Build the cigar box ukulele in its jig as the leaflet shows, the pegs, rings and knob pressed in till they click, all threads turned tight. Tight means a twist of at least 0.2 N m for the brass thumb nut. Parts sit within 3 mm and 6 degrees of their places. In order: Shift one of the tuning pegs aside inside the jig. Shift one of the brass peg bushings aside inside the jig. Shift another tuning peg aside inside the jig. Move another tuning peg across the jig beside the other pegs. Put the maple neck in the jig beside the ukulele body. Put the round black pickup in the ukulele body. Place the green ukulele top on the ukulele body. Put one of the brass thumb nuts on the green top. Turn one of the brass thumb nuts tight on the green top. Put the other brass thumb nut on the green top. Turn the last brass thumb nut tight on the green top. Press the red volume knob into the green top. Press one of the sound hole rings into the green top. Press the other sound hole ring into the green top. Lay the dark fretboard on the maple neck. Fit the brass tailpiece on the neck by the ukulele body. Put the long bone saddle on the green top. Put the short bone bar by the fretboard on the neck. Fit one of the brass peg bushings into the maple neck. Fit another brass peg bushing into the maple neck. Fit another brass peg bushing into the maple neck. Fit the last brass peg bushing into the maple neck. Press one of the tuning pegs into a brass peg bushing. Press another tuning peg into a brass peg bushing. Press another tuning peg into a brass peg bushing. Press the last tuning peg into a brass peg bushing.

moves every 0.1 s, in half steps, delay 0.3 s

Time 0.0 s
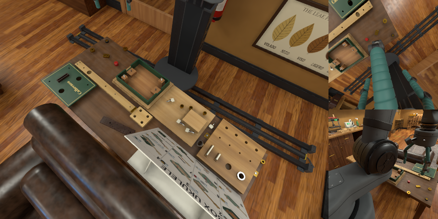C564 R455606422500600500415500552128e494497449

hold
R500504500
R500516500e500516500
R500530500e502532500
R500542500e500542500
R500550500e494544497
R500550500e494542497
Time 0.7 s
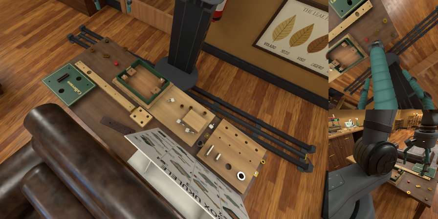C564 R455610422500600500415500552128e493500449

R500544500e498540500
R500538500e502540500
R500536500e502540500
R500538500e500540500
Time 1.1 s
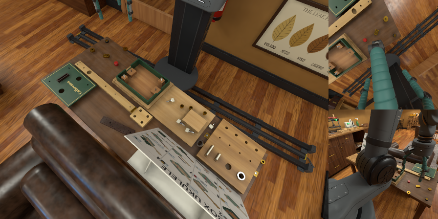C564 R455621422500600500415500552128e492509448

R500540500e500540500
R500540500e500540500
R500538500e502540500
R500530500e505538505
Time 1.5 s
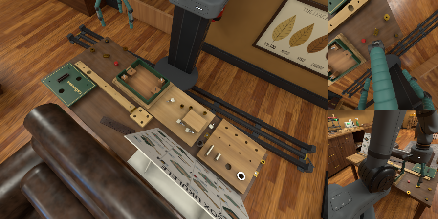C564 R455629422500600500415500552128e493518448

R500518500e507528505
hold
hold
hold
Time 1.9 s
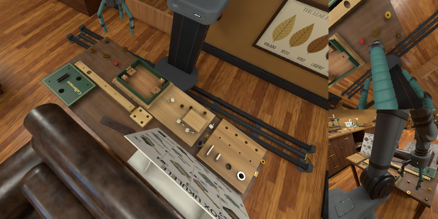C564 R455636422500600500415500552128e494526449

hold
R500500500
R503500496500498500460
R508500489500496500460
R519498475500494500460
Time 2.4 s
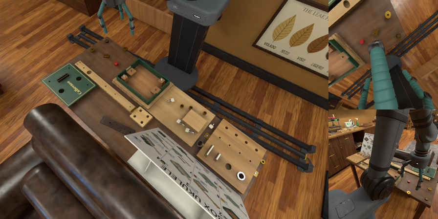C564 R455636422500600500415500552128e494526449

R531498463500490500460
R545496447500484500460
R553496435500478500460
R561494424500476500460
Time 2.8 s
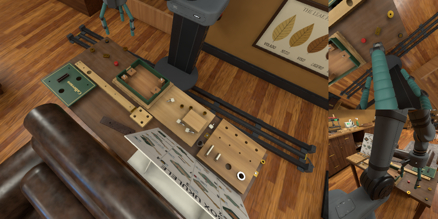C564 R458635419500600500413500549110e496526447

R569494417500474500460
R571496414500472498460
R571496414500474498468
R569498415498474500500
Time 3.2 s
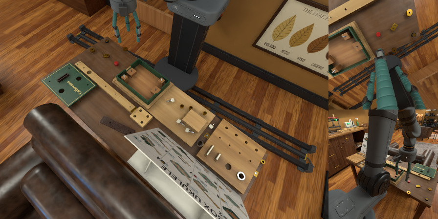C564 R471634404499600501406499534074e503526439

R571502416498474500500
R571506414500472500500
R569510414500472498500
R569512415498474498500
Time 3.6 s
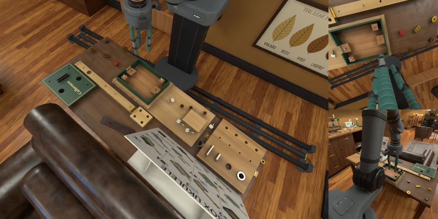C564 R487634385499600501401499514038e509528427

R569514415498474500500
R569516415498474500500
R569518417498474500500
R561522424498476500500
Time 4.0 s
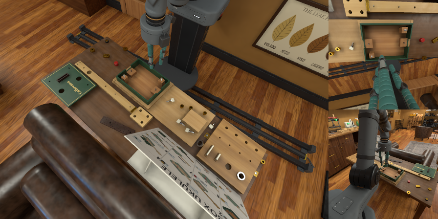C564 R502636367500600502400500493038e516533413

R553528435498478500500
R542534449498484500500
R530540461496488499500
R517540475496492499500
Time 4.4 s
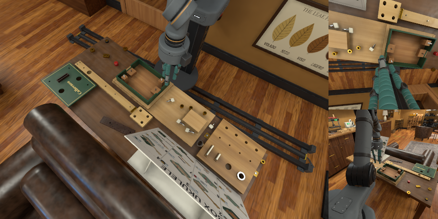C564 R517640350499600502403500475038e523541399

R506536489
R501530496
R500522500
R500512500
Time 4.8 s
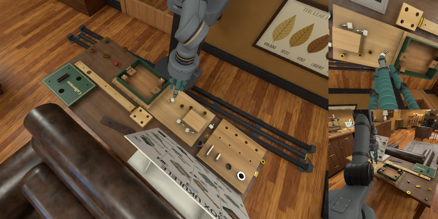C564 R523649343499600501406500467038e526547393

hold
hold
hold
R500508502
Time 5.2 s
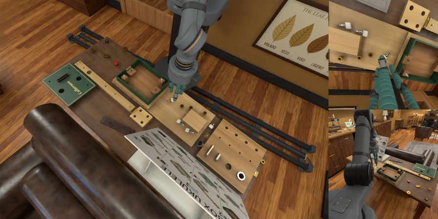C564 R524653342499600500406500467038e526548392

R500518502
R502532502
R504540503
R504540503
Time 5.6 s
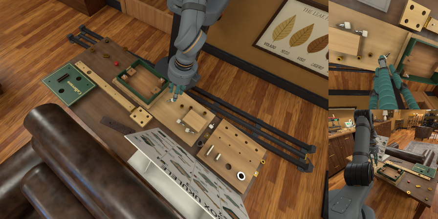C564 R524655343499600500406500467038e526549391

R502534500
R500522500
R500512500
R500504500
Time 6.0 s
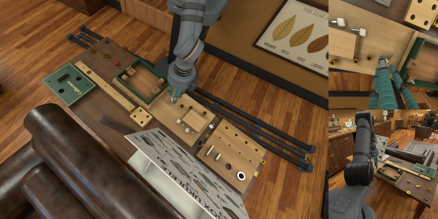C564 R524663343499600501406500467038e526552388

hold
hold
R500502500500500500478
hold
hold
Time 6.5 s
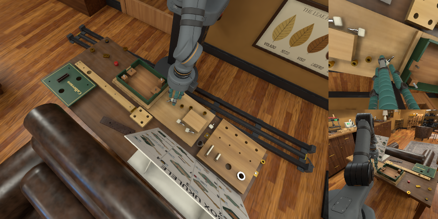C564 R524665343499600500406500467038e526553388

hold
hold
hold
hold
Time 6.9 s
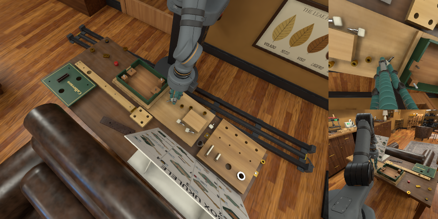C564 R524665343499600500406500467024e526553388

hold
hold
hold
hold
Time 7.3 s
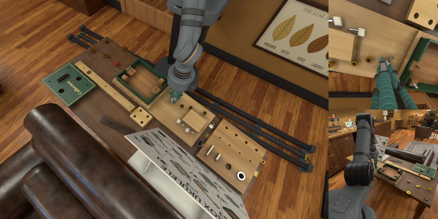C564 R524665343499600500406500467023e526553388

R502494500
R504486503
R515480509
R528480513
R535490517
R535502517
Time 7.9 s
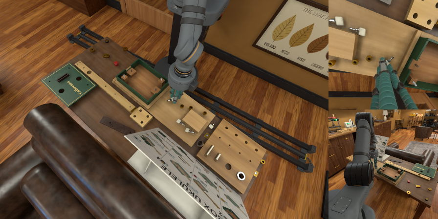C564 R526662344500600500406500467023e526551389

R526514513
R515520509
R506518503
R502510500
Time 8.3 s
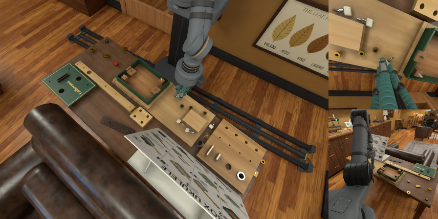C564 R533662347499600500406499467023e531549391

R500504500
hold
hold
hold
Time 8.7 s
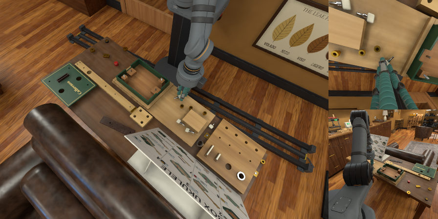C564 R533665348499600500406500467023e531550390

hold
hold
hold
R500500500500500500514
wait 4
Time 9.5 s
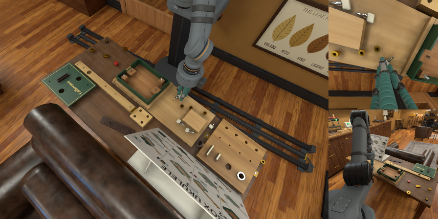C564 R533665348499600500406500467028e531550390

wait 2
R500494500
R500484500
R500470498
R500456492
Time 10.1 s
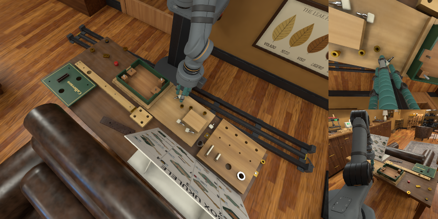C564 R533665348499600500406500467037e531550390

R498448477
R497448461
R495460450
R494476446
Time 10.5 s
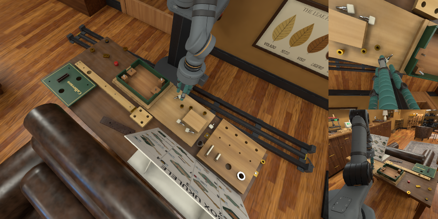C564 R533657347499600500406499467037e531547393

R495492454
R498502467
R499504484500500500500
hold
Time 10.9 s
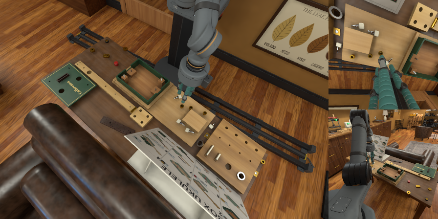C564 R532649336499600501406500467037e531551388

hold
hold
R500508498500500500492
R500520498
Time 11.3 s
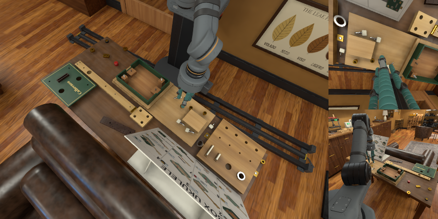C564 R532650333499600501406500467037e531553387

R500534498
R500542500498500502500
R500542500
R500536500
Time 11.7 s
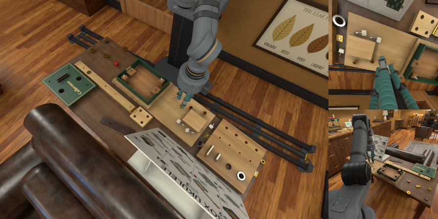C564 R532653333499600501406500467029e531555385

R500524500
R500514500
hold
hold
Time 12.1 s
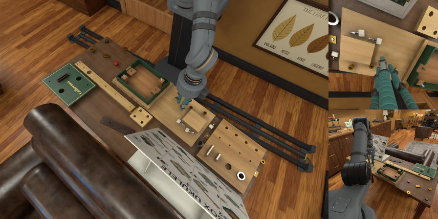C564 R532661333499600500406499467029e531558383

R500500500
hold
R500500500500500500479
hold
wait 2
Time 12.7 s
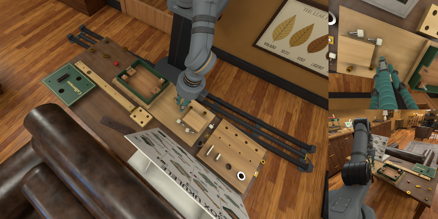C564 R532662333499600500406499467030e531559383

hold
hold
hold
hold
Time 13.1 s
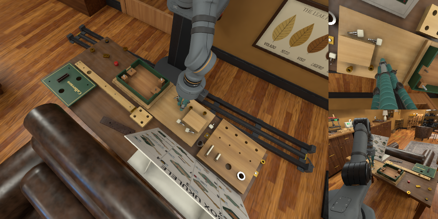C564 R532662333499600500406499467017e531559383

hold
hold
R502494500
R504488503
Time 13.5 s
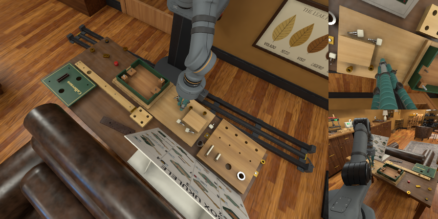C564 R532662333499600500406499467016e531559383

R512484512
R521484520
R527486528
R530492532
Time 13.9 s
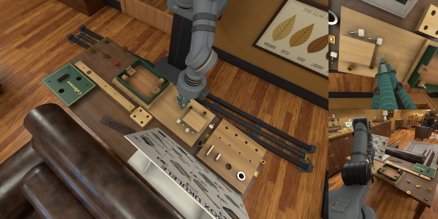C564 R533660334499600500406499467016e532556385

R530502532
R527512528
R521516520502500498500
R512516512
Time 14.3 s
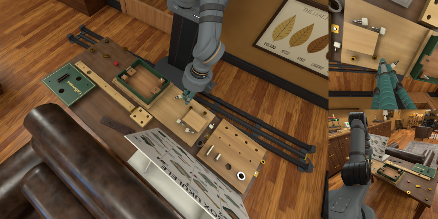C564 R539659340499600499406499467016e536551388

R503514505
R500508500
hold
R500500500
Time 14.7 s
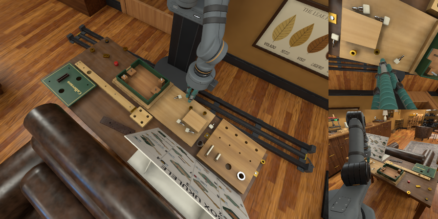C564 R542662344499600501406500467016e537551388

hold
hold
R500500500500500502514
hold
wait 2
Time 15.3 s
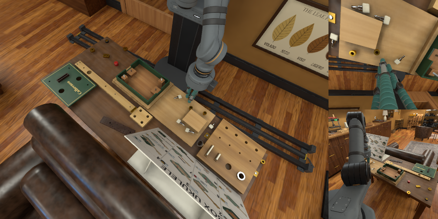C564 R542662343499600500406499467016e537551388

hold
hold
hold
R500494500
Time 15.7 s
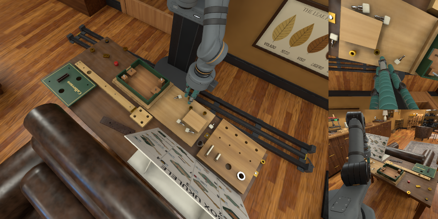C564 R542662343499600500406499467030e538551388

R500486500
R498474500500496498500
R494466499500490498500
R485460495500478500500
R479458492500464500500
R468464488500446500500
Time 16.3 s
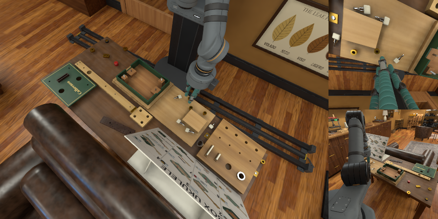C564 R542658343499600500406499465030e537549390

R456470484500430500500
R451476480500420500500
R447480480500414500500
R447486482502410500500
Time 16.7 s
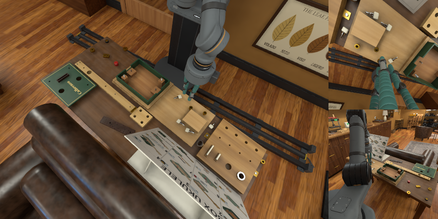C564 R536650341499600500423499436030e532547392

R447492482502410500500
R447498480500410500500
R447502480500410498500
R447504480500410500500
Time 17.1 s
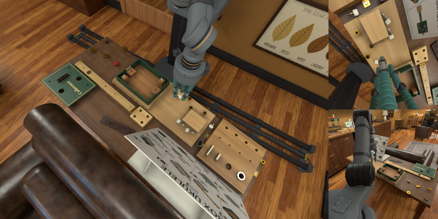C564 R525646337499600500478500403030e524550391

R447508480500414500500
R456508484500428500500
R464506487498442500500
R475504491498458500500
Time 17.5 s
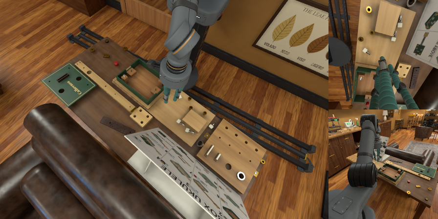C564 R513646332499600501544501410030e517557387

R485502495500474500500
R494500497500488502500
hold
hold
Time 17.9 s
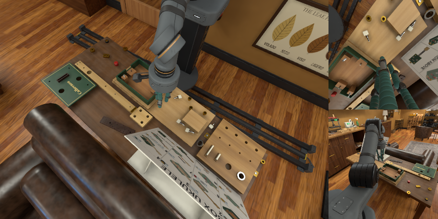C564 R506647330500600501575501434030e513561386

R500500500
B500501500
B500510500
B500525500
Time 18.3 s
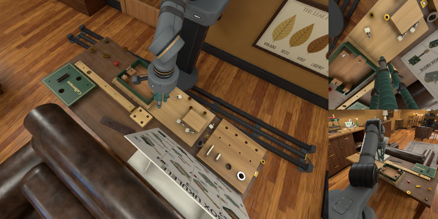C564 R506647329499600500577501436030e514560386

B500539500
R507502495 B500546501
B500543501
R498500502500500500500 B500532500
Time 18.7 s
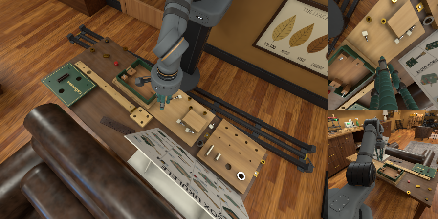C564 R513647325499600500577501436030e522560381

B500516499
hold
hold
hold
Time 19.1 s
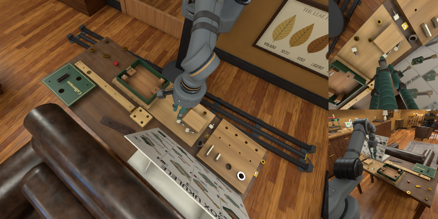C564 R527648316498600501577502436030e534561373

hold
R502500498
hold
hold
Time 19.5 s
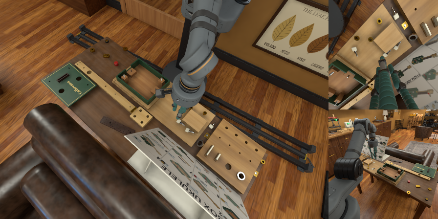C564 R526647317499600500577501436030e534560374

hold
R500506500
R500512502
R498516502
R498516500
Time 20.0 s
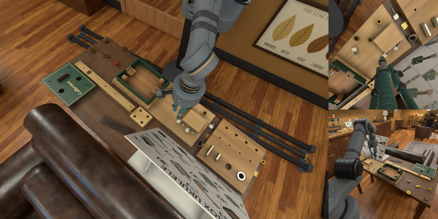C564 R526647317499600500577501436030e534561374

R498516502
R500514502
R500508500
R500502500
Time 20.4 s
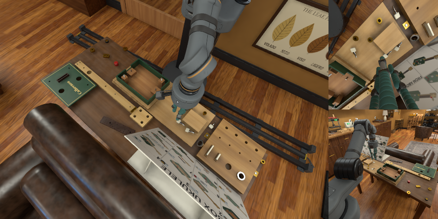C564 R526651317499600500577501436030e533562373

hold
hold
R500508500
R500518498
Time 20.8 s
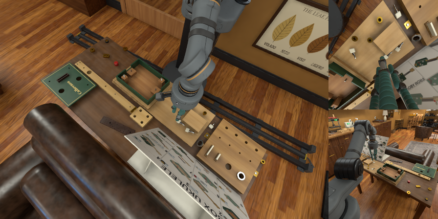C564 R525652317499600500577501436030e533562373

R499532496
R499540496
R498540498498500500500
R500534500
R500522500
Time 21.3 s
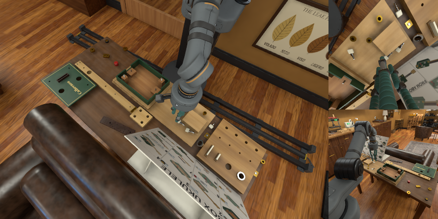C564 R525657317499600501577501436030e533565371

R500514500
hold
hold
hold
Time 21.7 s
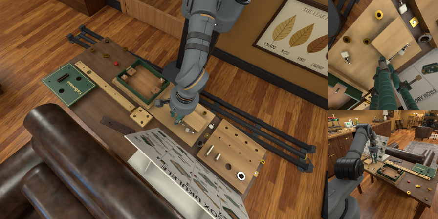C564 R525664316499600500577500436030e532568371

R500500500500500500485
R500502500
hold
hold
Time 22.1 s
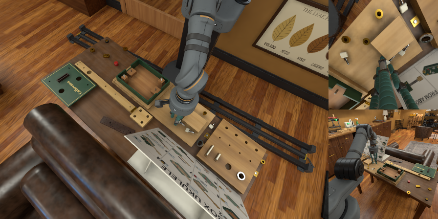C564 R525664317499600500577500436030e532568371

hold
hold
hold
hold
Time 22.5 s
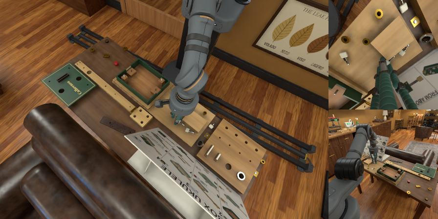C564 R525665317499600500577500436024e532568371

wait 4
R500494500
R500484498
R500468498500504500500
R499456494500512500500
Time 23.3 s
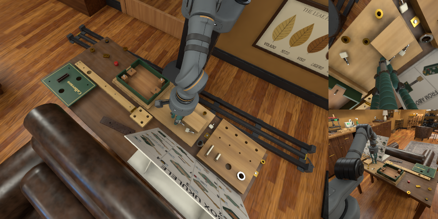C564 R525664317499600500577500436023e532568371

R496454487500528500500
R493464482500544500500
R494490478500552500500
R494516478500552500500
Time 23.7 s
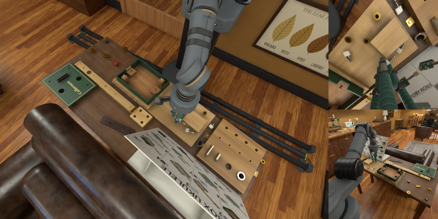C564 R525657315499600499572500431023e533565371

R495536483500540500500
R496546489500524500500
R497540493498512500500
R499528496
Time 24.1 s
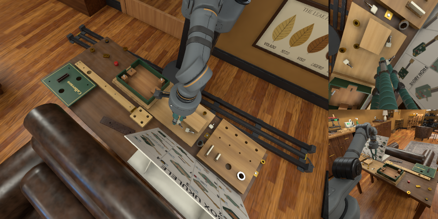C564 R524656311499600500542500409023e533572368

R500516500
R502510500
hold
hold
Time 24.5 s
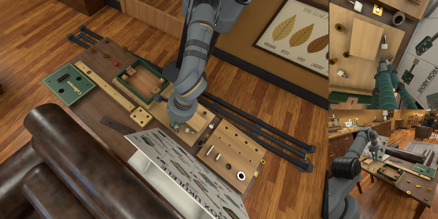C564 R523664310499600500534500406023e533575367

hold
hold
hold
hold
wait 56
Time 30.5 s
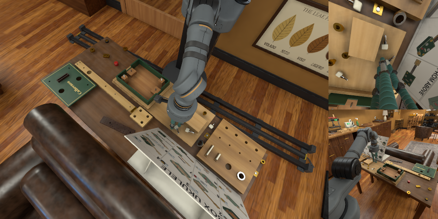C564 R523665310499600499534499406023e533575367

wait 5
R500502500502500500514
hold
hold
hold
R500500500
hold
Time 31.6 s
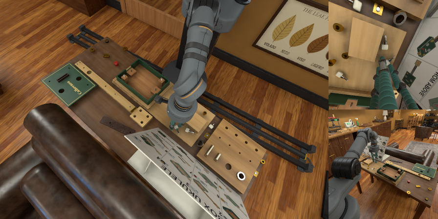C564 R523665310499600500534500406037e533576366

hold
R500492500
R500484500
R500474500498506500500
R502466498498516502500
R502460498496532501500
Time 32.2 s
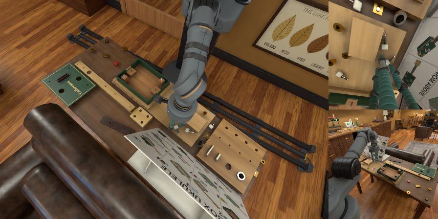C564 R523664310499600500534500406037e533575367

R507460495496548501500
R507466495494566501500
R509474494492580500500
R509478496491586502500
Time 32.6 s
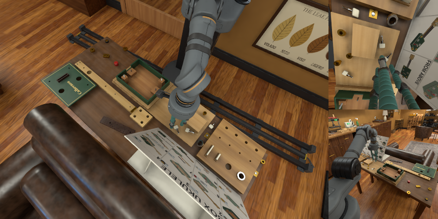C564 R524656310498600497517498402037e534569369

R507484495491588504500
R507490493491590504500
R507498495493590507500
R509504496494590509500
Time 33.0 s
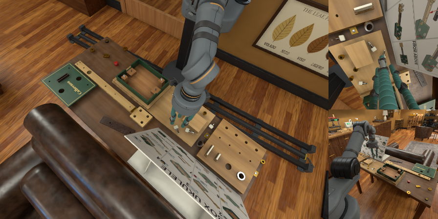C564 R526650309494600493459491409037e538562371

R509508496496588509500
R507508495497578507500
R505508497497564506500
R504506499497544506500
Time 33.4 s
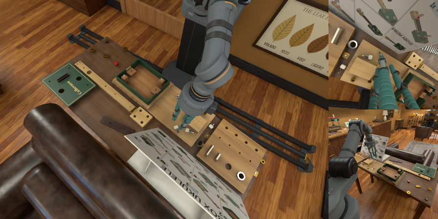C564 R528650308484599494412483456037e545564368

R504504501497528504500
R502500500500514502500
R498500500
hold
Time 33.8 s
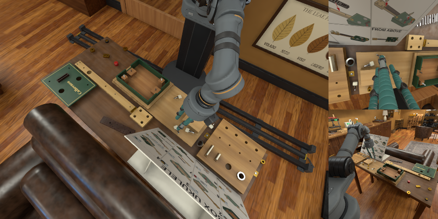C564 R529651307479598500402479497037e548570365

hold
R500500500500500500512
hold
hold
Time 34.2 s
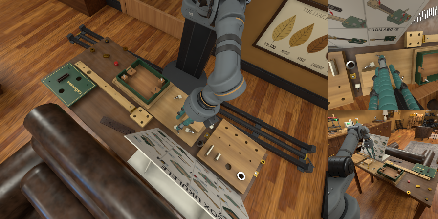C564 R529652307478598501402478501037e549571365

hold
hold
hold
hold
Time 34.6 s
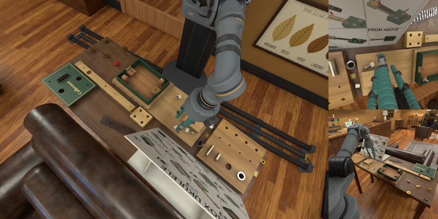C564 R529652307478598501402478501049e549571365

R498508500
R496516501
R492530500
R490538500498500500500
R490538500
R494530499
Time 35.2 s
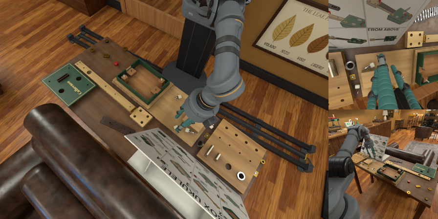C564 R528654307478598501402478501049e548572364

R498522498
R503512493
R510504490
R514502489
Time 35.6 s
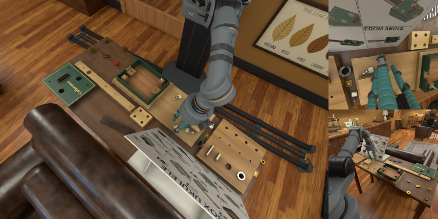C564 R526662307479598500402479501049e547575363

R517500487
R515500487
R510500490
R505500493
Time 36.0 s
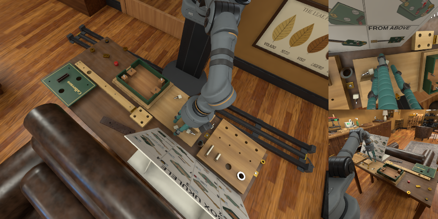C564 R529663305478598500402478501049e549579362

hold
hold
hold
R502496500
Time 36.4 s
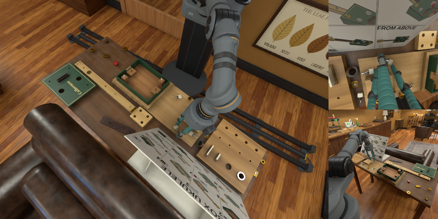C564 R531663303478598500402478501049e550582361

R502488502
R501478504
R501468504
R501464506
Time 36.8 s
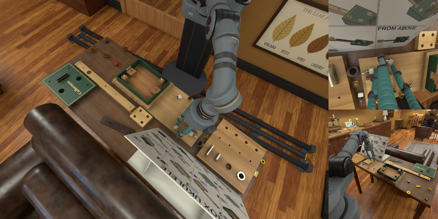C564 R531662303478598500402478501049e550581362

R501464504
R501472504
R499482504
R500492502
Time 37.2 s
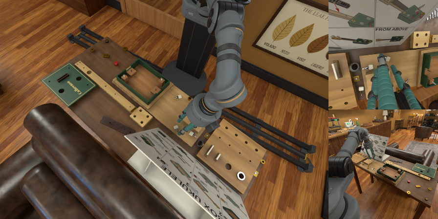C564 R531654304478598500402479501049e550576363

hold
hold
R507500495502490502470
R519500487499476506500
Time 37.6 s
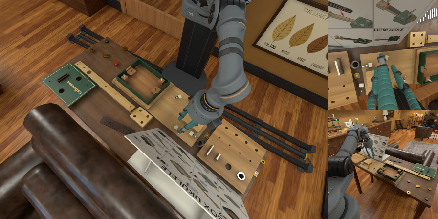C564 R531652305478598500402478501049e550574363

R535500476498456512500
R547498468495442515500
R554498461495434515500
R552498463495436515500
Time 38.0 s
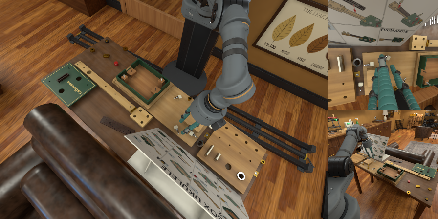C564 R535652302474597495405474484036e554572364

R540500473494452511500
R526500483495468505500
R510498492498484502500
hold
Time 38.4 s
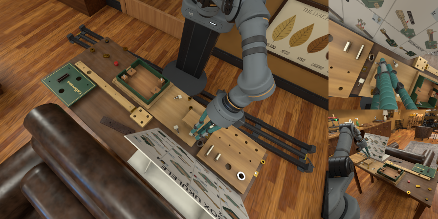C564 R546652295470593479425463446019e562566366

hold
R497510495
R493522493
R490536488
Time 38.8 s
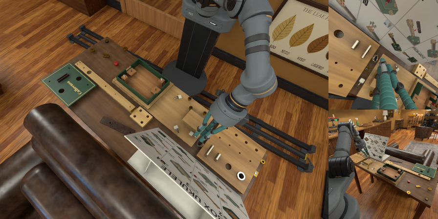C564 R547651294471592475429462441019e562565367

R487542485
R488536490
R493524495
R497512504
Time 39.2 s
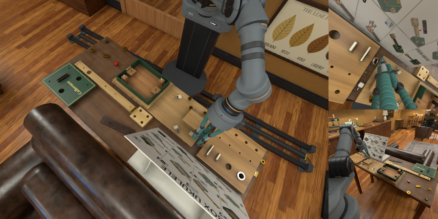C564 R545658291471593476429462441019e561571364

R500504510
R502500511
R502500509
hold
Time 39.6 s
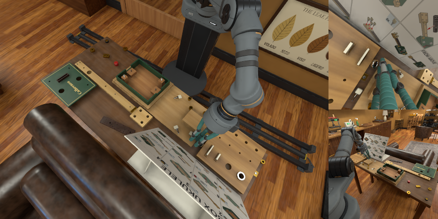C564 R545662292471592476429462441019e560572364

R500500502
hold
hold
hold
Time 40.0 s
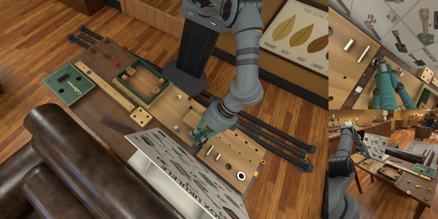C564 R545662293471592476429462441019e560570365

R502496500
R504490501
R506478501
R508470502
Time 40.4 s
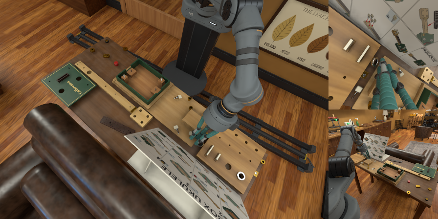C564 R545662293471592476429462441019e560570365

R510466500
R510468500
R506474499
R504482499
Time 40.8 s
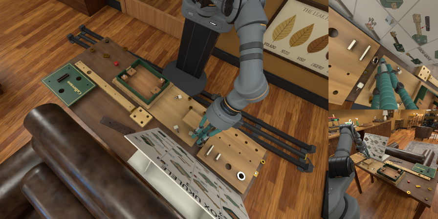C564 R547656293471592475429462441019e561567366

R502492500
hold
hold
R500500500498510498539
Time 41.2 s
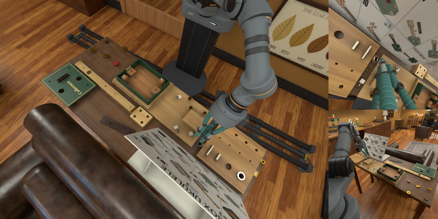C564 R548651293471592476429462441019e562565367

R500500502495520495500
R497500504492534488500
R495500503487550483500
R495500505483566481500
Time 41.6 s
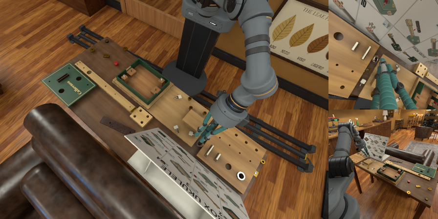C564 R548651293471593476424462447023e562566367

R497500506482576476500
R497500506481580474500
R495500505481582474500
R495500505481584474500
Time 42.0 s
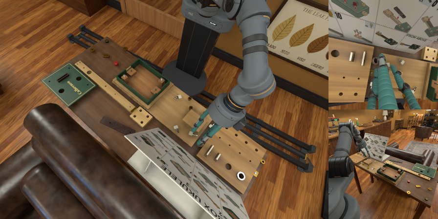C564 R547651294474594478404472492057e560565366

R495500507483584474500
R497500507484584475500
R495498505484584475500
R497500506486584475500
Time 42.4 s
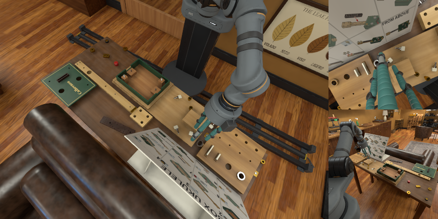C564 R546652296480596479416495554058e557564367

R495500507488586475500
R495500505490586476500
R495500505490582476500
R497500504492570480500
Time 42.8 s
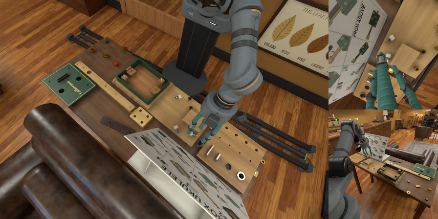C564 R545652297486597480467514593058e555562368

R497498504493558484500
R497498504494542489500
R500500502498526491500
R500500500499512496500
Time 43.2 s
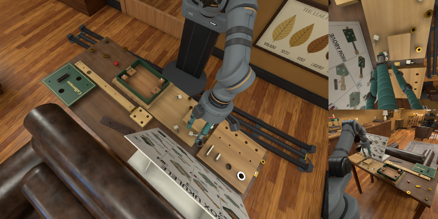C564 R544651298491598480522521595058e554562368

hold
R500500500
hold
R498502500
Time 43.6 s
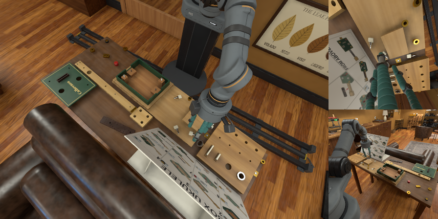C564 R544651298492598480535522591058e553561369

R498510500
R498518498
R499532496
R497540493500498500500
R497540493
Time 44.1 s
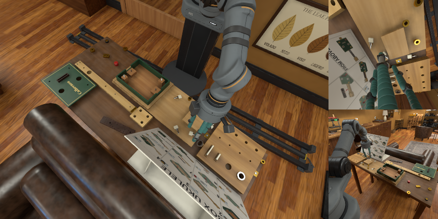C564 R543653298492598480535521591058e553562368

R497534493
R497524495500500500500
R498514498
hold
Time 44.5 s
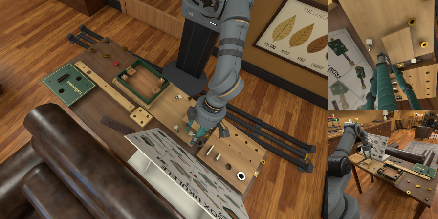C564 R543662297493598480534521592058e552568366

hold
hold
R500502500500500500481
hold
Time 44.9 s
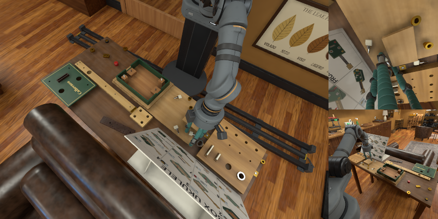C564 R543664296493598480534521592058e552569365

hold
R500502498
hold
hold
hold
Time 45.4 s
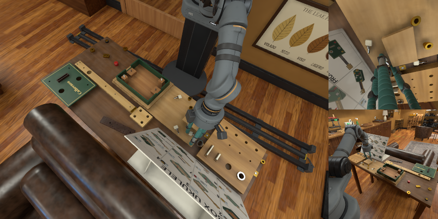C564 R543664296493598480534521592048e552569365

hold
hold
hold
hold
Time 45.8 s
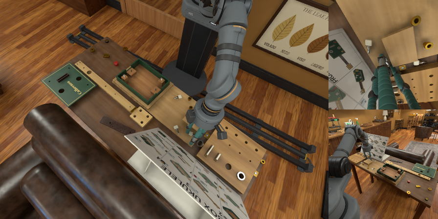C564 R543664296492598480534521592047e552569365

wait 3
R500496498
R500486500
R498474502
R495462503500502500500
R486454510500506500500
R472450517502512500500
R454452530502522500500
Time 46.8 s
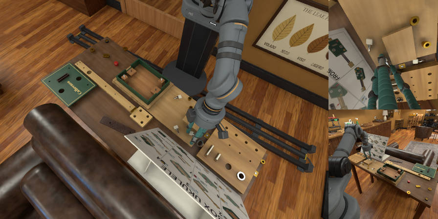C564 R542660296493598480534521592047e552566366

R440460539502528500500
R427474549500534500500
R418492554502538500500
R421512552502536500500
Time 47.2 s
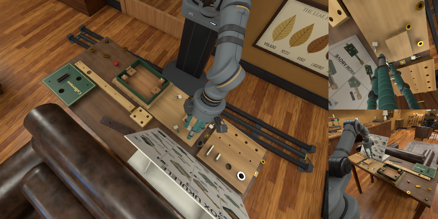C564 R535649301490598481545521587047e548558371

R428528547500532500500
R444540538500526500500
R460546527500520500500
R477548516502512502500
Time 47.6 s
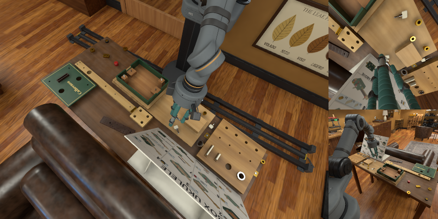C564 R518649312486598485566521572047e541554376

R490544508
R498534502
R500524500
R500514500
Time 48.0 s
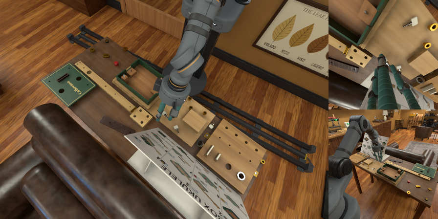C564 R510659317484598487575521563047e537558374

R500508500
hold
R500502500500502500500
hold
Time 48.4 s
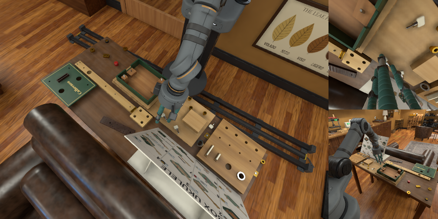C564 R510664317483598487575521563047e537559373

hold
hold
hold
hold
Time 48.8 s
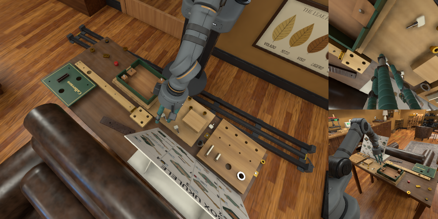C564 R510664317483598487575521562047e537559373

hold
hold
hold
hold
hold
R500502500500500500515
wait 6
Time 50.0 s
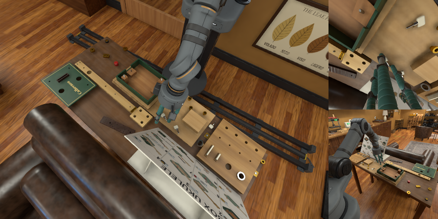C564 R510664317483598487575521562060e537559373

hold
R500498500
R500490500
R498476500
R498462502
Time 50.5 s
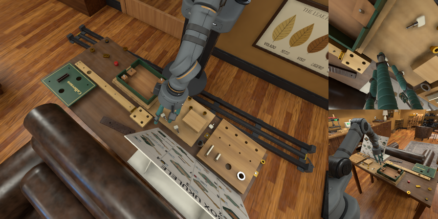C564 R510664317483598487575521562061e537559373

R489452506500498500500
R473450515502496498500
R450454527505496495500
R432462538505494493500
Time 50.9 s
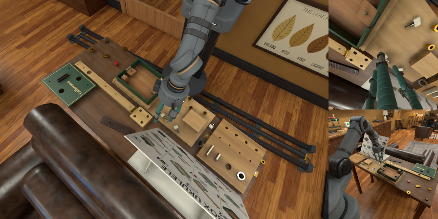C564 R509656318483598487575521563062e537555376

R418472547505492493500
R409478550507492493500
R407488551508492491500
R406500553508492491500
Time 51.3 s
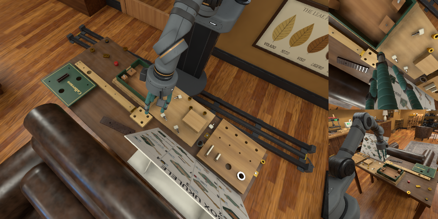C564 R495648325488599490573516567062e527552382

R406510553507492493500
R406518553507492493500
R413524551505492493500
R425526543505492493500
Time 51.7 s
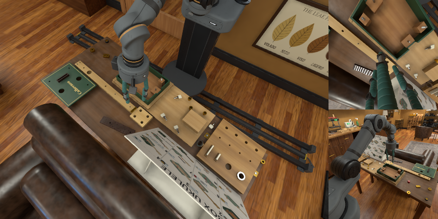C564 R474647337494600495569507572062e510556386

R445524532503494494500
R466518520
R482510509
R495504503502500500500
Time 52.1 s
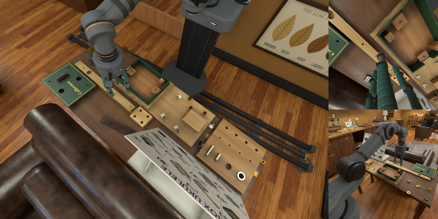C564 R457652346500600500565500576062e495566390

hold
hold
hold
R500508500500500502507
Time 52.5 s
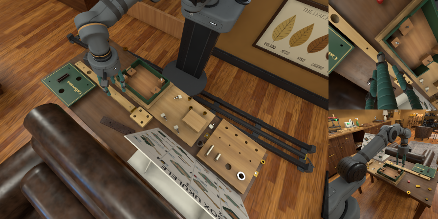C564 R455653347500600500565500576062e493569390

R500520498
R500534498
R500542498
R500540498
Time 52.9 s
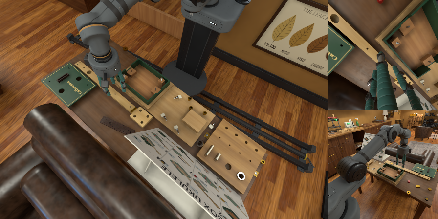C564 R455655347499600500565500576068e494569390

R500532498
R500524500
R500514500
R500506500
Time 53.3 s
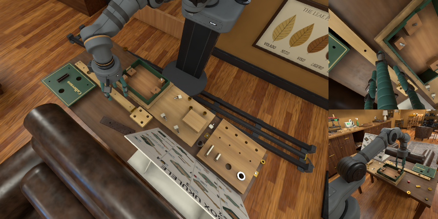C564 R455664347499600501565500576069e493573389

hold
hold
R500500500500500500472
hold
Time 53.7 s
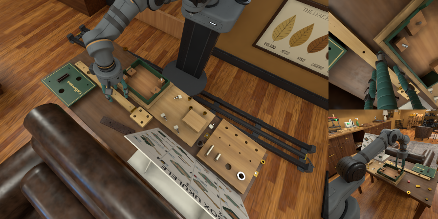C564 R455666347499600500565500576069e493574388

hold
hold
hold
hold
hold
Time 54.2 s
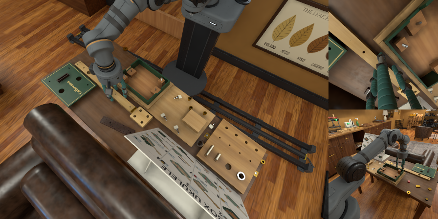C564 R455666347499600500565500576050e493574388

hold
hold
hold
hold
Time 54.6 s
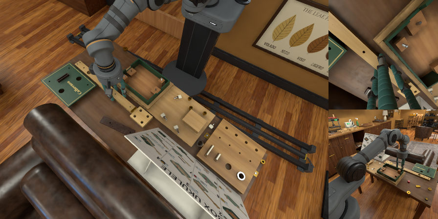C564 R455666347499600500565500576049e493574388

hold
R500494500
R500484500
R498470500
R500456500
R506444499
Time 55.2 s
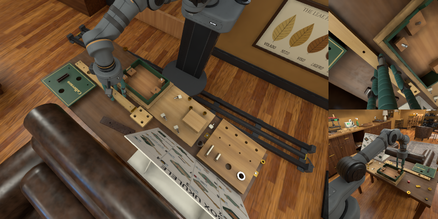C564 R455665347499600500565500576049e493573389

R515440499
R531444498
R550450495
R573458492
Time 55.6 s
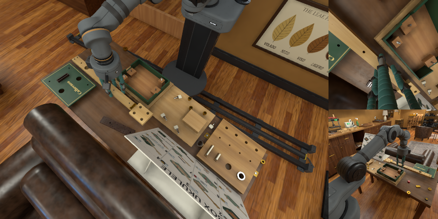C564 R456654347499600500565501576049e495567390

R592466489
R602476489
R606484490
R608496490
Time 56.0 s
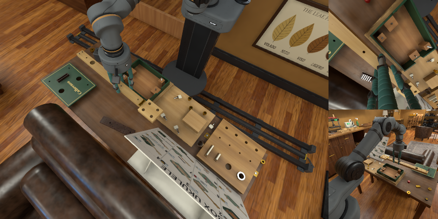C564 R471644345499600500565501576049e506554390

R608506490
R604514489
R598520490
R583522491
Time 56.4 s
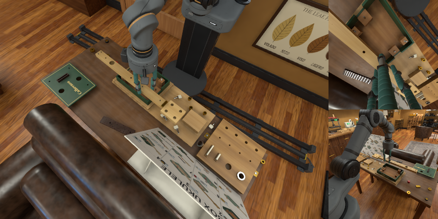C564 R495644343499600500565501576049e522545390

R564518494
R541514498
R523510498
R508504500
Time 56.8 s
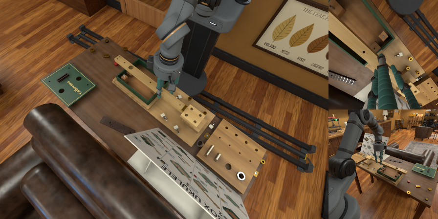C564 R513648342499600500565501576049e534543387

hold
hold
R500502500
R500508500
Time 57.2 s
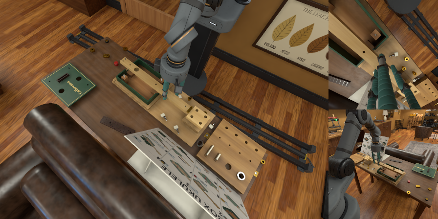C564 R516650341499600500565500576049e535543387

R500516502
R502518502500500502500
R502518500
R500516500
R500514500
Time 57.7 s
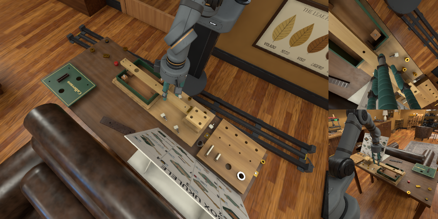C564 R516652342499600500565500576049e535545386

R500516500
hold
hold
hold
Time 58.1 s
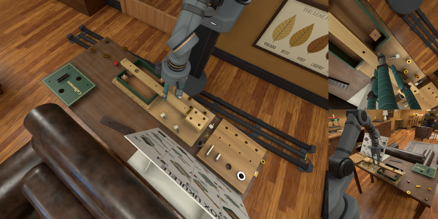C564 R516654342497600501565501576049e536546384

R498508502
R498506502
R498504502
R496502501
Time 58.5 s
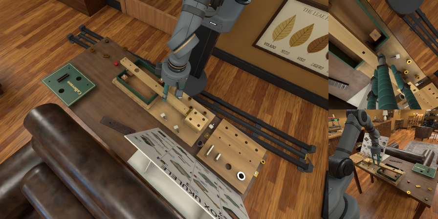C564 R516654342497600501565501576049e536546384

R498502500
R498502498
R502500498
R504498501
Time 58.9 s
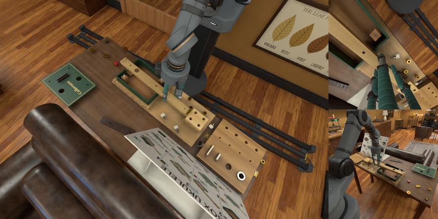C564 R516654342498600500565501576049e535545385

R503498505
R497498506
R497500504
R498502500
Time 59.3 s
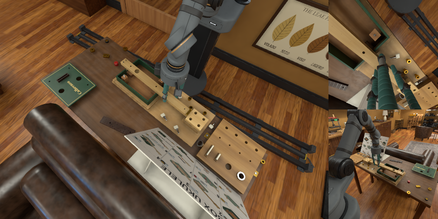C564 R517655341499600500565501576049e535545385

R500504498
R500504498
hold
hold
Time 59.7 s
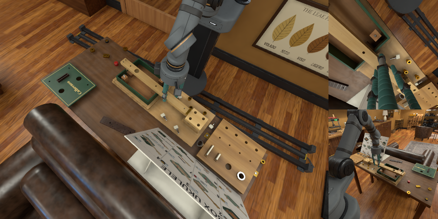C564 R516655342499600500565501576049e534546385

hold
R500502500
R500504500
R500506502
R500508502
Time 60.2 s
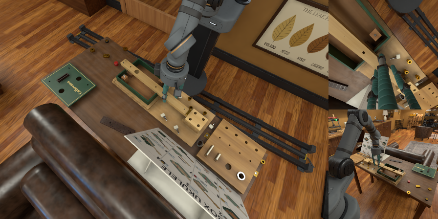C564 R516656342499600499565501576049e534546384

R500508500
R500508500
hold
hold
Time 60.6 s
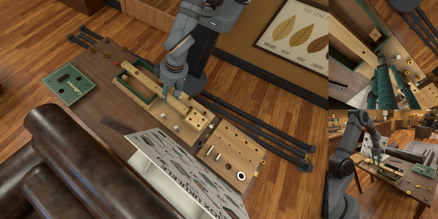C564 R516657342500600498565501576049e534546384

hold
R500502500504500503514
hold
hold
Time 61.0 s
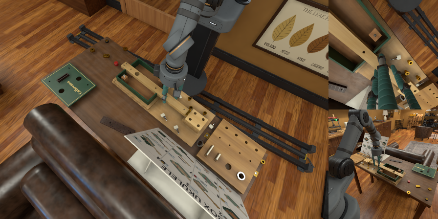C564 R516658342500600499565501576049e534547384

R502500500
hold
hold
hold
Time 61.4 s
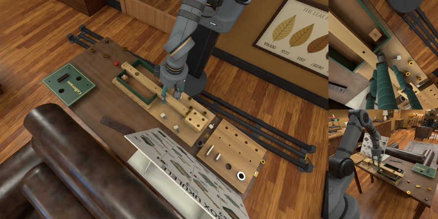C564 R516658341499600500565501576063e534547383

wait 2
R500494500
R500486502
R495476505
R490470510
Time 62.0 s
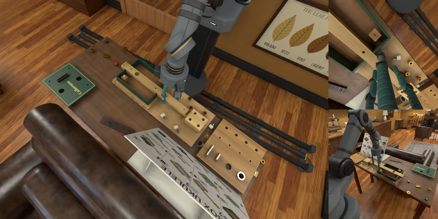C564 R516658342499600500565501576063e534547384

R479466523
R466466538
R451470556
R438478568
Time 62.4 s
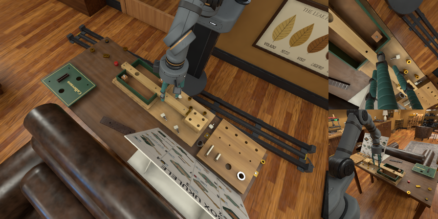C564 R514651344499600500565501576063e534543388

R431484574
R428486580
R427488582
R427488584
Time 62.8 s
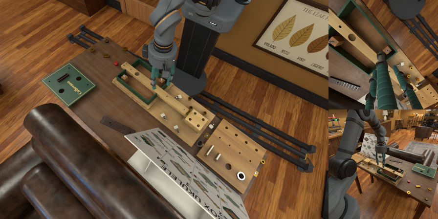C564 R501646358499600500565501576063e527537398

R425488583
R425488581
R425492581
R427496582
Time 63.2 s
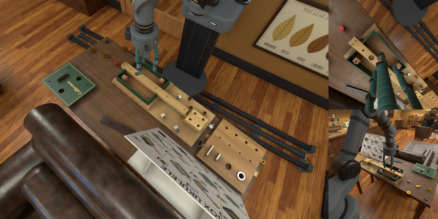C564 R485643376499600500565501576063e518534409

R427502582
R427506582
R427510584500500500500
R427512584
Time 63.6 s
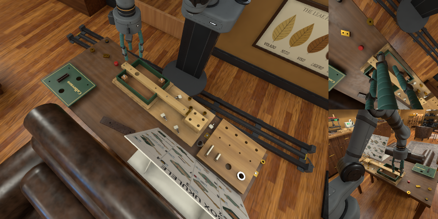C564 R468642394499600500565501576063e508534419

R427514584
R427514582
R425512581
R428514580
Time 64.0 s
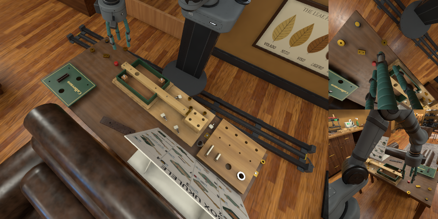C564 R452645412500600500565500576063e496536429

R435518573
R445522563
R458522547
R472520531
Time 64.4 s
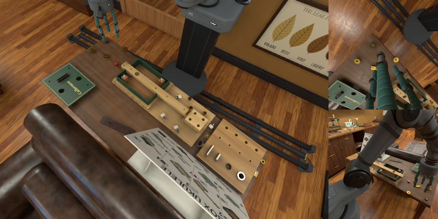C564 R436648429500600500565500576063e483542439

R484516517
R495514507
hold
R500502500
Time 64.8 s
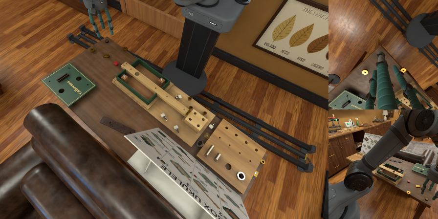C564 R429653436500600500565500576063e477546443

hold
hold
R500508500500500500471
R500518500
R498532498
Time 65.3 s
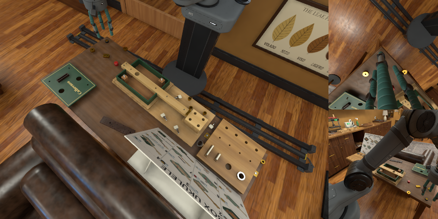C564 R429654437499600500565500576063e477546444

R498542498
R498544500
R500538500
R500524498
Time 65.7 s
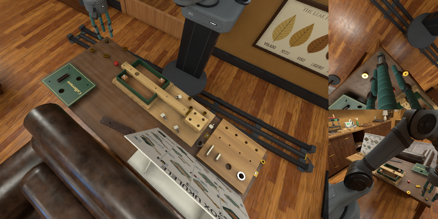C564 R429659436499600500565500576047e474550443

R500514498500500500500
hold
hold
hold
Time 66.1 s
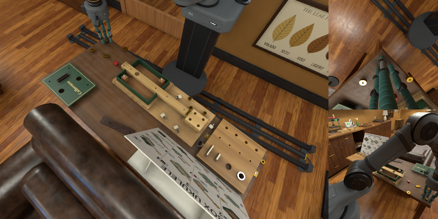C564 R429666436500600500565500576034e472553443

hold
R500500500500500500478
hold
hold
hold
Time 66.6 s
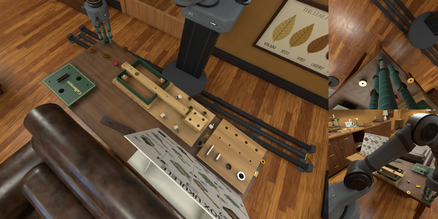C564 R428666436499600500565500576034e472553443

hold
hold
hold
hold
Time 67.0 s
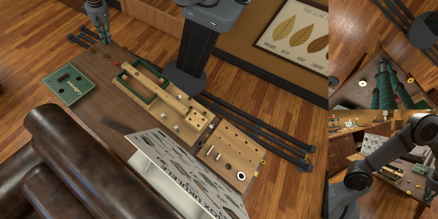C564 R428666436499600500565500576020e471553443

hold
R500500500500500500490
hold
hold
hold
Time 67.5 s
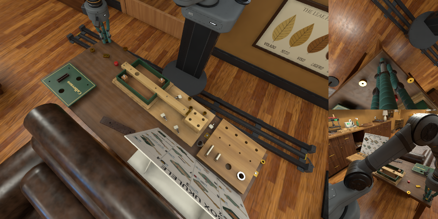C564 R428666436499600500565500576020e471553443

hold
R500494500
R500484500
R500472500
R502462498
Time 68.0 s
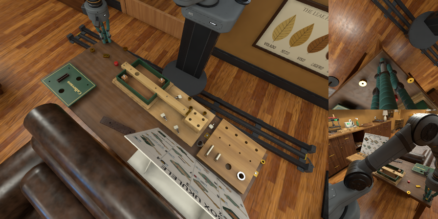C564 R428666436499600500565500576020e472553443

R508454489
R516450479
R528452461
R539460446
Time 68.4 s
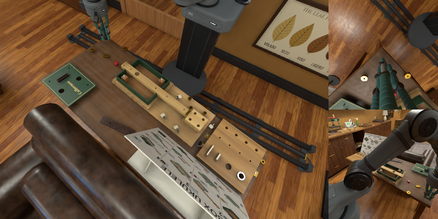C564 R429658436499600500565501576020e475548443

R550470430
R559478418
R564482412
R564484410
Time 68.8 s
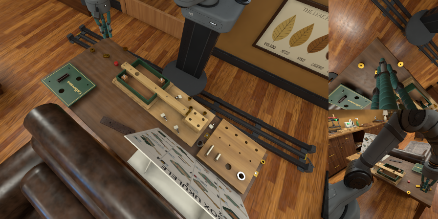C564 R437649424499600500565501576020e485542436

R564490410
R566498413
R564504412
R564510410
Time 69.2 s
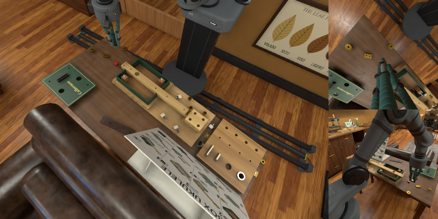C564 R452646405499600500565500576020e496538425

R564514412
R563514416
R553512427
R542510441
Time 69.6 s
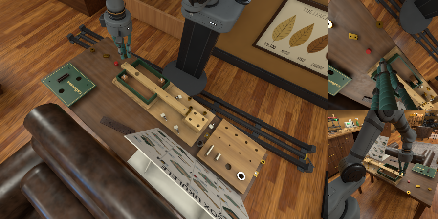C564 R466648386499600500565500576020e505538413

R530508459
R519504473
R509502487
hold
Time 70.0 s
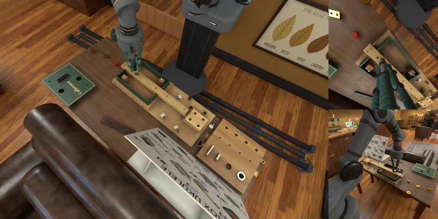C564 R476650373499600500565500576020e510540405

hold
hold
hold
R500502502
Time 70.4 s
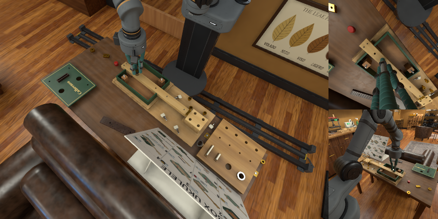C564 R478650371499600500565501576020e511540404

R500506500
R500512500
R500514500
R500514500
R500514500
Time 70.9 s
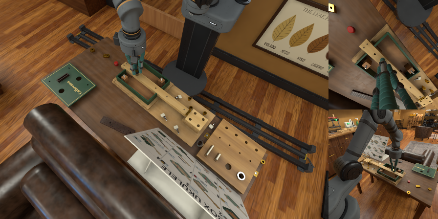C564 R478652371499600500565500576020e510541403

R500510500
R500506500
hold
hold
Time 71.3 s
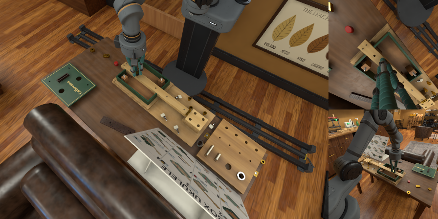C564 R477654371499600500565500576020e509542402

R500500500
R500500500500500498500
hold
hold
R500500500500500500514
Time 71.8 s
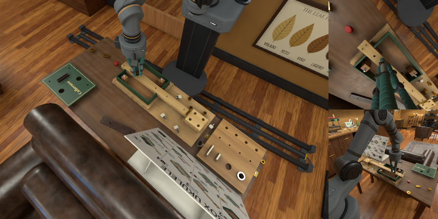C564 R478655371500600500565500576020e509543402

hold
hold
hold
hold
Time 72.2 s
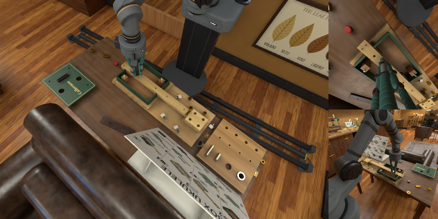C564 R478655371500600500565500576025e509543402

hold
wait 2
R500500500
R500494500
R498484500
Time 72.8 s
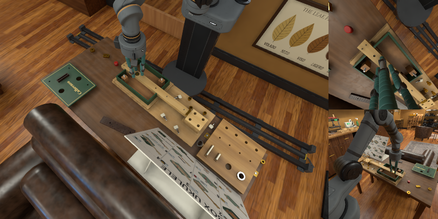C564 R478655371500600500565500576033e509543402

R489470496498500502500
R477462492497500504500
R456460485493500507500
R433460479488500512500
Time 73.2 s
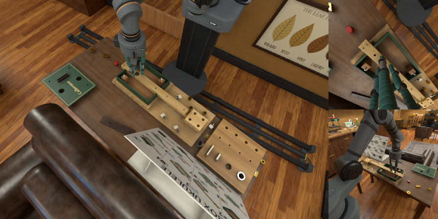C564 R477651371500600499565501576034e510541404

R412466473485500513500
R398474468483500515500
R392486467481500517500
R392494467480500519500
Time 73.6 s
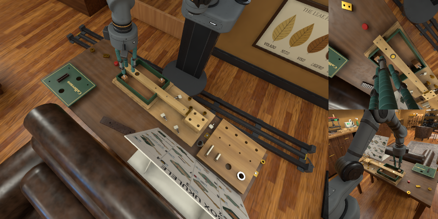C564 R463642367492599492564511576034e507541407

R393504465480500519500
R395512466480500519500
R402518469481500517500
R415516474483500515500
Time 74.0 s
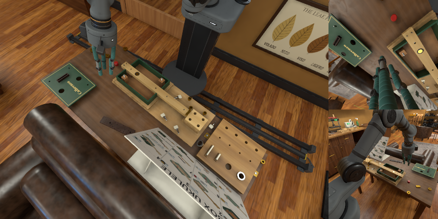C564 R440641359481596478562529573034e497547408

R439512480488500512500
R462506487490500508500
R483502493
R494502499
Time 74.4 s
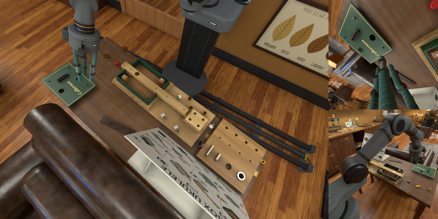C564 R422644353472590468558543569034e487555408

hold
hold
B500499500
B500491500
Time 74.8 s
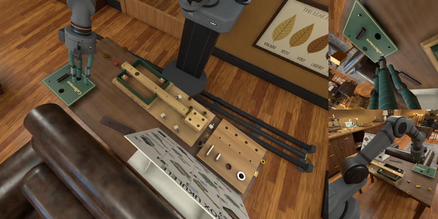C564 R420644352470589466557545568034e486556408

B500476500
B500461500
B500450500
B500446500
B500450500
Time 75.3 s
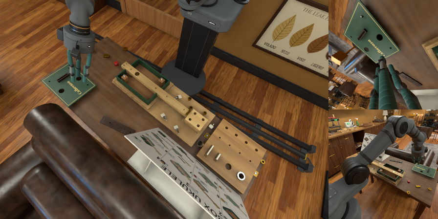C564 R415644355470589466557546568034e478556413

B500460500
B500474500
hold
R505498497
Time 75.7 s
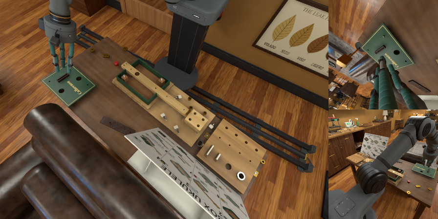C564 R395645368470589465558546568034e460556425

hold
hold
hold
hold
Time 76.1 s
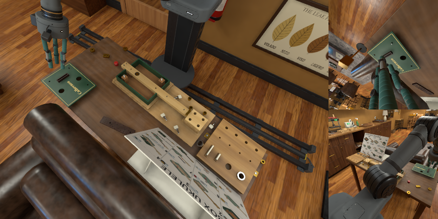C564 R392644369470589465557546568034e458556425

hold
hold
hold
R500506500
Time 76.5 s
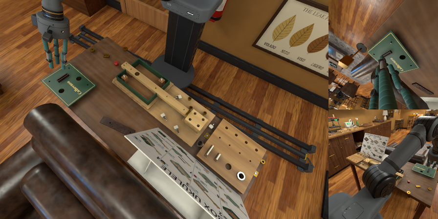C564 R392644369470589465557546568034e458556426

R502512500
R502516500
R500516500
R500516500
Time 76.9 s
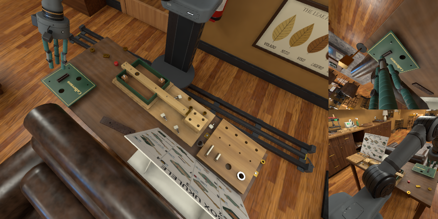C564 R392645369470589465557546568034e458556425

R502514500
R502508500
hold
hold
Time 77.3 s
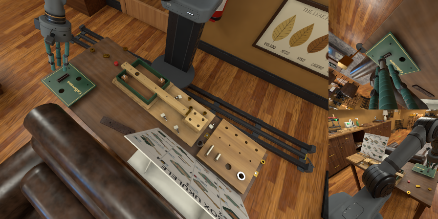C564 R392649370470589465558545568034e457558425

R496506497500500500493
R495514493
R492526488
R490534486500500498500
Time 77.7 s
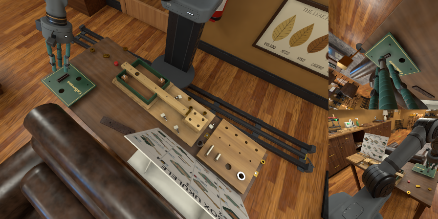C564 R392650369470589465557546568033e457558425

R489536486
R489532486
R494522489
R495514493
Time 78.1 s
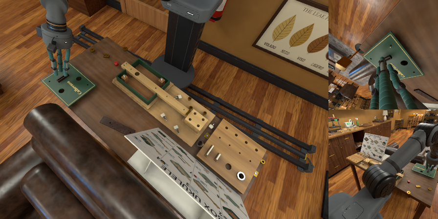C564 R390657367471590466558544568027e454565422

hold
hold
hold
R500502500500500500482
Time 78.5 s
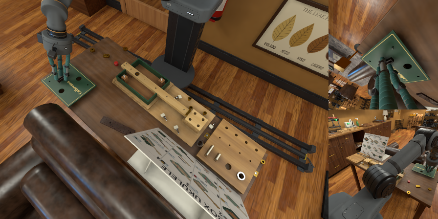C564 R389660365471589466558545568027e453569421

hold
hold
hold
hold
hold
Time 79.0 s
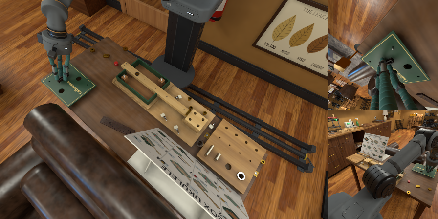C564 R389660365471589466558545568018e453569421

hold
hold
hold
hold
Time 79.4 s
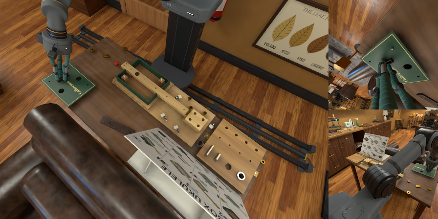C564 R389660365471589466558545568017e453569421

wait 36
R500494500
R500486500
R504474499
R508466500
R522460500
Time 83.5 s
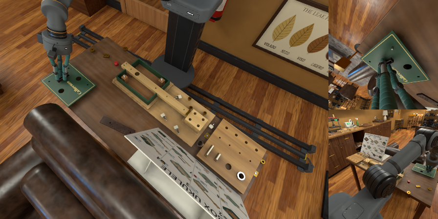C564 R389660365471589466558545568017e453568421

R539458499
R561460499
R580466499
R594474500
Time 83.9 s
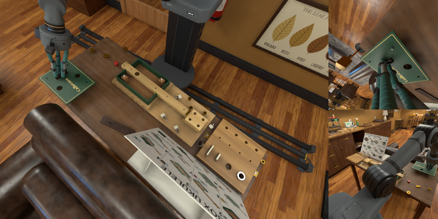C564 R392652365471589465558545568017e458560422

R604480500
R610484499
R612486499502500500500
R612490501
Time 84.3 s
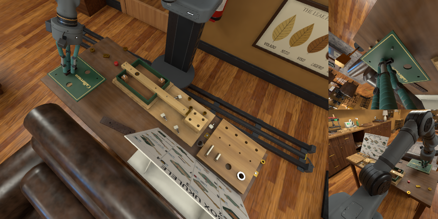C564 R410645365471589465558546568017e472547422

R612496501
R612502499
R610506499
R608508500
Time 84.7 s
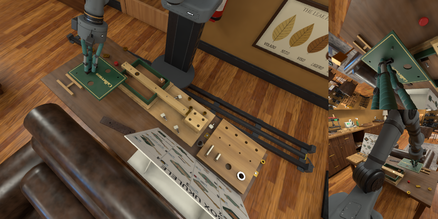C564 R434642365470589465557546568017e490537422

R602508501
R586506500
R567504501
R547504501
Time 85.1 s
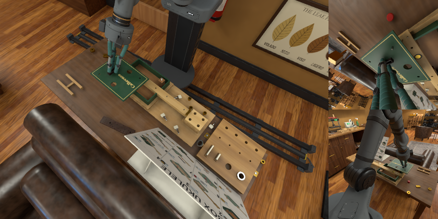C564 R458644366470589465557546568017e508534421

R529502499
R515500499
hold
hold
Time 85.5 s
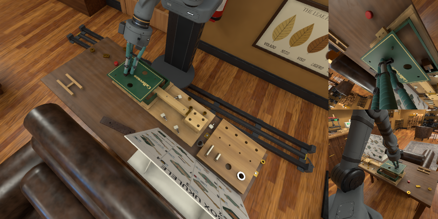C564 R472644366470589465557546568017e518534421

hold
R500500500
hold
hold
hold
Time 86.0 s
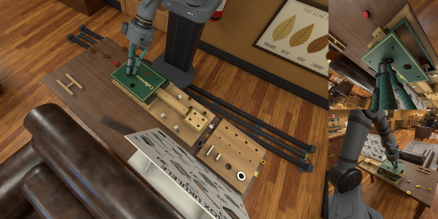C564 R473645366470589466557545568017e518534421

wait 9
R504502503
R507504507
R514504513
R519506518
R519508518
R515510517
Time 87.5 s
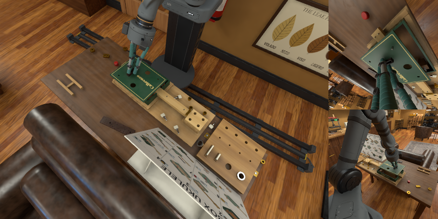C564 R474645367470589466557545568017e519534422

R512514512500500498500
R507514507
R502512502
R500508500
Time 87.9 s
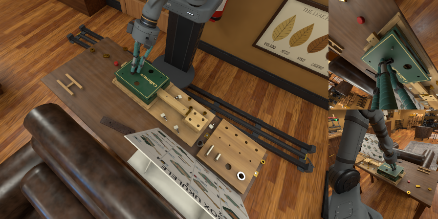C564 R478648371471589465558545568017e520534423

hold
hold
hold
hold
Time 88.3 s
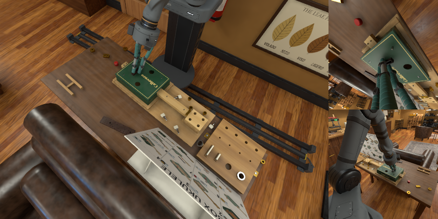C564 R478650371471589466558545568017e519535422

hold
R502502498
R502506498
R500510500
R500512500
R500510500
R500506500
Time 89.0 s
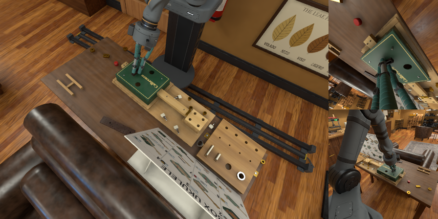C564 R478650371471589466558545568017e519535421

hold
hold
hold
hold
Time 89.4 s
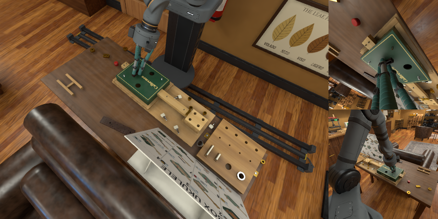C564 R478652371471589465558545568017e518536420

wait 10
R500502500500500500513
hold
hold
hold
hold
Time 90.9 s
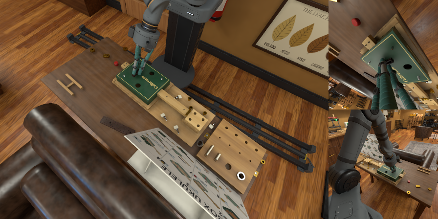C564 R478652371471589465558545568019e518536420

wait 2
R500498500
R500492502
R497480504
R496470509502500498500
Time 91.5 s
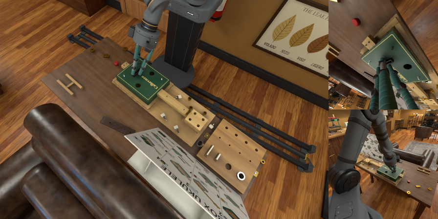C564 R478652371471589465558545568029e518536420

R490464522505500495500
R485462538507500493500
R477462557512500490500
R472464572515500487500
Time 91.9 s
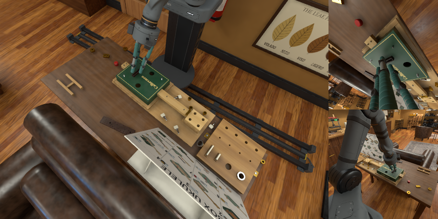C564 R477647373472590467558544569030e518531425

R467476587518500483500
R461488596520500481500
R458500600520500479500
R460510600520500481500
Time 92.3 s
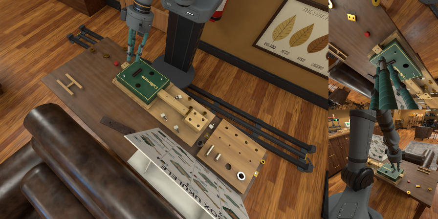C564 R472639387478594475561533572030e512526436

R464522593519500483500
R468534581517500485500
R475542565514500489500
R480544549512500492500
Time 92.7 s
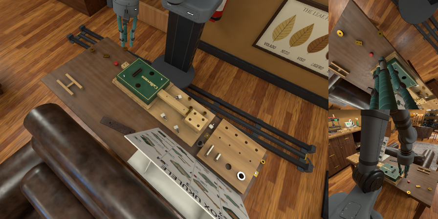C564 R463640408491599490564513575030e500526441

R488540530507500495500
R495536515
R499526506
R500518502
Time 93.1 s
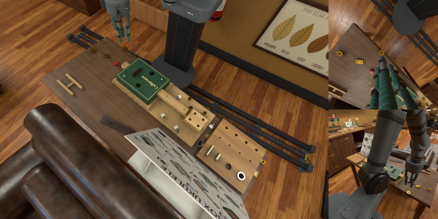C564 R457649421500600500565500576030e488530440

hold
hold
R500500498
hold
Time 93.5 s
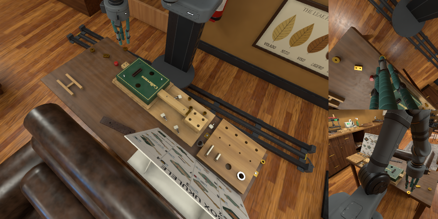C564 R457654422500600500565500576030e485531439

hold
hold
R500510502500500500508
R500520502
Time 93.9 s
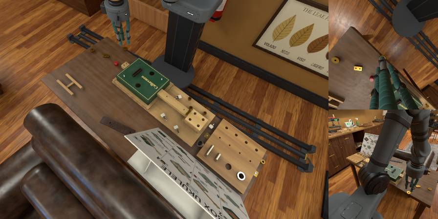C564 R457654422500600500565500576030e485531439

R500534502
R498544502
R498542502
R500534502
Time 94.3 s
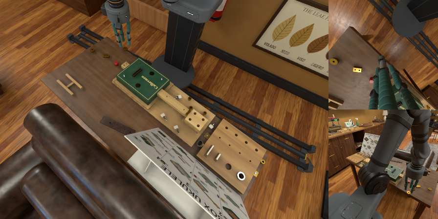C564 R457658422500600500565500576038e481534437

R500524502
R500514500
R500506500
hold
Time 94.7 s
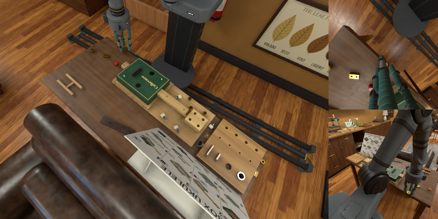C564 R456666423500600500565500576038e476538434

hold
hold
R500500500502500500478
hold
R500500500500500500500
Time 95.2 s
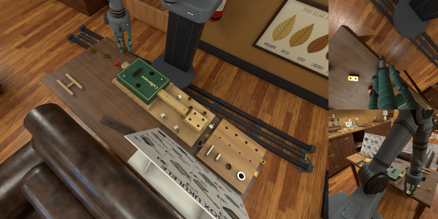C564 R456667423500600500565500576038e475539434

hold
hold
hold
hold
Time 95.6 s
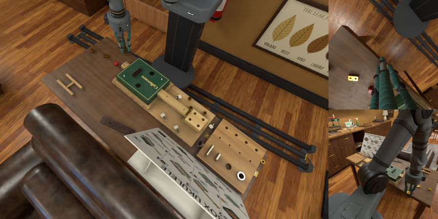C564 R456667423500600500565500576025e475539434

hold
hold
hold
R500492500
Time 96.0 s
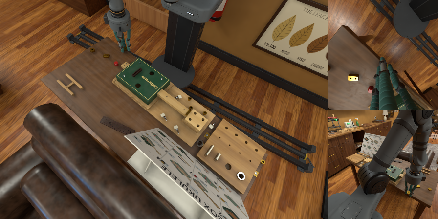C564 R456667423500600500565500576024e475539434

R500484500
R500472500
R500460498500498500500
R505452493500492500500
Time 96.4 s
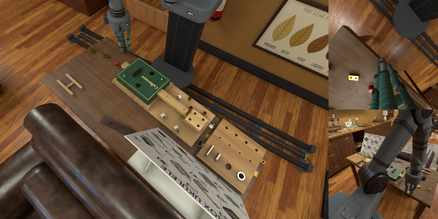C564 R456665423500600500565500576024e476538434

R511448486500482500500
R521454474500464500500
R530464461500448498500
R540472449500432498500
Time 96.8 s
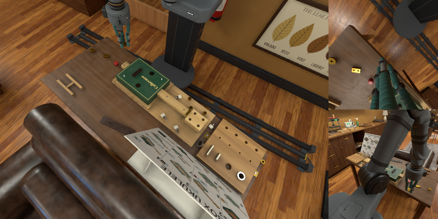C564 R458655421499600500559500581024e485532437

R548480440500420498500
R553484437500414500500
R553484435500412500500
R551484434498410498500
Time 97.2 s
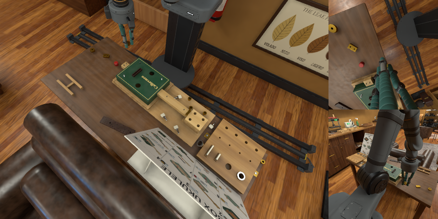C564 R466649411500600501514499599024e494529435

R553486435498410498500
R553490435498412498500
R553494435500412500500
R551500434500410500500
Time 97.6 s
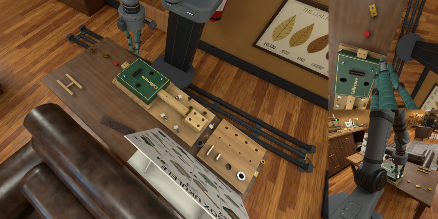C564 R478645397499600501448499585024e501529430

R551504436500410498500
R551504434498412498500
R553504435498412498500
R553506437498412500500
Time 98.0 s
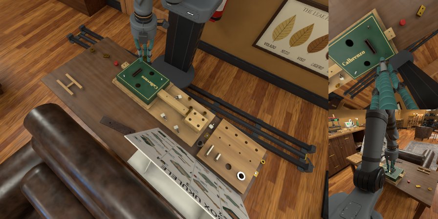C564 R490645383499600501406498533024e506531422

R550506438498414500500
R543506447500426498500
R535504456498440498500
R524502468498458500500
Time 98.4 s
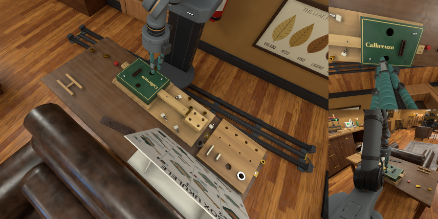C564 R502646369499600500405499468024e510535414

R514500480498474500500
R506500491498486500500
R500500498
hold
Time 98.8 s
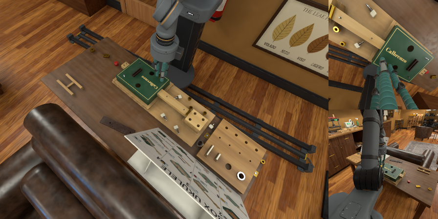C564 R508647362499600500422499438024e513538409

hold
R499504504
R500508508
R500512512502502500500
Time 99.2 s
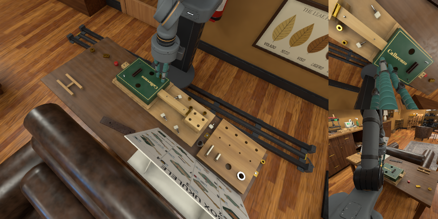C564 R508647361499600499423499436024e513538409

R499516514
R500518510
R499516504
R500512500
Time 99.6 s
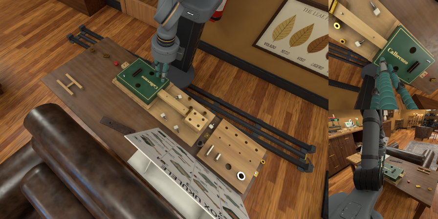C564 R508649364499600500422499437024e513538409

R500510500
hold
hold
R500502500500544500506
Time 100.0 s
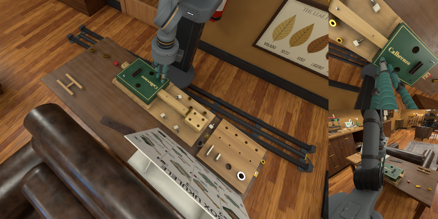C564 R508652364499600500422499437024e512539407

R500502500500586500500
R500502500500602500500
R500502500500604500500
R500502500500606500500
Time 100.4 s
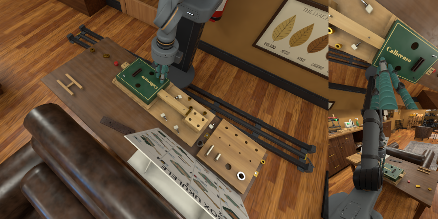C564 R508652364499600500407499464025e513539407

R500502500500606500500
R500502500500604500500
R500502500500604500500
R500502500502604500500
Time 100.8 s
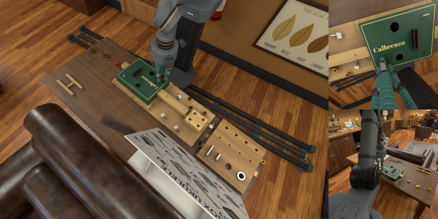C564 R508652364500600501409499541025e514539407

R500502500502604500500
R500502500500604500500
R500502500500604500500
R500502500500602500500
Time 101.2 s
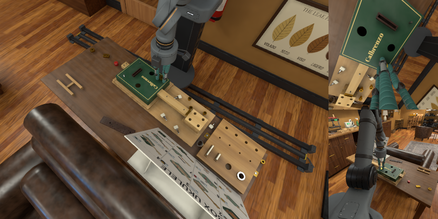C564 R508652364500600501465499594025e516539406

R500502500500602500500
R500502500500604500500
R500502500500604500500
R500502500500604500500
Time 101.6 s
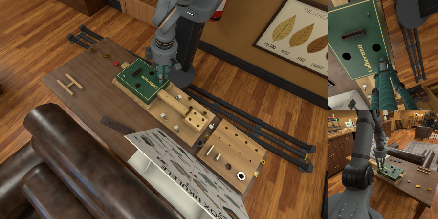C564 R508652364501600500541500591025e518539406

R500502500500604500500
R500502500500604500500
R500502500500596500500
R500502500500560498500
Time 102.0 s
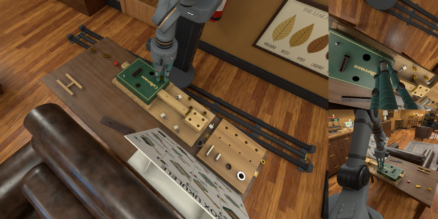C564 R508652364500600499594500535025e520539406

hold
hold
R500502500500500500510
R500502500500500500508
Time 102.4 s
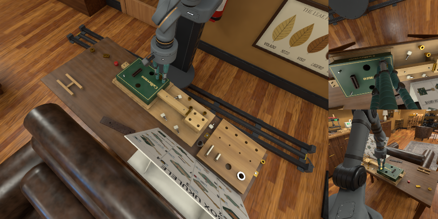C564 R508652364501600499599499490025e521540406

hold
R500500498
R500498498500492500500
R500500500500452500500
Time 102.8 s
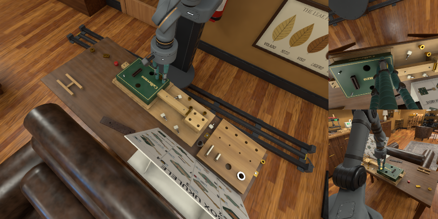C564 R508653364500600499599499489035e521540406

R500500500500408500500
R500500500500390500500
R500500500500388500500
R500500500500386500500
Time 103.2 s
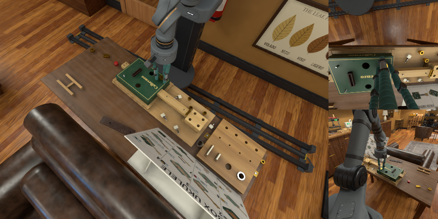C564 R508653364501600499597500525033e520540406

R500500500498386500500
R500500500498386498500
R500498500500386498500
R500500500500388500500
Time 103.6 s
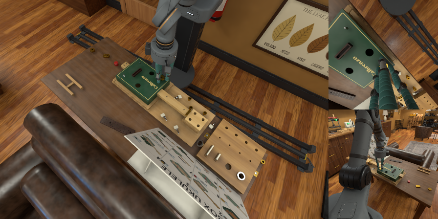C564 R508653364500600500544500590033e518539406

R500500500498388500500
R500500500500386500500
R498500500500386500500
R500500500500386498500
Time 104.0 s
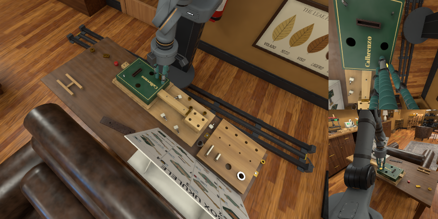C564 R508653364500600501461500592033e516539406

R500500500500388498500
R500500500500388500500
R500500500500386500500
R500500500500386498500
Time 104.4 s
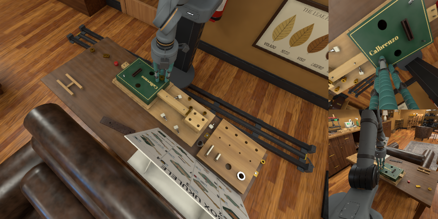C564 R508652364500600501405499530033e514539406

R500500500500386498500
R500500500498388500500
R500500500498388500500
R500500500500386500500
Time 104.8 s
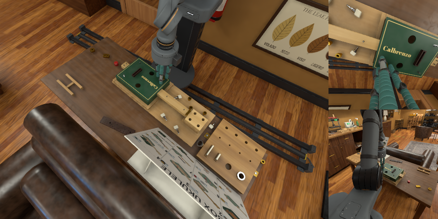C564 R508652364499600501415500447033e513539407

R500500498500386500500
R500500500500386500500
R500500500500388500500
R500500500500388500500
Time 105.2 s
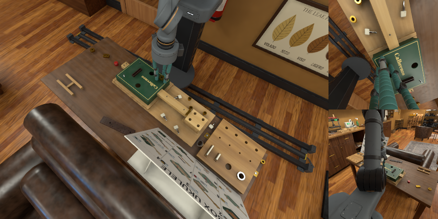C564 R508652364499600499485499401033e511540408

R500500500500394498500
R500500500500434498500
R500500500500476500500
hold
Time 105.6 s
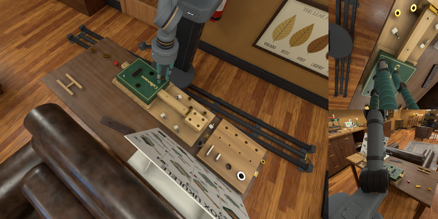C564 R508652364500600499563500422033e509540409

R500500500
R498500500500510500488
R498500500500548500500
R500500500500590500500
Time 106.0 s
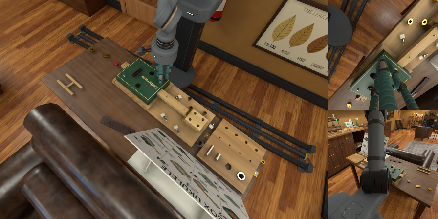C564 R508652364500600499571500430033e509540409

R502500500500610500500
R500500500500612500500
R500500500500612500500
R500500500502614500495
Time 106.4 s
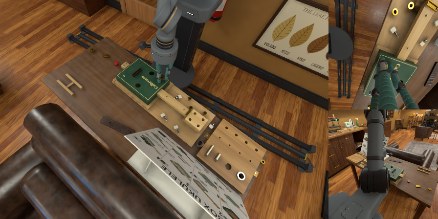C564 R508652364499600499522499402026e510540409

R500500500502614500500
R500500500500612500500
R500500500500612500500
R500500500500612500500
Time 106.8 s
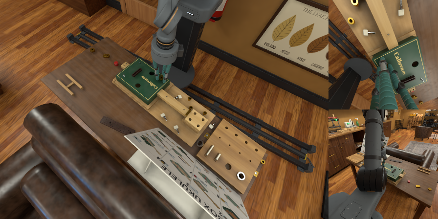C564 R508652364499600500441500419025e511540408

R500500500500612500500
R500500500502614500500
R502500500502614500500
R502500500500612500500
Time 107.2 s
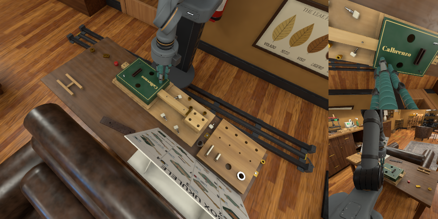C564 R508653364500600501400500491025e513539407

R500500500500612500500
R500500500502612500500
R500500500500612500500
R502500500500612500500
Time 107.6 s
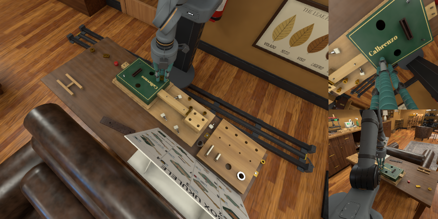C564 R508653364500600501428500570025e514539406

R502500500502612500500
R502500500502612500500
R500500500500614500500
R500500500500614500500
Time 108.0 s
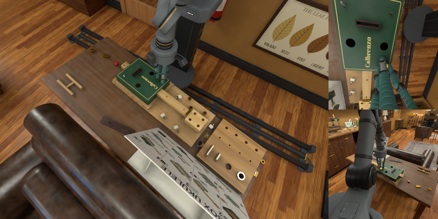C564 R508653364501600500505500600025e516539406

R500500500500612500500
R500500498500612500500
R500500498502612500500
R500500498500604500500
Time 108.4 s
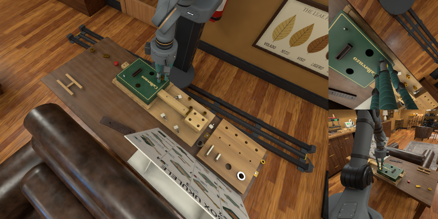C564 R508653364501600499579500562025e519539406

R500500500500566500500
hold
hold
R500500500500500500500
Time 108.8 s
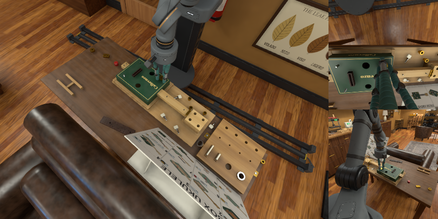C564 R508653364500600499600500496025e521540406

hold
R500500500500500500510
R500500500500500500507
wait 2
R500500500500492500500
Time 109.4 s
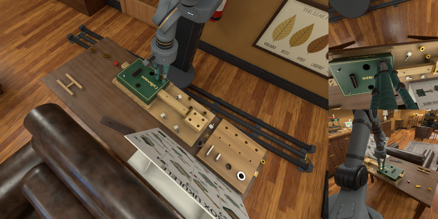C564 R508653364500600499600500495027e521540406

R500500500500452500500
R500500500500410500500
R500500500500390500500
R500500500500388498500
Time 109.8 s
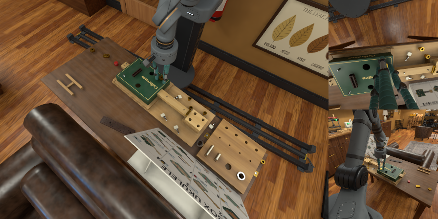C564 R508653364500600499600500502032e520540406

R500500500500388498500
R500500500498386500500
R500500500498386500500
R500500500500388500500
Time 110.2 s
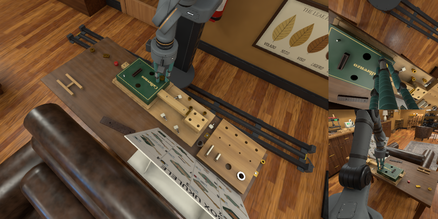C564 R508653364501600500567499574032e518539406

R500500500500388500500
R500500500500386498500
R500500500500386498500
R500500500500388500500
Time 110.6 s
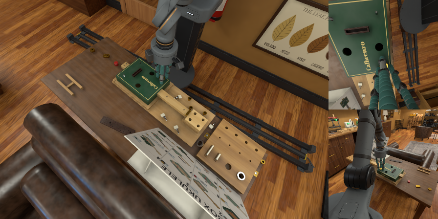C564 R508653364500600501488499599032e516539406

R500500500498388500500
R500500500498388500500
R498500500500388500500
R500500500500386500500
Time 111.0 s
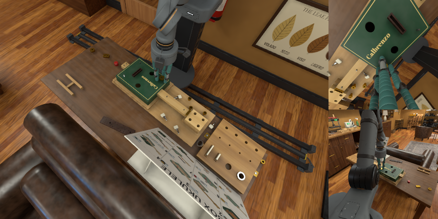C564 R508653364500600501417499556032e514539406

R500500500500386498500
R500500500500388498500
R500500500500388500500
R500500500500386500500
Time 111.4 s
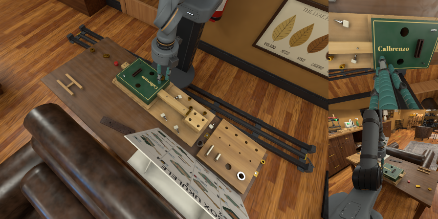C564 R508653364499600500404499473032e512539407

R500500500500386500500
R500500500500388500500
R500500500500388500500
R500500500500388500500
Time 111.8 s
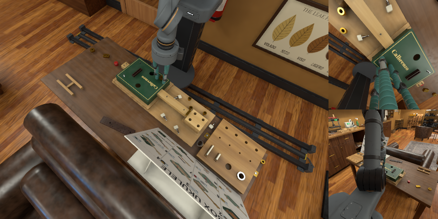C564 R508653364499600500457499410032e511540408

R500500500500386500500
R500500500500394498500
R500500500500434498500
hold
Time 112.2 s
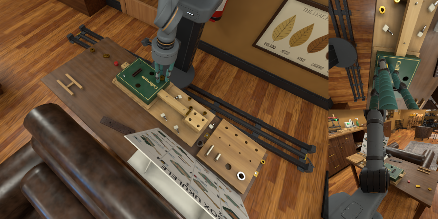C564 R508653364499600499540500408032e509540409

hold
R500500500
R500500500500508500489
R500500500500548500500
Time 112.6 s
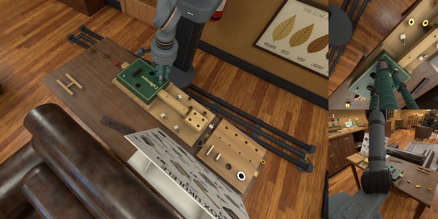C564 R508653364500600499573500431032e508541409

R500500500500590500500
R500500500500608502500
R500500500500612500500
R500500500500614500494
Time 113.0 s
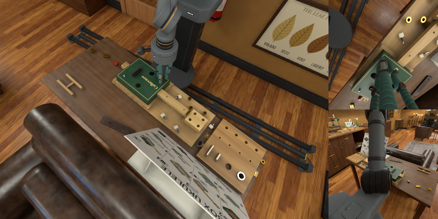C564 R508653364500600499553499416026e509540409

R500500500502614500500e514496490
R500500500502614500500
R500500500500614500500
R500500500500612500500
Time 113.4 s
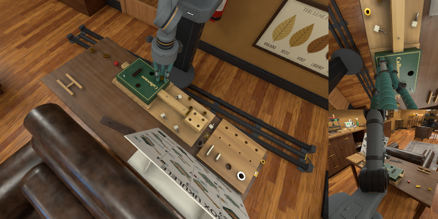C564 R508653364499600499472499404025e511540408

R500500500500612500500
R500500500500614500500
R500500500500614500500
R500500500500612500500
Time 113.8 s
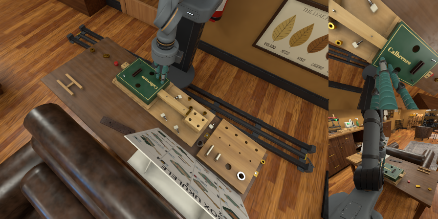C564 R508653364499600500409499458025e513539407

R500500500502612500500
R500500500502614500500
R500500500500614500500
R500500500500612500500
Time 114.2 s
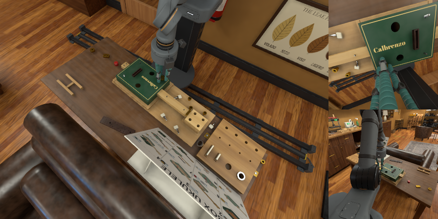C564 R508653364500600501409500541025e514539406

R500500500500612500500
R500500500500614500500
R500500500500614500500
R500500500500612500500
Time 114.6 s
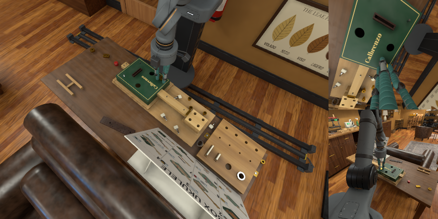C564 R508653364501600501472500596025e516539406

R500500500500612500500
R500500500502614500500
R500500500502614498500
R500500500500612500500
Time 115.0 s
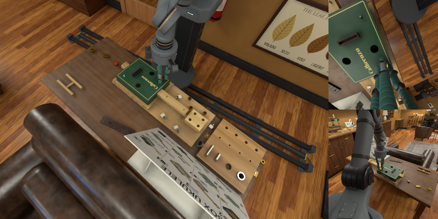C564 R508653364501600500554500584025e518539406

R500500500500604500500
R500500500500566500500
hold
hold
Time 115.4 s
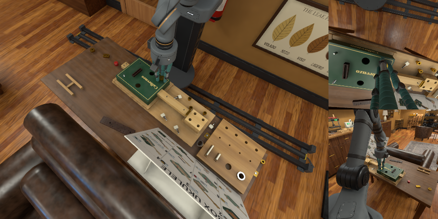C564 R508653364501600499599500515025e521540406

R500500500500500500500
hold
R500500500500500500510
R500500500500500500507
hold
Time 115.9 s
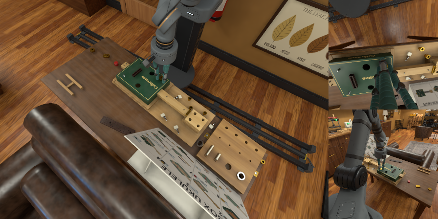C564 R508653364500600499600500495025e521540406

hold
R500500500500492500500
R500500500500452500500
R500500500500410500500
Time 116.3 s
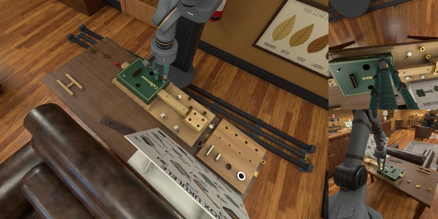C564 R508653364500600499600500495032e521540406

R500500500500392500500
R500500500500388500500
R500500500500386500500
R500500500500386500500
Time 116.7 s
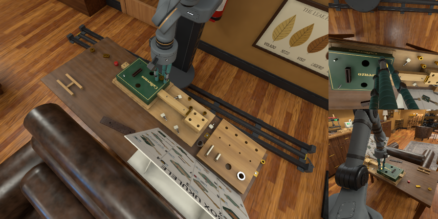C564 R508653364501600499592500540032e519540406

R500500500500388498500
R500500500498388498500
R500500500498388498500
R500500500500388500500
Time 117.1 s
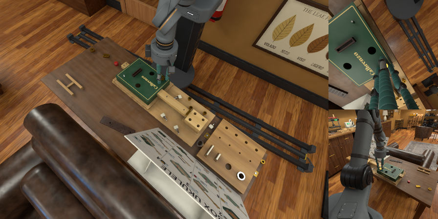C564 R508653364500600501530499595032e517539405

R500500500500388500500
R500500500500388500500
R500500500500386500500
R500500500500386498500
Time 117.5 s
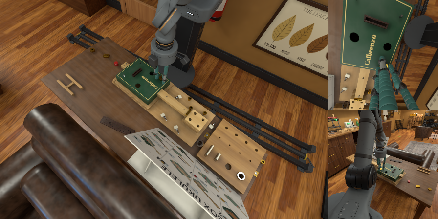C564 R508653364500600501448499585032e515539406

R500500500500388498500
R498500500498388498500
R500500500498388500500
R500500500500388500500
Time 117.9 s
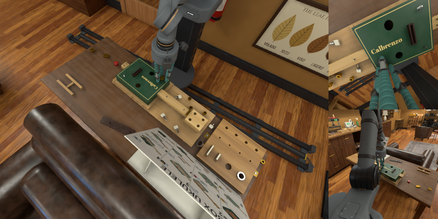C564 R508653364499600501401499516032e514539406

R500500500500388500500
R500500500500388500500
R500500500500388500500
R500500500500386500500
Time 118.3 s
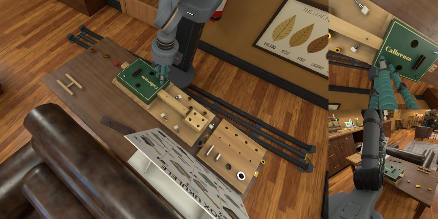C564 R508653364499600500423499436032e512540407

R500500500500386498500
R500500500500388498500
R500500500500388500500
R500500500500396500500
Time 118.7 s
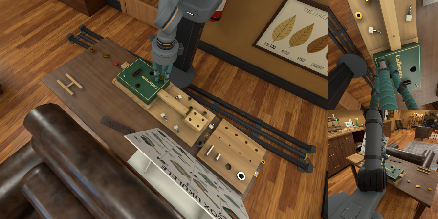C564 R508653364499600499498499400032e510540408

R500500500500434500500
hold
R500500500
hold
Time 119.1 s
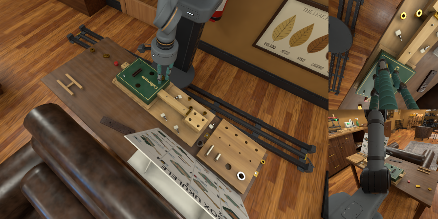C564 R508653364500600500569500427032e509541409

R500500500500508500489
R500500500500548500500
R500500500500590500500
R500500500500608500500
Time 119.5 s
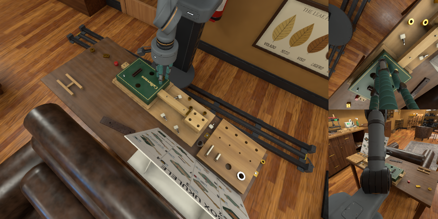C564 R508653364500600499571500430032e509541409

R500500500500612500500
R500500500500614500500
R500500500500614500495
R500500500502612500500
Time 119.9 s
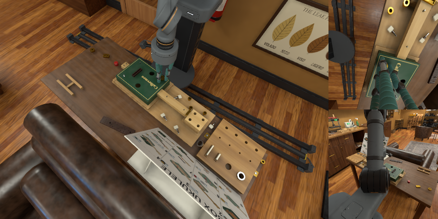C564 R508653364499600499514499401025e510540408

R500500500502612500500
R500500500500612500500
R500500500500612500500
R500500500500614500500
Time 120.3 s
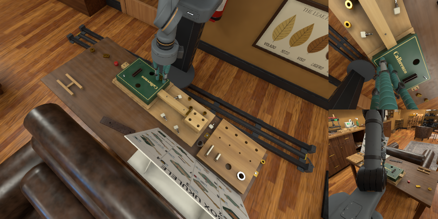C564 R508653364499600500434500425025e512540407

R500500500500614500500
R500500500502612500500
R500500500502612500500
R500500500500612500500
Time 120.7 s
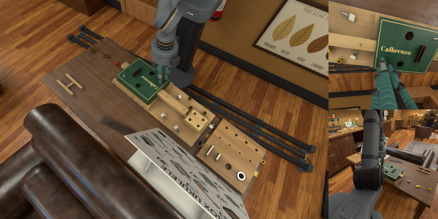C564 R508653364500600500400500501025e513539407

R500500500500612500500
R500500500500614500500
R502500500500614500500e517500497
R502500500502612500500
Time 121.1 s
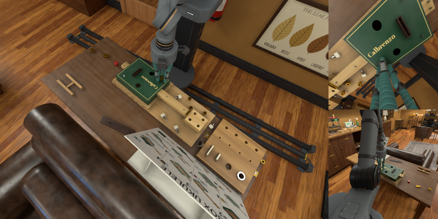C564 R508653364500600501435500576025e515539406

R502500500502612500500
R500500500500612500500
R500500500500612500500
R500500500500612500500
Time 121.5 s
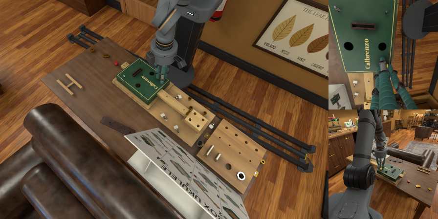C564 R508653364501600500514499599025e517539406

R500500500500614500500
R500500500500614500500
R500500500500604500500
R500500500500564500500
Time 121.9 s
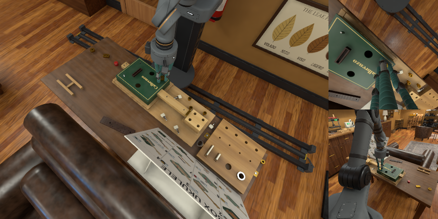C564 R508653364501600499584500554025e520540406

R500500500500524500500
hold
hold
R500500500500498500510
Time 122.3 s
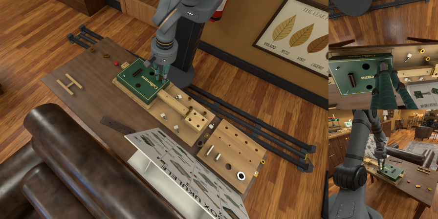C564 R508653364500600499600500496025e521540406

R500500500500498500508
hold
hold
R500500500500492500500
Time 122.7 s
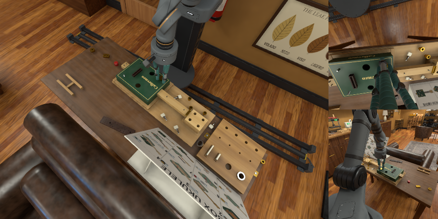C564 R508653364500600499600500496028e521540406

R500500500500454500500
R500500500500412500500
R500500500500390500500
R500500500500386500500
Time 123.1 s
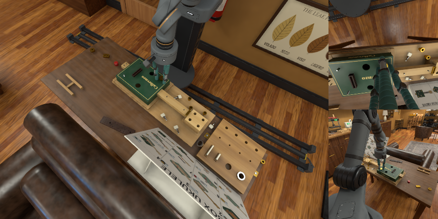C564 R508653364500600499600500503033e521540406

R500500500500388500500
R500500500500388498500
R500500500500388498500
R500500500498388500500
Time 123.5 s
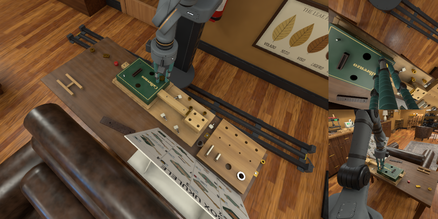C564 R508653364500600500566500575033e519540406

R500500500498388500500
R500498500500388500500
R500500500500386500500
R500500500500386500500
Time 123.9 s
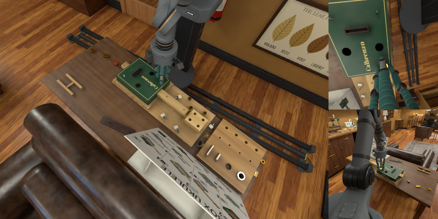C564 R508653364500600500488500599033e516539406

R500500502500388498500
R498500500500388498500
R498500500500388500500
R500500500500388500500
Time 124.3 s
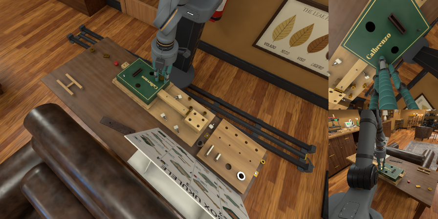C564 R508653364500600501417499555033e515539406

R502500500500388500500
R500500500500388498500
R500500500500386498500
R500500500498386500500
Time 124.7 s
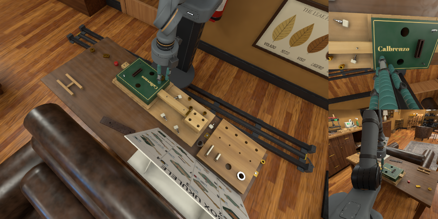C564 R508653364499600501404499474033e513539407

R500500500498388500500
R500500500500388500500
R500500500500388500500
R500500500500388500500
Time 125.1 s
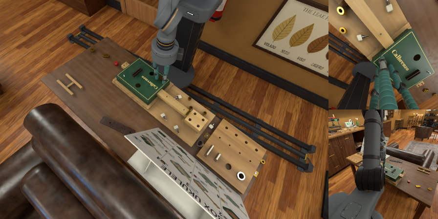C564 R508653364499600499457499410033e511540408

R500500500500388500500
R500500500500394500500
R500500500500434500500
R500500500500478500500
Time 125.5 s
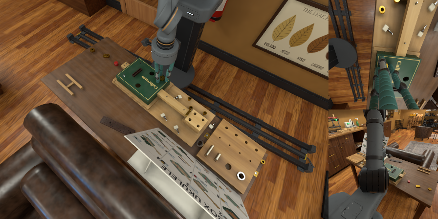C564 R508653364499600499540499408033e509540409

hold
hold
R498500500500548500482
R498500500500594500500
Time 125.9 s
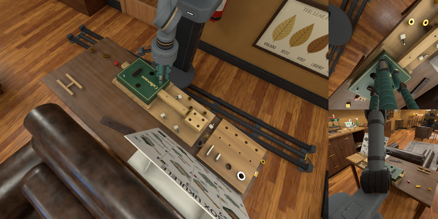C564 R508653364500600499572500431033e509541409

R500500500500612500500
R500500500500614500500
R500500500500614500500
R500500500502612500500
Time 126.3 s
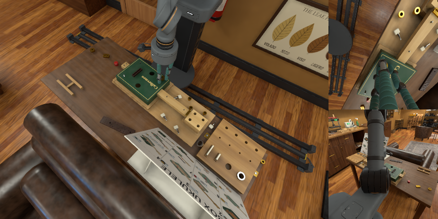C564 R508653364499600499535499406026e510540409

R500500500502612500500
R500500500500612500500
R500500500500614500500
R500500500500614500500
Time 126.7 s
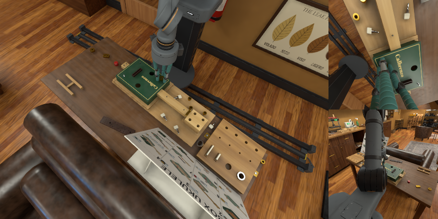C564 R508653364499600500452499412024e511540407

R500500500500612500500
R500500500500612500500
R500500500500612500500
R500500500500612500500
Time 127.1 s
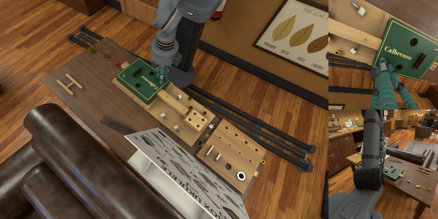C564 R508653364499600500402499479024e513539407

R500500500500612500500
R500500500502614500500
R500500500502614498500
R500500500500612500500
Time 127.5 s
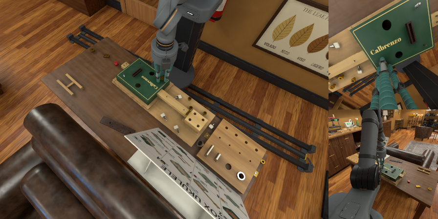C564 R508653364500600501420500560024e514539406

R502500500500612500500
R502500500500614500500
R502500500500612500500
R500500500500612500500
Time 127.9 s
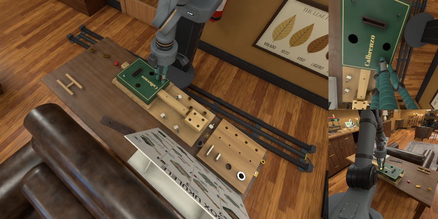C564 R508653364500600500493500600024e516539406

R500500500500614498500
R500500500500614498500
R502500500500612500500
R502500500500604500500
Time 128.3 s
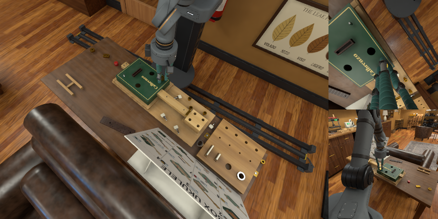C564 R508653364501600500571500571024e518539406

R500500500500566498500
hold
R500500500
hold
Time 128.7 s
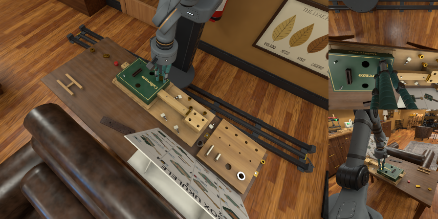C564 R508653364500600499600500501024e521540406

R500500500500502500510
R500500500500502500508
hold
hold
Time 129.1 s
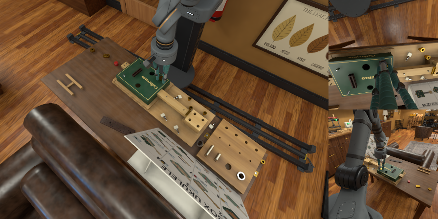C564 R508653364500600499600500497024e521540406

R500500500500494498500
R500500500500460500500
R500500500500422500500
R500500500500406500500
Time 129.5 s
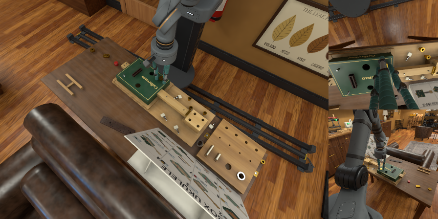C564 R508653364500600499600500497032e520540406

R500500500500404500500
R500500500500402500500
R500500500500402500500
R500500500498404500500
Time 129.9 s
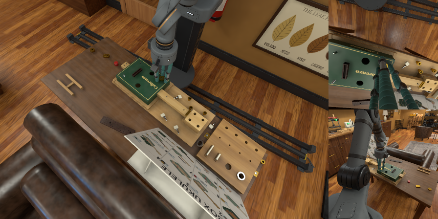C564 R508653364501600500586500551032e519540406

R500500500498410498500
R500500500500444498500
hold
R500500500500498500500
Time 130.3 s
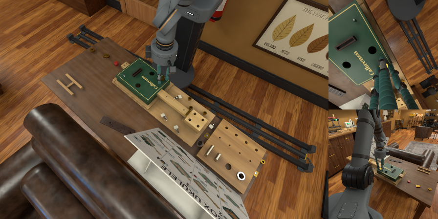C564 R508653364501600500530500596032e517539406

hold
R500500500500506500482
R500500500500540500500
R500500500500578500500
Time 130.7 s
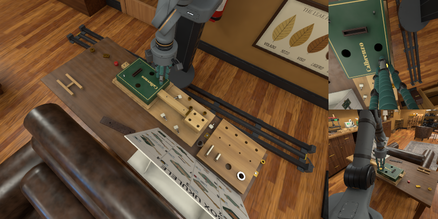C564 R508653364501600500513499599033e516539405

R500500500500594500500
R500500500500590500500
R500500500502556500500
R500500500502520500500
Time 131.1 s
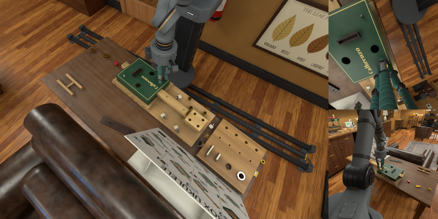C564 R508653364501600500550500587026e518539406

R500500500500506500500
hold
hold
R500500500500546500500
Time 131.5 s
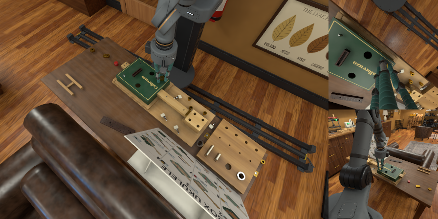C564 R508653364501600500575500566025e518540406

R500500500500582500500
R502500500500562500500
hold
hold
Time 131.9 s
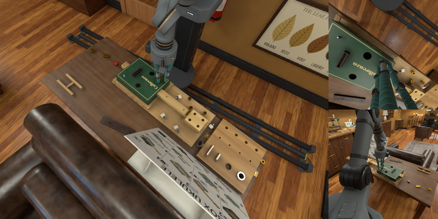C564 R508653364501600499587500549025e519540406

hold
hold
R500500500500506500513
hold
hold
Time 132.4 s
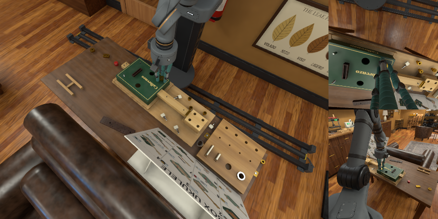C564 R508653364501600499594500534025e519540406

hold
hold
hold
R500500500
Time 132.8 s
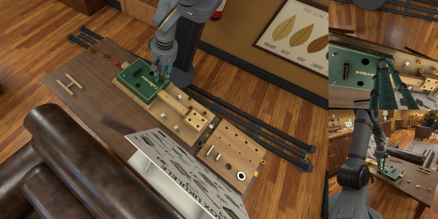C564 R508653364501600499595500532038e520540406

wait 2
R500494500
R498486500
R493474503
R488468508
R472464517
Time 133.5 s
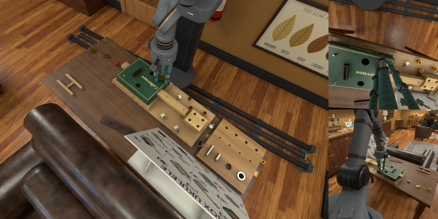C564 R508652364501600499595500532038e520539407

R454464526502498500500
R434470536
R420478546500498498500
R411484552500496498500
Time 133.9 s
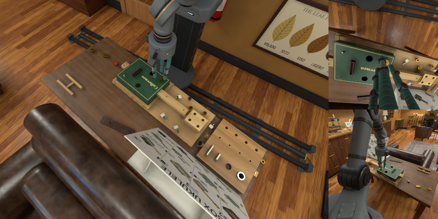C564 R503645366500600499595500532038e517535412

R406484555
R404486555502498500500
R404486555502496502500
R404490555
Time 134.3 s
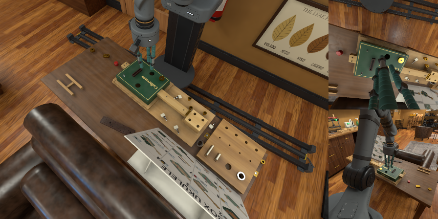C564 R485640376501600499594499534038e507533420

R404494555500498502500
R404502555500498500500
R404506555500496500500
R404510555
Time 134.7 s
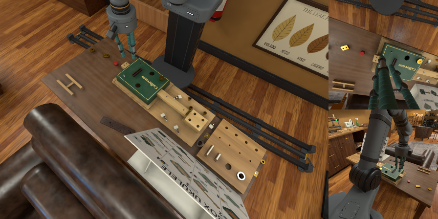C564 R464638388500600500593500536038e495533426

R406514555502498502500
R406516555502496502500
R404516553
R409518552500498502500
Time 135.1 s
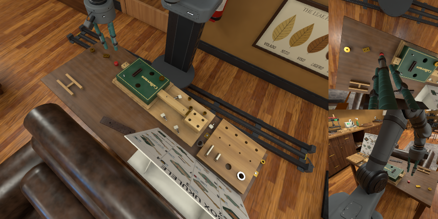C564 R443639400501600500592499538038e480536431

R418522547500498502500
R434528538500498502500
R450536529
R468538516
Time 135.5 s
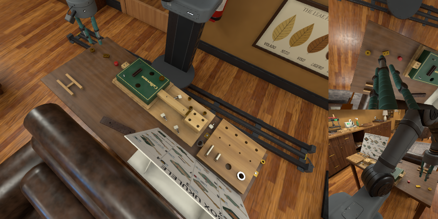C564 R422643411501600501592499540038e465542437

R484536507
R495526503
R500518502
hold
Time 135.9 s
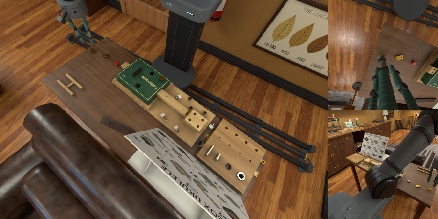C564 R412651417501600500591499541038e457548438

R500502500500498500500
hold
hold
R500508498
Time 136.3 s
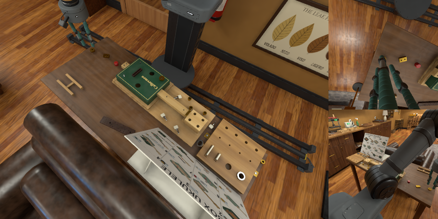C564 R412654417500600500591500541038e457549438

R502520498
R502534500
R500542500
R500542500
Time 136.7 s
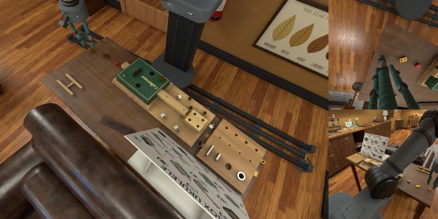C564 R412655417500600500591500542038e456550437

R500536500
R500524500
R500512500
R500504500
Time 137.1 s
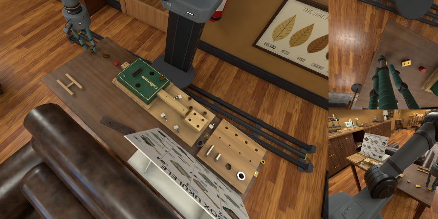C564 R412664417500600500591499542038e453554436

hold
hold
R500500500500500500478
hold
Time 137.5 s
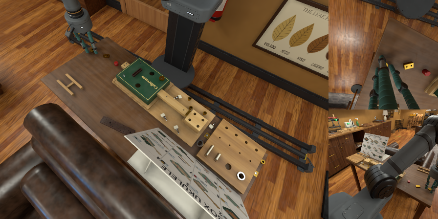C564 R412667417500600500591500542038e453555436

hold
hold
hold
hold
hold
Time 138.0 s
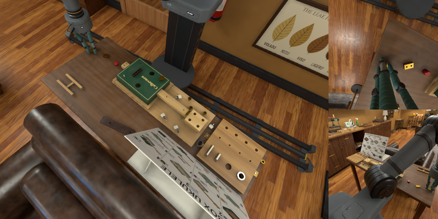C564 R412667417500600500591500542025e453555436

hold
hold
hold
R500492500
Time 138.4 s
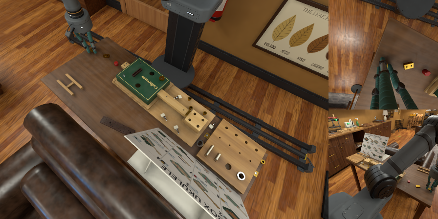C564 R412667417500600500591500542024e453555436

R500482500
R500468500
R500456498
R505448495500492500500
R510446488500480500500
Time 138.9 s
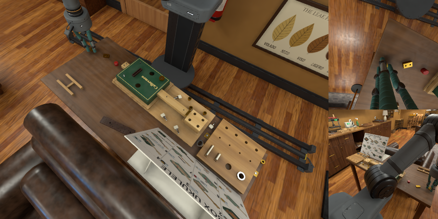C564 R412663417500600500591500542024e454553436

R523454476500462498500
R533466466500444498500
R539476455500426500500
R547482448500416500500
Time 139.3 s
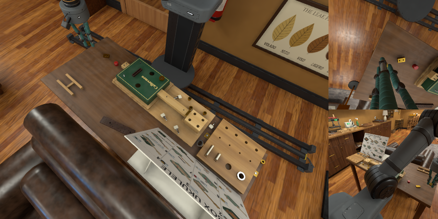C564 R415652414500600500583500555024e459547437

R549484446500412500500
R549486446500410500500
R549486444500410498500
R549486444500412498500
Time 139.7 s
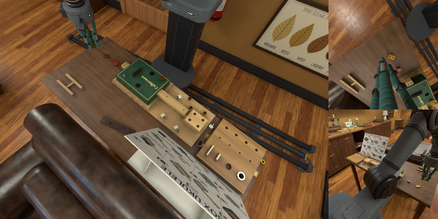C564 R425647403499600500536500593024e466543432

R549490444500412498500
R549494446500410498500
R549498446498410500500
R549502444498410500500
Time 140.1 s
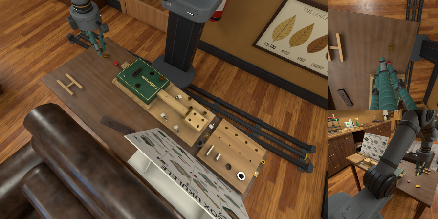C564 R436644392499600501470499595024e472541426

R549506444500410498500
R549506444500412498500
R547506446498412500500
R547504448498412500500
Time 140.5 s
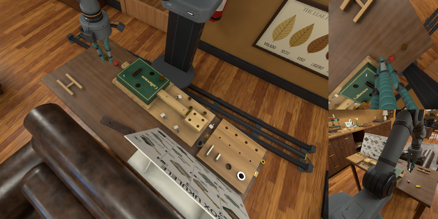C564 R447645380499600501416499554024e478542420

R544504453500420500500
R537504458500432500500
R526504470498452500500
R516502481498470500500
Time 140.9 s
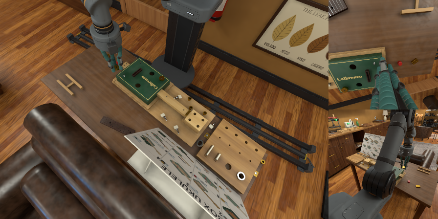C564 R457646368499600501400499492024e483545414

R508500491
R502500498500496498500
R500500500
hold
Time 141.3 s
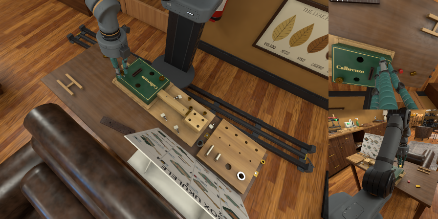C564 R462646364499600500406499467024e484546411

hold
R501504504
R504508509500502502500
R506512513
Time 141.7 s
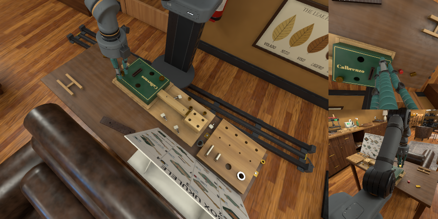C564 R462646364500600500406500467024e484546411

R505514515
R502516511
R501516504502502498500
R500514500
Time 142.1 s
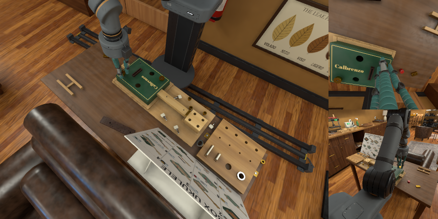C564 R463649366499600500406499467024e485545412

R500510500500500500500
hold
hold
R500502500500544500506
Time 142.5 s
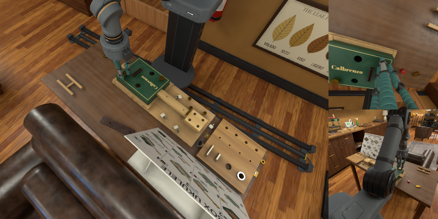C564 R463652367499600501405499468024e484546411

R500502500500588500500
R500502500500604500500
R500502500500604500500
R500502500502604500500
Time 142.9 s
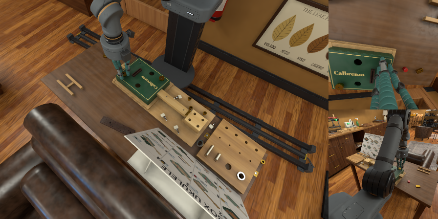C564 R463652367499600501400499500025e484546411

R500502500502606500500
R500502500500606500500
R500502500500604500500
R500502500502604500500
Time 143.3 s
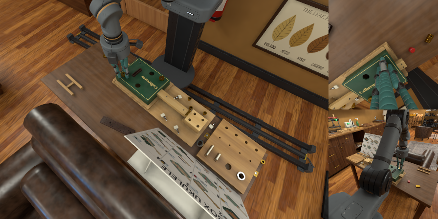C564 R463652367500600501430499571025e486547410

R500502500500606500500
R500502500500606500500
R500502500500604498500
R502502500500604498500
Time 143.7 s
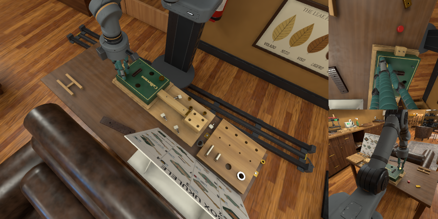C564 R463652367501600500502500600025e487546409

R502502500502604500500
R500502500502604500500
R500502500500606498500
R500502500500606498500
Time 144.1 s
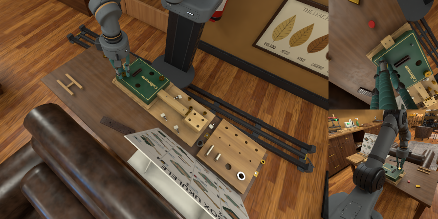C564 R463652367501600499572500569025e489546408

R500502500502604500500
R500502500502604500500
R500502500500598500500
R500500500500560500500
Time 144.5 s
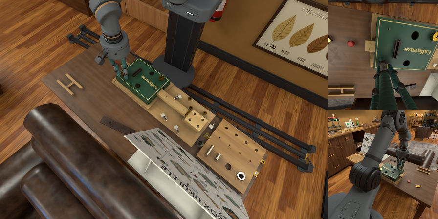C564 R463652367500600499600499496025e491547408

R500500500500520498500
R500500500500504498500
hold
hold
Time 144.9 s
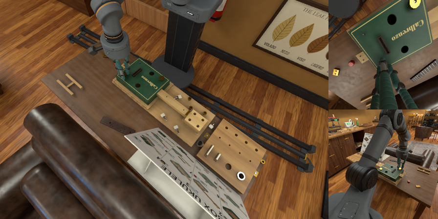C564 R463652367500600498588499452025e492547408

R500502500500500500510
R500502500500500500507
hold
hold
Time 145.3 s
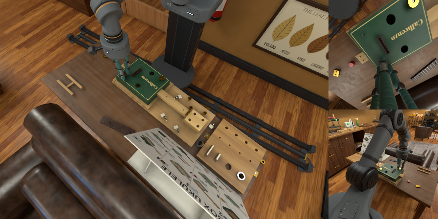C564 R463652367500600498587499451026e492547408

R500498500500492500500
R500498500500452500500
R500500500500408500500
R500500500500388500500
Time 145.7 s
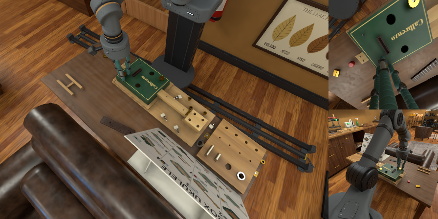C564 R463652367500600498588499453032e492547408

R500500500500386500500
R502500500498386500500
R500500500498386500500
R500500500500386500500
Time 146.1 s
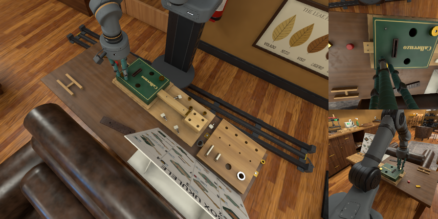C564 R463652367501600500596499528032e490547408

R500500500500384500500
R500500500498384500500
R500500500498386500500
R500500500500386500500
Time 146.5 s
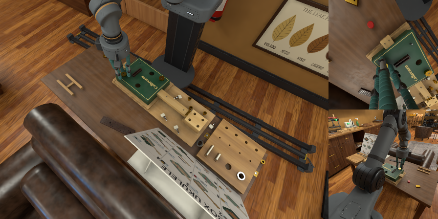C564 R463652367501600501541499591032e488547408

R500500500500386500500
R500500500500386500500
R500500500500386500500
R500500500500386498500
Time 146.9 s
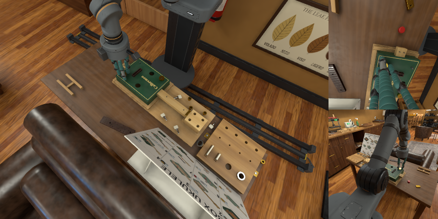C564 R463652367500600501456499590032e486546409

R500500500500386498500
R498500500500386500500
R500500500498386500500
R500500500498386500500
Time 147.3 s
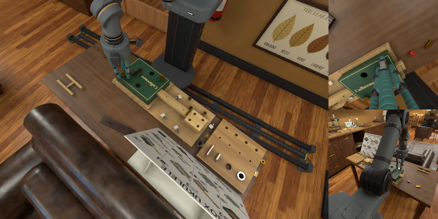C564 R463652367500600501403499525032e485547410

R500500500500386500500
R500500500500386500500
R500500498500386500500
R500500500500386500500
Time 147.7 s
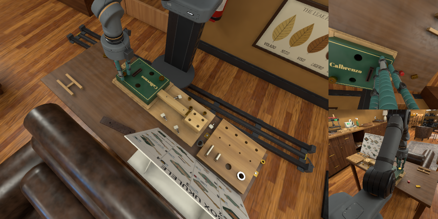C564 R463652367499600500418499442032e484546412

R500500500500384500500
R500500500500384500500
R500500500500394500500
R500500500500434500500
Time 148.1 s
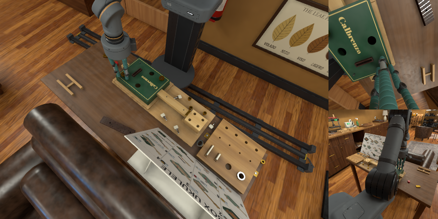C564 R463652367499600499492499400032e483547413

hold
hold
hold
R500500500500548500489
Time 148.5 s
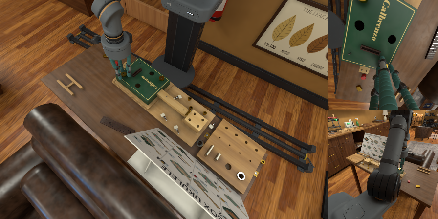C564 R463652367499600499542500409032e482547414

R500500500500596500500
R500500500500612500500
R500500500500612500500
R500500500500614500500
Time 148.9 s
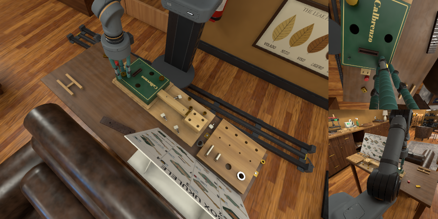C564 R463652367499600499507499400027e483547413

R500500500500614500500
R500500500500614498495
R500500500500614498500
R500500500500614500500
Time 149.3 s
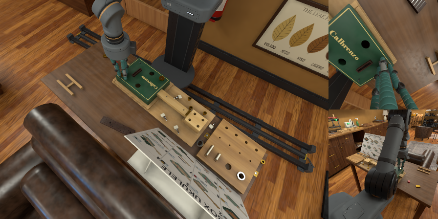C564 R463652367498600500429499429025e484546412

R500500500500614500500
R500500500500614500500
R500500500502612500500
R500500500500612498500
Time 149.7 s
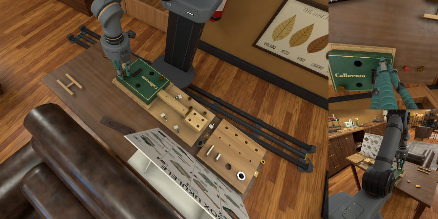C564 R463652367499600501400499508025e485546410

R502500500500614500500
R502500500502614500500
R502500500502614500500
R500500500500614500500
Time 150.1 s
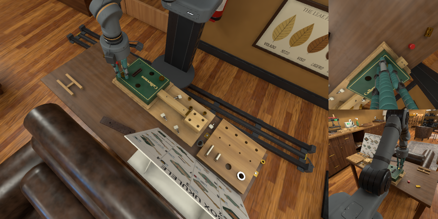C564 R463652367500600501441500580025e486546409

R500500500500614500500
R500500500500612500500
R500500500500612500500
R500500498500614498500
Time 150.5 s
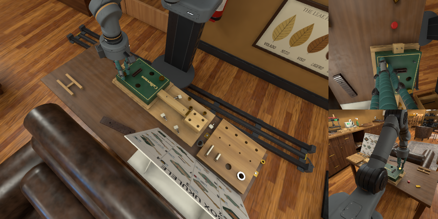C564 R463652367501600500523500597025e487547409

R500500498500614498500
R500500498502614500500
R500500498502614500500
R500500500500612500500
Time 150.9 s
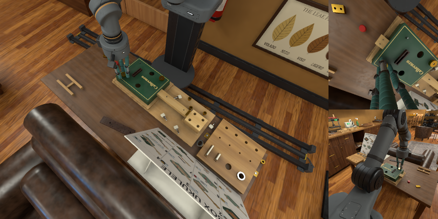C564 R463652367501600499589499547025e489547408

R502500500500604500500
R502500500500566498500
R500500500500524498500
hold
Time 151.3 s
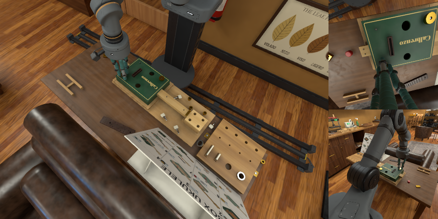C564 R463652367500600498594500466025e492547408

hold
R500500500500500500510
R500500500500500500508
hold
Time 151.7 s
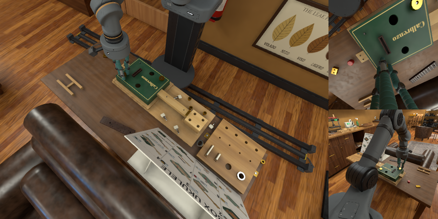C564 R463652367500600498590499456025e492548408

R500500500
R500500500500474500500
R500500500500428500500
R500500500500398500500
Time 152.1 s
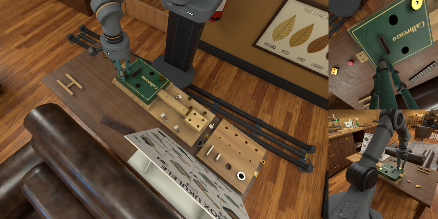C564 R463652367500600498590499456033e492548408

R500500500500388500500
R500500500500386500500
R502500500500386500500
R502500500498386500500
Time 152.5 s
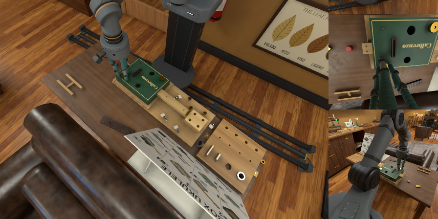C564 R463652366501600499598500522033e490547408

R500500500498386500500
R498500502500388500500
R500500502500388500500
R500500500500386498500
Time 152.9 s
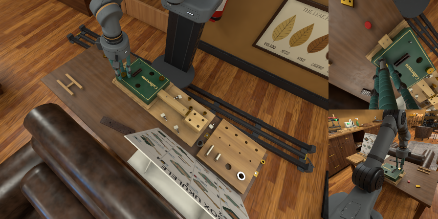C564 R463652366501600500547500588033e488547408

R500500500500386498500
R500502500498386500500
R500500500498388500500
R500498500500388500500
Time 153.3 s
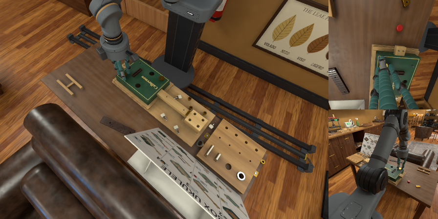C564 R463652367501600501464499593033e486547409

R498500500500386500500
R500502500500386500500
R500500500500386500500
R500500500500386500500
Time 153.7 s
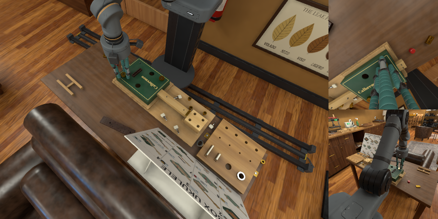C564 R463652367499600501406499533033e485547410

R500500500500388498500
R500500500500388498500
R500500500498386500500
R500500500498386500500
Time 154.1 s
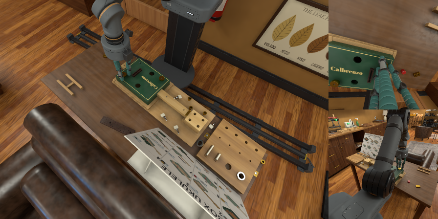C564 R463652367499600501413499450033e484547411

R500500500500388500500
R500500500500388500500
R500500500500386500500
R500500500500412500500
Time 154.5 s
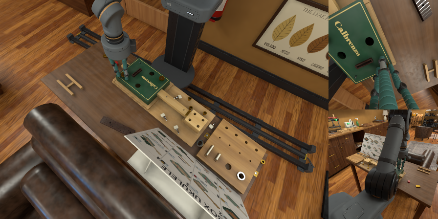C564 R463652367499600500481499402033e483547413

R500500500500458500500
hold
hold
R500500500500548500488
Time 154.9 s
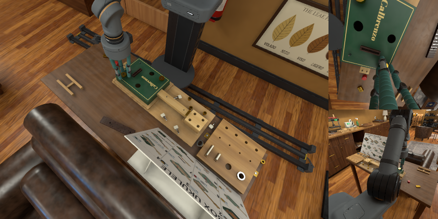C564 R463652367499600499541500409033e482547413

R498500500500596500500
R500500500500614500500
R500500500500614500500
R500500500500614500500
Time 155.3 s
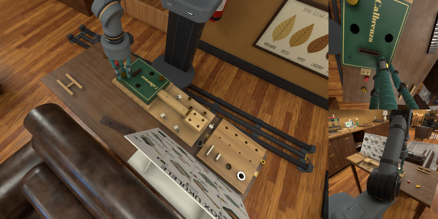C564 R463652367499600499508499400027e482547413

R500500500500614500500
R500500500502614500495
R500500500502612500500
R500500500500612500500
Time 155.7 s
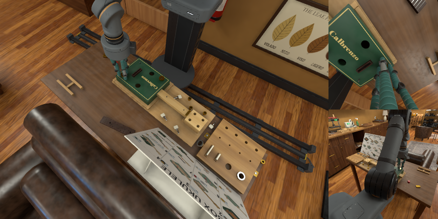C564 R463652366499600500429499429025e484547412

R500500500500614500500
R502500500500614500500
R502500500500614500500
R502500500500614498500
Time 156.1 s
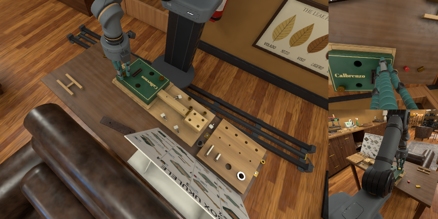C564 R463652366499600501400499507025e485547410

R500500500500614500500
R500500500502614500500
R502500500500614498500
R502500500500614500500
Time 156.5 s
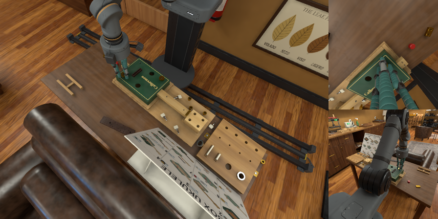C564 R463652367500600501441499581025e486547409

R502500500500614500500
R502500500500612498500
R500500500502612498500
R500500500502614498500
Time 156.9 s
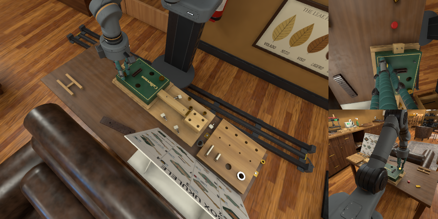C564 R463652367501600500523500597025e488547409

R500500500500614500500
R500500500500614500500
R500500498502614500500
R500500498502614500500
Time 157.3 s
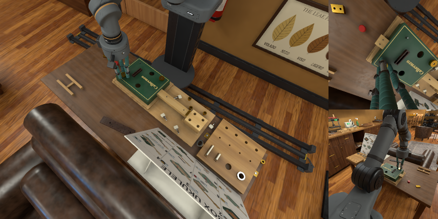C564 R463652367501600499589499546025e489547408

R500500500500606500500
R500500500500564500500
R500500500500522500500
hold
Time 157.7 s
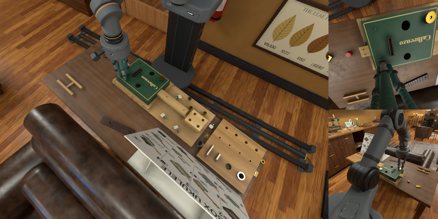C564 R463653367500600498593499464025e492548408

hold
R500500500500500500510
R500500500500500500508
hold
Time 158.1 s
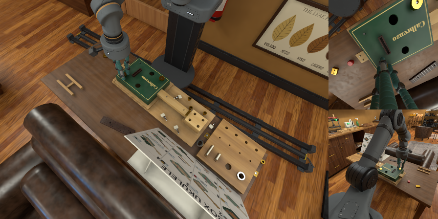C564 R463653367500600498590499456025e492548408

hold
R500500500500492500500
R500500500500452500500
R500500500500410500500
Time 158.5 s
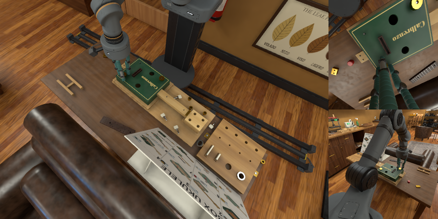C564 R463653367500600498590499455033e492548408

R500500500500390500500
R500500500500386500500
R500500500500386500500
R500500500498386500500
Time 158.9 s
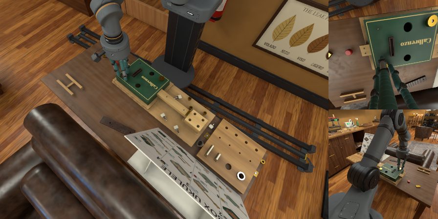C564 R463653366501600499599500511033e491547408

R500500502498386500500
R500500502500386500500
R500500500500386500500
R500500498500388498500
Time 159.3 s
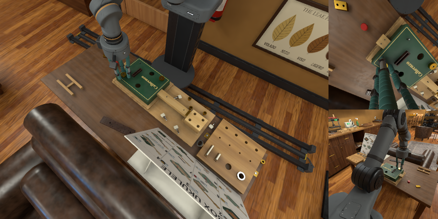C564 R463653367501600500556500583033e488547408

R500500500500388498500
R500500500498386500500
R500500500498386500500
R500500500500388500500
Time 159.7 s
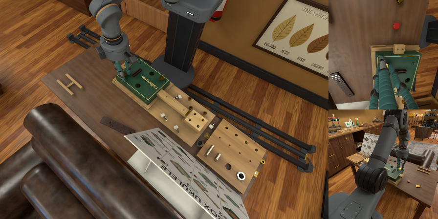C564 R463653367501600501474499597033e487547408

R500500500500388500500
R500500500500386500500
R500500502500386500500
R500500500500386498500
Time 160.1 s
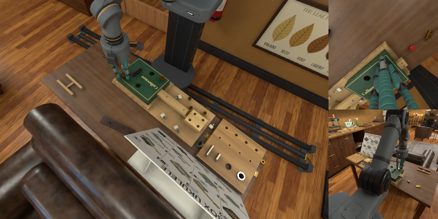C564 R463653366499600501410499544033e486547409

R500500500500386498500
R500500500498388500500
R500500500498388500500
R500500500500386500500
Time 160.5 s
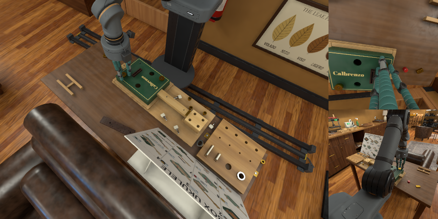C564 R463653367499600501409499459033e484547411

R500500500500386500500
R498500500500386500500
R498500500500386500500
R500500500500394500500
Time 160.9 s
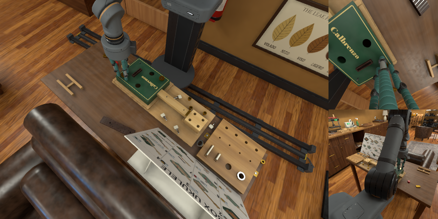C564 R463653367499600500471499404033e483547412

R500500500500434500500
hold
R500500500
hold
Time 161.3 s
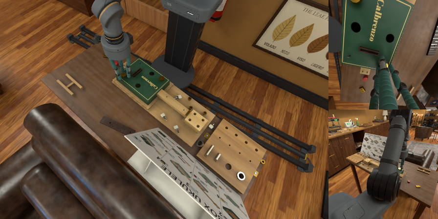C564 R463653367499600499541500409033e482547413

R500500500500508500488
R500500500500548500500
R500500500500590500500
R500500500500610500500
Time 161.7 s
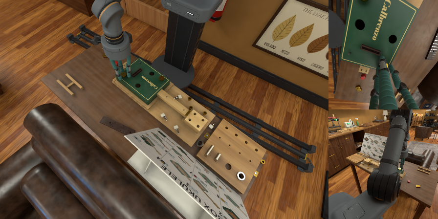C564 R463653367499600499540500408033e482547413

R500500500500614500500
R500500500500614500500
R500500500500614500495
R500500500500614500500
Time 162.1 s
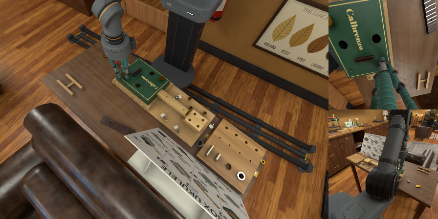C564 R463653367499600500465499406025e483547412

R500500500500614500500
R500500500500614500500
R500500500500612498500
R500500500500612498500
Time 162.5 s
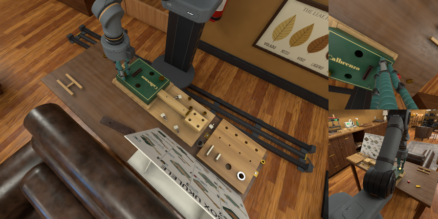C564 R463653367499600501406499465025e484547411

R502500500502614500500
R502500500502614500500
R502500500500614500500
R500500500500614500500
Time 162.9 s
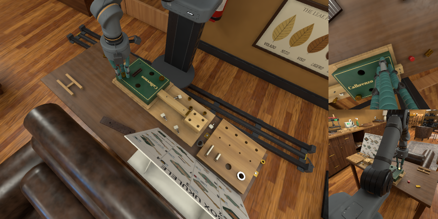C564 R463653367500600501412499548025e485547409

R500500500500614500500
R500500500500614500500
R500500500500612498500
R500500500500612498500
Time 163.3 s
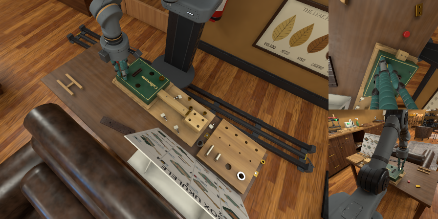C564 R463653367501600501480500598025e487547409

R500500500502614500500
R500500500502614500500
R500500500500614500500
R500500498500614500500
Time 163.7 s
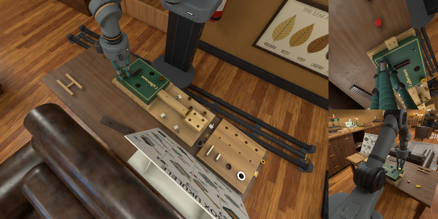C564 R463653367501600500561500579025e488547408

R500500498502614500500
R500500498500612498500
R500500500500604498500
R500500500500566500500
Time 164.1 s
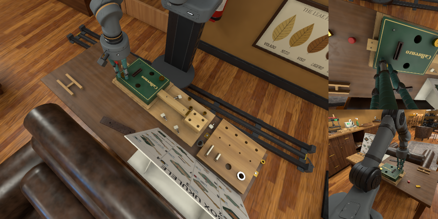C564 R463653367500600499600500505025e491547408

R500500500500524500500
hold
hold
R500500500500500500510
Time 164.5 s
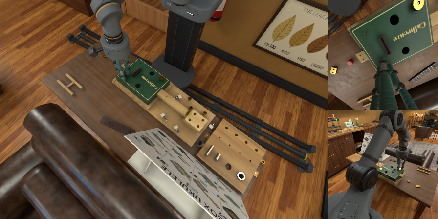C564 R463653367500600498590499456025e492548408

R500500500500500500507
hold
hold
R500500500500474500500
R500500500500428500500
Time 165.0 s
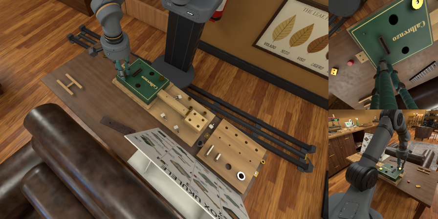C564 R463653366500600498590499456032e492548408

R500500500500396500500
R500500500500388500500
R502500500500386500500
R502500500500386500500
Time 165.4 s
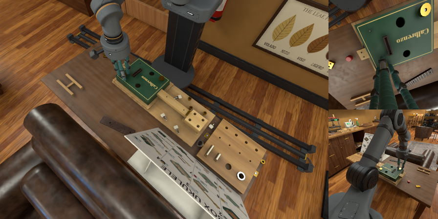C564 R463653366500600499599499490032e491547408

R500500500498388500500
R500500500498388500500
R500500502500386500500
R500500500500386500500
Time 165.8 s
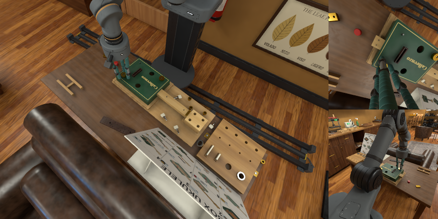C564 R463653366501600500573499569032e489547408

R500500500500386498500
R498500500500386498500
R498500500498388500500
R500500500498388500500
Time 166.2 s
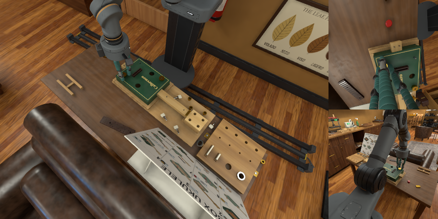C564 R463653367501600501495499600032e487547408

R502498500500386500500
R500500500500386500500
R500500500500386500500
R500500502500386500500
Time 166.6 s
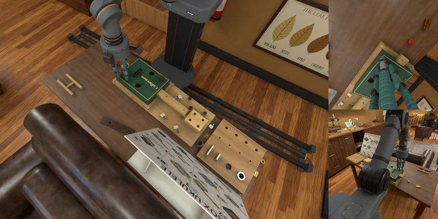C564 R463653367500600501421499562032e486547409

R500500500500388500500
R500500500500388498500
R500500500500386498500
R498500500498386500500
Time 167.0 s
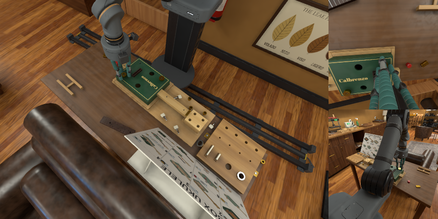C564 R463653367498600501402499480032e485547411

R500500500498386500500
R500500500500388500500
R500500498500388500500
R500500498500386500500
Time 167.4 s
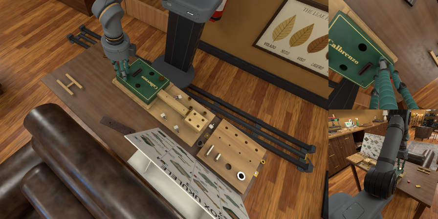C564 R463653367499600500451499413032e483547412

R500500500500412500500
R500500502500458500500
hold
hold
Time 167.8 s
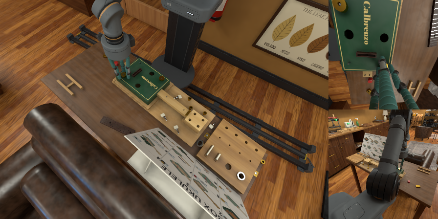C564 R463653366499600499532500405032e482547413

R500500500500548500483
R500500500500596500500
R500500500500614500500
R500500500500614500500
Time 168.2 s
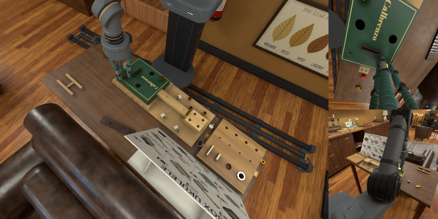C564 R463653367499600499538500407032e482547413

R500500500500614500500
R500500500502614500500
R500500500502614500500
R500500500500614500500
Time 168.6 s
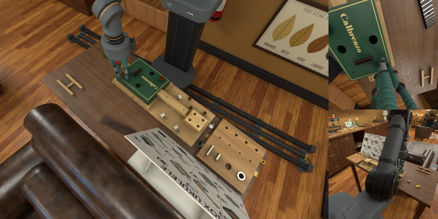C564 R463653367499600500456499410025e483547412

R500500500500614500500
R500500500500612500500
R500500500500612500500
R500500500500614500500
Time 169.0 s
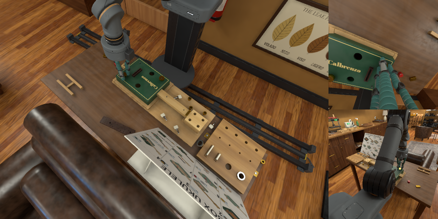C564 R463653367499600501403499476024e485547410

R500500500500614500500
R500500500500614500500
R500500500500614498500
R500500500500614498500
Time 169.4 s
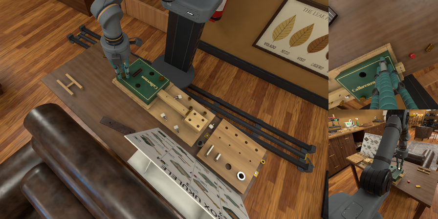C564 R463653367500600501418499558024e486547409

R502500500500614500500
R502500500502614500500
R502500500502612498500
R500500500500612498500
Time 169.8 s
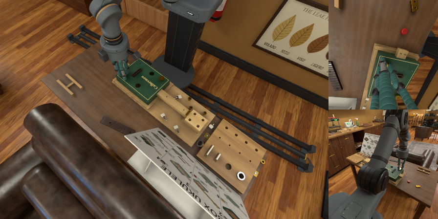C564 R463653367501600500491500600024e487547409

R500500500500614500500
R500500500500614500500
R500500500500614498500
R500500498500614498500
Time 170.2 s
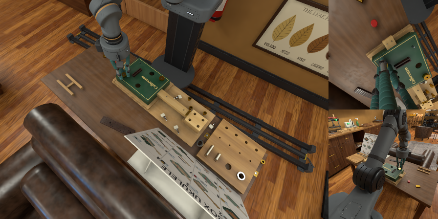C564 R463653367501600499569500572024e489547408

R500500498500614498500
R500500500500606498500
R500500500500566498500
hold
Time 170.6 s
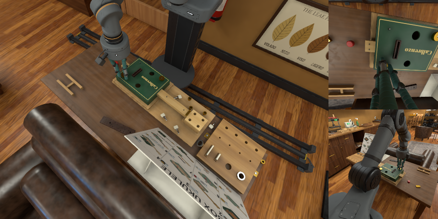C564 R463653367500600499600500494024e491548408

hold
R500500500500500500500
hold
hold
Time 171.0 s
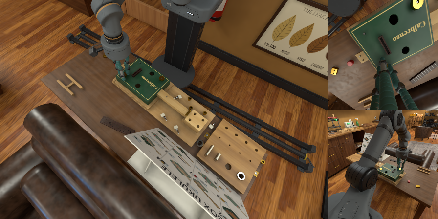C564 R463653367500600498590499456024e492548407

R500500500500500500510
R500500500500500500508
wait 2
R500500500500492500500
R500500500500452500500
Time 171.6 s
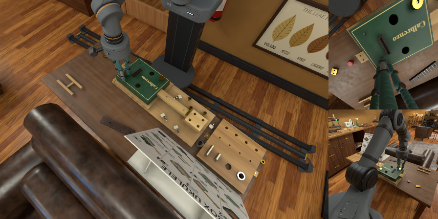C564 R463653367500600498590500456033e492548407

R500500500500408500500
R500500500500388500500
R500500500500386500500
R500500500500386500500
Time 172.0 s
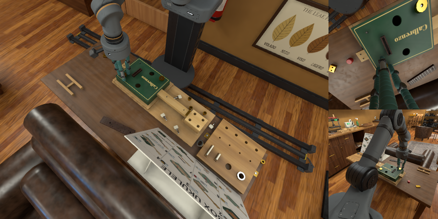C564 R463653367500600499598500479032e491548408

R500500500500394500500
R500500500500434500500
R502500500498476498500
hold
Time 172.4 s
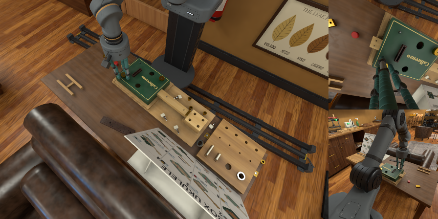C564 R463653366501600500580500560032e489547408

hold
R498500500500530500482
R498500500502558500500
R500500500502568500500
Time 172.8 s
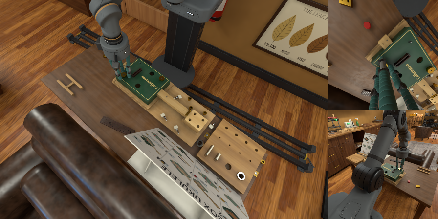C564 R463653367502600500566499575033e488547408

R500500500500564500500
R502500500500540500500
hold
R500500500500502500500
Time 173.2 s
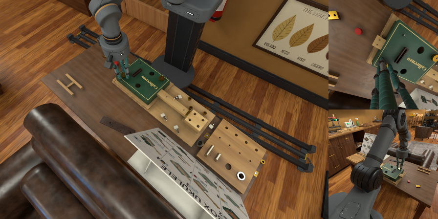C564 R463653367501600499590499543025e489547408

hold
R500500500500508500500
R500500500500544500500
R500500500500574500500
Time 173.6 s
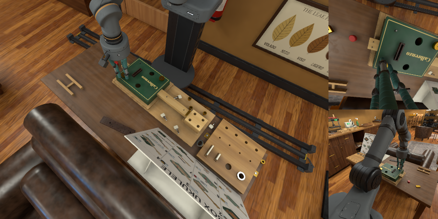C564 R463653367501600499595499532024e490547408

R500500500500556500500
R500500500500522500500
hold
R500500498500504500500
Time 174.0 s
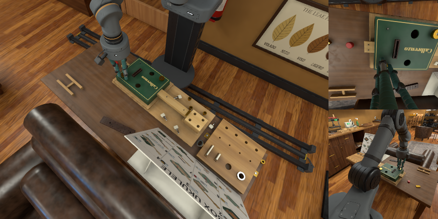C564 R463653367501600499600499499024e491547408

hold
hold
R500500500500546500500
R500500500500582500500
R500500500500562500500
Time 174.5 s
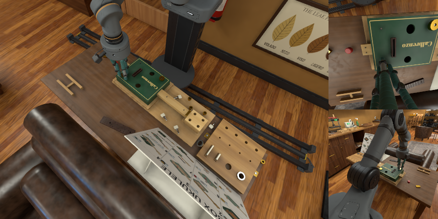C564 R463653367501600499600499495024e491548408

hold
hold
R498500498
hold
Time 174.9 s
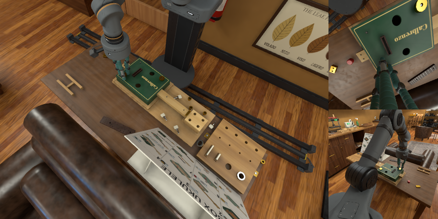C564 R463653367500600499591500459024e492548407

R498500498500504500513
hold
R500500498
hold
hold
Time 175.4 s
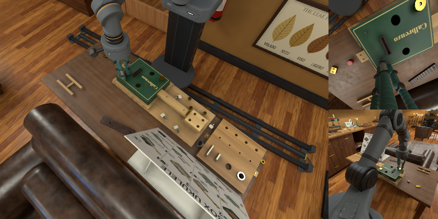C564 R463653367500600499591500458028e492548407

hold
hold
R500494500
R500484502
R497472506500496500500
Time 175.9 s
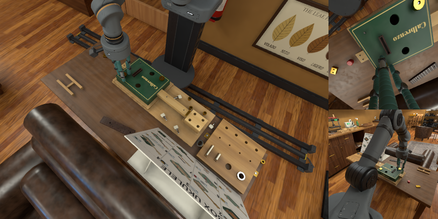C564 R463653366500600499590500457038e492548407

R494464511500488500500
R487456526500472500500
R478452541500456500500
R468462559502440500500
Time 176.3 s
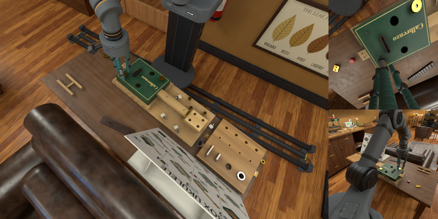C564 R462647368500600499592500461038e493545410

R462480572502426500500
R461500576502420498500
R461518574502422498500
R468536561502436500500
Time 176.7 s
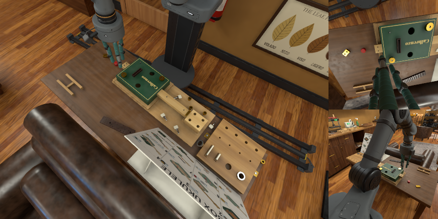C564 R456640380499600499600501504038e490539419

R477548546502452500500
R487548528500470500500
R493542515500484500500
R497530507
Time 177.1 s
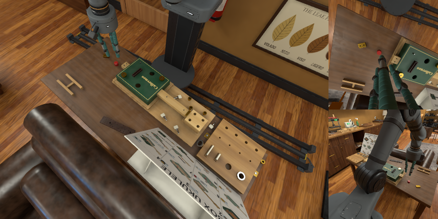C564 R448647393500600500586500550038e483538425

R500518502
R500510500
hold
hold
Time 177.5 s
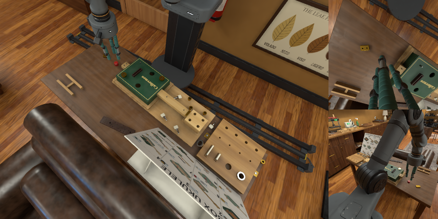C564 R447654395500600500583500556038e480541424

hold
R500508500500500500496
R500520500
R500534500
R500542500
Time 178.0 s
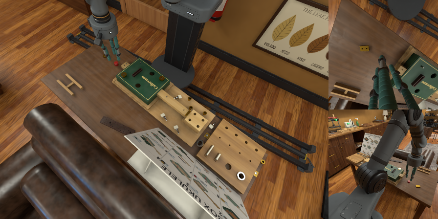C564 R447654395500600500583500556038e479541423

R500540502
R500532502
R502522500
R502514500
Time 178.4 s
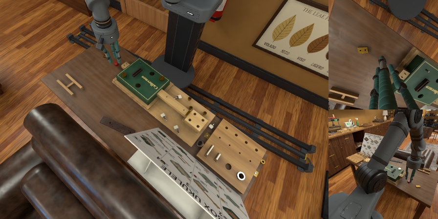C564 R447662395500600501583499556034e476545421

hold
hold
hold
R500500498500500500478
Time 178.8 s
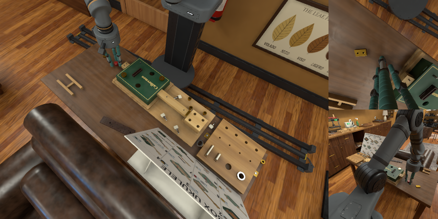C564 R447666395500600501583499556034e475547419

hold
R500500500
hold
hold
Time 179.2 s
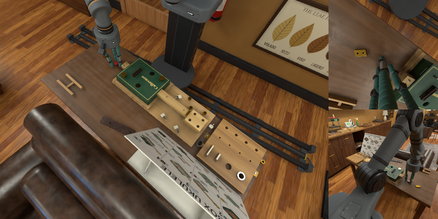C564 R447666395500600500583500556028e475547419

hold
hold
hold
hold
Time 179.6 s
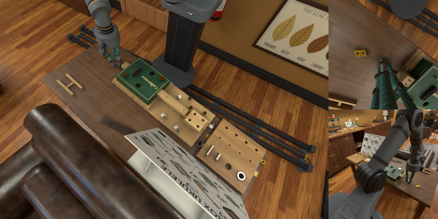C564 R447666395500600500583500556020e475547419

hold
R500492500
R500482500
R500468500
R502456498
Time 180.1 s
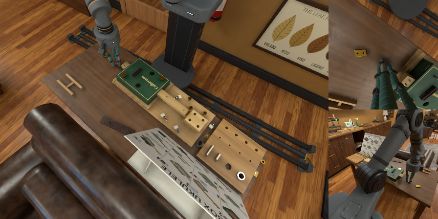C564 R447666395500600500583500556020e475547420

R511446498
R523442496
R544444492
R565452488
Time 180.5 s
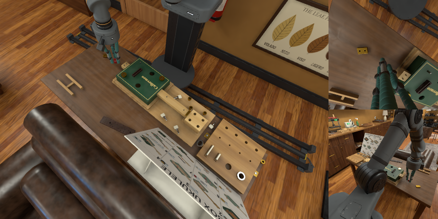C564 R448658395500600500583500556020e480541423

R584466486
R595482484
R590496485
R578504486
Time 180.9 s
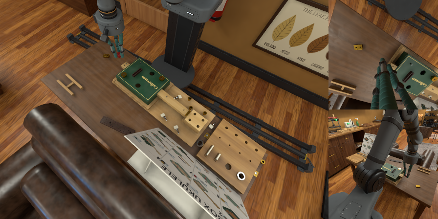C564 R459647394500600500583500556020e493534425

R557506491
R536506493500500500500
R515504497
hold
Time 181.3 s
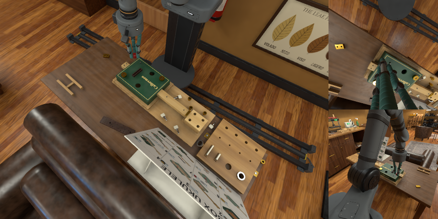C564 R478646391500600500583500556020e504531424

R500500500
hold
hold
hold
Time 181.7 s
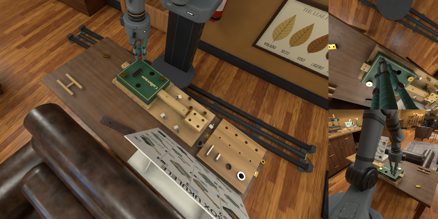C564 R481647390499600500583500556020e505531424

R498502498
R499504494
R500510490
R500514488
R498516489
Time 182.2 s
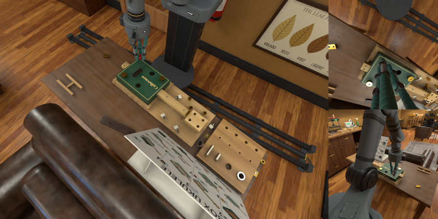C564 R481647390500600500583500556020e505532423

R497516493
R501514496
R500514498
R500510500
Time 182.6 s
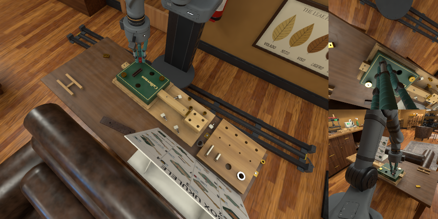C564 R481650387500600501583500556020e504534420

R500506500
hold
hold
R500506500
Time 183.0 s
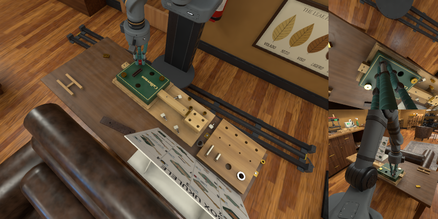C564 R481652387500600500583500556020e503535419

R500510500
R500516500
R500522500
R500524500
R500524500
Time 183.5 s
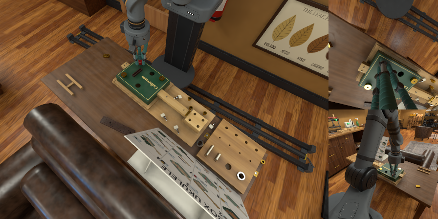C564 R481652387499600500583501556020e503535418

hold
R500522500
R500514500
R500506500
R500500500500500500500
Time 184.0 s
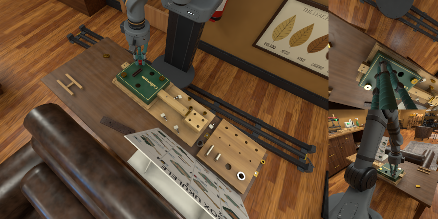C564 R481653387499600500583501556020e503535418

R500496500
hold
hold
R500498500500500500514
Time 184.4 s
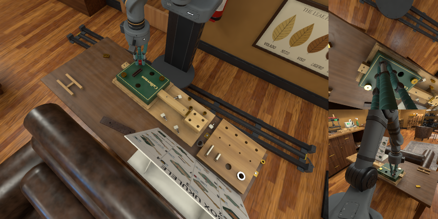C564 R481653387500600500583500556020e503535419

R500500500
hold
R500500500
R500492500
R500482498
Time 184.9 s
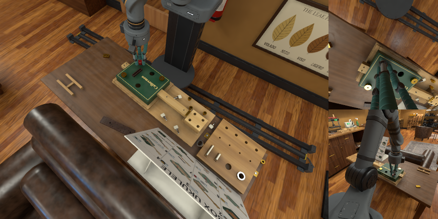C564 R481652387500600500583500556029e503535419

R496472489500498502500
R490466476498496502500
R482464456498494502500
R473464438497492504500
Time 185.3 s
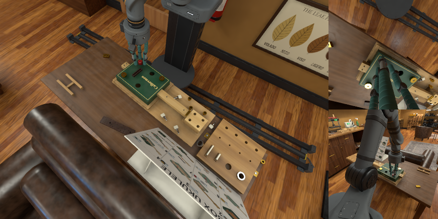C564 R481650387500600500583500556034e504533420

R466470420497488504500
R461478407495486505500
R458488400493486505500
R458496398493486505500
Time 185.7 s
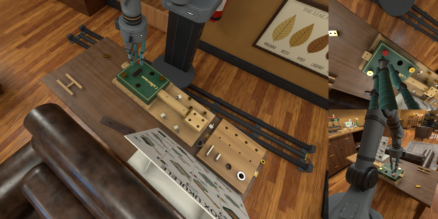C564 R476642376497600498579503561034e503535417

R458506398493486507500
R458514400493486507500
R464518412493486507500
R467516427495490505500
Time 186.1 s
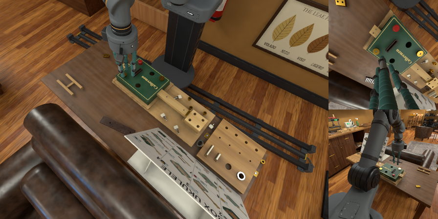C564 R468639354494600495572508569034e497546405

R478512447495494503500
R486508467495496503500
R493502484
hold
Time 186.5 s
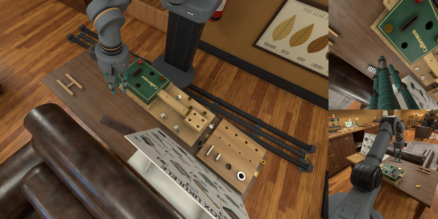C564 R461642336492599492566512574034e491561395

hold
hold
hold
R500500498 B500504500
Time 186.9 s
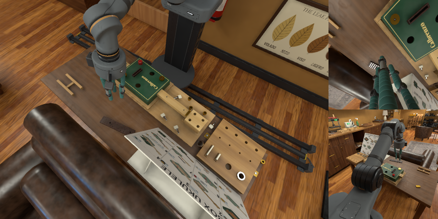C564 R460643333491599490565514575034e491563394

B500511500
B500519500
B500526500
B500532500
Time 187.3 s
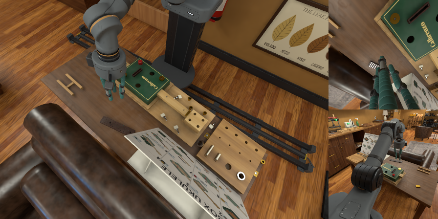C564 R461643332491599490565514575034e492563393

B500539499
B500545499
B500551500
B500556500
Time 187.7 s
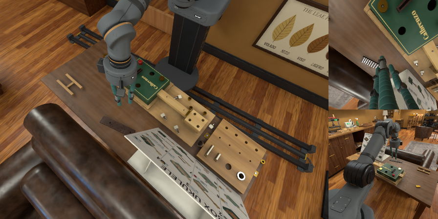C564 R473643325491599490565514575034e504563386

B500560500
B500563499
B500566499
B500569499
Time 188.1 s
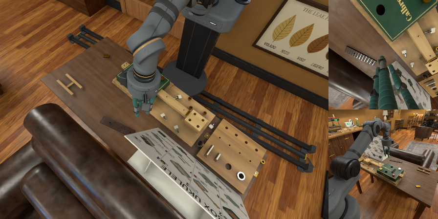C564 R493643312491599490565514575034e525563373

B500570500
B499571500
B499571500
B500570499
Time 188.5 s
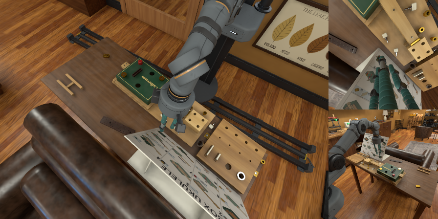C564 R518643297490599490565514575034e550563357

B500568499
B500565499
B500562500
B500558500
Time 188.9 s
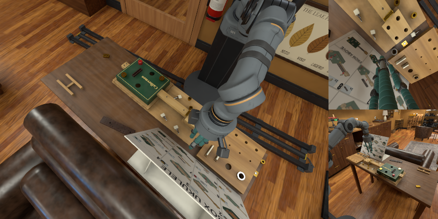C564 R544643281490599490565514575034e576563341

B500553500
B499548499
B499542499
B500536500
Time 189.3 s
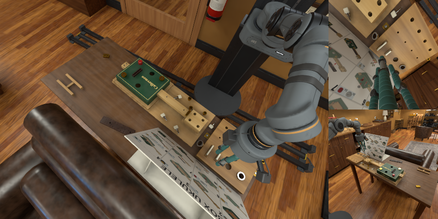C564 R566643267490599490565514575034e598563327

B500529500
B500522500
B500515500
B500507500
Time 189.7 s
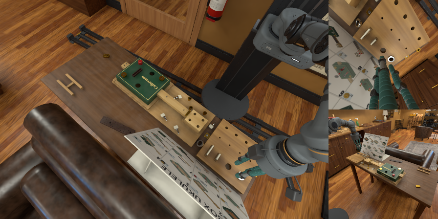C564 R580643258490599490565514574034e612563319

R498500502
hold
hold
hold
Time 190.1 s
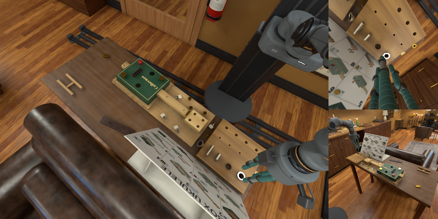C564 R583643256490599490565514574034e615563317

hold
hold
hold
R504506499
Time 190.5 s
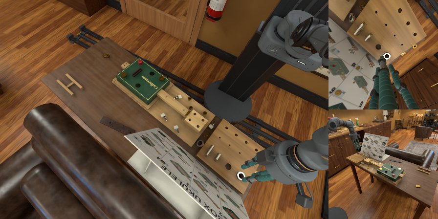C564 R583643257490599490565514574034e615563317

R507512497
R509516496
R509516496
R509516496500498500500
R507514495
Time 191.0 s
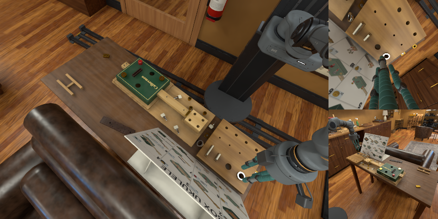C564 R584645256490599490565514574034e615563316

hold
hold
hold
R500500500
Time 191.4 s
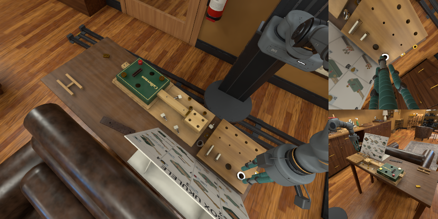C564 R586648255491599490565514575034e616564316

R500502500500500500518
R500508498
R498516498
R497530495
R495540493498500500500
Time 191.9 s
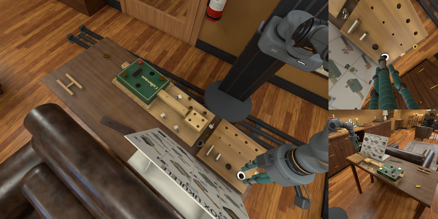C564 R586648255490599490565514575036e616565315

R494542491
R495536495
R496524497
R498512498
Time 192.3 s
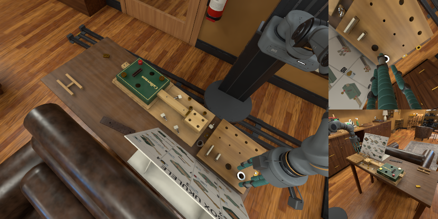C564 R585655254491599489565514575052e615569314

R500506498
hold
hold
hold
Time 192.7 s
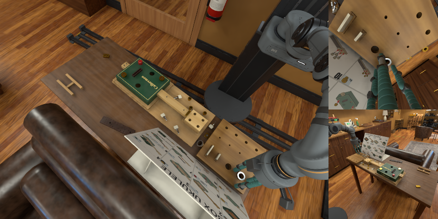C564 R584660253491599489565514575052e615572313

R500500502500500500478
hold
hold
hold
hold
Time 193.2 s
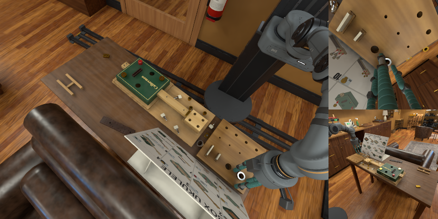C564 R584660253491599489565514575049e615571313

hold
hold
hold
hold
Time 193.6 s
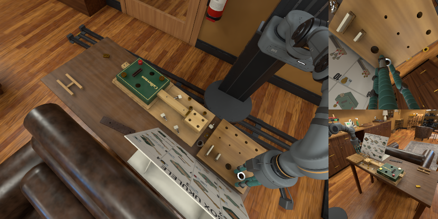C564 R584660253491599489565514575039e615571313

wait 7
R500492500
R500482500
R500466500
R500454500
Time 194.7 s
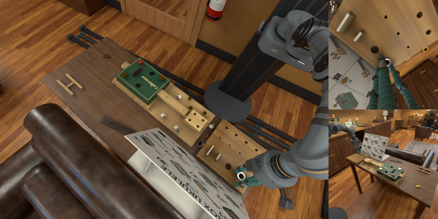C564 R584660253491599489565514575039e615571313

R497446504
R492444511
R478450530
R464462548
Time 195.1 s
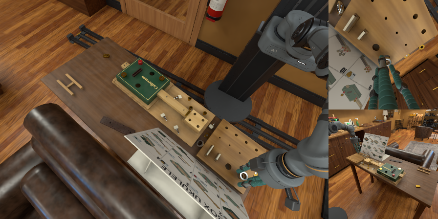C564 R584652254491599489565515575039e615567315

R448474568
R438484582
R434488587
R434490589
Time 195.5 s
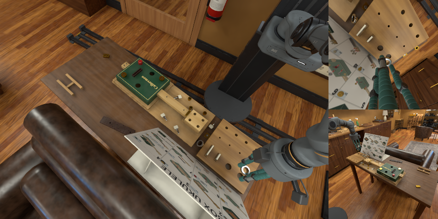C564 R578642261490599488565515575039e612558322

R434490589
R434490589
R432488589
R432488589
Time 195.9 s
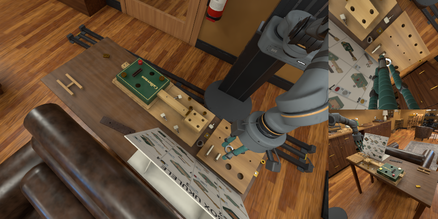C564 R563640280491599488564515575038e604549334

R434490587
R434494587
R434496587
R434500589
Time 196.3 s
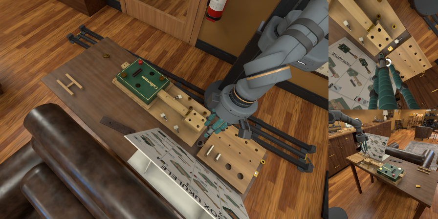C564 R548637299491599489565515575038e596546346

R432506589
R432510589
R432510587
R434510587
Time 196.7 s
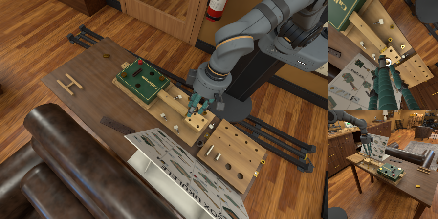C564 R534637318491599489565514575038e586546357

R434512589
R432512589
R432512589
R434512587
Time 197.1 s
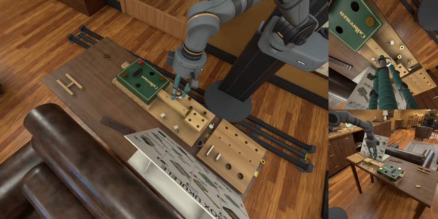C564 R519639338491599489565514575038e575549368

R437514584
R440516578
R451520564
R465522546
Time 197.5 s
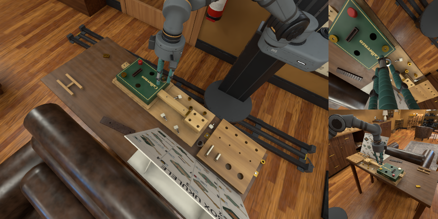C564 R504642357491599489565514575038e564557380

R479520523
R490516508
R498508502
hold
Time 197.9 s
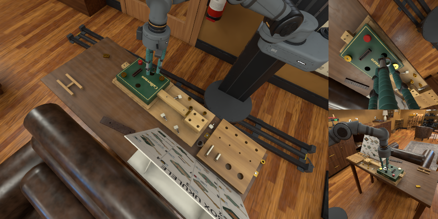C564 R494646369492599489565514575038e557565387

hold
hold
hold
hold
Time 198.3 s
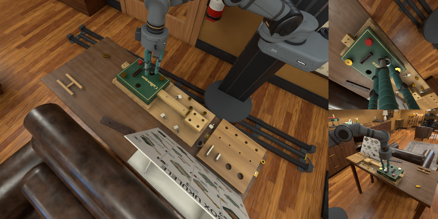C564 R493648370491599489565514575038e557565387

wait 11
R498504500
R498506498
R498510498
R501514496
R500516498
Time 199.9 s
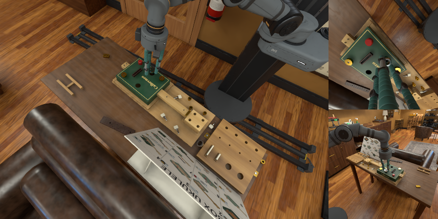C564 R493648370491599489565514575038e557566387

R500514498
R500510500
R500508500
hold
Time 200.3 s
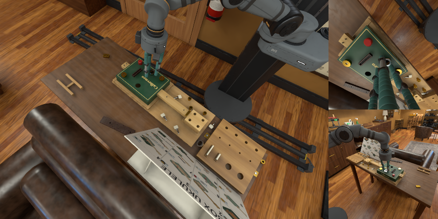C564 R493651369491599489565514575038e556567387

hold
R500504500502500500500
R500506500
R500510500
R500514500
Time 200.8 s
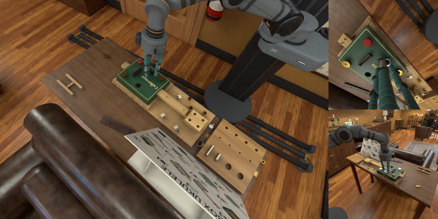C564 R493652369491599489565514575038e557567386

R500522500
R498526500
R498528500
R498530500
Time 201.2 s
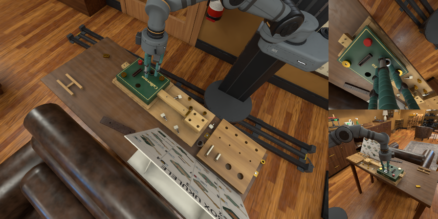C564 R493652369490599490565514575038e557567386

hold
R500524500
R500516500
R500508500
R500502500
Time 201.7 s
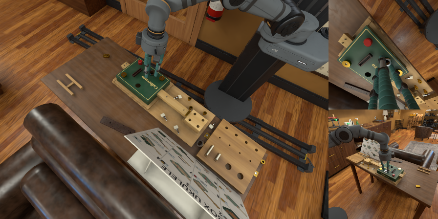C564 R493652369490599490565514575038e556567386

R500498500
hold
hold
hold
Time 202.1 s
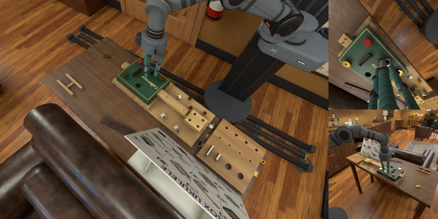C564 R493652369490599490565514575038e557567386

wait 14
R500502500500500500513
R500504500
hold
R500500500
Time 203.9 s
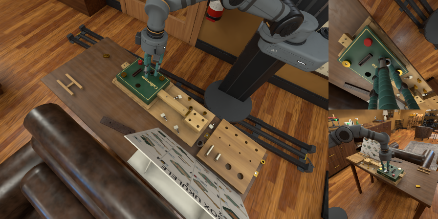C564 R493652369491599490565514575038e557567386

R500492500
R502482500
R509472496
R518464489500500498500
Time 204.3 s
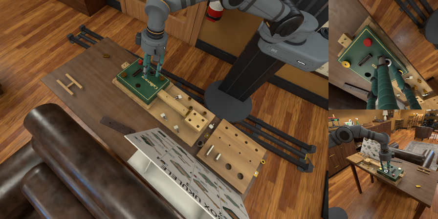C564 R493652369491599490565514575052e557567386

R537460479503500496500
R555460468503500496500
R573466457505500495500
R587474451507500495500
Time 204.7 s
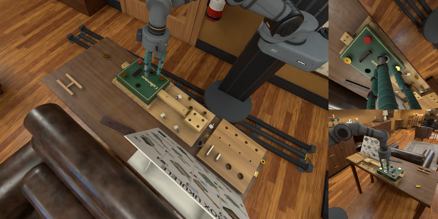C564 R496645367491599490565513575052e560561384

R593486449507500493500
R596498447505500493500
R593512449505500493500
R589522452507500493500
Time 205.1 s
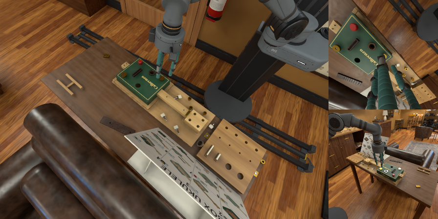C564 R513639358493600494565509575052e574548376

R575526459507500493500
R559524467
R537518479503500496500
R521512488
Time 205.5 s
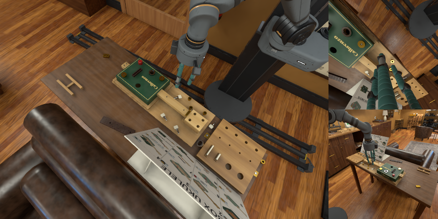C564 R533642348497600498565503576052e585542367

R509508496
hold
hold
B500499500
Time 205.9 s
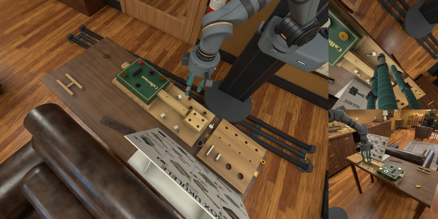C564 R540645344499600500565500576052e587542364

B500492500
B500480500
B500466500
B500454500
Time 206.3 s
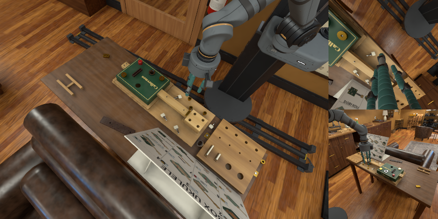C564 R539645344499600500565500576052e586542364

B501445500
B501441500
B500440500
B500443500
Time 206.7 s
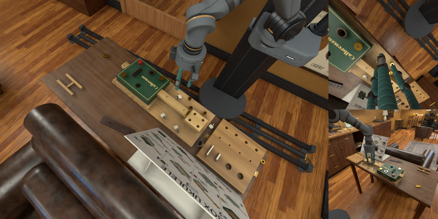C564 R523645354499600500565501576052e570542374

B500449500
B500458500
B501471500
B501485500
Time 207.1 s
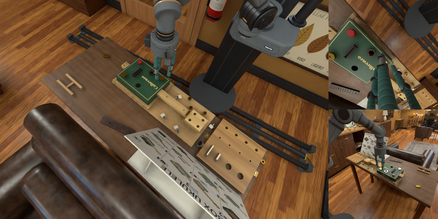C564 R502645368499600500565500576052e549542388

hold
hold
hold
hold
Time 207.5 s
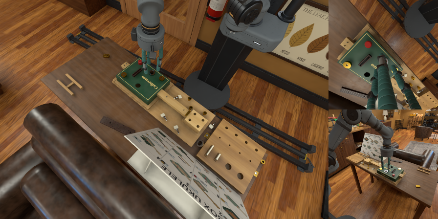C564 R494645372500600500565500576052e541542392

hold
hold
hold
R500506500
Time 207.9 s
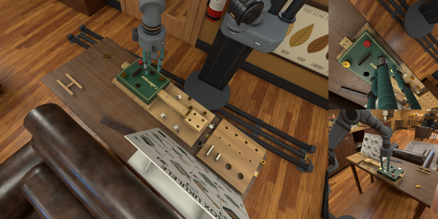C564 R495645372499600500565500576052e542542392

R500512500
R502516502
R502516502
R500516502
R500514502
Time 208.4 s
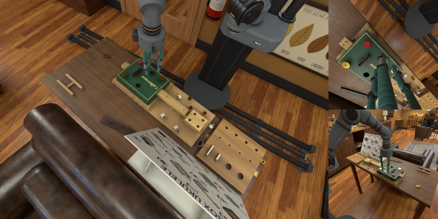C564 R495647372499600500565500576052e541543392

R500508500
R500502500
hold
hold
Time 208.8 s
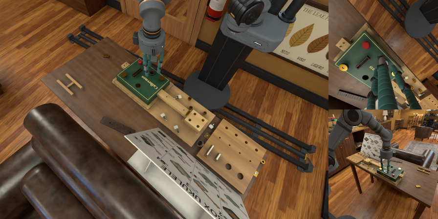C564 R495650372499600500565500576052e540544391

R500500500500500500460
R500500500500500500460
R500500500500500500460
hold
hold
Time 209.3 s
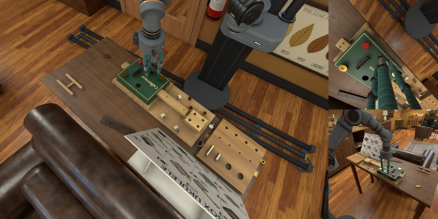C564 R495650372499600500565500576049e540544391

hold
hold
hold
hold
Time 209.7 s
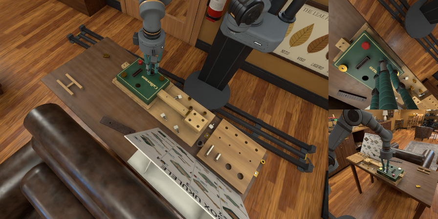C564 R495650372499600500565500576017e540544391

hold
R500502500
R500506500
R500508500
R500506500
R500504500
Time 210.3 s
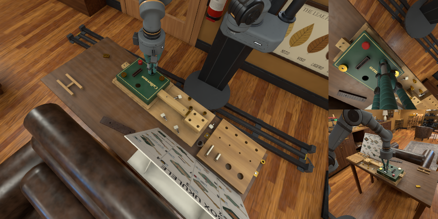C564 R495651372499600500565500576011e540544391

R500504500
hold
hold
R500510500
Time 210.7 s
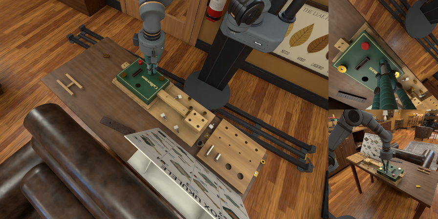C564 R495651372499600500565500576011e540545391

R500516500
R502522500
R502526500
hold
R500522500
R502512500
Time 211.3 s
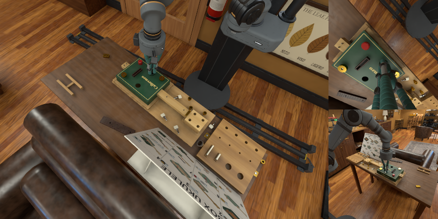C564 R495652372498600499565502576011e540545391

R502504500
hold
hold
R502496500500500500538
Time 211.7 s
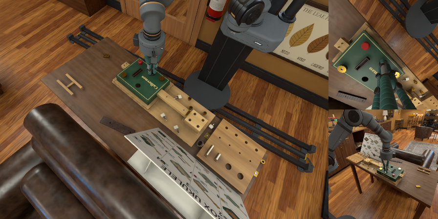C564 R495652372499600500565501576011e540545391

R502488498
R507478487502506500500
R515470472502514500500
R529468453500524502500
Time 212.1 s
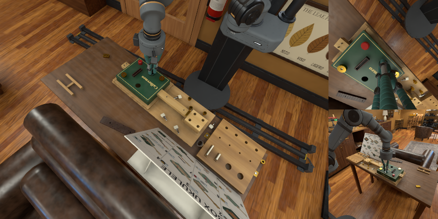C564 R495651372499600500565500576016e540544391

R541472437500532502500
R550476422502538502500
R556482411502544502500
R557484405502548502500
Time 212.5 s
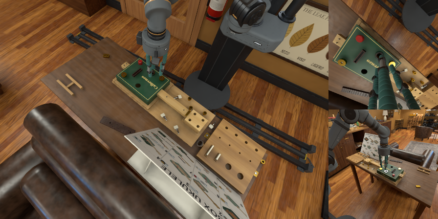C564 R501644363498600500577501564049e547541386

R557484405501548504500
R558488407501546504500
R558492407499546504500
R556500407499548504500
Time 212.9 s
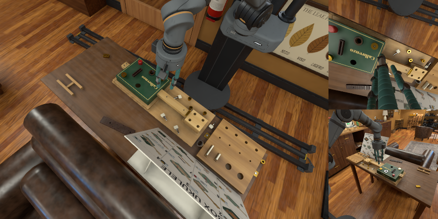C564 R514640343496600502594503533049e558542374

R556506407499548504500
R559512405497548504500
R558516407497546504500
R556518407497546506500
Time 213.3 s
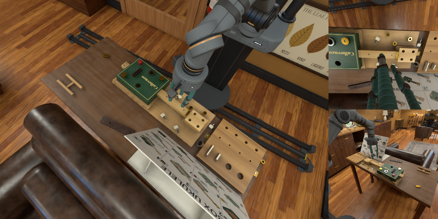C564 R527640322494600504600506498049e566546362

R554518409499546506500
R551522416499542504500
R542528429497536504500
R530532449497526504500
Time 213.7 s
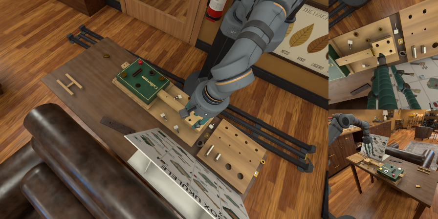C564 R540643302492600506593510463049e574557348

R519530467498516502500
R509524483498508502500
R501518496
R500510500498500500500
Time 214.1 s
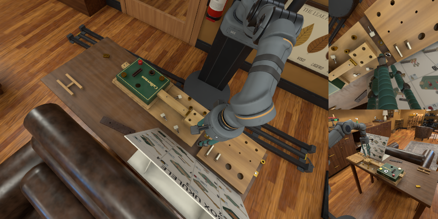C564 R548650291491599507583511445049e577569339

hold
hold
R498508500
R498518500500500498500
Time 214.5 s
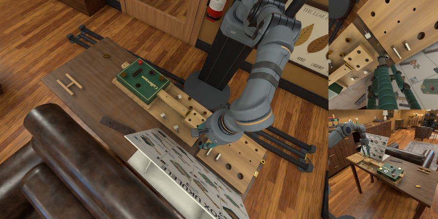C564 R548652290491599506582511444049e577570339

R496532501
R494540501499498496500
R498542502
R496536501
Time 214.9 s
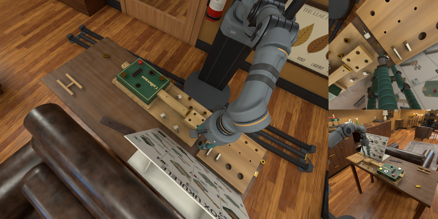C564 R547656290491599506582511444049e576572339

R498526502
R498514500
R500506500
hold
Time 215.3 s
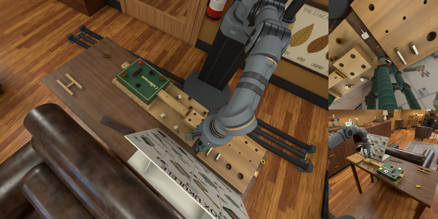C564 R547664290493600506583509444049e575576338

hold
hold
R500500500500500500481
R500502500
hold
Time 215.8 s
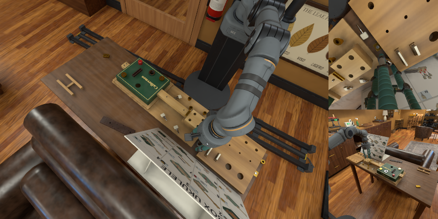C564 R547665290493600506583509444049e575576338

hold
hold
hold
hold
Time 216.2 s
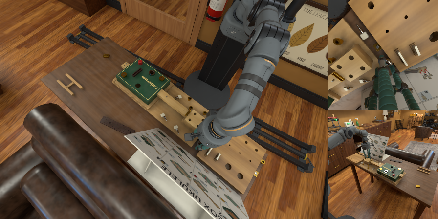C564 R547665290493600506583509444039e575576338

hold
hold
hold
hold
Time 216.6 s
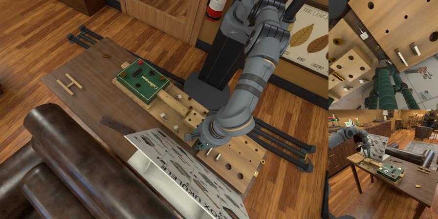C564 R547665290493600506583509444038e575576338

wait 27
R500494500
R500486500
R500476500498496498500
R502470500498492498500
R506464501496480497500
R512462502493468495500
R518466503489452494500
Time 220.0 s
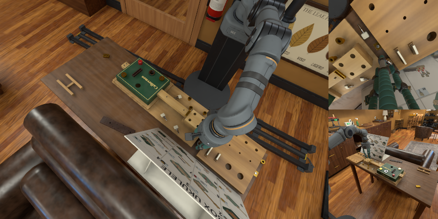C564 R547661290494600505584508446038e575573339

R521472506485438491500
R528478505482426488500
R529482506480418488500
R529484508480416488500
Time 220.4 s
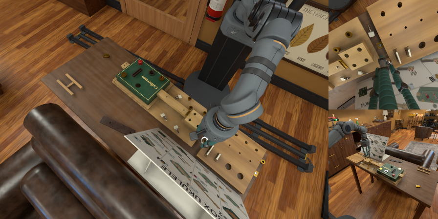C564 R550654291497600497596502473038e576561344

R531484508480414486500
R531486506478414488500
R531490506475414491500
R531494508471416494500
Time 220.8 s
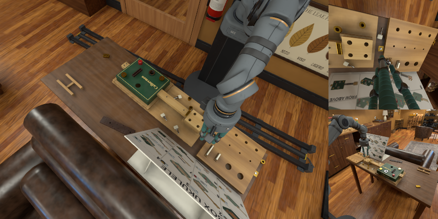C564 R556650293512598485594494534038e573554351

R531498508466418498500
R529502508459422500500
R529506506455424504500
R529510506452424505500
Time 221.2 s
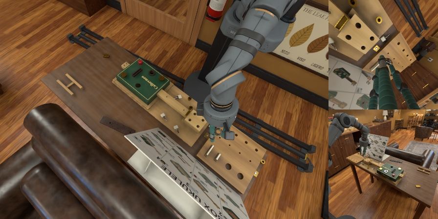C564 R563648294529594480554502584038e568552354

R529512508450424505500
R529514508448426504500
R529514508448428504500
R527516507454434505500
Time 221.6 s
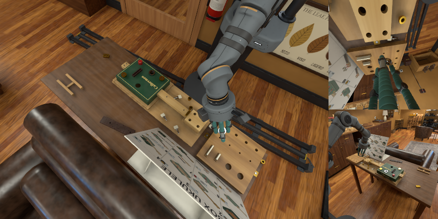C564 R570649296542586469500534594038e563551357

R523518506460442505500
R519520506469456504500
R513520505477468504500
R507518503485480501500
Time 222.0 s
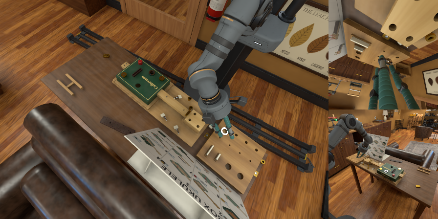C564 R576653297557575466456563565038e557557356

R504516503494490501500
R502512500
R500508500
R500504500
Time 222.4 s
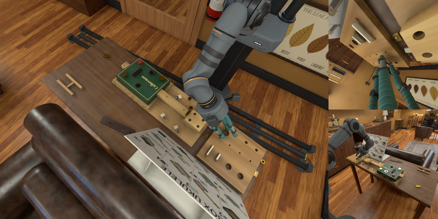C564 R578657298563570468444570544038e554562355

hold
R500502500500500500500
hold
hold
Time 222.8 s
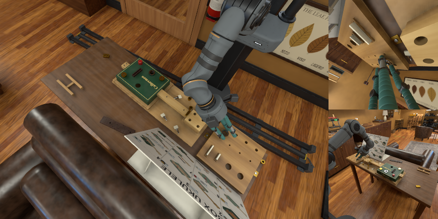C564 R579658298563571468443570543038e554562354

hold
hold
R500500500500500500514
hold
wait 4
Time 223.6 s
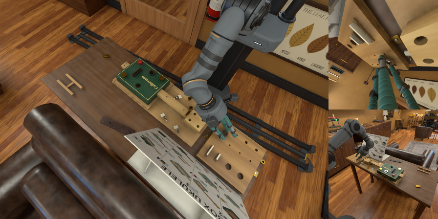C564 R579658298563570468443570543046e554562354

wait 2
R500498500
R500492500
R500484500505500507500
R500476500513502519500
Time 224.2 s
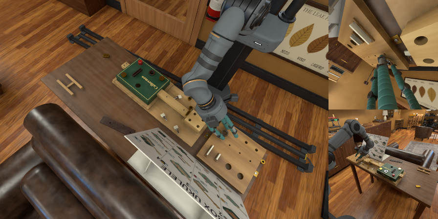C564 R579658298563570468443570543051e554562354

R502472502522504535500
R501472504533504551500
R501472504539506562500
R498476502537506562500
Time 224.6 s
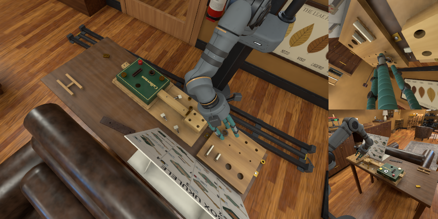C564 R578654299555578472437562548052e562554355

R496480499530506555500
R494488501523504541500
R496492501514502525500
R498498502506502511500
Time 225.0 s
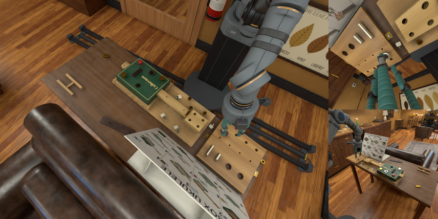C564 R578649300516598492422517561052e585546352

R500500500
hold
hold
hold
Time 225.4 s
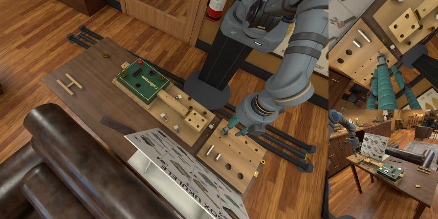C564 R577647299499600500423500563052e590546350

R500508502500500500492
R498518502
R498532502500502500500
R498542502
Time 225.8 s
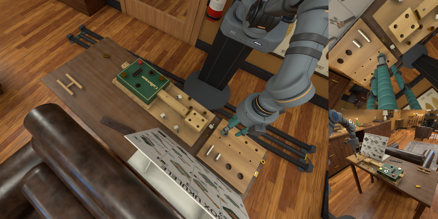C564 R577648300499600500422499563052e590546350

R498542500500502500500
R498536500
R500524500500502500500
R500514502
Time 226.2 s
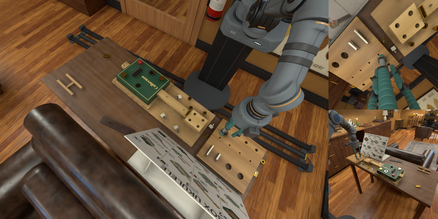C564 R577656300499600501423499564044e589550347

R500506500
hold
hold
hold
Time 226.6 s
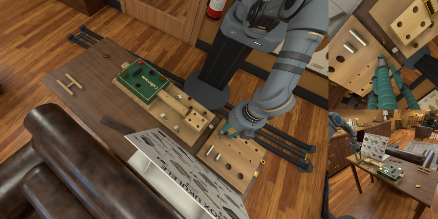C564 R577660300499600501424499565044e589552346

hold
R500500500500500500478
hold
hold
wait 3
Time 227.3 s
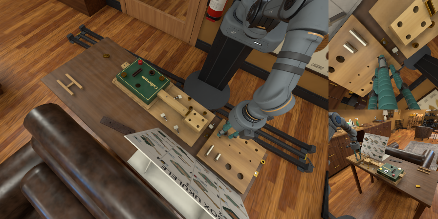C564 R577660300499600500424499565034e589552346

hold
hold
hold
hold
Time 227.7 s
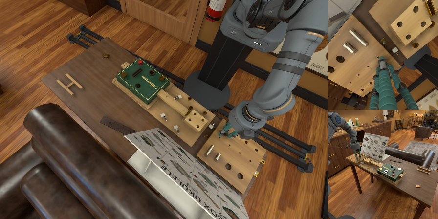C564 R577660300499600500424499565031e589552346

R500494500
R500486502
R495476503
R489468506
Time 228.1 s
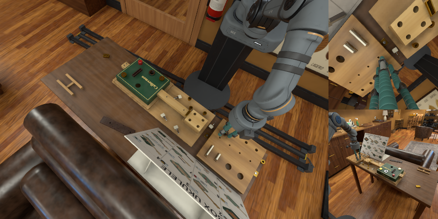C564 R577659300499600500424499565031e589551346

R475462514
R459462523
R441468533
R425474543
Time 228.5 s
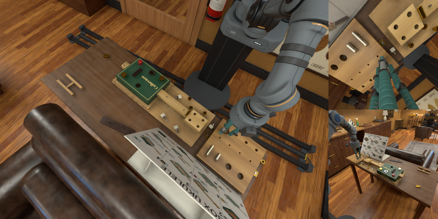C564 R574653301499600500424499565031e588548349

R413482551
R406486553
R404486555
R406486555
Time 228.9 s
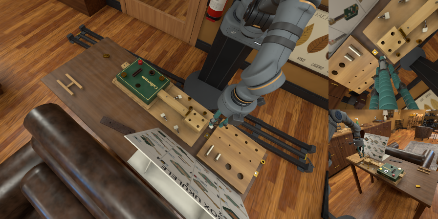C564 R558647310499600500424499565031e579544356

R404488555
R402490555
R404496555
R404502555
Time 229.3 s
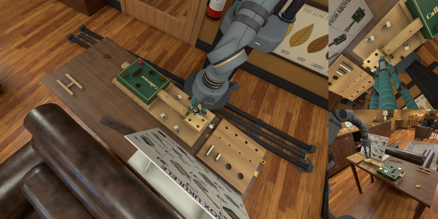C564 R537644322500600500424499565031e566543364

R406506555
R404510555
R404512555
R404512555
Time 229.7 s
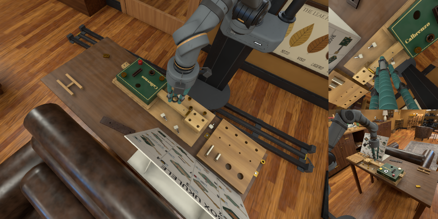C564 R516644333500600501424499565031e553545371

R406512553
R413512551
R425510543
R439508533
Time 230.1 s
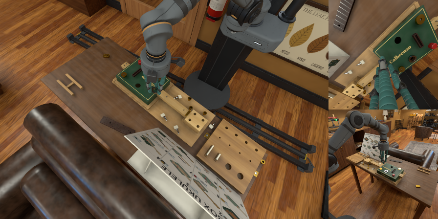C564 R494646345500600501424499565031e538552378

R459504523
R475502516
R489502506
hold
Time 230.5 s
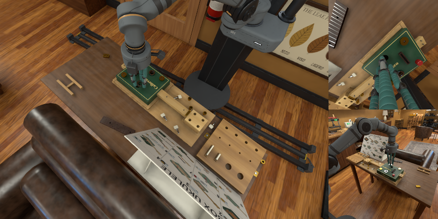C564 R481648353500600501424499565031e529559383

hold
hold
R500502500
R500506500
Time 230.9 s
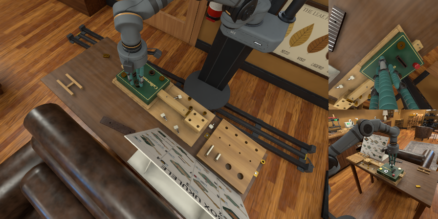C564 R479648354499600501424499565031e528560383

R500512498
R502514498
R502514500
R500514500
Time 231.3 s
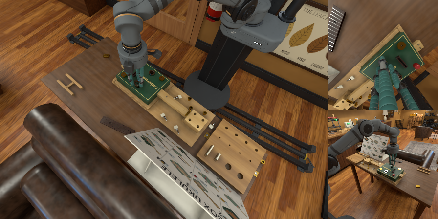C564 R479649353499600501424499565031e528561383

R500510500
R500506500
R500502500
hold
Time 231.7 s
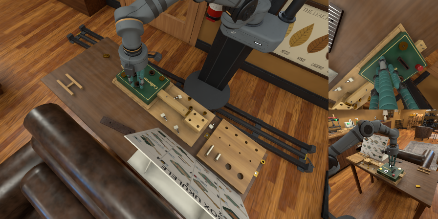C564 R479652353499600501424499565031e527562382

hold
R500506500
R500510500
R500516500
R500520500
R500524500
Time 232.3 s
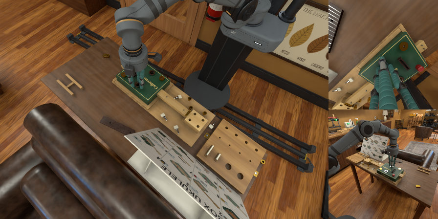C564 R479652353499600501424499565031e527562382

R500524500
hold
R500520500
R500514500
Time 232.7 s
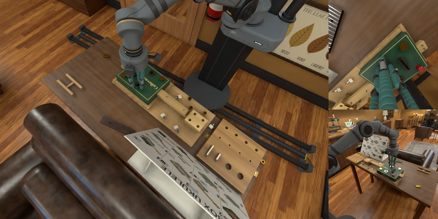C564 R479653353499600501424499565031e527562382

R500506500
R500500500
R500496500
hold
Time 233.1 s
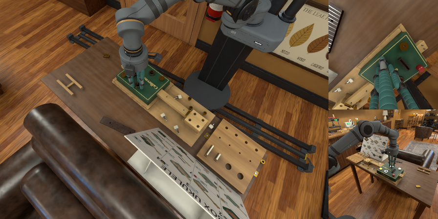C564 R479653353499600501424499565031e527562382

hold
hold
R500498500502500500513
hold
R502500500
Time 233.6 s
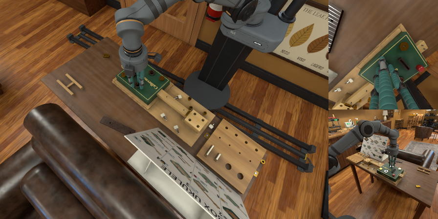C564 R479653353499600501424499565031e527561382

hold
R500492500
R500480500
R500468500498502500500
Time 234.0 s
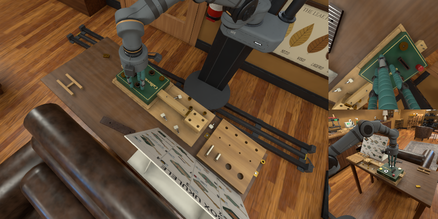C564 R479653353499600502424498565044e528562382

R503460496498504500500
R507452483496510501500
R515450464490520500500
R525456442484534501500
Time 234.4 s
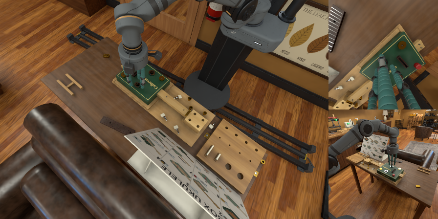C564 R479647353499600501425499566044e529559383

R533464425477548502500
R538470409473556503500
R541476402471562503500
R542484398468564498500
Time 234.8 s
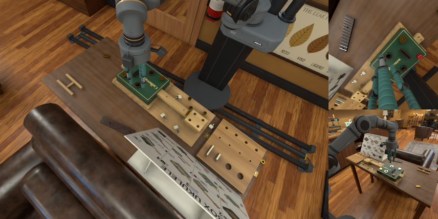C564 R484637344497600491439505579044e535552382

R542490396464564495500
R542498398463562493500
R542504400463560491500e557496466
R537506411467552490500
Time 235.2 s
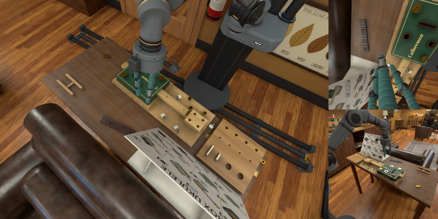C564 R493633322489595472481526595044e548546376

R530506426471544490500
R520504449479532494500
R512502470486518497500
R505502485494508499500
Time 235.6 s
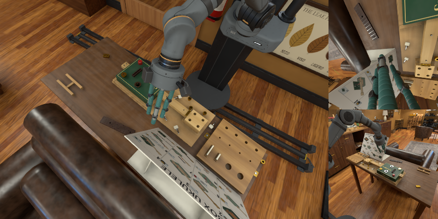C564 R503633301481587454523549584044e558546369

hold
hold
hold
B500497500
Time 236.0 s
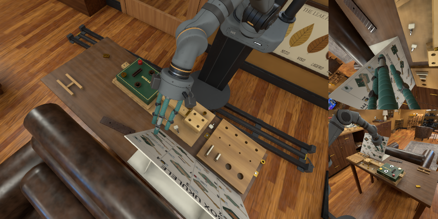C564 R505634296476583450534556576044e561546368

B500486500
B500470500
B500456500
B500448500
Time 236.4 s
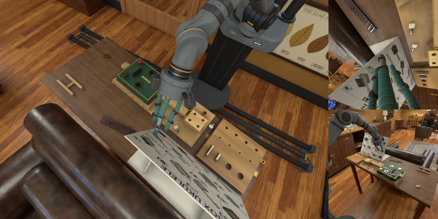C564 R504634296476583450534555576044e559546369

B501444500
B501446500
B500453499
B500465499
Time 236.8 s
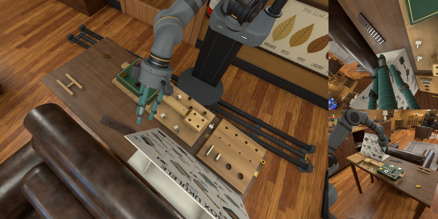C564 R485634308476583450534556576044e541546380

B500480500
hold
hold
hold
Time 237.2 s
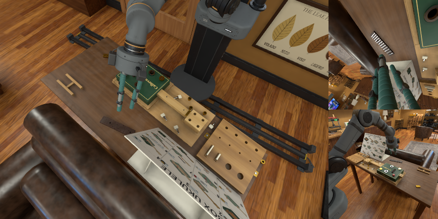C564 R470634317477583449534556576044e527546389

hold
hold
hold
hold
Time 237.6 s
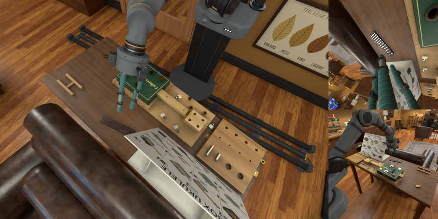C564 R471634316477583450534555576044e527546389

hold
hold
R495506493
R489514486
R477528473
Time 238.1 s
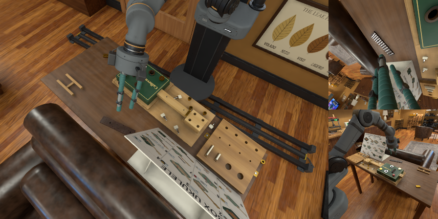C564 R471634317477583450534555576044e527546389

R466538463
R458548451
R453554446
R455552449
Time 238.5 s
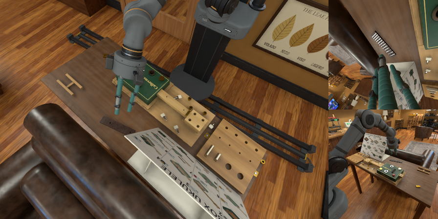C564 R468638312477583450534555576044e522553384

R462542456
R473528468
R483518481
R490508488
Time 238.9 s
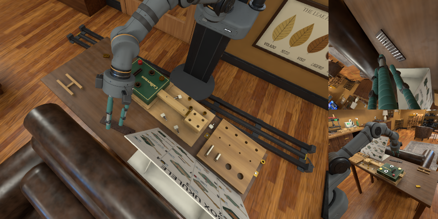C564 R458649301477584451534555576044e513571378

hold
R500498498498500500500
hold
hold
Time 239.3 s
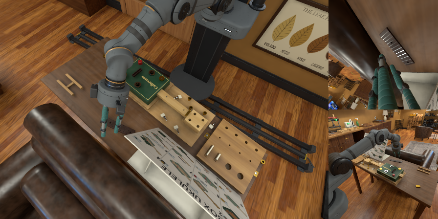C564 R455653298477583450534555576044e511577376

R500508500500500500504
R502518500
R502532500
R502540500
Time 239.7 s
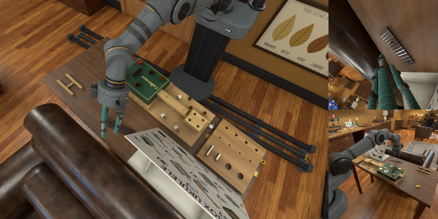C564 R455653298477583449534556576044e511577377

R504540503
R505530505498498502500
R508518512
R508508522
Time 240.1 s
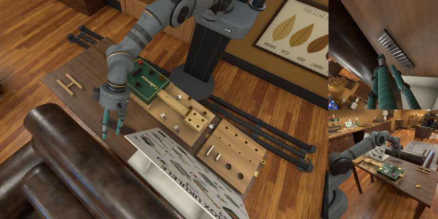C564 R456660298477583450535555576048e511580376

R514504531
R518502542
R524502547
R523500549502502498500
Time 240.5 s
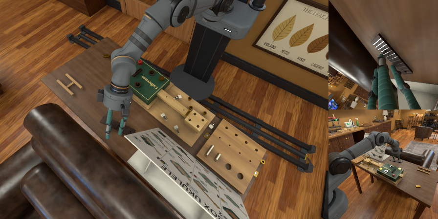C564 R457663301477582448533557575048e512576377

R523502549
R522504547
R517502538
R513502529502498500500
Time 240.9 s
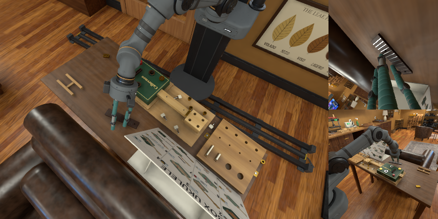C564 R462663311477583449534556575048e515568381

R509502518
R506502509
hold
hold
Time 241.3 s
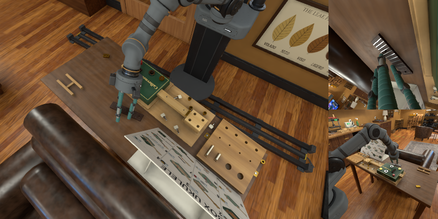C564 R465664319477583449533556576048e518565384

hold
R500492502
R501484504505500497500
R506478509514500492500
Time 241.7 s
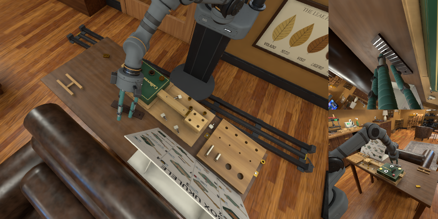C564 R466664319477583449534556576048e518565384

R510474514523500488500
R512474521529500485500
R516476532538500481500
R517478538547500478500
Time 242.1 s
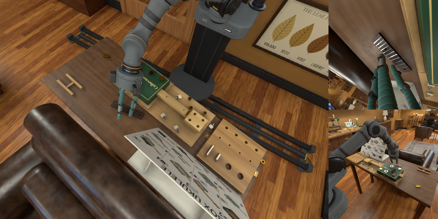C564 R467660321480587455535549580048e516559384

R511484537542500482500
R507490526529502487500
R508494514516500491500
hold
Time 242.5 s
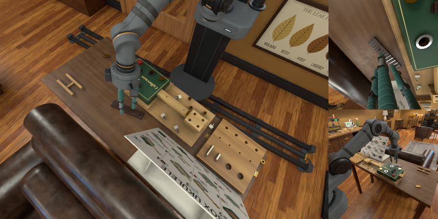C564 R469655328492598483540519590048e513564380

hold
hold
R500510500500500500521
R498520500
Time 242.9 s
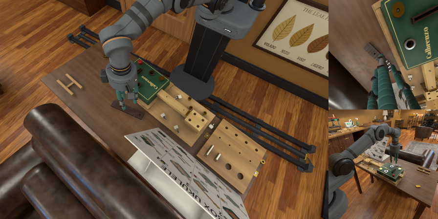C564 R470654331496600493541508591048e511569379

R498534498
R496542497
R496542497
R496536497
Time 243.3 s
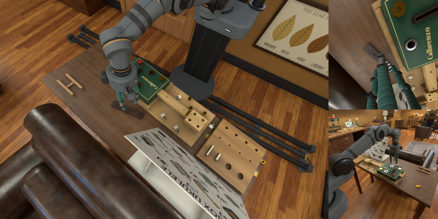C564 R470657331497600493541507591060e511571378

R498526498
R500514498
R500506500
hold
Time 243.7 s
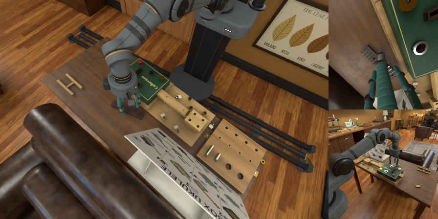C564 R470665330497600494541507591069e509576377

hold
hold
R500500500500500500472
hold
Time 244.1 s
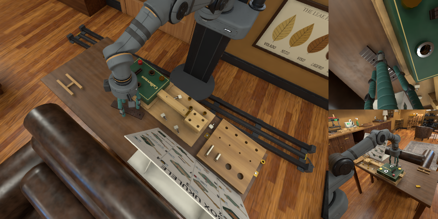C564 R470666330497600493541508591069e509576377

hold
hold
hold
hold
hold
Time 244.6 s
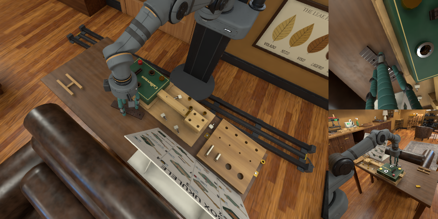C564 R469666330497600493541508591051e509576377

hold
R502500500500500500490
hold
hold
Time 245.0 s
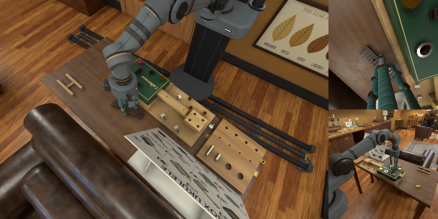C564 R470666330497600493541508591049e509576377

hold
R498500500
hold
hold
hold
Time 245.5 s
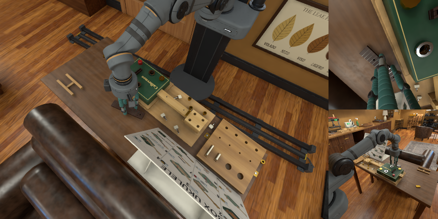C564 R470666330497600493541507591048e510576377

R500494500
R500486500
R500472500
R502462500
R508450500500502500500
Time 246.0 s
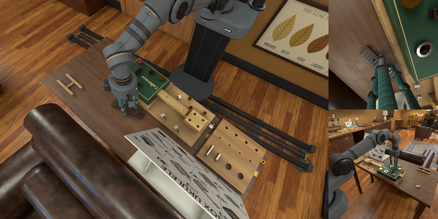C564 R470666330496600493541508591048e510575377

R520446502500504500500
R538446503500506500500
R558452507502508500500
R578462509502512500500
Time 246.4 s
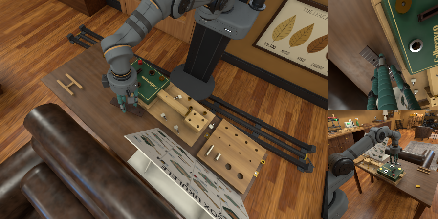C564 R471656330496600493542508591048e512568378

R594472510502514500500
R604482510502516498500
R606492510502518498500
R606504512500518498500
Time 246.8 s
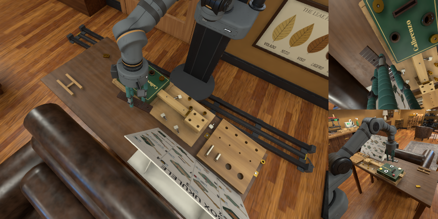C564 R485647332495600493548509587048e526553380

R602512511500516498500e562466506
R588514511502514498500e551476502
R570514507502510498500
R548512505500508498500
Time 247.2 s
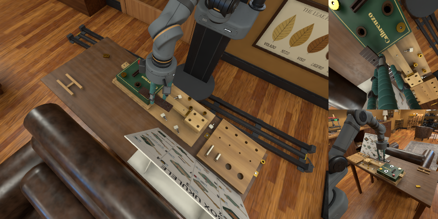C564 R508646334494600493559509580048e541543382

R530508504500506500500
R514502503
hold
hold
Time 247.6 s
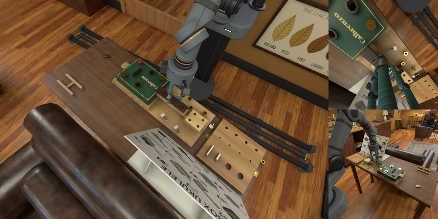C564 R521649336494600494565508575048e549540382

hold
R498504500
R498508500
R498514500
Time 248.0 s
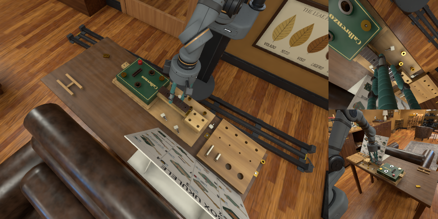C564 R522649336494600494566508575048e549540382

R498516500
R498516500
R498514500500498500500
R500510500
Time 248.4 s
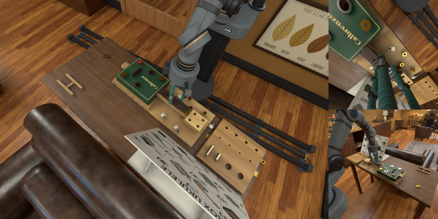C564 R522652336494600494566508575048e548541380

R500506500
hold
hold
R500502500500500500514
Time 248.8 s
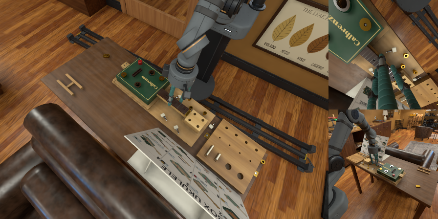C564 R522654336494600494565508576048e547543379

hold
hold
hold
hold
hold
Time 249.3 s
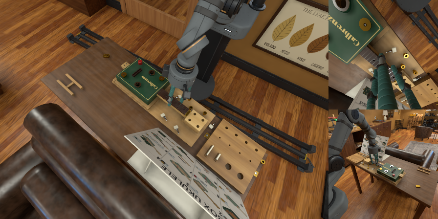C564 R522654336494600494565508576060e547543379

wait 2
R500496500
R500488500
R495476503500502500500
R491466506
R479462516500506498500
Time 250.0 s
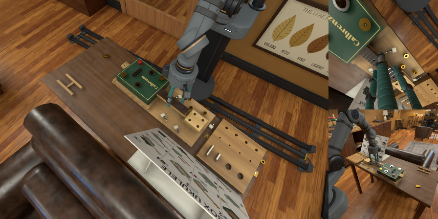C564 R522654336494600494565508576063e548542380

R461464531500512498500
R442470548502518498500
R425478561502522498500
R416484565501524496500
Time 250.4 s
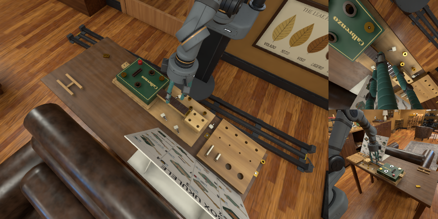C564 R518646339495600494568508573063e546539385

R414488569501526496500
R414486569500526498500
R415486569500526498500
R415488569500526498500
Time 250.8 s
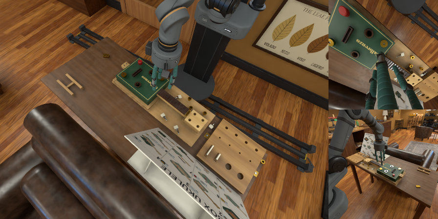C564 R501642352496600496579506561063e536537393

R414492569502526498500
R414496569502526498500
R414502569500526498500
R415508569500526498500
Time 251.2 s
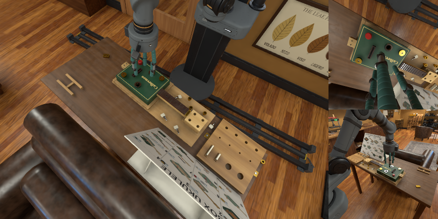C564 R482639367497600497590504544063e524538401

R414512569502526500500
R414514569502526500500
R414514569502524500500
R414514569500524500500
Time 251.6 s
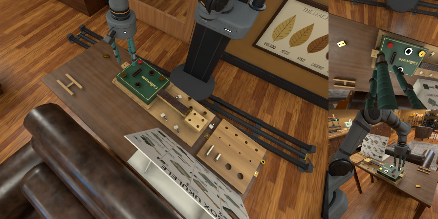C564 R463639382498600498597502525063e510543408

R414516567500526500500
R421520562500524500500
R433526554500520500500
R449532541500516500500
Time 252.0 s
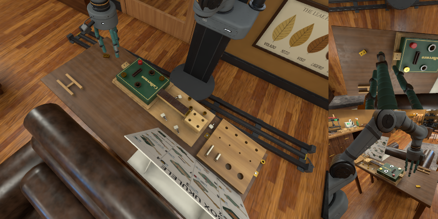C564 R444642397499600500600501505063e495552417

R469538525502510500500
R484534511
R493526503
R500514500
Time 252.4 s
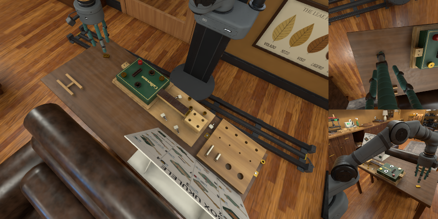C564 R431649407501600500600500491063e485563422

R500506500
hold
hold
hold
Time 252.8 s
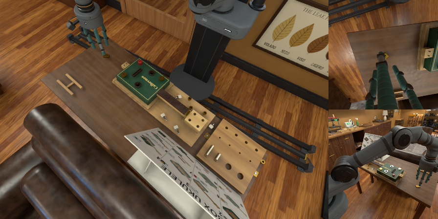C564 R429654408500600501600500490063e484565422

R500506500500500500481
R500516500
R500530502
R502540502500498500500
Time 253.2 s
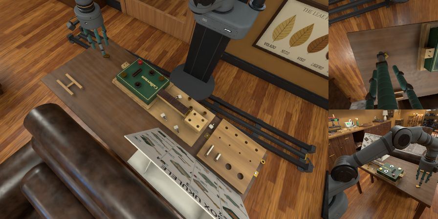C564 R429654408500600501600500490063e484565422

R500542502
R500536502
R498524500
R500512500
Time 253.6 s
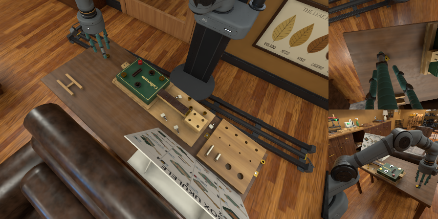C564 R429662408500600501600500491062e483569422

R500504500
hold
hold
R500502500500500500472
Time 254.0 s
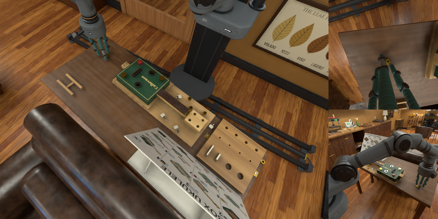C564 R429666408500600501600500491044e482570422

hold
hold
hold
hold
hold
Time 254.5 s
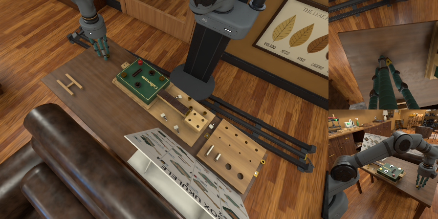C564 R429666408500600501600500491031e482571422

hold
hold
hold
hold
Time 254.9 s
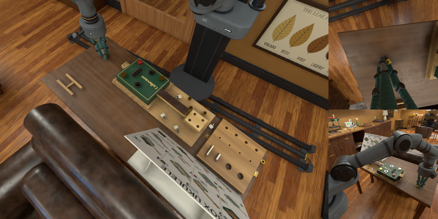C564 R429666408500600501600500491024e482571422

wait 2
R500492500
R500480500
R500464498500498500500
R505454495500496500500
R515446487500486500500
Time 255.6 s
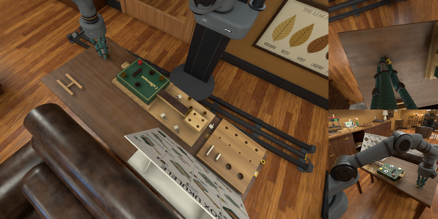C564 R429665408500600501600500491023e483569422

R532446473500474498500
R551452457500456498500
R566462443500442500500
R576474435500434500500
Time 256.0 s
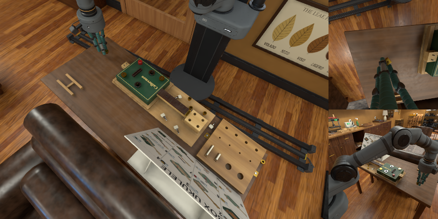C564 R431654406499600500600501499023e487562420

R580488432500432498500
R575500437500436498500
R566508443500444498500
R549508458500458498500
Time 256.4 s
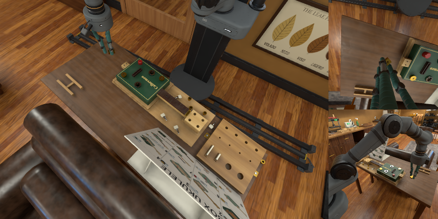C564 R447647394499600500590501543023e499550413

R529506475500474498500
R514502489500488500500
hold
hold
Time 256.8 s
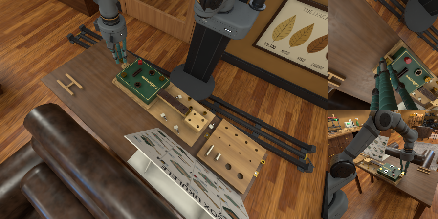C564 R459648383500600501568500573023e505547407

hold
hold
hold
hold
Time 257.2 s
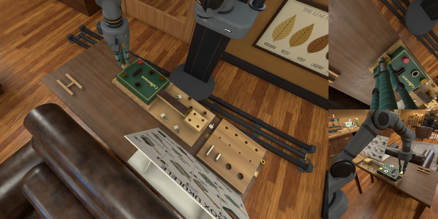C564 R461649382499600501566500575023e506547407

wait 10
R500504500500498500500
R500510500500496500500
R500516500500496500500
R500516500500496500500
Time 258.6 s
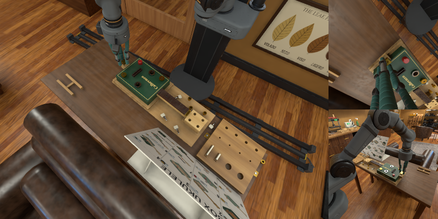C564 R460649382499600501566500576023e506547406

R500514500
R500510498
hold
hold
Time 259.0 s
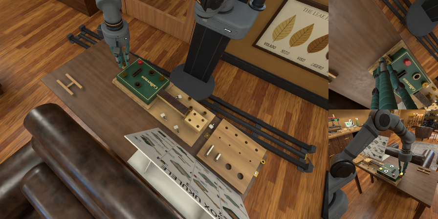C564 R460652382499600501563500577023e505548406

hold
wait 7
R500500500500500500514
hold
hold
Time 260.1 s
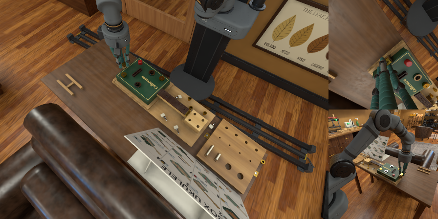C564 R460653382499600501563500577023e505549406

hold
hold
hold
hold
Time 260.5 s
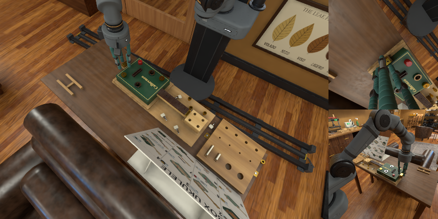C564 R460653382499600501563500577038e505549406

hold
R500498500
R502490500
R505482497500498500500
R513476486500490498500
R523472474500482498500
R537470456500470500500
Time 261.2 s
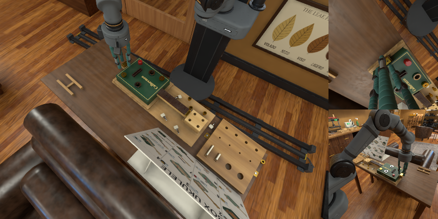C564 R461651382499600501563500578038e506548406

R552472441500458500500
R565474429500450500500
R570480422500446498500
R573482418500442498500
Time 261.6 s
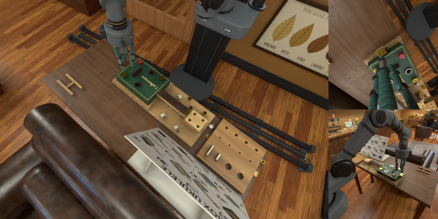C564 R469645373499600500544500590038e512544402

R573486416500442500500
R573490416500442500500
R573494418500442498500
R573500418500442498500
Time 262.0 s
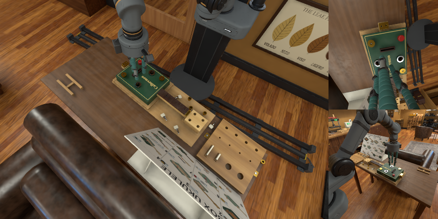C564 R485641356499600501503499600038e522542394

R573506416498442500500
R573508416498442500500
R568508421498446500500
R560506432500452500500
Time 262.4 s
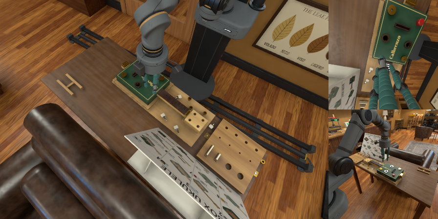C564 R501640338499600501459499591038e531545383

R547504446500462498500
R534504462498474498500
R519504477498484500500
hold
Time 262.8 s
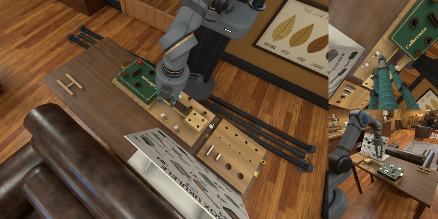C564 R515642323499600502429498570038e537551374

hold
R500498500
hold
R500500500 B500502500
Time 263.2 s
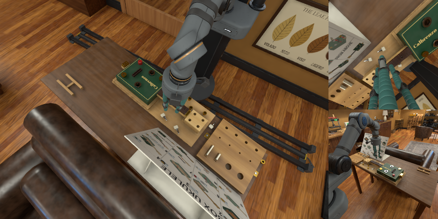C564 R517642320499600501424499565038e538552372

B500510500
B500522500
B500536500
B499547500
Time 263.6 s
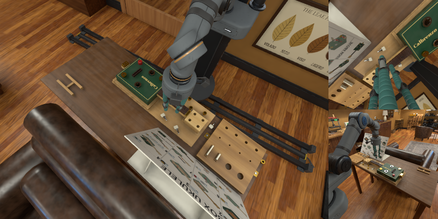C564 R518642320500600501424499565038e540552371

B499555500
B500560501
B500561501
B499559500
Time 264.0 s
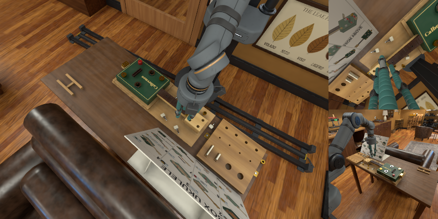C564 R535642309500600501424499565038e556552361

B499553500
B500545500
B500534500
B500521500
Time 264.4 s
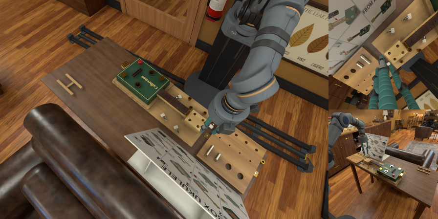C564 R558642296499600501424499565038e578552348

hold
hold
hold
hold
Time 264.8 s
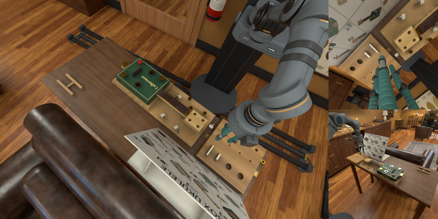C564 R567642290499600501424499565038e587552342

hold
hold
hold
R498500498
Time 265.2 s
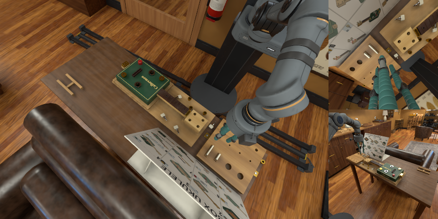C564 R566642290499600501424499565038e586552342

R492506490
R483512482
R471518472
R464520463
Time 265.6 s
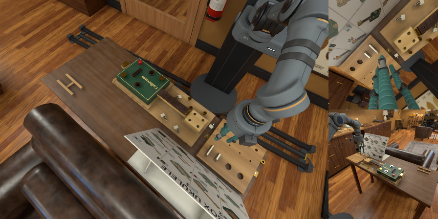C564 R565642289499600501424499565038e586553341

R470518468
R478514475
R488506488
R497502495
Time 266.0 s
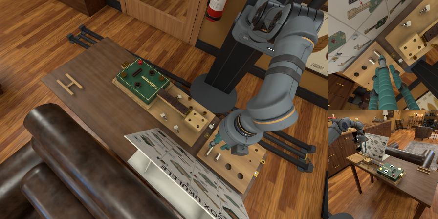C564 R559646283500600501424499565038e582566336

hold
hold
R498508498500500500492
R498518498
R498532500
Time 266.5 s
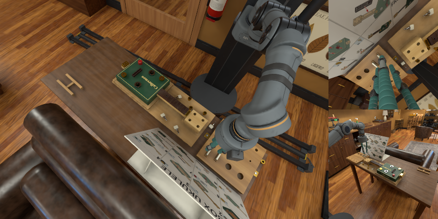C564 R557647281499600501424499565038e581569334

R498542500498500502500
R500542498
R500534498
R500524498
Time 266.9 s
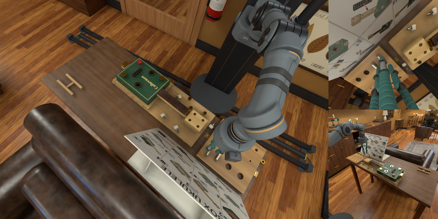C564 R557652281499600501424499565030e580571334

R500514500
hold
hold
hold
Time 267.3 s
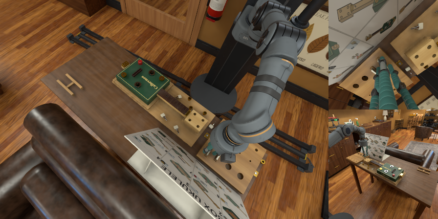C564 R557659281499600500424499565030e580573333

hold
R500500500500500500470
hold
hold
hold
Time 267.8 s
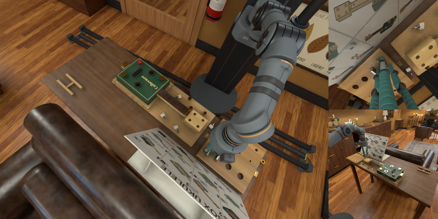C564 R557659281499600500424499565029e580572333

hold
hold
hold
hold
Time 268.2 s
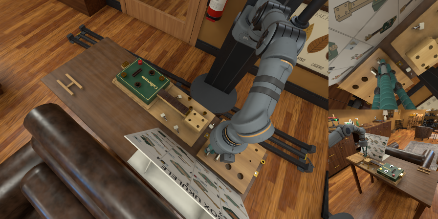C564 R557659281499600500424499565011e580572333

hold
hold
hold
hold
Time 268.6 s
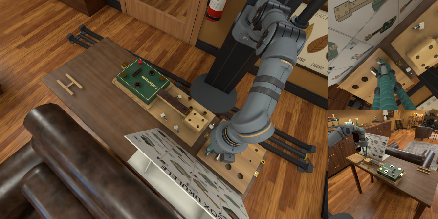C564 R557659281499600500424499565010e580572333

R500492500
R498480500
R495468505
R489460514
R473460534
R455466553
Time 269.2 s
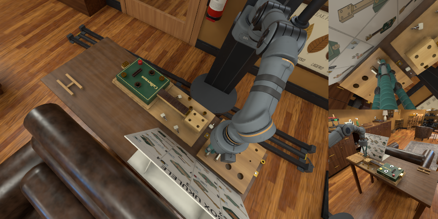C564 R557656281499600500424499565010e580571334

R440476568
R432484579
R429486584
R429486584
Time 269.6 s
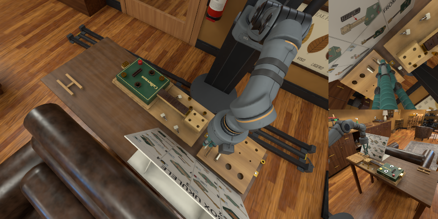C564 R550648289499600500424499565010e575561342

R429486584
R429488584
R427488584
R427490584
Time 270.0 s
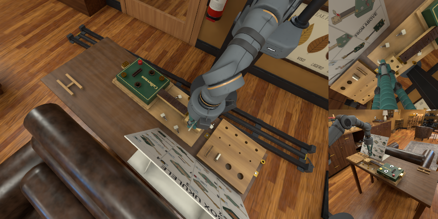C564 R534645307499600500424499565010e566553354

R429494584
R429498584
R427502586
R427504584
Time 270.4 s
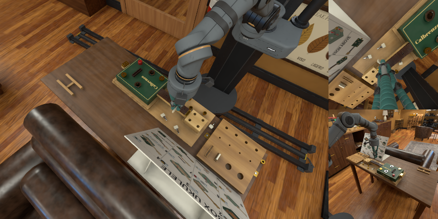C564 R517643325499600500424499565010e557551365

R427506584
R429506584
R427506584
R429506582
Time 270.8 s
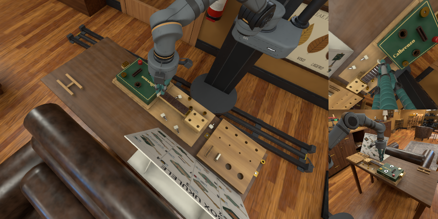C564 R501643343499600500424499565010e547553376

R434506577
R440504568
R456502549
R474502530
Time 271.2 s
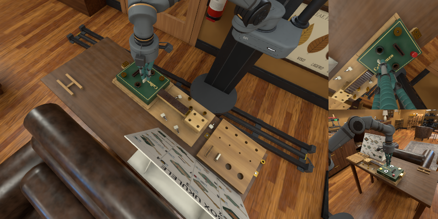C564 R485645361500600500424499565010e536559387

R490502512
R497500504
hold
hold
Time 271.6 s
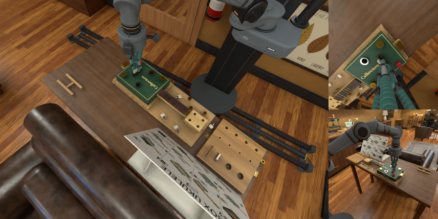C564 R477645371499600500424499565010e531563392

R498504500
R498508498
R500512500
R500516500500500498500
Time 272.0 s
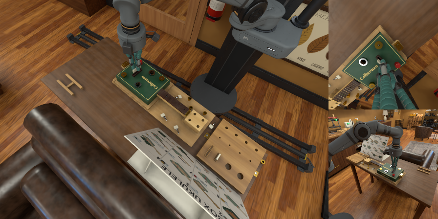C564 R477646371499600501424499565010e531563392

R498516500
R498516500
R500512500
R500508500
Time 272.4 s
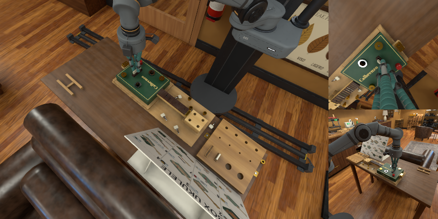C564 R476649371500600501424500565010e530565392

hold
hold
hold
hold
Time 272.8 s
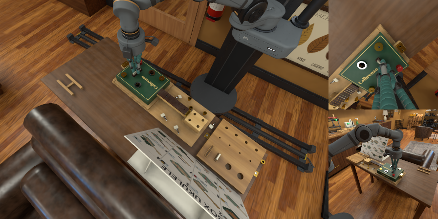C564 R476650371500600501424500565010e530566391

R500500500500500500514
hold
hold
hold
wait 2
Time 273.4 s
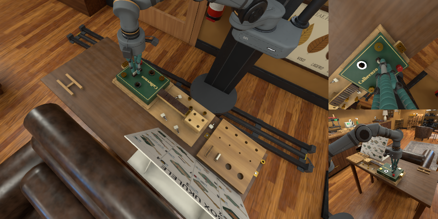C564 R476650371500600501424500565021e530566392

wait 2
R500496500
R500490500
R502480498
R507470493
R518464481
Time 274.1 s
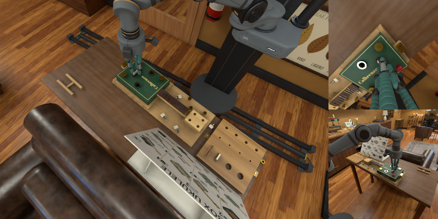C564 R476650371500600501424500565024e530565392

R531462465498500498500
R545468447
R560478432498500498500
R570484420498500498500
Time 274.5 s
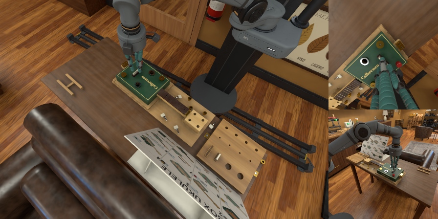C564 R479643368500600500424500565024e533561390

R573486418498500498500
R573488416499500496500
R573488418499500496500
R573488416498500498500
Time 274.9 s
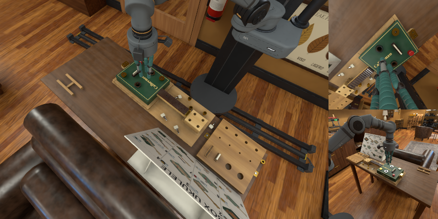C564 R493638353501600499424502565024e543553381

R575488417496500497500
R575490417496500497500
R573494418
R573498416496500497500
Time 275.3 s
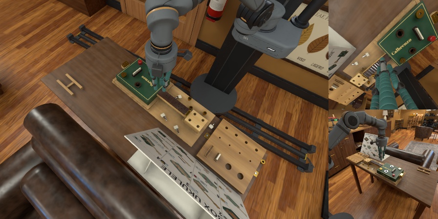C564 R509636335503600497424504565024e553549371

R573504416497500495500
R573508416
R573512416496500497500
R575512417
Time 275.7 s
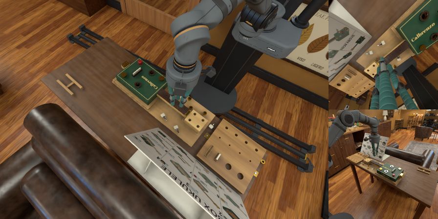C564 R526635317505600495425507565024e562550361

R573512418496500497500
R573512418
R573512418496502497500
R570514420496500497500
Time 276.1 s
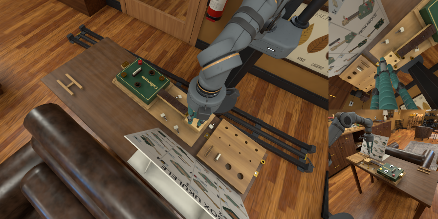C564 R542637299507600494425509565024e570554350

R565518427496500497500
R552522439
R537524454
R524522470
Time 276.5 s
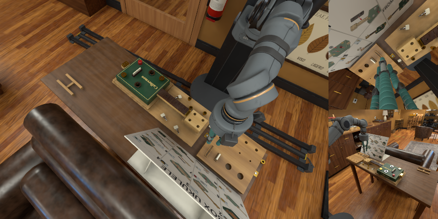C564 R558640282509599493425512565024e578563339

R511518486
R501512494498500500500
hold
hold
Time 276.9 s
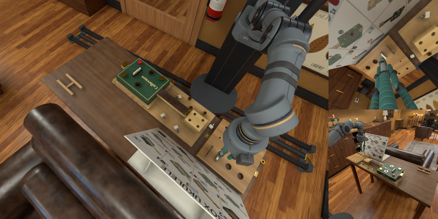C564 R566645273509599492425512565024e581570334

hold
hold
hold
hold
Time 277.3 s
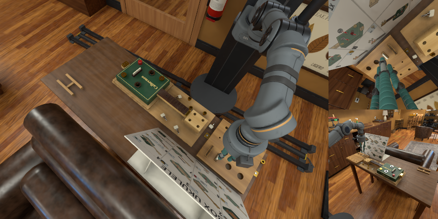C564 R566646273510599491426513565024e581570334

R498500502
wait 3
R502508498500500500530
R502518498
R504532499
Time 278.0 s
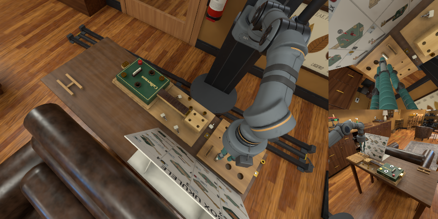C564 R566646273510599491426513565024e581570334

R505540497500498500500
R505540495
R505536497
R504524499
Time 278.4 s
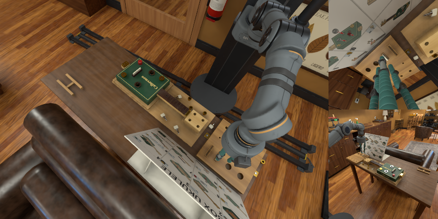C564 R567651273510599491425513565040e581572333

R502514498
hold
hold
hold
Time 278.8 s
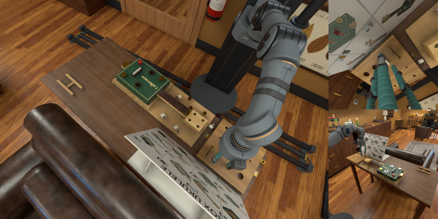C564 R568658272510599491425513565054e581574332

hold
R500502500500500500472
hold
hold
hold
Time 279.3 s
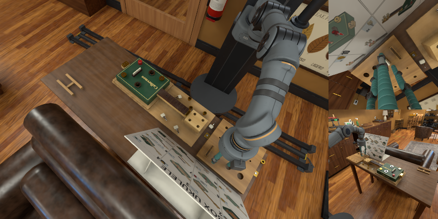C564 R568658272510599491425513565054e581574332

hold
hold
hold
hold
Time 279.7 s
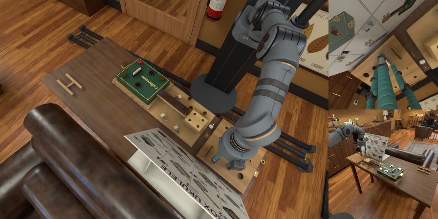C564 R568658272510599491425513565048e581574332

hold
hold
hold
hold
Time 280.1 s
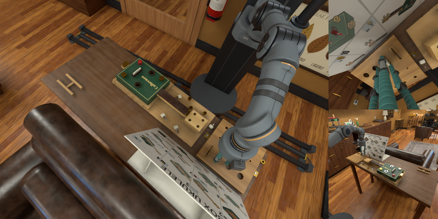C564 R568658272510599491425513565034e581574332

R500494500
R498486502
R494476509
R488470520
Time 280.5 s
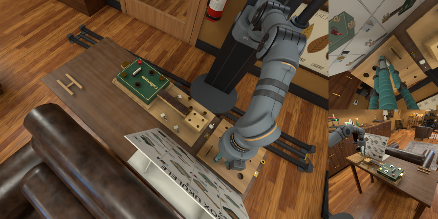C564 R568658272510599491425513565034e582574332

R479464537
R470462551
R459464567
R450472582
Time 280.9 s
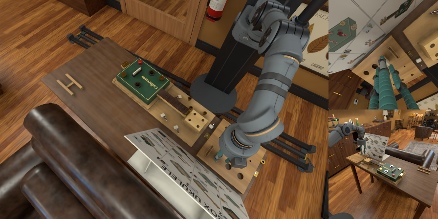C564 R566653275509599491425513565034e580567336

R444482591
R444488593
R446496591
R449504588
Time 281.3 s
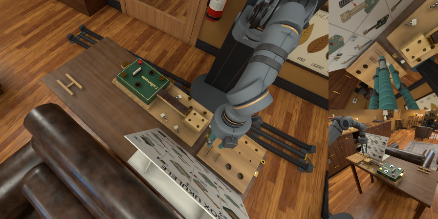C564 R556646290509599491425513565034e574553348

R455508575
R464508558
R476506540
R485504526
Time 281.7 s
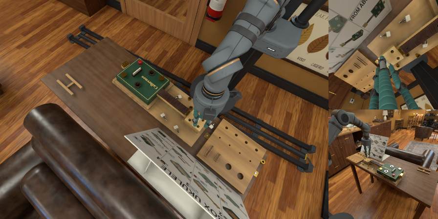C564 R544646310510599491425513565034e567547360

R493502513
hold
hold
hold
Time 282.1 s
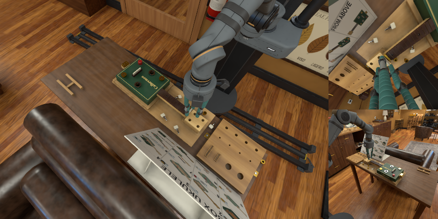C564 R539647318510599491425513565034e565546363

hold
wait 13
R500502500500502500500
R500506500
R500512500
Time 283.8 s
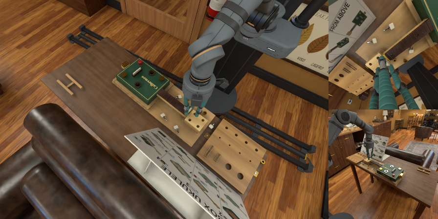C564 R539647318510599491425513565034e565546363

R500518500
R500518500
R500516500
R500510500
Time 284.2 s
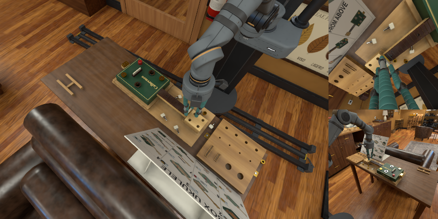C564 R538649318510599491425513565034e564547363

R500506500
hold
hold
R500500500
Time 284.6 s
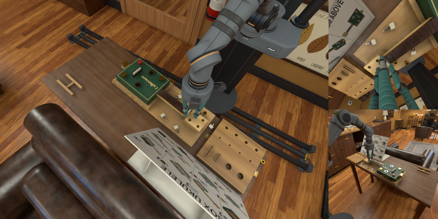C564 R538652318510599491425513565034e564548362

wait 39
R500500500500502500514
hold
hold
hold
hold
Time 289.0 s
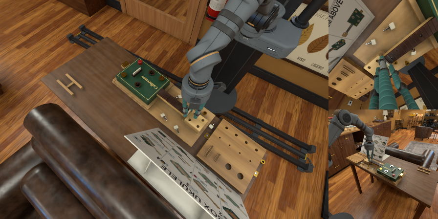C564 R538652318510599491426513566038e564548362

hold
hold
R502492500
R506484501
R517474505504506501500
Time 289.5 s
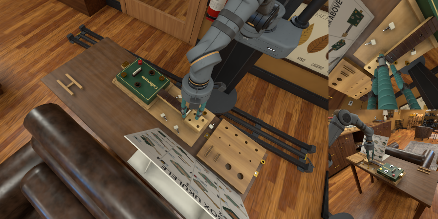C564 R538652318510599491426513566048e564548362

R533468510507512503500
R552476514509518508500
R566490519511522508500
R564506518511522508500
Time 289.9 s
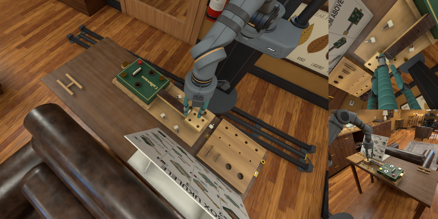C564 R542647319508599493429511569048e568544363

R554520516509520508500
R537522511507514505500
R521518506504508503500
R509510504
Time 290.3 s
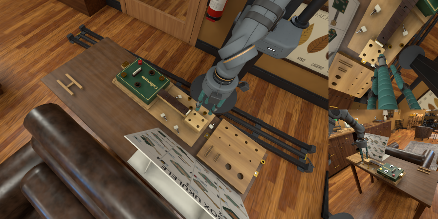C564 R555647323501600499441502580048e580538363

hold
R500500500502500498500
hold
hold
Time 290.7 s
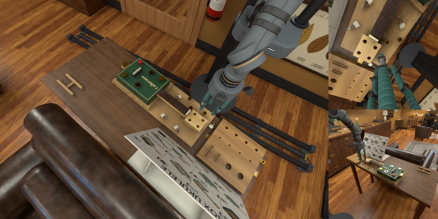C564 R558650324499600500444500583048e582537362

R500508500500500500482
R500518500
R498532500
R498542500
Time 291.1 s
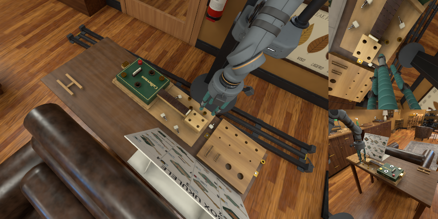C564 R558650324500600501444499583047e582538361

R498542500
R500536500
R500524500
R500514500
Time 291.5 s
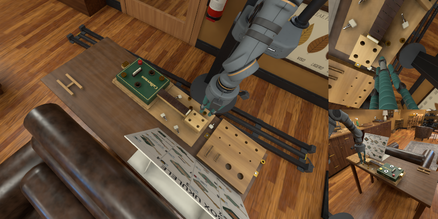C564 R558659324500600501444499583030e579542357

hold
hold
hold
R500500500500500500479
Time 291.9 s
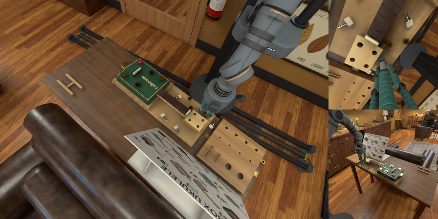C564 R558662324500600501444499583030e578544355

hold
hold
hold
hold
hold
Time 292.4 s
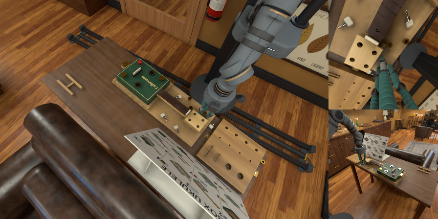C564 R558662324500600501444499583021e578544355

hold
hold
hold
hold
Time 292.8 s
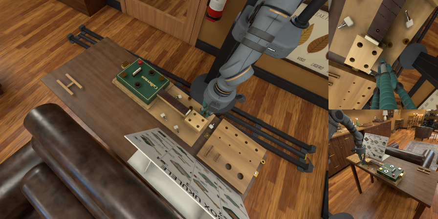C564 R558662324500600501444499583016e578544355

R500492500
R500484500
R498470500
R497460495
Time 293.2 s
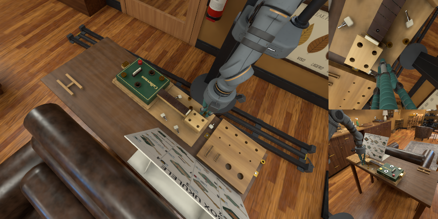C564 R558662324500600501444499583016e578544356

R491448484
R483444470
R474456454
R466474443
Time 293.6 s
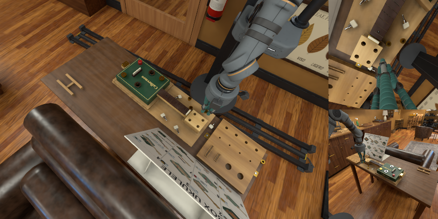C564 R557653322500600501444499583016e580540359

R463492440
R465506447
R473512460
R484512475
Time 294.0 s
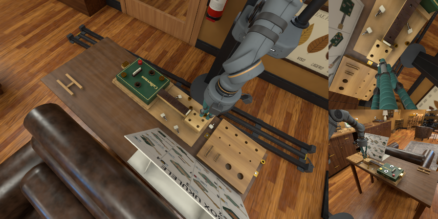C564 R550646311500600502444499583016e577545354

R492508488
hold
R500500500498500502500
hold
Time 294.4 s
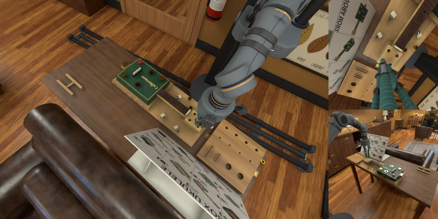C564 R547649305500600501444499583016e575551350

hold
R500504500
R500508500
R500514500
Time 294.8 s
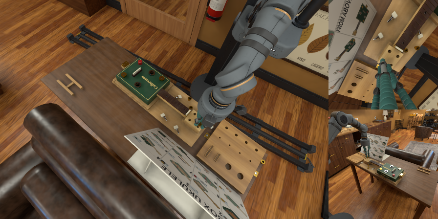C564 R547649305499600500444499583016e575551350

R500518500
R500520500
R500518500
R500512500
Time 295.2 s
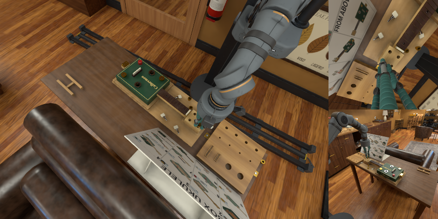C564 R547651305499600500444499583016e574552349

R500506500
hold
hold
hold
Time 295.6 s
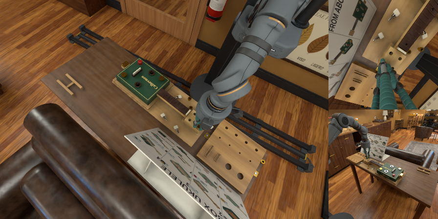C564 R547654305499600500444499583016e574553349

R500500500500498500514
hold
hold
hold
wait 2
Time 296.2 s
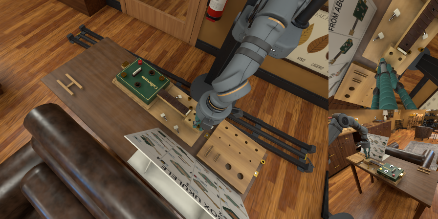C564 R547654305499600500443499582025e574553349

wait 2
R500498502
R499490504
R498480512
R497472528
R494468552
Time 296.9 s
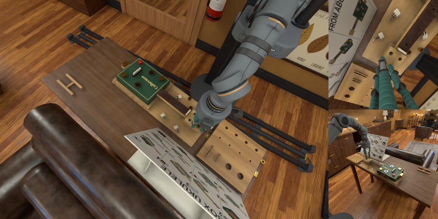C564 R547654305499600500443499582030e574552349

R492468574
R491478590
R489494600
R489508598
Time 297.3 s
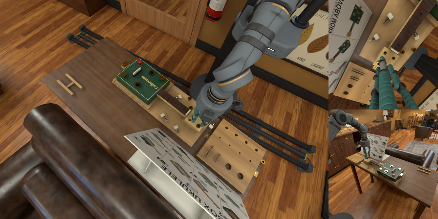C564 R545648313499600500443499582030e575544358

R490516586502502498500
R493518566
R496514544
R497508524
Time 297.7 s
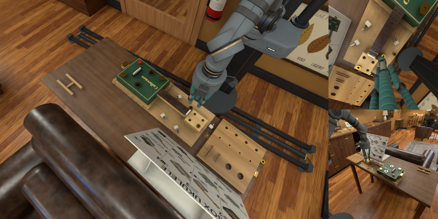C564 R543647334499600500443500582030e573537370

hold
hold
hold
hold
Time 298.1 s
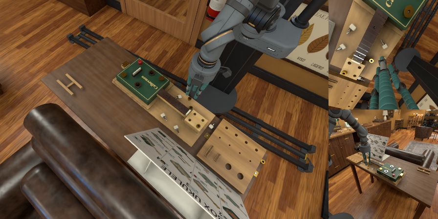C564 R542650342500600500444500583030e572536373

R500508500
R500518502
R500532502
R500542500
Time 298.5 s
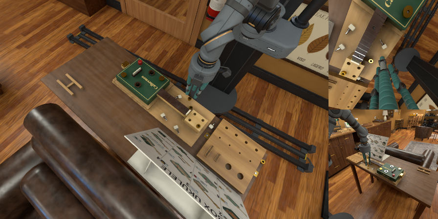C564 R542650342500600501444499583030e572536372

R500544500
R500536500
R498524502
R500512502
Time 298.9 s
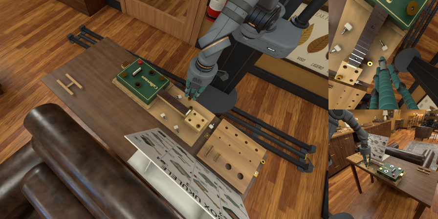C564 R542658342500600501443499582030e568540369

R500504500
hold
hold
R500500500500500500479
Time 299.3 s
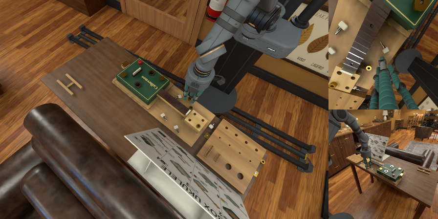C564 R542662343500600501443499582030e567542368

hold
hold
hold
hold
hold
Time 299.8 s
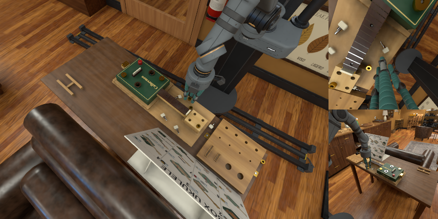C564 R542662342500600501443499582022e567542367

hold
hold
hold
hold
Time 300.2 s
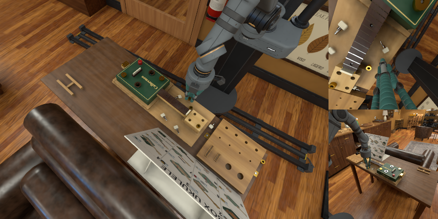C564 R542662342500600501443499582016e567542367

R500494500
R500484500
R500468500
R498456500
R499446496
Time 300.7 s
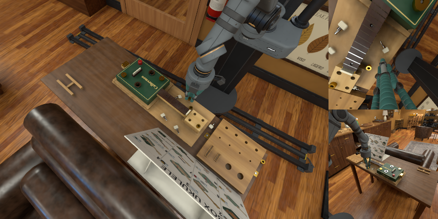C564 R542661342500600501444499583016e567541368

R500438490
R499438475
R496444456
R492460433
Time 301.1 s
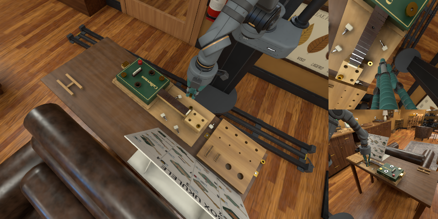C564 R541651342499600500444499583016e572536372

R489478417
R489502410
R490522415
R491534431
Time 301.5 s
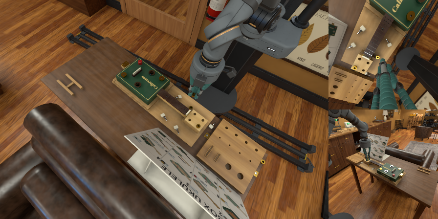C564 R540640331500600501444499583016e573538367

R493536450
R495530473
R496520489
R498510498
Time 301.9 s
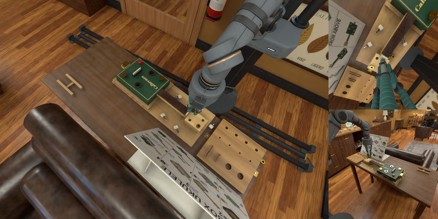C564 R539645314500600502444498583016e570548356

hold
hold
hold
R500504500
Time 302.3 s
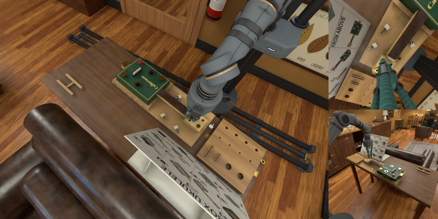C564 R538648312499600501444499583016e570550355

R500510500
R500516500
R500518500
R500518500
R500516500
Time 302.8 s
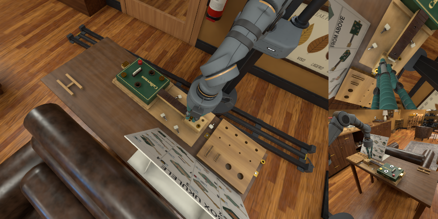C564 R538650312500600501444499583016e569551354

R500514500
R500508500
R500504500
hold
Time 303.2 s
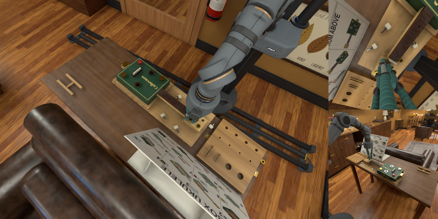C564 R538654312500600501444499583016e569552353

hold
R500502500500500500513
hold
R500500500
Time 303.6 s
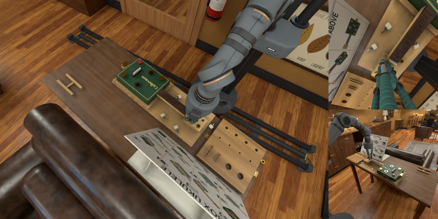C564 R538654312499600501444499583016e568552353

hold
hold
hold
hold
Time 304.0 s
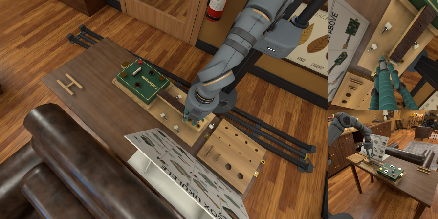C564 R538654312499600501444499583029e569552353

hold
R500496500
R500488500
R500478500500496500500
R502466502500490500500
R502458509500478500500
R503458515502460500500
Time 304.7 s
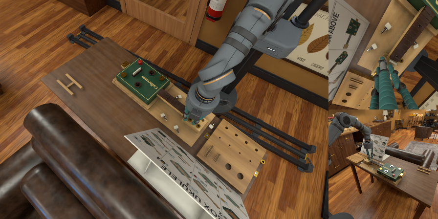C564 R538653312499600501443499582029e569551354

R504464521502442498500
R507472526500424498500
R507478530500414498500
R508482530500412498500
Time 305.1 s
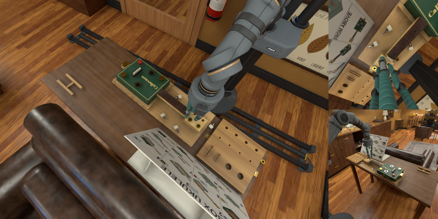C564 R539644314499600501426499567029e571546358

R508488530500410500500
R507496530500410500500
R508506530502410498500
R508516530502410498500
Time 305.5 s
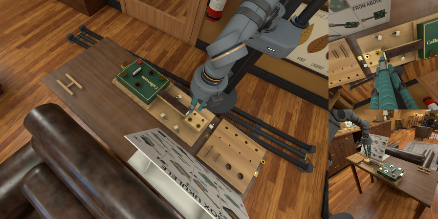C564 R540639321499600500400499509029e572541365

R507522528500412498500
R507524528500416498500
R505526525500430500500
R504530519500446500500
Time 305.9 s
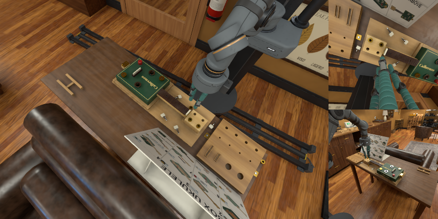C564 R542641327499600501417500444029e571539370

R504528513500466500500
R503522505500484500500
R502512502
hold
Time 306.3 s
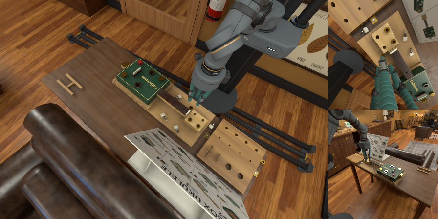C564 R543647332499600500453500412029e569539371

R498500500500500500500
R498500500
hold
R500504500500500500506
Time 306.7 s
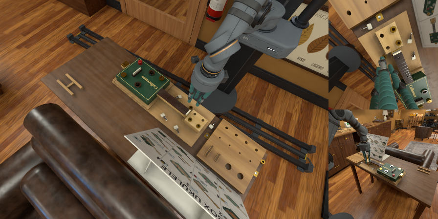C564 R543650332499600500457500410029e569539371

R500512500
R500524500
R500536500
R500542500
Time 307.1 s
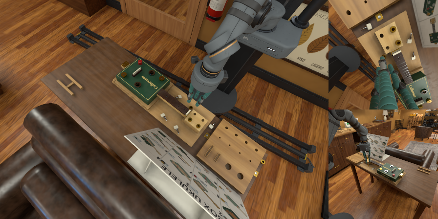C564 R543650332499600500457500410034e569540370

R500540500
R500530500
R500518500
R500508500
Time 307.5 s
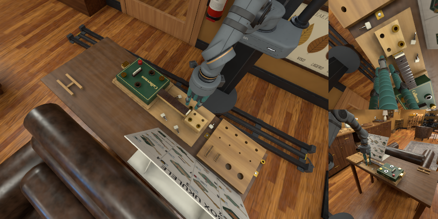C564 R543658332499600500457500410035e566544367

R500504500
hold
hold
hold
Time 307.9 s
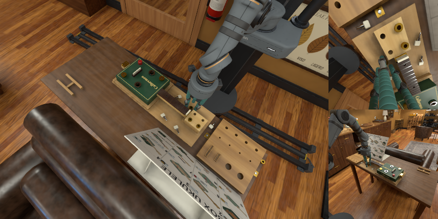C564 R543662332499600500457500410035e565545366

R500500500500500500478
hold
R500502500
hold
hold
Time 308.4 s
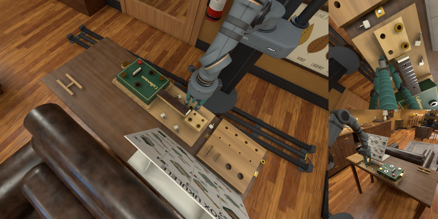C564 R543662332499600500457500410031e565545366

hold
hold
hold
hold
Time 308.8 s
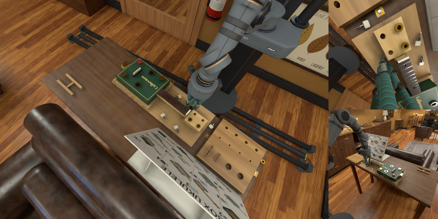C564 R543662332499600500457500410021e565545366

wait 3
R500494500
R500486500
R500474500
R500464498
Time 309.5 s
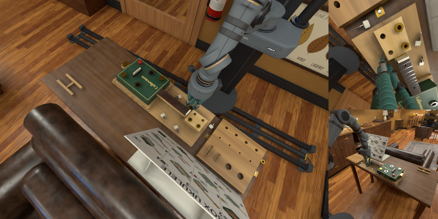C564 R543662332499600500457500410021e565545366

R503452493
R509446485
R515448472
R522456459
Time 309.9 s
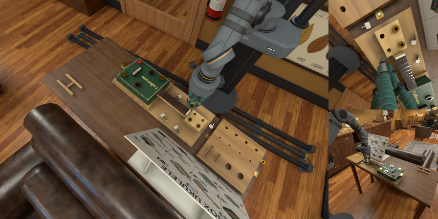C564 R543654332499600500457499410021e568541369

R528474448
R531492445
R528508450
R522518459
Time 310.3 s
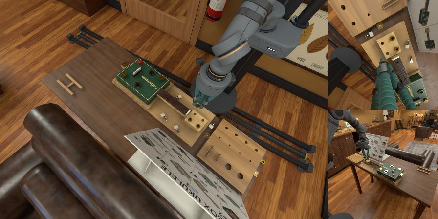C564 R548645324499600500457500410021e573540367

R515518472
R509514483
R503508493
hold
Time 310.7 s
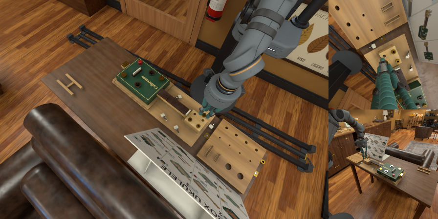C564 R553647315499600501457500410021e576543360

hold
hold
hold
hold
hold
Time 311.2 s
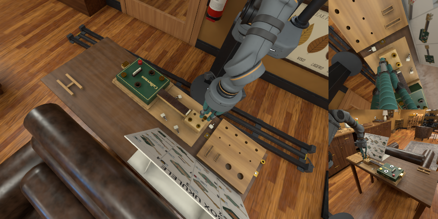C564 R554648314499600500457500410021e576544359

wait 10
R500504500
R500510500
R500514500500500498500
R500518502
R498518502
R500516500
R500512500
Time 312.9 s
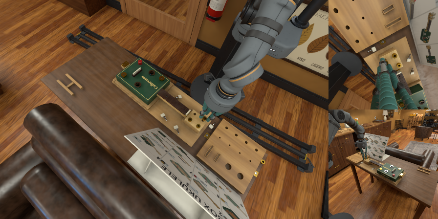C564 R554651314500600501457500410021e575545358

R500508500
hold
hold
R500500500
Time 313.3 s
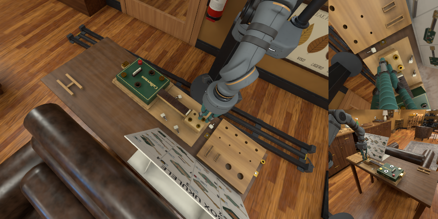C564 R553654314500600500457500410021e574546357

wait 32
R500500500500500500514
hold
hold
hold
hold
hold
hold
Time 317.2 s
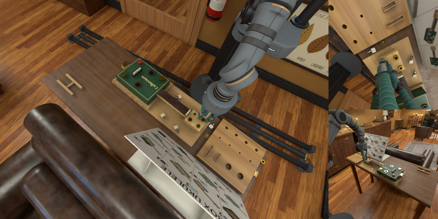C564 R553654314500600500457500410024e574546357

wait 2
R500496500
R502488500
R509480494500506500500
R519472485500516500500
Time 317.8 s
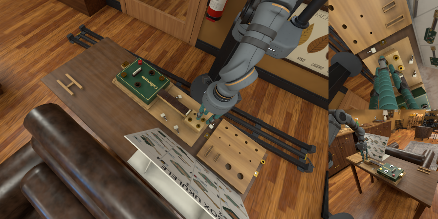C564 R553654314500600500457500410035e574546357

R536468472502532500500
R555468460502546500500
R571472446500558500500
R583476440500568500500
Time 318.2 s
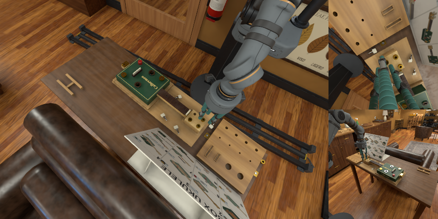C564 R556649312500600500449500414035e578544357

R587482437500572500500
R588486435500574502500
R588492433500574500500
R588500433500574500500
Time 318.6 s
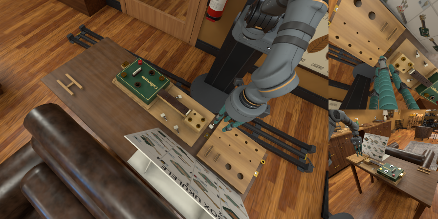C564 R573643300500600501416500446035e590544349

R586510435500574500500
R588518435498574500500
R585522437498572502500
R581524440498568502500
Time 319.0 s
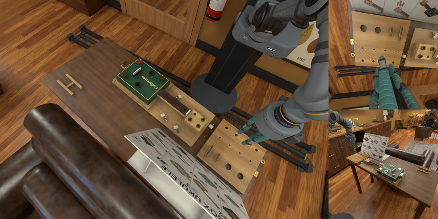C564 R592642286500600501400500499035e603550339

R569526448498558500500
R550526461498544500500
R532522473498528500500
R515516487498514500500
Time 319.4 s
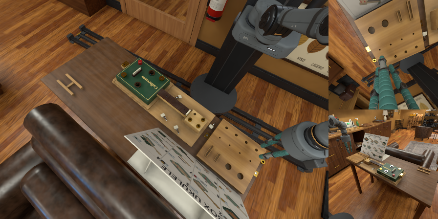C564 R611647273499600500413499549035e615560329

R505510495498506500500
hold
hold
R500500500500500500493
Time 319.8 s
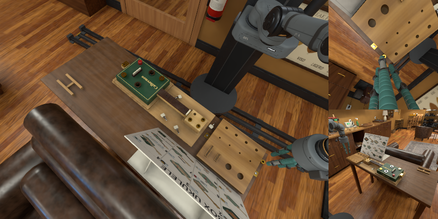C564 R617651269500600500424500565035e618565326

R500508500
R500518500
R500530500
R498540500
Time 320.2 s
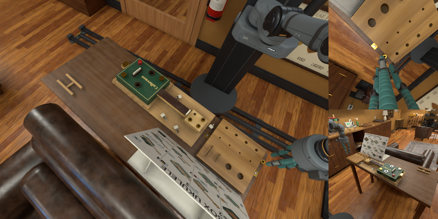C564 R617652269500600500424500565032e618565326

R498542498
R498536498
R500524500
R500514500
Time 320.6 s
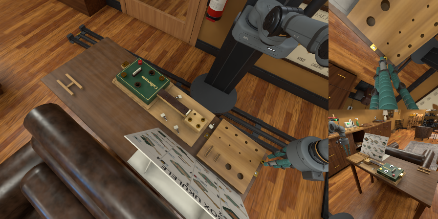C564 R617659269500600500424500565028e618569325

hold
hold
hold
hold
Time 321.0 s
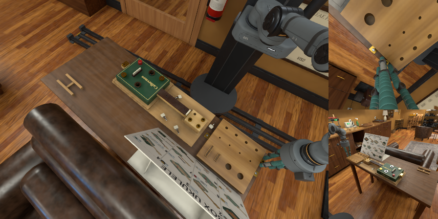C564 R617664268500600500424500565028e617570324

R500502500500500500485
hold
hold
hold
hold
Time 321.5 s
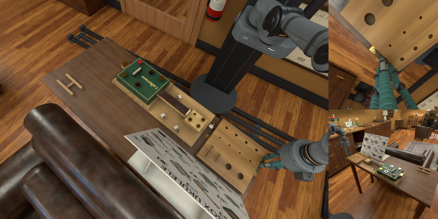C564 R617664268500600500424500565023e617570324

hold
hold
hold
hold
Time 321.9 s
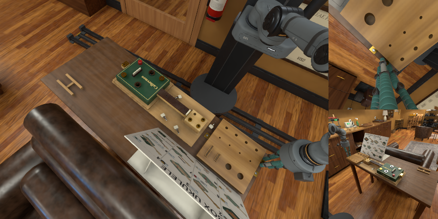C564 R617664268500600500424500565021e617570324

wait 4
R500494500
R500484500
R500472500
R498462502
R495450505502498500500
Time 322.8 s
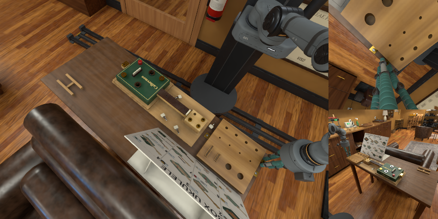C564 R617662268500600500424500565021e617570324

R488444508
R476448518500494500500
R459456531500490500500
R442464546500488500500
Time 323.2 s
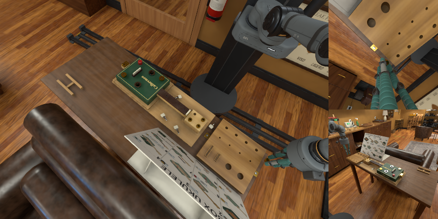C564 R616652269500600500424500565021e617565326

R426472555502486500500
R419478562502482498500
R414482565502480498500
R412486567502480500500
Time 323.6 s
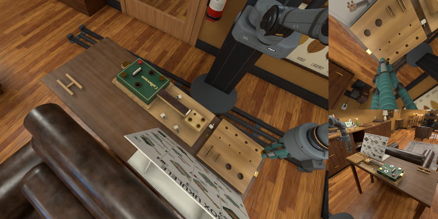C564 R604644278499600499418500557021e609553334

R412490567502482500500
R412498565502482500500
R412504565502482500500
R412512567502482500500
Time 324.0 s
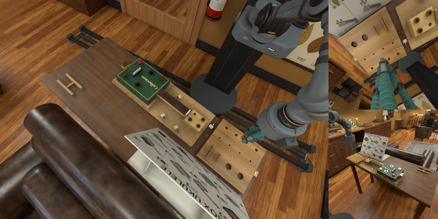C564 R584641292500600500410500544021e597545345

R414516567500482500500
R415518563500482500500
R420520558502482500500
R434520548502486500500
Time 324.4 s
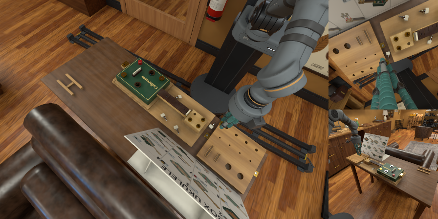C564 R565643306500600500405500531021e585542354

R450516539500488502500
R466512526500492502500
R481508513
R493504505
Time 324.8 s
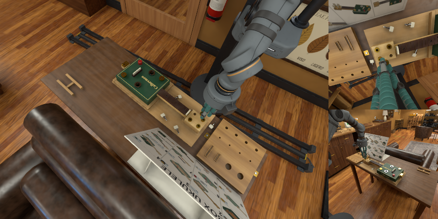C564 R550647317500600501402500520021e575542359

hold
hold
R500500500500498500500
hold
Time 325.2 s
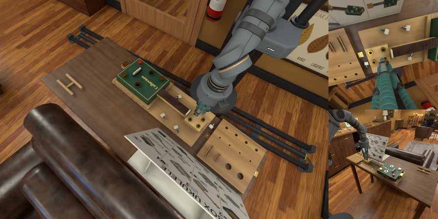C564 R547648319500600501402499519021e574543360

hold
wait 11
R500504500
R500510500
R500516500
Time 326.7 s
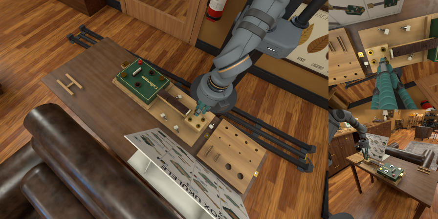C564 R547648319500600501402499518021e574543360

R500520500
R500520500500502500500
R500516500
R500512500
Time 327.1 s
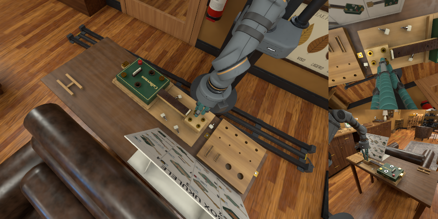C564 R547652319500600501402499518021e573544359

R500508500
hold
hold
hold
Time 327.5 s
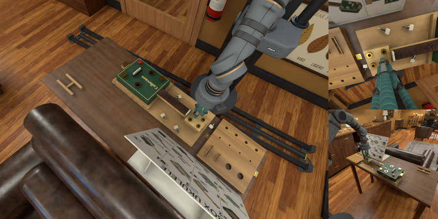C564 R547654319500600501402499518021e572545358

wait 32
R500502500500500500514
hold
hold
hold
hold
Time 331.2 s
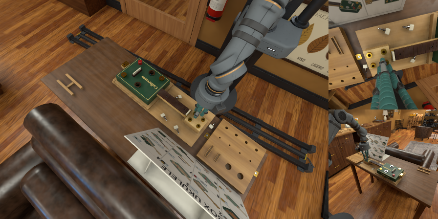C564 R547654319499600501402499518024e572545358

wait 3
R500496500
R500492500
R507484497500496500500
R519476496500492500500
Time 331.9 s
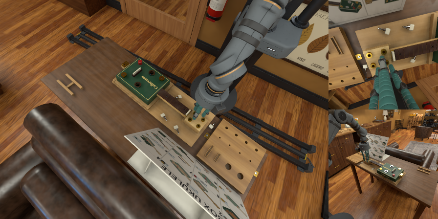C564 R547655319500600501402499518035e572545358

R536470493500488500500
R554464492500482500500
R573466490500474500500
R588476486500468500500
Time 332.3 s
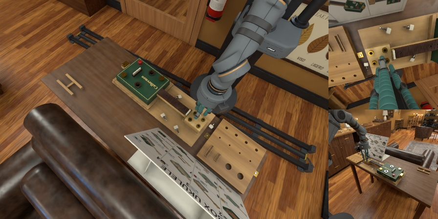C564 R550650318499600500401499514035e576542359

R597488484502464500500
R599500482502464498500
R590508485500468498500
R573514490500474498500
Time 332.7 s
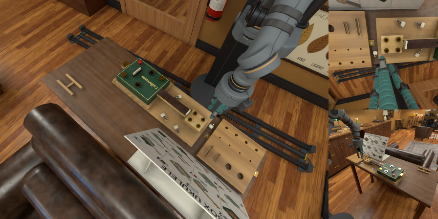C564 R567644316499600500400499494035e588537360

R556514492500480498500
R538512495500486498500
R521506498500492500500
hold
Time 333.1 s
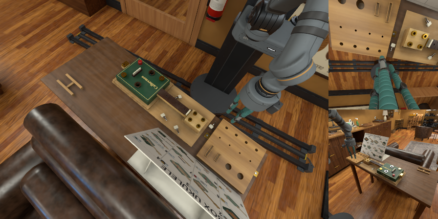C564 R585646313499600500404499471035e597536358

R502500498
hold
hold
B500497500
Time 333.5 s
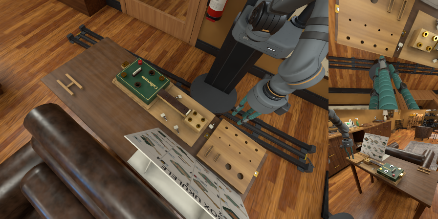C564 R589647313499600500406499466035e598536357

B500489500
R498500502 B500478500
B500465500
B500454500
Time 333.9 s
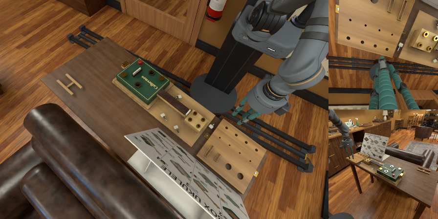C564 R589647313499600500406499466035e597536358

B501446500
B501441500
B500438500
B500437500
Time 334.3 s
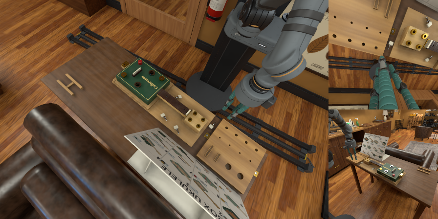C564 R575647322499600500406499466035e581536368

B500439500
B501444500
B501451500
B500460500
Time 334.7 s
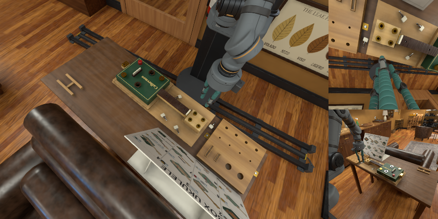C564 R551647336499600500406499466035e557536382

B500470500
B500482500
hold
hold
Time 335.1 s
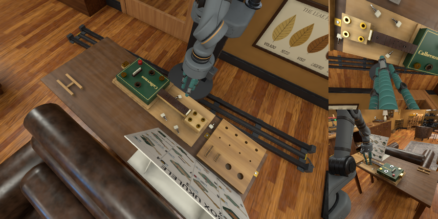C564 R533647347499600500406500466035e542536392

R507506497 B500500500
R507512497
R505516497
R507518495
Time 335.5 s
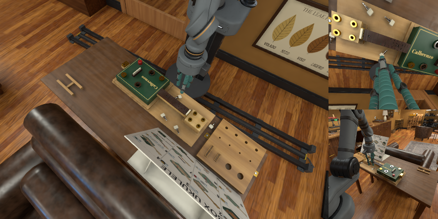C564 R532647348499600500406499466035e540536392

R511516494
R509514498
R502508498
hold
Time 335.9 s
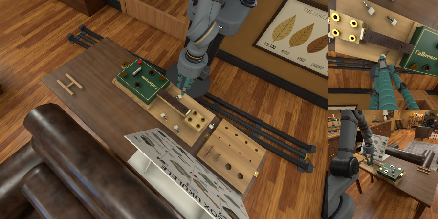C564 R533651348499600500406499466035e541538390

hold
hold
R500508502500500500503
R500520502
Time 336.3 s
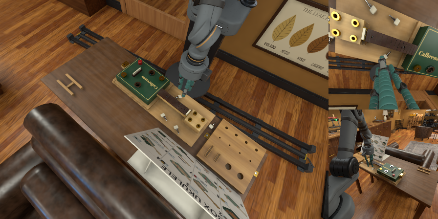C564 R534652347499600500406499466035e541538389

R498534502
R498542502500498502500
R498542502
R500534500
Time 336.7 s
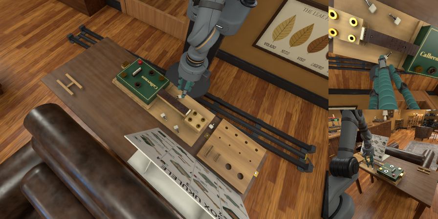C564 R533657348499600500406499466038e540540387

R500524500
R500514500
hold
hold
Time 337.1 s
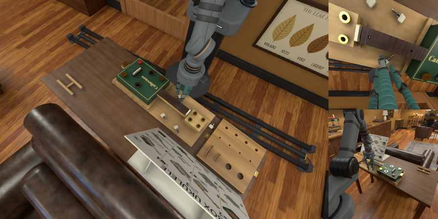C564 R533664348498600500406499465038e540544383

hold
R500500500500500500478
R500502500
hold
hold
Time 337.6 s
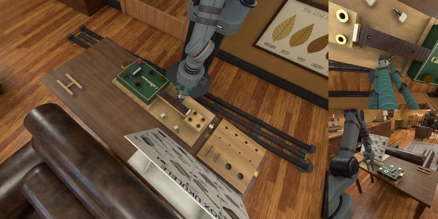C564 R533665348498600500406499465037e540544383

hold
hold
hold
hold
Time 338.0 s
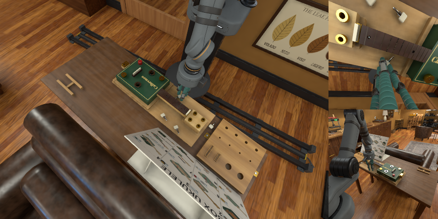C564 R533665348499600500406499465024e540544382

hold
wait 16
R500492500500498500500
R500482498502496500500
R501470496506484501500
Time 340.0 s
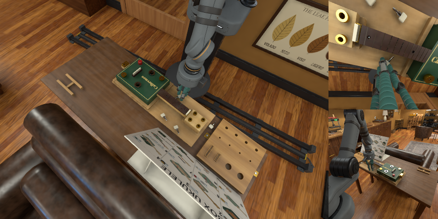C564 R533665348498600500406499465023e540544382

R503458493511470504500
R505450487519454506500
R505448483527440509500
R506454479532430512500
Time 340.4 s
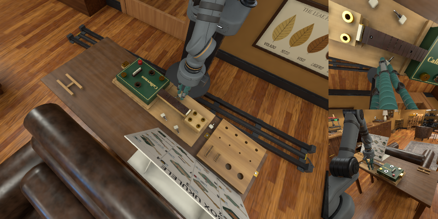C564 R533660347498600503410499457023e541542384

R506458477536424515500
R505462474540422516500
R503466472544420516500
R504470470547418519500
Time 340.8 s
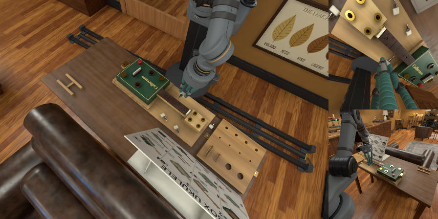C564 R534649343485597519438506421023e550547377

R506472469550416524500
R506474467554416529500
R505476462557418531500
R506482460560422536500
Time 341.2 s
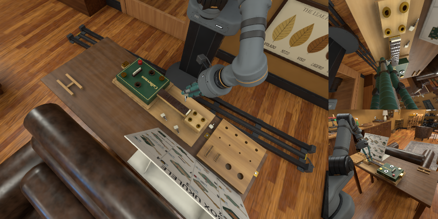C564 R535641337457584532490531405023e565558366

R506488458563426543500
R509492455562430549500
R509498453558436550500
R509510453552446549500
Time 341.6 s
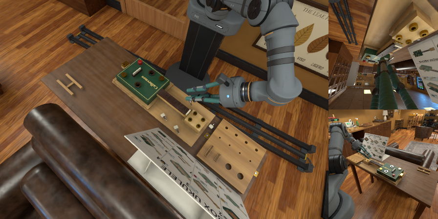C564 R537636329421556526527570434023e584572360

R510520457544456547500
R511526463535464541500
R510528469526472535500
R504522478516484523500
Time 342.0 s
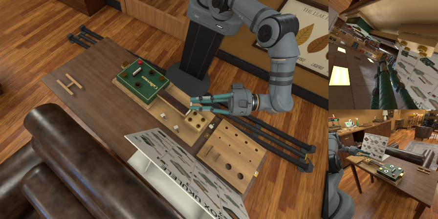C564 R539637319401515501514597480023e597589359

R502516488510490514500
R503508494
R502502498502498502500
R500500500
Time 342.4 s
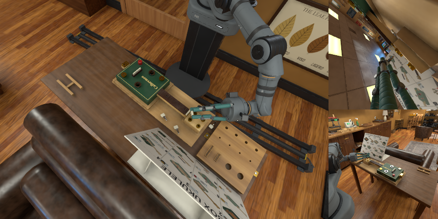C564 R541642313401493485493600497023e600603360

hold
hold
hold
hold
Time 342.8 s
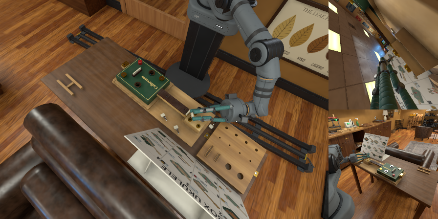C564 R541643313402491483491600498023e600604360

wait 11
R500500500498500500500
R500502498496500499500
R500506498494500499500
R502510498494498499500
R502512498494498499500
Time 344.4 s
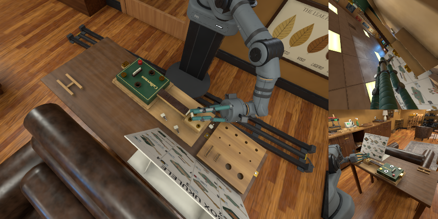C564 R541643313402491483492600497023e600604360

R502512498
R500510500498500500500
R500506500
hold
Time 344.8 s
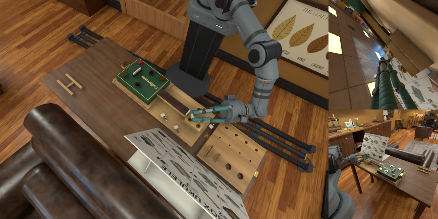C564 R542645312402491483492599493023e600607360

hold
hold
hold
R500502500
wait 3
R500504498
R500506498
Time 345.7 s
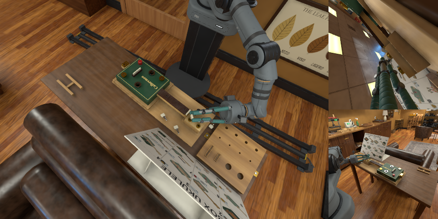C564 R542646312402491483492599492023e600608360

R500508500
R500510500
hold
hold
hold
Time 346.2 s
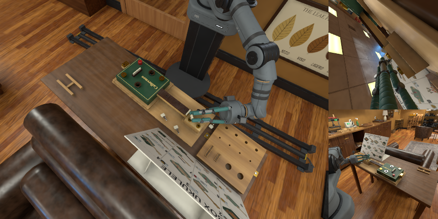C564 R542647312402491483492599492023e600610361

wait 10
R502502500500500498510
R502502500500500498509
hold
hold
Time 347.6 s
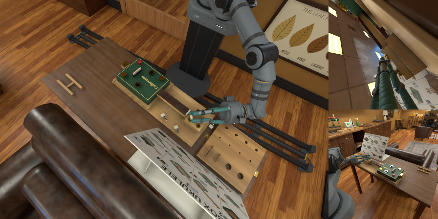C564 R542647312402491483492599492023e600609360

hold
hold
hold
R502496498
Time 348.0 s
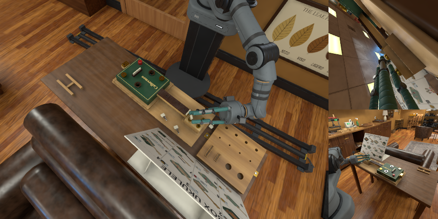C564 R542648312402492483493599492033e600609361

R504490499498500500500
R506482501491500494500
R507476503480500486500
R506474501466502475500
R504476501452504464500
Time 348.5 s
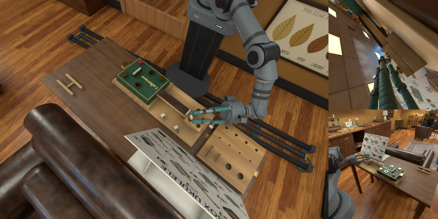C564 R543645312402493483495599489032e600606360

R502480500441508456500
R500484500432514450500
R498488500427522447500
R498490502425528445500
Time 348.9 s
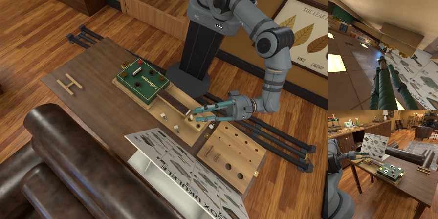C564 R544640313402513484519589457032e599588360

R500492502425536443500e440424527
R500494502428544441500
R496494499432552442500
R498494500436558443500
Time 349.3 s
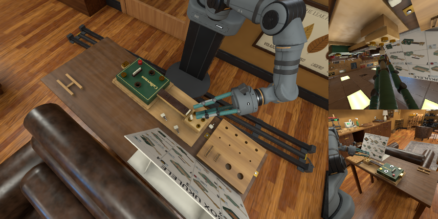C564 R544638313412545487533540414032e589569365

R498494498441566444500
R496494499448572443500
R496496499456576445500
R496496499463580446500
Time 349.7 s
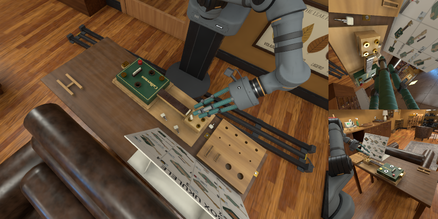C564 R543637313434575491497485401032e574557370

R496496499469586447500
R494500499477588449500
R494502499486580455500
R496504499491570460500
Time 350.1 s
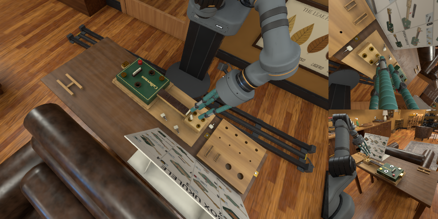C564 R543636313466594497434473430032e559553372

R498504500495552471500
R496502501497534481500
R498502500500518490500
hold
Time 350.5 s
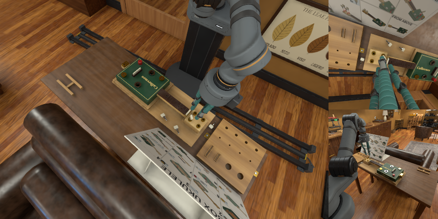C564 R542636313494600500403494476032e548555372

hold
hold
R500508502500500500511
R500520502
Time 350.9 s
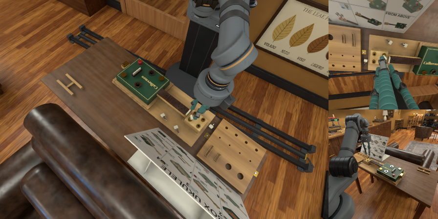C564 R541636313499600500401499484032e546556371

R500534502
R498542502
R500540500
R500534500
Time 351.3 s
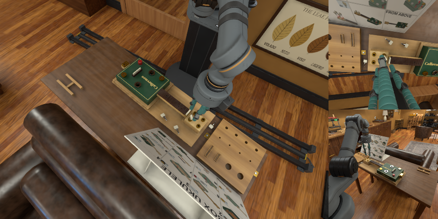C564 R541640313499600500401499484043e545557371

R500522500
R500512500
R500506500
hold
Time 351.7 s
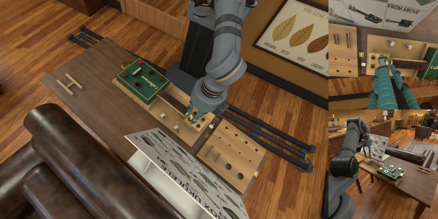C564 R541648313499600500401499484043e545559370

hold
hold
R500500500500500500472
R500502500
hold
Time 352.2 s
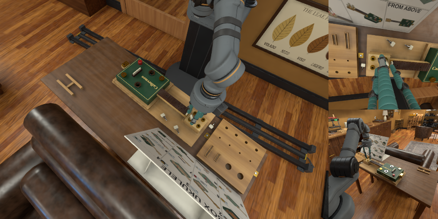C564 R541648313499600500401499484043e545559370

hold
hold
hold
hold
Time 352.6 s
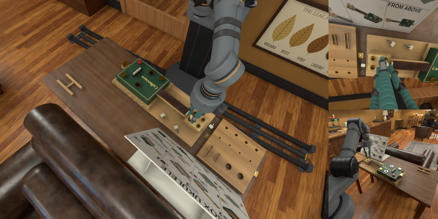C564 R541649313499600500401499484025e545559370

hold
hold
hold
R500500500500482500500
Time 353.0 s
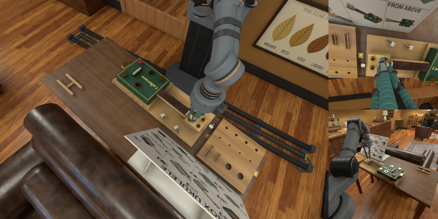C564 R541649313499600500401499484023e544560370

R500500502500462500500
R497500504500448500500
R497500504500440498500
R497500504500438498500
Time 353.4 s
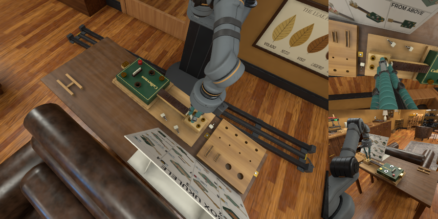C564 R541649313499600500405499470023e544559370

R498502502500442500500
R498506502500458500500
R500512500500478500500
R500520498500492500500
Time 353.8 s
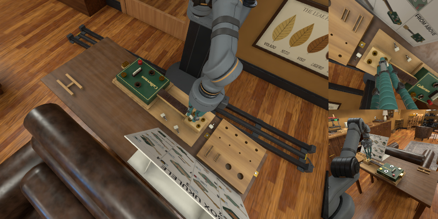C564 R540649314499600500427500432023e543559371

R500526498
R500528498
R500524498
hold
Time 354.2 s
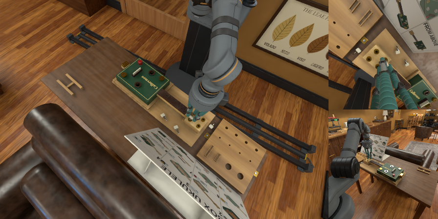C564 R540650315499600500435499424023e543560371

hold
R502518498
R502512498
R502506500
R502498500
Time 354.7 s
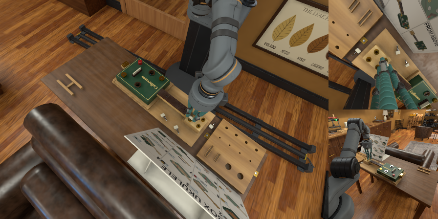C564 R540650315499600500435499424023e543560371

hold
hold
hold
hold
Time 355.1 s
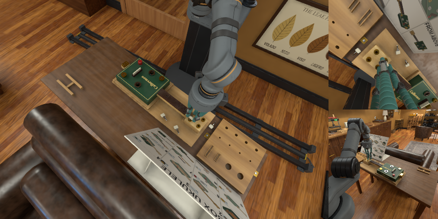C564 R540650315499600500435500424023e543559371

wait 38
R500498500498500500514
R500500500
hold
R500500500
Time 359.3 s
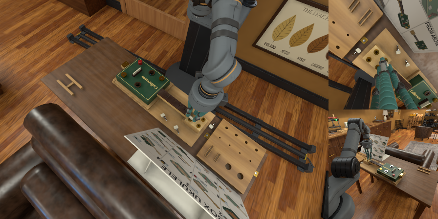C564 R540650315499600500434499425024e543559371

R500492500
R498480500500496500500
R492466498500486500500
R484458497500472500500
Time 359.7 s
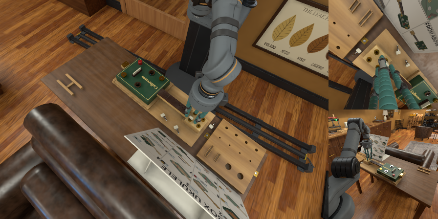C564 R541650314499600500434499425037e543559371

R471458492500450500500
R461466491502430500500
R454484487502418500500
R452504487500414500500
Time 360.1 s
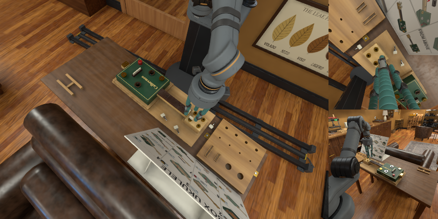C564 R537641314499600499453499412037e542557372

R455526489500422500500
R463542491500434500500
R477548492500454500500
R487548495498474500500
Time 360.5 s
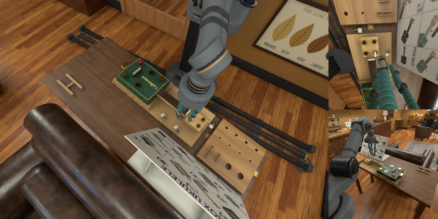C564 R527641311500600500512500401037e537563369

R494536499498488502500
R498522500
R500510498
hold
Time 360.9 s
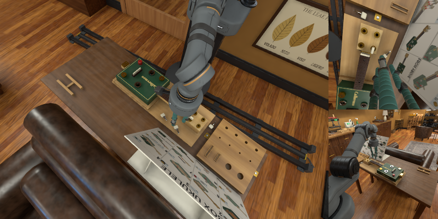C564 R523651310500600500535500406037e534569367

hold
hold
R500508500
R500520500
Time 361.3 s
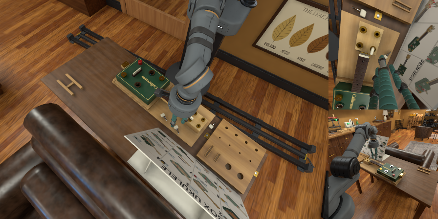C564 R523652310499600500535500406037e534569367

R500532500
R500540498
R500542498
R500536500
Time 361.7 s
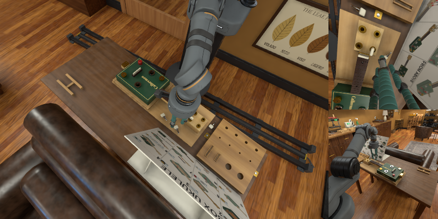C564 R523656310499600500535500406037e534571367

R500524500500500500500
R500512500
R500504500
hold
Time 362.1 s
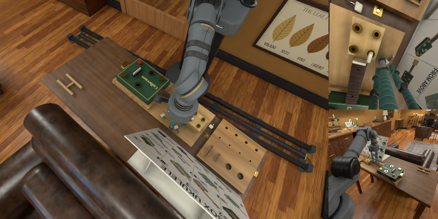C564 R524664310499600500535500406037e534574366

R500500500
hold
R500500500500500500478
R500500500
R500502500
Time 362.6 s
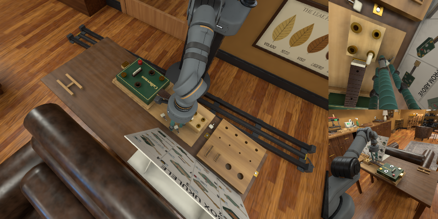C564 R524665310499600500535500406037e534575366

hold
hold
hold
hold
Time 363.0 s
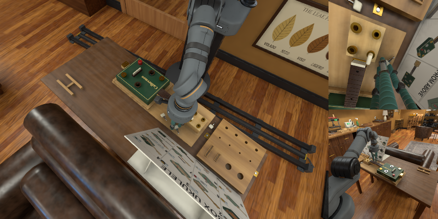C564 R524665310499600500535500406024e534575366

hold
hold
hold
hold
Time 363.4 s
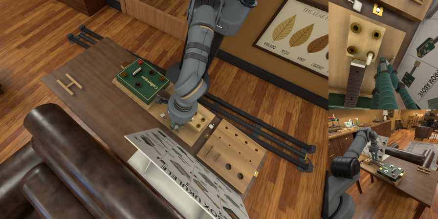C564 R524665310499600500535500406023e534575366

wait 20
R500494500
R500486500
R500474500
R502462500500498502500
R506452499497492504500e505472515
R513448498495486507500
R516448499490480512500
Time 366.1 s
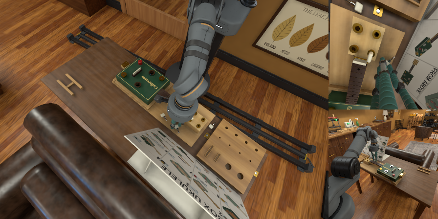C564 R523661310499600500535500406023e534572367

R523450498487474516500
R529454499486470520500
R531458498485466524500
R531462498484462530500
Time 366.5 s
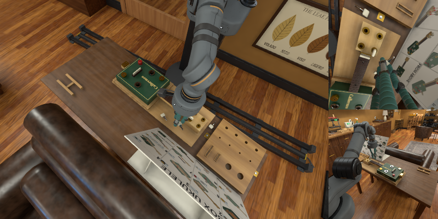C564 R526650309492599493547497412023e538561373

R531464498483458533500
R531468498485458536500
R531472498488456541500
R529476495489456547500
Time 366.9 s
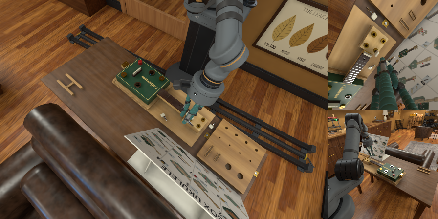C564 R533640309477594476570499428023e546550383

R529478495490458551500
R527482497492458553500
R523486496493460558500
R519492496496462564500e550538504
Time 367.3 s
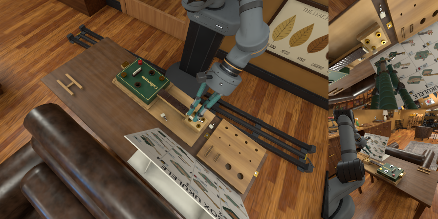C564 R540634308460581456587518454023e555546390

R519496496497464571500
R517500495498468573500
R515506497500474573500
R511514496503480572500
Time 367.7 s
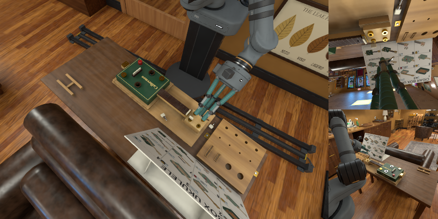C564 R545632308445556438580556478023e566553392

R509520498503484570500
R504526499504490566500
R502528500503494560500
R500528500501498549500
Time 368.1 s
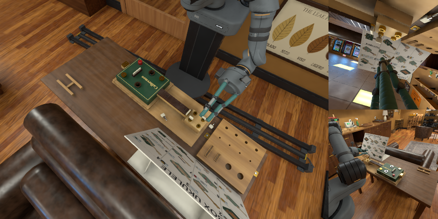C564 R549634307436523427543590491023e579569385

R500526500501500537500
R500520500501500525500
R500512502501500515500
R498506502501500506500
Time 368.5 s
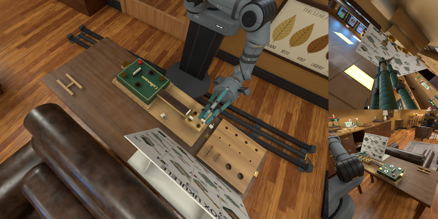C564 R550640307435497424504600492023e586589378

hold
hold
hold
hold
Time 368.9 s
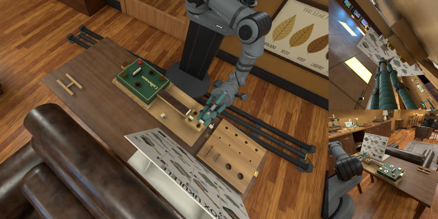C564 R550642307435491424495600493023e586593377

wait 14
R502504500
R502508500502498500500
R502512500
R500516500
R502514500e495514503
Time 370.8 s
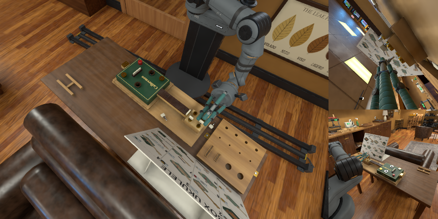C564 R550643307436492424495600493023e586593377

R502508500
R500504500
hold
hold
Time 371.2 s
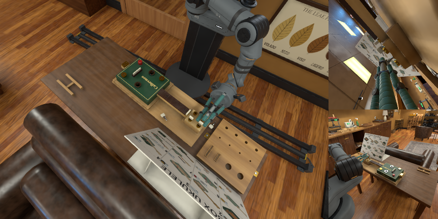C564 R550646307436491424495600493023e586596378

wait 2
R500506500
R500512502
R502516502
R502522500
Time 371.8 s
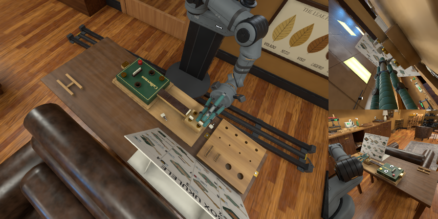C564 R550646307436491424495600493023e586597377

R502520500
R502522500
hold
hold
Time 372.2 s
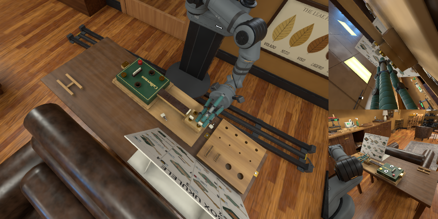C564 R550648308436490424494600492023e586600377

hold
R500510498
R500504498
R500498498
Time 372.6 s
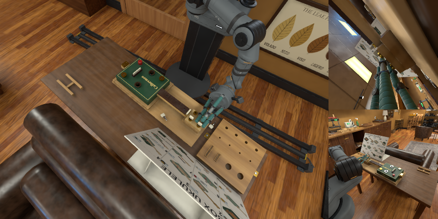C564 R550649308436490424494599492023e586601377

R500496500
hold
hold
hold
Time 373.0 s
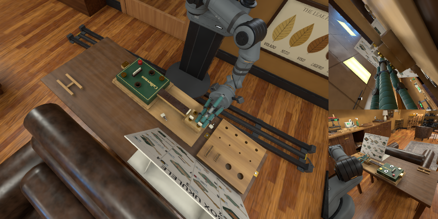C564 R550649307436492424495600494023e586599377

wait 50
R500498500500500500510
R500500500500500500507
hold
R500498500
R502492500
R504486503500500498500
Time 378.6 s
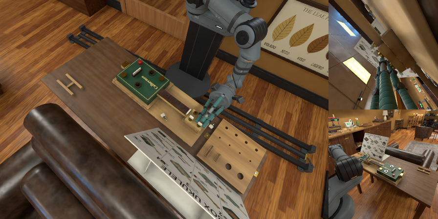C564 R550649307436492424495600494023e586599377

R507482505500500490500
R509478506502502480500
R511476504504504468500
R513480505504506456500
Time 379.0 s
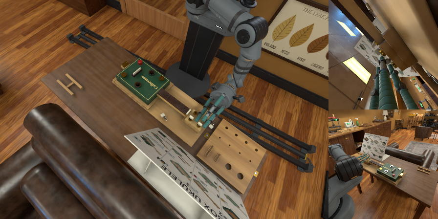C564 R551647308436493424497600494030e587594378

R514488503507512442500
R514494501508518434500
R518500501509524430500
R520504502512528429500
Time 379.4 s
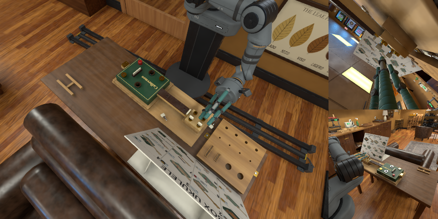C564 R553642309434514426524597497030e585576383

R522508502513534431500
R522510502515540434500
R520512502516542440500
R520514502517544444500
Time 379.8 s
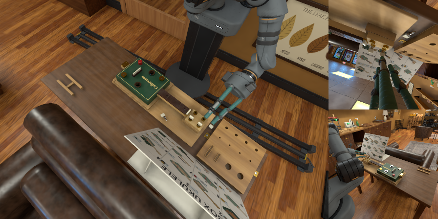C564 R557642309439553441569573495030e577559385

R520516504518546450500
R519518506520546457500
R517520505521546463500
R516518503520544469500
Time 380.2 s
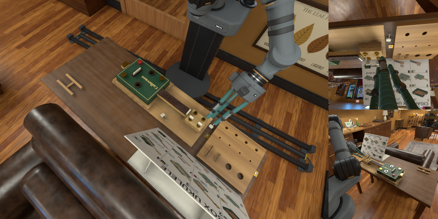C564 R561645310454583468589539475030e572555379

R515520505519538475500
R513520505518534479500
R509518504515530485500
R508516502512524488500
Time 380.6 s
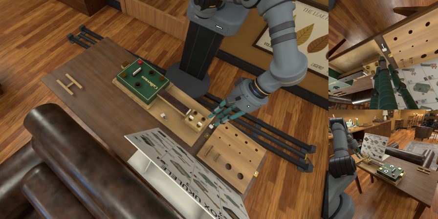C564 R565648311471596495584522450030e570562368

R506512501510516492500
R502506500505510495500
R502502500502504498500
hold
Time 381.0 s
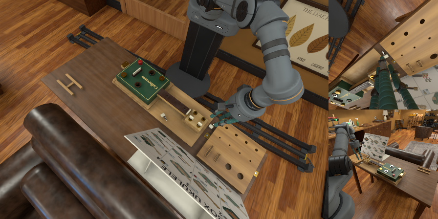C564 R567652312483598511574520436030e570572360

R500500500
hold
R498502500500500500528
R498508502
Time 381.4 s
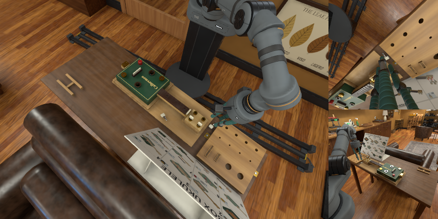C564 R567653312485598514573520434030e570573360

R497518504500498502500
R495530507500496502500
R492540509500494500500
R491542506
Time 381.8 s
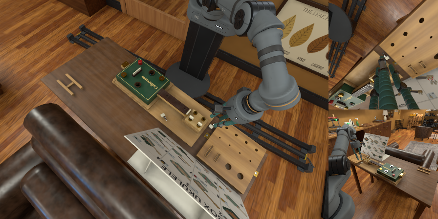C564 R567654312485598513573521434042e569573360

R493536505
R495524503
R497512504
R498504502
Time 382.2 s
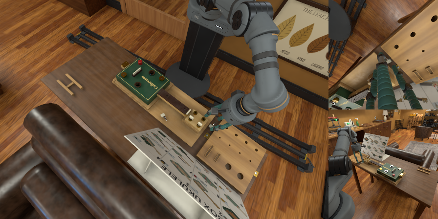C564 R565662313484598513575521437058e568575360

hold
R500500498500498500500
hold
hold
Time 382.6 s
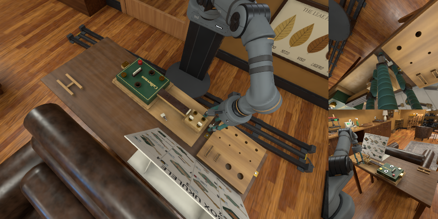C564 R565665314484598513575521437058e567575360

R500500500500500500481
R500502500
hold
hold
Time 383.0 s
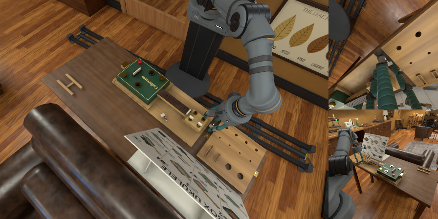C564 R565665314484598513575521437058e567575360

hold
hold
hold
hold
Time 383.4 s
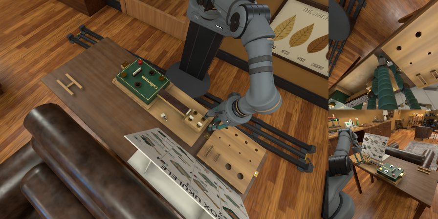C564 R565665314484598513575521437048e567576360

hold
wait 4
R500492500
R500482500
R502466500500502500500
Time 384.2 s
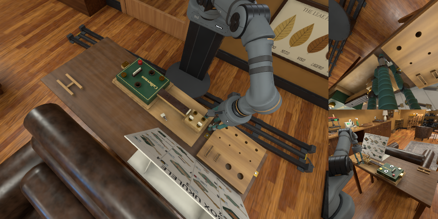C564 R565665314484598513575521437047e567576360

R502454502500504500500
R500446508498516500500
R499444516498532500500
R499452524500554498500e479474512
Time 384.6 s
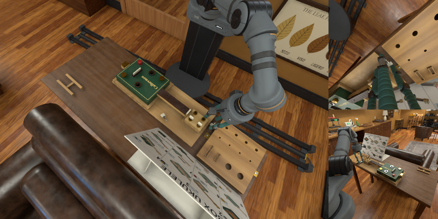C564 R565658314484598513574520436047e567572361

R500464531500570498500e473478513
R501486535500580498500
R503508539502584498500
R502528533504574499500
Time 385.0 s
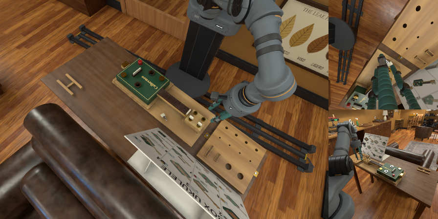C564 R565648319490598516545519413047e564565364

R501544527504560499500
R503550517502540500500
R500548508500522500500
R501540504
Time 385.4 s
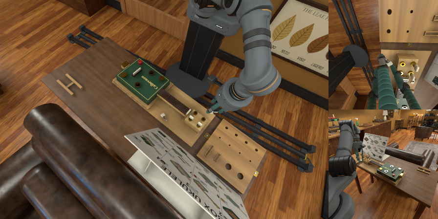C564 R565653326501598520493520402047e558563367

R500530500
R500518500
R500510500
hold
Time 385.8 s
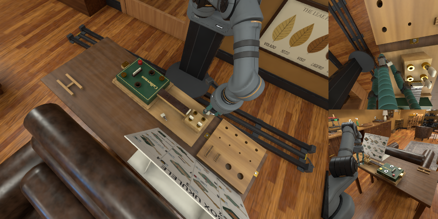C564 R565662327503598520483521404047e557566366

hold
hold
hold
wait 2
R500500500500500500514
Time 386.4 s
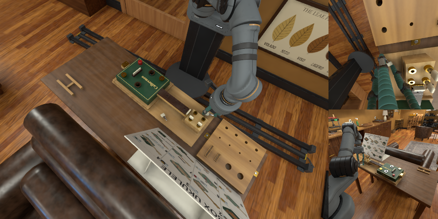C564 R565663327503598520484520403047e557567366

hold
hold
hold
hold
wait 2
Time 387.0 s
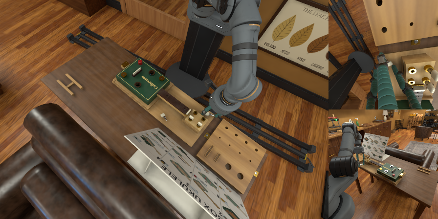C564 R565663327503598520484520403061e556567366

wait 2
Re493512503
hold
R498500500e491516504
R500496500
R500488500
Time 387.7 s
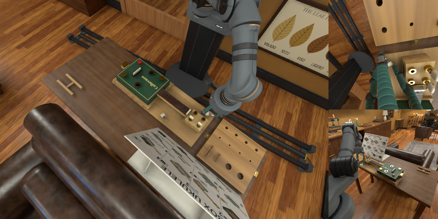C564 R565663327503598520484520403061e556568366

R500476500
R500468500500496500500
R498460500498488498500
R496454499496476497500
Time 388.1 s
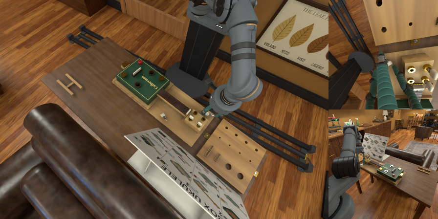C564 R565661327503598520484520403061e555568367

R493454497495462495500
R493458497493448495500
R490468498489434492500
R488478498487422491500
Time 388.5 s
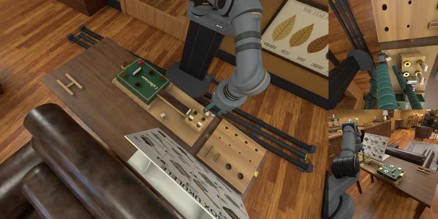C564 R565652327502598518497518402061e555562370

R486492497487416491500
R487504495487414493500
R489514496489418496500
R490520498490426498500
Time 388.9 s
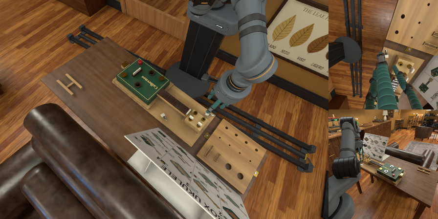C564 R562646326500599511548509413061e553556375

R493522497492440498500
R493520497492456498500
R496516499494472499500
R500510502496486501500
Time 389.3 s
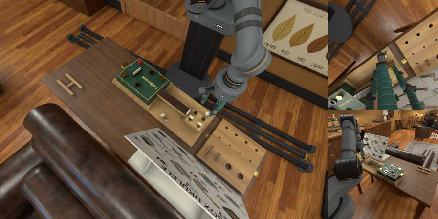C564 R560649325499600503589502455061e551555378

hold
hold
R500500502500500500500
hold
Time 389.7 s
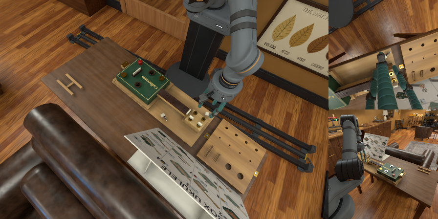C564 R559652325499600499596500472061e550555379

R500500500
hold
hold
R500500500500500500476
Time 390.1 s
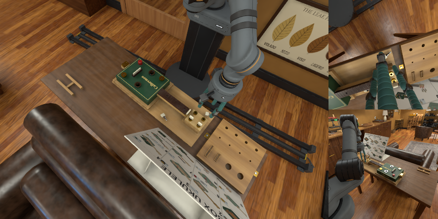C564 R559652325499600499596501472061e550554379

hold
hold
hold
hold
hold
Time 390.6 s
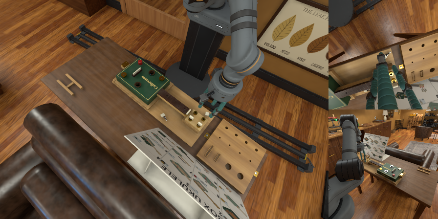C564 R559652325499600499596501472051e550555379

hold
hold
R500508500500502500500
R500520500500504500500
R500534500502506498500
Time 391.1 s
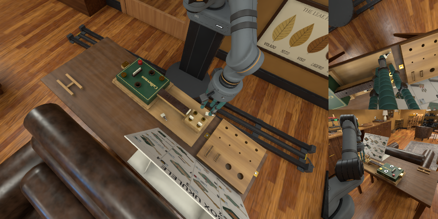C564 R559652325499600499596501472037e550555379

R500542502502508498500
R498540500500508500500
R500534502
R500524500
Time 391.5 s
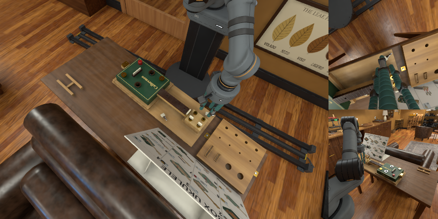C564 R559659325500600500595500468037e550558377

R500514500
hold
hold
hold
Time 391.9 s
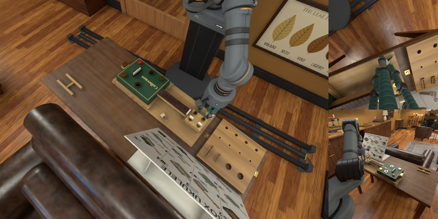C564 R559665325499600500594500466037e550561376

R500500500500500498478
R500502500
hold
hold
hold
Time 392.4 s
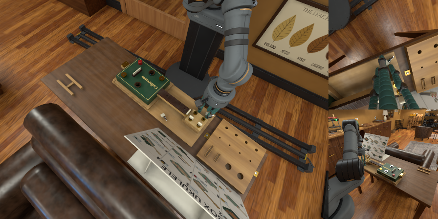C564 R559665326500600500594500466036e550561376

hold
hold
hold
hold
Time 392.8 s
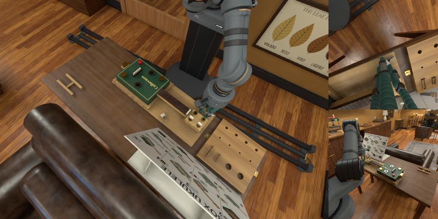C564 R559665326500600500594500466024e550561376

hold
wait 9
R500494500500500502500
R498488500497498504500
R500482498495494507500e504492519
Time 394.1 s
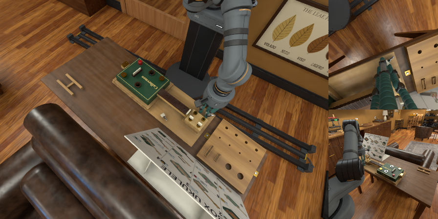C564 R559665326500600500594500466023e550561376

R499476496490490512500e512482525
R495472493484482519500e518474532
R496470491479476526500e525470537
R496472491475472534500
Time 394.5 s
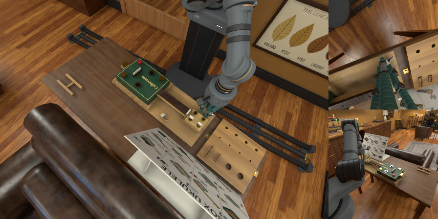C564 R559661325495600495595503470023e551558379

R494474491472468539500
R494476489472468541500
R494478487473470546500
R494480487476470550500
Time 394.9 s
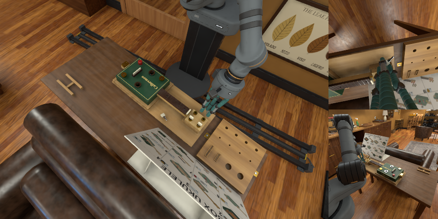C564 R558655323475593473597522488023e558553388

R494482487477472555500
R492480486477474559500e552550518
R492478486475474565500
R494478487476478571500
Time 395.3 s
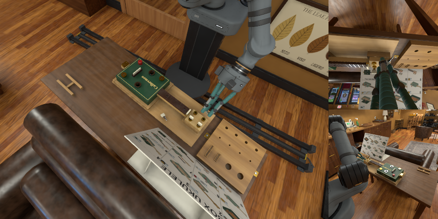C564 R557650320455573448584554502023e567556394

R497478485478482573500
R496480487480486574500
R494482491483490568500
R495488493485494556500
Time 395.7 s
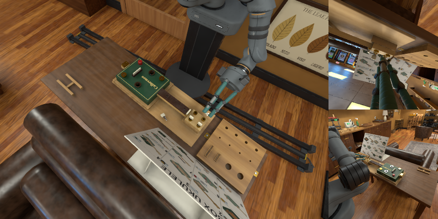C564 R556645317439534429548588501023e579571394

R496492497489498545500
R496496499492500531500
R496498499494500519500
R496500501498502510500
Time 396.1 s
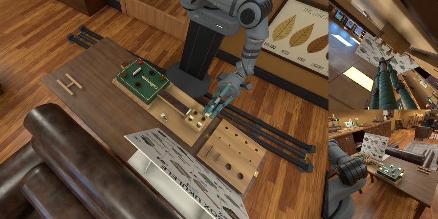C564 R556643315436499423508599492023e587589388

R498500502
hold
R500500500500500500500
hold
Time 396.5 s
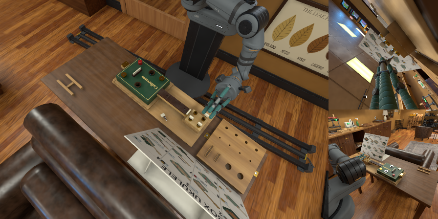C564 R556642315436491424499599490023e588594387

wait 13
R500504500
R500508500500498500500e497508506
R502512500
R502514500
R502512498
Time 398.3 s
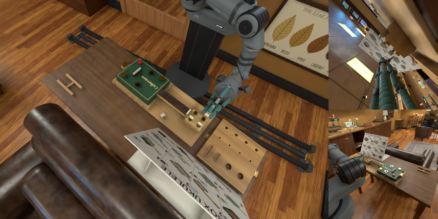C564 R556643315436491424499599490023e588595387

R500508500502500502500
R498504500
R500502500500500500500
hold
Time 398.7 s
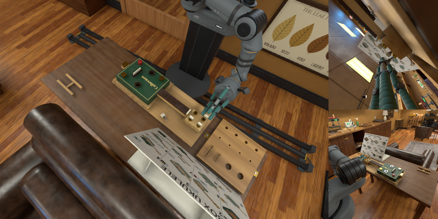C564 R556646315437491423499599490023e588597387

hold
R500500500
R500502500
R500508500
R500514500
R500518500
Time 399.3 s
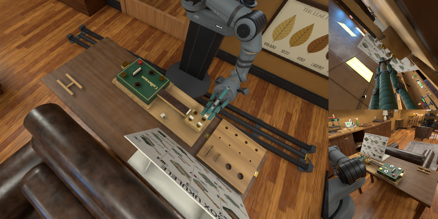C564 R556646315437491423498599490023e588598387

R500520500
R502520500
R500522500
R500518500
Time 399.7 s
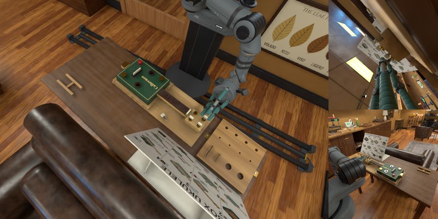C564 R556648315436490423498599489023e588601386

R500514500
R500512500
R500508498
R498500498
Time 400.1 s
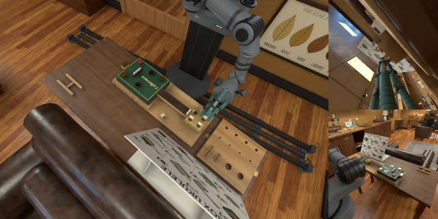C564 R556649315436489424498599488023e589602386

R498496498
hold
hold
hold
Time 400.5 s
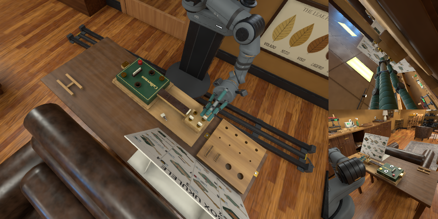C564 R556649315437491423498599490023e588600386

hold
hold
hold
hold
R500498500
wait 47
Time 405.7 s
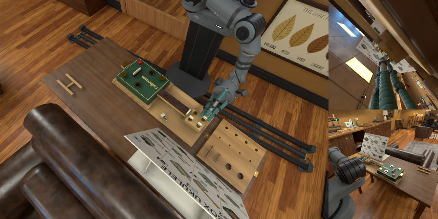C564 R556649315437491423498600490023e588600386

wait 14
R500500500500500500514
hold
hold
R500500500
R502494502
R503486505500500498500
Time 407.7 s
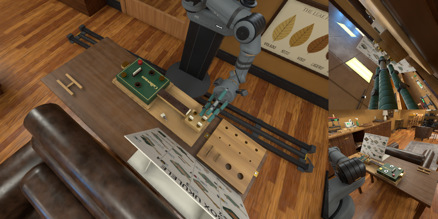C564 R556649315437492423499600490038e588600386

R503478505500500490500
R503474505499500482500
R501470506502502470500e483432525
R499470506504504460500
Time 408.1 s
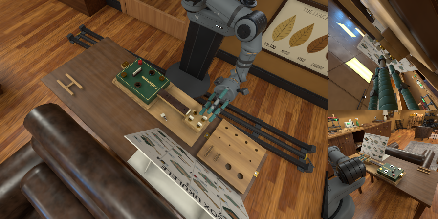C564 R557646315437494423502600490037e588596387

R493472505502506447500
R487480502504508438500
R481486503505514432500
R475492505505520430500
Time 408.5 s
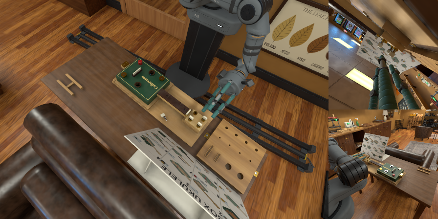C564 R556639317436514425531595492037e583578393

R469498504507524430500
R462502505509528430500
R456506506511532433500e419446509
R452508507514534438500e418460503
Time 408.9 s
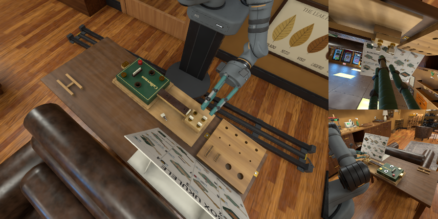C564 R550637317443550435573568488037e569558398

R448512508515534444500
R446516508514536448500
R443520509517538452500
R441520509518538457500
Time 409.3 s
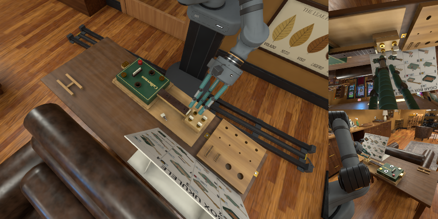C564 R539639319459579454591531471037e552549399

R439524511519538463500
R437526512519536465500
R437530512520536469500
R437530510519534473500
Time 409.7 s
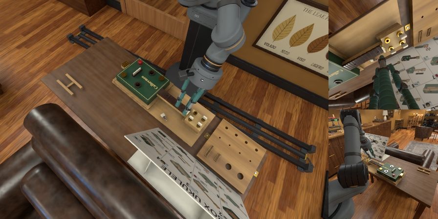C564 R526643321477594476585507448037e538548392

R446530508518528479500
R454524507514522482500
R468516506510516490500
R481510504505510495500
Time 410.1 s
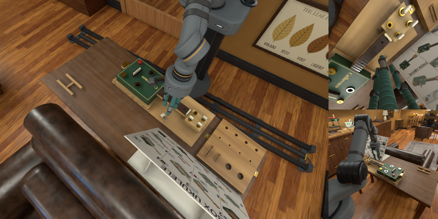C564 R513650323494600495570501429037e526557382

R494506501502506498500
R496502501
R498500502500500500500
hold
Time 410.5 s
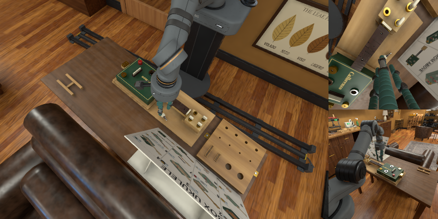C564 R508652323499600500564501423037e522562378

R500500500
hold
R500508500500504500500
R500518500500510500500
R500532500500514500500
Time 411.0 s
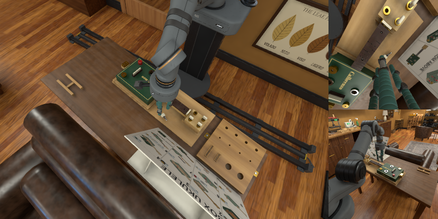C564 R508652324499600500564500423037e522562379

R500542500498516500500
R500542502498514502500
R502534502500510500500
R502522500
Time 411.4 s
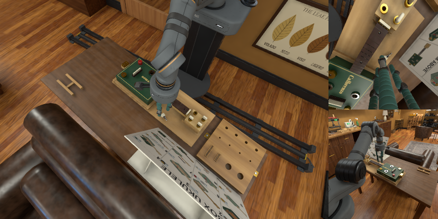C564 R508658324500600500557500418037e521565378

R500514500
R498506500
hold
hold
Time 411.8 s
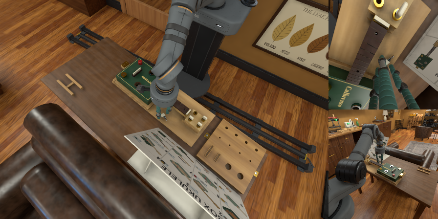C564 R508664324500600500552500415037e521568377

hold
R500500500500500502478
hold
hold
R500502500
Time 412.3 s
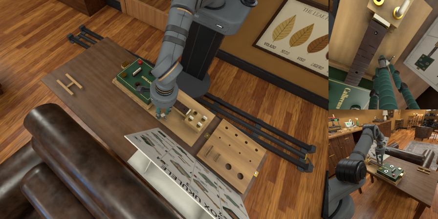C564 R508665324500600500552500415037e521568377

hold
hold
hold
hold
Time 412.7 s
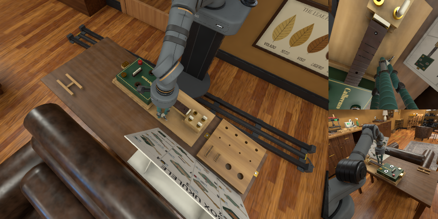C564 R508665324499600500552500415024e521568377

hold
hold
hold
hold
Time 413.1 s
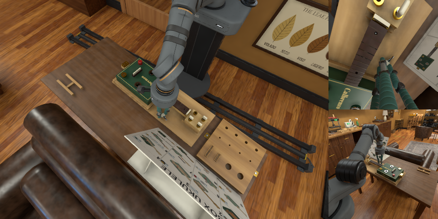C564 R508665324499600500552500415023e521568377

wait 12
R500494500
R500486500
R502472500
R504460499498498502500
R513454498495492505500
R522454500492486509500e521462528
R533458498487478514500
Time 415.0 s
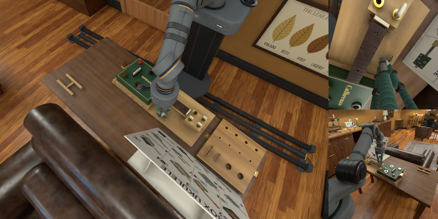C564 R508661324499600499552500415023e522564378

R541464498484470519500
R545470498483466525500
R549476499482464529500
R549478497484462532500
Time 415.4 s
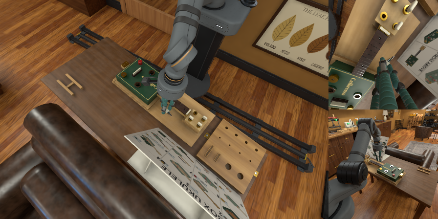C564 R514651323491599490564498423023e528554386

R547480497485462534500
R545482496485462538500
R545484498486462540500
R543486498487462544500
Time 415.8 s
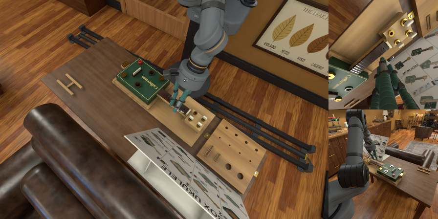C564 R524645323474592472582506444023e539547396

R539488497489462549500
R538488495491462557500e562536516
R536488495492464564500
R534488494493466568500
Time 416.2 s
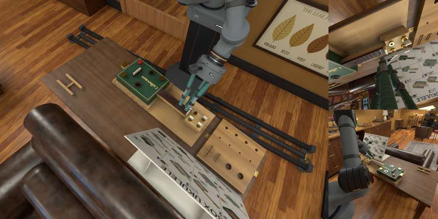C564 R534642323458577452590528467023e551548402

R532492494494468572500
R525496497496474577500
R521498498498478577500
R515504499500484573500
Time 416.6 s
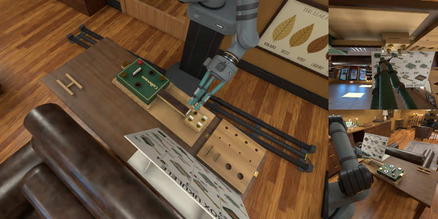C564 R542640322443550435573567487023e566559401

R508508500499490569500e549602469
R504510499499496561500e536598472
R500510500499500549500
R500510500500500533500
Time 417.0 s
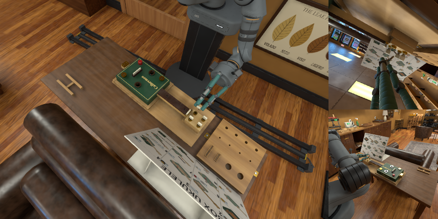C564 R547640322436514424529596494023e579579395

R498506502500500520500
R498502502
R498502502502500502500
R500500500
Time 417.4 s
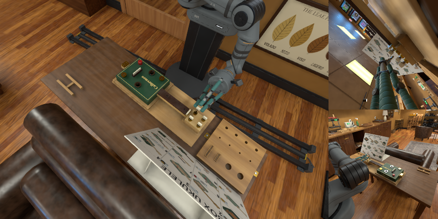C564 R548642322436493423498600492023e583592390

hold
hold
hold
hold
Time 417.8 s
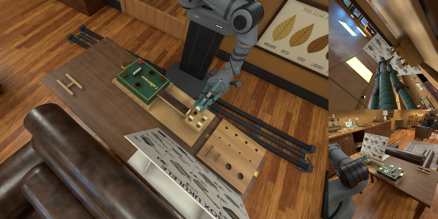C564 R548642322436491423495600493023e583592390

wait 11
R500502500498500500500
R498506500496500497500
R498510498497498495500
R500512498497498495500
R500512500
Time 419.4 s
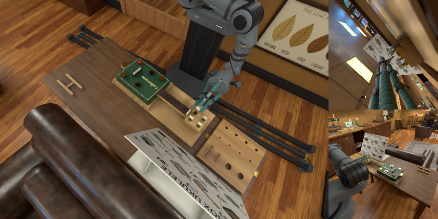C564 R547643322436491424496600491023e583593390

R500512500498500498500
R500510500
R500506500
hold
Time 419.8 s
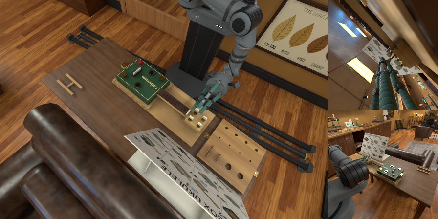C564 R547645322436491423499599489023e583596390

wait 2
R500508500
R500512500
R500518500
R498524500
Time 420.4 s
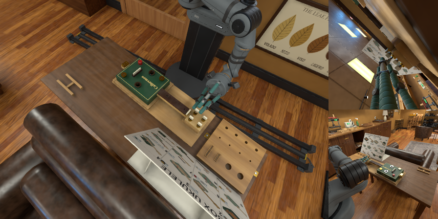C564 R547646322436491423499599489023e583597390

R498522500
R498524500
R498524500
hold
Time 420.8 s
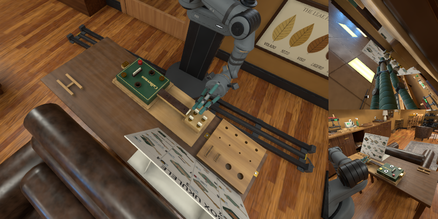C564 R548648322436489424499599487023e584600389

hold
R498512498
R498506498
R498500498
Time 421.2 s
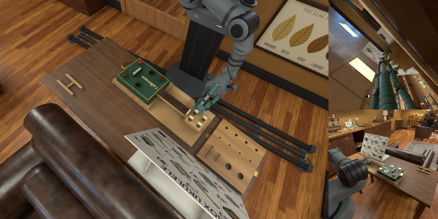C564 R548649322437489424499599487023e584601389

R498498500
R498498500
hold
hold
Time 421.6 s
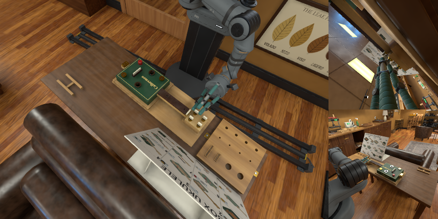C564 R548649322437491423499599489023e584599389

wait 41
R500500500500500502510
R500500500500500502507
hold
R502500500500500500500
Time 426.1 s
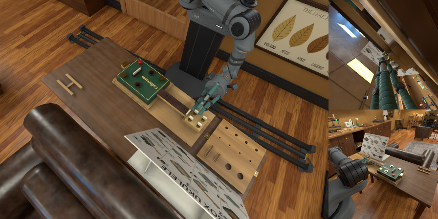C564 R547649322437491423499599489023e584599389

R502496500500500498500
R504490503499500496500
R503486505496500487500
R503482505495502475500
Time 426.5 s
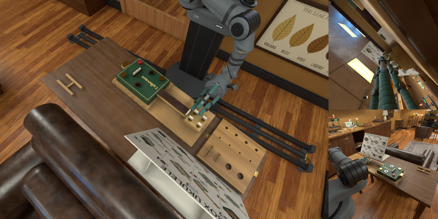C564 R547649322436491423499599489030e584598389

R503482505493504460500e487440526
R505482507490504447500
R503484507485510430500
R503488507483516417500
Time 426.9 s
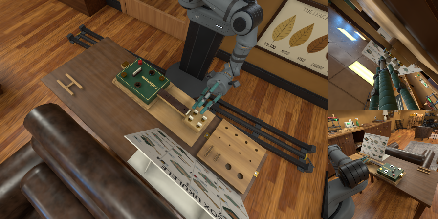C564 R548646323435498424513598487030e583589393

R505490505482522411500
R505488507483530407500e441412542
R506486509485538408500
R508484510486544412500
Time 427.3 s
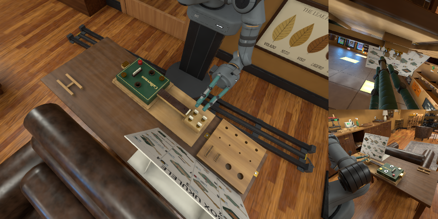C564 R549642324436527428560575474030e575569400

R510482510489550417500
R512480512495556422500
R511476514500562427500
R513474515503568429500
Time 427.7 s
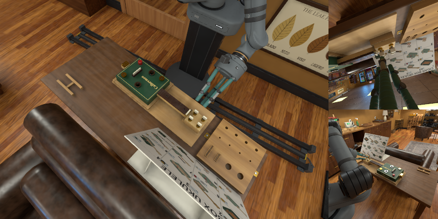C564 R550639326446561442581520445030e563554407

R517472518507574434500
R519468520512578439500
R520466522518578447500e470498466
R520468522521574453500e472506464
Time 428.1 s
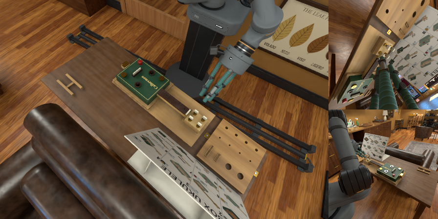C564 R553633330465586464545482413030e554546405

R518474522519564463500
R515478517517550473500
R510484512514534482500
R505490507510522490500
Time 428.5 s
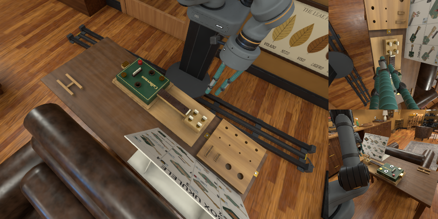C564 R557625334488599489484487402030e548545398

R503496505505512495500
hold
hold
hold
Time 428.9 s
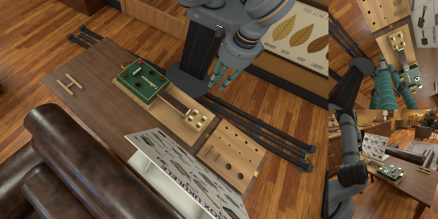C564 R559622337499600500460499408030e546545394

R498500500500498500539
hold
R500500500
hold
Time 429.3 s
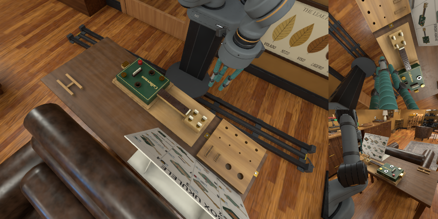C564 R559622337499600500460499409030e546545395

hold
hold
hold
hold
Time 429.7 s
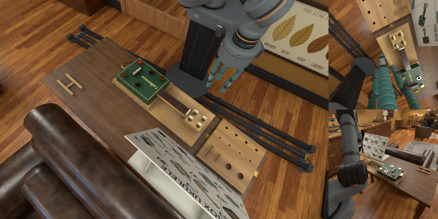C564 R559622337499600500460499408057e546545395

hold
hold
hold
hold
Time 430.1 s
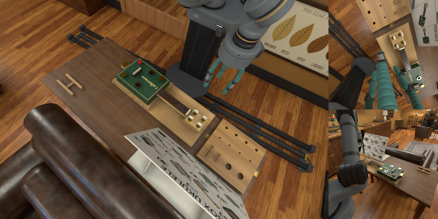C564 R559622337499600500460499408070e546545395

hold
hold
hold
hold
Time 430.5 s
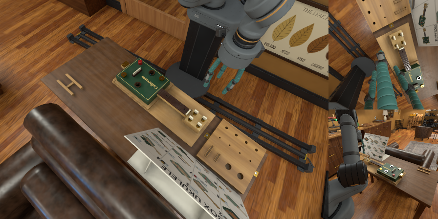C564 R559622337499600500460499408070e546545395

hold
hold
hold
hold
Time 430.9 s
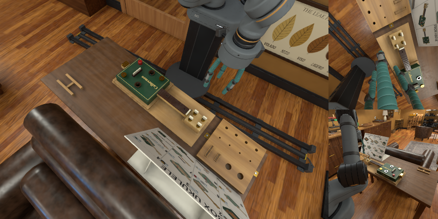C564 R559622337499600500460499408070e546545395

done
